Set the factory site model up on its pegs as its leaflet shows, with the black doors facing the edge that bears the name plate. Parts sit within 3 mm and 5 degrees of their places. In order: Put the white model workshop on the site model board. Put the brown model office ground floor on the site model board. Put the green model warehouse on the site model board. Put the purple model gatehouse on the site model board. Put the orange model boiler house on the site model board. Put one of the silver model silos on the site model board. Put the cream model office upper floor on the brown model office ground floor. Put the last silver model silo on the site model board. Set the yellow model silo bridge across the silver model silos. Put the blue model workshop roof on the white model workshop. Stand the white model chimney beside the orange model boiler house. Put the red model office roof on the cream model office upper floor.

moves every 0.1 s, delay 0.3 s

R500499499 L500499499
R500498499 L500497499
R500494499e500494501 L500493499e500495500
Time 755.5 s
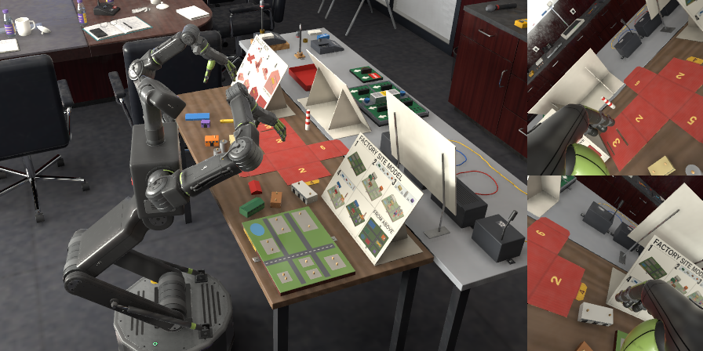C535 R494791724501600499599500515096t515488623i521606624m504606625r487607622l472604602e477759645 L446772810500600500401500486096t515512623i521394624m504394625r487393622l472396602e364769822

R500488499e500488501 L500487499e500489501
R500482499e500482501 L500482499e500483501
R500477499e500479501 L501477498e500479500
R500473499e499476501 L501472498e500475499
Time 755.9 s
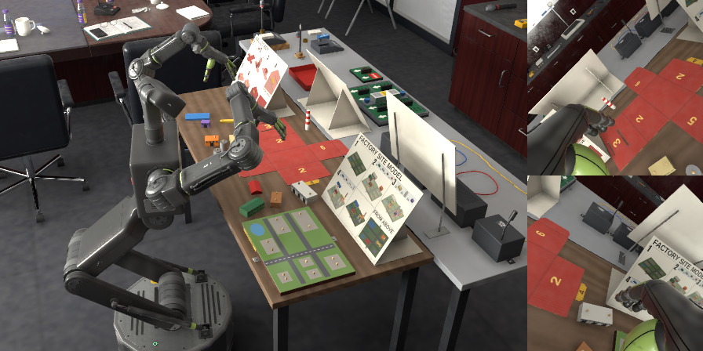C535 R493789724501600499599500515096t515488623i521606624m504606625r487607622l472604602e477759645 L446770810500600500401500486096t515512623i521394624m504394625r487393622l472396602e364768822

R500474499e499476501 L500474499e500476499
R500476499e499477501 L499476499e500478500
R500477499e500478501 L500477499e500480500
R500478499e500479501 L500477499e500480500
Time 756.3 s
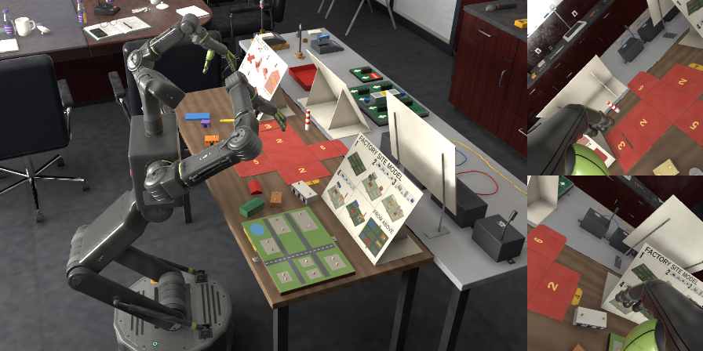C535 R494779724501600499599500515096t515488623i521606624m504606625r487607622l472604602e477750645 L446760810500600500401500486096t515512623i521394624m504394625r487393622l472396602e364758821

R500480499e500480501 L500479499e500481501
R500480498e500480501 L500479498e500481501
R500479498e500479501 L500479498e500481501
R500478499e500479501 L500478499e500480501
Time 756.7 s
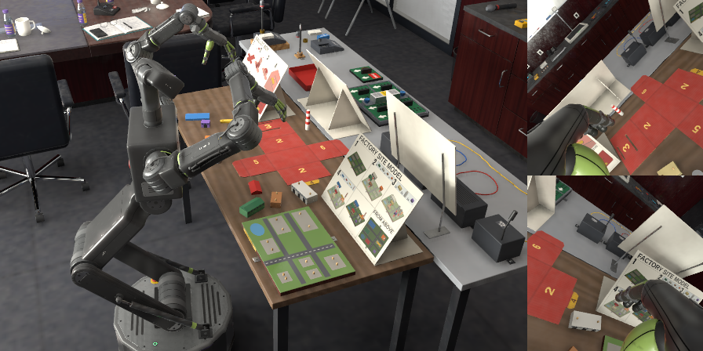C535 R494769724501600499599500515096t515488623i521606624m504606625r487607622l472604602e477740645 L446751810500600500401500486096t515512623i521394624m504394625r487393622l472396602e364748821

R499478499e500479501 L500478499e500481501
R499480499e500480501 L500479499e500481501
R499480499e500479501 L499479498e500481501
R500478499e500478501 L499478498e500480500
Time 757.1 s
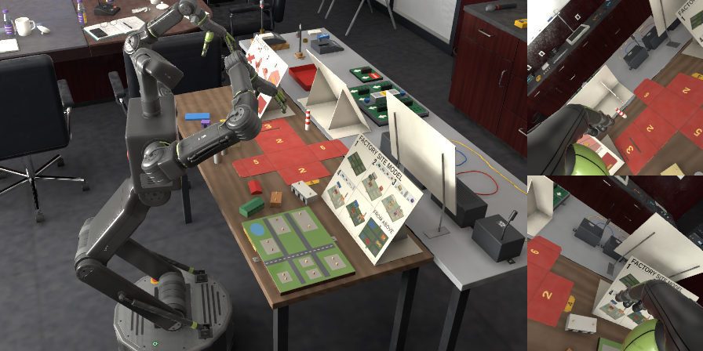C535 R494760724501600499599500515096t515488623i521606624m504606625r487607622l472604602e477731645 L446742810500600500401500486096t515512623i521394624m504394625r487393622l472396602e364739821

R500477498e500478501 L499477499e500480500
R499479498e500480501 L500479499e500481501
R499484498e501482501 L500484498e500485503
R499490499e502487501 L499490498e500491503
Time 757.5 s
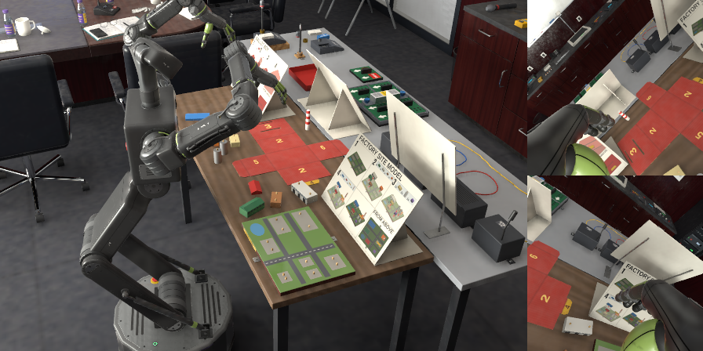C535 R494751724501600499599500515096t515488623i521606624m504606625r487607622l472604602e477722645 L446733810500600500401500486096t515512623i521394624m504394625r487393622l472396602e364730821

L499495499
hold
hold
hold
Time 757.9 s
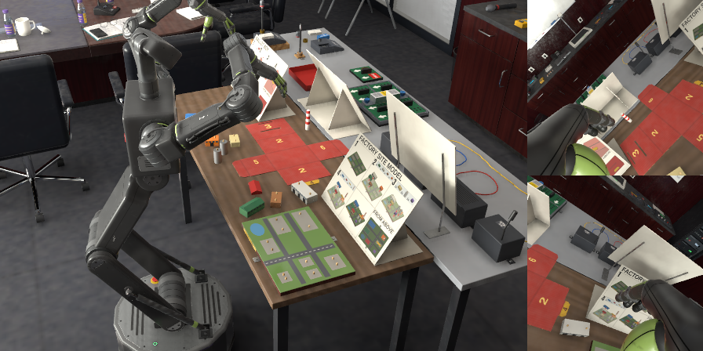C535 R494745724501600499599500515096t515488623i521606624m504606625r487607622l472604602e477714645 L446727810500600500401500486096t515512623i521394624m504394625r487393622l472396602e364723822

R499498498
hold
Rr500498500
Ri501500500m501500500r500475500l501490505
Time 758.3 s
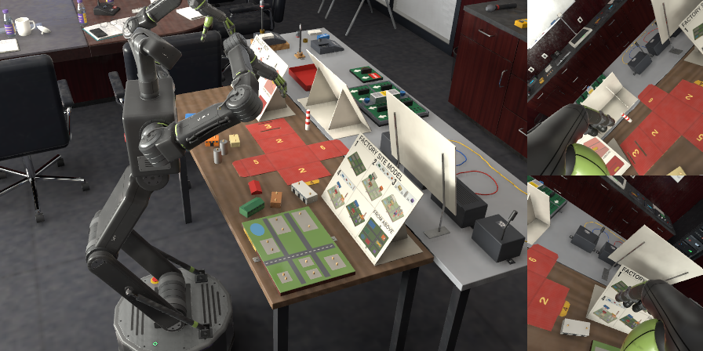C535 R494745724501600499599500515096t515488623i521606624m504606625r487607622l472604602e477714645 L446727810500600500401500486096t515512623i521394624m504394625r487393622l472396602e364723822

Ri502500500m502500500r501445484l504460505
Rr502440459l507438484
Ri502500500r503460446l506447457
Rr502486464l503474455
Rl500497472
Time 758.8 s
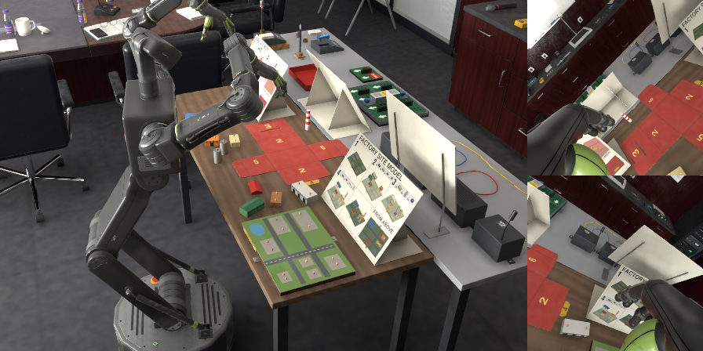C535 R494745724500600499599500515096t515488623i522605624m505606625r488566615l474579610e477714645 L447727810500600500401500486096t515512623i521394624m504394625r487393622l472396602e364723822

Rr500500498l500500493
Rr500500496l500501496
R498500500501500501500
R496502503503500503500r500500498l501500498
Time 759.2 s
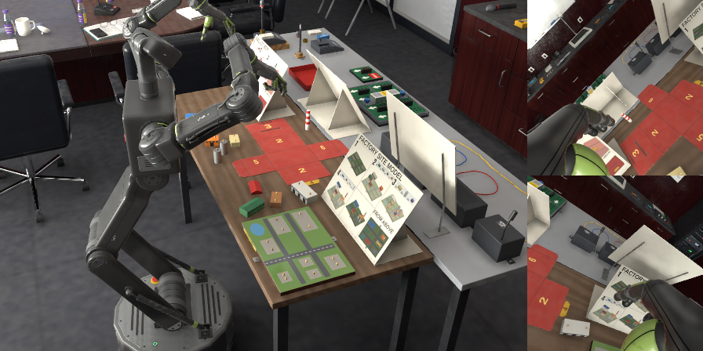C535 R494745724501600499599500515096t515488623i524605624m506606625r490540570l478539562e477714645 L447727810500600500401500486096t515512623i521394624m504394625r487393622l472396602e364723822

R493506507506501507500r500500499e501503500
R489509511509501511500e502504500
R485510515512502514500e504507499
R482510518515504518500e505509499
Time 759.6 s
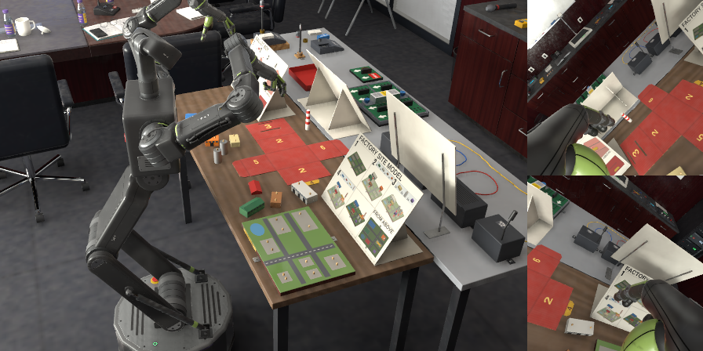C535 R493746726497600502599502515096t515488623i524605624m506606625r490540567l479539560e478715645 L446727810500600500401500486096t515512623i521394624m504394625r487393622l472396602e364723822

R478510521517505523500e505511499
R474508524519507528500e506513499
R471503526520510532500e507516499
R470496527521513537500e507517498
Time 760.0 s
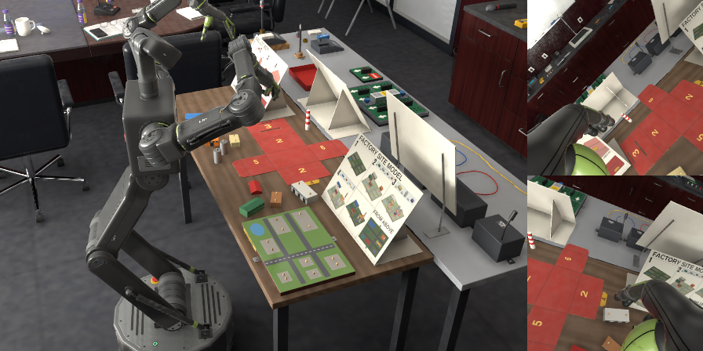C535 R485751734475594522596523513096t515488623i524605624m506606625r490540567l479539560e479718645 L446727810500600500401500486096t515512623i521394624m504394625r487393622l472396602e364723822

R471489528521516542500e507518498
R476482528520519547500e507519498
R483474526518521552500e508524498
R494468523517523557500e507524496
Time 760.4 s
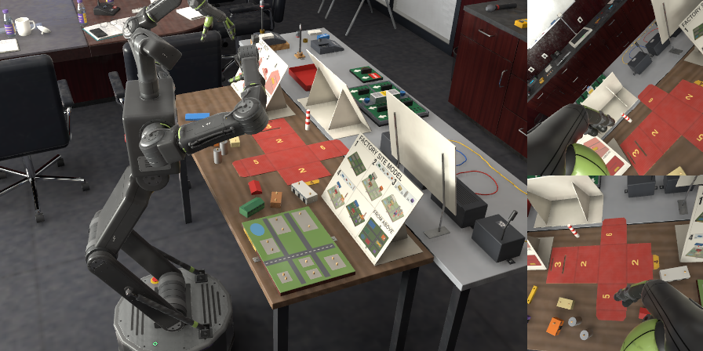C535 R472751748441560554576564512096t515488623i524605624m506606625r490540567l479539560e482724644 L447727810500600500401500486096t515512623i521394624m504394625r487393622l472396602e364723822

R508464520515524562500e506524495
R523465517512525566500e506527497
R537469512510525569500e505528496
R551478507508525572500e504529496
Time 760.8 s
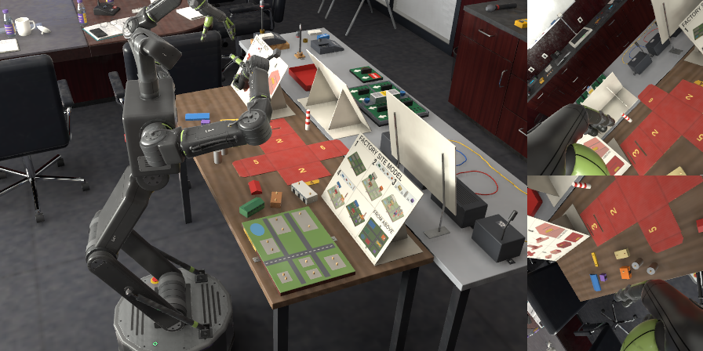C535 R467737761444492582513597519096t515488623i524605624m506606625r490540567l479539560e485733642 L447727810500600500401500486096t515512623i521394624m504394625r487393622l472396602e364723822

R562492501507524574500e503530496
R570508495506523576500e502529496
R573526490506522577500e501528494
R570541485506523575500
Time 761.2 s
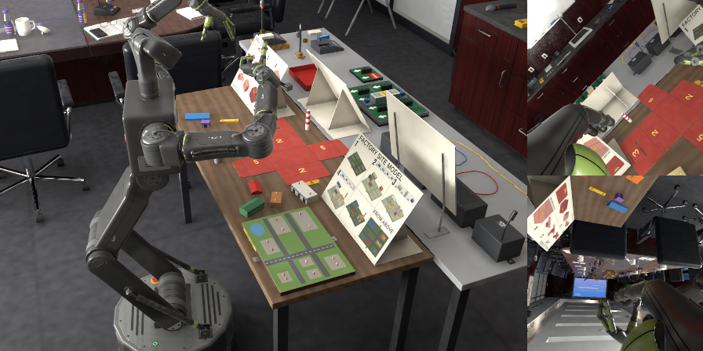C535 R488724766512453587434562543096t515488623i524605624m506606625r490540567l479539560e487744640 L447727810500600500401500486096t515512623i521394624m504394625r487393622l472396602e364723822

R565556481505524569500
R557566477504525561500e498529498
R548575473503526557500e497527497
R535579470502526554500e496525497
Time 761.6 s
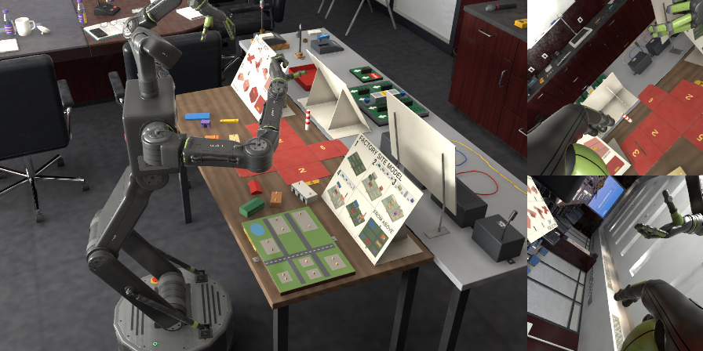C535 R521739761573498568434472570096t515488623i524605624m506606625r490540567l479539560e487755637 L447727810500600500401500486096t515512623i521394624m504394625r487393622l472396602e364723822

R523580468501526551500e495524497
R514580467499526544500e494526499
R508578465496524537500
R501573465494522532500
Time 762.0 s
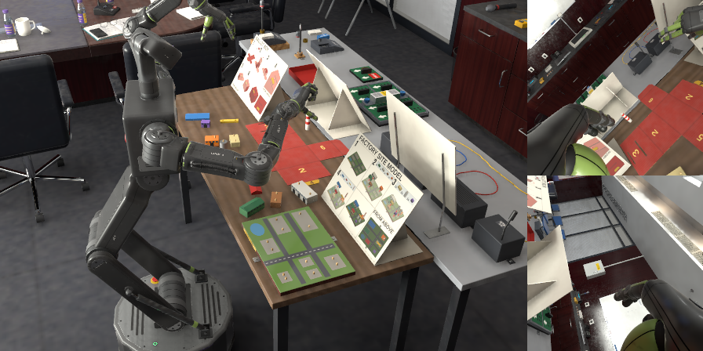C535 R539774748569560541505440580096t515488623i524605624m506606625r490540567l479539560e486767636 L446727810500600500401500486096t515512623i521394624m504394625r487393622l472396602e364723822

R495566466493520528500
R490558470493518525500
R487549473493515521500e493519502
R486540477494512518500
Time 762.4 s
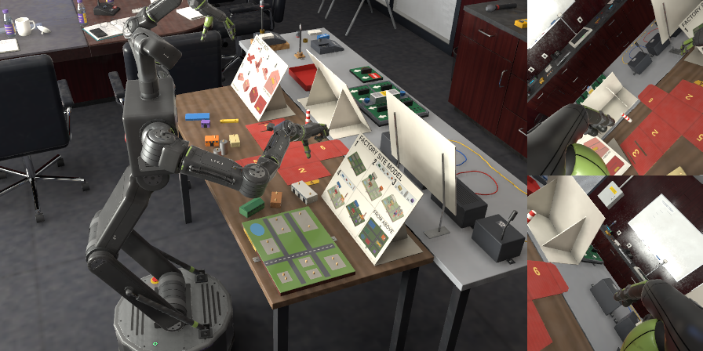C535 R541809733537591518560462570096t515488623i524605624m506606625r490540567l479539560e483778634 L447727810500600500401500486096t515512623i521394624m504394625r487393622l472396602e364723822

R486532480495510515500
R489524484496508511500
R491516489497505507500
R495507494498502504500
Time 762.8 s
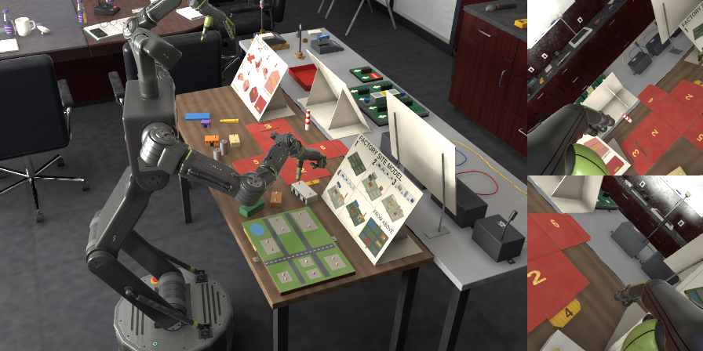C535 R534830722509599504582490557096t515488623i524605624m506606625r490540567l479539560e480786634 L447727810500600500401500486096t515512623i521394624m504394625r487393622l472396602e364724822

hold
R499499499
hold
hold
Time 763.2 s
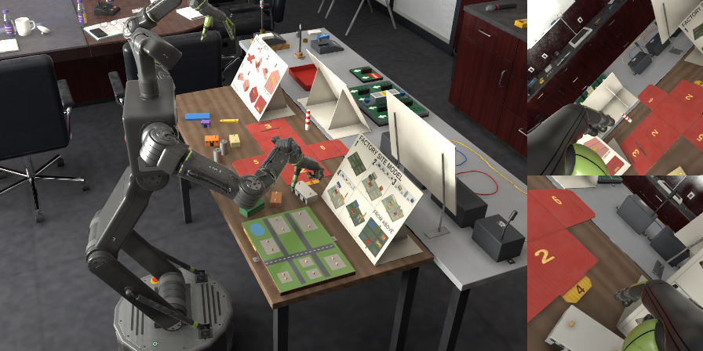C535 R531836718500600500586500551096t515488623i524605624m506606625r490540567l479539560e478788634 L447727810500600500401500486096t515512623i521394624m504394625r487393622l472396602e364723822

hold
hold
R499498499
hold
R499498498
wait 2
R499500500t500501500i500499500m500499500
R498508502t500512501i500485501m500488500
R496517504
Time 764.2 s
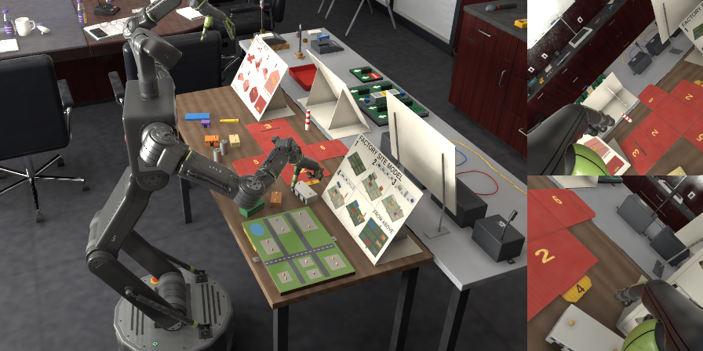C535 R531836717500600500586500552096t515488623i524605624m506606625r490540567l479539560e478788634 L447727810500600500401500486096t515512623i521394624m504394625r487393622l472396602e364723822

R497523502t500514501i500487500m500488500
R499524499t500509500i500496500
R499520499t500505500i500497500m500495500
R499513499t500503500m500495500
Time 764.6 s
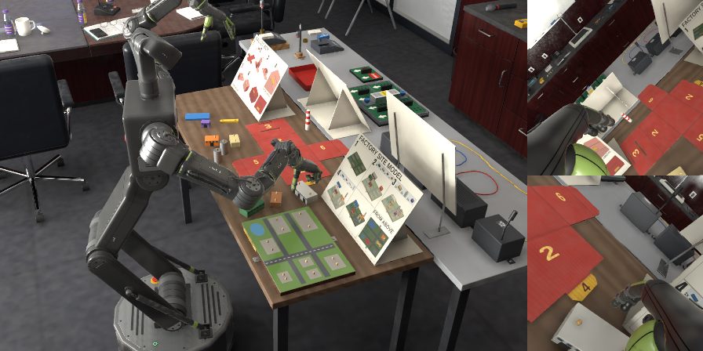C535 R530841719500600500586500552080t515499624i524591625m506596625r490540567l479539560e478790635 L447727810500600500401500486096t515512623i521394624m504394625r487393622l472396602e364723822

R499506499t500504500i500497500m500499500l500501499
Rt500509500i500495500m500497500r500501498l500501498
Rt500501500i500499500r500501500l500501500
Rt500498500i500501500l500500501
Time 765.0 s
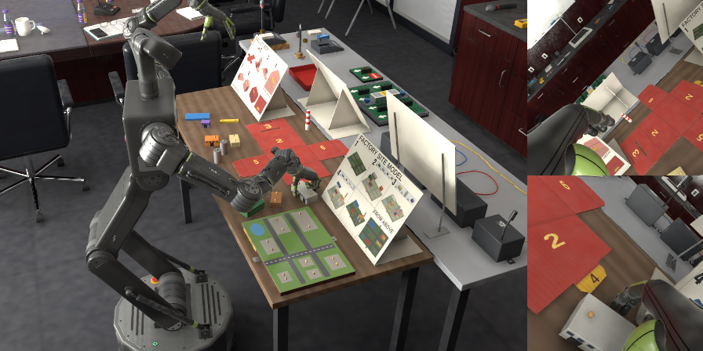C535 R530849719500600500586500552068t515506624i524588625m506589625r490540567l479539560e476794636 L447727810500600500401500486096t515512623i521394624m504394625r487393622l472396602e364723822

Rt500504500i500494500m501495500r500500501
Rt500511500i500488500m501488500
Ri500488500m500488500
Rt500509500i500495500m500489500
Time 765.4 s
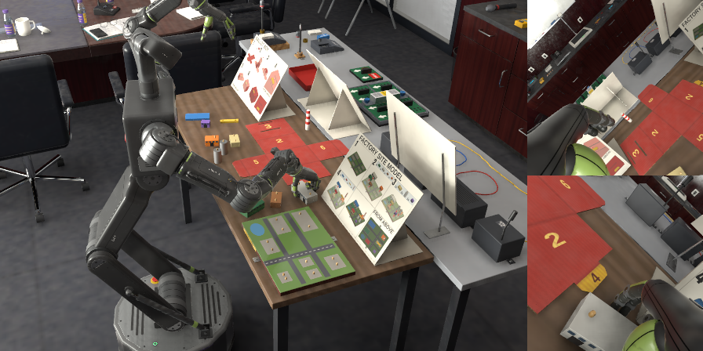C535 R530849719500600500586500552063t515508624i524586625m506587625r490541566l479539560e476794636 L447727810500600500401500486096t515512623i521394624m504394625r487393622l472396602e364723822

Rt500499500i500499500m500500499
Rt501510498i499494499m500496498r500500498l500500499
Rt502522496i499489498m499491497r500500497l500500497
Rt502530493i498485497m499487497
R499497499t502528493r500500497l501500497
R499488498t502529493i498484497m500486497r500500497l501501498
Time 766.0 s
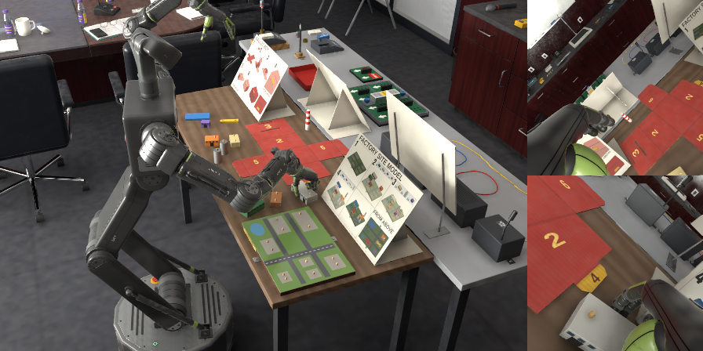C535 R530849719500600500586500552047t515515625i524577626m507577625r490540566l479539560e476794636 L447727810500600500401500486096t515512623i521394624m504394625r487393622l472396602e364723822

R500479494500501500500i499483497m500485496l501501498
R499474480499503500500r500500497l500500498
R498474465500505500500t502529492i499484497m500486496l500500498
R498480452500506499500r500500497l500500498
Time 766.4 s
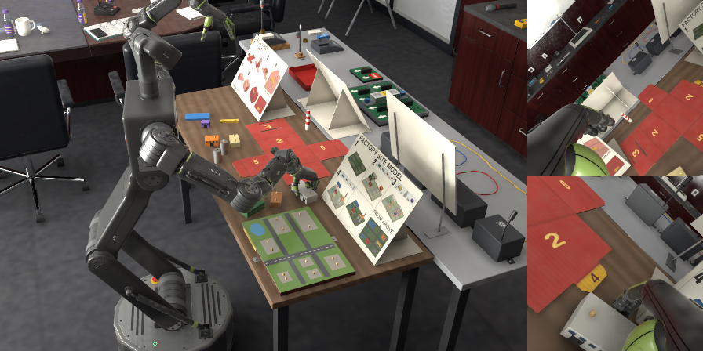C535 R530847719500600500586500552044t515517624i523576625m506576625r490540562l479540556e476793636 L447727810500600500401500486096t515512623i521394624m504394625r487393622l472396602e364723822

R497488445500507500500e490492456
R497495444500508500500r499501498l500501498e487492457
R498497446500508500500
R498499454500506500500
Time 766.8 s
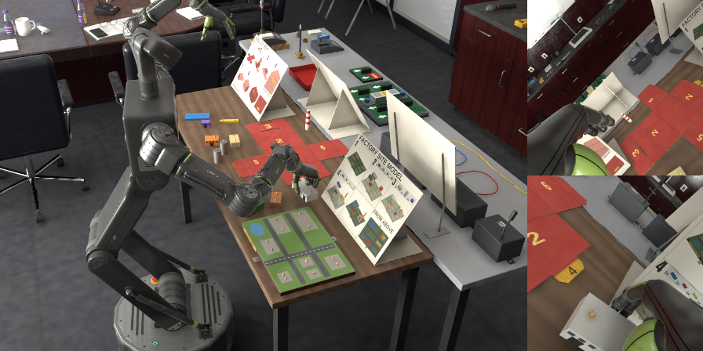C535 R530838705501600500589499546044t515517624i524576626m507576625r491540559l479540554e475790623 L447727810500600500401500486096t515512623i521394624m504394625r487393622l472396602e364723822

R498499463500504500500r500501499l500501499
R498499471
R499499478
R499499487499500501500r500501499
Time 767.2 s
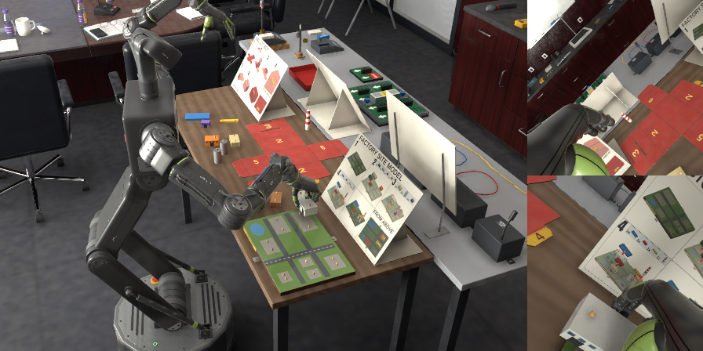C535 R529837683501600500593499536044t515517624i524576626m507576625r490541557l478541552e468787606 L447727810500600500401500486096t515512623i521394624m504394625r487393622l472396602e364724822

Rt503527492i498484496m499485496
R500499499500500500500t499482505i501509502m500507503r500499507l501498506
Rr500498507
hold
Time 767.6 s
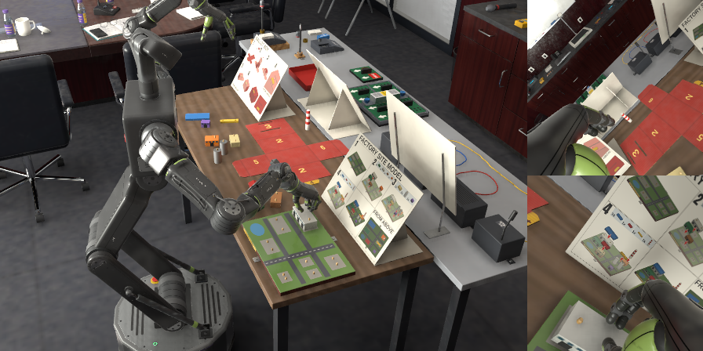C535 R528837674500600499594500534008t516540619i523562623m506564622r490542557l478542551e464786599 L446727810500600500401500486096t515512623i521394624m504394625r487393622l472396602e364724822

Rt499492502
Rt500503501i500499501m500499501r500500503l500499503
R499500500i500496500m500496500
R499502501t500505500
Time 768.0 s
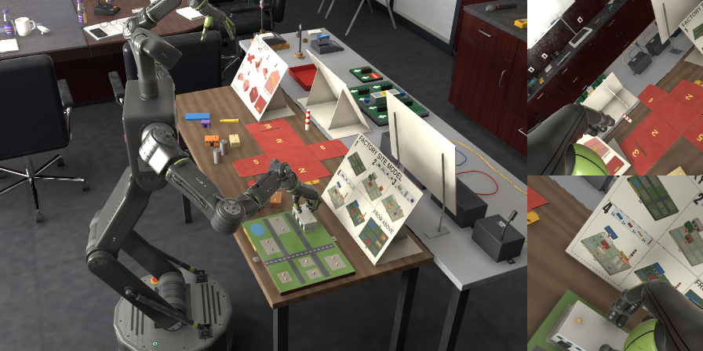C535 R528837674500600499594500534031t515525623i523570625m506570625r490540563l479540557e464786599 L447727810500600500401500486096t515512623i521394624m504394625r487393622l472396602e364724822

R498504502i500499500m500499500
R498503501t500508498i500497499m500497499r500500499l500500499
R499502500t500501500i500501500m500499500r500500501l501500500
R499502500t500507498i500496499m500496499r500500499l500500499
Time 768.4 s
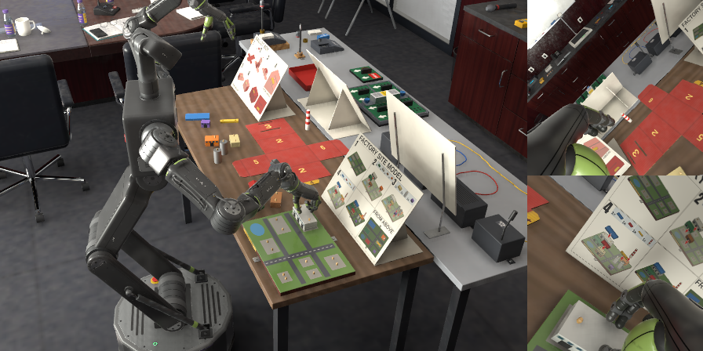C535 R528837674500600499594500534026t515527624i524568625m506568625r490540566l479539560e464786600 L447727810500600500401500486096t515512623i521394624m504394625r487393622l472396602e364724822

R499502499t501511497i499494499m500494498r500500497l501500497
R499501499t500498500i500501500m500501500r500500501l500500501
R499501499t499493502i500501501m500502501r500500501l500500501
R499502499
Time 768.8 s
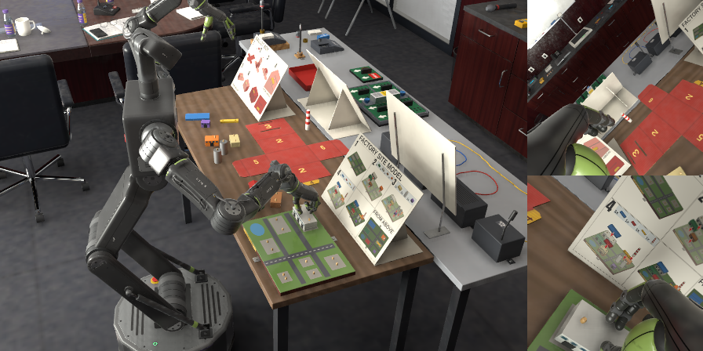C535 R528839674500600499594500534020t515531624i524567625m506566625r490540566l479539559e464787600 L447727810500600500401500486096t515512623i521394624m504394625r487393622l472396602e364724822

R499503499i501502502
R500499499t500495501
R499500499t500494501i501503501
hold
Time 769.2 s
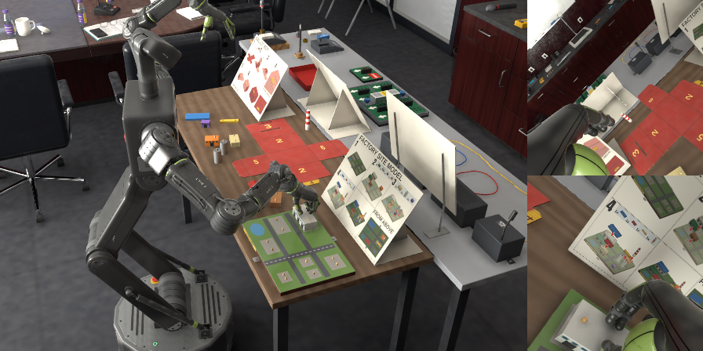C535 R528839675501600500594499534018t515532623i523564625m506566625r490540566l479539559e464787600 L446727810500600500401500486096t515512623i521394624m504394625r487393622l472396602e364724822

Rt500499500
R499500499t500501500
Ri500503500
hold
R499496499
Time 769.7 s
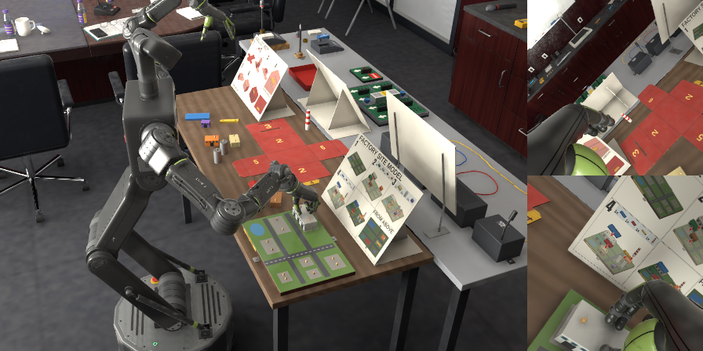C535 R528839674501600499594500534023t515528624i524565626m506566625r490540566l479539559e464787600 L446727810500600500401500486096t515512623i521394624m504394625r487393622l472396602e364724822

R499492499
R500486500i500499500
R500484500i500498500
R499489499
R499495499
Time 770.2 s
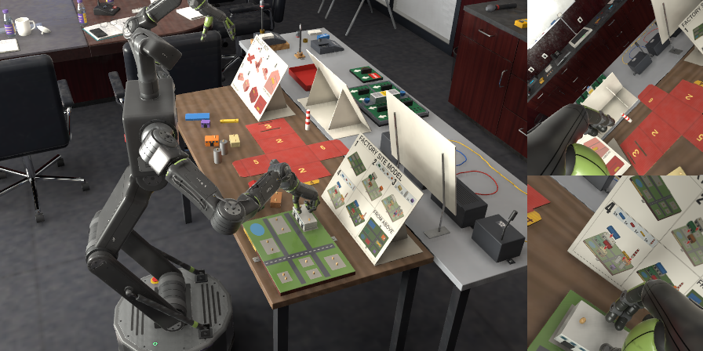C535 R528837674500600499594500534023t515528624i524568626m506566625r490540566l479539559e464786600 L447727810500600500401500486096t515512623i521394624m504394625r487393622l472396602e364724822

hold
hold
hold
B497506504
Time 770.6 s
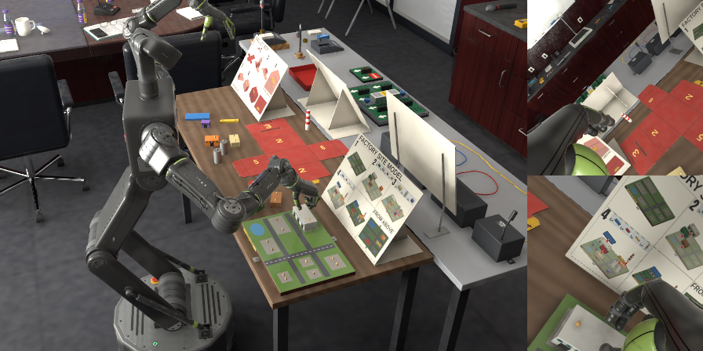C535 R528833675500600499594500534022t515528624i524566625m506566625r490540566l479539559e464785600 L446727810500600500401500486096t515512623i521394624m504394625r487393622l472396602e364724822

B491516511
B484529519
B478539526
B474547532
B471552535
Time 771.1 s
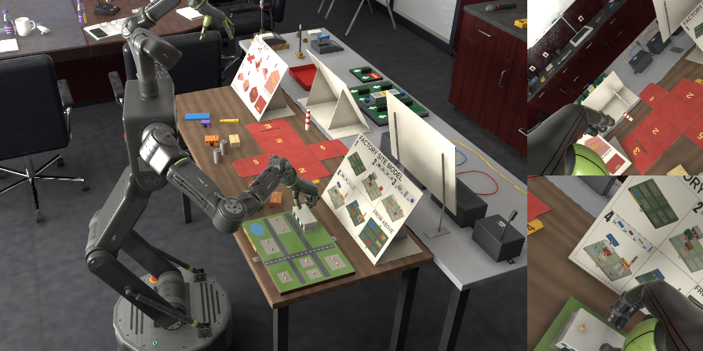C535 R527834678500600500593500536022t515528624i524566625m506566625r490540566l479539559e464785603 L444727811499600501401499485096t515512623i521394624m504394625r487393622l472396602e360724824

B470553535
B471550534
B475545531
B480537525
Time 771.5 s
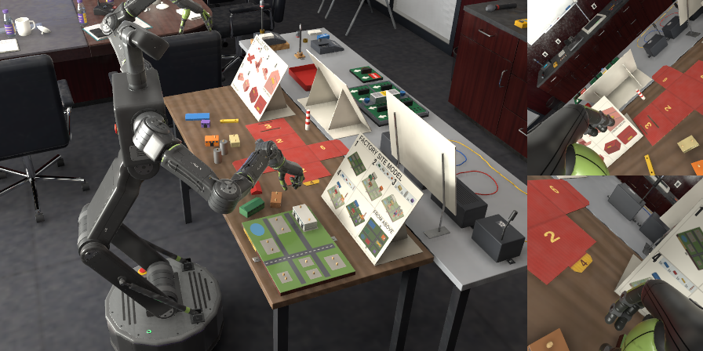C535 R513833709501600499590500544022t515528624i524566625m506566625r490540566l479539559e459785628 L418727835500600500403500476096t515512623i521394624m504394625r487393622l472396602e335724839

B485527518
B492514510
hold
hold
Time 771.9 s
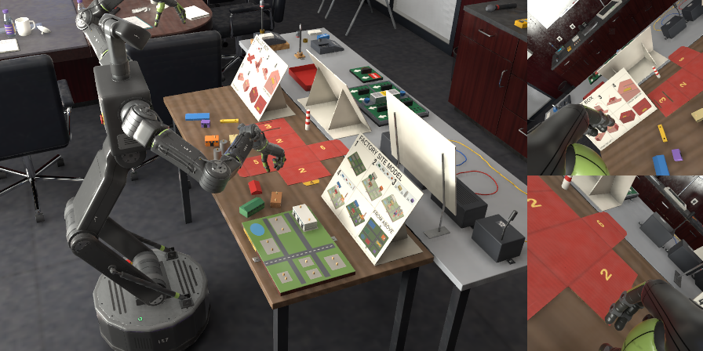C535 R498833738501600499585500552022t515528624i524566625m506566625r490540566l479539559e451785652 L391727855500600500406500467096t515512623i521394624m504394625r487393622l472396602e308723850

hold
hold
hold
hold
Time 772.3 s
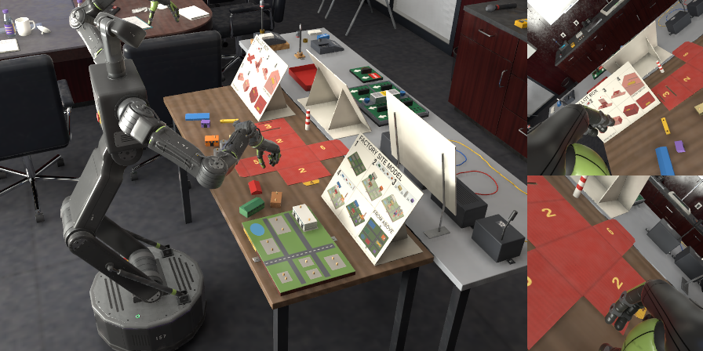C535 R495833742501600500584500554022t515528624i524566625m506566625r490540566l479539559e449785656 L387727857500600500406500466096t515512623i521394624m504394625r487393622l472396602e303723852

hold
hold
hold
hold
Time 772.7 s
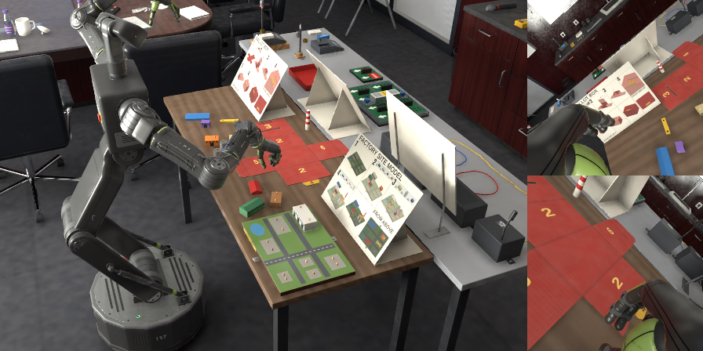C535 R495833743501600499584500554022t515528624i524566625m506566625r490540566l479539559e449785656 L387727858500600500406500465096t515512623i521394624m504394625r487393622l472396602e303724852

R502500488500503500500t500488500i500512500m500512500
R505501475500508500500t500483500i500517500m500517500
R508502464500517500500
R509503459501525500500m500507500
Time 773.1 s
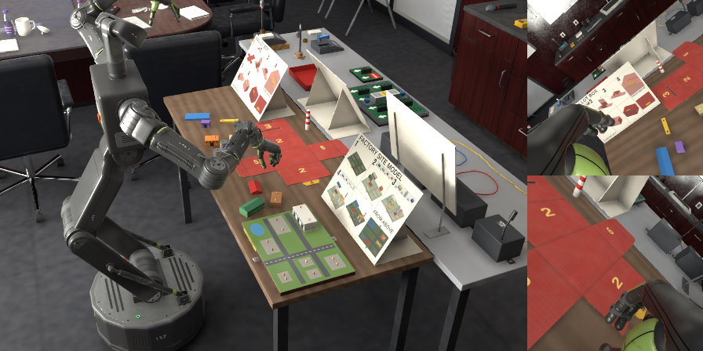C535 R495833743500600499584500554022t515528624i524566625m506566625r490540566l479539559e449785656 L387727858500600500406500466096t515512623i521394624m504394625r487393622l472396602e303724852

R509503458501528500500
R509503459500528500500
R509502463500525500500
R508501467500520500500
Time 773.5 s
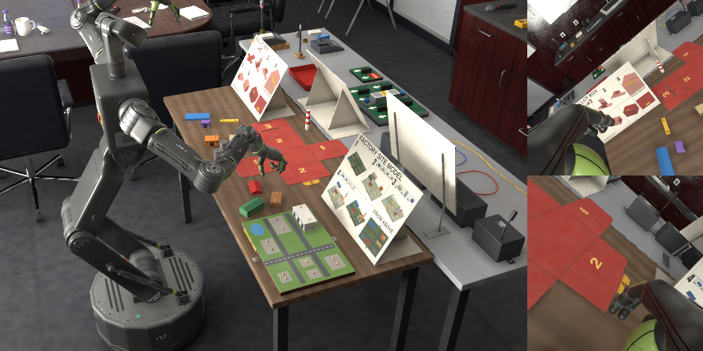C535 R498834729500600500595500532055t515512624i524582626m506582625r490540566l479539559e445784649 L387727858500600500406500465096t515512623i521394624m504394625r487393622l472396602e303724852

R506501472499512500500e496493490
R505501477499506500500
R503500487
hold
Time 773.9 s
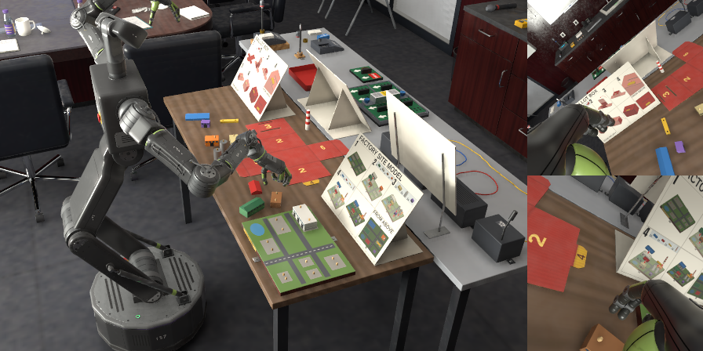C535 R502836713500600501600500496056t515511624i524582625m506582625r490540566l479539559e442784644 L387727858500600500406500465096t515512623i521394624m504394625r487393622l472396602e303724852

hold
hold
hold
hold
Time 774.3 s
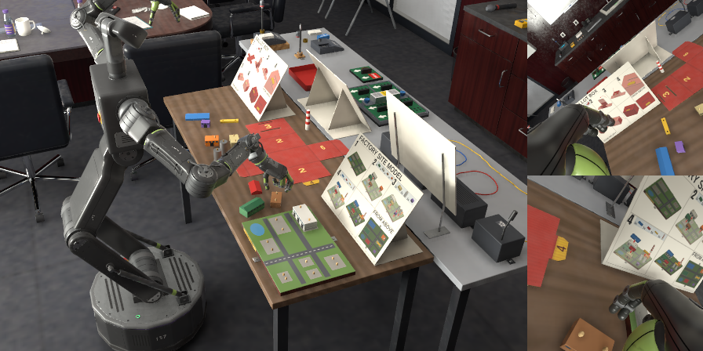C535 R503836707500600500600500490056t515511624i524582625m506582625r490540566l479539559e441782642 L387727858500600500406500465096t515512623i521394624m504394625r487393622l472396602e303724852

R499500500
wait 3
R499509501
R498519501
R498525500500501500500
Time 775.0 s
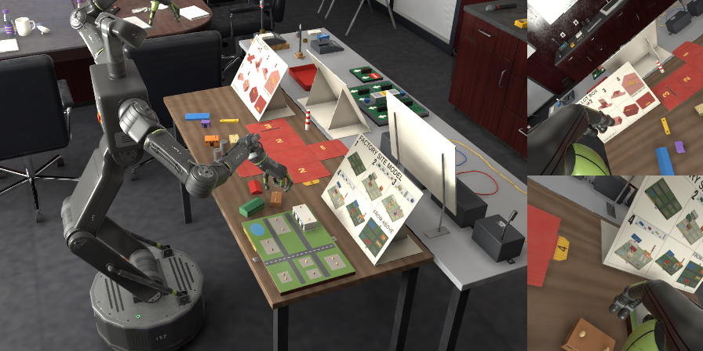C535 R503836708500600500600500491056t515511624i524582625m506582625r490540566l479539559e441782642 L387727858500600500406500466096t515512623i521394624m504394625r487393622l472396602e303724852

R498525499
R499520500
R499514499
R500506499
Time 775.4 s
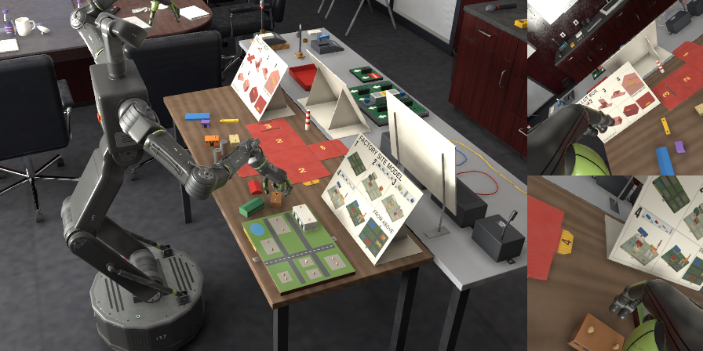C535 R503843708500600500600500490056t515511624i524582625m506582625r490540566l479539559e440785643 L387727858500600500406500465096t515512623i521394624m504394625r487393622l472396602e303724852

hold
R499499500
hold
Rt500507500i500494500m500494500
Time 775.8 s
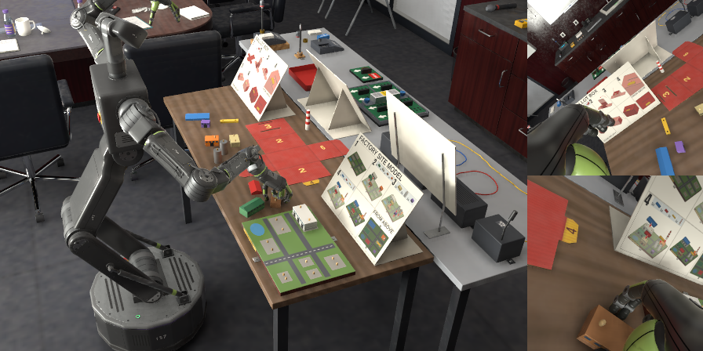C535 R503850708500600500599500490056t515511624i524582625m506582625r490540566l479539559e439788644 L387727858500600500406500465096t515512623i521394624m504394625r487393622l472396602e303724852

Rt500513500i500488500m500488500
Ri500488500m500488500
Rt500511500i500489500m500490500
Rt500506499i499497499m500498499
Rt501517496i499494498m500494497r500500497l500501498
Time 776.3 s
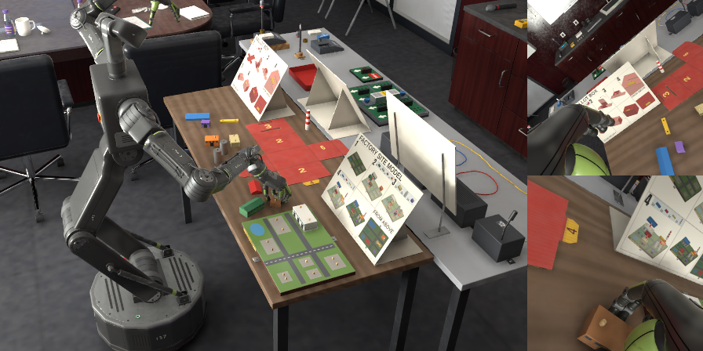C535 R502850708500600500599500490040t515519624i524574626m506574625r490540566l479539559e439788644 L387727858500600500406500465096t515512623i521394624m504394625r487393622l472396602e303724852

Rt503528491i498489496m499489495l501500497
Ri499488497r500500497l501501497
R500498499t503527491i498484496m499485495r500500497l501501497
R500489498r500500497
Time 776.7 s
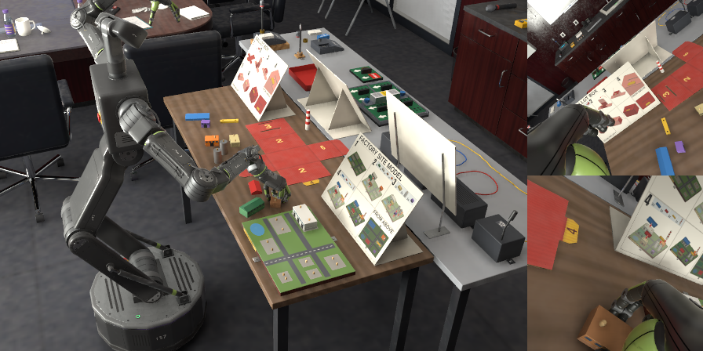C535 R502850708500600500599500490035t515522624i524572625m507572625r490540564l479539558e439788644 L387727858500600500406500465096t515512623i521394624m504394625r487393622l472396602e303724852

R500479495500499500500t502527492l500500498
R498473480500496500500r500500497l500500498
R497473464500494500500
R496478452500491500500r500501497l500501498
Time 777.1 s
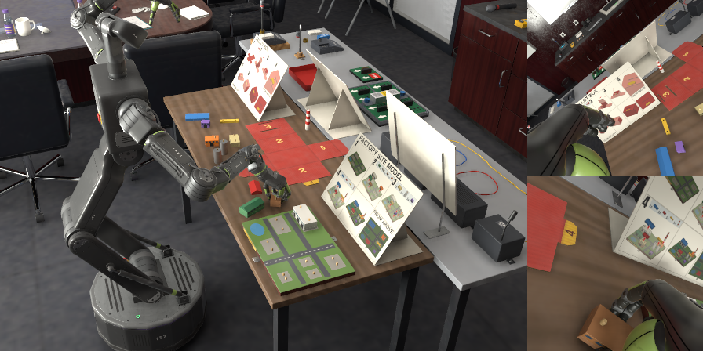C535 R503847708500600500600500490034t515523624i523572625m506572625r490540561l479540555e439788644 L387727858500600500406500466096t515512623i521394624m504394625r487393622l472396602e303724852

R496486446501489500500
R496492443501488501500 L499499499
R495496443500487501500i499485497m500486496r499501499l500501499
R496497444500486500500
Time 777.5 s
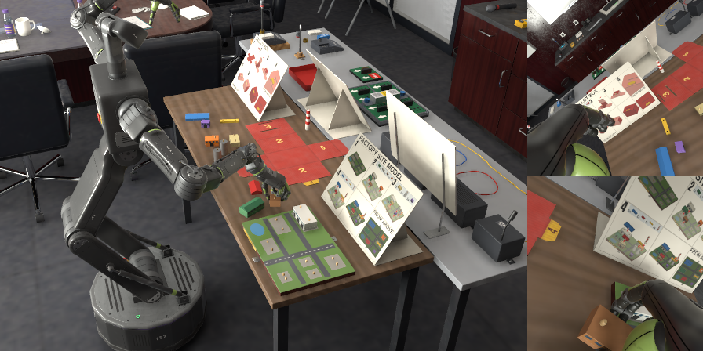C535 R501838692500600500600500501034t515522624i523572625m506572625r490541558l479541553e433777632 L387727858500600500406500466096t515512623i521394624m504394625r487393622l472396602e303724852

R496497444500486500500
R496498445500488500500r500501499l500500499
R496499447501490500500
R497501454500492500500
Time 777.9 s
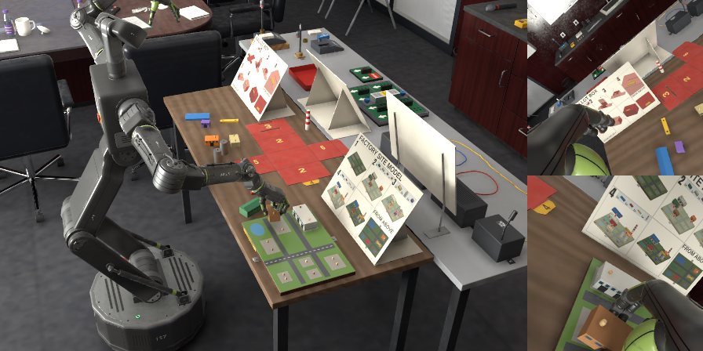C535 R499836667499600500598501521034t515522624i524572626m506572625r490542557l478542552e420761619 L387727857500600500406500465096t515512623i521394624m504394625r487393622l472396602e303724852

R498503463500494499500
R498507474500496500500
R499509482500498500500
R499507491
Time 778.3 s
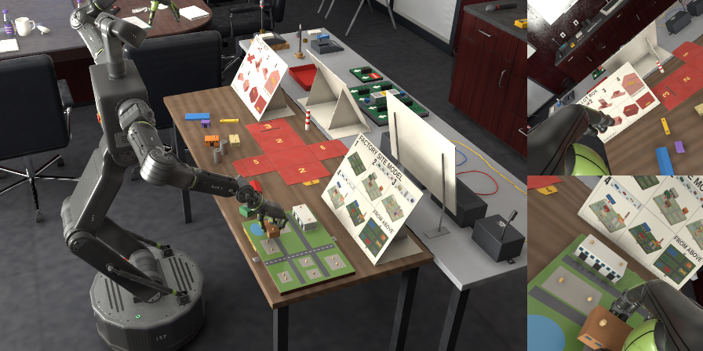C535 R497837646499600500594500534034t515522624i524571626m506572625r490542556l478542551e413751615 L387727857500600500406500465096t515512623i521394624m504394625r487393622l472396602e303724852

hold
hold
hold
R500499501
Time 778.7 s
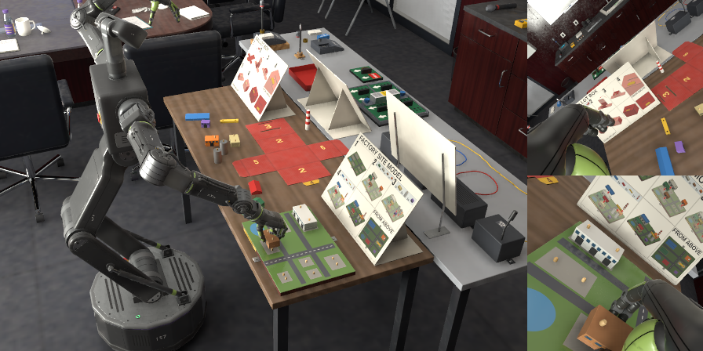C535 R496840639500600500593500536034t515522624i524571626m506572625r490542556l478542551e413751615 L387727857500600500406500466096t515512623i521394624m504394625r487393622l472396602e303724852

hold
R500501501
R499503502
R498504502
R498504501
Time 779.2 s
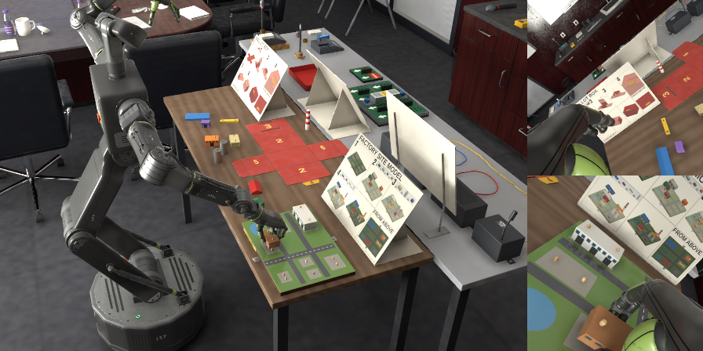C535 R496840639500600500593500537034t515522624i524571626m506572625r490542556l478542551e413751615 L387727857500600500406500465096t515512623i521394624m504394625r487393622l472396602e303724852

R498504501
R499504501500499499500
R499504501
R500504501
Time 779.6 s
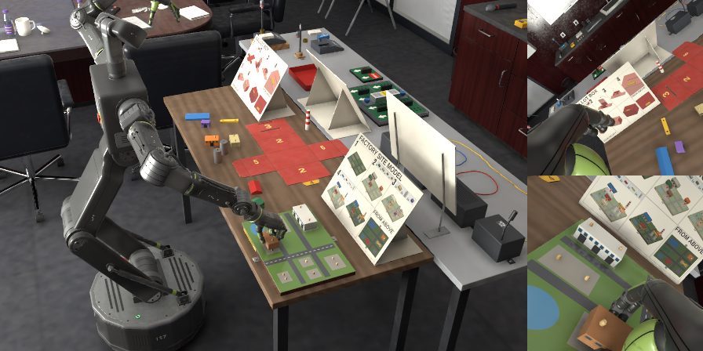C535 R496842639500600500593500537034t515522624i524571626m506572625r490542556l478542551e413752615 L387727857500600500406500465096t515512623i521394624m504394625r487393622l472396602e303724852

R500504501
R500503500
R499504500
R500504501
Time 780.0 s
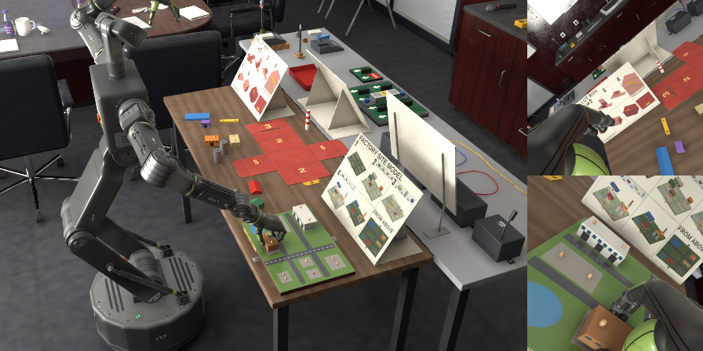C535 R496844640501600500593499537034t515522624i524571626m506572625r490542556l478542551e414752616 L387727857500600500406500465096t515512623i521394624m504394625r487393622l472396602e303724852

R500502501
hold
hold
hold
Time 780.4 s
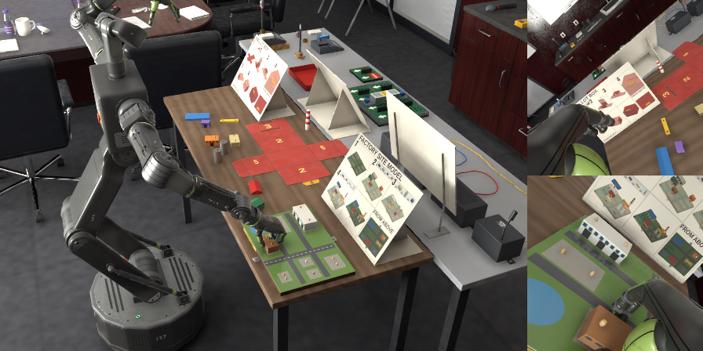C535 R496846639501600500593499537034t515522624i524571626m506571625r490542556l478542551e414754616 L387727857500600500406500466096t515512623i521394624m504394625r487393622l472396602e303724852

R500502501
R500503500
R500499500
R500499501
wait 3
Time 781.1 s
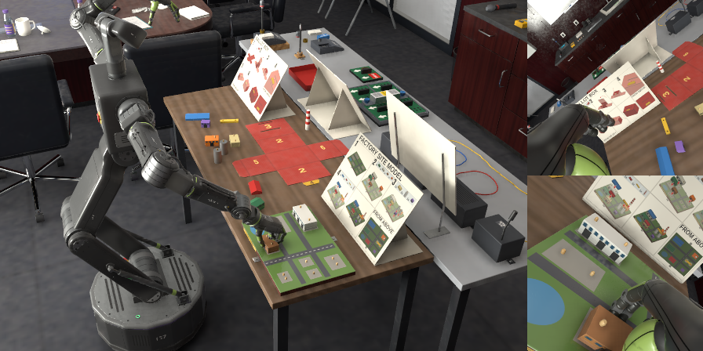C535 R496846639501600500593499537034t515522624i524571626m506571625r490542556l478542551e414754616 L387727857500600500406500465096t515512623i521394624m504394625r487393622l472396602e303724852

hold
Rt502526493i499487497m499487496r500501500
R500499501t501512498i500494499m500494498
Rt500499500i500501500m500501500r500499500
R500497501t500498500i500503500m500503500r500499500
R500488501t500496500i500505500m500505500
R499478502500501500500t501488500i500513500m500513500r500499502l500499501
R496477510500505500500t501487500m500511500r500499506l501498505
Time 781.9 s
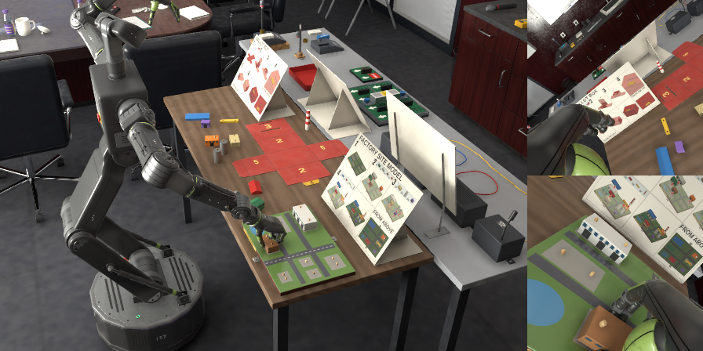C535 R496846640501600500593499537036t514521624i524572626m506572625r490543556l478542551e414754616 L387727857500600500406500465096t515512623i521394624m504394625r487393622l472396602e303724852

R493481520500508501500t501491500i500508500r500499505l500499504
R492484526500510501500t500498500l500500505
R492490526500513500500r500500502l500499504
R493496526500516500500r500500502l501499504
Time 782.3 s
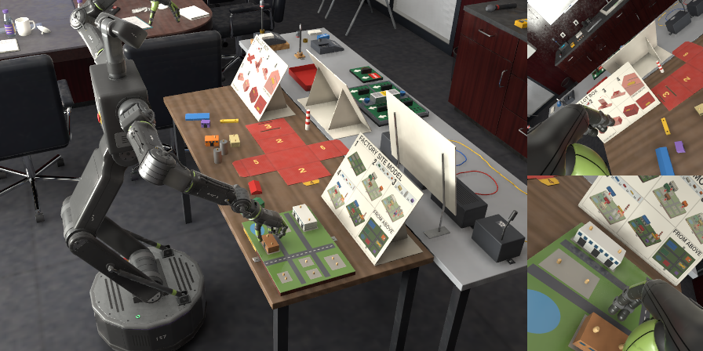C535 R495839641500600500594500534057t515511625i524583626m506583626r490541558l478541552e412749615 L387727857500600500406500465096t515512623i521394624m504394625r487393622l472396602e303724852

R493498526500518500500r500500502
R492499528500520500500r500500502
R490501533500525500500r500500502
R490501537500529500500r500500502
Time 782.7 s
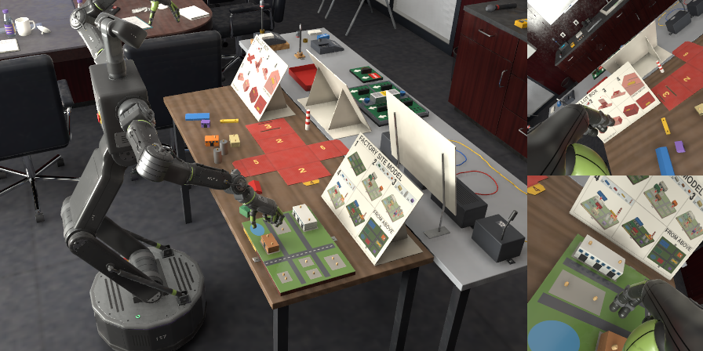C535 R492835652500600500599500517062t515509625i524585626m506585625r490541562l478539558e411748615 L387727857500600500406500465096t515512623i521394624m504394625r487393622l472396602e303724852

R490501538499530500500
R489502539499531500500e532544523
R488503542500531501500r500500501e536546532
R487502542500528501500e536541538
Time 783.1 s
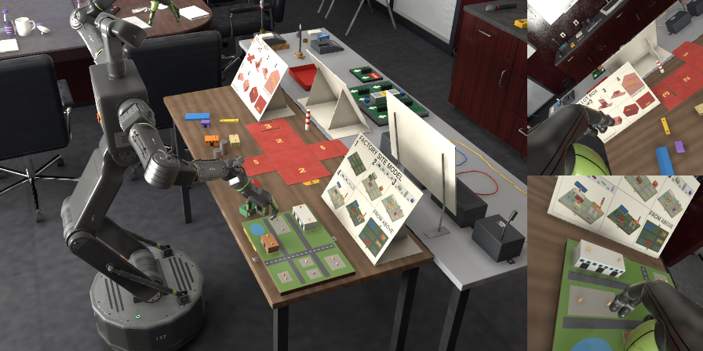C535 R488835666500600500598500481062t515509625i524585626m506585625r490541565l479539559e417757617 L387727857500600500406500465096t515512623i521394624m504394625r487393622l472396602e303724852

R488502539499523501500e532534539
R489502533499517501500
R491502527500510501500
R494501518500504501500
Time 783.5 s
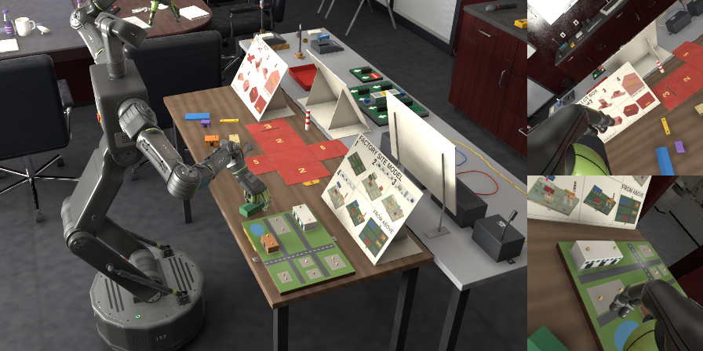C535 R483835684501600500580500441062t515509625i524585626m506585625r490541566l479539559e431775629 L387727857500600500406500465096t515512623i521394624m504394625r487393622l472396602e303724852

R497501508
hold
R499500499
hold
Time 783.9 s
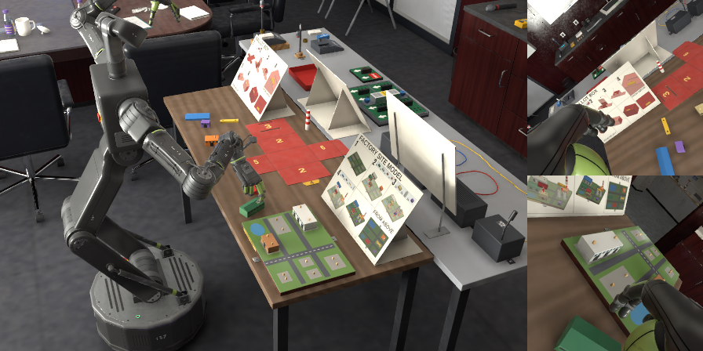C535 R480836696500600500569500428062t515509625i524585626m506585625r490541566l479539559e439784641 L387727858500600500406500465096t515512623i521394624m504394625r487393622l472396602e303724852

hold
hold
R500500499
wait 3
R498509499
R497519498500499500500
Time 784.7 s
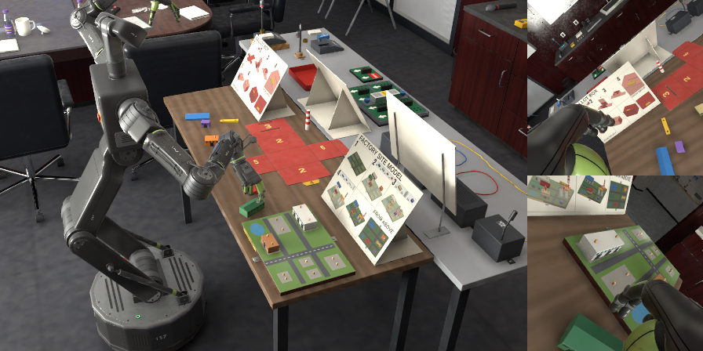C535 R480836696500600499569500428062t515509625i524585626m506585625r490541566l479539559e439784641 L387727858500600500406500465096t515512623i521394624m504394625r487393622l472396602e303724852

R498524498
R500523499501499499500
R500519500
R500514499
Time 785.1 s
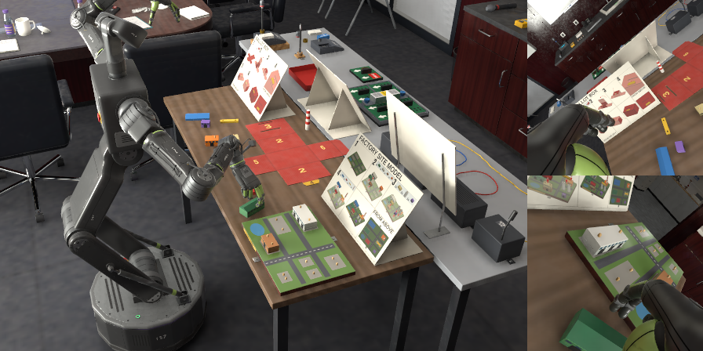C535 R479842696499600499570500428062t515509625i524585626m506585625r490541566l479539559e438786641 L387727858500600500406500465096t515512623i521394624m504394625r487393622l472396602e303724852

R499507499
hold
hold
hold
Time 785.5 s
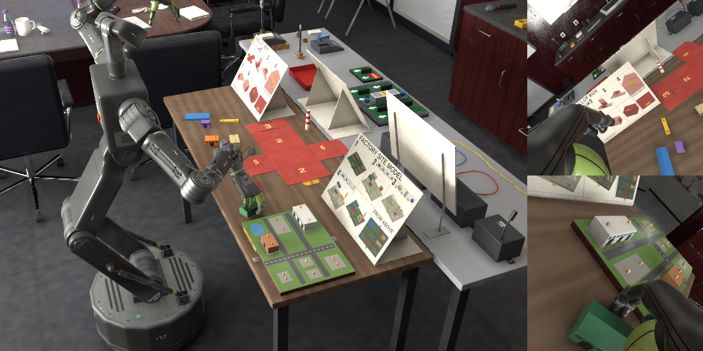C535 R479850696500600500570500429062t515509625i524585626m506585625r490541566l479539559e437788642 L387727858500600500406500465096t515512623i521394624m504394625r487393622l472396602e303724852

Rt500511500i500490500m500488500
hold
Rt500511500i500489500m500488500
Rt500509500i500494500
Rt500498500i500493500m500500499
Rt501509498i499494499m500494498r500500499
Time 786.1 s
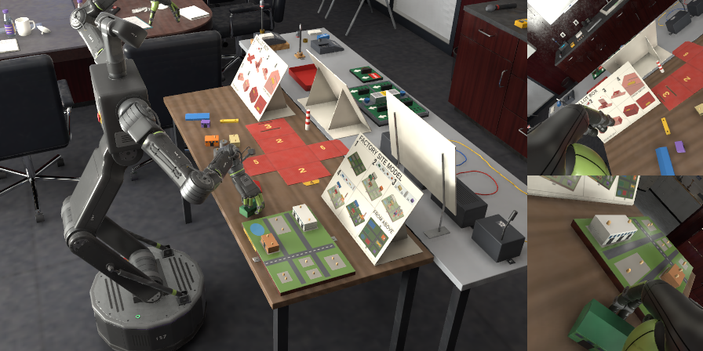C535 R479850696500600500570500429046t515516625i524578626m506577626r490541566l479539559e437789642 L387727858500600500406500465096t515512623i521394624m504394625r487393622l472396602e303724852

Rt502520495i499490497m500489496r500500497l500500498
Rt503531492i498487497m500486496l501500497
R501493499500499500500i498487497r500500497
R502482498500497500500t502530492i498485497m499485496r500500497l501501497
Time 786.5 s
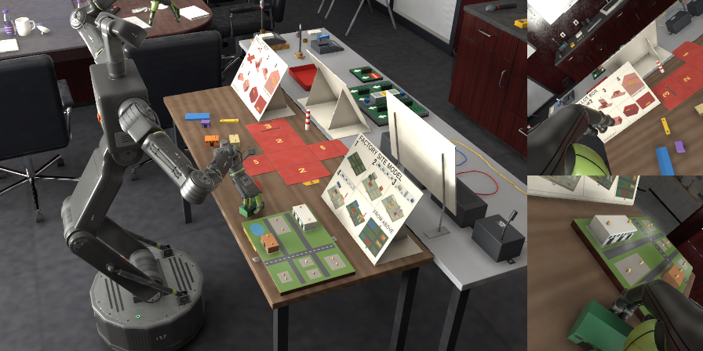C535 R479850696500600500570500429042t515516625i524573626m506574625r490541566l479539559e437789642 L387727858500600500406500465096t515512623i521394624m504394625r487393622l472396602e303724852

R507476492500491500500t502529492
R515478484500480500500r500500497l500500498
R520483478500472500500i499485496r500500497l500500498
R521489477500469500500
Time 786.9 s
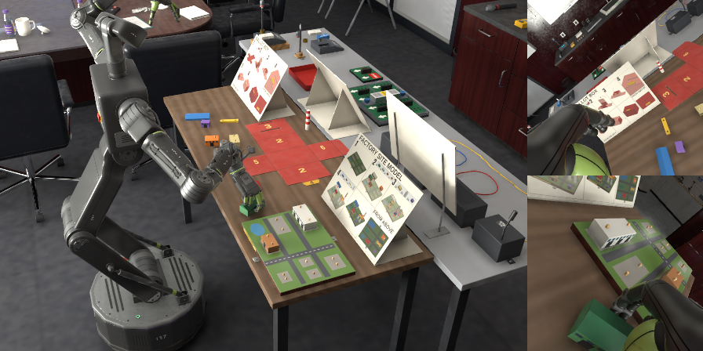C535 R480846695500600500572500430039t515519624i523573626m507573625r490540562l479539556e437787641 L387727858500600500406500466096t515512623i521394624m504394625r487393622l472396602e303724852

R520494478501468500500r500501497l500501498
R519498479501468500500
R520499479501468500500
R520501479500468500500r499501499l500501499
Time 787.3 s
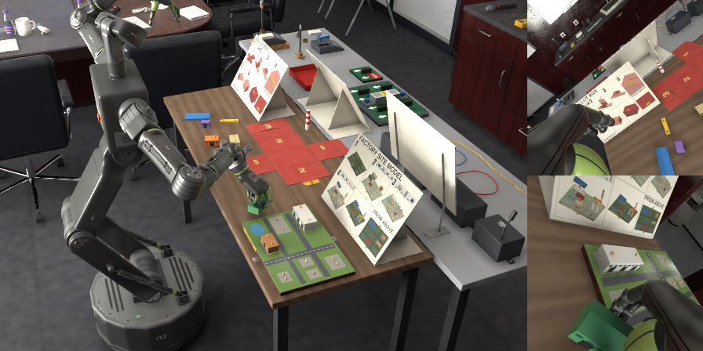C535 R487840687500600499592500460039t515518624i524573626m506573625r491540559l479540553e431775629 L387727858500600500406500465096t515512623i521394624m504394625r487393622l472396602e303724852

R520501478500471500500
R519501479501475500500
R518500481501482499500t502529492r500501499
R517500482501489499500
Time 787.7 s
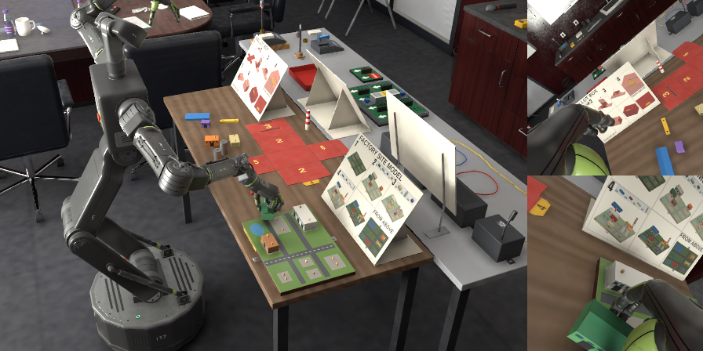C535 R495840678499600499600501507039t515518625i524572625m506573625r490541557l479541552e424765621 L387727857500600500406500465096t515512623i521394624m504394625r487393622l472396602e303724852

R512500487500494499500
R506500494
hold
hold
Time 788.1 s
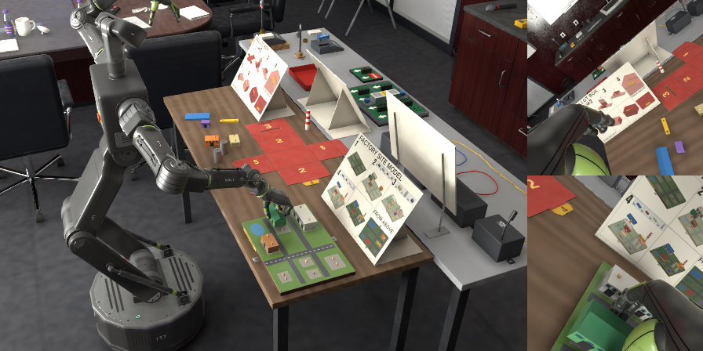C535 R503840670499600500594501535039t515518625i524572625m506573625r490542556l478542551e423763621 L387727857500600500406500466096t515512623i521394624m504394625r487393622l472396602e303724852

hold
hold
hold
R500501500
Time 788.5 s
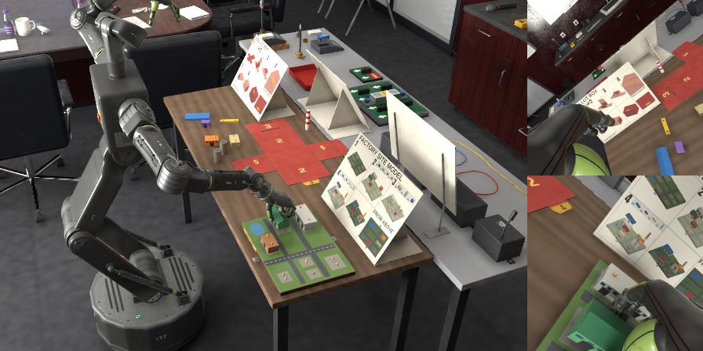C535 R505841668500600500593500537039t515518624i524572625m506573625r490543556l478542551e423763621 L387727857500600500406500466096t515512623i521394624m504394625r487393622l472396602e303724852

R500503500
R500504501499500500500
R500504501499500499500
R500504501499500499500
R500504500
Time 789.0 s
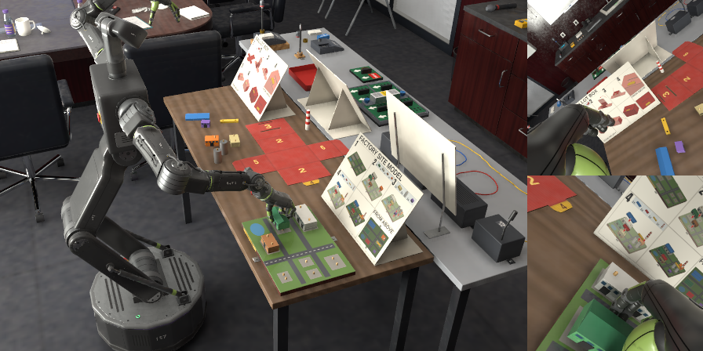C535 R505842668500600500593500537039t515518624i524572625m506573625r490543556l478542551e423763621 L387727857500600500406500465096t515512623i521394624m504394625r487393622l472396602e303724852

R500503500
R499503500
R499504500
R499504500
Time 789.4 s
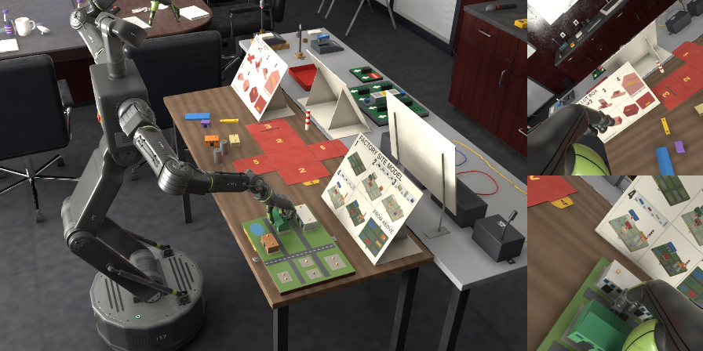C535 R505844668501600498593500536039t515518624i524572625m506573625r490543556l478542551e424765621 L387727857500600500406500465096t515512623i521394624m504394625r487393622l472396602e303724852

hold
hold
Rt501522495i499489498m500489497
R500499500t500507499i500496499m500496499
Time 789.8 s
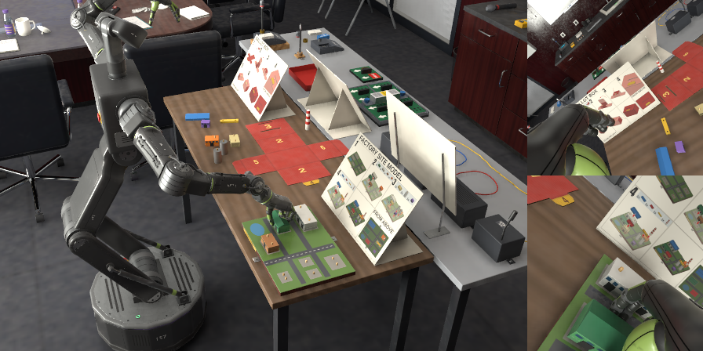C535 R505846668501600498593500536040t515518624i524573626m506573625r490543556l478542551e424765622 L387727857500600500406500465096t515512623i521394624m504394625r487393622l472396602e303724852

Rt500499500i500501500m500501500
R499497500t500497500i500503500m500503500
R499486500t500495500i500505500m500505500
R500474501t500489500i500512500m500512500r500500503l500499501
R500464501t500492500r500499504l500498505
R499460501501499501500t500496500i500506500m500506500r500498507l500499504
R499464500r500499504l500499503
R499473500r500501503l501498503
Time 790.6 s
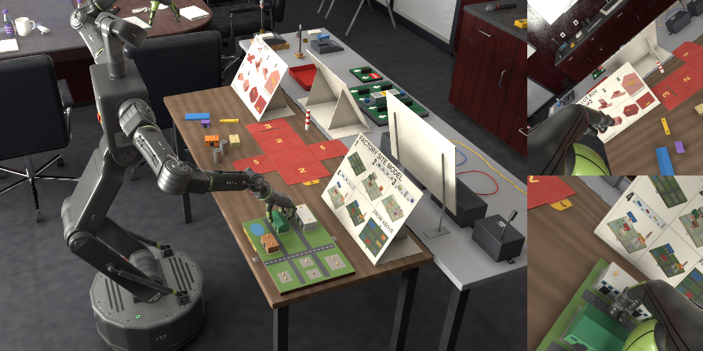C535 R505840668501600498593500536052t515512625i524579626m506579626r490543556l478541551e423763621 L387727857500600500406500466096t515512623i521394624m504394625r487393622l472396602e303724852

R500485500r500500502l501499503
hold
R500499500r500500502
Rr500500502l500500502
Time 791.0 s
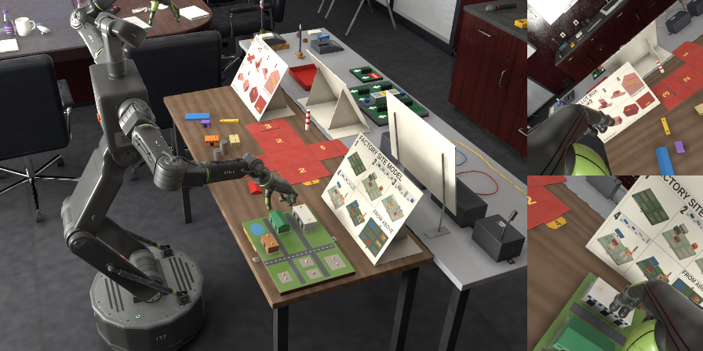C535 R505826668500600499593500537062t515508625i524585626m506585626r490541562l478539556e420758619 L387727857500600500406500465096t515512623i521394624m504394625r487393622l472396602e303724852

hold
Rr500499501l500500501
hold
Li501500500r500508501l500501501
Li502500500m501500500r500538496l502520507
Lm502500500r502563471l505552498
Li502500500r502555450l507563472
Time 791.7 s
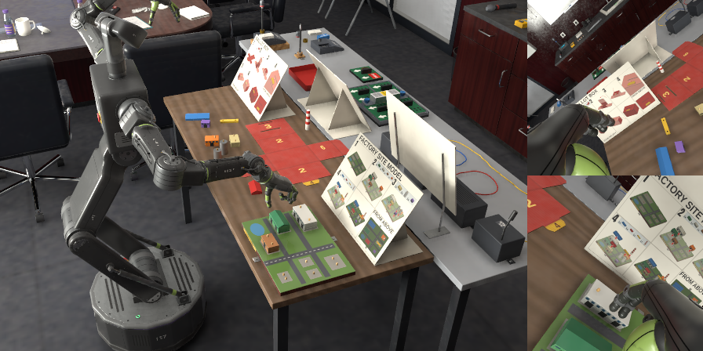C535 R505824668500600499593500537062t515508625i524585626m506585626r490541566l479539560e420758619 L387727857500600500406500465096t515512623i521394624m504394625r487393622l472396602e303724852

Lr502528451l505543452
Lr501506472l503516462
Ll500499482
Lr500499497
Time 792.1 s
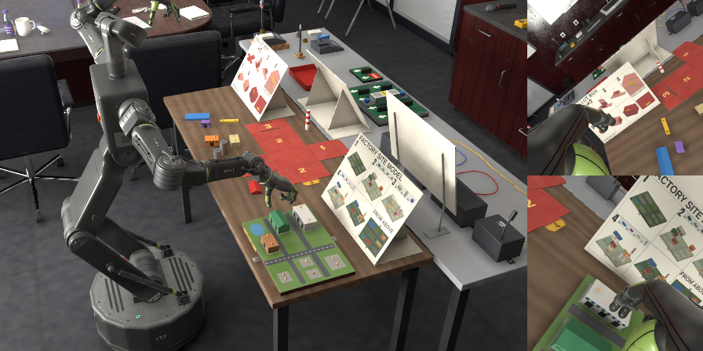C535 R505824668500600499593500537062t515508625i524585626m506585626r490540566l479539560e420758619 L387727857500600500406500465096t515512623i523395624m506394625r489455596l476446601e303724852

L502506500500499500500t500489501i500515501m500512500r500499498l500499497
L506519501500497500500t500488501
L511534501500494500500t500487501i500513500m500512500
L516547502500489500500t500488500i500510500m500512500
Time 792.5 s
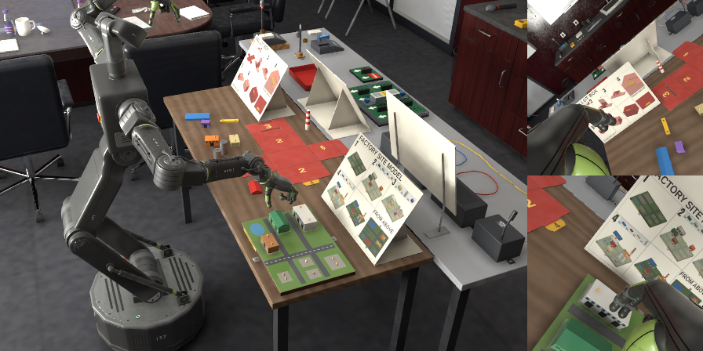C535 R505824668500600499593500537062t515508625i524585626m506585626r490540566l479539560e420758619 L387727857500600500406500465096t515512623i524395624m506394625r490460568l478461562e303724852

L518554502500484500500t500487500i500512500m500512500
L519557501500481500500t500488500i500511500m500512500
L519558500500479500500t500491500i500504500m500505500
L519558500500477499500t500496500i500503500m500505500
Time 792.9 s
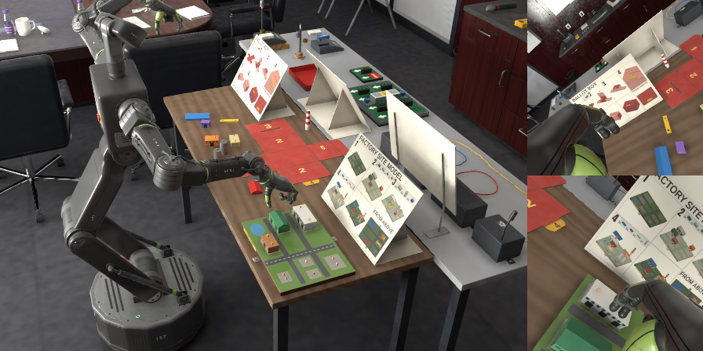C535 R505824668500600499593500537062t515508625i524585626m506585626r490540566l479539560e420758619 L391741858499600500410499457073t515498624i524412625m506408625r490459566l478461560e304730855

L517550501500479499500t500497500m500504500
L513538501500483500500i500503500m500503500l501500499
L510529501501487500500t501490499i499506499m500506499r500500498l501500497e526518517
L508526501501488499500t500499500i500499500m500501500r500501500l500500499e523509511
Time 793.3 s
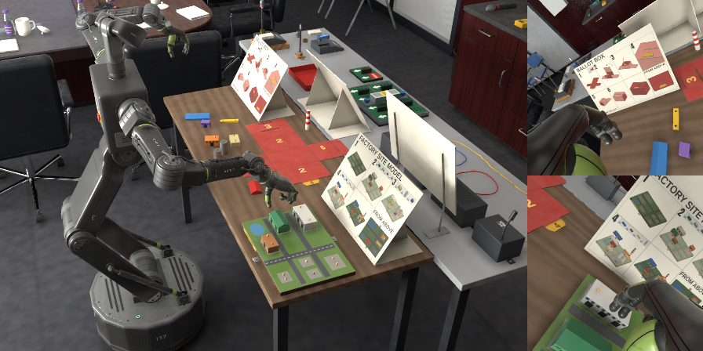C535 R505824668500600499593500537062t515508625i524585626m506585626r490540566l479539560e420758619 L400766858499600499427499431050t515485624i524421626m506419625r490459566l478461560e308731858

L508527501500488499500i500498500e520491505
L509527500500488500500r500500501l500500501e524477502
L510528499500487500500
L510529500500487500500
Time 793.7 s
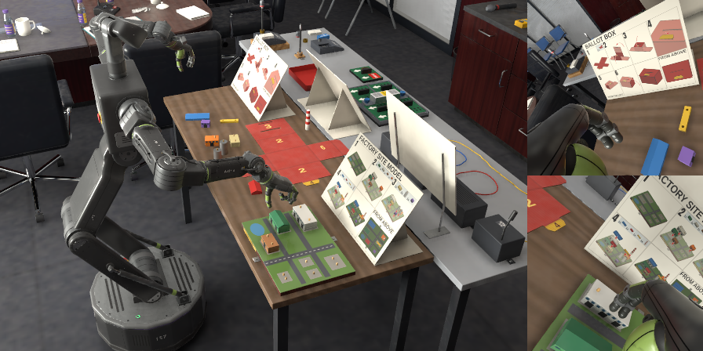C535 R505825668500600499593500537062t515508625i524585626m506585626r490540566l479539560e420758619 L405781858500600500444500417039t516479624i523426625m506425625r490460565l479461558e318736865

L511533501500487500500
L512539501500484500500
L514545500499482499500
L516550500499482499500
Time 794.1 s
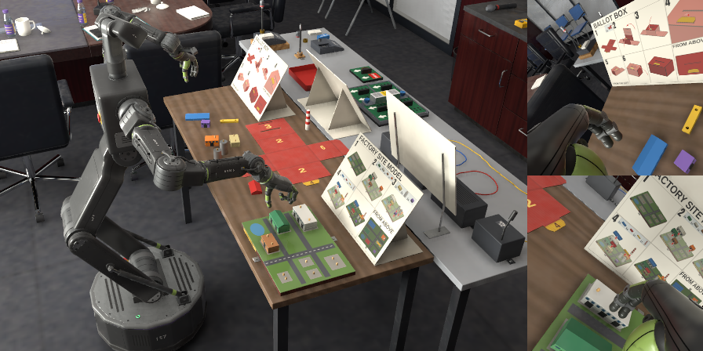C535 R505825668500600499593500537062t515508625i524585626m506585626r490540566l479539560e420758619 L409793858500600500461500408045t515483624i524423625m506423625r490460566l479461559e331725865

L517555500500482500500
L516552500500484500500
L513545500500488499500
L509534500500493499500
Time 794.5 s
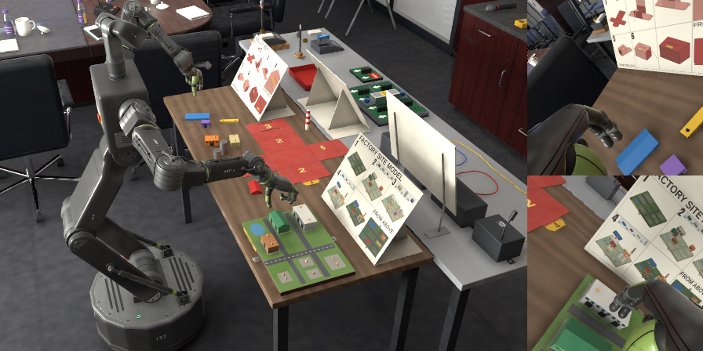C535 R505825668500600499593500537062t515508625i524585626m506585626r490540566l479539560e420758619 L416812858500600500485500401046t515483624i524423625m506423625r490460566l479461559e356722864

L506525501500496499500
L504513501
L501504500
hold
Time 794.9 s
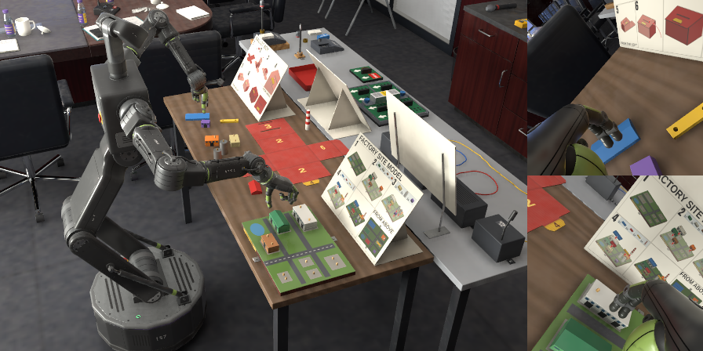C535 R505825668500600499593500537062t515508625i524585626m506585626r490540566l479539560e420758619 L422832858499600500504500400046t515483624i524423625m506423625r490460566l479461559e377731862

hold
hold
hold
L498499501
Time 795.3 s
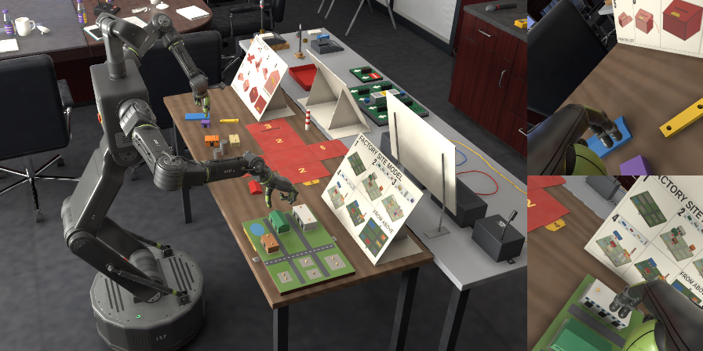C535 R505825668500600499593500537062t515508625i524585626m506585626r490540566l479539560e420758619 L423836858500600500505500400046t515483624i524423625m506423625r490460566l479461559e380733861

L497499502
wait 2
L499499500
hold
L499500500500501500500
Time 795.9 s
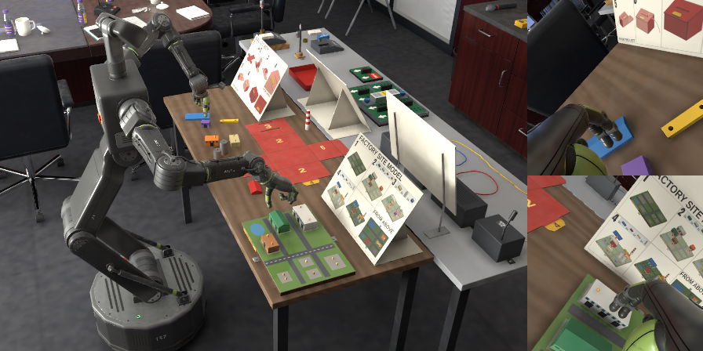C535 R505825668500600499593500537062t515508625i524585626m506585626r490540566l479539560e420758619 L423836858500600500505500400046t515483624i524423625m506423625r490460566l479461559e380733861

L497504499499504500500
L496508497499507500500e504500498
L496509497500508500500e506499497
L497507497500506500500e506499497
L497504499500503500500
hold
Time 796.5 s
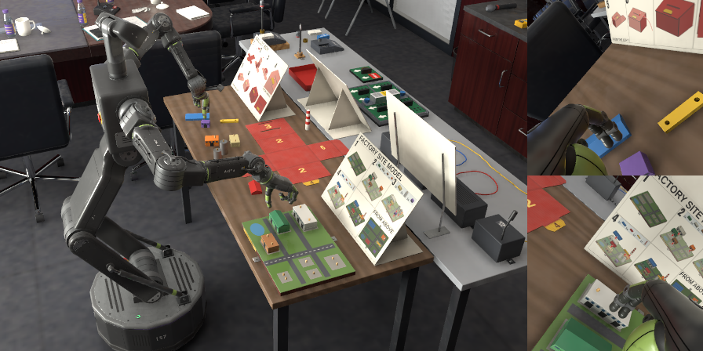C535 R505824668500600499593500537062t515508625i524585626m506585626r490540566l479539560e420758619 L422838858500600500498500400046t515483624i524423625m506423625r490460566l479461559e380733861

L499499500
hold
hold
hold
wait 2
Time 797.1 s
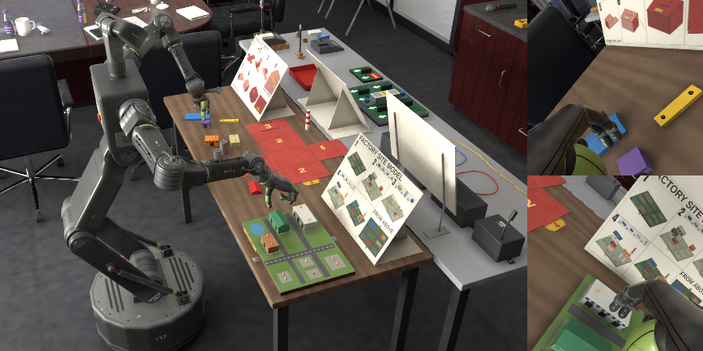C535 R505825668500600499593500537062t515508625i524585626m506585626r490540566l479539560e420758619 L422840857500600500494500400046t515483624i524423625m506423625r490460566l479461559e381733860

R499498501 L499500500
Re500502500 L499503500e501503499
Re500506500 L499508500e501508499
R499498500e499510499 L499512500e500513500
Re498513499 L499514500e499516500
Re498514499 L499515501e499516500
Re499513499 L499514501e500514500
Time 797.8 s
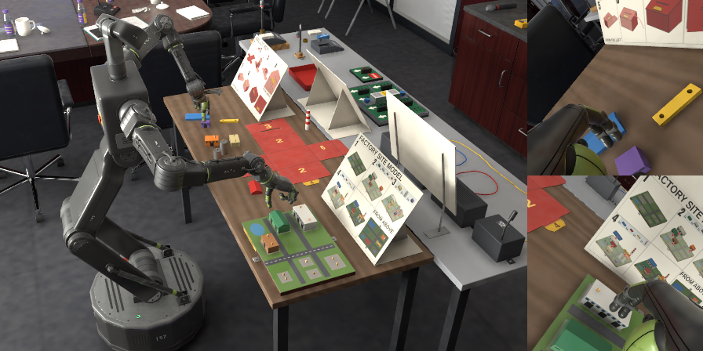C535 R505825668500600499593500537062t515508625i524585626m506585626r490540566l479539560e420759619 L422842857500600500494500400046t515483624i524423625m506423625r490460566l479461559e382735860

L499510500e501511500
R499500500 L499506500
R499499501
hold
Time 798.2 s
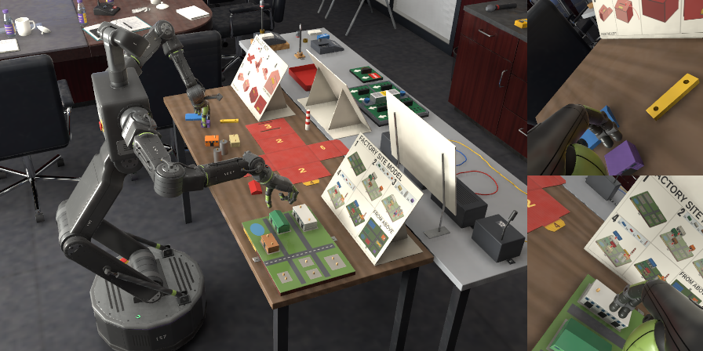C535 R505824668500600499593500537062t515508625i524585626m506585626r490540566l479539560e419765618 L422848857500600500494500400046t515483624i524423625m506423625r490460566l479461559e382742860

hold
hold
Lt500487500i500512500m500512500
R499499500
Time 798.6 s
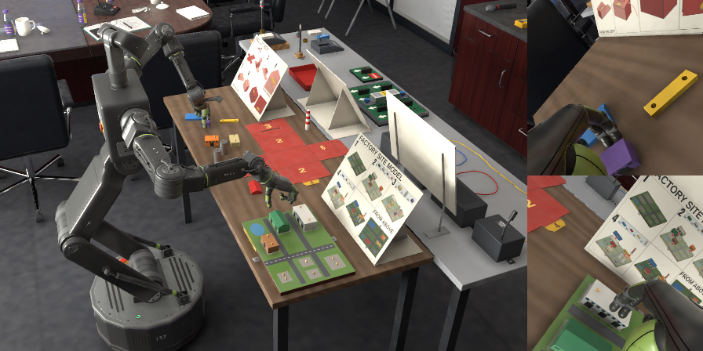C535 R505825668500600499593500537062t515508625i524585626m506585626r490540566l479539560e419765618 L422850857500600500494500400046t515483624i524423625m506423625r490460566l479461559e382743860

Lt500488500i500512500m500513500
Lt500498499i500501499m500501499
Lt501487496i499505498m500505497r500500498l500500499
Lt502476492i498509497m500509495r500500497l501500497
Lt503472490i498513496m500512495
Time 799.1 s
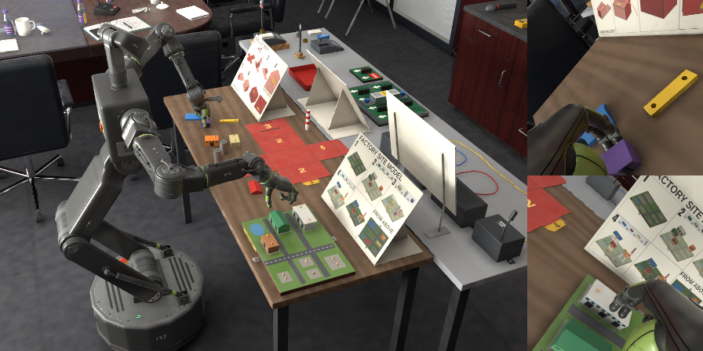C535 R505825668500600499593500537062t515508625i524585626m506585626r490540566l479539560e419765618 L422850857500600500494500400027t515474625i524432626m506433626r490460566l479461559e382743860

Lt503474491r500500497
L499492500i499515496m499514495r500500497l501499498
L499479501t502474491l501500498
L499467501r500500497l500500498
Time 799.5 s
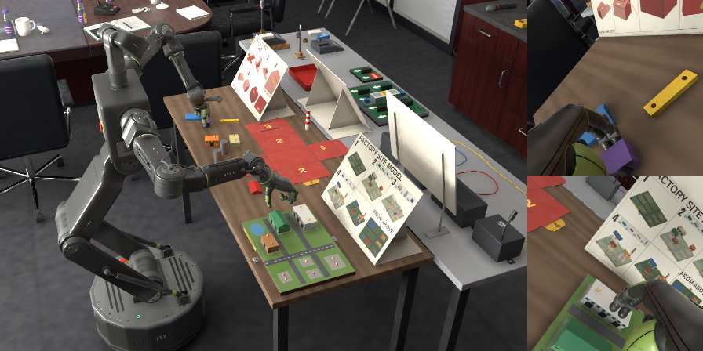C535 R505825668500600499593500537062t515508625i524585626m506585626r490540566l479539560e419765618 L422850857500600500494500400025t515472624i523432625m506433625r490460563l479461557e382743860

L498460500i498513496m500513495l500500498
L498460500
L499465501r500499497l500499498
L499476501
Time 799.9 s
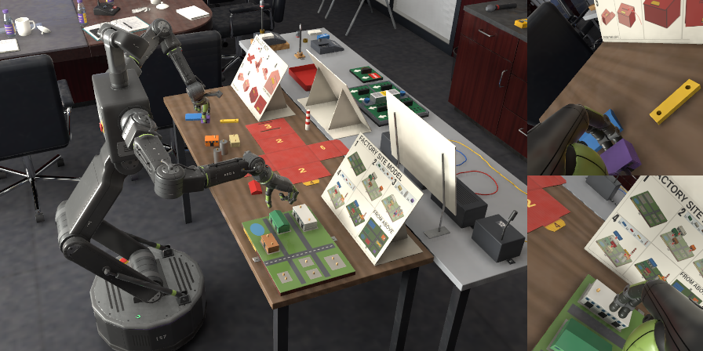C535 R505825668500600499593500537062t515508625i524585626m506585626r490540566l479539560e419765618 L422842857500600500494500400024t515472624i524433625m506433625r490460561l479461555e378738861

hold
L499498500r500499499l500499499
hold
hold
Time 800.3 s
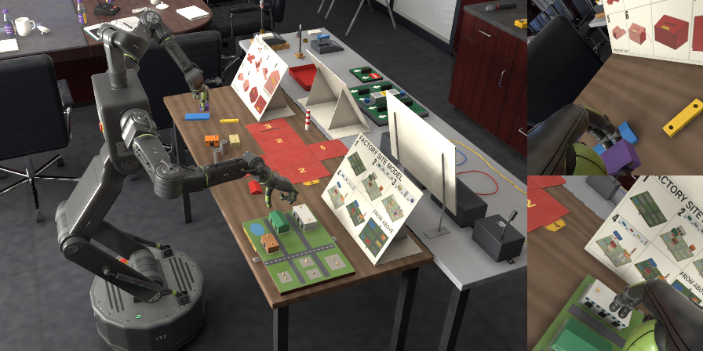C535 R505825668500600499593500537062t515508625i524585626m506585626r490540566l479539560e419765618 L422828857500600500494500400024t515472624i524433625m506433625r490459558l479460552e370730860

L498499501r499499499
L497496504
L496492510501501500500
L494487516501502500500e479500505
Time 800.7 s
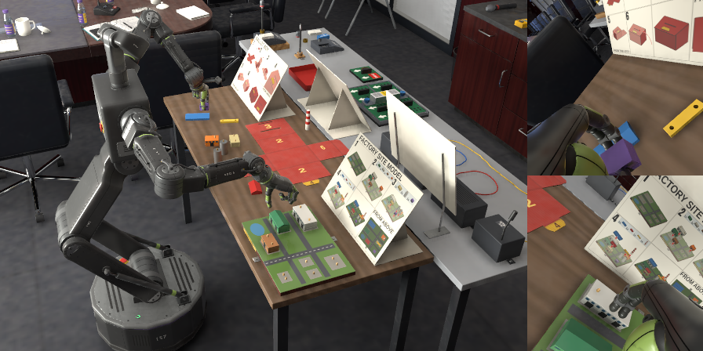C535 R505825668500600499593500537062t515508625i524585626m506585626r490540566l479539560e419765618 L422828857500600500494500400024t515472624i524433625m506433625r490459557l478459551e370730860

L490483521501503500500e469502507
L487481524502504500500e463505508
L484480526502504501500e458509509
L482480526501505501500e453516509
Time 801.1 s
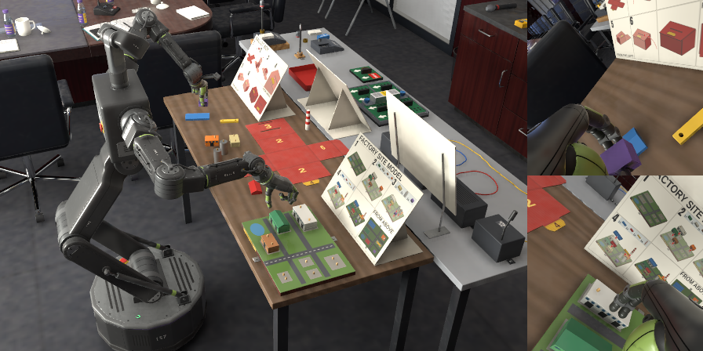C535 R505825668500600499593500537062t515508625i524585626m506585626r490540566l479539560e419765618 L420824862500600501492501400024t515472624i524433625m506433625r490458556l478459551e365729862

L482483523500507501500e453521507
L482487519500508501500e455528506
L485490515500510501500e459536505
L488494509499511501500e466541503
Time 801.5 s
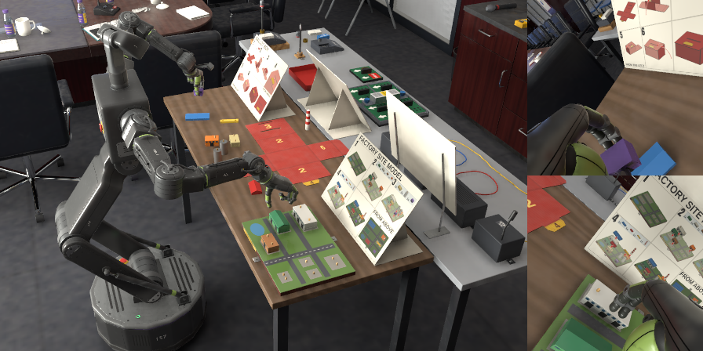C535 R505825668500600499593500537062t515508625i524585626m506585626r490540566l479539560e419766618 L414815873499600502484502401024t515472624i524433625m506433625r490458556l478459551e346733866

L493499504498513501500e473544501
L499500499498514500500e482547500
L505501495499515499500
L509501491500515499500e496545499
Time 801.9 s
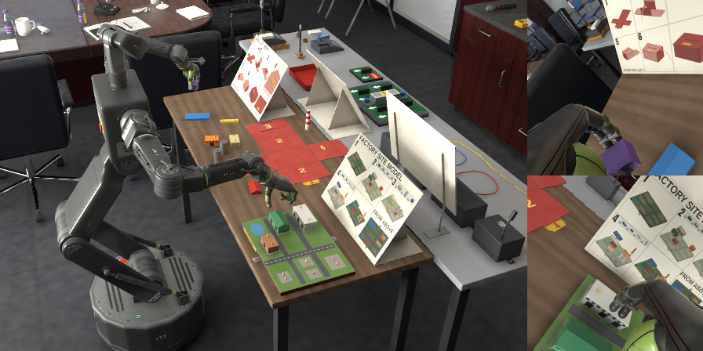C535 R505825669500600499593500537062t515508625i524585626m506585626r490540566l479539560e419766618 L408812878498600501469500405024t515472624i524433625m506433625r490458556l478459551e328748868

L512501490500515499500e503535498
L513499490500514499500e506531498
L512499490501512499500e509530497
L510498491501509499500e508522498
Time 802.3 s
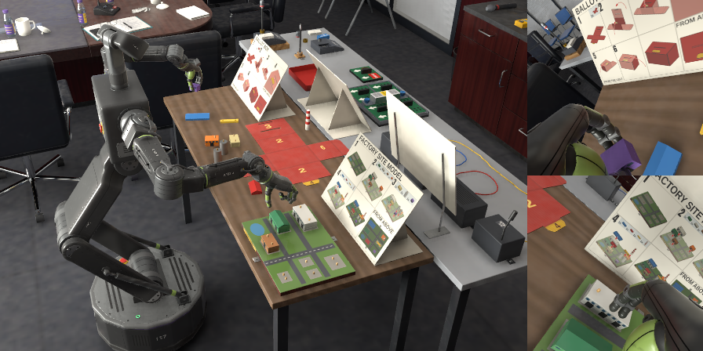C535 R505824669500600499593500537062t515508625i524585626m506585626r490540566l479539560e419766618 L411813876499600499449499414024t515472624i524433625m506433625r490458556l478459551e323769868

L507498494500506499500e507514498
L503499497
hold
hold
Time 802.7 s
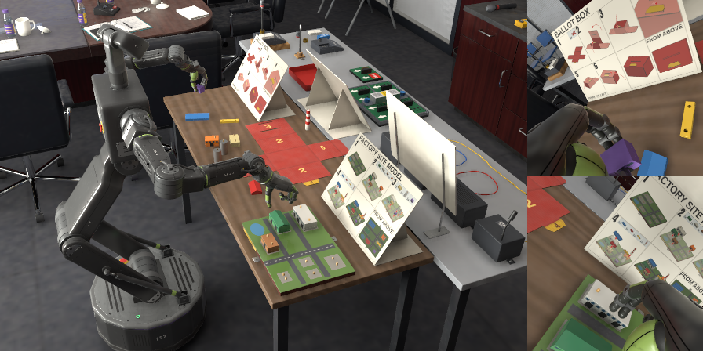C535 R505825668500600499593500537062t515508625i524585626m506585626r490540566l479539560e419766618 L416813871500600500435500424024t515472624i524433625m506433625r490458556l478459551e326781867

hold
R493499512500499500500
R486499527500498500500
R479499541500495500500
R474499550500492500500
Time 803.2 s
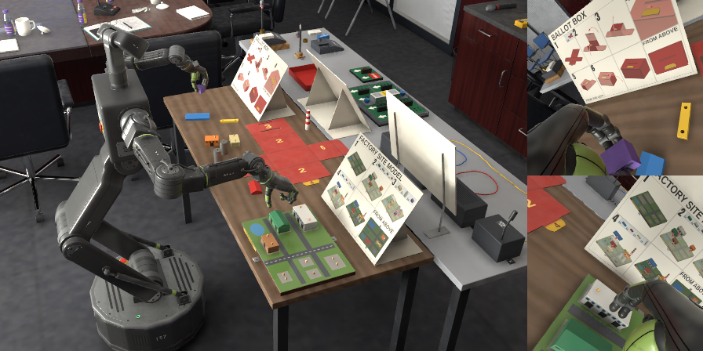C535 R505825668500600499593500537062t515508625i524585626m506585626r490540566l479539560e419766618 L417813871500600500435500424024t515472624i524433625m506433625r490458556l478459551e327783867

R471499555500490500500
R471500556500489500500
R471500556500487500500
R471500556500486501500
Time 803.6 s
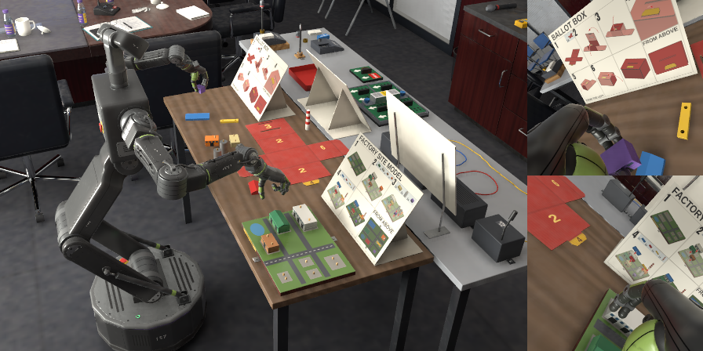C535 R497824685500600499590500544062t515508625i524585626m506585626r490540566l479539560e422768620 L417813871500600500435500424024t515472624i524433625m506433625r490458556l478459551e327783867

R472499555501486501500
R472499556501485500500
R471499556500484500500 Lt504473490r500499500
R471499555500484500500
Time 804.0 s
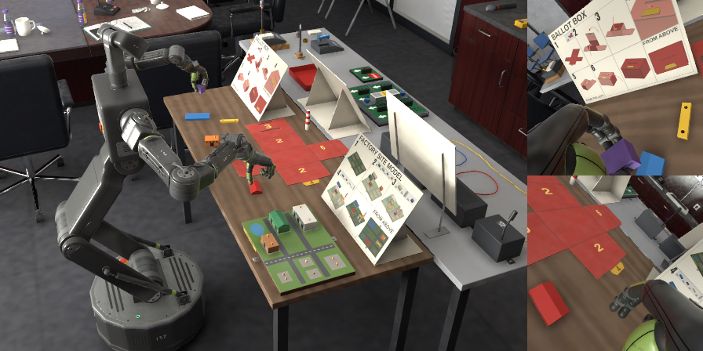C535 R485825709500600499580500560062t515508625i524585626m506585626r490540566l479539560e431774626 L417813871500600500435500424024t515472624i524433625m506433625r490458556l478459551e327783867

R471499555501484500500e527515540
R471500555501483500500e525514544
R472499555500483500500e524512549
R472499555500484500500e521510551
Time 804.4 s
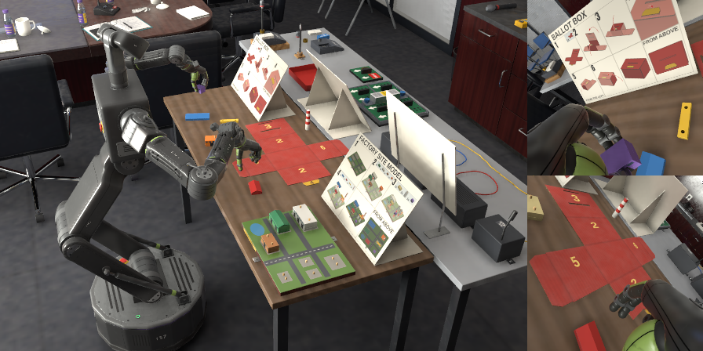C535 R474824734500600499565500576062t515508625i524585626m506585626r490540566l479539560e443783640 L417813871500600500435500424024t516472624i524433625m506433625r490458556l478459551e327783867

R471500555501484500500
R471499555501484500500
R471499554501485500500
R471499555501486500500
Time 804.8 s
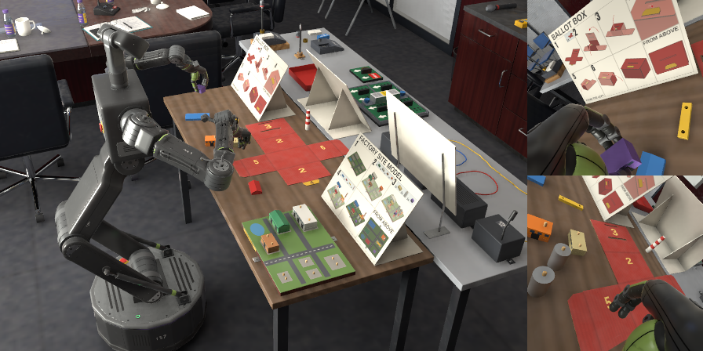C535 R462825758500600499544501590062t515508625i524585626m506585626r490540566l479539560e454788661 L417813871500600500435500424024t516472624i524433625m506433625r490457556l478459551e327783867

R471499555501487500500 Lt502474491
R472499554501487500500e497498557
R472502554501488500500e493497556
R473506552501490500500
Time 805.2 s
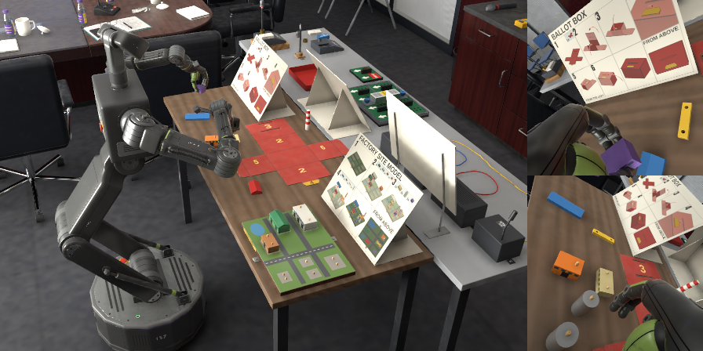C535 R450825783500600500522500598062t515508625i524585626m506585626r490540566l479539560e459791685 L417813871500600500435500424024t516472624i524433625m506433625r490457556l478459551e327783867

R476513544501492500500
R482517534501494500500
R489521520501496500500
R495520509501498500500
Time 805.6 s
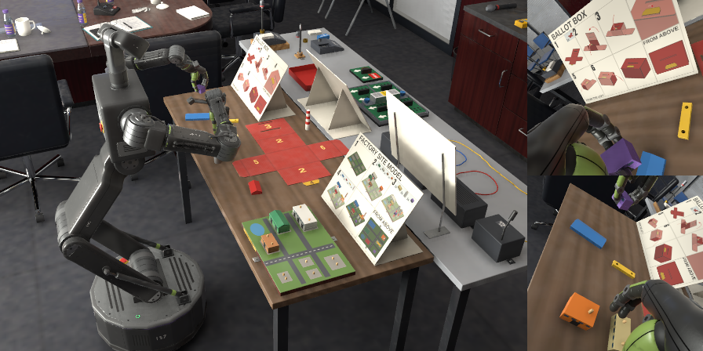C535 R438826807500600499504501600062t515508625i524585626m506585626r490540566l479539560e456790710 L417813871500600500435500424024t516472624i524433625m506433625r490457556l478459551e327783867

R499512502
hold
hold
hold
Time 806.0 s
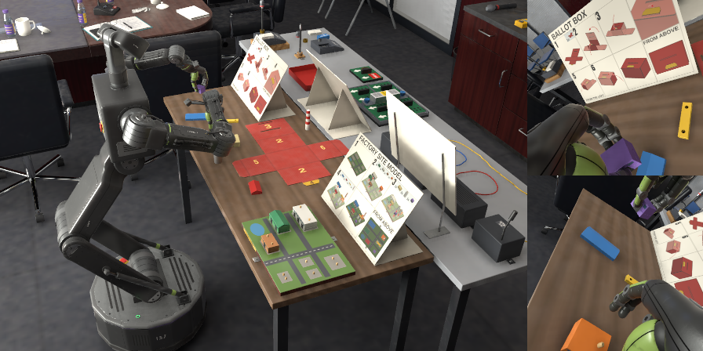C535 R433835818500600500497500600062t515508625i524585626m506585626r490540566l479539560e451794720 L417813871500600499435500424024t516472624i524433625m506433625r490457556l478459551e327783867

hold
hold
hold
R500498498
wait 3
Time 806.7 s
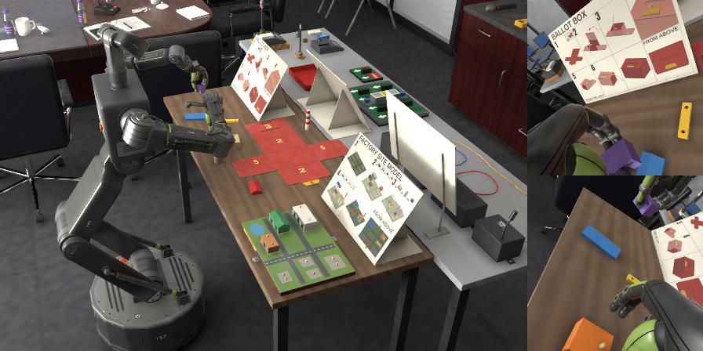C535 R433836819500600500497500600062t515508625i524585626m506585626r490540566l479539560e451795720 L417813871500600499435500424024t516472624i524433625m506433625r490457556l478459551e327783867

R498509497500499500500
R496519496500497500500
R497525496500497500500
R499524498500498500500
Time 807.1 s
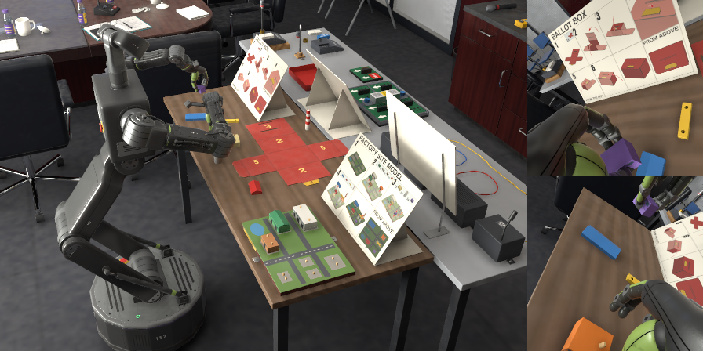C535 R433836818500600500497500600062t515508625i524585626m506585626r490540566l479539560e451795719 L417813871500600499435500424024t516472624i524433625m506433625r490457556l478459551e327783867

R500519499 Lt501474490
R499513499
R499507498
hold
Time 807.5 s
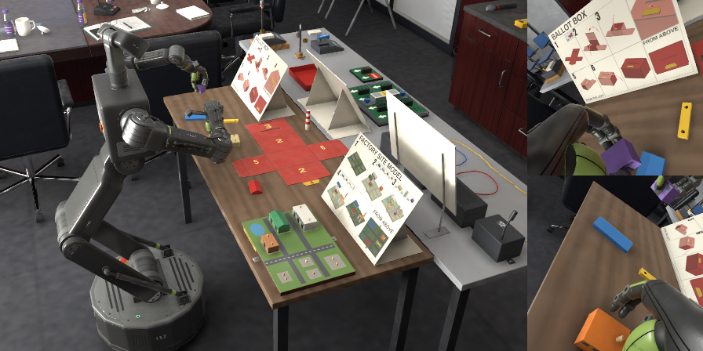C535 R432846818500600500494500600062t515508625i524585626m506585626r490540566l479539560e449799718 L417813871500600499435500424024t516472624i524433625m506433625r490457556l478459551e327783867

hold
hold
Rt500511500i500489500m500488500
hold
Rt500511500i500488500m500488500
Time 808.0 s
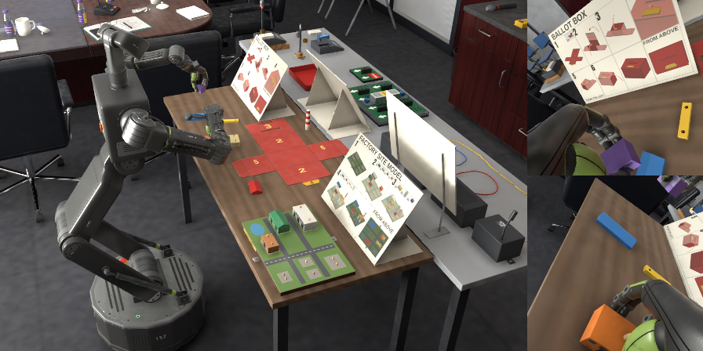C535 R432849817500600500494500600062t515508625i524585626m506585626r490540566l479539560e448801718 L417813871500600499435500424024t515472624i524433625m506433625r490457556l478459551e327783867

Rt500509500
Rt500499499i499499499m500498499
Rt501510498i499495499m500494498r500500499l500500499
Rt502521495i498489498m500489496r500500497l501500497
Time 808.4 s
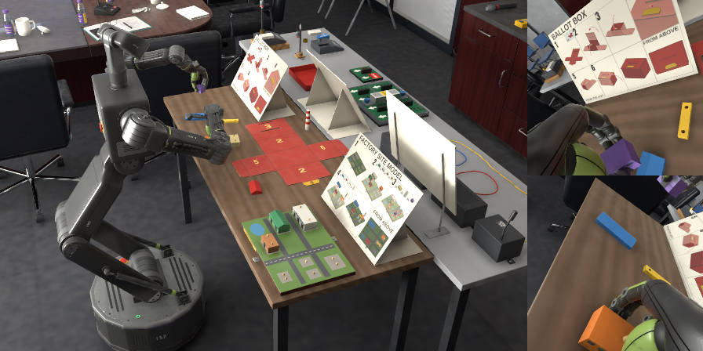C535 R432849817500600500494500600042t515517625i524575626m506574626r490540566l479539560e448801718 L417813871500600499435500424024t515472624i524433625m506433625r490457556l478459551e327783867

Rt503529492i499486497m499487495
R501492499t502528493r500500497l501501497
R502480499t502529492i499485496m499485495r500500497l501501497e505488503
R513471500500504500500e509482502
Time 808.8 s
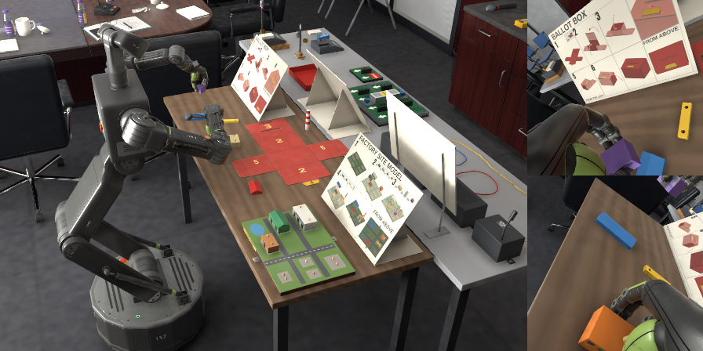C535 R432849817500600500494500600040t515518624i523573625m507573625r490540564l479539558e448801718 L417813871500600499435500424024t515472624i524433625m506433625r490457556l478459551e327783867

R531467500500509500500r500500497l500500498
R547471499500514500500m500486496r500500497l500500498
R557478498500517500500
R560486496500520499500r500501497l500501498
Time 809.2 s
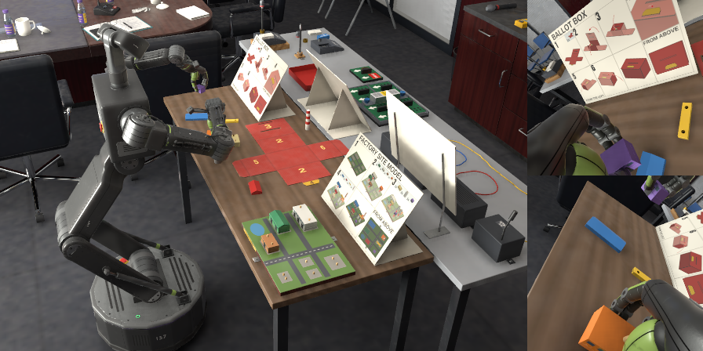C535 R436841818500600500498500600039t515518624i524573625m506572625r490540561l479540555e450797718 L417813871500600499435500424024t515472624i524433625m506433625r490457556l478459551e327783867

R560489491500522499500
R558489484500523499500
R557489476501523499500m499485495r499501499l500501499
R553489468501522499500e510490481
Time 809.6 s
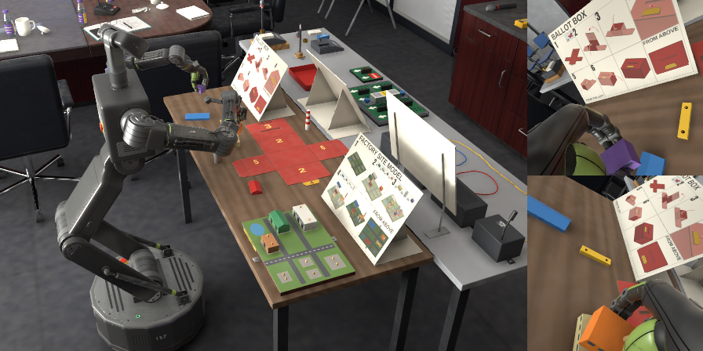C535 R461833816500600499524500597039t515519624i524573625m507573625r491541558l479540552e454791717 L417813871500600499435500424024t515472624i524433625m506433625r490457556l478459551e327783867

R550490462500521500500
R546489459500519500500r500502499 Lt503474491i499513496
R542491457500517500500
R535491462500512499500
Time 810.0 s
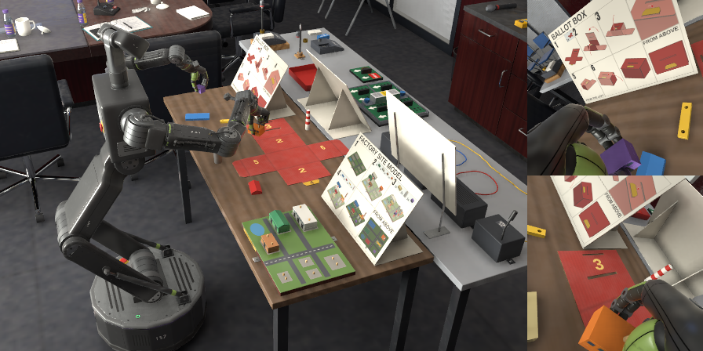C535 R485829805500600500555500583039t515519624i524573625m506573625r490542556l478541551e457787710 L417813871500600499435500424024t515472624i524433625m506433625r490457556l478459551e327783867

R526493470500507499500
R515495481
R506498491500501500500
hold
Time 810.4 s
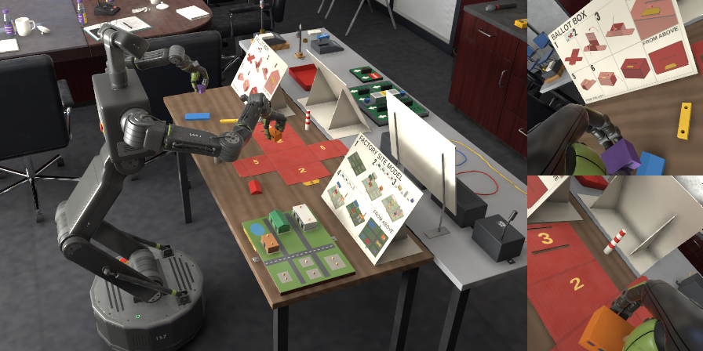C535 R502825788501600500572499569039t515518624i524573625m506573625r490543556l478542551e460785699 L417813871500600499435500424024t515472624i524433625m506433625r490457556l478459551e327783867

hold
hold
B500498499
B501492496
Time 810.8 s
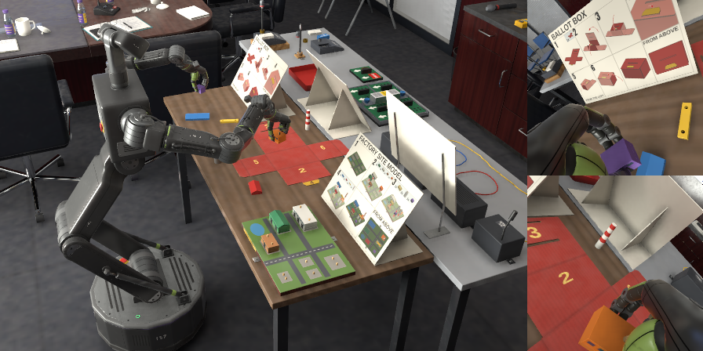C535 R505825785500600500573499568039t515518624i524573625m506573625r490543556l478542551e460785696 L417813871500600499435500424024t515472624i524433625m506433625r490457556l478459551e327783867

B503483492
R501499496500500500500 B505474487
B506466483
B506458480
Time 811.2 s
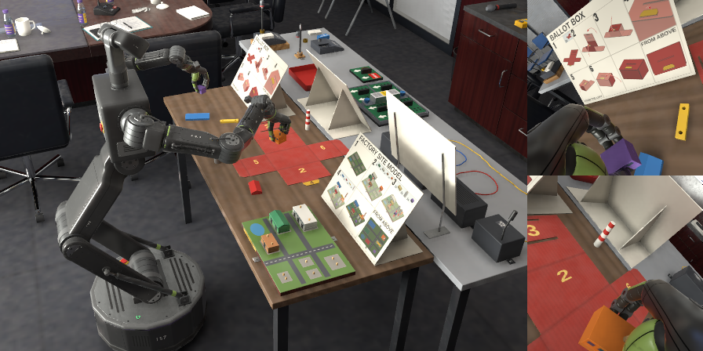C535 R506825783501600500574500568039t515518624i524573625m506573625r490543556l478542551e461785694 L418813870500600499434500425024t515472624i524433625m506433625r490457556l478459551e328783866

L500498498501500500500 B507450476
B508445473
B509440470
B510436469
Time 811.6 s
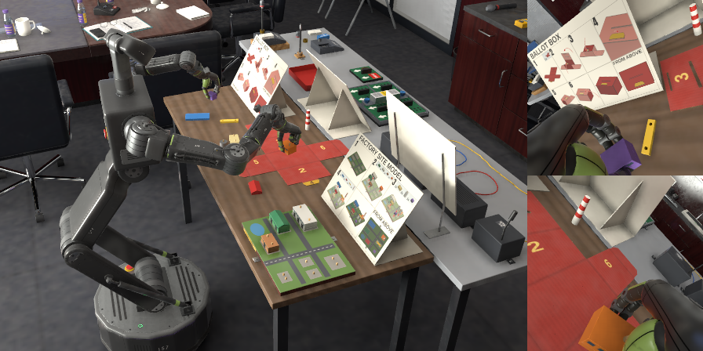C535 R516825760500600500577500563039t515518624i524573625m506573625r490543556l478542551e466785676 L434813851500600499430500429024t515472624i524433625m506433625r490457556l478459551e342783854

B510433468
B510431467
Lt504474491 B510430466
B510431466
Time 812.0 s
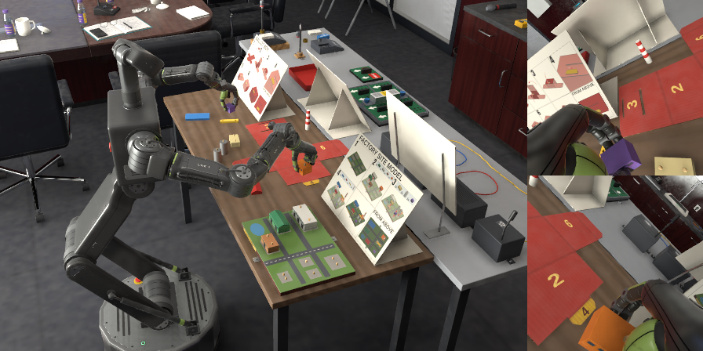C535 R530825721501600500583500556039t515518624i524573625m506573625r490543556l478542551e472785644 L456813820500600500424500435024t515472624i524433625m506433625r490457556l478459551e364783832

B509433467
B509436469
B509440471
B508445473
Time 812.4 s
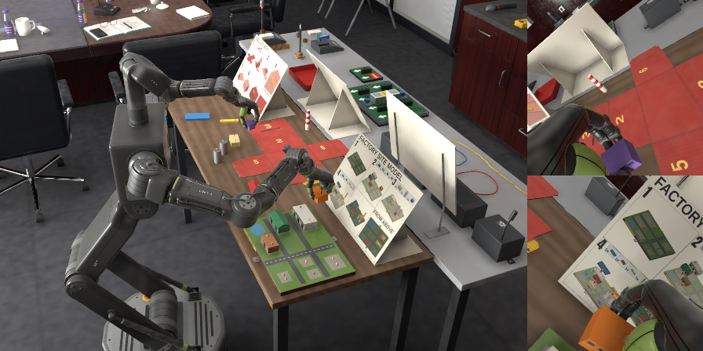C535 R542825676501600500588500548039t515518624i524573625m506573625r490543556l478542551e476785606 L478813782500600500418500443024t516472624i524433625m506433625r490457556l478459551e387783804

B507452476
B507459480
B506467484
B504475488
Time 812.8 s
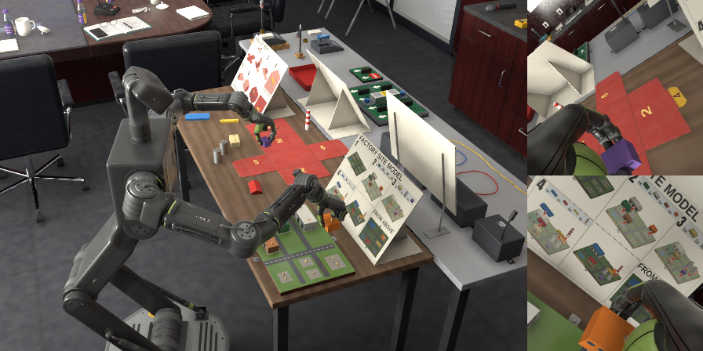C535 R548825638500600500592500540039t515518624i524573625m506573625r490543556l478542551e476785573 L493813749500600500413500451024t516472624i524433625m506433625r490457556l478459551e405783778

B502484492
B501492496
hold
hold
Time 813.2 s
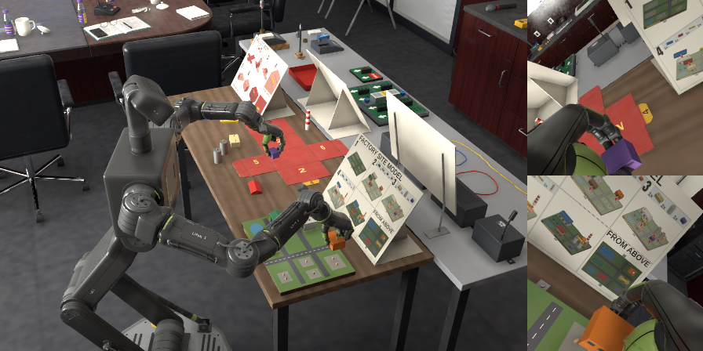C535 R550825617500600500593500536039t515518624i524573625m506573625r490543556l478542551e475785553 L500812730500600501411500455024t516472624i524433625m506433625r490457556l478459551e415783762

hold
hold
hold
hold
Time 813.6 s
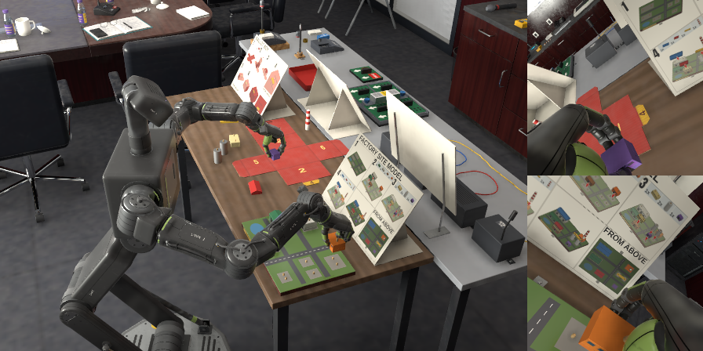C535 R549825617501600500594500535039t515518624i524573625m506573625r490543556l478542551e475785551 L501813730500600500411500455024t516472624i524433625m506433625r490457556l478459551e416783759

hold
hold
R500509502
R501519503
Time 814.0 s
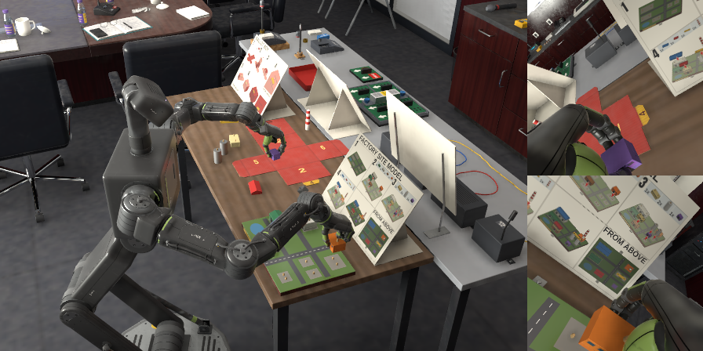C535 R549825616501600500594500535039t515518624i524573625m506573625r490543556l478542551e475785551 L501813730500600500411500455024t516472624i524433625m506433625r490457556l478459551e416783759

R502526504500499500500
R502526505500498500500
R501524504
R501517503
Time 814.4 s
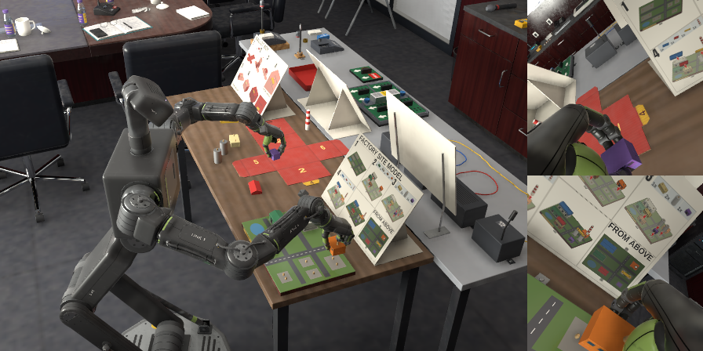C535 R550830618500600500594500535039t515518624i524573625m506573625r490543556l478542551e474787552 L501813730500600500411500455024t516472624i524433625m506433625r490457556l478459551e416783759

R500509501
hold
R499499499
hold
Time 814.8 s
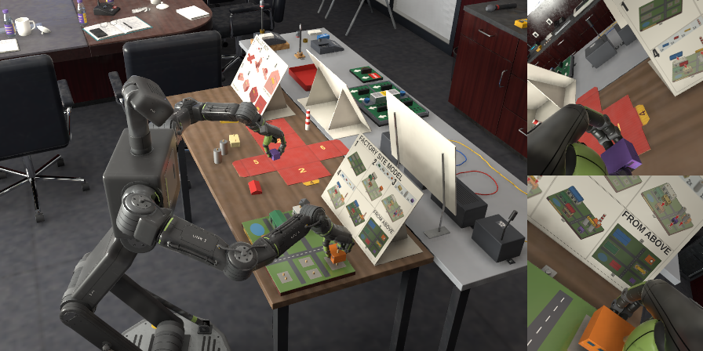C535 R551840620500600499593500537039t515518624i524573625m506573625r490543556l478542551e474791556 L501813730500600500411500455024t516472624i524433625m506433625r490457556l478459551e416783759

hold
R499500498501500500500
R498502498
R498503498501499500500
R498504498
R498504498501500501500
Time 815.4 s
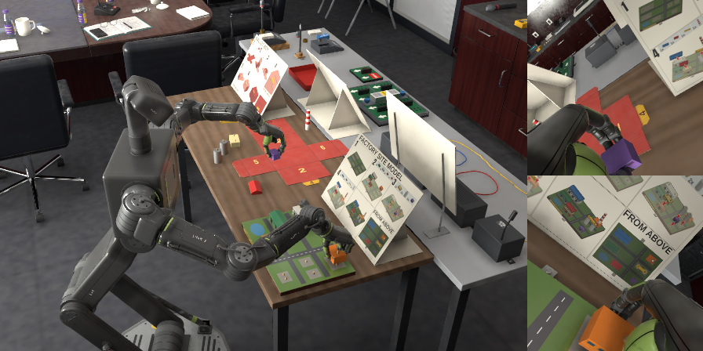C535 R551841620500600500593500537039t515518624i524573625m506573625r490543556l478542551e473792556 L501813730500600500411500455024t516472624i524433625m506433625r490457556l478459551e416783759

R498504498501500501500
R499503499
R499503499
R499503499
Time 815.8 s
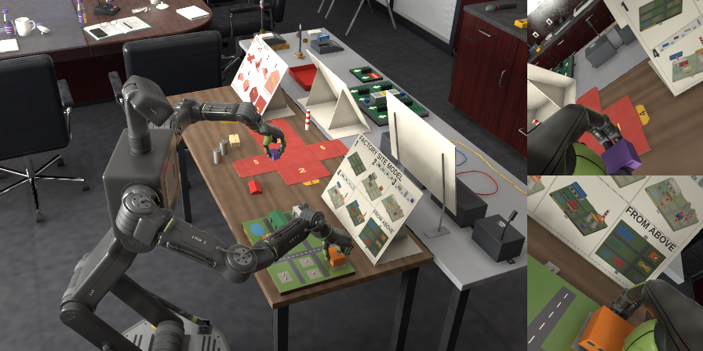C535 R551843619499600501593500538039t515518624i524573625m506573625r490543556l478542551e473793555 L501813730500600500411500455024t516472624i524433625m506433625r490457556l478459551e416783759

R499503499
R499502499
hold
hold
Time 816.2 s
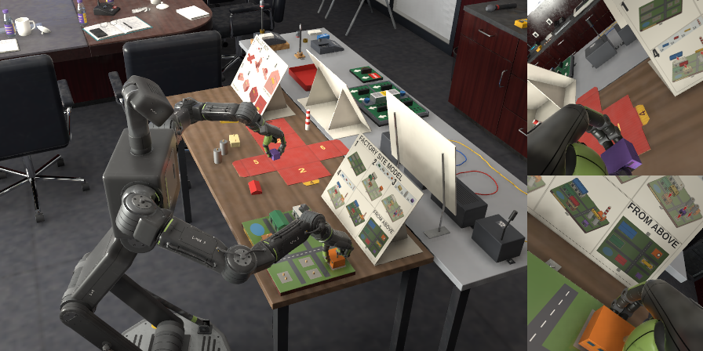C535 R551845619499600501593500538039t515518624i524573625m506573625r490543556l478542551e473794556 L501813730500600500411500455024t516472624i524433625m506433625r490457556l478459551e416783759

Rt502515497i499493499m500492498
R499499499t500499500i500499500m500499500 L499499497
Rt500498500i500502500m500502500 L500501485
R499497499t500496500i500504500m500504500 L501504471
R499487499t500491500i500511500m500511500r500499502l500499501 L502506455
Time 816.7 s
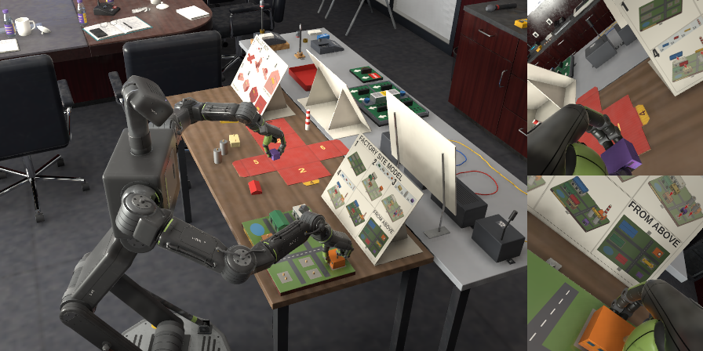C535 R551845619499600501593500538040t515518624i524573625m506573625r490543556l478542551e472794556 L501813730500600500411500455024t516472624i524433625m506433625r490457556l478459551e416783759

R497475498t500486500i500516500m500517500r500496504l501497503 L503508442500501500500
R488467488t500490500i500512500m500513500r500499505l500498505e499487479 L504508436
R476467475m500506500r500499503l500499503e493488463 L504508436500501500500t502474491m499513495e548527464
R465476464t501500500r500501505l500500502e484494452 L503509436500502500500e546509469
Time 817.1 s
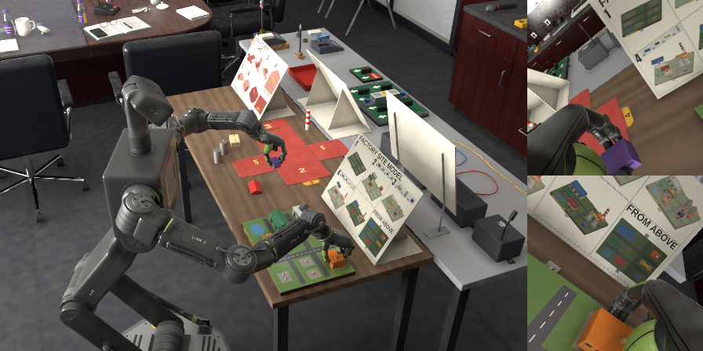C535 R551842619499600501593500538054t514511624i524580626m507580626r490543557l478541551e473794555 L501815715500600500411500455024t516472624i524433625m506433625r490457556l478459551e424791755

R457486458500499500500l500501503 L503509436e545496472
R454492455 L503510437500502500500e546489469
R455493455r500500502l500501503 L504510437e546486465
R455496455499500501500 L504510437499502501500e544483461
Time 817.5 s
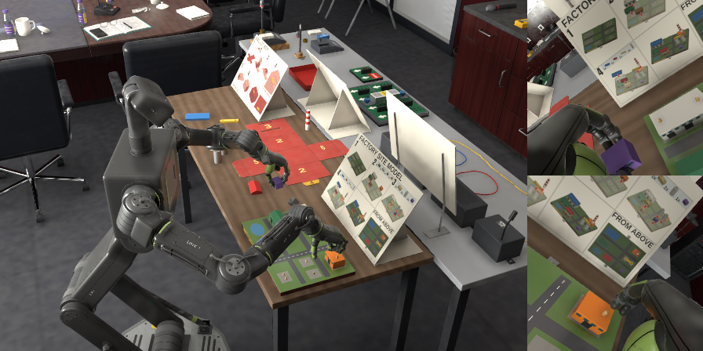C535 R539831608500600501593499538071t515504624i524589625m507590626r490541562l478539556e469789541 L503820688500600500410500457024t516472624i524433625m506433625r490457556l478459551e445802740

R454496455r500499501l501500501 L504509437499502501500e542479457
R454495455r500499501 L503510438e538477455
R454495455l501499500 L503510438500502500500e535472449
R454495455 L503509438e530469447
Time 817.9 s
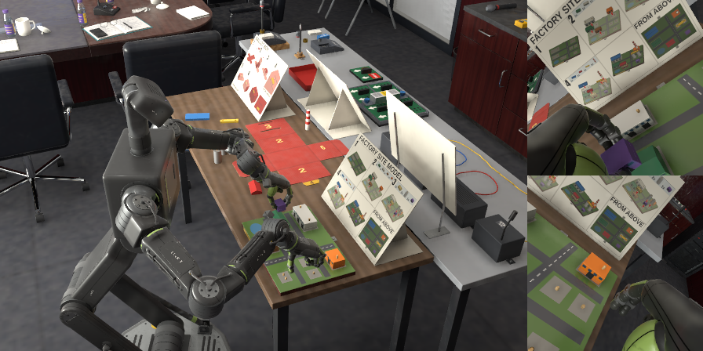C535 R520828589501600501592499538070t515504624i524589625m507589626r490541565l478540559e454788519 L505824660500600500409500459024t516472624i524433625m506433625r490457556l478459551e464796725

R455495456l500499501 L503509438499502500500e524468444
R455495456499500500500 L504510439e517472441
R455495458 L504511441499501500500e508488441
R460495463 L503511448e500503447
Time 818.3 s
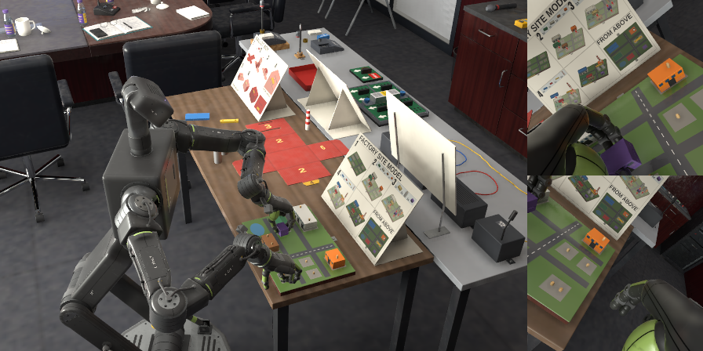C535 R501826569500600501592499538070t515504624i524589625m507589626r490540566l479539559e432781502 L506829633500600501408500461024t516472624i524433625m506433625r490457556l478459551e479784703

R467495469 L502513456499501500500e495512456
R475496476 L502515469e494514468
R481498483 L501514481e494514479
R489498492 L500509492e496509490
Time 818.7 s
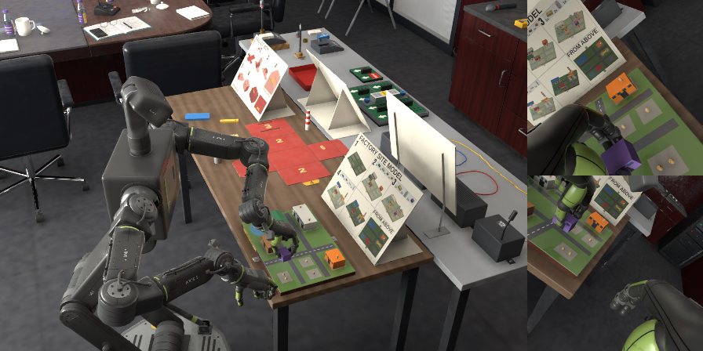C535 R483825552501600500592499538070t515504624i524589625m507589626r490540566l479539560e405765494 L507834608500600501407500462024t516472624i524433625m506433625r490457556l478459551e483778678

Le499501496
hold
hold
hold
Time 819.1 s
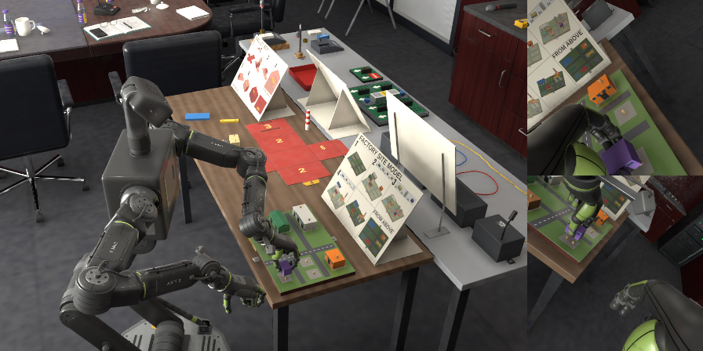C535 R476824546500600500592500538070t515504624i524589625m507589626r490540566l479539560e393756495 L508839600500600500407500463024t516472624i524433625m506433625r490457556l478459551e481783668

hold
R499499502
hold
L499499502
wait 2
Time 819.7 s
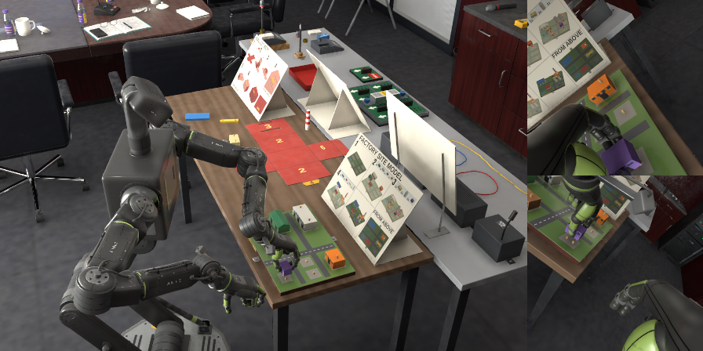C535 R476824546500600500592500538070t515504624i524589625m507589626r490540566l479539560e393756495 L508839600500600500407500463024t516472624i524433625m506433625r490457556l478459551e481782668

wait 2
L498502500500501500500
L498504500500502499500
L499505501500503499500
L499505502499503500500
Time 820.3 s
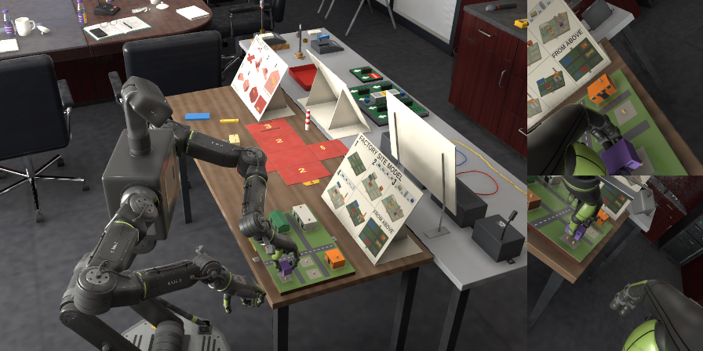C535 R476824546500600500592500538070t515504624i524589625m507589626r490540566l479539560e393756495 L508839600500600500407500463024t516472624i524433625m506433625r490457556l478459551e481782668

R499499502 L498505501499503500500e498508503
L498504501e497510502
L499504501500502499500e497510501
L500504501e498508501
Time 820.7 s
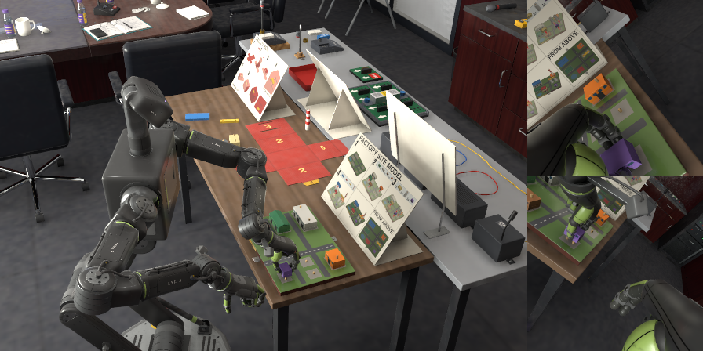C535 R476824546500600500592500538070t515504624i524589625m507589626r490540566l479539560e393756495 L507842600500600500406500467024t516472624i524433625m506433625r490457556l478459551e481784669

L499504501
L499505501
L499505501
L499503501
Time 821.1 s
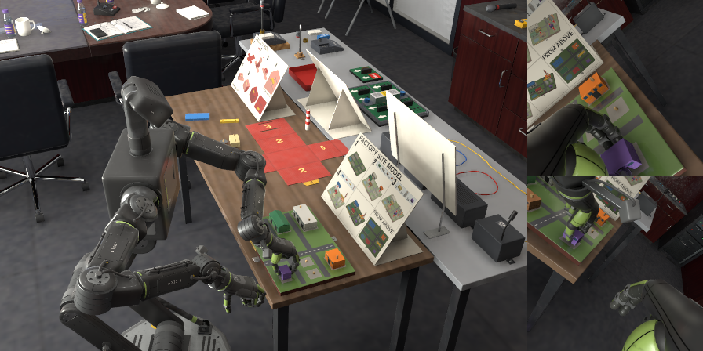C535 R476824546500600500592500538070t515504624i524589625m507589626r490540566l479539560e393756495 L507844600501600499405501469024t516472624i524433625m506433625r490457556l478459551e480788670

hold
hold
Lt501487497i499507499m500507498
L499499501t499500500i500501500m500501500
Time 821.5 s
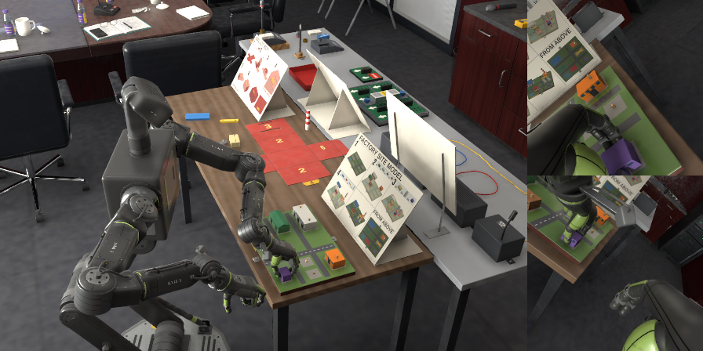C535 R476824546500600500592500538070t515504624i524589625m507589626r490540566l479539560e393756495 L507846600501600499405501469024t516472624i524433625m506433625r490457556l478459551e479789670

Lt500502500i500498500m500498500
L499497501t500504500i500496500m500496500
L499487502t500510500i500489500m500489500r500501502l500501501
L498476507t500512500i500487500m500488500r500501504l500501504
L495475526500501500500t500509500i500493500m500492500l500501503
L492480547500502500500t500504500i499498500r500501506l501502504e505491547
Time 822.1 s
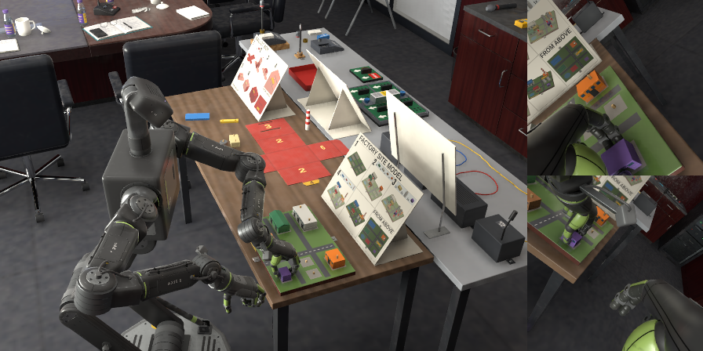C535 R476824546500600500592500538070t515504624i524589625m507589626r490540566l479539560e393756495 L507845600501600499405501469031t515476624i524430625m506430625r490457556l478459551e479789670

L491486560500502500500l501501504e502491559
L491491565500502501500r500501505l501501504e496492563
L490495565500503501500t500499500r500500502e489494565
L490495564500503500500r500500502l500500502e483492564
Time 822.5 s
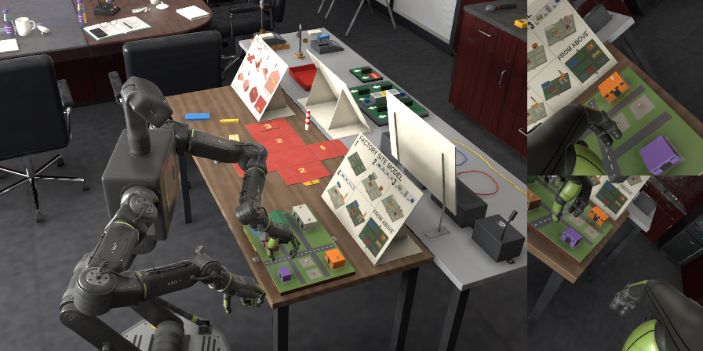C535 R476824546500600500592500538070t515504624i524589625m507589626r490540566l479539560e393756495 L506836614501600499404501471051t515486624i524421625m506420625r490459562l478461556e482785681

L489497564500503500500e476491564
L489497565500503501500e468490565
L489496565501503501500e461488564
L490496565501503500500e454486559
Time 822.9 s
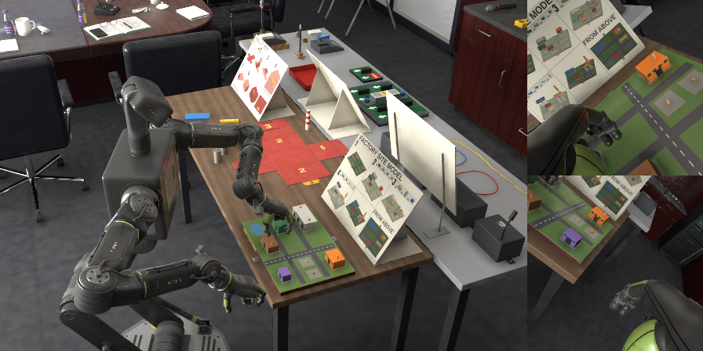C535 R476824546500600500592500538070t515504624i524589625m507589626r490540566l479539560e393756495 L502834642501600499403501475050t515486624i523421625m506420625r490459565l478461559e478782710

L490496564500504500500e445483557
L489496564500504500500
L487496564500503500500
L486496563500503500500
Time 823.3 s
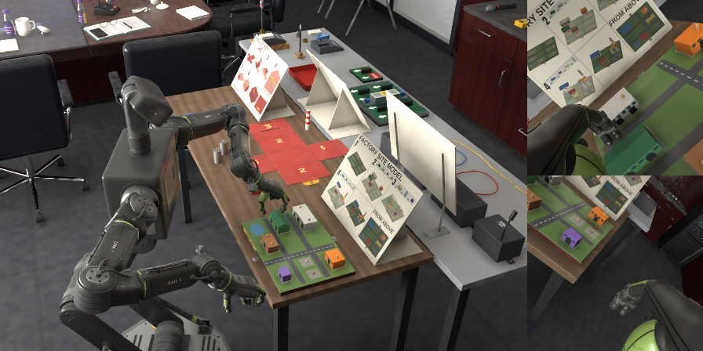C535 R476824546500600500592500538070t515504624i524589625m507589626r490540566l479539560e393756495 L499833670501600499402500480050t515486624i523421625m506420625r490459566l478461560e462777737

L483496562500504500500
L481496562500504500500
L478496561500504500500
L476496560500504500500
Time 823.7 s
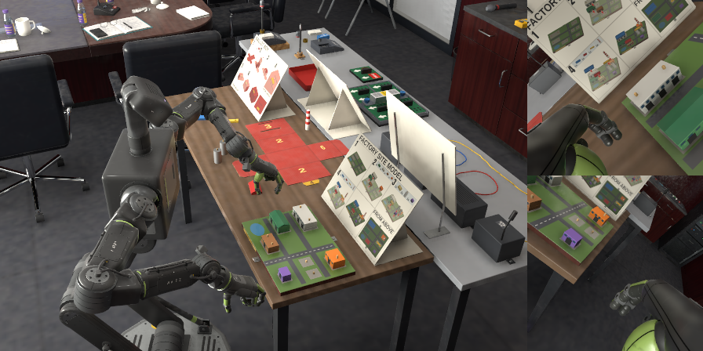C535 R476824546500600500592500538070t515504624i524589625m507589626r490540566l479539560e393756495 L494831697500600499401500486050t515486624i523421625m506420625r490459566l478461560e433770757

L473496559500503500500e435484494
L472497558501503500500e441485490
L471496556501504500500e452484486
L470497557500504501500e460481485
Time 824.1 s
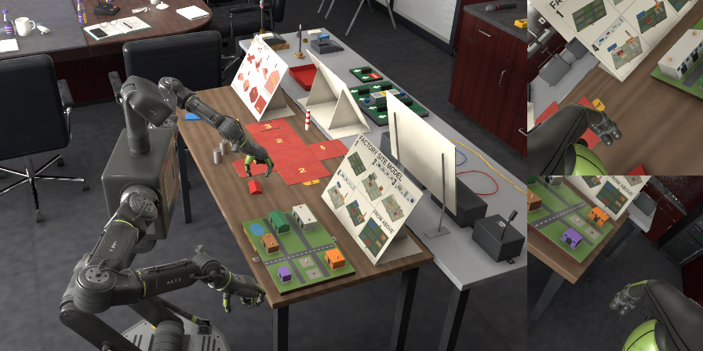C535 R476824546500600500592500538070t515504624i524589625m507589626r490540566l479539560e393756495 L484830724500600499400500492050t515486624i523421625m506420625r490459566l478461560e401761763

L471496557500504501500e467484486
L472495557500503500500e473490488
L472497557500503500500e479503491
L471498557501504500500e480514492
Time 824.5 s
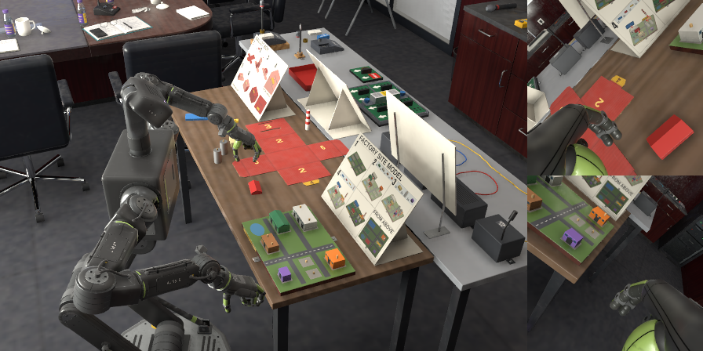C535 R476824546500600500592500538070t515504624i524589625m507589626r490540566l479539560e393757495 L472828749500600499400500497050t515486624i523421625m506420625r490459566l478461560e379754758

L471497556
L471498555500503501500
L474501549500503501500
L479504541
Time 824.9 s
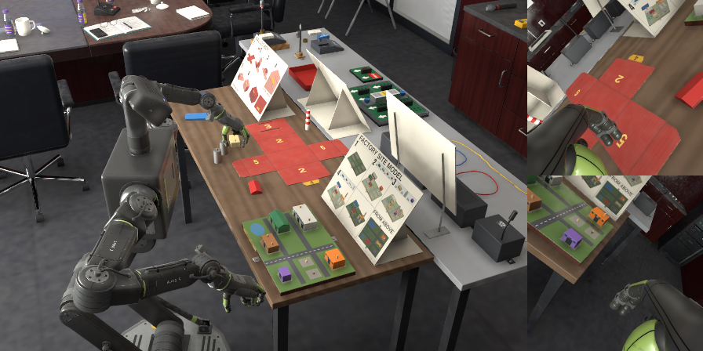C535 R476824547500600500592500538070t515504624i524589625m507589626r490540566l479539560e393756495 L459827774500600500400500501050t515486624i523421625m506420625r490459566l478461560e369755753

R501500499 L486508529501501500500
L491510519
L496506509
hold
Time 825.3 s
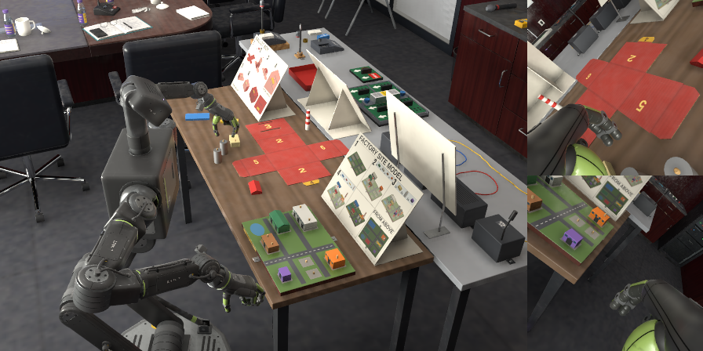C535 R475824547500600500592500538070t515504624i524589625m507589626r490540566l479539560e393756495 L449828794500600499400500504050t515486624i523421625m506420625r490459566l478461560e368762753

L501499499
hold
hold
hold
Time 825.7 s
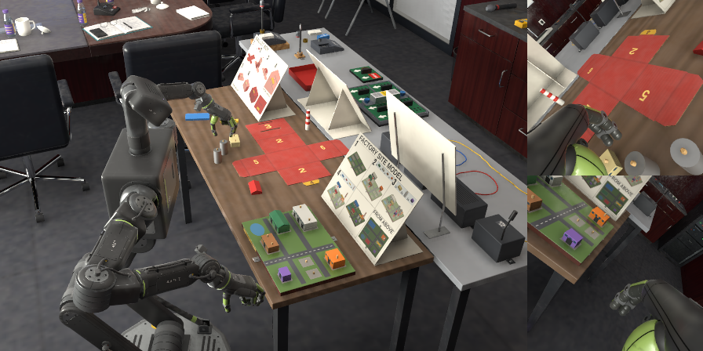C535 R475824547500600500592500538070t515504624i524589625m507589626r490540566l479539560e393756495 L447830798500600499400500504050t515486624i523421625m506420625r490459566l478461560e369764754

L502500499
L503500498
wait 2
L500500499
L499508498
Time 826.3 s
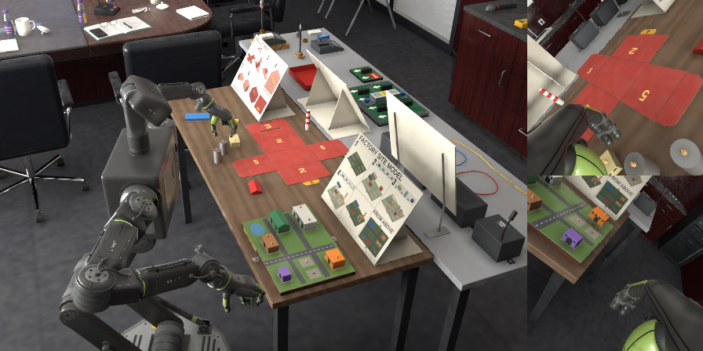C535 R475824547500600500592500538070t515504624i524589625m507589626r490540566l479539560e393756495 L448831798500600500400500504050t515486624i523421625m506420625r490459566l478461560e369764754

L498518497
L498525498
L500526499
L501521499
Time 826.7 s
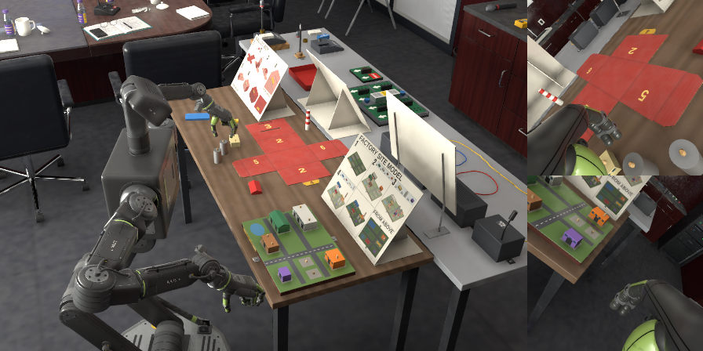C535 R475824546500600500592500538070t515504624i524589625m507589626r490540566l479539560e393756495 L447832797500600500400500504050t515486624i523421625m506420625r490459566l478461560e369765754

L501514500
L501506499
hold
hold
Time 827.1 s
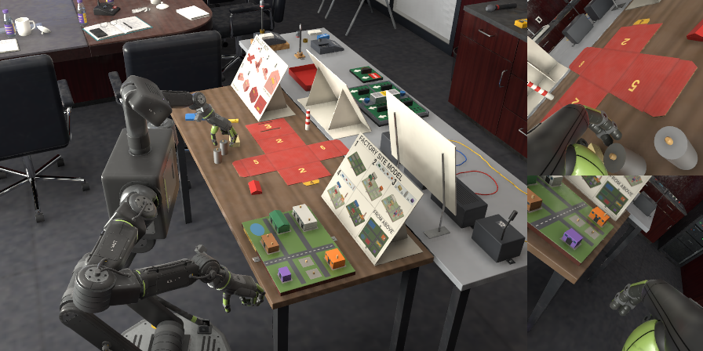C535 R475824547500600500592500538070t515504624i524589625m507589626r490540566l479539560e393756495 L447843797500600500400500504050t515486624i523421625m506420625r490459566l478461560e371769755

hold
Lt500494500i500506500m500506500
Lt500488500i500512500m500512500
Lt500488500i500512500m500512500
Lt500489500i500511500m500511500
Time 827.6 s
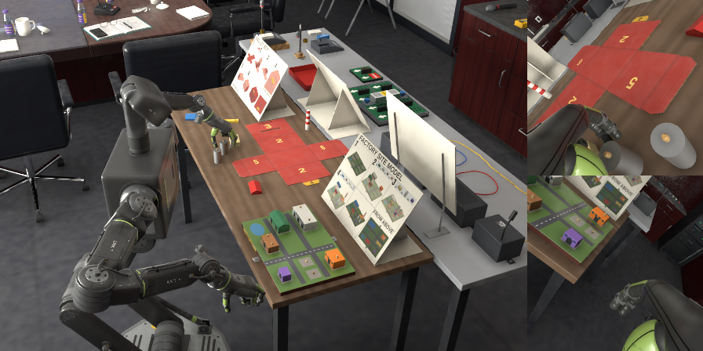C535 R475824546500600500592500538070t515504624i524589625m507589626r490540566l479539560e393756495 L447845797500600500400500504050t515486624i523421625m506420625r490459566l478461560e371769755

Lt500501500i500506500m500506500
Lt501492498i499505499m500504498r500500499l501500499
Lt502480494i499508497m500508496r500500497l501500497
Lt503469490i498511496m499510495
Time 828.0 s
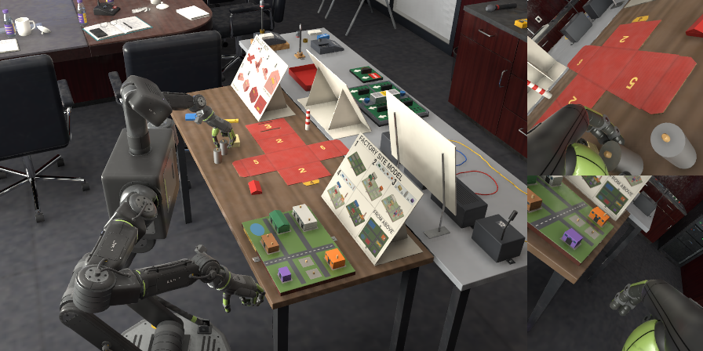C535 R475824547500600500592500538070t515504624i524589625m507589626r490540566l479539560e393756495 L447844797500600500400500504029t515476625i524432626m506432626r490459566l478461560e371769755

L501497500t503472490m499511495r500500497
L502487498t502472491i498515496m499514495r500500497l501499497
L504477493
L514472479i498516495r500500497
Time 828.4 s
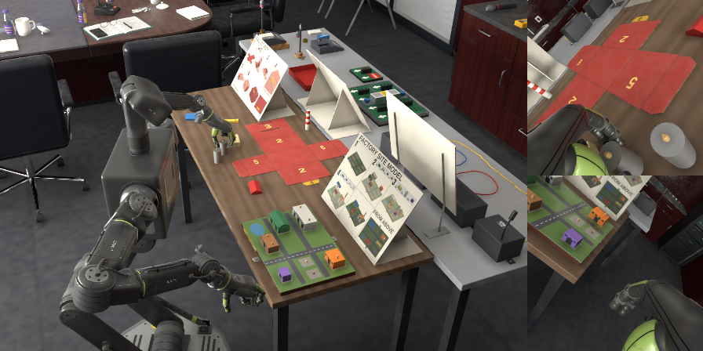C535 R475824547500600500592500538070t515504624i524589625m507589626r490540566l479539560e393756495 L447845797500600500400500504027t515475624i524433625m506433625r490459564l479461557e371769755

L525473464i498515495r500499497l500500498
L533480454
L536488449t502474492i499514496m500513495r500499497l500500498
L537494448500499500500
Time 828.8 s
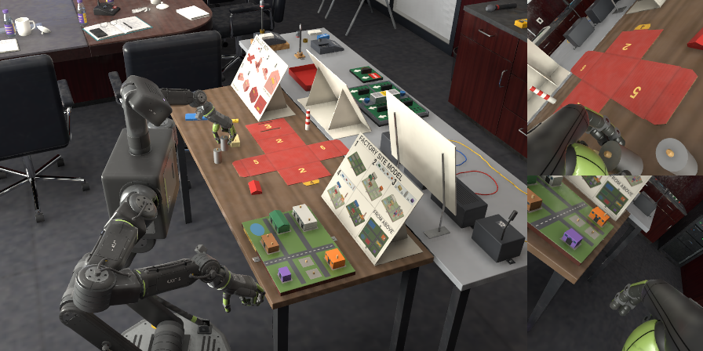C535 R475824547500600500592500538070t515504624i524589625m507589626r490540566l479539560e393756495 L449837793500600500400500504026t515474624i524433626m505433625r490459561l479460555e369765754

L537496448
L537497448t502475492i498513496m500512495r500499498l500499499e524491509
L537497448e527500510
L537497448499499500500t502476492i497512496e532507511
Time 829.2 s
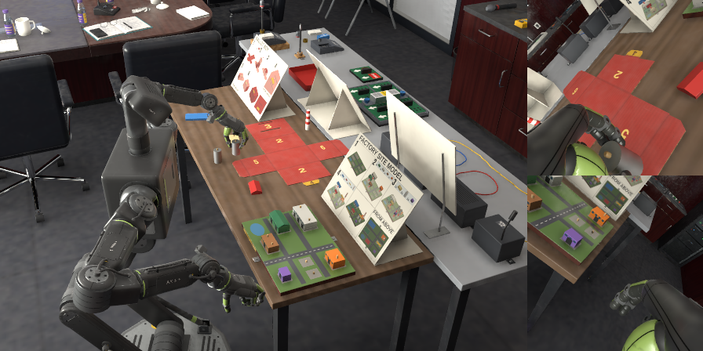C535 R475824546500600500592500538070t515504624i524589625m507589626r490540566l479539560e393756495 L463831772500600501400500504026t515474624i524434626m505434625r490458557l479460552e372756755

L536496448l500499499e536512511
L536497448r499499500
L536496449500499499500
L534497448500498500500t502474491i498513496
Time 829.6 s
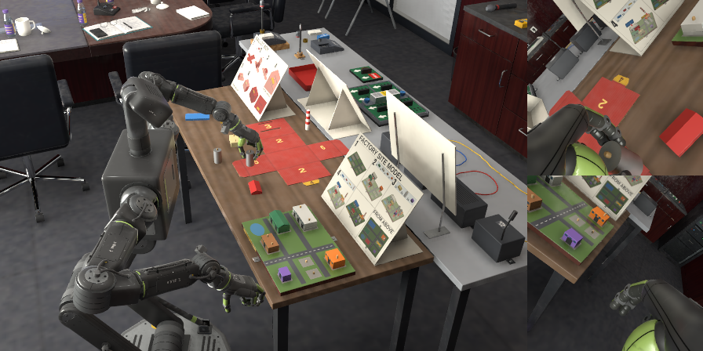C535 R476824546500600500592500538070t515504624i524589625m507589626r490540566l479539560e392756495 L479830749500600500400500503026t515475624i524434625m505434625r490458556l478459551e385754759

L532497446
L529497444
L526496443e558515492
L523497442500499500500e560513486
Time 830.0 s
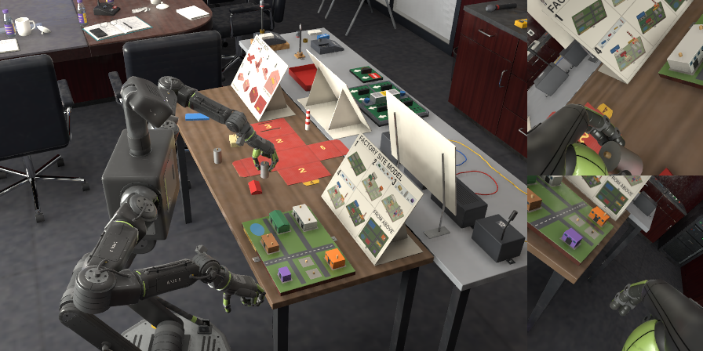C535 R476824546500600500592500538070t515504624i524589625m507589626r490540566l479539560e393756495 L493829727500600500400500502026t515474624i524434625m505434625r490457556l478458551e404762763

L522497441e561513480
L519498440500499500500e560515474
L517496441e556513470
L515496440e555510463
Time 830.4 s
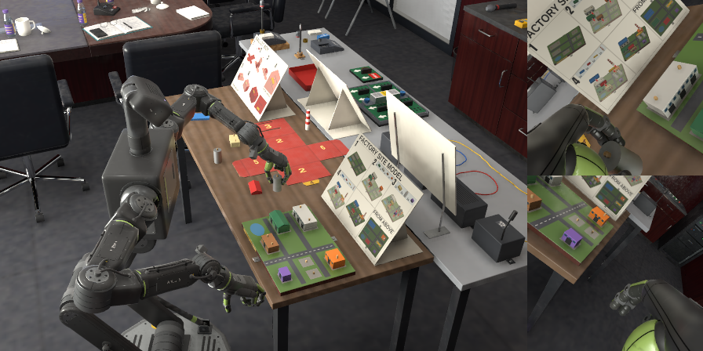C535 R476824546500600500592500538070t515504624i524589625m507589626r490540566l479539560e393756495 L505828702500600500400500501026t515474624i524434625m505433625r489457556l478458551e429769759

L515496440500499499500
L515497440
L515497440
L515497440500500500500e539504445
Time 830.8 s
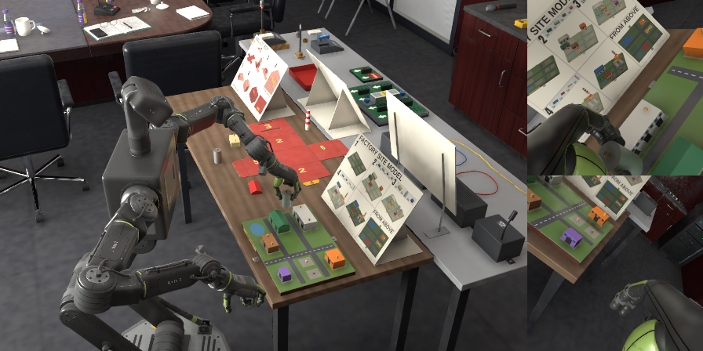C535 R476824546500600500592500538070t515504624i524589625m507589626r490540566l479539560e393756495 L512827675500600500400500500026t515474624i524434625m505433625r489457556l478458551e454774745

L515497440e534501443
L514500440e528502442
L513504442500499499500e521505443
L512510451e514506449
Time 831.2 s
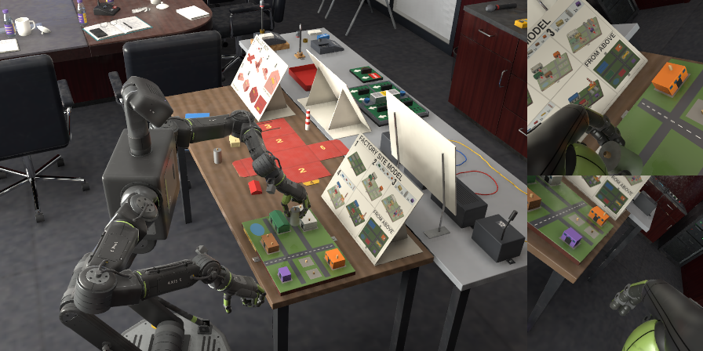C535 R476824546500600500592500538070t515504624i524589625m507589626r490540566l479539560e393756495 L519826649500600500400500498026t515474624i524434625m505433625r489457556l478458551e472778723

L510516462
L506520478
L502519490
L500512498
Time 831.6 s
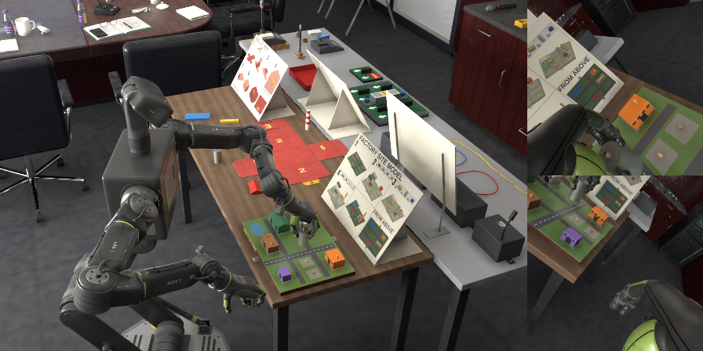C535 R476824546500600500592500538070t515504624i524589625m507589626r490540566l479539560e393756495 L525828624500600501400500497026t515474624i524434625m505433625r489457556l478458551e481779699

hold
hold
Lt501474491i498514495m501513495
hold
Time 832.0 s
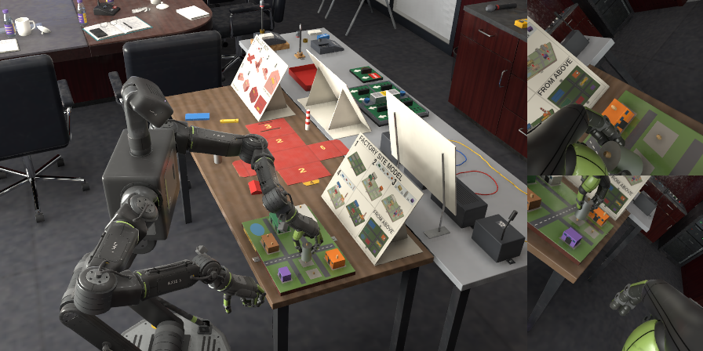C535 R476824546500600500592500538070t515504624i524589625m507589626r490540566l479539560e393756495 L526836617500600501400500498026t515474624i524434625m505433625r489457556l478458551e482783692

hold
hold
L498499502t502472491i498514496
L497499502
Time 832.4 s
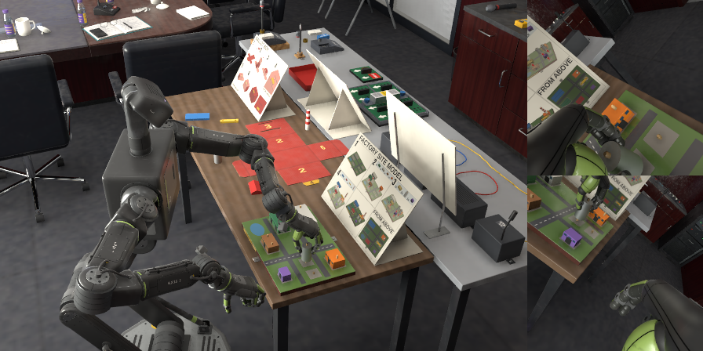C535 R476824546500600500592500538070t515504624i524589625m507589626r490540566l479539560e393756495 L526836617500600500400500498026t515475624i524434625m506433625r489457556l478458551e482783692

L498499502500500501500
hold
Lt503473491
Lt503474492i497513496m499512495
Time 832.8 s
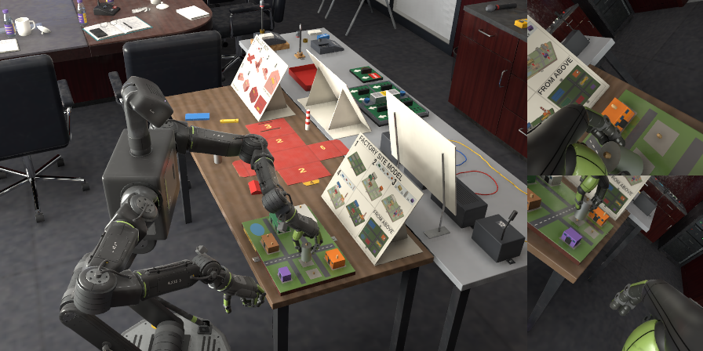C535 R476824546500600500592500538070t515504624i524589625m507589626r490540566l479539560e393756495 L526836617500600500400500498026t514475624i524434625m507433625r489457556l478458551e481783692

L500500501
L500502502
L500504502499500499500
L500504502
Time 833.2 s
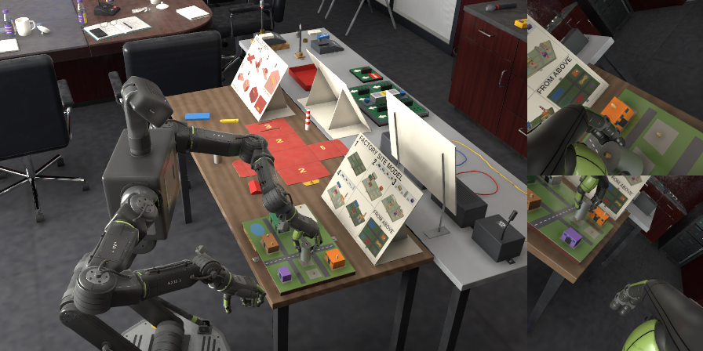C535 R476824546500600500592500538070t515504624i524589625m507589626r490540566l479539560e393756495 L526836617499600500400499498026t514475624i524434625m507433625r489457556l478458551e481783692

L499504502
L499503502
L500503501
L500504501
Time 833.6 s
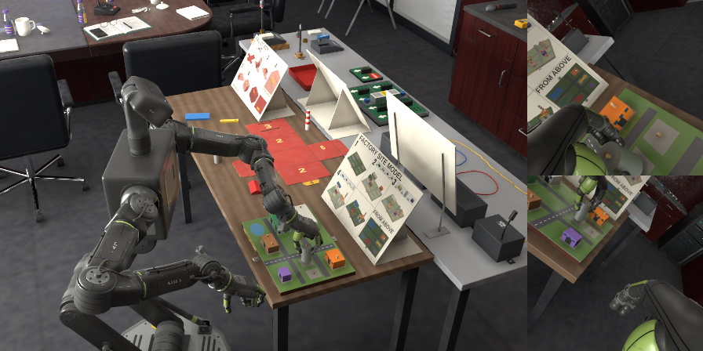C535 R476824546500600500592500538070t515504624i524589625m507589626r490540566l479539560e393756495 L526838618500600500400500498026t515475624i523434625m506434625r489457556l478458551e481784693

L499504501
L499503501
hold
hold
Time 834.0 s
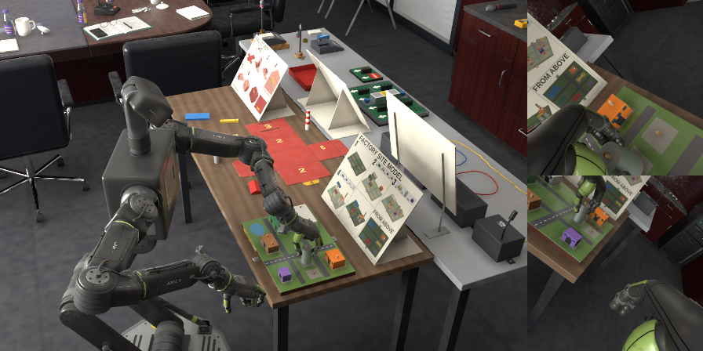C535 R476824546500600500592500538070t515504624i524589625m507589626r490540566l479539560e393756495 L526840618500600500400500498026t515475624i523434625m506434625r489457556l478458551e481786693

Lt502481495i499509498m500509497
Lt500494499i500503499m500503499
L499500502t500501500i500499500m500499500
L499498501t500503500i499496500m500496500
L499488501t500505500i499494500m500494500
L498475503t500515500i500484500m500484500r500500503l500501501e503487504
L494467515t500512500i500487500m500487500r500502506l501502505e502482515
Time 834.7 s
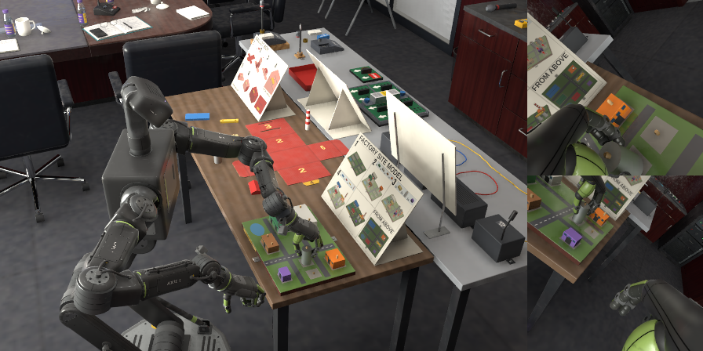C535 R476824546500600500592500538070t515504624i524589625m507589626r490540566l479539560e393756495 L526840618500600500400500498028t515476624i524433625m506433625r489457556l478458551e481786693

L488468529t500508500i501491500r501504505l500502504e498483529
L483478544500499500500t500501500m500498500r500502505l501501506e491490544
L480491555r500499503e484495552
L478499560r500499504l501500504e477498555
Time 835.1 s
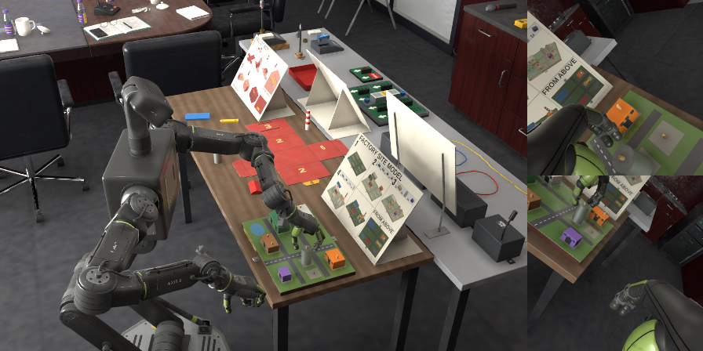C535 R476824546500600500592500538070t515504624i524589625m507589626r490540566l479539560e393756495 L526832620500600500400500498054t515488625i523420626m506419625r490457559l478459552e482781696

L477502560500499501500r500500502l500500502e472498553
L477503559e466497554
L477503559500499500500r500501501e461495551
L478502559
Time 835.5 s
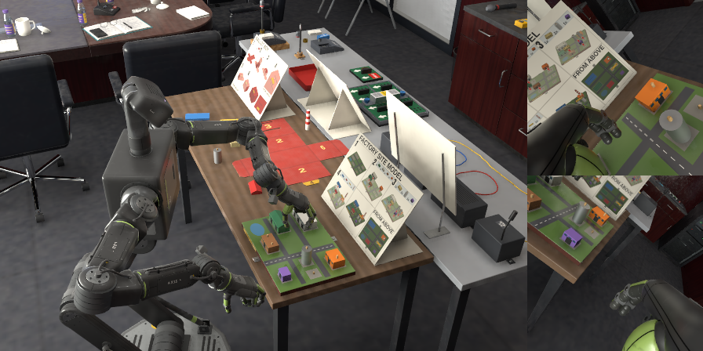C535 R476824546500600500592500538070t515504624i524589625m507589626r490540566l479539560e393756495 L518826642501600499400501497057t515489625i524417626m506417625r490459564l479461558e475778717

L478503559500498501500
L478503560
L478502559501499500500
L478502559501499500500
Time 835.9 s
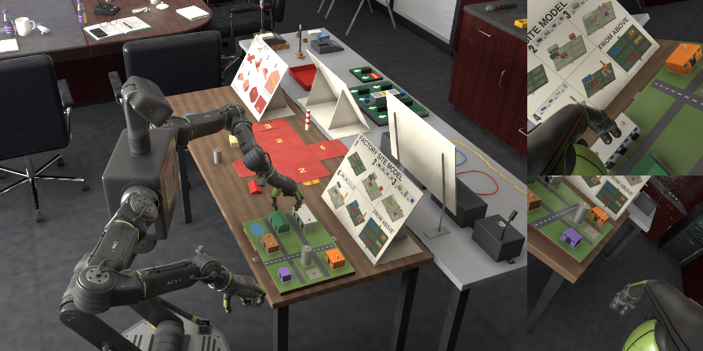C535 R476824546500600500592500538070t515504624i524589625m507589626r490540566l479539560e393756495 L509828667501600499400501495057t515489625i524417626m506417625r490460566l478461559e459776740

L478502558500498500500
L478502558
L478502558500498501500
L478503559
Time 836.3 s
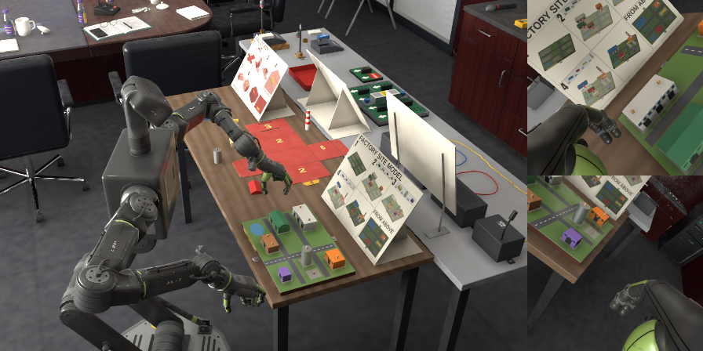C535 R476824546500600500592500538070t515504624i524589625m507589626r490540566l479539560e393756495 L501829693501600500400501493057t515489625i524417626m506417625r490460566l478461559e434772757

L479503559500498500500
L479502559e451484497
L479502558500498500500
L479502558
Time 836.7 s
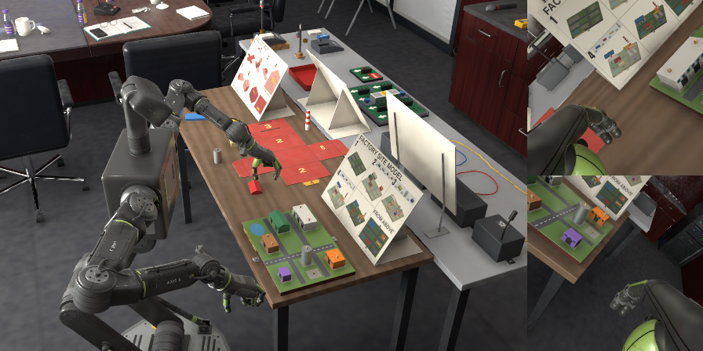C535 R476824546500600500592500538070t515504624i524589625m507589626r490540566l479539560e393756495 L491830719500600500400500490057t515489625i524417626m506417625r490460566l478461559e408763763

L479503558
L480502558501499500500
L480502559501498500500e484490494
L479502559500498500500e488498496
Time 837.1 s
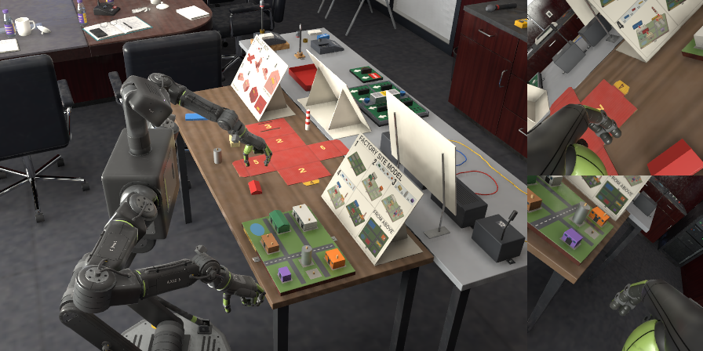C535 R476824546500600500592500538070t515504624i524589625m507589626r490540566l479539560e393756495 L483832745500600499401500488057t515489625i524417626m506417625r490460566l478461559e390756761

L479502558e491505498
L479502558500499500500e494513500
L479503558e496520501
L479503557501499500500
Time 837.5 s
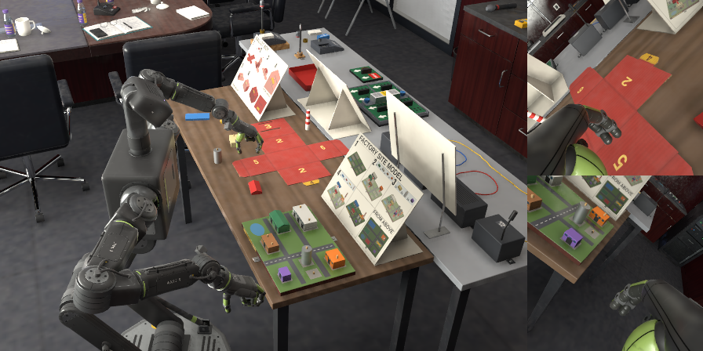C535 R476824546500600500592500538070t515504624i524589625m507589626r490540566l479539560e393756495 L474833770500600500401500485057t515489625i524417626m506417625r490460566l478461559e383752758

L480503556
L482502550
L485501542
L489501533
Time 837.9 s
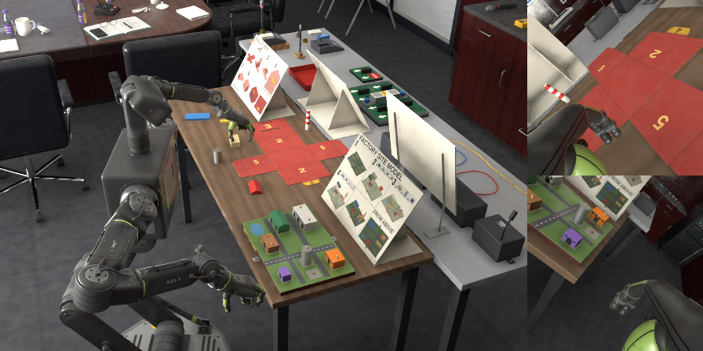C535 R476824547500600500592500538070t515504624i524589625m507589626r490540566l479539560e393756495 L465834796501600499401500484057t515489625i524417626m506417625r490460566l478461559e381759759

L492501524
L495500513
hold
hold
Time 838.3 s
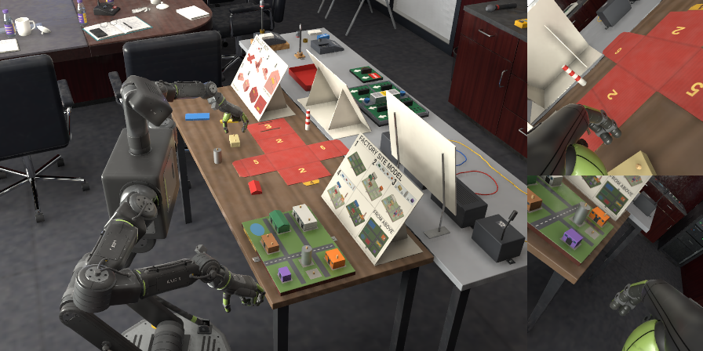C535 R476824547500600500592500538070t515504624i524589625m507589626r490540566l479539560e393756495 L459835815500600499401500484057t515489625i524417626m506417625r490460566l478461559e387765761

hold
hold
hold
L502498498
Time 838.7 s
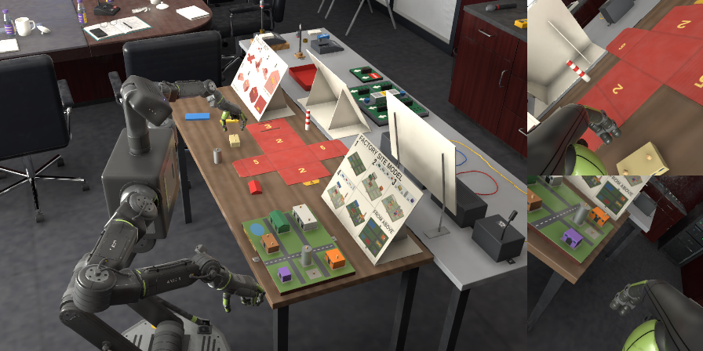C535 R476824547500600500592500538070t515504624i524589625m507589626r490540566l479539560e393756495 L457836819500600500401500484057t515489625i524417626m506417625r490460566l478461559e389766761

L502498497
hold
L501499499500499500500
hold
hold
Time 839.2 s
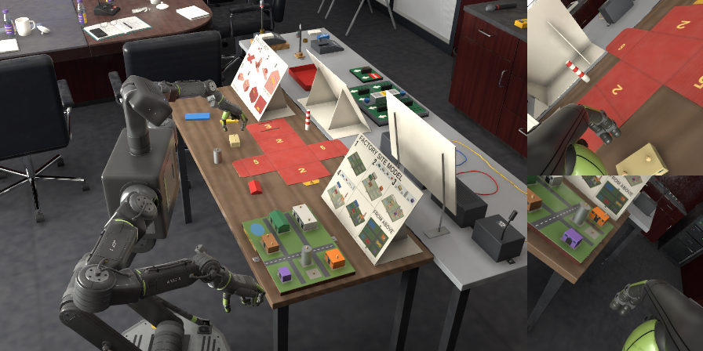C535 R476824547500600500592500538070t515504624i524589625m507589626r490540566l479539560e393756495 L458836818500600500401500484057t515489625i524417626m506417625r490460566l478461559e389765761

L500510499
L500521499
L500527499
L501527499
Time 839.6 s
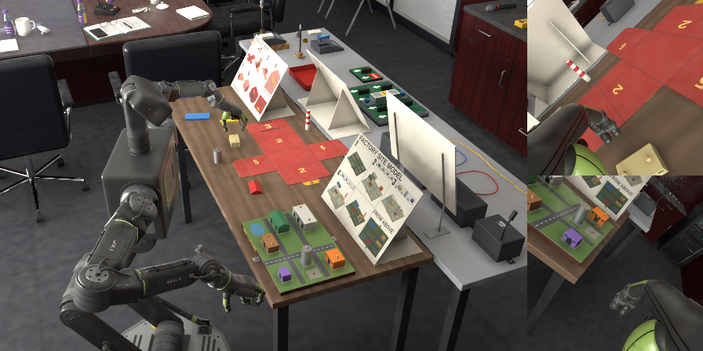C535 R476824547500600500592500538070t515504624i524589625m507589626r490540566l479539560e393756495 L458836818500600500401500483057t515489625i524417626m506417625r490460566l478461559e389765761

L500522499
L501514499
L500506499
hold
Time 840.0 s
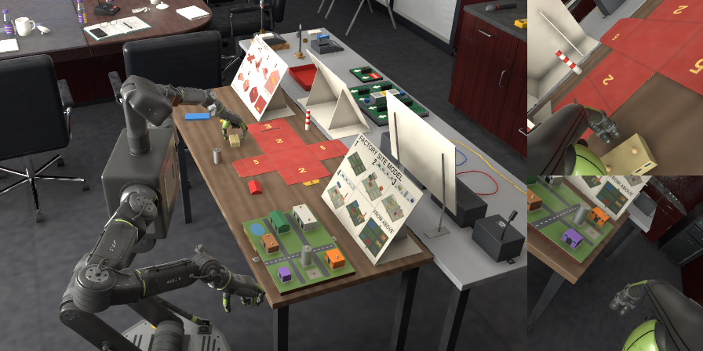C535 R476824547500600500592500538070t515504624i524589625m507589626r490540566l479539560e393756495 L458848818500600500401500483057t515489625i524417626m506417625r490460566l478461559e393768762

hold
hold
Lt500488500i500512500m500512500
hold
Lt500489500i500512500m500512500
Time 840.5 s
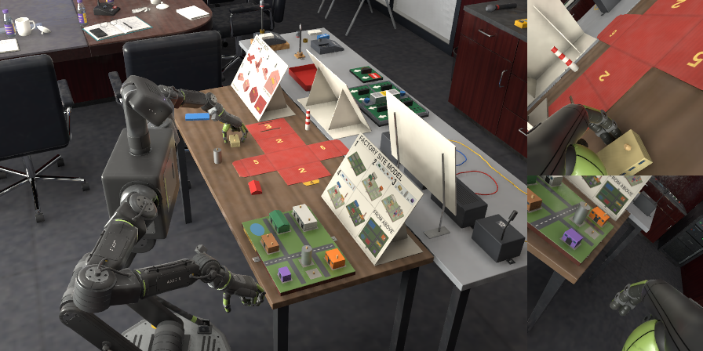C535 R476824547500600500592500538070t515504624i524589625m507589626r490540566l479539560e393756495 L457850818500600500401500483057t515489625i524417626m506417625r490460566l478461559e395770762

Lt500496500i500506500
Lt500495499i499503499m500502499
Lt501483496i499507498m500506497r500499498l501500498
Lt503473492i498512497m500511496r500500497
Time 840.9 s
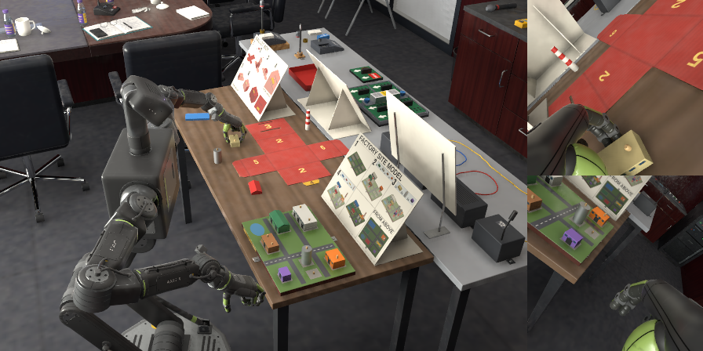C535 R476824547500600500592500538070t515504624i524589625m507589626r490540566l479539560e393756495 L457850818500600500401500483038t515480625i524428626m506428626r490460566l478461559e395770762

Lt503471491i498514496m500513495l501500497
L501493498t503471491i498516496m499515495r500500497
L502481497r500500497l501500498
L506473486r500500497l500500498
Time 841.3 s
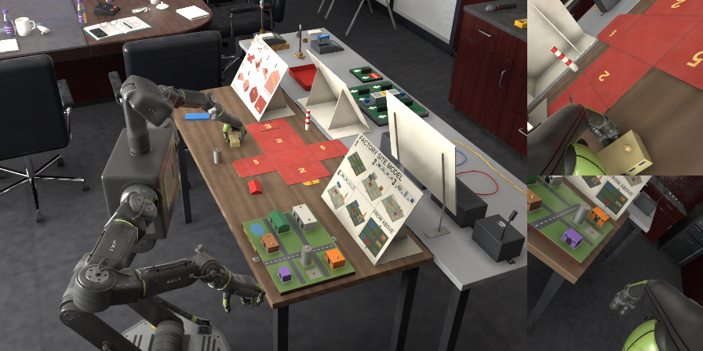C535 R476824547500600500592500538070t515504624i524589625m507589626r490540566l479539560e393756495 L457850818500600500401500483035t515478624i524429625m506428625r490460564l479461558e395770762

L513471469500499501500m500515495r500500497l500500498
L520474454
L525482447500499500500r500499497l500499498
L527490444
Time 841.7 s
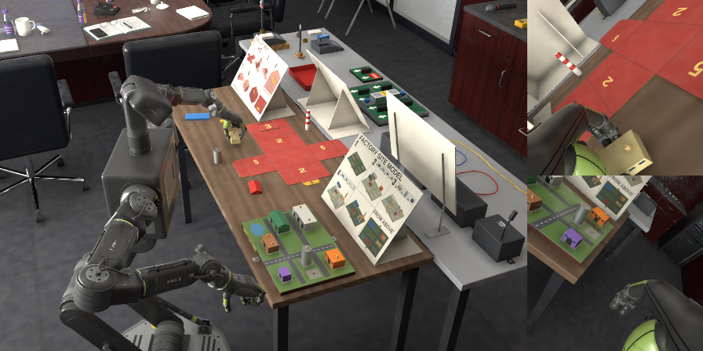C535 R476824547500600500592500538070t515504624i524589625m507589626r490540566l479539560e393756495 L458844816500600500401500483034t515478624i523429625m506429625r490460561l479461555e390767761

L527494442499498500500
L526496442499497500500t502472491r500499498l500499498
L526497442e511486501
L526497441499498500500e512500503
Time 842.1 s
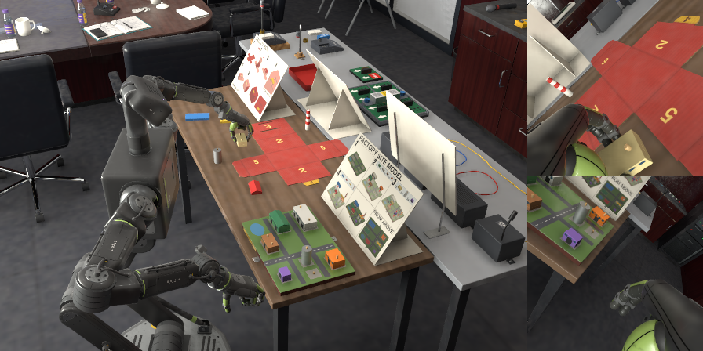C535 R475824546500600500592500538070t515504624i524589625m507589626r490540566l479539560e393756495 L468837794499600501402500482034t515478624i524429625m506429625r490459558l479460553e384757759

L526496442r499498499l500499500
L525496444500497499500
L523497444500497500500
L522496442499497500500
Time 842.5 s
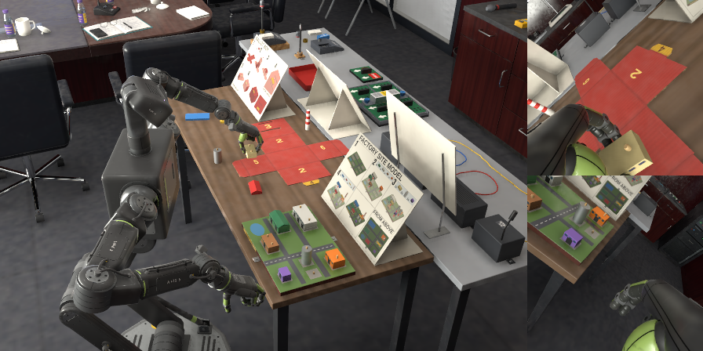C535 R476824546500600500592500538070t515504624i524589625m507589626r490540566l479539560e393756495 L478836769499600500402499479034t515478624i524429625m506429625r490459556l478459551e388751760

L520497441499497500500
L517497441500497500500
L513497440
L510497439500498500500
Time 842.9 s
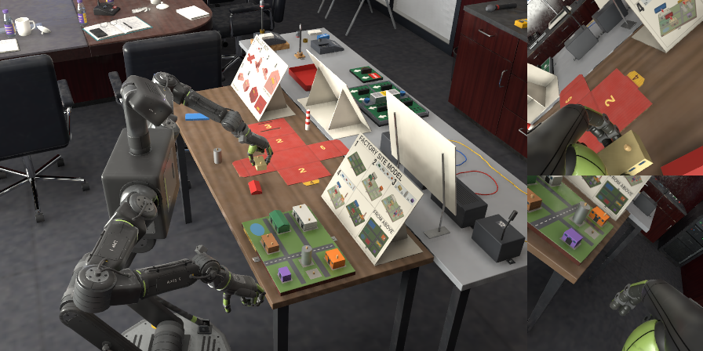C535 R476824546500600500592500538070t515504624i524589625m507589626r490540566l479539560e393755495 L488834744500600500403500475034t515478624i524429625m506429625r490457556l478458551e397757762

L508497439500497500500
L505497438
L503497438500498501500e560523481
L503497439500498501500
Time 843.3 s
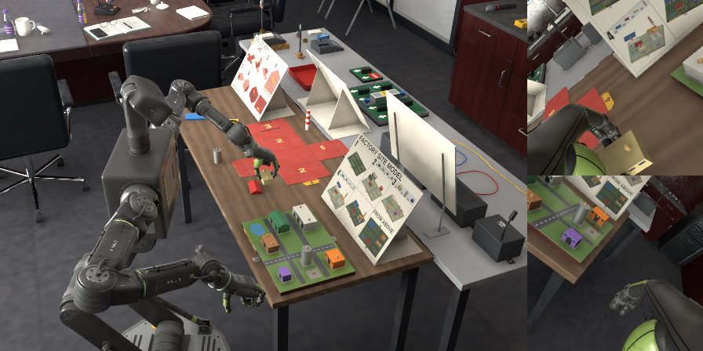C535 R476824546500600500592500538070t515504624i524589625m507589626r490540566l479539560e393755495 L493833718500600500404500472034t515478624i524429625m506429625r490457556l478458551e415766762

L503496439500498500500
L502496439500498500500
L502497438500498500500
L502498438500498501500e553516443
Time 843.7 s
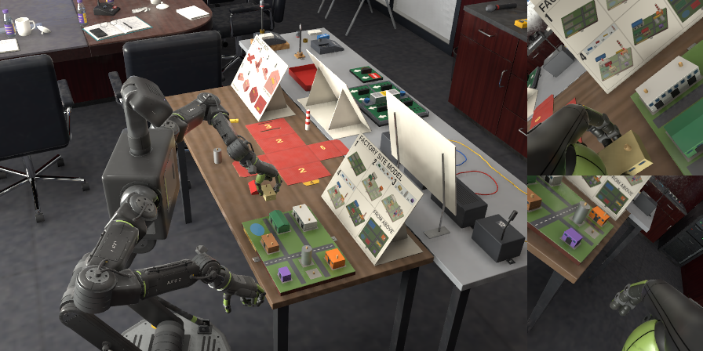C535 R476824546500600500592500538070t515504624i524589625m507589626r490540566l479539560e393756495 L495832691500600500405500468034t515478624i524429625m506429625r490457556l478458551e440776754

L502498438e548506440
L501499443500499500500e541494443
L500502452e532485450
L500505463e522485460
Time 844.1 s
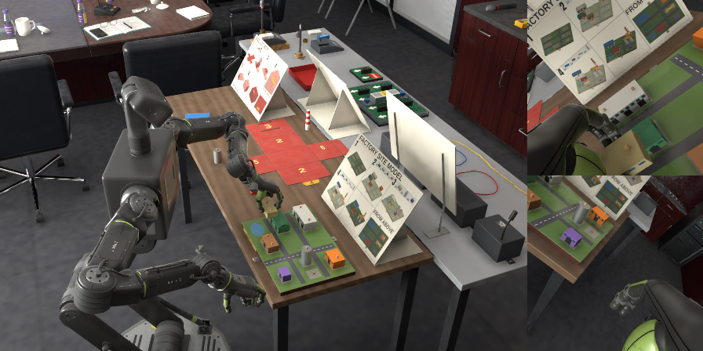C535 R476824546500600500592500538070t515504624i524589625m507589626r490540566l479539560e393756495 L495831664499600500406499465034t515478624i524429625m506429625r490457556l478458551e464785732

L500509475e513490472
L500509486e507495483
Le504497492
hold
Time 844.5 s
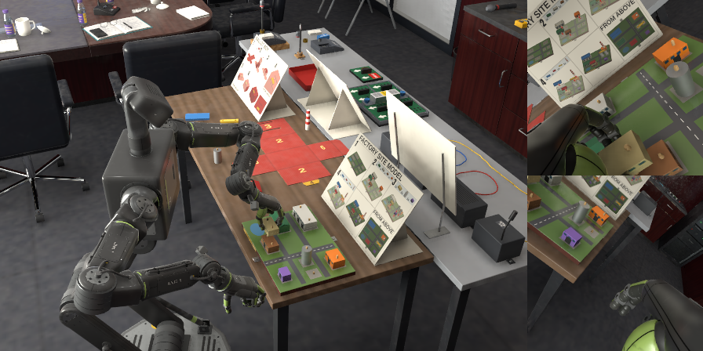C535 R476824546500600500592500538070t515504624i524589625m507589626r490540566l479539560e393756495 L496832642500600500407500464034t515478624i524429625m506429625r490457556l478458551e478781710

L499499501
L499499501500499500500
hold
hold
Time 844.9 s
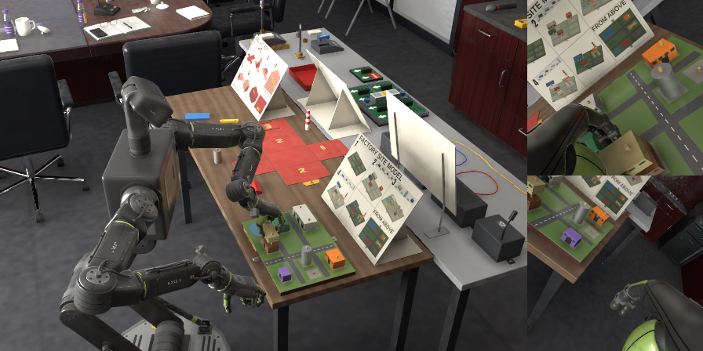C535 R476824546500600500592500538070t515504624i524589625m507589626r490540566l479539560e393756495 L496835639499600500407499464034t515478624i524429625m506429625r490457556l478458551e480779706

L499500501
L499502501
L499504501499501500500
L499504501
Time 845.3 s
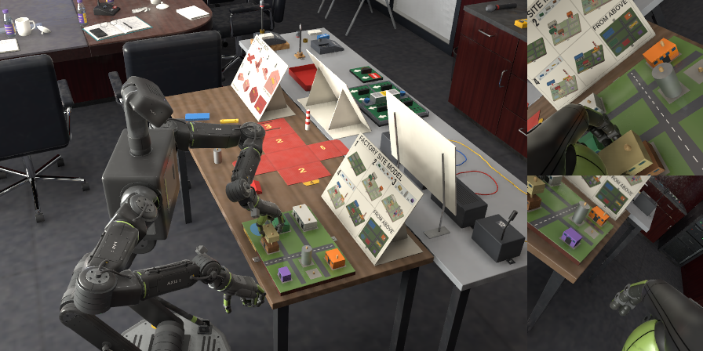C535 R476824546500600500592500538070t515504624i524589625m507589626r490540566l479539560e393756495 L496835639499600500407499463034t515478624i524429625m506429625r490457556l478458551e480779706

L499504501
L500504501499501499500
L500504501
L499504502
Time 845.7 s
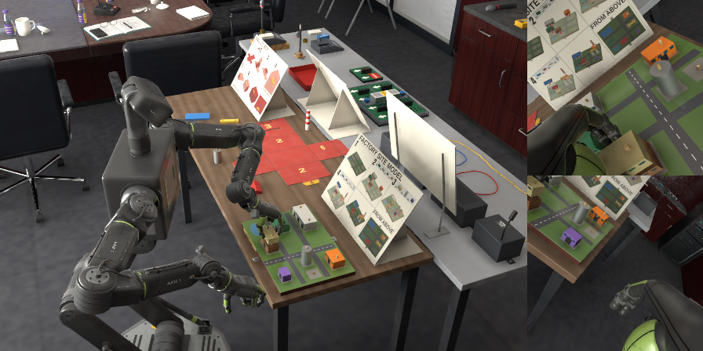C535 R476824546500600500592500538070t515504624i524589625m507589626r490540566l479539560e393756495 L496837639499600499407499464034t515478624i524429625m506429625r490457556l478458551e479780706

L499504502
L499504501
L499503501
hold
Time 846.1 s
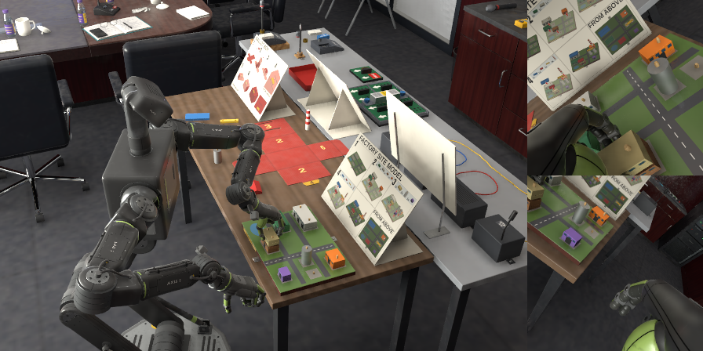C535 R476824546500600500592500538070t515504624i524589625m507589626r490540566l479539560e393756495 L496839639500600499406499465034t515478624i524429625m506429625r490457556l478458551e479782707

hold
Lt501485497i500508499m500507498
L499500501t499500500i500501500m500501500
Lt500502500i500498500m500498500
L499498501t500504500i499496500m500496500
L499488501t500508500i500490500m500490500r500501502l500501501e502492499
L498477504t501508500m500491500r501503503l501502505e502486503
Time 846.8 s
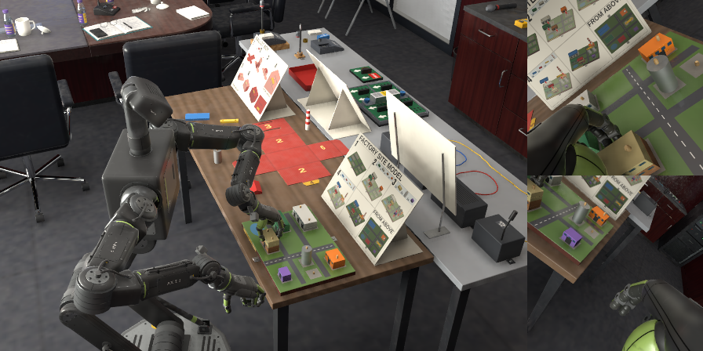C535 R476824546500600500592500538070t515504624i524589625m507589626r490540566l479539560e393756495 L496840639500600499406500465036t515480624i524429626m506429625r490457556l478458551e479782707

L496473519500501500500t501504500i500495500m500495500r500501505l500501503e496484520
L493476537500503500500r500501503l501502505e487482539
L491484551500505500500t500499500r500499505l501501504e475485556
L489493558500507500500t500499500r500501505e463487563
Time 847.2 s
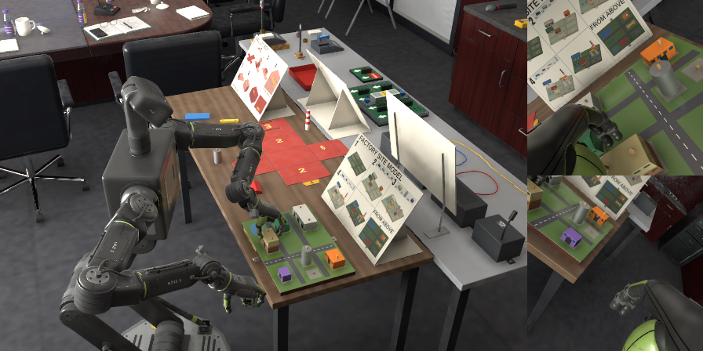C535 R476824546500600500592500538070t515504624i524589625m507589626r490540566l479539560e393756495 L496835639500600498406500465051t514487625i524421626m506420625r490458558l478459552e479779707

L489498561500508500500r500501505l500500502e451489564
L489500560500509500500r500500502l500500502e441488560
L489500559500509500500r500500501
L489500560500509500500
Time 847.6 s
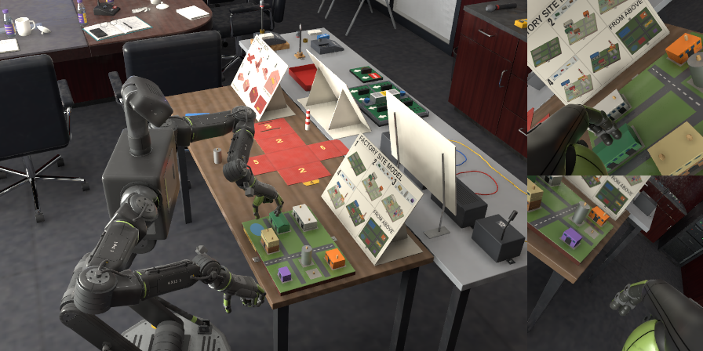C535 R476824546500600500592500538070t515504624i524589625m507589626r490540566l479539560e393756495 L493828659500600498404500471053t515487624i523420626m506419625r490459563l479461558e469773729

L488501560500510500500
L487501560500511500500
L484501560501511500500
L482501558501511500500
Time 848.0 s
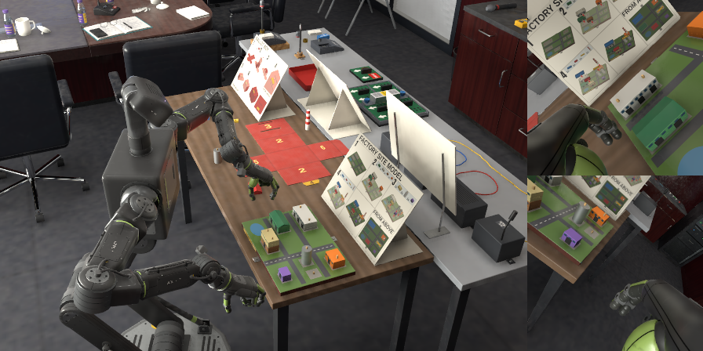C535 R476824546500600500592500538070t515504624i524589625m507589626r490540566l479539560e393756495 L489829685500600499401499485053t515487624i523420626m506419625r490460566l479461560e440768754

L479501556500511500500
L476500556500511500500e433489491
L473500554500511499500e443488486
L470501552500511499500e452484485
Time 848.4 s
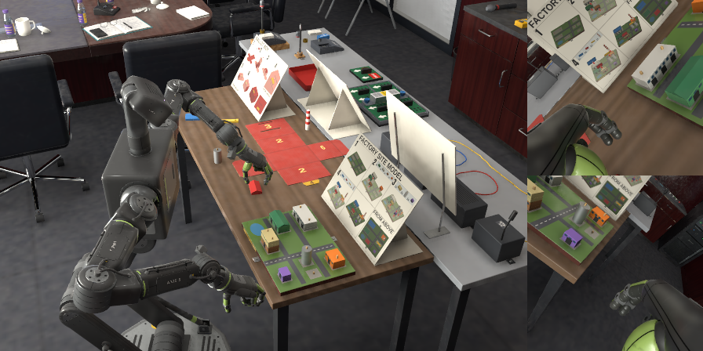C535 R476824546500600500592500538070t515504624i524589625m507589626r490540566l479539560e393756495 L483830711499600499400499501053t515487624i523420626m506419625r490460566l479461560e404763763

L468501550501511500500e463486485
L468500549501511500500e467496485
L467502547500510500500e472508486
L466500547500510500500e474515487
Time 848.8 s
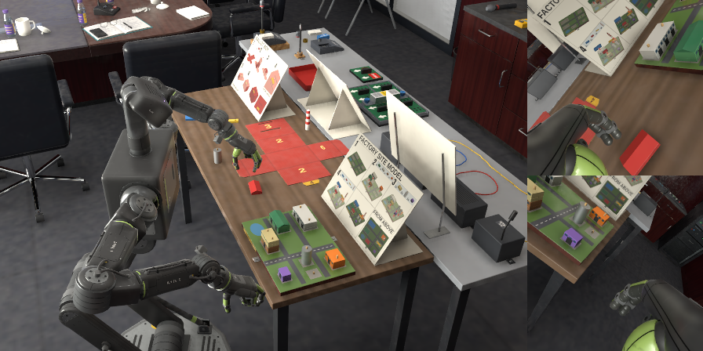C535 R475824546500600500592500538070t515504624i524589625m507589626r490540566l479539560e393756495 L471830734499600499402500517053t515487624i523420626m506419625r490460566l479461560e379758758

L466501548500509500500
L467502548500508500500
L470501543501507500500
L475500535501505501500
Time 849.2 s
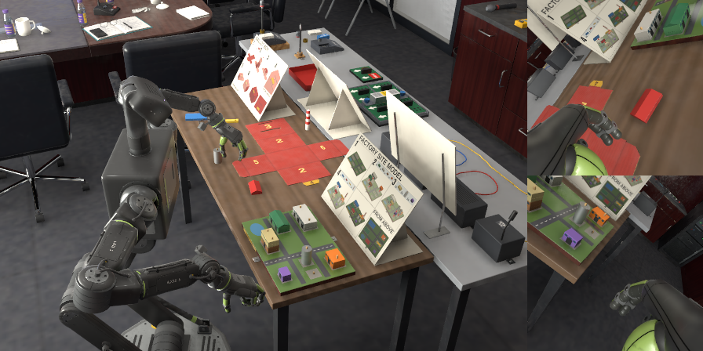C535 R475824546500600500592500538070t515504624i524589625m507589626r490540566l479539560e393755495 L457830756500600500405500531053t515487624i523420626m506419625r490460566l479461560e366759752

L481500527501503501500
L487500521500502501500
L493500512
hold
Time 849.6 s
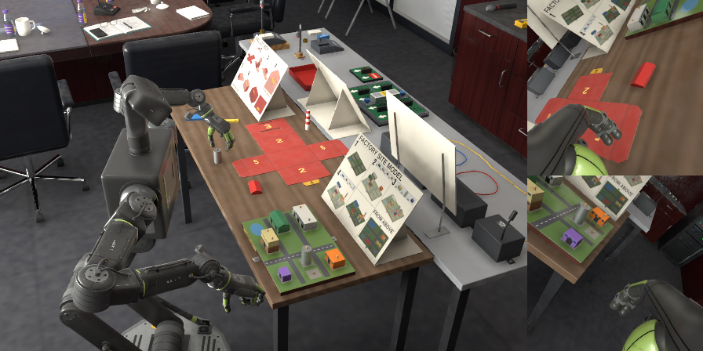C535 R475824547500600500592500538070t515504624i524589625m507589626r490540566l479539560e393755495 L444831775500600500408500540053t515487624i523420626m506419625r490460566l479461560e362765750

hold
hold
hold
hold
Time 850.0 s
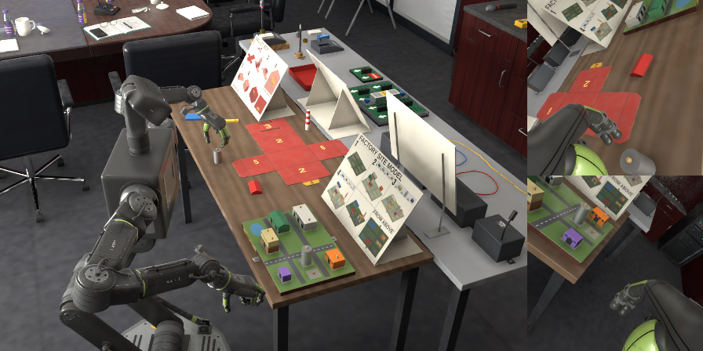C535 R475824547500600500592500538070t515504624i524589625m507589626r490540566l479539560e393755495 L440831781500600499409500542053t515487624i523420626m506419625r490460566l479461560e363766750

hold
L502500500
hold
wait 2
L502508499t500497500i500502500m500502500
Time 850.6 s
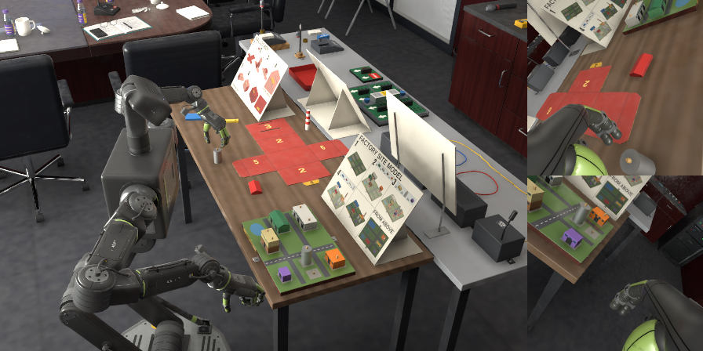C535 R475824546500600500592500538070t515504624i524589625m507589626r490540566l479539560e393755495 L440831781499600499409500542053t515487624i523420626m506419625r490460566l479461560e363766750

L503518498501500499500t500492499i500504499m500504499r500500498l500500498
L503524499t500497500i500502500m500501500r499500500l500500499
L502524499t500501500i500499500r500500501l501500500
L502519499r500500501
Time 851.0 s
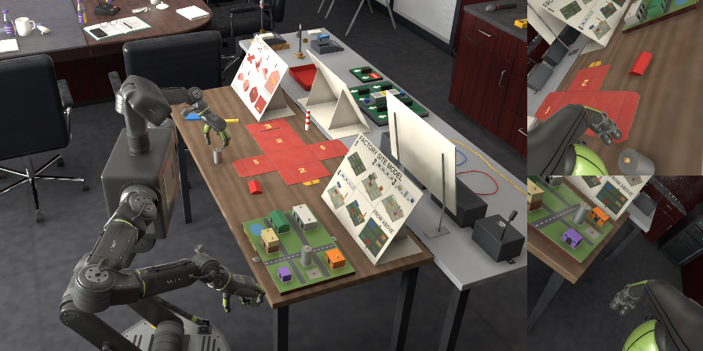C535 R475824546500600500592500538070t515504624i524589625m507589626r490540566l479539560e393755495 L441834781499600500409500542051t515486624i523421626m506420625r490460566l479461560e363766751

L501513500l500500501
L501507500
hold
hold
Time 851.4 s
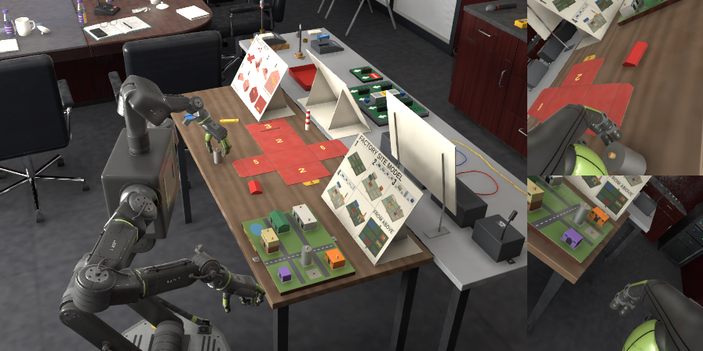C535 R475824547500600500592500538070t515504624i524589625m507589626r490540566l479539560e393755495 L441843780500600500409500542049t515485624i523421625m506421625r490460566l479461559e365770751

hold
Lt500488500i500512500m500512500
hold
Lt500488500i500512500m500512500
Lt500498499i500502499m500502499
Lt501489497i499506498m500504498r500500498l501500498
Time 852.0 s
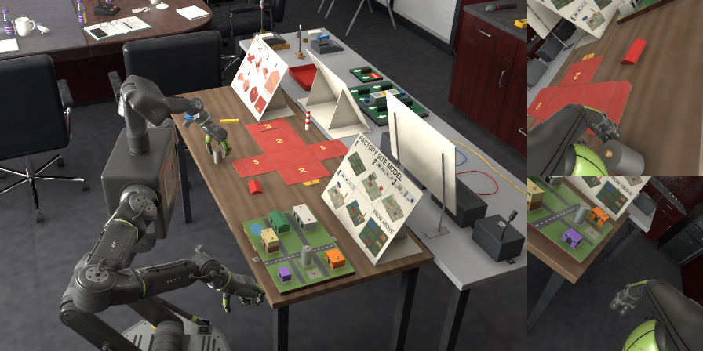C535 R475824546500600500592500538070t515504624i524589625m507589626r490540566l479539560e393755495 L441845781500600500409500542046t515483624i523423626m506423625r490460566l478461560e365771751

Lt502478493i499511497m499509496r500500497
Lt503473491i498514496m499512495l501500497
L501499499r500500497
L502493497t503474492i498515496m500512496r500500497l501500497
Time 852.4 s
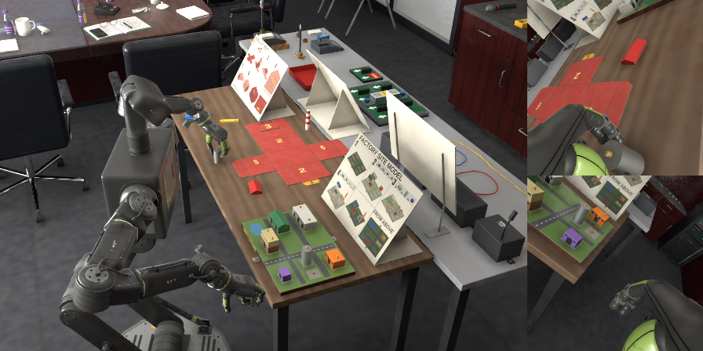C535 R475824546500600500592500538070t515504624i524589625m507589626r490540566l479539560e393755495 L441845781500600500409500542029t515476624i524431625m506432625r490460566l478461560e365771751

L503484494t502478493i499514496m500510497
L509478482t501482495i499511497m500508498r500500497l500500498
L519478465500499500500l500500498
L526482452500498500500r500499497l500500498
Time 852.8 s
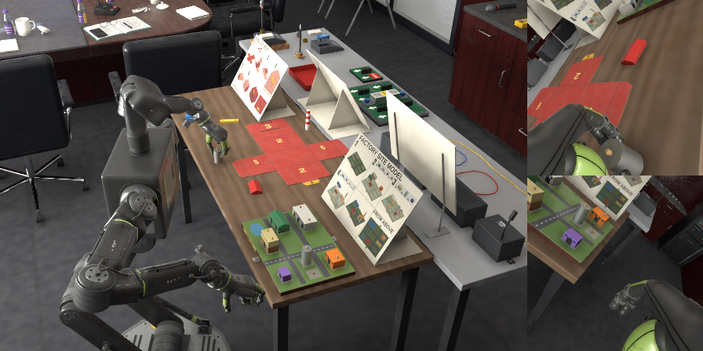C535 R475824547500600500592500538070t515504624i524589625m507589626r490540566l479539560e393755495 L441844780500600500409500542026t515473624i523431625m506433624r490460562l479461556e365770751

L528486447500497500500t502482495l500499498
L529488446500497500500
L530490445500497500500t502479494i499512497m500509497r500499498l500499499e514482508
L529491446499496500500t502481494i499511497m500508497l500499499e520485510
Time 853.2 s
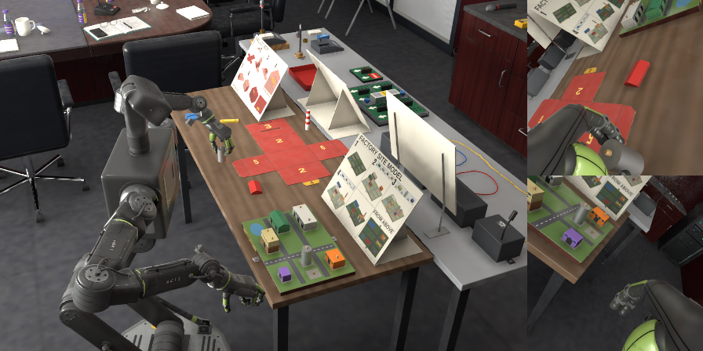C535 R475824546500600500592500538070t515504624i524589625m507589626r490540566l479539560e393755495 L448835767500600501409500540027t515474624i524432625m506433625r490460559l479461554e363764750

L529490446499496500500t502480494e525489512
L529490445499496500500t502482495r499499499l500499499e529496514
L529490445499496500500t502481494i498512497e534504516
L529491446500495500500r499498499e543514516
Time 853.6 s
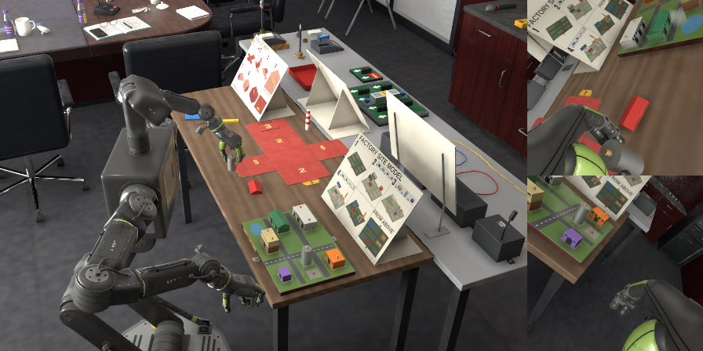C535 R476824546500600500592500538070t515504624i524589625m507589626r490540566l479539560e393755495 L460831744500600501407500536027t515474624i524432625m506433625r490459557l478459552e368756753

L530491447500495500500t502478493i498513496m500510496
L530491446500495500500t503475492i498514496m500511496
L529490446500495499500t503474491i498515495m500512495
L529490446499494499500i498515496
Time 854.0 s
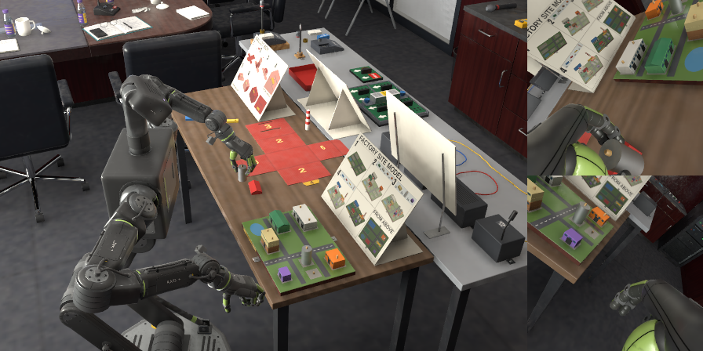C535 R476824546500600500592500538070t515504624i524589625m507589626r490540566l479539560e393755495 L472827720500600501405499531027t515474624i524432625m506433625r490458556l478458551e384758760

L529490446499494500500
L529491446500495500500
L528491446500495500500e581506471
L528490446500495500500t503477493i498513496m499510496e576502463
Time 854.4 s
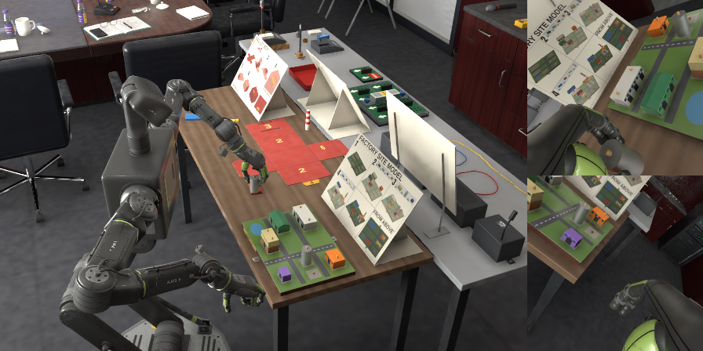C535 R476824546500600500592500538070t515504624i524589625m507589626r490540566l479539560e393756495 L484823696500600501403500524026t515474624i524432625m507433625r490457556l478458551e413764762

L528490446500496500500t502482495i498511497m499507497e568501457
L527490445500496500500e561499452
L527490446500496500500m500507498
L527490447500496499500
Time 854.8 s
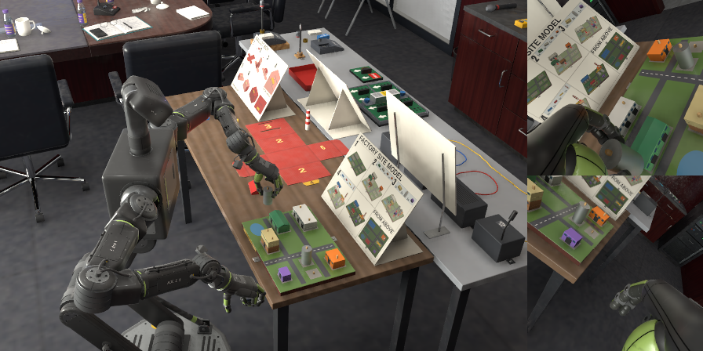C535 R476824546500600500592500538070t515504624i524589625m507589626r490540566l479539560e393756495 L496820672500600501401500516026t515474624i524432625m506433625r490457556l478458551e448767750

L527490447499496499500
L527490447499496499500t502479494i499512497m500509497e531495444
L527490447500496500500t503476492i499514496m500510496e526493443
L527493447500496499500t503473491i498515496m500511496e521494440
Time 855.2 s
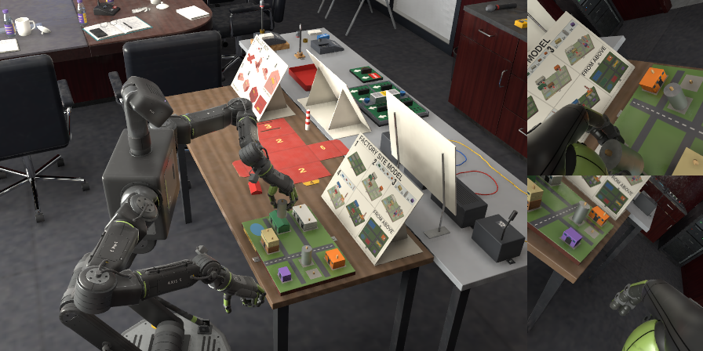C535 R476824546500600500592500538070t515504624i524589625m507589626r490540566l479539560e393756495 L508816648500600501400500510027t515474624i523432625m506433625r490457556l478458551e471767727

L527500447500497499500
L525510451499497499500
L523526457499497499500t503474491
L518538468499498499500
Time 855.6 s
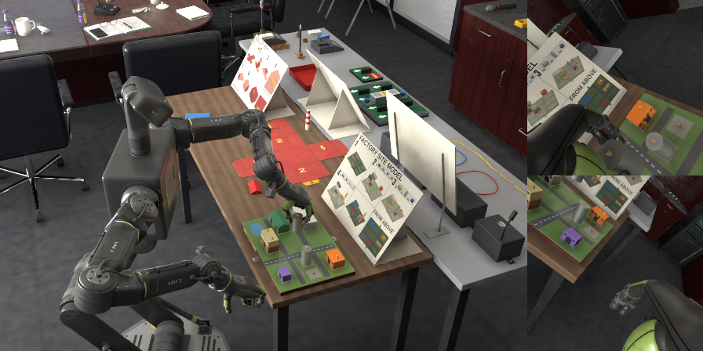C535 R476825546500600500592500538070t515504624i524589625m507589626r490540566l479539560e393756495 L520813624499600501400499503026t515474624i524432625m506433625r490457556l478458551e482765702

L510541482499498499500e498519474
L504537493e497517487
L502529499
L500520501
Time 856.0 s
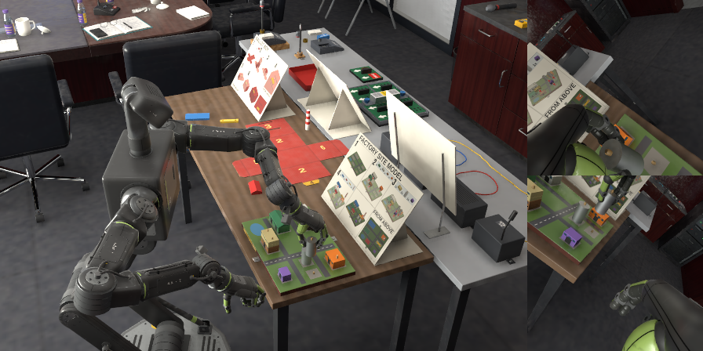C535 R476824546500600500592500538070t515504624i524589625m507589626r490540566l479539560e393756495 L529822605499600501400499499026t515474624i523432625m506433625r490457556l478458551e484771680

Lt502482495i499512497m500508497
hold
L499499501500500500500m500507497
hold
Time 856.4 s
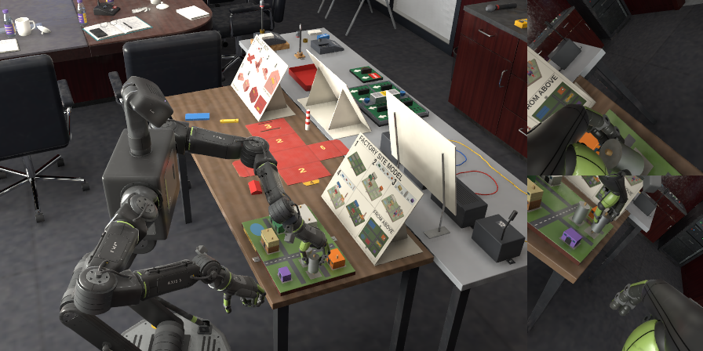C535 R476824546500600500592500538070t515504624i524589625m507589626r490540566l479539560e393756495 L531836603500600500400500498026t515474624i523432625m506433625r490457556l478458551e483777676

hold
hold
hold
L498498502
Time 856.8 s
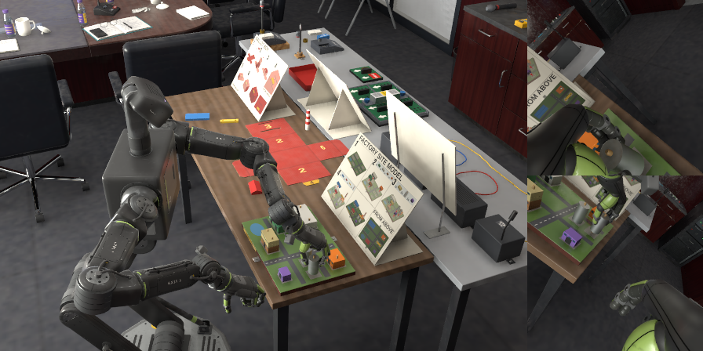C535 R476824546500600500592500538070t515504624i524589625m507589626r490540566l479539560e393756495 L531836603500600500400500498027t515474624i524432625m507433625r490457556l478458551e483777676

L497498503
hold
hold
hold
hold
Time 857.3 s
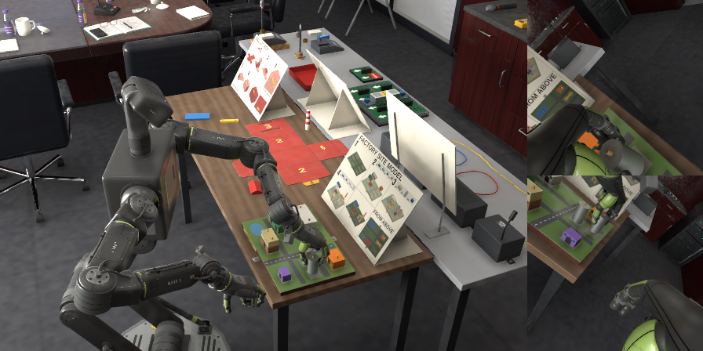C535 R476824546500600500592500538070t515504624i524589625m507589626r490540566l479539560e393756495 L530836603500600500400500498027t515474624i524432625m507433625r490457556l478458551e483777677

L500500502
L501502503
L502503504499500499500
L501503504498500499500
L500503504
L500503503499500499500
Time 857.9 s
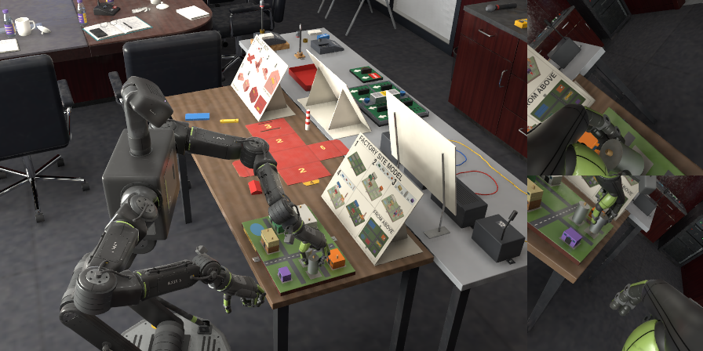C535 R476824546500600500592500538070t515504624i524589625m507589626r490540566l479539560e393756495 L531837604500600500400500498027t515474624i524432625m507433625r490457556l478458551e483778677

L500504501
L499504501
L499504501
L499504501
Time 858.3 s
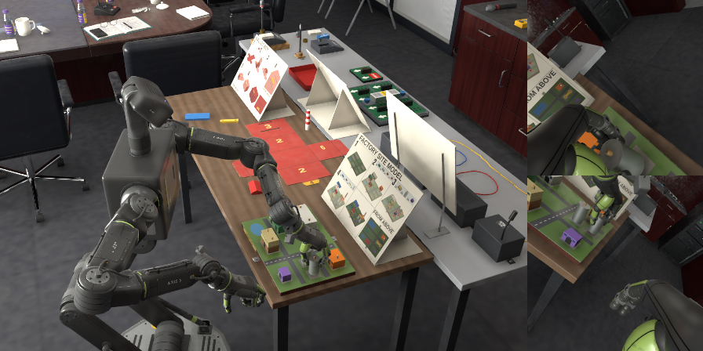C535 R476824546500600500592500538070t515504624i524589625m507589626r490540566l479539560e393756495 L531839605501600498400501498027t515474624i524432625m507433625r490457556l478458551e483779679

hold
Lt502480494
Lt503477493i498514496m499509497
Lt503475492i497515496m499510497
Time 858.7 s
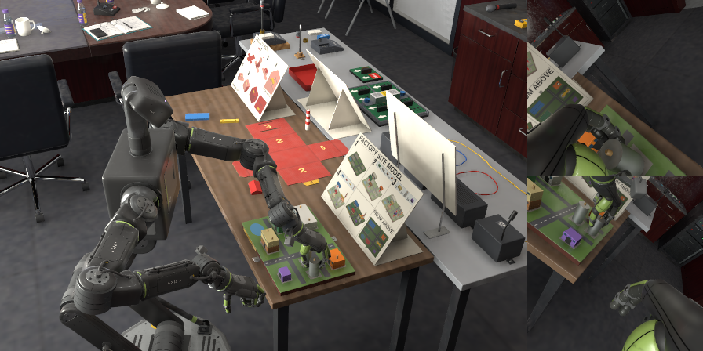C535 R476824546500600500592500538070t515504624i524589625m507589626r490540566l479539560e393756495 L531841604502600498400501498027t515474624i524432625m507433625r490457556l478458551e483780679

Lt502481495i498511497m500508498
L499500501t501494499i500503499m500502499
Lt500501500i501499500m501498500
L499499501t500503500i500496500m500496500
L499497501t500505500i500494500m500494500
L499488501t500509500i500491500m500491500r500501502l500501501
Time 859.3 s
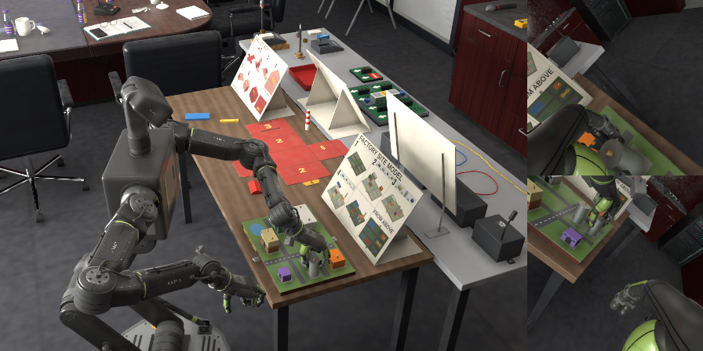C535 R476824546500600500592500538070t515504624i524589625m507589626r490540566l479539560e393756495 L531841604502600498400501498027t515474624i524432625m506433625r490457556l478458551e483780679

L498477503500499500500t500507500i500494500r500502506l501502505
L495468509500497500500r500502504l500501504
L492467519500493500500t500501500r500502507l501501506e503481515
L488479531500484501500e502487516
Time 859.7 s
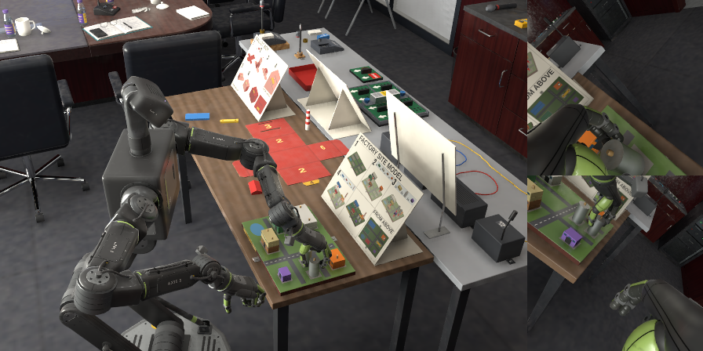C535 R476824546500600500592500538070t515504624i524589625m507589626r490540566l479539560e393756495 L531839605501600498400501498039t515480624i524425626m506427625r490457556l478458551e483780679

L485492539501475501500i500501500r500500505l501501503e500496515
L484500540501472501500r500500502
L484502539501471501500l500500501
L484504540501472502500r500500501
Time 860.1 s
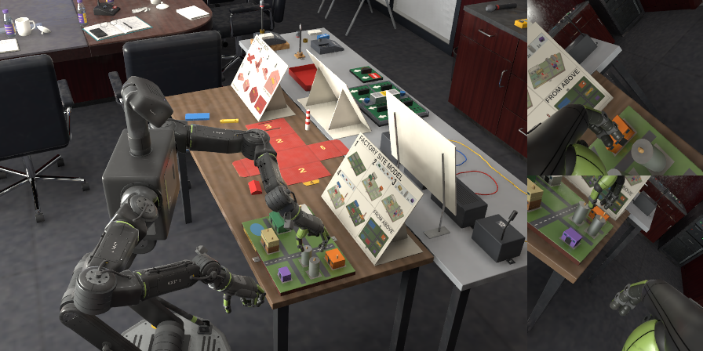C535 R476824546500600500592500538070t515504624i524589625m507589626r490540566l479539560e393756495 L529827612501600498401501485047t515484624i524422626m506423625r490460563l478460558e484773685

L484504539501475501500e498501515
L486504533500484501500e499491516
L490502524500492501500e499488515
L495501513e499494508
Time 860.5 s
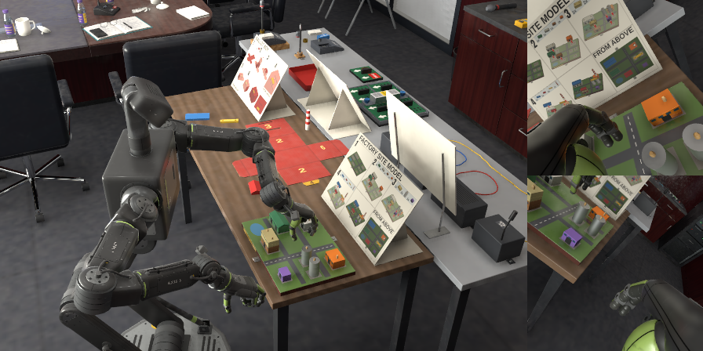C535 R476824546500600500592500538070t515504624i524589625m507589626r490540566l479539560e393756495 L522828629501600499416500446046t515484624i524423626m506423625r490460566l478461559e483776691

L498500505e500498501
hold
hold
B500501501
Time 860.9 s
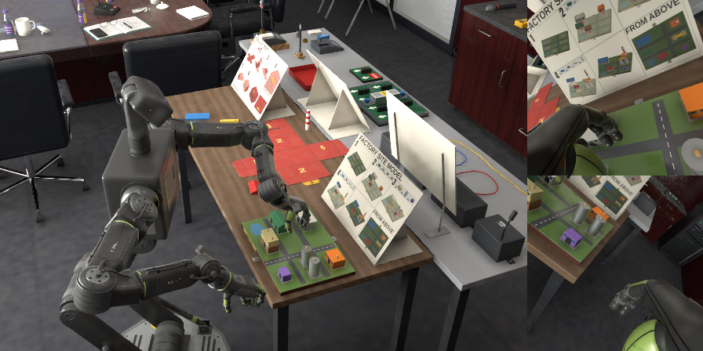C535 R476824546500600500592500538070t515504624i524589625m507589626r490540566l479539560e393755495 L518829639500600499425500434046t515484624i524423626m506422625r490460566l478461559e483772698

B500507506
B500518515
B500530526
B499541536
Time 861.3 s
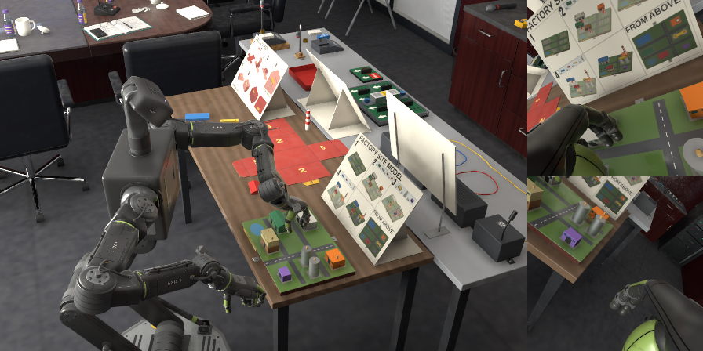C535 R476824546500600500592500538070t515504624i524589625m507589626r490540566l479539560e393756495 L518829640500600500425500434046t515484624i524423626m506423625r490460566l478461559e483772698

B499551544
B499558550
B498562554
B497565557
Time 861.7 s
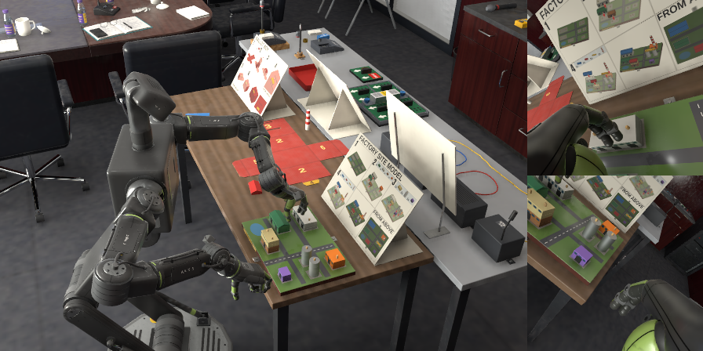C535 R482825564500600501589500545070t515504624i524589625m507589626r490540566l479539560e403756507 L518830660500600500430500429046t515484624i524423626m506423625r490460566l478461559e477772717

B497565557
B498563555
B498559551
B498552546
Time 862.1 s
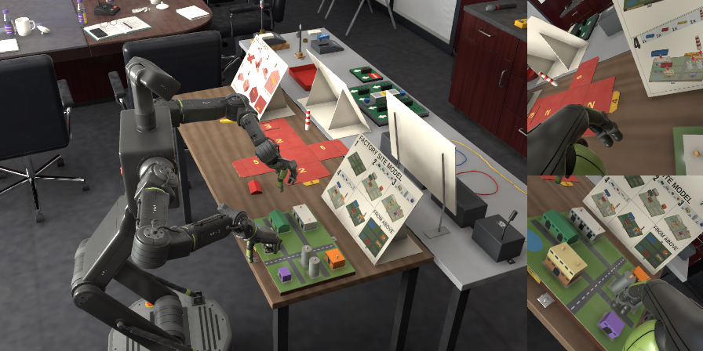C535 R490824606500600500581500559070t515504624i524589625m507589626r490540566l479539560e421756537 L510830706499600500442499418046t515484624i524423626m506423625r490460566l478461559e462772755

B499543538
B500533529
B500521518
B500509508
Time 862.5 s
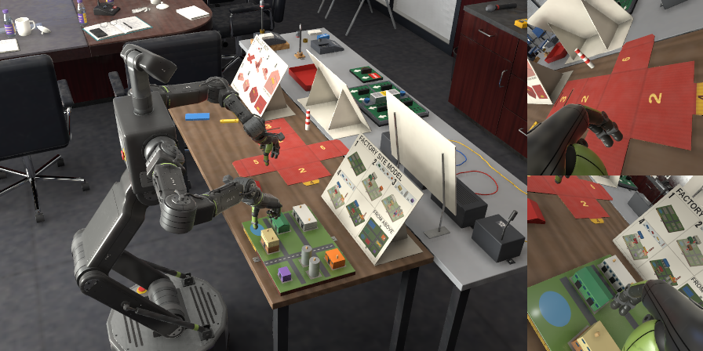C535 R492824647500600500571500570070t515504624i524589625m507589626r490540566l479539560e434755568 L496830749500600499456499410046t515484624i524423626m506422625r490460566l478461559e441772789

B502506506
B507513513
B513525525
B518536535
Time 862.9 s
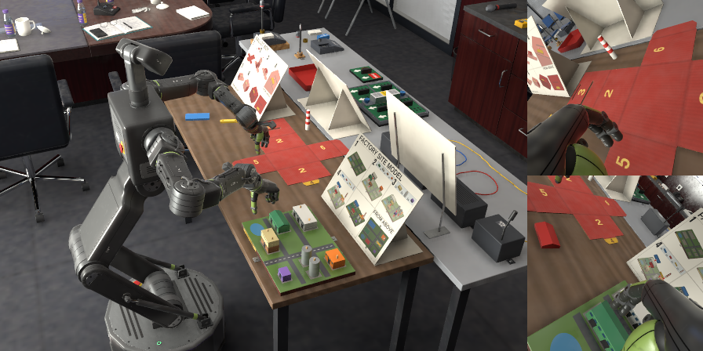C535 R490824663500600500567500575070t515504624i524589625m507589626r490540566l479539560e438755580 L488830766500600499461499408046t515484624i524423626m506422625r490460566l478461559e431772802

B521545544
B524551550
B526556554
B527559557
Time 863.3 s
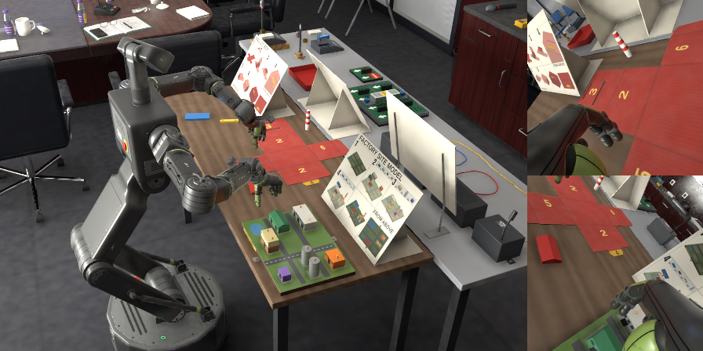C535 R493824679500600501561499579070t515504624i524589625m507589626r490540566l479539560e447756595 L484829782500600500468500405046t515484624i524423626m506423625r490460566l478461559e424772816

B527559557
B526556555
B524553551
B522547546
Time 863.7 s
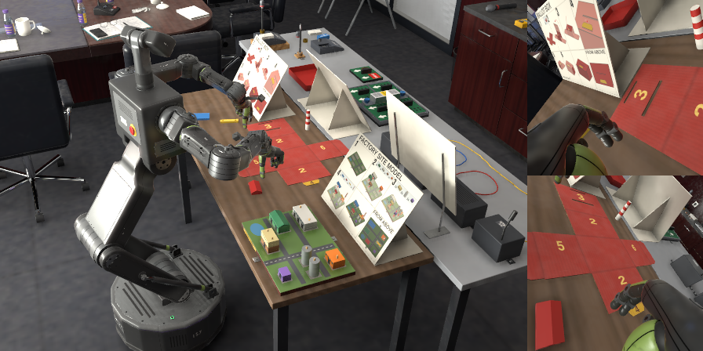C535 R495824725500600500548500588070t515504624i524589625m507589626r490540566l479539560e462756633 L470830825500600499483499401046t515484624i524423626m506423625r490460566l478461559e405772848

B518538538
B514528529
B509518518
hold
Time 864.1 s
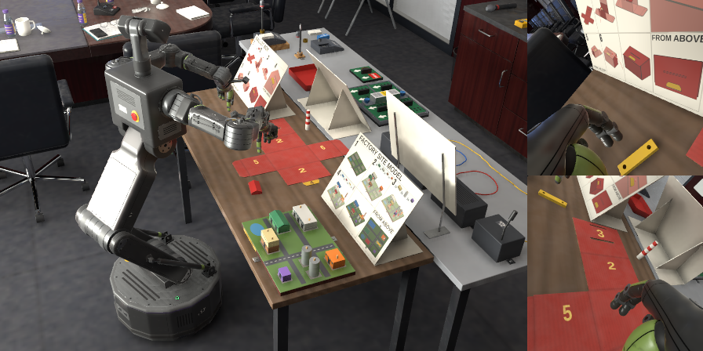C535 R489824768500600500534500594070t515504624i524589625m507589626r490540566l479539560e471755672 L449830863500600499498499400046t515484624i524423626m506423625r490460566l478461559e382772875

hold
hold
hold
hold
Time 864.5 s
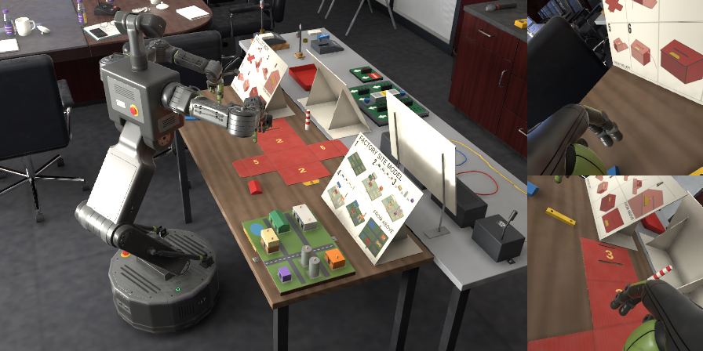C535 R485824785500600500528500596070t515504624i524589625m507589626r490540566l479539560e473755687 L439830876500600499505499400046t515484624i524423626m506422625r490460566l478461559e372772884

hold
hold
hold
hold
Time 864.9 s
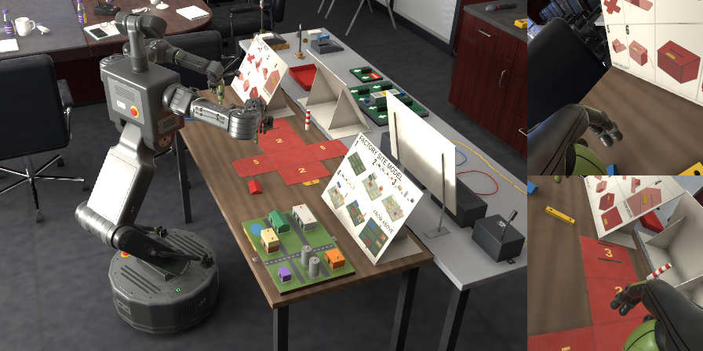C535 R486825783500600500528500596070t515504624i524589625m507589626r490540566l479539560e473756687 L440829875500600500504500400046t515484624i524423626m506422625r490460566l478461559e372772884

hold
L505504494t500495500i500505500m500504500
L511509489
L514512485m500504500
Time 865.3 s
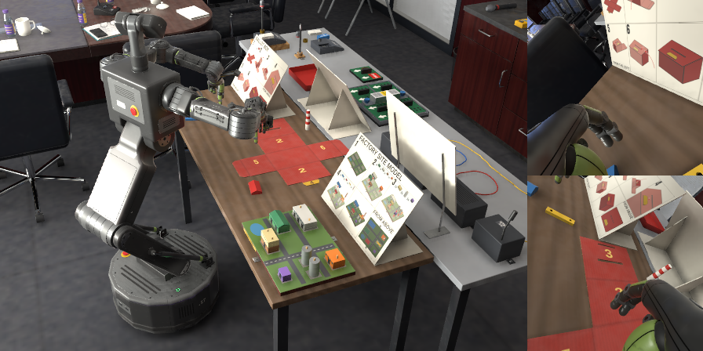C535 R486824783500600500528500596070t515504624i524589625m507589626r490540566l479539560e473756687 L440830875500600499504499400046t515484624i524423626m506422625r490460566l478461559e372772884

L515512484501499500500t500497500m500501500
L514511485t500491498i499505499m500504499r500500498l501500498
L511508488t500498500i500502500m500501500r500500499l501500500
L505504494t500502501i500499500r501500500
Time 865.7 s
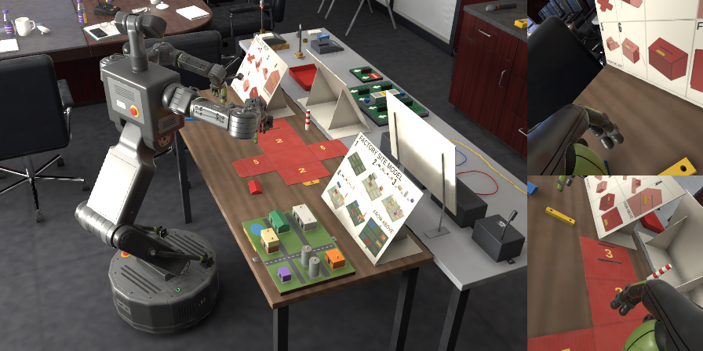C535 R486824783500600500528500596070t515504624i524589625m507589626r490540566l479539560e473756687 L444833871500600499504499400038t515480624i524428626m506426625r490460566l478461559e377775881

Lm500499501r500500501
Lt500503500
hold
L499501499
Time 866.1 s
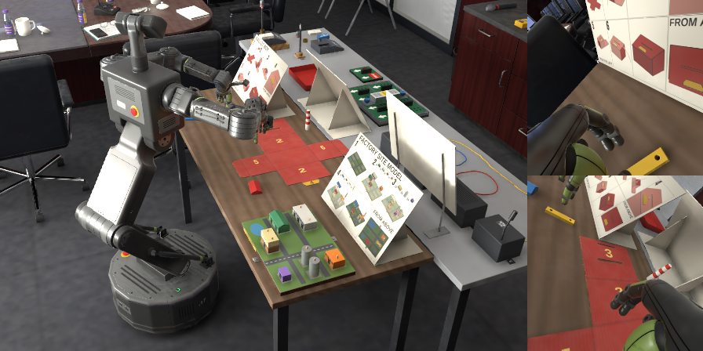C535 R486824783500600500528500596070t515504624i524589625m507589626r490540566l479539560e473756687 L449837866500600500505500400032t515476624i524430625m506428625r490460565l479461559e383778876

L499510499
L499520499e501508497
L499526499500501499500e501511496
L499526499e500513496
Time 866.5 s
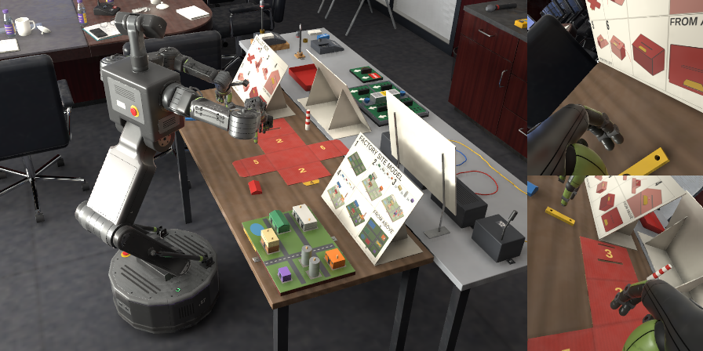C535 R486824784500600500528500596070t515504624i524589625m507589626r490540566l479539560e473756687 L449837866500600500505500400036t515479624i524428625m506428625r490460566l479461559e383778876

L499521499e500512496
L499514499e502508496
L499506499
L499501500
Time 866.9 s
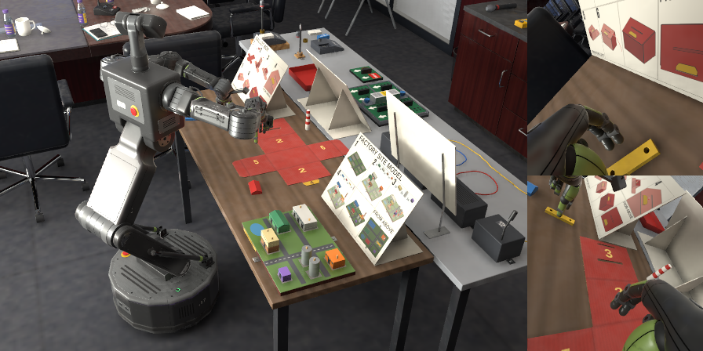C535 R486824783500600500528500596070t515504624i524589625m507589626r490540566l479539560e473756687 L449848866500600500504500400037t515479624i524428625m506428625r490460566l479461559e383783875

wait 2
Lt500495500i500505500m500505500
hold
Li500505500m500505500
Lt500497500i500505500m500505500
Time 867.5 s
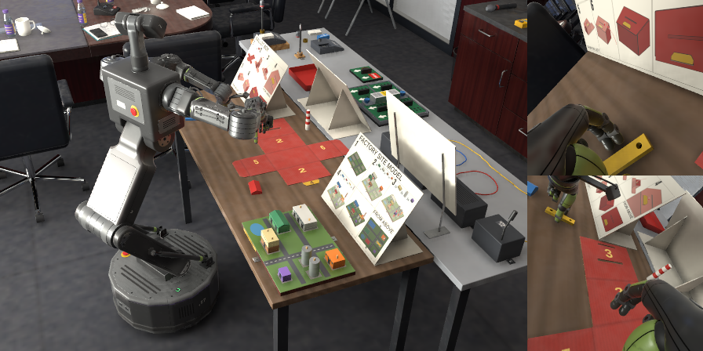C535 R486824783500600500528500596070t515504624i524589625m507589626r490540566l479539560e473756687 L449852865500600500504500400037t515479624i524428625m506428625r490460566l479461559e383785874

Lt500497500i500505500m500505500
Lt500497500i500505500m500505500
Lt500497500i500505500m500505500
Lt500496500i500505500m500505500
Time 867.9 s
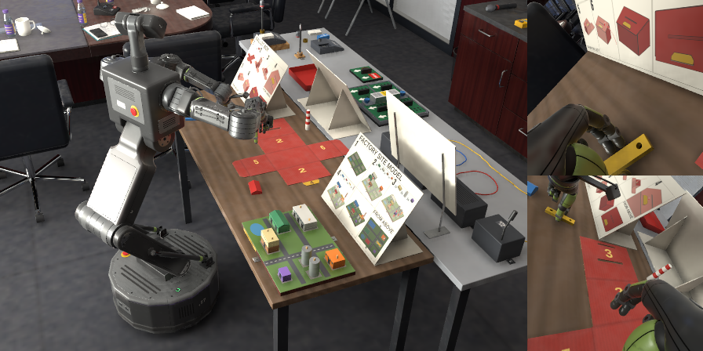C535 R486824783500600500528500596070t515504624i524589625m507589626r490540566l479539560e473756687 L449852865500600500504500400026t515474624i524434625m506433625r490460566l479461559e383785874

Lt500499500i500506500m500505500
Lt500497499i499502499m500501499
Lt500490497i499504498m500503498r500500498l500500499
Lt501483495i499505497m499505497r500500497l500500497
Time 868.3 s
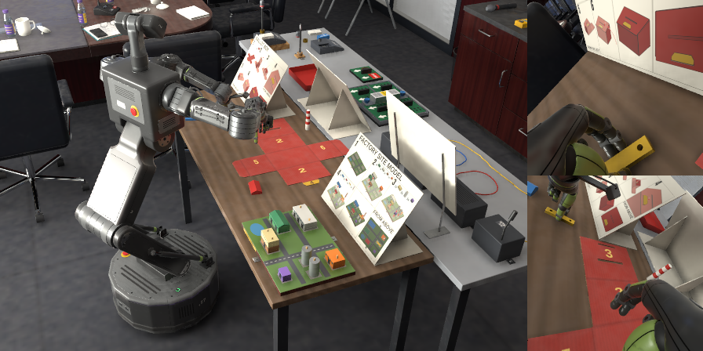C535 R486824783500600500528500596070t515504624i524589625m507589626r490540566l479539560e473756687 L449852865500600500504500400018t515472624i524439626m506439626r490460566l479461559e383785874

R494499505 L498493502i499506497
R487500515 L497482505t502485496i499508498m499507497r500500497
R478502526500498500500 L493472515499501500500r500500497l501499498
R469504537500497500500 L486466529499503500500l501499498
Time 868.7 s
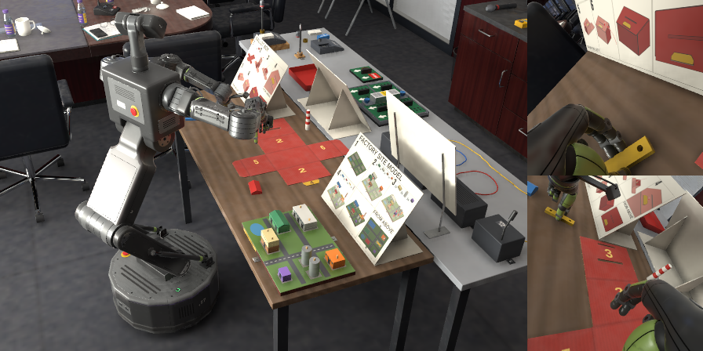C535 R486824783500600500528500596070t515504624i524589625m507589626r490540566l479539560e473756687 L449852865500600500504500400016t515471624i524440625m506440625r490460564l479461558e383785874

R463505543500497499500 L481464542500505500500r500500497l501499498e470472525
R461505546500496499500 L479464547500507500500l500500498
R461504546500495500500 L478465548500508500500r500499497l500500498
R462505545500495500500 L478467549500509500500
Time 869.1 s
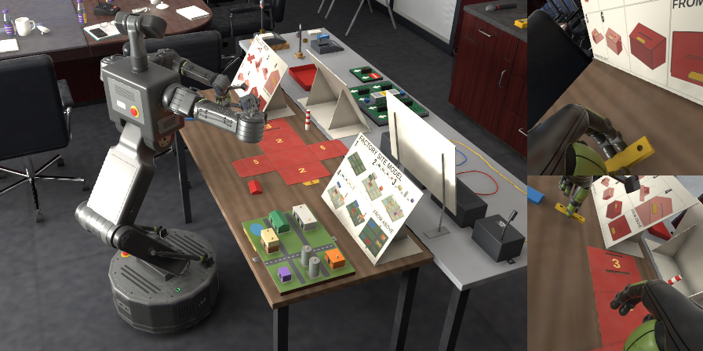C535 R478826794499600500526500597070t515504624i524589625m507589626r490540566l479539560e481765695 L446842872500600499502499400015t515470624i524440626m506440625r490460561l479460555e378779879

R462505544500495500500e508533567 L478467550500508500500m500507497r500499498l500499498
R461505544500494500500e502527568 L478467549500508500500
R461504545500494499500e496524567 L479469545500507499500
R461505545500494499500e490521565 L481473540500505499500i498508497r500499499
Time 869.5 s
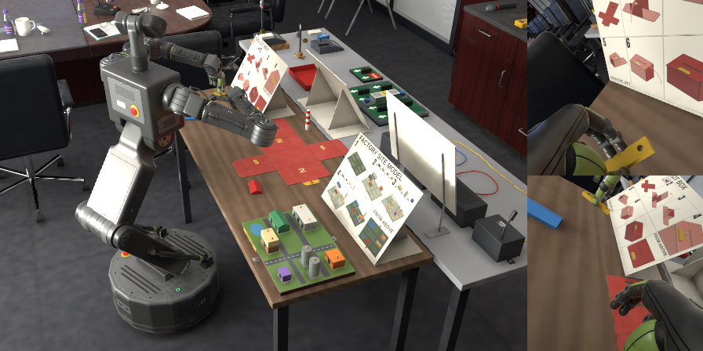C535 R462828814500600500520500598070t515504624i524589625m507589626r490540566l479539560e491784721 L438827894500600499491499400015t515470624i524440626m506440625r490459558l479460553e361769889

R462504545501494500500e485517561 L485478532500503500500
R462505544501494500500e481513557 L489484523
R462505544501495500500 L493488514501501500500r499499499
R463505545501495500500 L497494506
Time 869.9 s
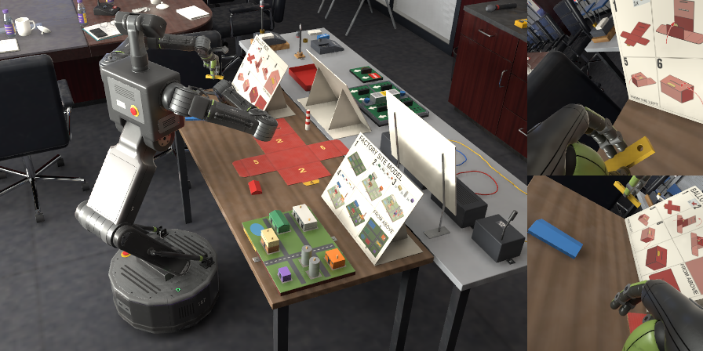C535 R446831834500600499511501599070t515504624i524589625m507589626r490540566l479539560e490794750 L430814914501600499481499402015t515470624i524440626m506440625r490459557l478459551e347762893

R463505544500495500500
R463504544501496500500
R466504541501496500500e470499540
R471503534e474497532
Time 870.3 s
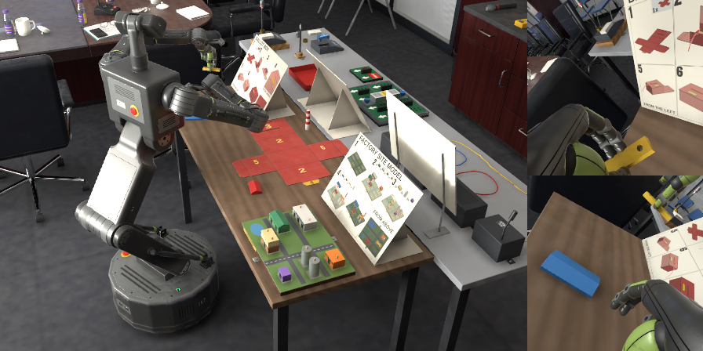C535 R430833854500600500503500600070t515504624i524589625m507589626r490540566l479539560e481799774 L427810921500600499479499402015t515470624i524440625m506440625r490458556l478459551e344760893

R478502526501498500500
R483502520 L500498498
R490501513
R496500505
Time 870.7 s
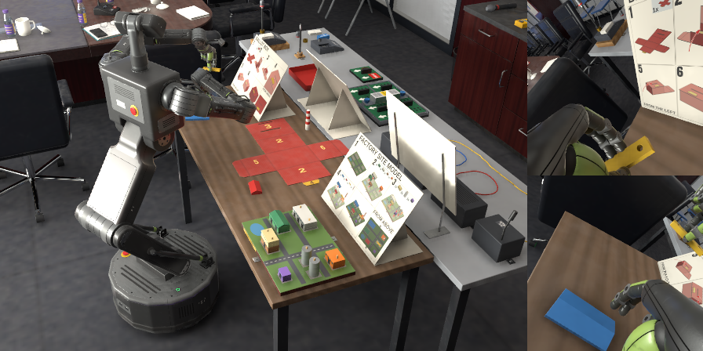C535 R415835872501600499497501600070t515504624i524589625m507589626r490540566l479539560e468799793 L427810921500600499479499402015t515470624i524440625m506440625r490458556l478459551e344760893

hold
hold
hold
hold
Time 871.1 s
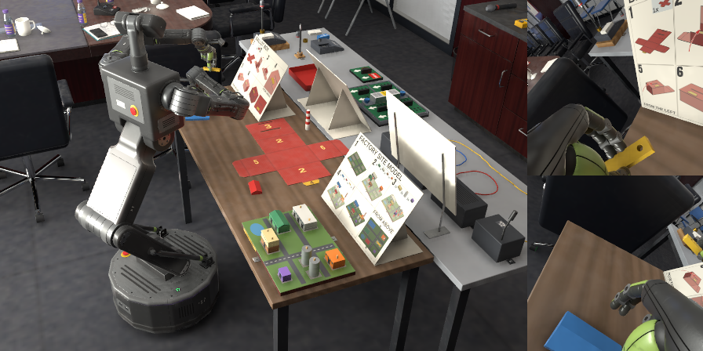C535 R410836879501600500496501600070t515504624i524589625m507589626r490540566l479539560e463799798 L427810921500600499479499402015t515470624i524440625m506440625r490458556l478459551e344760893

R501498498 L500499498
L501499498
R501499498
hold
hold
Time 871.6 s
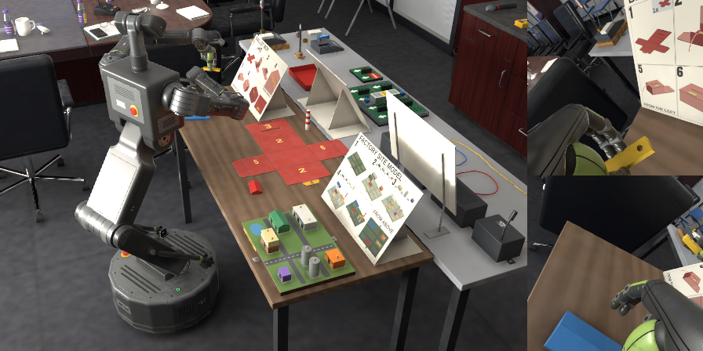C535 R410836879501600500496500600070t515504624i524589625m507589626r490540566l479539560e463799798 L427810921500600499479499402015t515470624i524440625m506440625r490458556l478459551e344760893

hold
R499509496
R499520494500499501500
R499526495
R499526497500499500500
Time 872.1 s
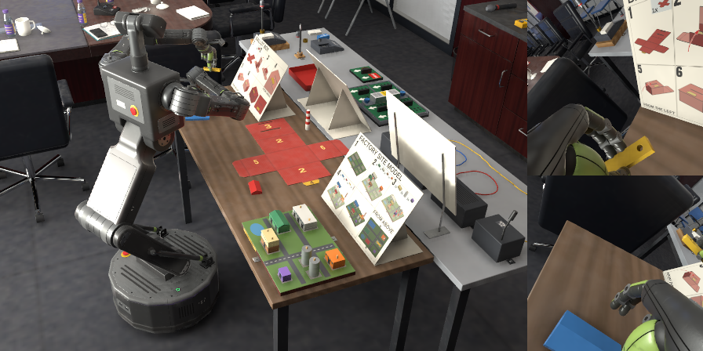C535 R410836879501600500496500600070t515504624i524589625m507589626r490540566l479539560e463799797 L427810921500600499479499402015t515470624i524440625m506440625r490458556l478459551e344760893

R500522498500499500500
R500514498
R500507498
R500501499
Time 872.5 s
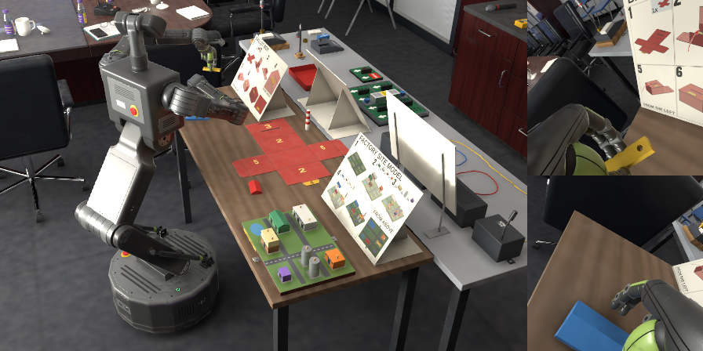C535 R410847877500600500495500600070t515504624i524589625m507589626r490540566l479539560e462804795 L427810921500600499479499402015t515470624i524440625m506440625r490458556l478459551e344760893

hold
hold
Rt500512500i500488500m500488500
hold
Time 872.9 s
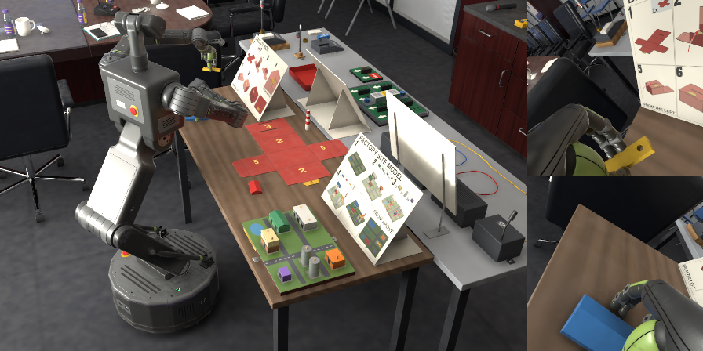C535 R410851877500600500495500600070t515504624i524589625m507589625r490540566l479539560e461806793 L427810921500600499479499402015t515470624i524440625m506440625r490458556l478459551e344760893

Rt500512500i500488500m500488500
Rt499500500i499500500m500499500
Rt500508499i499497499m500497499r500500499l500500498
Rt501517498i499494499m499494498r500500497l501500497
Rt502521497i499490499m499491498
Rr500500497l501501497
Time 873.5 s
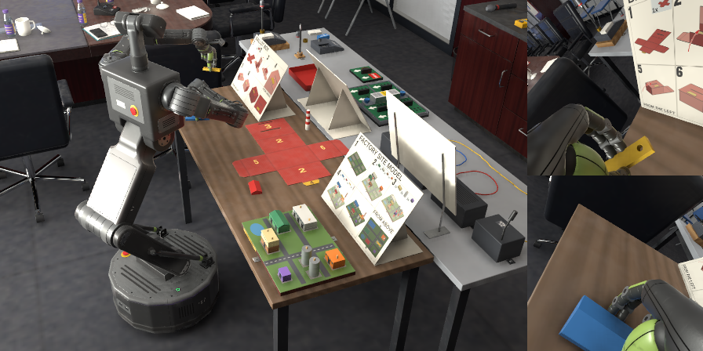C535 R410851877500600500495500600052t515513625i524580626m507580626r490540566l479539560e461806794 L427810921500600499479499402015t515470624i524440625m506440625r490458556l478459551e344760893

R502493497t501522496i499487498m500488497r500500497
R505484493l500500498e509491499
R514478482501502500500r500500497l500500498
R527481466500504500500m500489498l500500498
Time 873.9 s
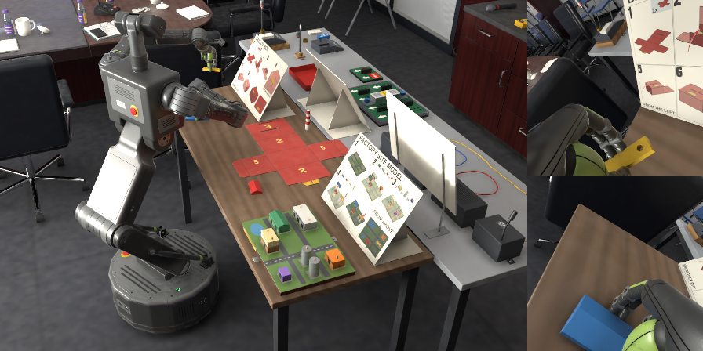C535 R410851877500600499495501600049t515515624i523579625m506579625r490540563l479539556e461806793 L427810921500600499479499402015t515470624i524440625m506440625r490458556l478459551e344760893

R536486455500506500500
R540490450500507500500r500501497l500501498
R540494449499507500500e532496452
R541495450499508500500e530492449
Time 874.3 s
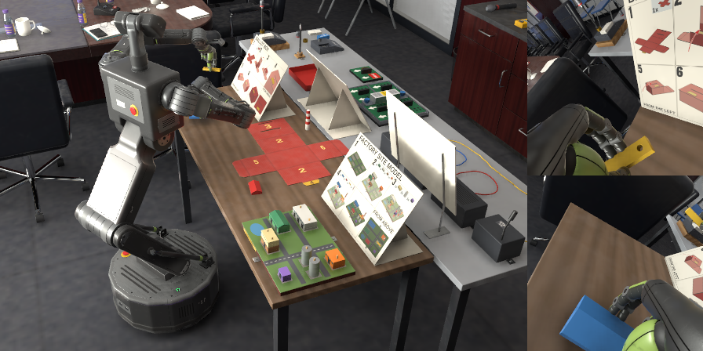C535 R418843867500600500499500600049t515515624i523578625m507579625r490540559l479540554e469804788 L427810921500600499479499402015t515470624i524440625m506440625r490458556l478459551e344760893

R541495450499509500500t502522496r499501499l500501499e526491445
R540495449500509500500e521489441
R540495449500510500500e517485438
R541496449499510500500i499489499r500502499e512480437
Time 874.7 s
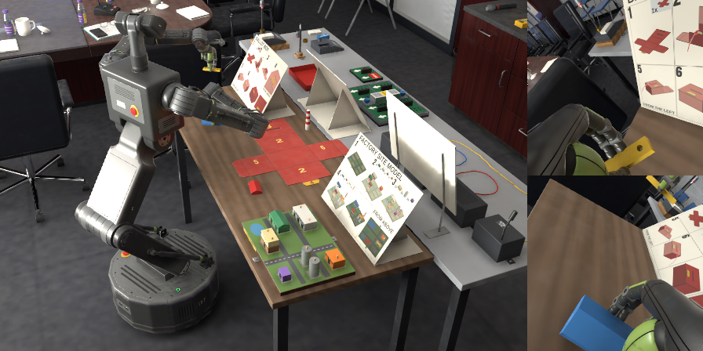C535 R435841846500600500510500599049t515515624i524578625m507579625r491541557l479541552e483802766 L427810921500600499479499402015t515470624i524440625m506440625r490458556l478459551e344760893

R540495450499511500500e508475436 L500499498
R540495450499511500500e503470435
R540495450500511500500e496464436
R539495450500512499500e491459438
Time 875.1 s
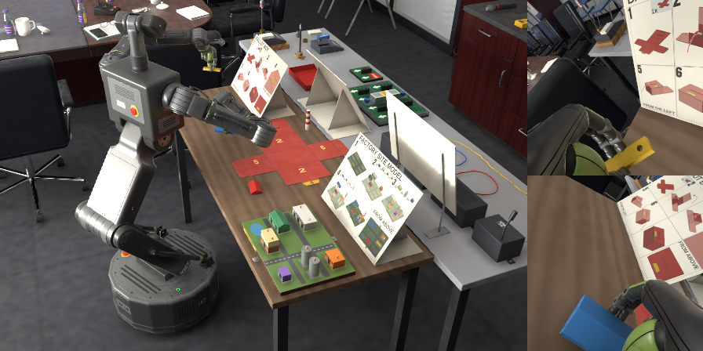C535 R453839824500600500525500597049t515515625i524578625m507579625r490542556l478541551e490796739 L427810921500600499479499402015t515470624i524440625m506440625r490458556l478459551e344760893

R538495450500512499500
R537495448499512500500
R535495447499512500500
R533495446500512500500
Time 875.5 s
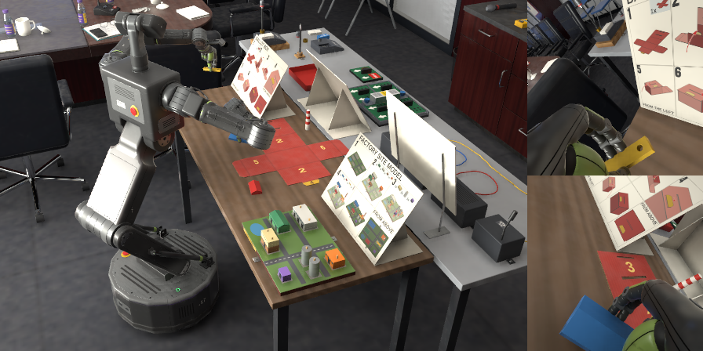C535 R470837802500600501541499591049t515515625i524579625m507579625r490543556l478541551e488781711 L427810920500600499479499402015t515470624i524440625m506440625r490458556l478459551e344760893

R531495445500512500500
R529494443500512499500
R527494442499512499500e462460477
R525495442499512500500
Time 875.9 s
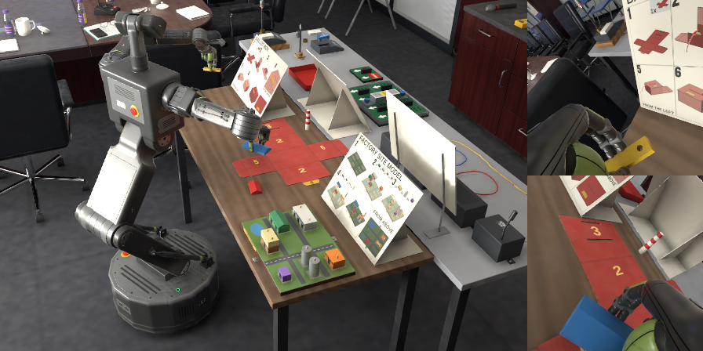C535 R484836779500600500557500582049t515515625i524579625m507579625r490543556l478541551e476759690 L427810920500600499479499402015t515470624i524440625m506440625r490458556l478459551e344760893

R524495442500512500500
R523494441500512500500
R523494441500511500500
R523495441500511499500
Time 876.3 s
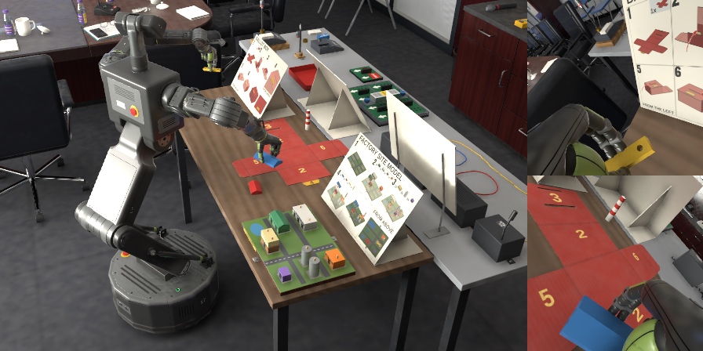C535 R496834753500600500571500571049t515515625i524579625m507579625r490543556l478541551e460740680 L427810920500600499479499402015t515470624i524440625m506440625r490458556l478459551e344760893

R524495441499511499500
R524494441499510500500
R523494441500509500500
R523494442500509499500
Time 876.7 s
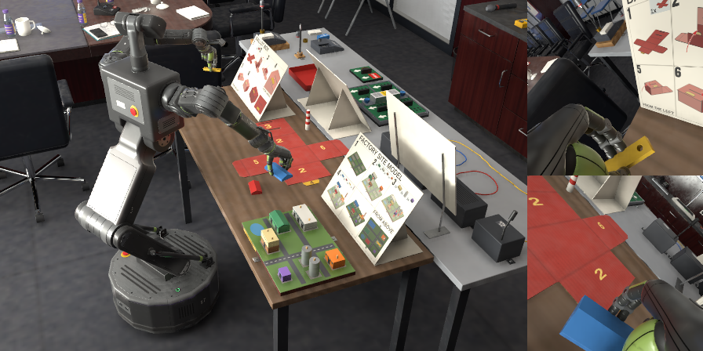C535 R506832728500600500582500558049t515515625i524579625m507579625r490543556l478541551e449729678 L428810920500600499479499402015t515470624i524440625m506440625r490458556l478459551e344760893

R524495442500508499500
R524496441500507500500
R521498445499507500500
R518500453499505499500
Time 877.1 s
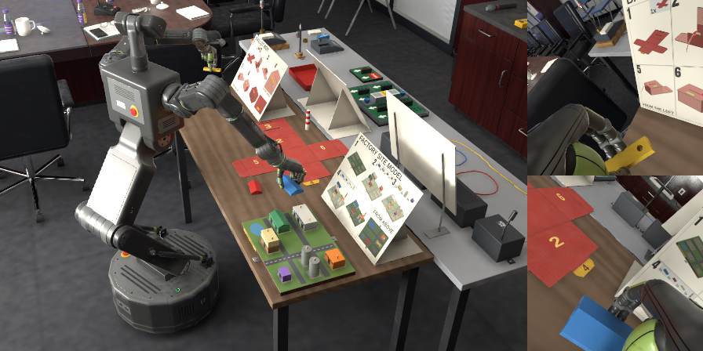C535 R516831702500600500589500546049t515515625i524579625m507579625r490543556l478541551e450723683 L428810920500600499479499402015t515470624i524440625m506440625r490458556l478459551e344760893

R514503464500504499500
R509507474
R505508485
hold
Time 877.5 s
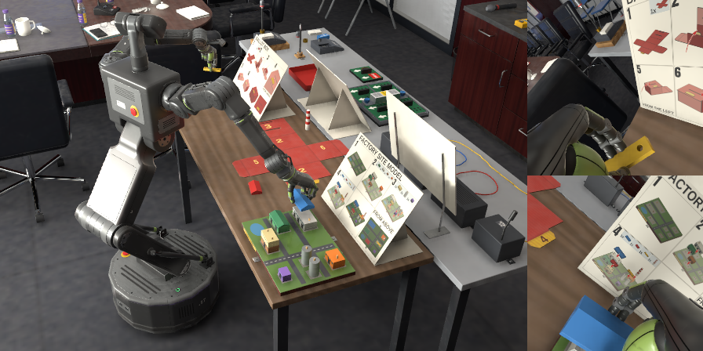C535 R525831679500600500592500538049t515515625i524579625m507579625r490543556l478541551e457725686 L428810920500600499479500402015t515470624i524440625m506440625r490458556l478459551e344760893

hold
hold
hold
hold
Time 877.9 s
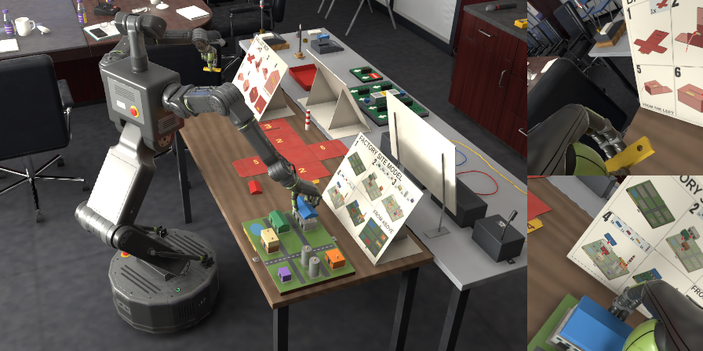C535 R527834674500600500593500537049t515515625i524579625m507579625r490543556l478541551e460730685 L428810920500600500479500402015t515470624i524440625m506440625r490458556l478459551e344760893

R498499501 L499499500
hold
hold
hold
R499499500
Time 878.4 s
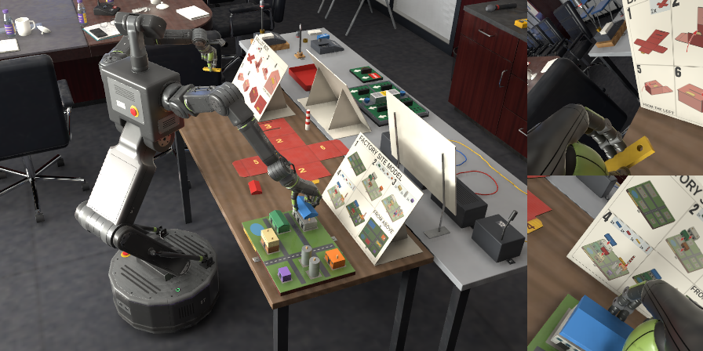C535 R527834674500600500593500537049t515515625i524579625m507579625r490543556l478541551e460730685 L427810920500600499479499402015t515470624i524440625m506440625r490458556l478459551e344760893

R499501500
R499504500
R500505499501501501500
R500504499
R499504500
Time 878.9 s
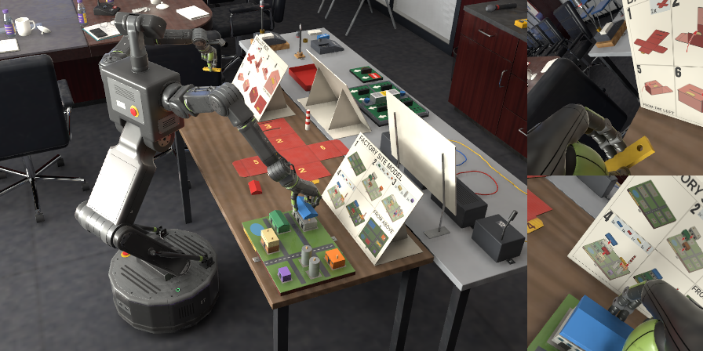C535 R527835674500600500593500537049t515515625i524579625m507579625r490543556l478541551e460730685 L427810921500600499479499402015t515470624i524440625m506440625r490458556l478459551e344760893

R499504500
R499504500
R499504500
R498504500
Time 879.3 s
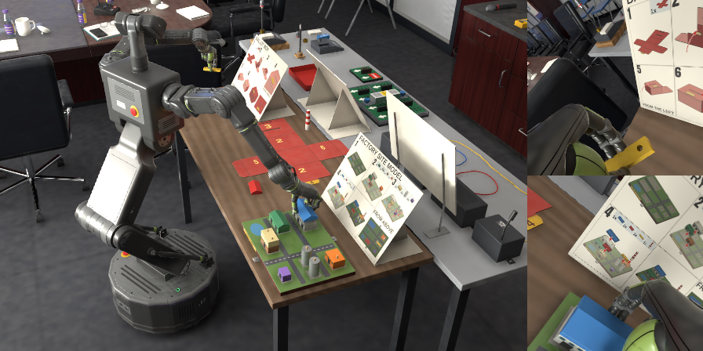C535 R527837674499600501593500536049t515515625i524579625m507579625r490543556l478541551e461732684 L428810920500600499479499402015t515470624i524440625m506440625r490458556l478459551e344760893

R498503500
hold
hold
Rt501511499i500494500m499494499
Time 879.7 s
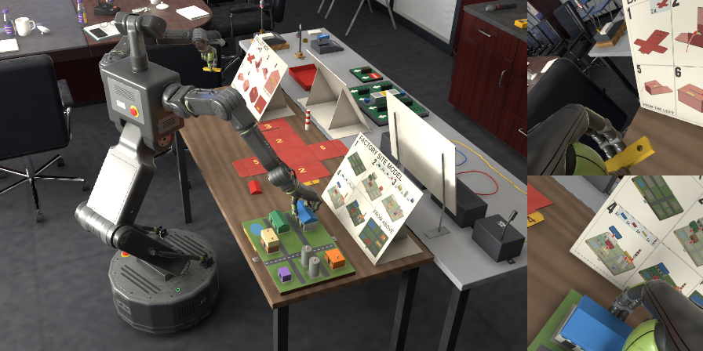C535 R527840674499600501593500536049t515515624i524579625m507579625r490543556l478541551e462734684 L427810920500600499479499402015t515470624i524440625m506440625r490458556l478459551e344760893

R499499500t500499500i500499500m500499500
Rt500498500i500502500m500502500
R499497500t500496500i500504500m500504500
R499487500t500492500i500509500m500509500r500499502l500499502
R497476503r500500504l500499504
R487473519500499500500t500495500i500504500m500504500r500499505l500499503
R477476536500498500500t500499500r500497505l501498503
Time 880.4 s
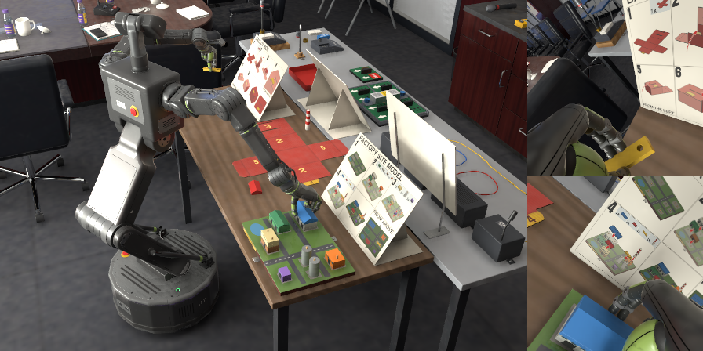C535 R527839674499600501593500536054t515512625i524581626m506581626r490543556l478541551e462734684 L427810920500600499479499402015t515470624i524440625m506440625r490458556l478459551e344760893

R471483547500498500500r500497504l501498503
R469490551501498500500r500498503l501499503
R469494553501497500500r500500502
R471496554500496500500r500500502l500500502
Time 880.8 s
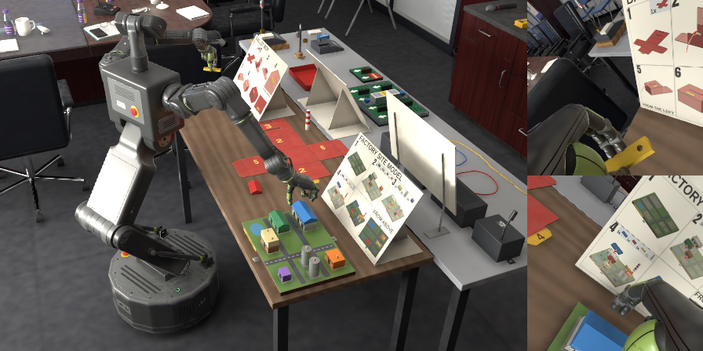C535 R523830682499600500593500537067t515506625i524588626m506588626r490542561l478540555e456724686 L428810920500600500479500402015t515470624i524440625m506440625r490458556l478459551e344760893

R476496557500496501500
R482496559500496501500r500500502
R490496561500496500500e508512495
R497495562501495500500e520514500
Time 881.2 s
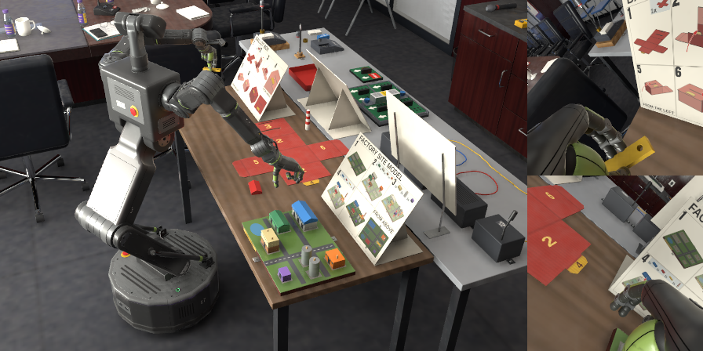C535 R511827705500600500591500541067t515506625i524588626m506588626r490540564l479539558e444719683 L427810920500600499479499402015t515470624i524440625m506440625r490458556l478459551e344760893

R504495561500495500500e530515506
R509496560500496500500
R513496560500496500500
R515495560500495500500
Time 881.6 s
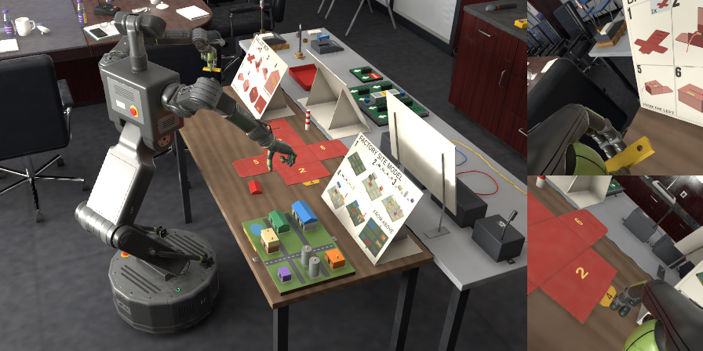C535 R507825731500600501588500547067t515506625i524588626m506588626r490540566l479539559e447724680 L427810920500600500479500402015t515470624i524440625m506440625r490458556l478459551e344760893

R516495560501495500500
R516494559501495499500
R516494558501495499500
R516494557500495499500
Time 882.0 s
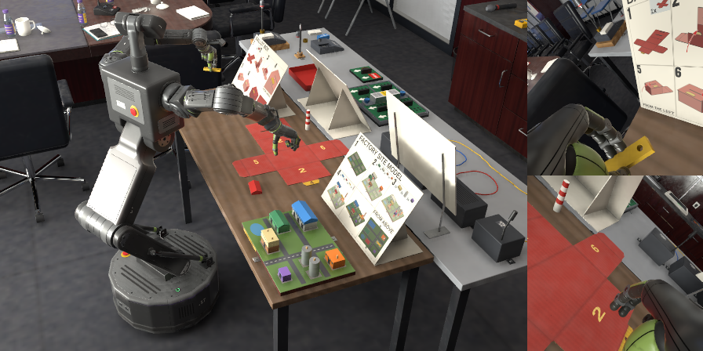C535 R513824757499600500585501553067t515506625i524588626m506588626r490540566l479539559e464733686 L428810921500600500479500402015t515470624i524440625m506440625r490458556l478459551e344760893

R516495555500496499500e528590538
R515495555501497499500e522577551
R515495558501496499500e519557563
R515495560500496499500
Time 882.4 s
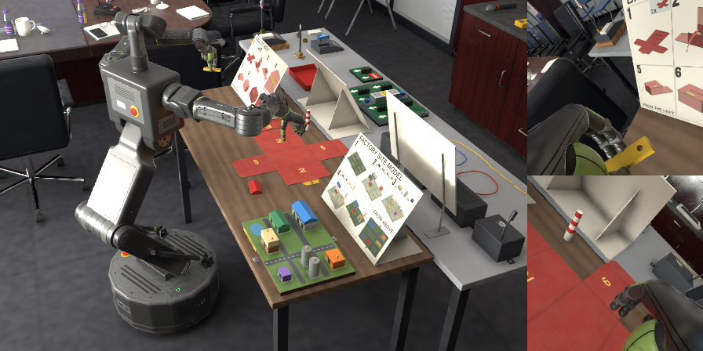C535 R521822782499600500581501559067t515506625i524588626m506588626r490540566l479539559e480762694 L428810921500600500479500402015t515470624i524440625m506440625r490458556l478459551e344760893

R515495560500496499500
R516495559500496499500
R517496559500497499500
R516497558501497499500
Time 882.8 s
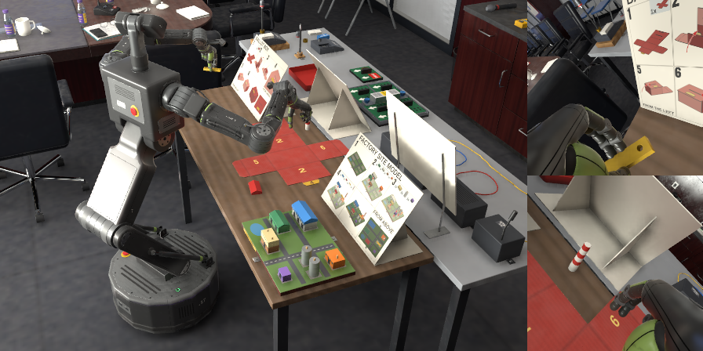C535 R529820807499600500578501563067t515506625i524588626m506588626r490540566l479539559e489788719 L428810921500600500479500402015t515470624i524440625m506440625r490458556l478459551e344760893

R514499552501498498500
R513501544501499498500
R510505532
R507509521
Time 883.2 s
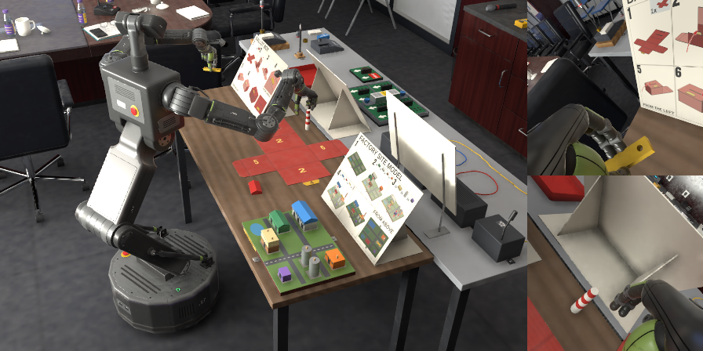C535 R536819833498600500574502567067t515506625i524588626m506588626r490540566l479539559e492792747 L427810921500600499479499402015t515470624i524440625m506440625r490458556l478459551e344760893

R505508510500500498500
hold
hold
hold
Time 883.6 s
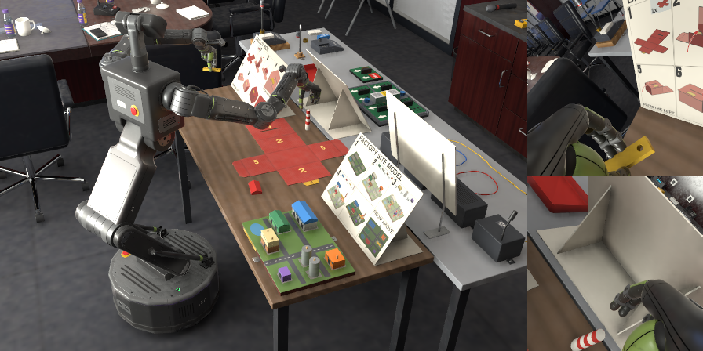C535 R540822848499600500573501568067t515506625i524588626m506588626r490540566l479539559e489790764 L427810921500600499479499402015t515470624i524440625m506440625r490458556l478459551e344760893

hold
hold
hold
R499499498
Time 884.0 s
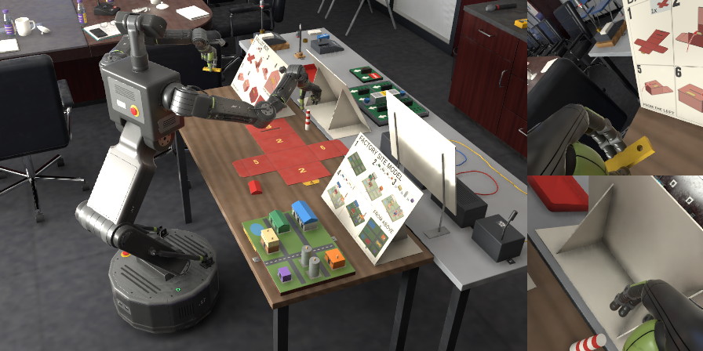C535 R541823849500600500573500568067t515506625i524588626m506588626r490540566l479539559e489790765 L427810921500600499479499402015t515470624i524440625m506440625r490458556l478459551e344760893

hold
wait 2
R499508499t500508500i500492500m500490500
R498518499t500511500i500490500m500488500
R498527499t500511500i500490500m500488500
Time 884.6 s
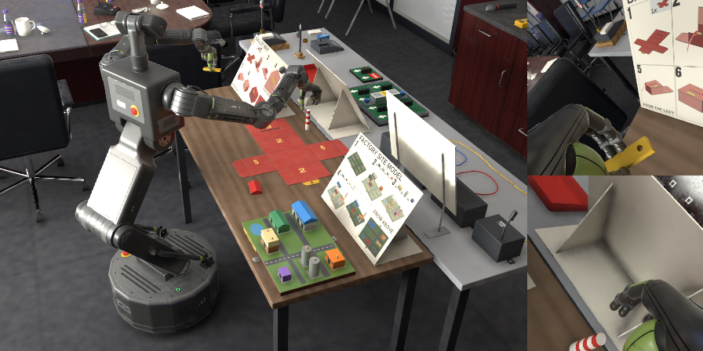C535 R541823848500600500573500568067t515506625i524588626m506588626r490540566l479539559e489790765 L427810921500600499479499402015t515470624i524440625m506440625r490458556l478459551e344760893

R499531499501500500500t500509500
R499530499t500503500i500494500m500496500
R499525499t500503500
R499518499t500501499i500497499m500497499
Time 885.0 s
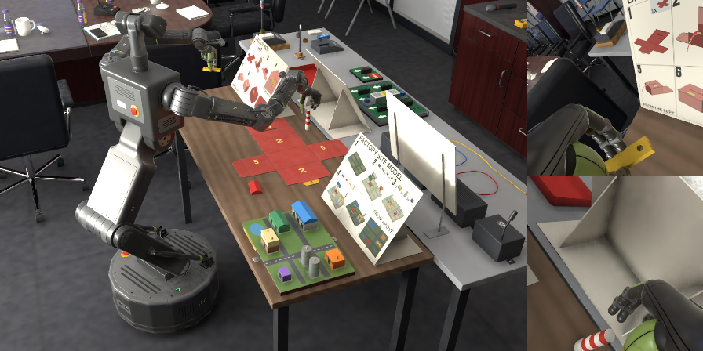C535 R541830848500600500573500568047t515515625i524579626m506577626r490540566l479539559e488793764 L427810921500600499479499402015t515470624i524440625m506440625r490458556l478459551e344760893

R499511499t500508499i500495499m500495499r500501498l500501499
R499505499t500501500i500499500m500500499r500501500l500500501
R499501499m500501500
Ri500502500r500500501
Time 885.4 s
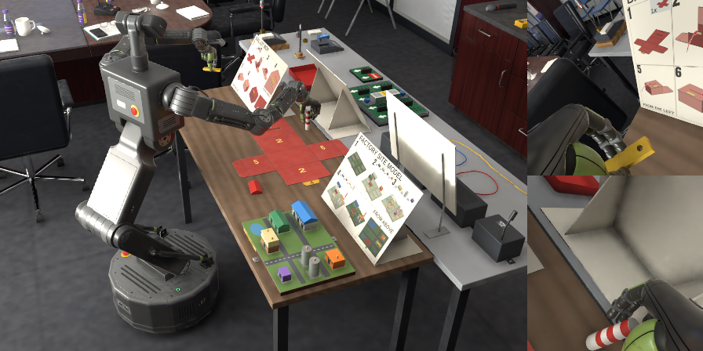C535 R541841848500600500573500569038t515520625i524573626m506572626r490540566l479539559e486797764 L427810921500600499479499402015t515470624i524440625m506440625r490458556l478459551e344760893

Rt500499500
Rt500506500i500493500m500495500
Rt500513500i500488500m500489500
Rm500489500
Rt500505499i500498499m500498499r500500499l501501499
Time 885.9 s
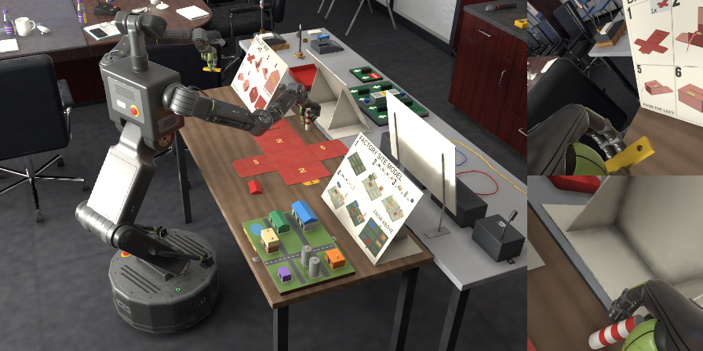C535 R541843848500600500573500568036t515521624i524572625m506572625r490541566l478539560e486798764 L427810921500600499479499402015t515470624i524440625m506440625r490458556l478459551e344760893

Rt500499500i500499500m500497500r500499500
Rt501505498i499496499m500498499r500500499
Rt501512497i499492499m500494499r500500497l500500498
Rt502518494i499491497m499493497l500500497
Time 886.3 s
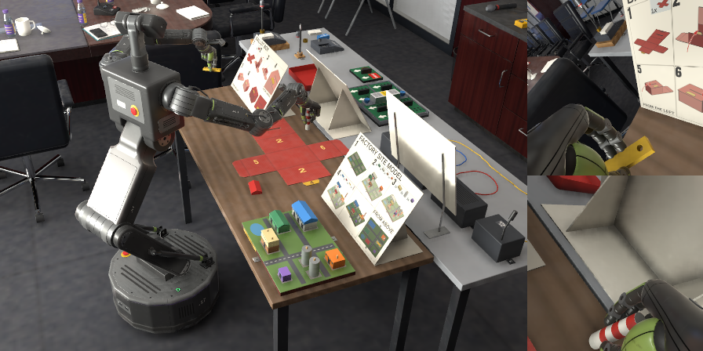C535 R541843848500600500573500568016t515531625i524562625m506562625r490541566l479539560e486798764 L427810921500600499479499402015t515470624i524440625m506440625r490458556l478459551e344760893

R498497499r500500497
R496489500i498491497m499493497r500500497l501500498e503494500
R491479500500499500500t501515495r500500497l501501498
R476473502500497500500r500500497l501501498
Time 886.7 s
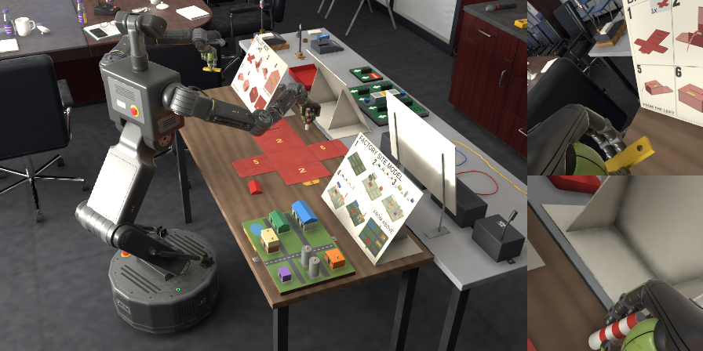C535 R541843848500600500573500568013t515533624i524561626m506561625r490540564l479539558e486798764 L427810921500600499479499402015t515470624i524440625m506440625r490458556l478459551e344760893

R460474504499495500500r500500497l500500498
R450475506499493500500l500500498
R447477506499492500500r500501497l500500498
R444479507500491501500
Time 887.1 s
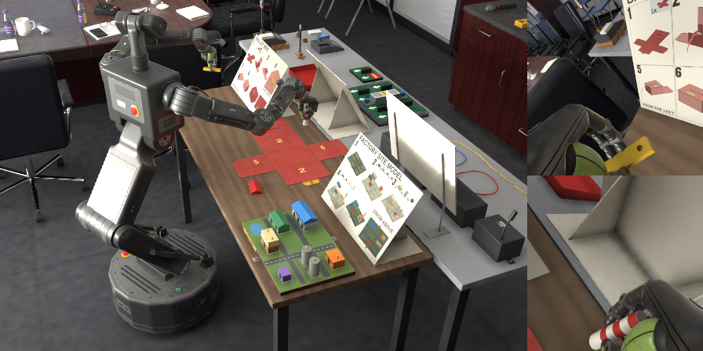C535 R536836849500600501572500570012t515534624i524561625m505561625r490540560l479540555e487796762 L428810921500600499479499402015t515470624i524440625m506440625r490458556l478459551e344760893

R444481507500491501500
R445482507499492501500t501514496r499501499l500501499
R449482506499493500500e498498511
R459485505500495500500
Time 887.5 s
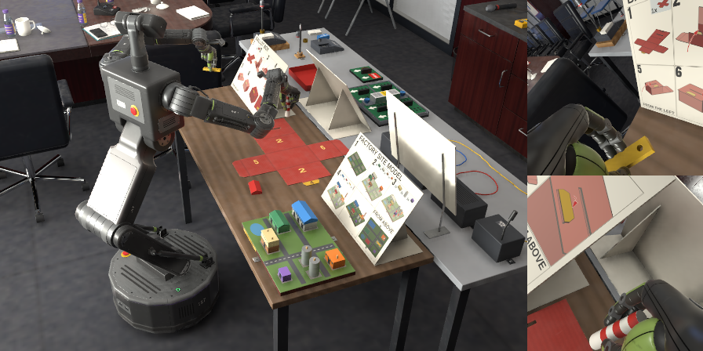C535 R514826852501600500563499577012t515534624i524561625m505561625r491541557l479540552e487798759 L427810921500600499479499402015t515470624i524440625m506440625r490458556l478459551e344760893

R471490503r500502499l500501499
R485494501499499501500t501513496i499492498m501494498
Rt501512496m501495498
Rt501511497i499493498
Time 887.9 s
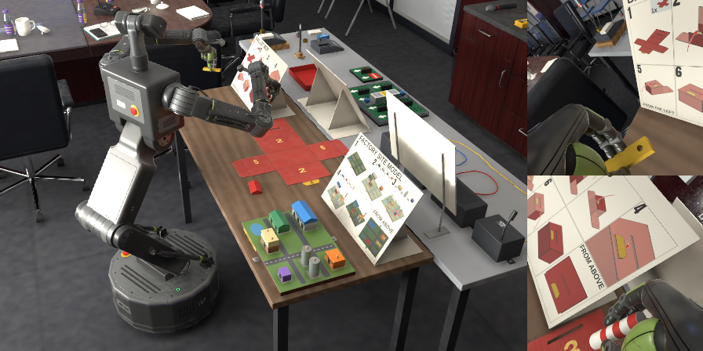C535 R494819855501600500555499583012t515534624i524561625m505560625r490542556l478541551e486798762 L427810921500600499479499402015t515470624i524440625m506440625r490458556l478459551e344760893

Rt500510497
Rt500508498i499494498m500496499
Ri499495498 B497495497
Rt501508498m500497499 B492486491
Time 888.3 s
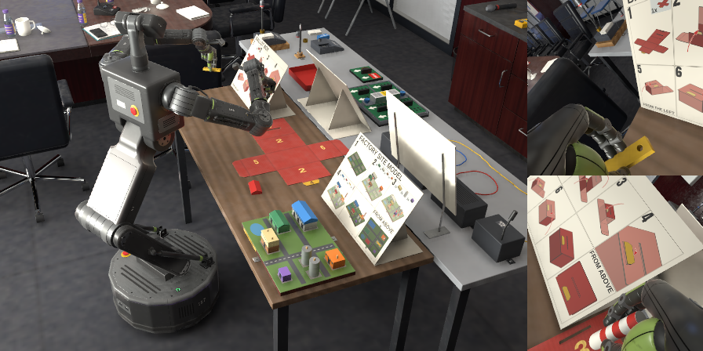C535 R490818856500600499555501584012t515533624i524561626m506561625r490543556l478542551e486798764 L427810921500600499479499402015t515470624i524440625m506440625r490458556l478459551e344760893

Rt501507498i499496499 B487475485
B482466479
B477458474
Rl500500501 B473452469
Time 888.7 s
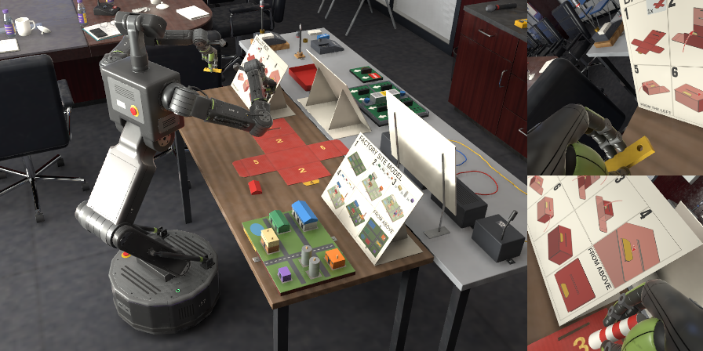C535 R491818853500600499556501583013t514533624i524560625m507561625r490543556l478542551e487798760 L429811919500600499478499402015t515470624i524440625m506440625r490458556l478459551e346760891

R498499499501500500500r500500501 B470447466
R498499500 B468444465
Rt501506498r500499501 B467443464
Rl501499500 B467443464
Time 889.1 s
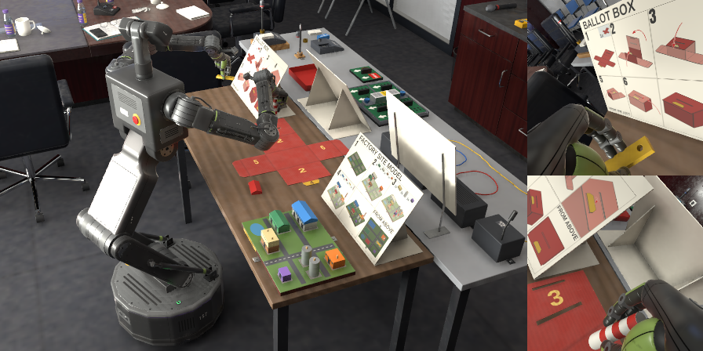C535 R505818823500600499562501579013t515533624i524561626m507561625r490543556l478542551e492798732 L448810894500600499470499404015t515470624i524440625m506440625r490458556l478459551e362760874

B469446465
Rt501508498 B472450468
Rt501510497i498495498m500496498r500501499 B475455471
Rt501511497i498494498 Lm500506498r500499500 B479462476
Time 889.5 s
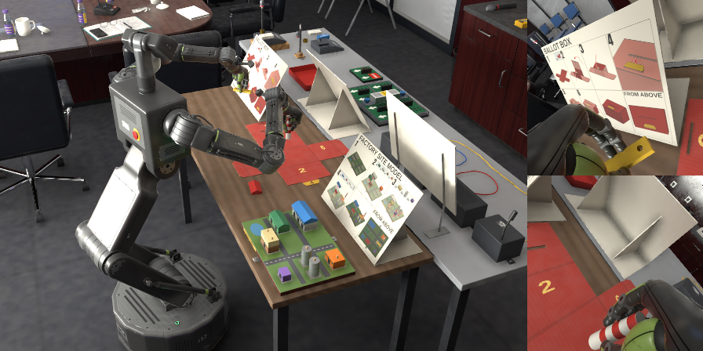C535 R518818782500600500570500571013t515532624i524560626m507561625r490543557l478542552e496798693 L469810858500600499460499408015t515470624i524440625m506440625r490458556l478459551e382760847

Rl500501499 B484471482
Rt501512497 B489480488
Ri499493497m499495498 B495491494
B498494496
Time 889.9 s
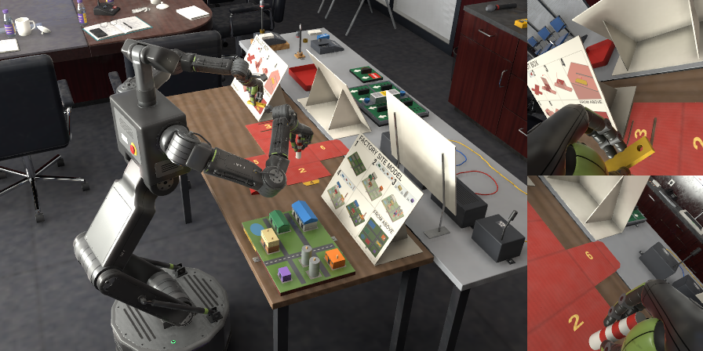C535 R526818747500600500576500565013t515532624i524560625m507560625r490543556l478541551e496798661 L484810827500600500452500412015t515470624i524440625m506440625r490457556l478459551e396760824

Ri499493498 B498489494
B496479489
B494469482
Rt501510497i499494498m500496499 B492459477
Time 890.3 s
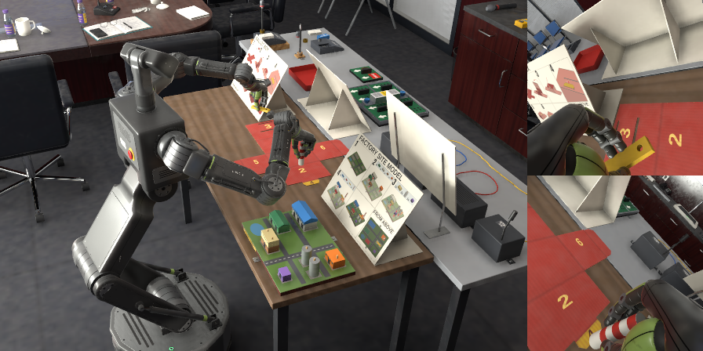C535 R527818737500600500578500563013t515533624i524560625m506560625r490543556l478542551e496798652 L487810818500600499450499413015t515470624i524440625m507440625r490457556l478459551e400760818

Rt500509497 B490451473
Rm500497499 B488445470
Rt500508497i499495498 B487442467
B486439466
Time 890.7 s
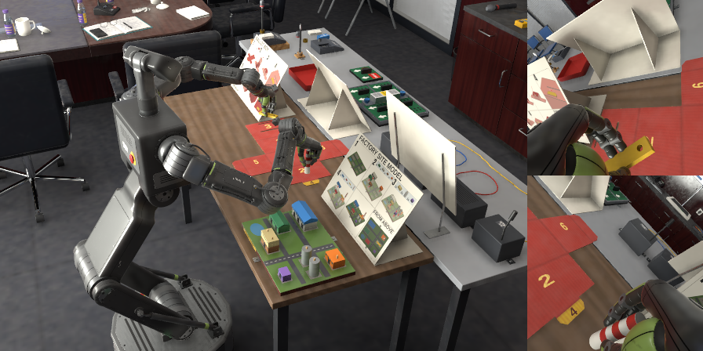C535 R534818719500600499581500559013t515533624i524561625m506560625r490543556l478542551e498798633 L498810802500600499446499416015t515470624i524440625m507440625r490457556l478459551e411760805

Rt501510497i499495498 B486438466
Rt501512497i499493498m500495498 B487439466
Rt502515495i498492497m500494497 B488443467
B489447470
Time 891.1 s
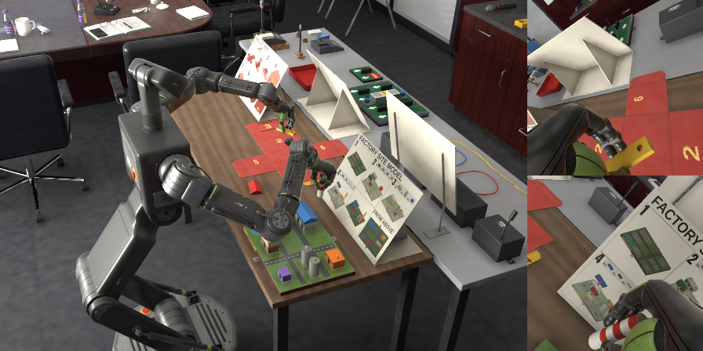C535 R543818680500600500586500551013t514532624i524560625m506560625r490543556l478542551e499798599 L516810766500600499438499421015t515470624i524440625m507440625r490457556l478459551e429760778

B490453474
R498498502t501514496 B491460478
B493469482
Rt501515495i499491497m500494497 B496479488
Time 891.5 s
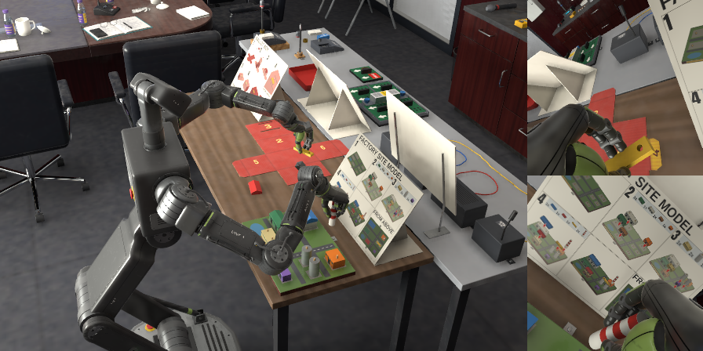C535 R550818640500600500591500542012t515533624i524560625m506560625r490543556l478542551e498798564 L531810728500600500431500428015t515470624i524440625m507440625r490457556l478459551e445760749

B498489494
R499499503499500500500
R499499503
hold
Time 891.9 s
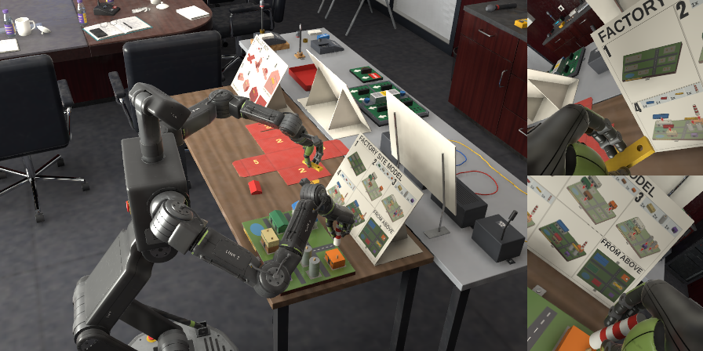C535 R551818617500600500593500537012t515533624i523560625m506560624r490543556l478542551e495798545 L537809706500600500427500432015t515470624i524440625m507440625r490457556l478459551e453760732

hold
hold
hold
hold
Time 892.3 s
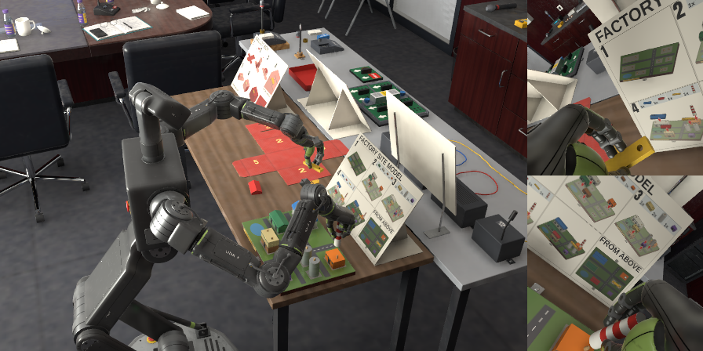C535 R551818617500600499593501537012t514533624i524560625m506560624r490543556l478542551e495798544 L537810707500600499427499432015t515470624i524440625m507440625r490457556l478459551e453760731

hold
R499500500
R499506498
R499514497
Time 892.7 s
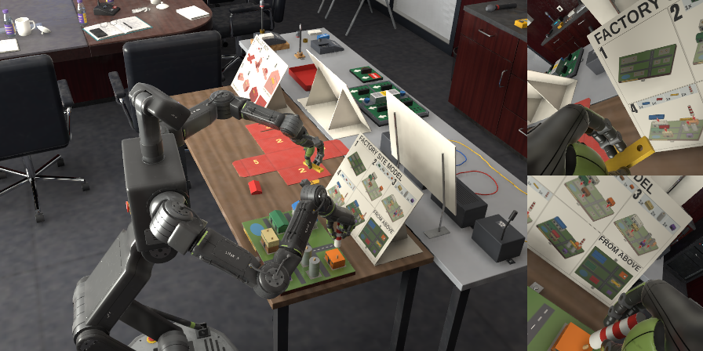C535 R551818617500600499593500537012t514533624i524560625m506560624r490543556l478542551e495798544 L537810706500600500427499432015t515470624i524440625m507440625r490457556l478459551e453760731

R499517496
R498515496
R499508498501500499500
hold
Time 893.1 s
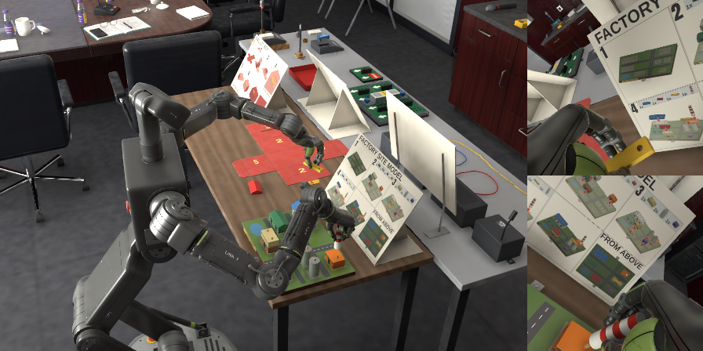C535 R551821616500600499593500537012t514533624i524560625m506560624r490543556l478542551e494799543 L537810706500600499427499432015t515470624i524440625m507440625r490457556l478459551e453760731

hold
hold
hold
R499501499
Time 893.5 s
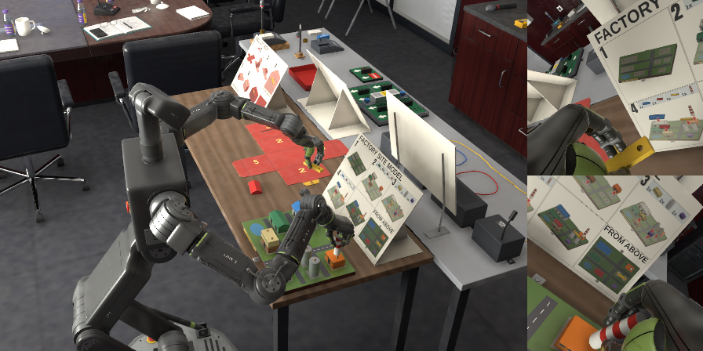C535 R551826615500600500593500537012t514533624i524560625m506560624r490543556l478542551e492802542 L537810706500600499427499432015t515470624i524440625m507440625r490457556l478459551e453760731

R499503499t502514496m500494498
R499504499500500499500
R499504500500500498500 Lm499507497
R499504500
R499504499500500499500
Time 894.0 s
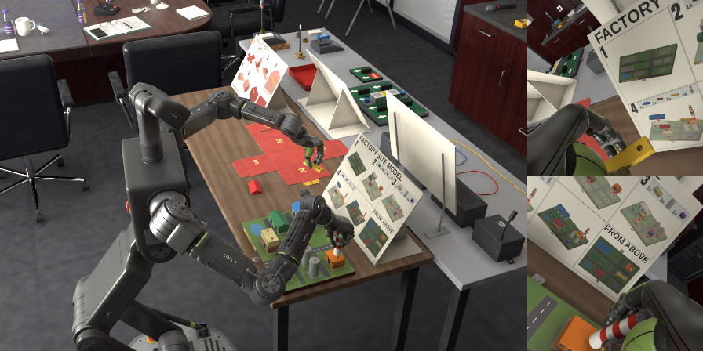C535 R551827615500600500593499537012t515533624i524560625m506560624r490543556l478542551e492802542 L537810706500600499427499432015t515470624i524440625m507440625r490457556l478459551e453760731

R499505499t501513496i498492498m500495498
R498505500500500499500t501512496
R499504500
R499503500t501511496i498493497
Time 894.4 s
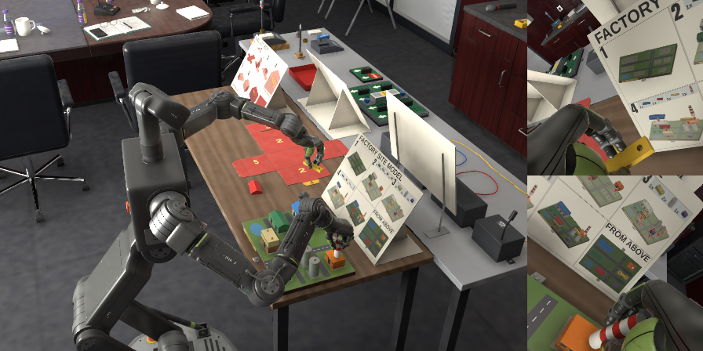C535 R551829615502600500593498537012t515533624i524560625m506560625r490543556l478542551e491803541 L537810706500600499427499432015t515470624i524440625m506440625r490457556l478459551e453760731

R499502499t501510497m500496498
Ri499493498
Rt502513496m500495498
Rt502515495i499491497m500494498
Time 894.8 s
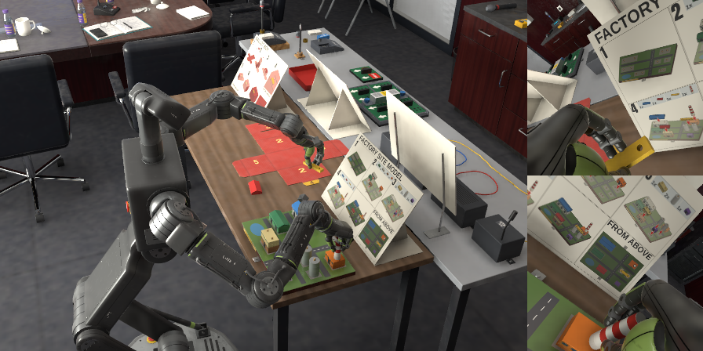C535 R551831615503600500593497537012t515533624i524560625m506560625r490543556l478542551e490804541 L537810706500600499427499432015t515470624i524440625m506440625r490457556l478459551e453760731

Rt501512497i499493498m500496499
Rt500504499i499498499m500499499
R499499500500501500500t500499500i500502500m500501500
Rt500497500i500504500m500503500
R499497500t500495500i500505500m500505500 L499499497
R499487500500499500500t500491500i500509500m500509500r500498503l500498503 L498501487
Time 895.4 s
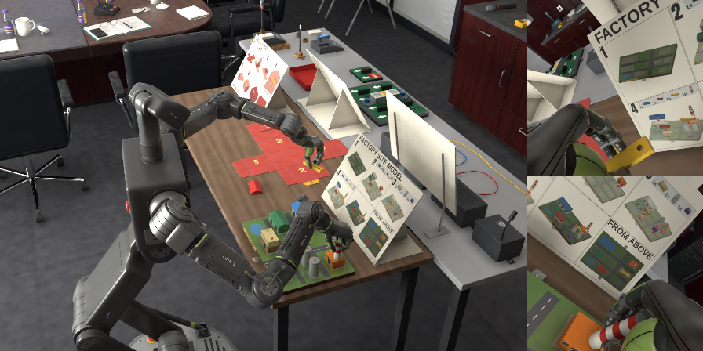C535 R551831615503600500593497537013t515532624i524560625m506560625r490543556l478542551e490804541 L537810706500600499427499432015t515470624i524440625m506440625r490457556l478459551e453760731

R499475500t500493500i500507500r500499503l500499503 L497503474500502500500
R499461499r500498507l501498506 L497506459500503500500
R500450497r500500504l500499504 L496509448500505500500
R508447489t501500500r500499503l500500503e508488504 L496510443501506500500e522503477
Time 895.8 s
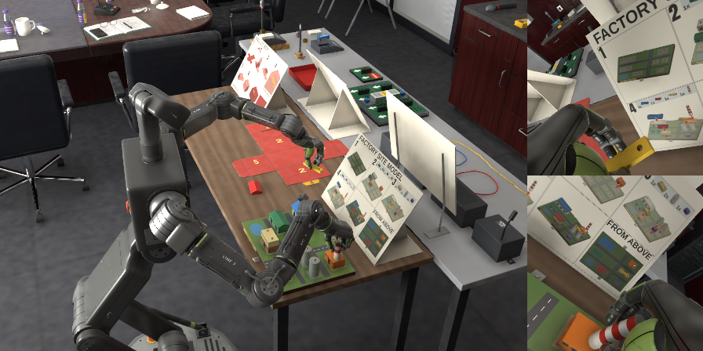C535 R551829615503600500593497537024t514527624i524566625m506566624r490543557l478542551e491804541 L537810704500600499427499432015t515470624i524440625m506440625r490457556l478459551e454760730

R517450479500500501500r500500502l500500502e512471496 L496509442500507500500e522502474
R523454471 L496509441500508500500e523505471
R525455467500500501500r500500502 L495510441500508500500e522506469
R525459467501500502500r500500502l500500501 L495510441500508500500e520507468
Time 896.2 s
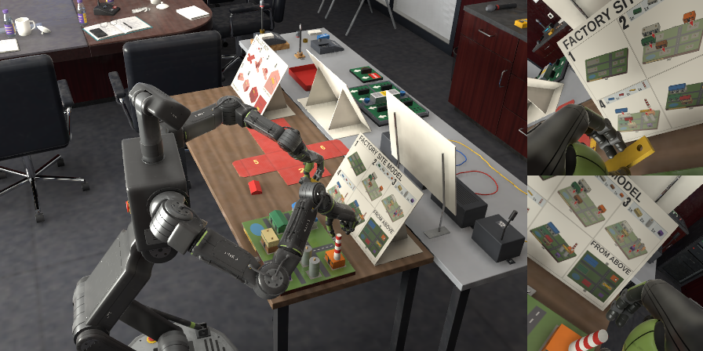C535 R553810613504600500593497537033t515523624i524570625m506571625r490541562l478540557e495797543 L535814683500600500422500437015t515470624i524440625m506440625r490457556l478459551e461762723

R526460467 L495510442500509500500e520507464
R522465472r500499501 L496510442500509500500e518508462
R517472477499500500500l501499501 L496510443500508500500e516509460
R514477483 L496509444499507499500e514508458
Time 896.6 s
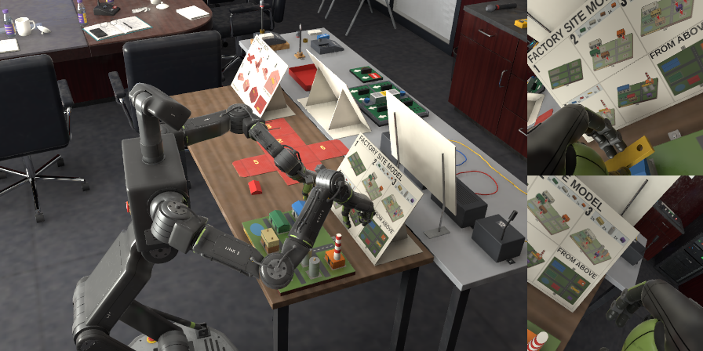C535 R563792600501600500593499537033t515523624i524570625m506571625r490541565l478540558e499783539 L533819658500600500415500447015t515470624i524440625m506440625r490457556l478459551e470764710

R510484488500500500500 L495511445499507499500
R504489494 L495508451500505499500e508516459
L496506460500503500500e504517466
L497505470499502500500
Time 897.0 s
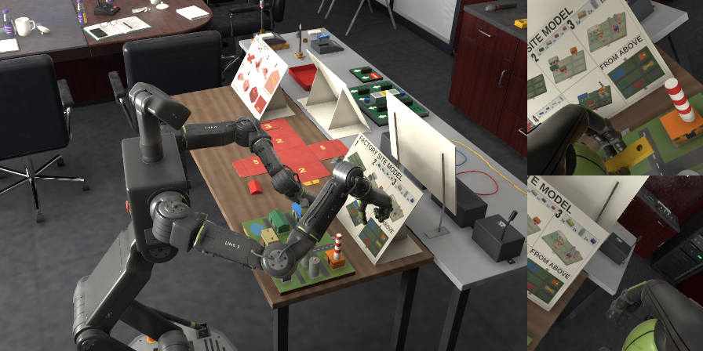C535 R572780589500600500593500537033t515523624i524570625m506571625r490540566l479539559e501774539 L531824633500600500410500457015t515470624i524440625m506440625r490457556l478459551e477767692

L498502478
L498501488
hold
hold
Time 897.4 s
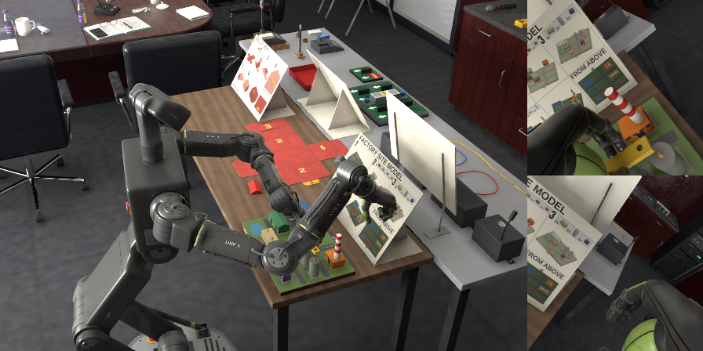C535 R573777587500600501593500537033t515523624i524570625m506571625r490540566l479539560e502772539 L530827614500600500407500463015t515470624i524440625m506440625r490457556l478459551e479773677

L498499501500501500500
hold
hold
hold
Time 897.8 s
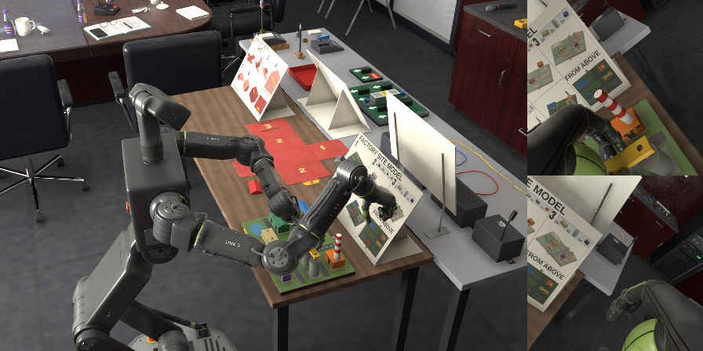C535 R573777587500600500593500537033t515523624i524570625m506571625r490540566l479539560e502772539 L530828611500600500407500463015t515470624i524440625m506440625r490457556l478459551e479773674

hold
L499498502
L499498503
hold
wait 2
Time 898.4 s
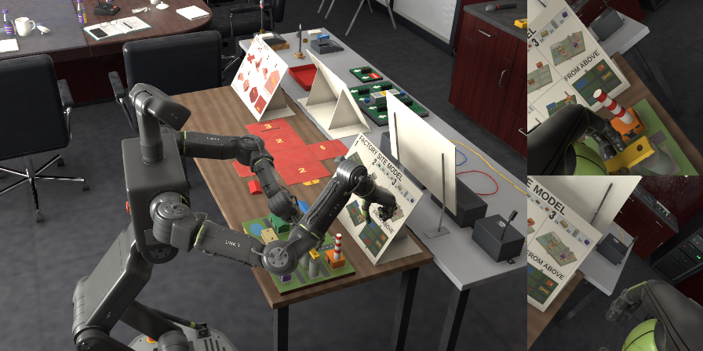C535 R573777587500600500593500537033t515523624i524570625m506571625r490540566l479539560e502772539 L530828611500600500407500463015t515470624i524440625m506440625r490457556l478459551e479773675

L499500501
L499503501
L498504501500501499500
L498504501
L498504501500501499500
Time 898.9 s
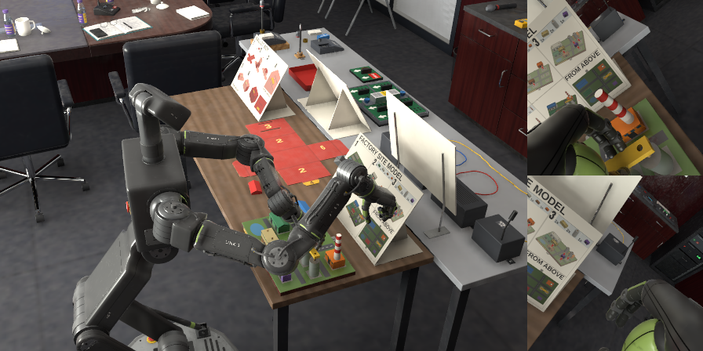C535 R573777587500600500593500537033t515523624i524570625m506571625r490540566l479539560e502772539 L530828611500600500407500464015t515470624i524440625m506440625r490457556l478459551e479773675

L499505501
L499505501500501500500e499509498
L499504501e498512499
L499504501e498510499
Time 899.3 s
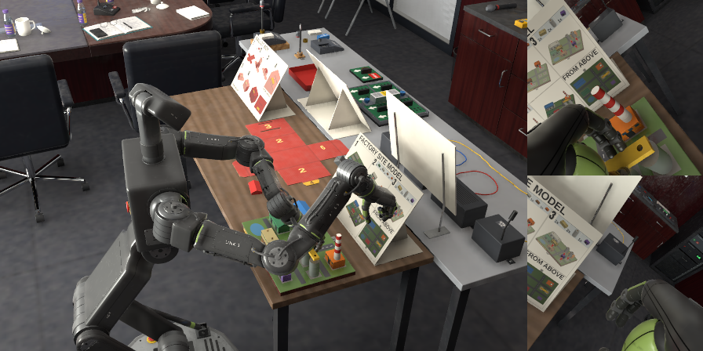C535 R573777587500600500593500537033t515523624i524570625m506571625r490540566l479539560e502772539 L529830611501600500406501465015t515470624i524440625m506440625r490457556l478459551e479775675

L499504501
L499503501
hold
hold
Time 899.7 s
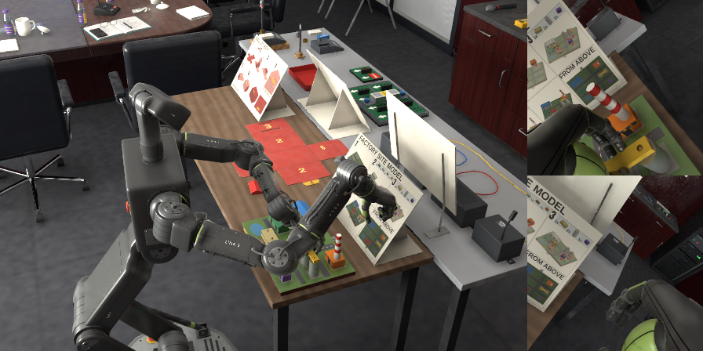C535 R573777587500600500593500537033t515523624i524570625m506571625r490540566l479539560e502772539 L530832611501600500406501465015t515470624i523441625m506440625r490457556l478459551e478779676

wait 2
Lt501493498i500503499m500503499
L498501501t500499500i500500501m500500501
Lt500502500i500498500m500498500
L498499502t500504500i500496500m500496500
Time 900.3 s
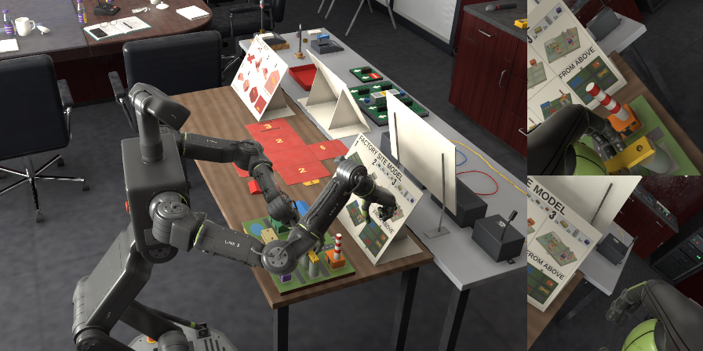C535 R573777587500600500593500537033t515523624i524570625m506571625r490540566l479539560e502772539 L530833611501600500406501465015t515471624i524441625m506441625r490457556l478459551e478779676

L497490505t500510500i501486500m500488499r500501502l500501502
L494481512t500522500i500478500m500481500r500500504l500501504
L486483530500501500500t500516500m500481500r500501504l500501503
L479490548500502500500t500509500i499488499m500487500l501501505
L475498558500502500500r500503504e485498559
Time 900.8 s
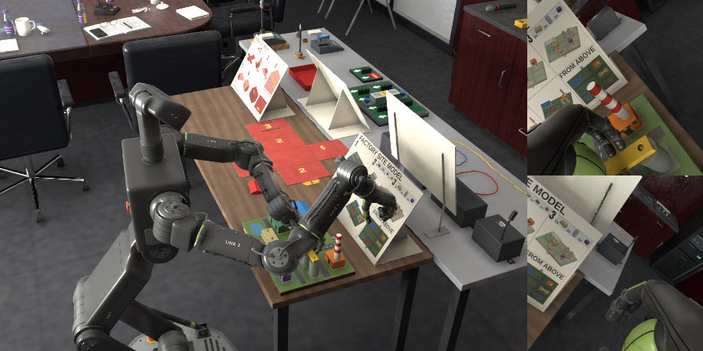C535 R573778587500600500593500537033t515523624i524570625m506571625r490540566l479539560e502772539 L529831612501600500406501465025t515476624i524435626m506436625r490457556l478459552e478778677

L473502560500502500500r500502504l501501504e479497560
L473504559500503501500r500501504l500500502
L474504559500503501500r500500502
L474505559501503501500r500500502l500500501e461497555
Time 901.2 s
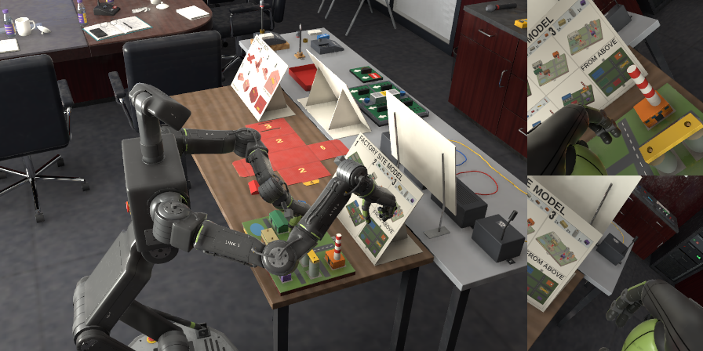C535 R573777587500600500593500537033t515523624i524570625m506571625r490540566l479539560e502772539 L522827630501600500405501467060t515491624i523416625m506416625r490459561l479460557e475777696

L474505559501503500500e456495551
L474505559500503500500e449494549
L474506559500503501500
L474505559500503501500
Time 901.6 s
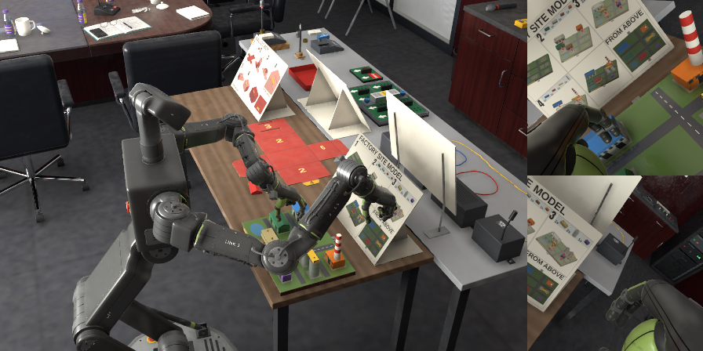C535 R573777587500600500593500537033t515523624i524570625m506571625r490540566l479539560e502772539 L512829656501600500404501471060t515491624i523415625m506416625r490460565l478461559e461776722

L474505559500503501500
L474504559500503500500
L475504558500503500500
L475504558500503500500
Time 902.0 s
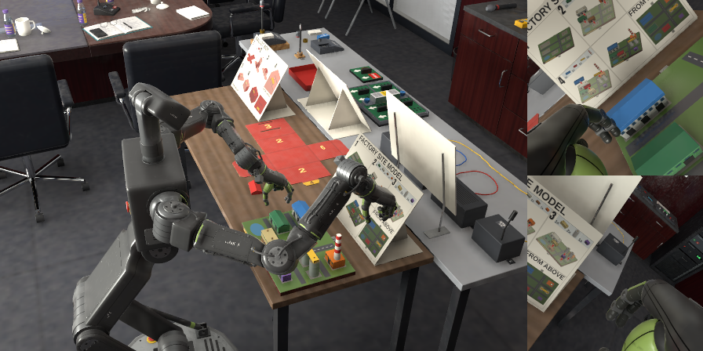C535 R573777587500600500593500537033t515523624i524570625m506571625r490540566l479539560e502772539 L502832682500600500403500476060t515491624i523415625m506416625r490460566l478461560e437774742

L475504558
L477504551500501500500
L481503544500501500500
L486502533
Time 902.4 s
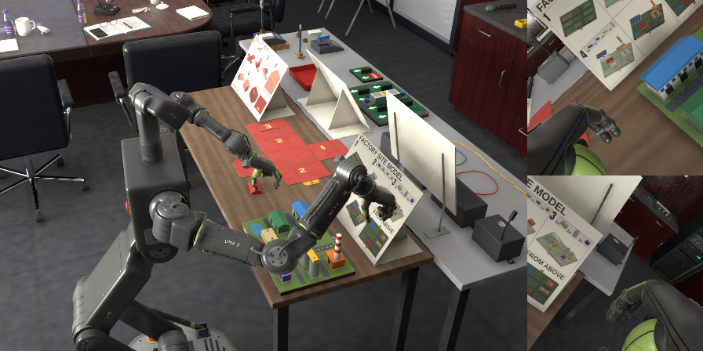C535 R573777587500600500593500537033t515523624i524570625m506571625r490540566l479539560e502772539 L491834708500600500402500481060t515491624i523415625m506416625r490460566l478461560e408770751

L489501524
L494500512
L498499503
hold
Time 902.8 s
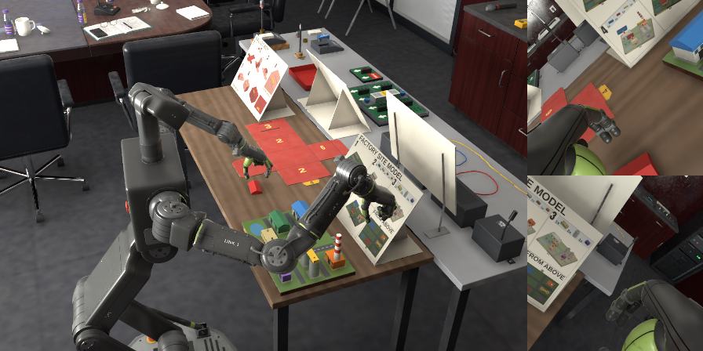C535 R573777588500600500593500537033t515523624i524570625m506571625r490540566l479539560e502772539 L483836727500600500402500482060t515491624i523415625m506416625r490460566l478461560e390766751

hold
hold
L499499499
L499499498
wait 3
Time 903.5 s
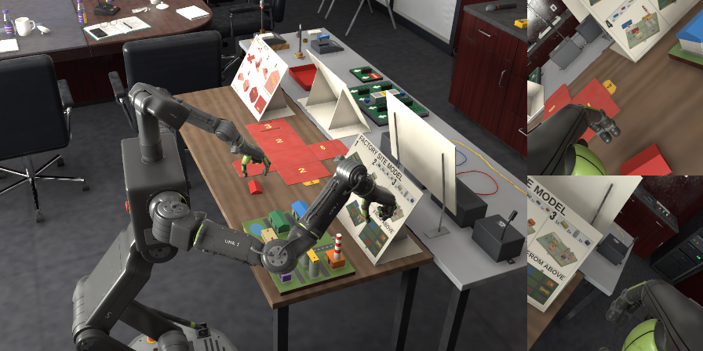C535 R573777588500600500593500537033t515523624i524570625m506571625r490540566l479539560e502772539 L482836731500600500402500482060t515491624i523415625m506416625r490460566l478461560e388766750

L499511497500501500500
L498522496
L498528497500501500500
L499527499
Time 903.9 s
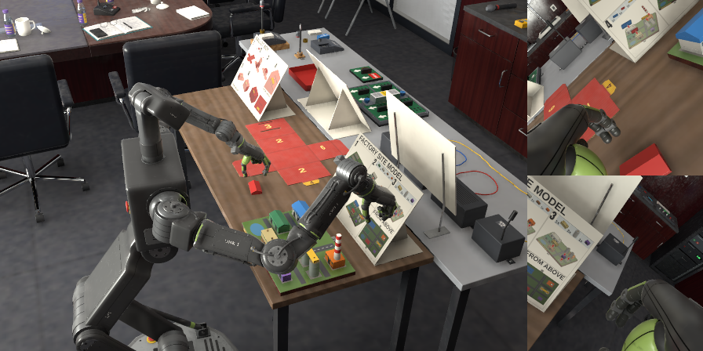C535 R573777588500600500593500537033t515523624i524570625m506571625r490540566l479539560e502772539 L482837730500600500402500482060t515491624i523415625m506416625r490460566l478461560e388766750

L499522499501501500500
L499515499
L499507499500500500500
L499501499
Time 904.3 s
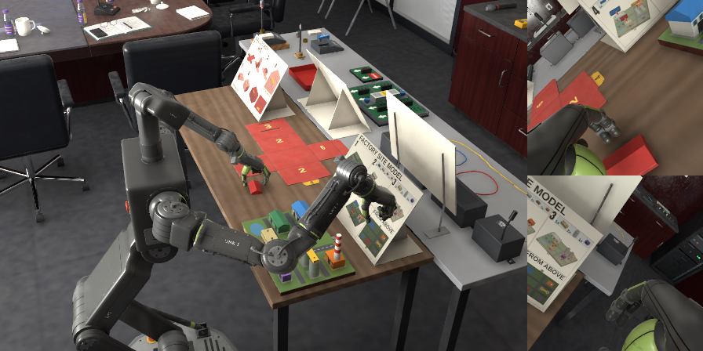C535 R573777588500600500593500537033t515523624i524570625m506571625r490540566l479539560e502772539 L482849730500600500401500484060t515491624i523415625m506416625r490460566l478461560e392768751

hold
hold
hold
hold
L500498500
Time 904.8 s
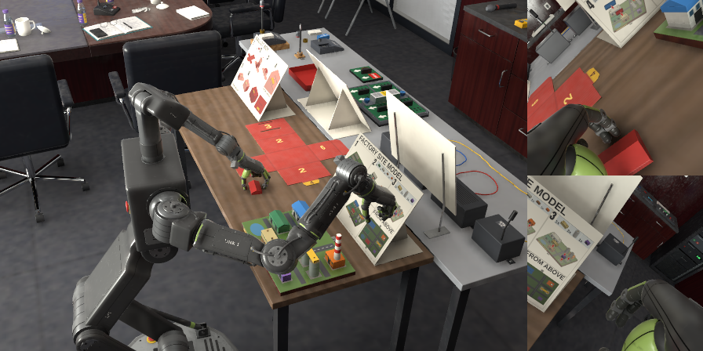C535 R573777588500600500593500537033t515523624i524570625m506571625r490540566l479539560e502772539 L482852729500600500401500484060t515491624i523415625m506416625r490460566l478461560e393769751

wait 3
Lt500488500i500512500m500512500
L500499499
Lt500488500i500512500m500512500
Lt500492500i500505500m500505500
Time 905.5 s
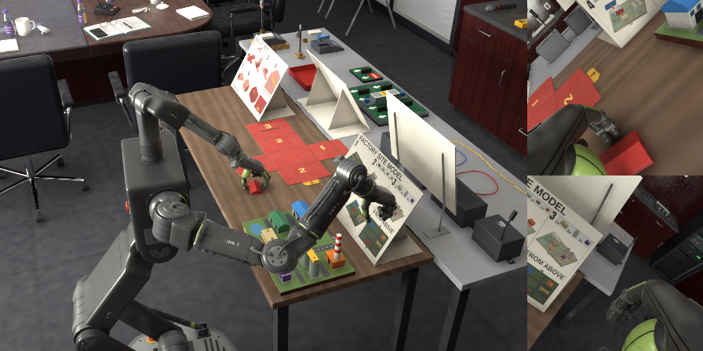C535 R573777588500600500593500537033t515523624i524570625m506571625r490540566l479539560e502772539 L482852730500600500401500484060t515491624i523415625m506416625r490460566l478461560e393769751

Lt500497500i500501500m500501500
Lt501489498i500504499m500505498r500499498l501500498
Lt502480495i499508498m500509497r500500497
Lt502479495i499510498m500510497l501500497
L499492498t502478495i499512498m500512497r500500497
L499481496r500500497l501500497
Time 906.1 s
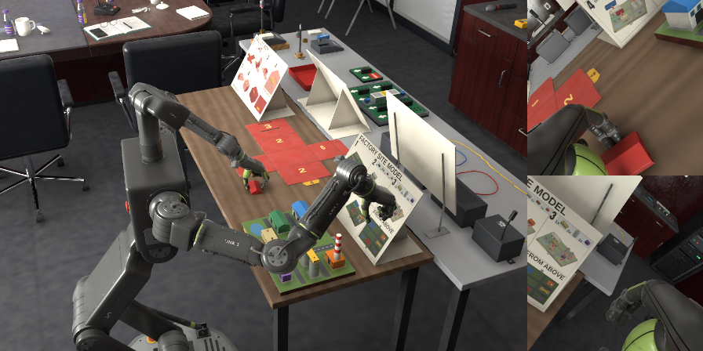C535 R573777588500600500593500537033t515523624i524570625m506571625r490540566l479539560e502772539 L482852730500600500401500484041t515482625i524426625m506426625r490460566l479461559e393769751

L502472485500499500500
L505468468500498500500t501478495r500500497l500500498e510496502
L508471452500497500500l500500498
L509478444501497500500
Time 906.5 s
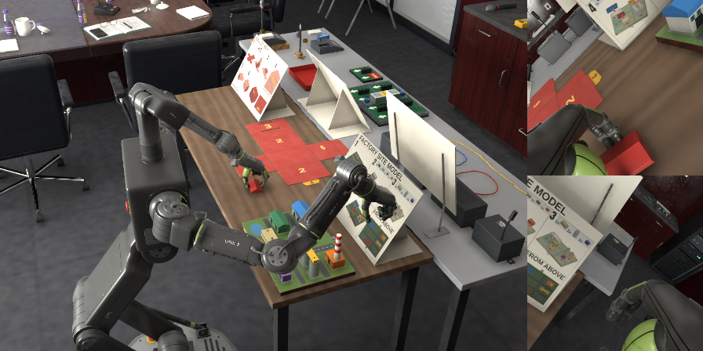C535 R573777588500600500593500537033t515523624i524570625m506571625r490540566l479539560e502772539 L482848729500600500401500484039t515480624i524427625m506427625r490460562l479461556e392768751

L510485440500496500500r500499498l500499498
L510488439500495500500e559510495
L510489439500495500500
L510490439500495500500r500499499l500499499
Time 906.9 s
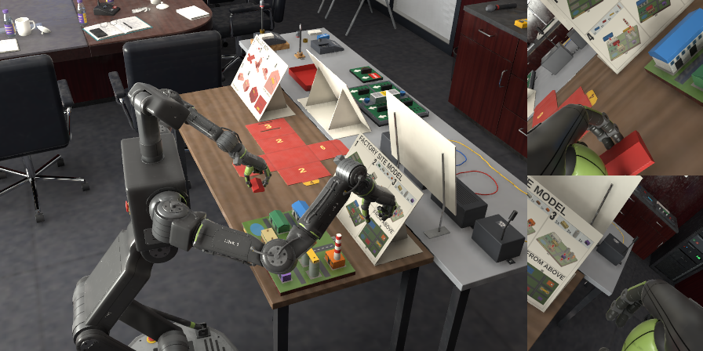C535 R573777588500600500593500537033t515523624i524570625m506571625r490540566l479539560e502772539 L485837711500600501402500480039t515480624i524427625m506427625r490460559l479461554e401769751

L510490439500495500500
L510490439500495500500e572509461
L510490439500496500500r499499499l500499499
L510491439500496500500
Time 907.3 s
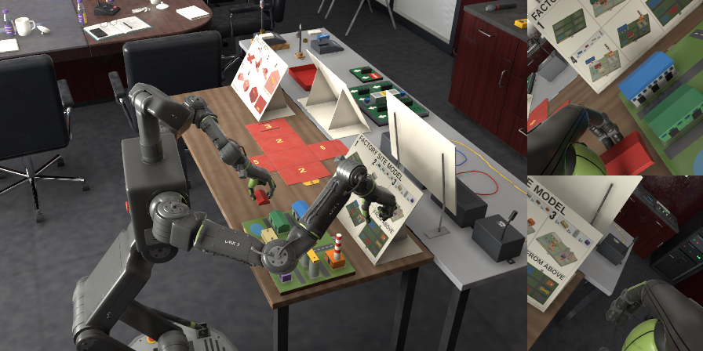C535 R573777588500600500593500537033t515523624i524570625m506571625r490540566l479539560e502772539 L489832685500600500404500473039t515480624i524427625m506427625r490459557l478459552e428774745

L509494442500497501500
L508496450500498500500e539502450
L505501461500498500500e529492461
L503506473e518494473
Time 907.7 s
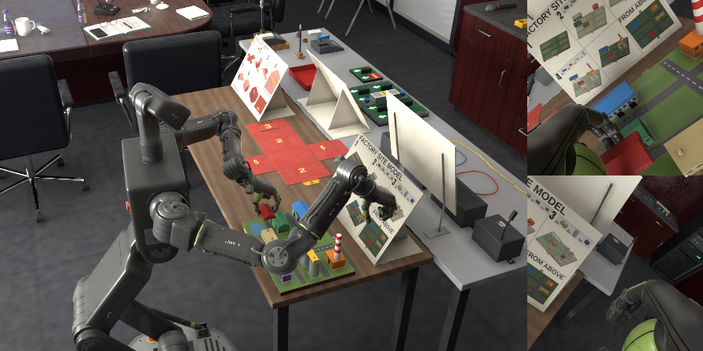C535 R573777587500600500593500537033t515523624i524570625m506571625r490540566l479539560e502772539 L493829658500600500406500466039t515480624i524427625m506427625r490458556l478458551e457779726

L502507485e509499483
hold
L499500500
hold
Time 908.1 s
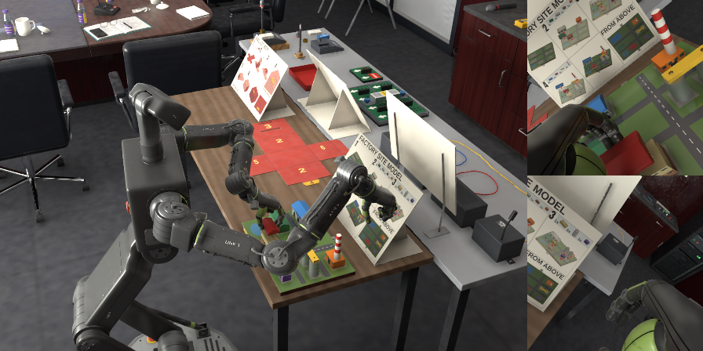C535 R573777587500600500593500537033t515523624i524570625m506571625r490540566l479539560e502772539 L496829640500600501407500463039t515480624i524427625m506427625r490458556l478458551e470778708

hold
hold
hold
L498500501
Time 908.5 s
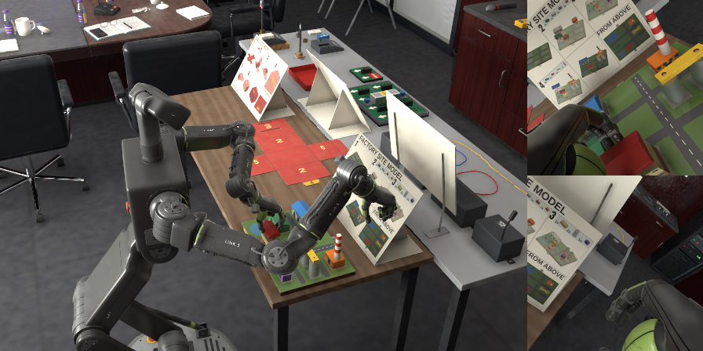C535 R573777587500600500593500537033t515523624i524570625m506571625r490540566l479539560e502772539 L496830639500600500407500463039t515480624i524427625m506427625r490458556l478458551e470778706

L498500502
hold
hold
hold
L499500500
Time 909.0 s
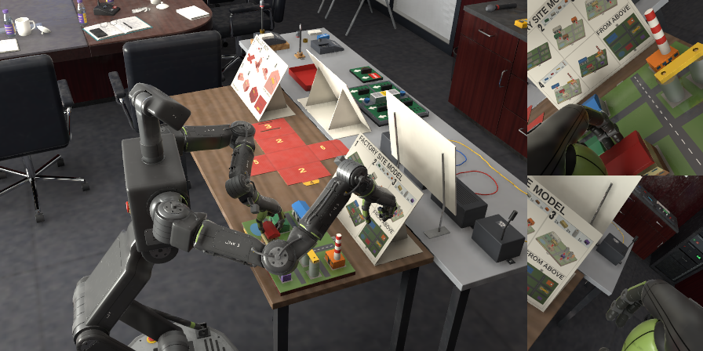C535 R573777587500600500593500537033t515523624i524570625m506571625r490540566l479539560e502772539 L496831639500600500407500463039t515480624i524427625m506427625r490458556l478458551e470778706

L499502500500501500500
L498503500
L498504500500502500500
L498504500
L499504501499501499500t503478495m499512496r500499499
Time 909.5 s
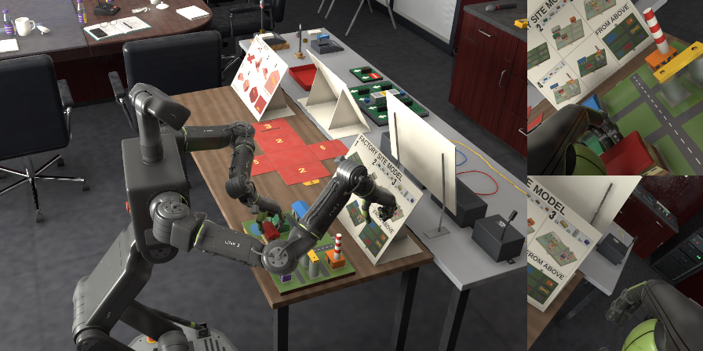C535 R573777587500600500593500537033t515523624i524570625m506571625r490540566l479539560e502772539 L496831639500600500407500464039t515480624i524427625m506427625r490458556l478458551e470779706

L499504501
L499504501
L499503500
hold
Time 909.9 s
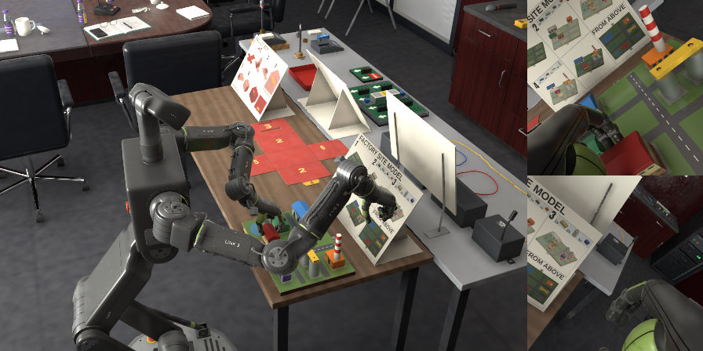C535 R573777587500600500593500537033t515523624i524570625m506571625r490540566l479539560e502772539 L496834639500600500406500466039t515480625i524427625m506427625r490457556l478458551e470780707

hold
L499500501500501500500t501483497i499509499m500509498
L499499501t500494499i500503499m500503499
Lt500501500i500499500m500499500
L499497500t500503500i500497500m500497500
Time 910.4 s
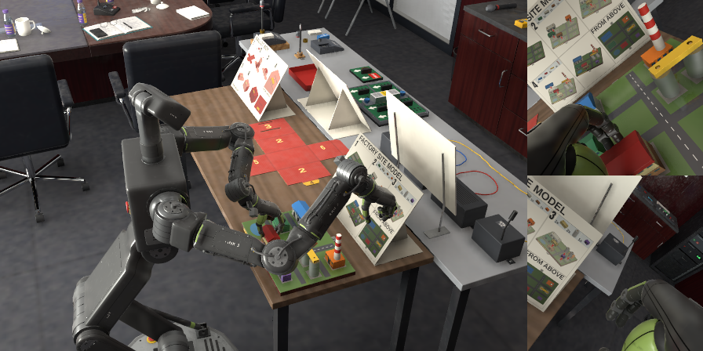C535 R573777587500600500593500537033t515523624i524570625m506571625r490540566l479539560e502772539 L496835639501600500406500466039t516481625i524427625m506427625r490457556l478458551e469780707

L498489500t500505500i500495500m500495500
L496479500t500510500i500488500m500488500r500502504l501502503e503487499
L486469497t499508500i500491500m500491500r500501503l501503504e508468494
L474463493t499504500i500495500r500502507l500501504e511453488
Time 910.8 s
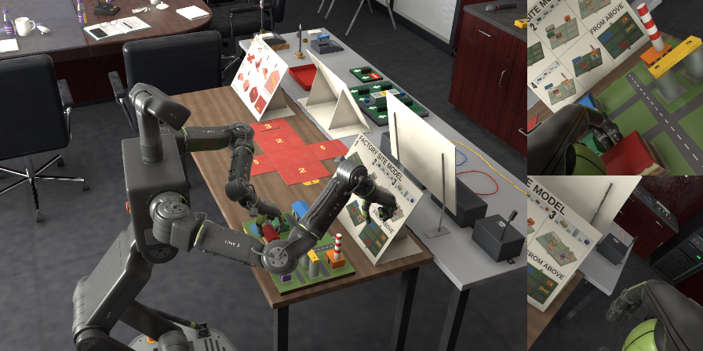C535 R573778587500600500593500537033t515523624i524570625m506571625r490540566l479539560e502772539 L496834639500600500406500467043t516483625i524425625m506426625r490457556l478458551e469780707

Re501501503 L463463490r500501504l500501503e511447483
L458464489e508446479
L457466489r500500502l501500502e504443472
L458471490r500500502l501500502e500444472
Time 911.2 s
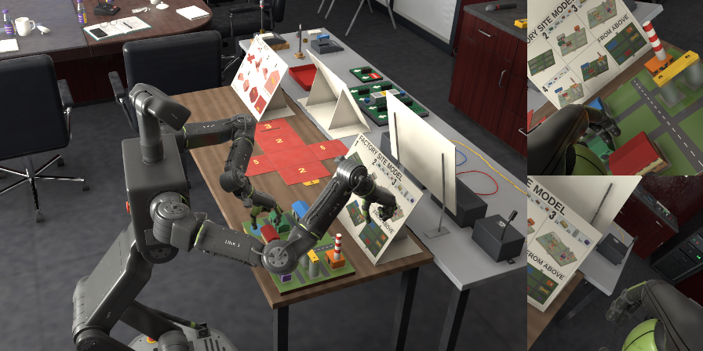C535 R573777587500600500593500537033t515523624i524570625m506571625r490540566l479539560e502772539 L491823637501600500406501467061t515491625i524415625m506416625r490459559l478460554e472768705

L466477492r500500502e496453476
L476484495r500500502l500500502e494465483
L487492498r500500502l500500502e495481491
hold
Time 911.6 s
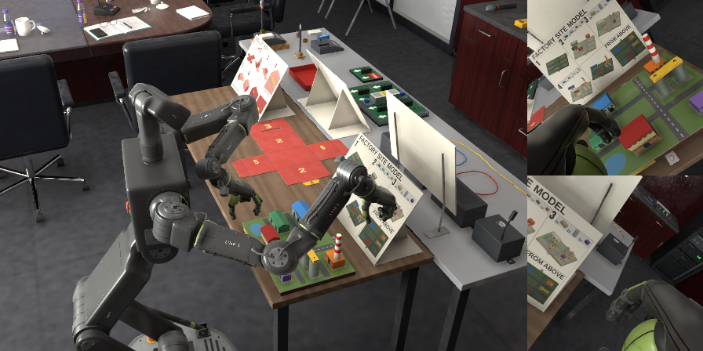C535 R573778587500600500593500537033t515523624i524570625m506571625r490540566l479539560e502773540 L473809633501600500406501467061t515491625i524415625m506415625r490460563l479461557e474744694

hold
hold
hold
L498498500
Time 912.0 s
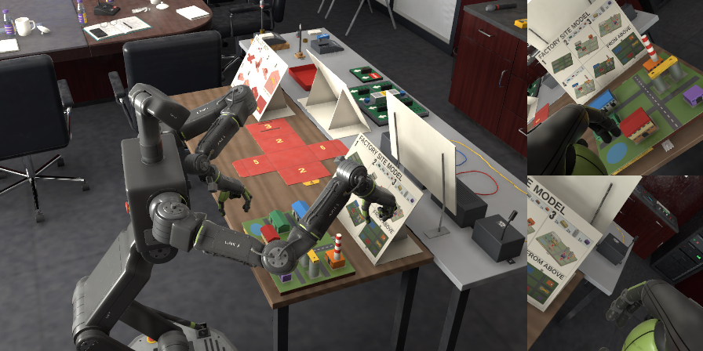C535 R573778587500600500593500537033t515523624i524570625m506571625r490540566l479539560e502773540 L467805631501600500406501467061t515491625i524415625m506415625r490460566l478461559e472735689

hold
hold
hold
hold
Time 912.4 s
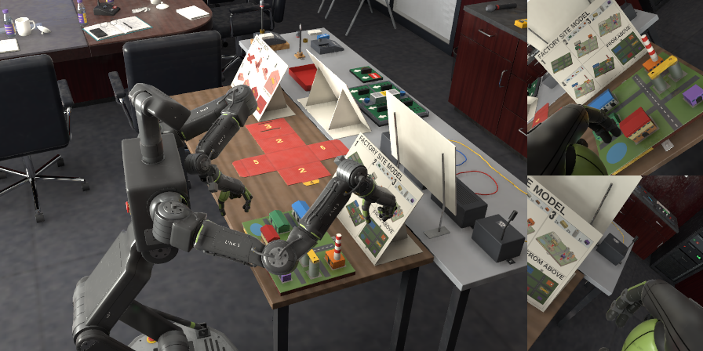C535 R573777587500600500593500537033t515523624i524570625m506571625r490540566l479539560e502773540 L467805631500600500406500467061t515491625i524415625m506415625r490460566l478461560e472735689

hold
hold
hold
hold
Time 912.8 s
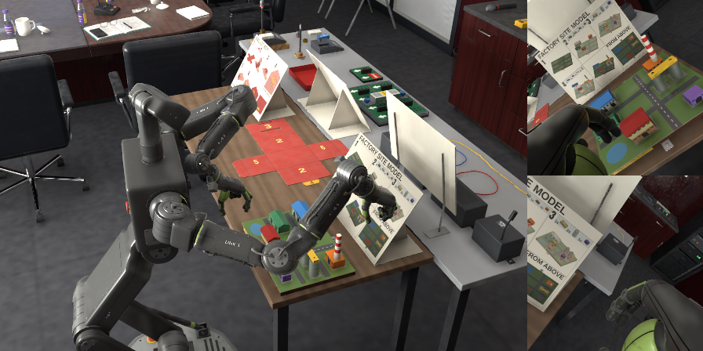C535 R573777587500600500593500537033t515523624i524570625m506571625r490540566l479539560e502773540 L467804631500600500406500467061t515491625i524415625m506415625r490460566l478461560e472734689

hold
hold
hold
hold
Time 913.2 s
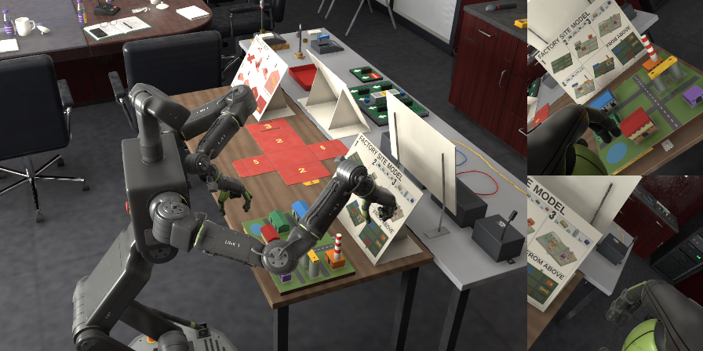C535 R573777587500600500593500537033t515523624i524570625m506571625r490540566l479539560e502773540 L467804631500600500406500467061t515491625i524415625m506415625r490460566l478461560e472734689

done
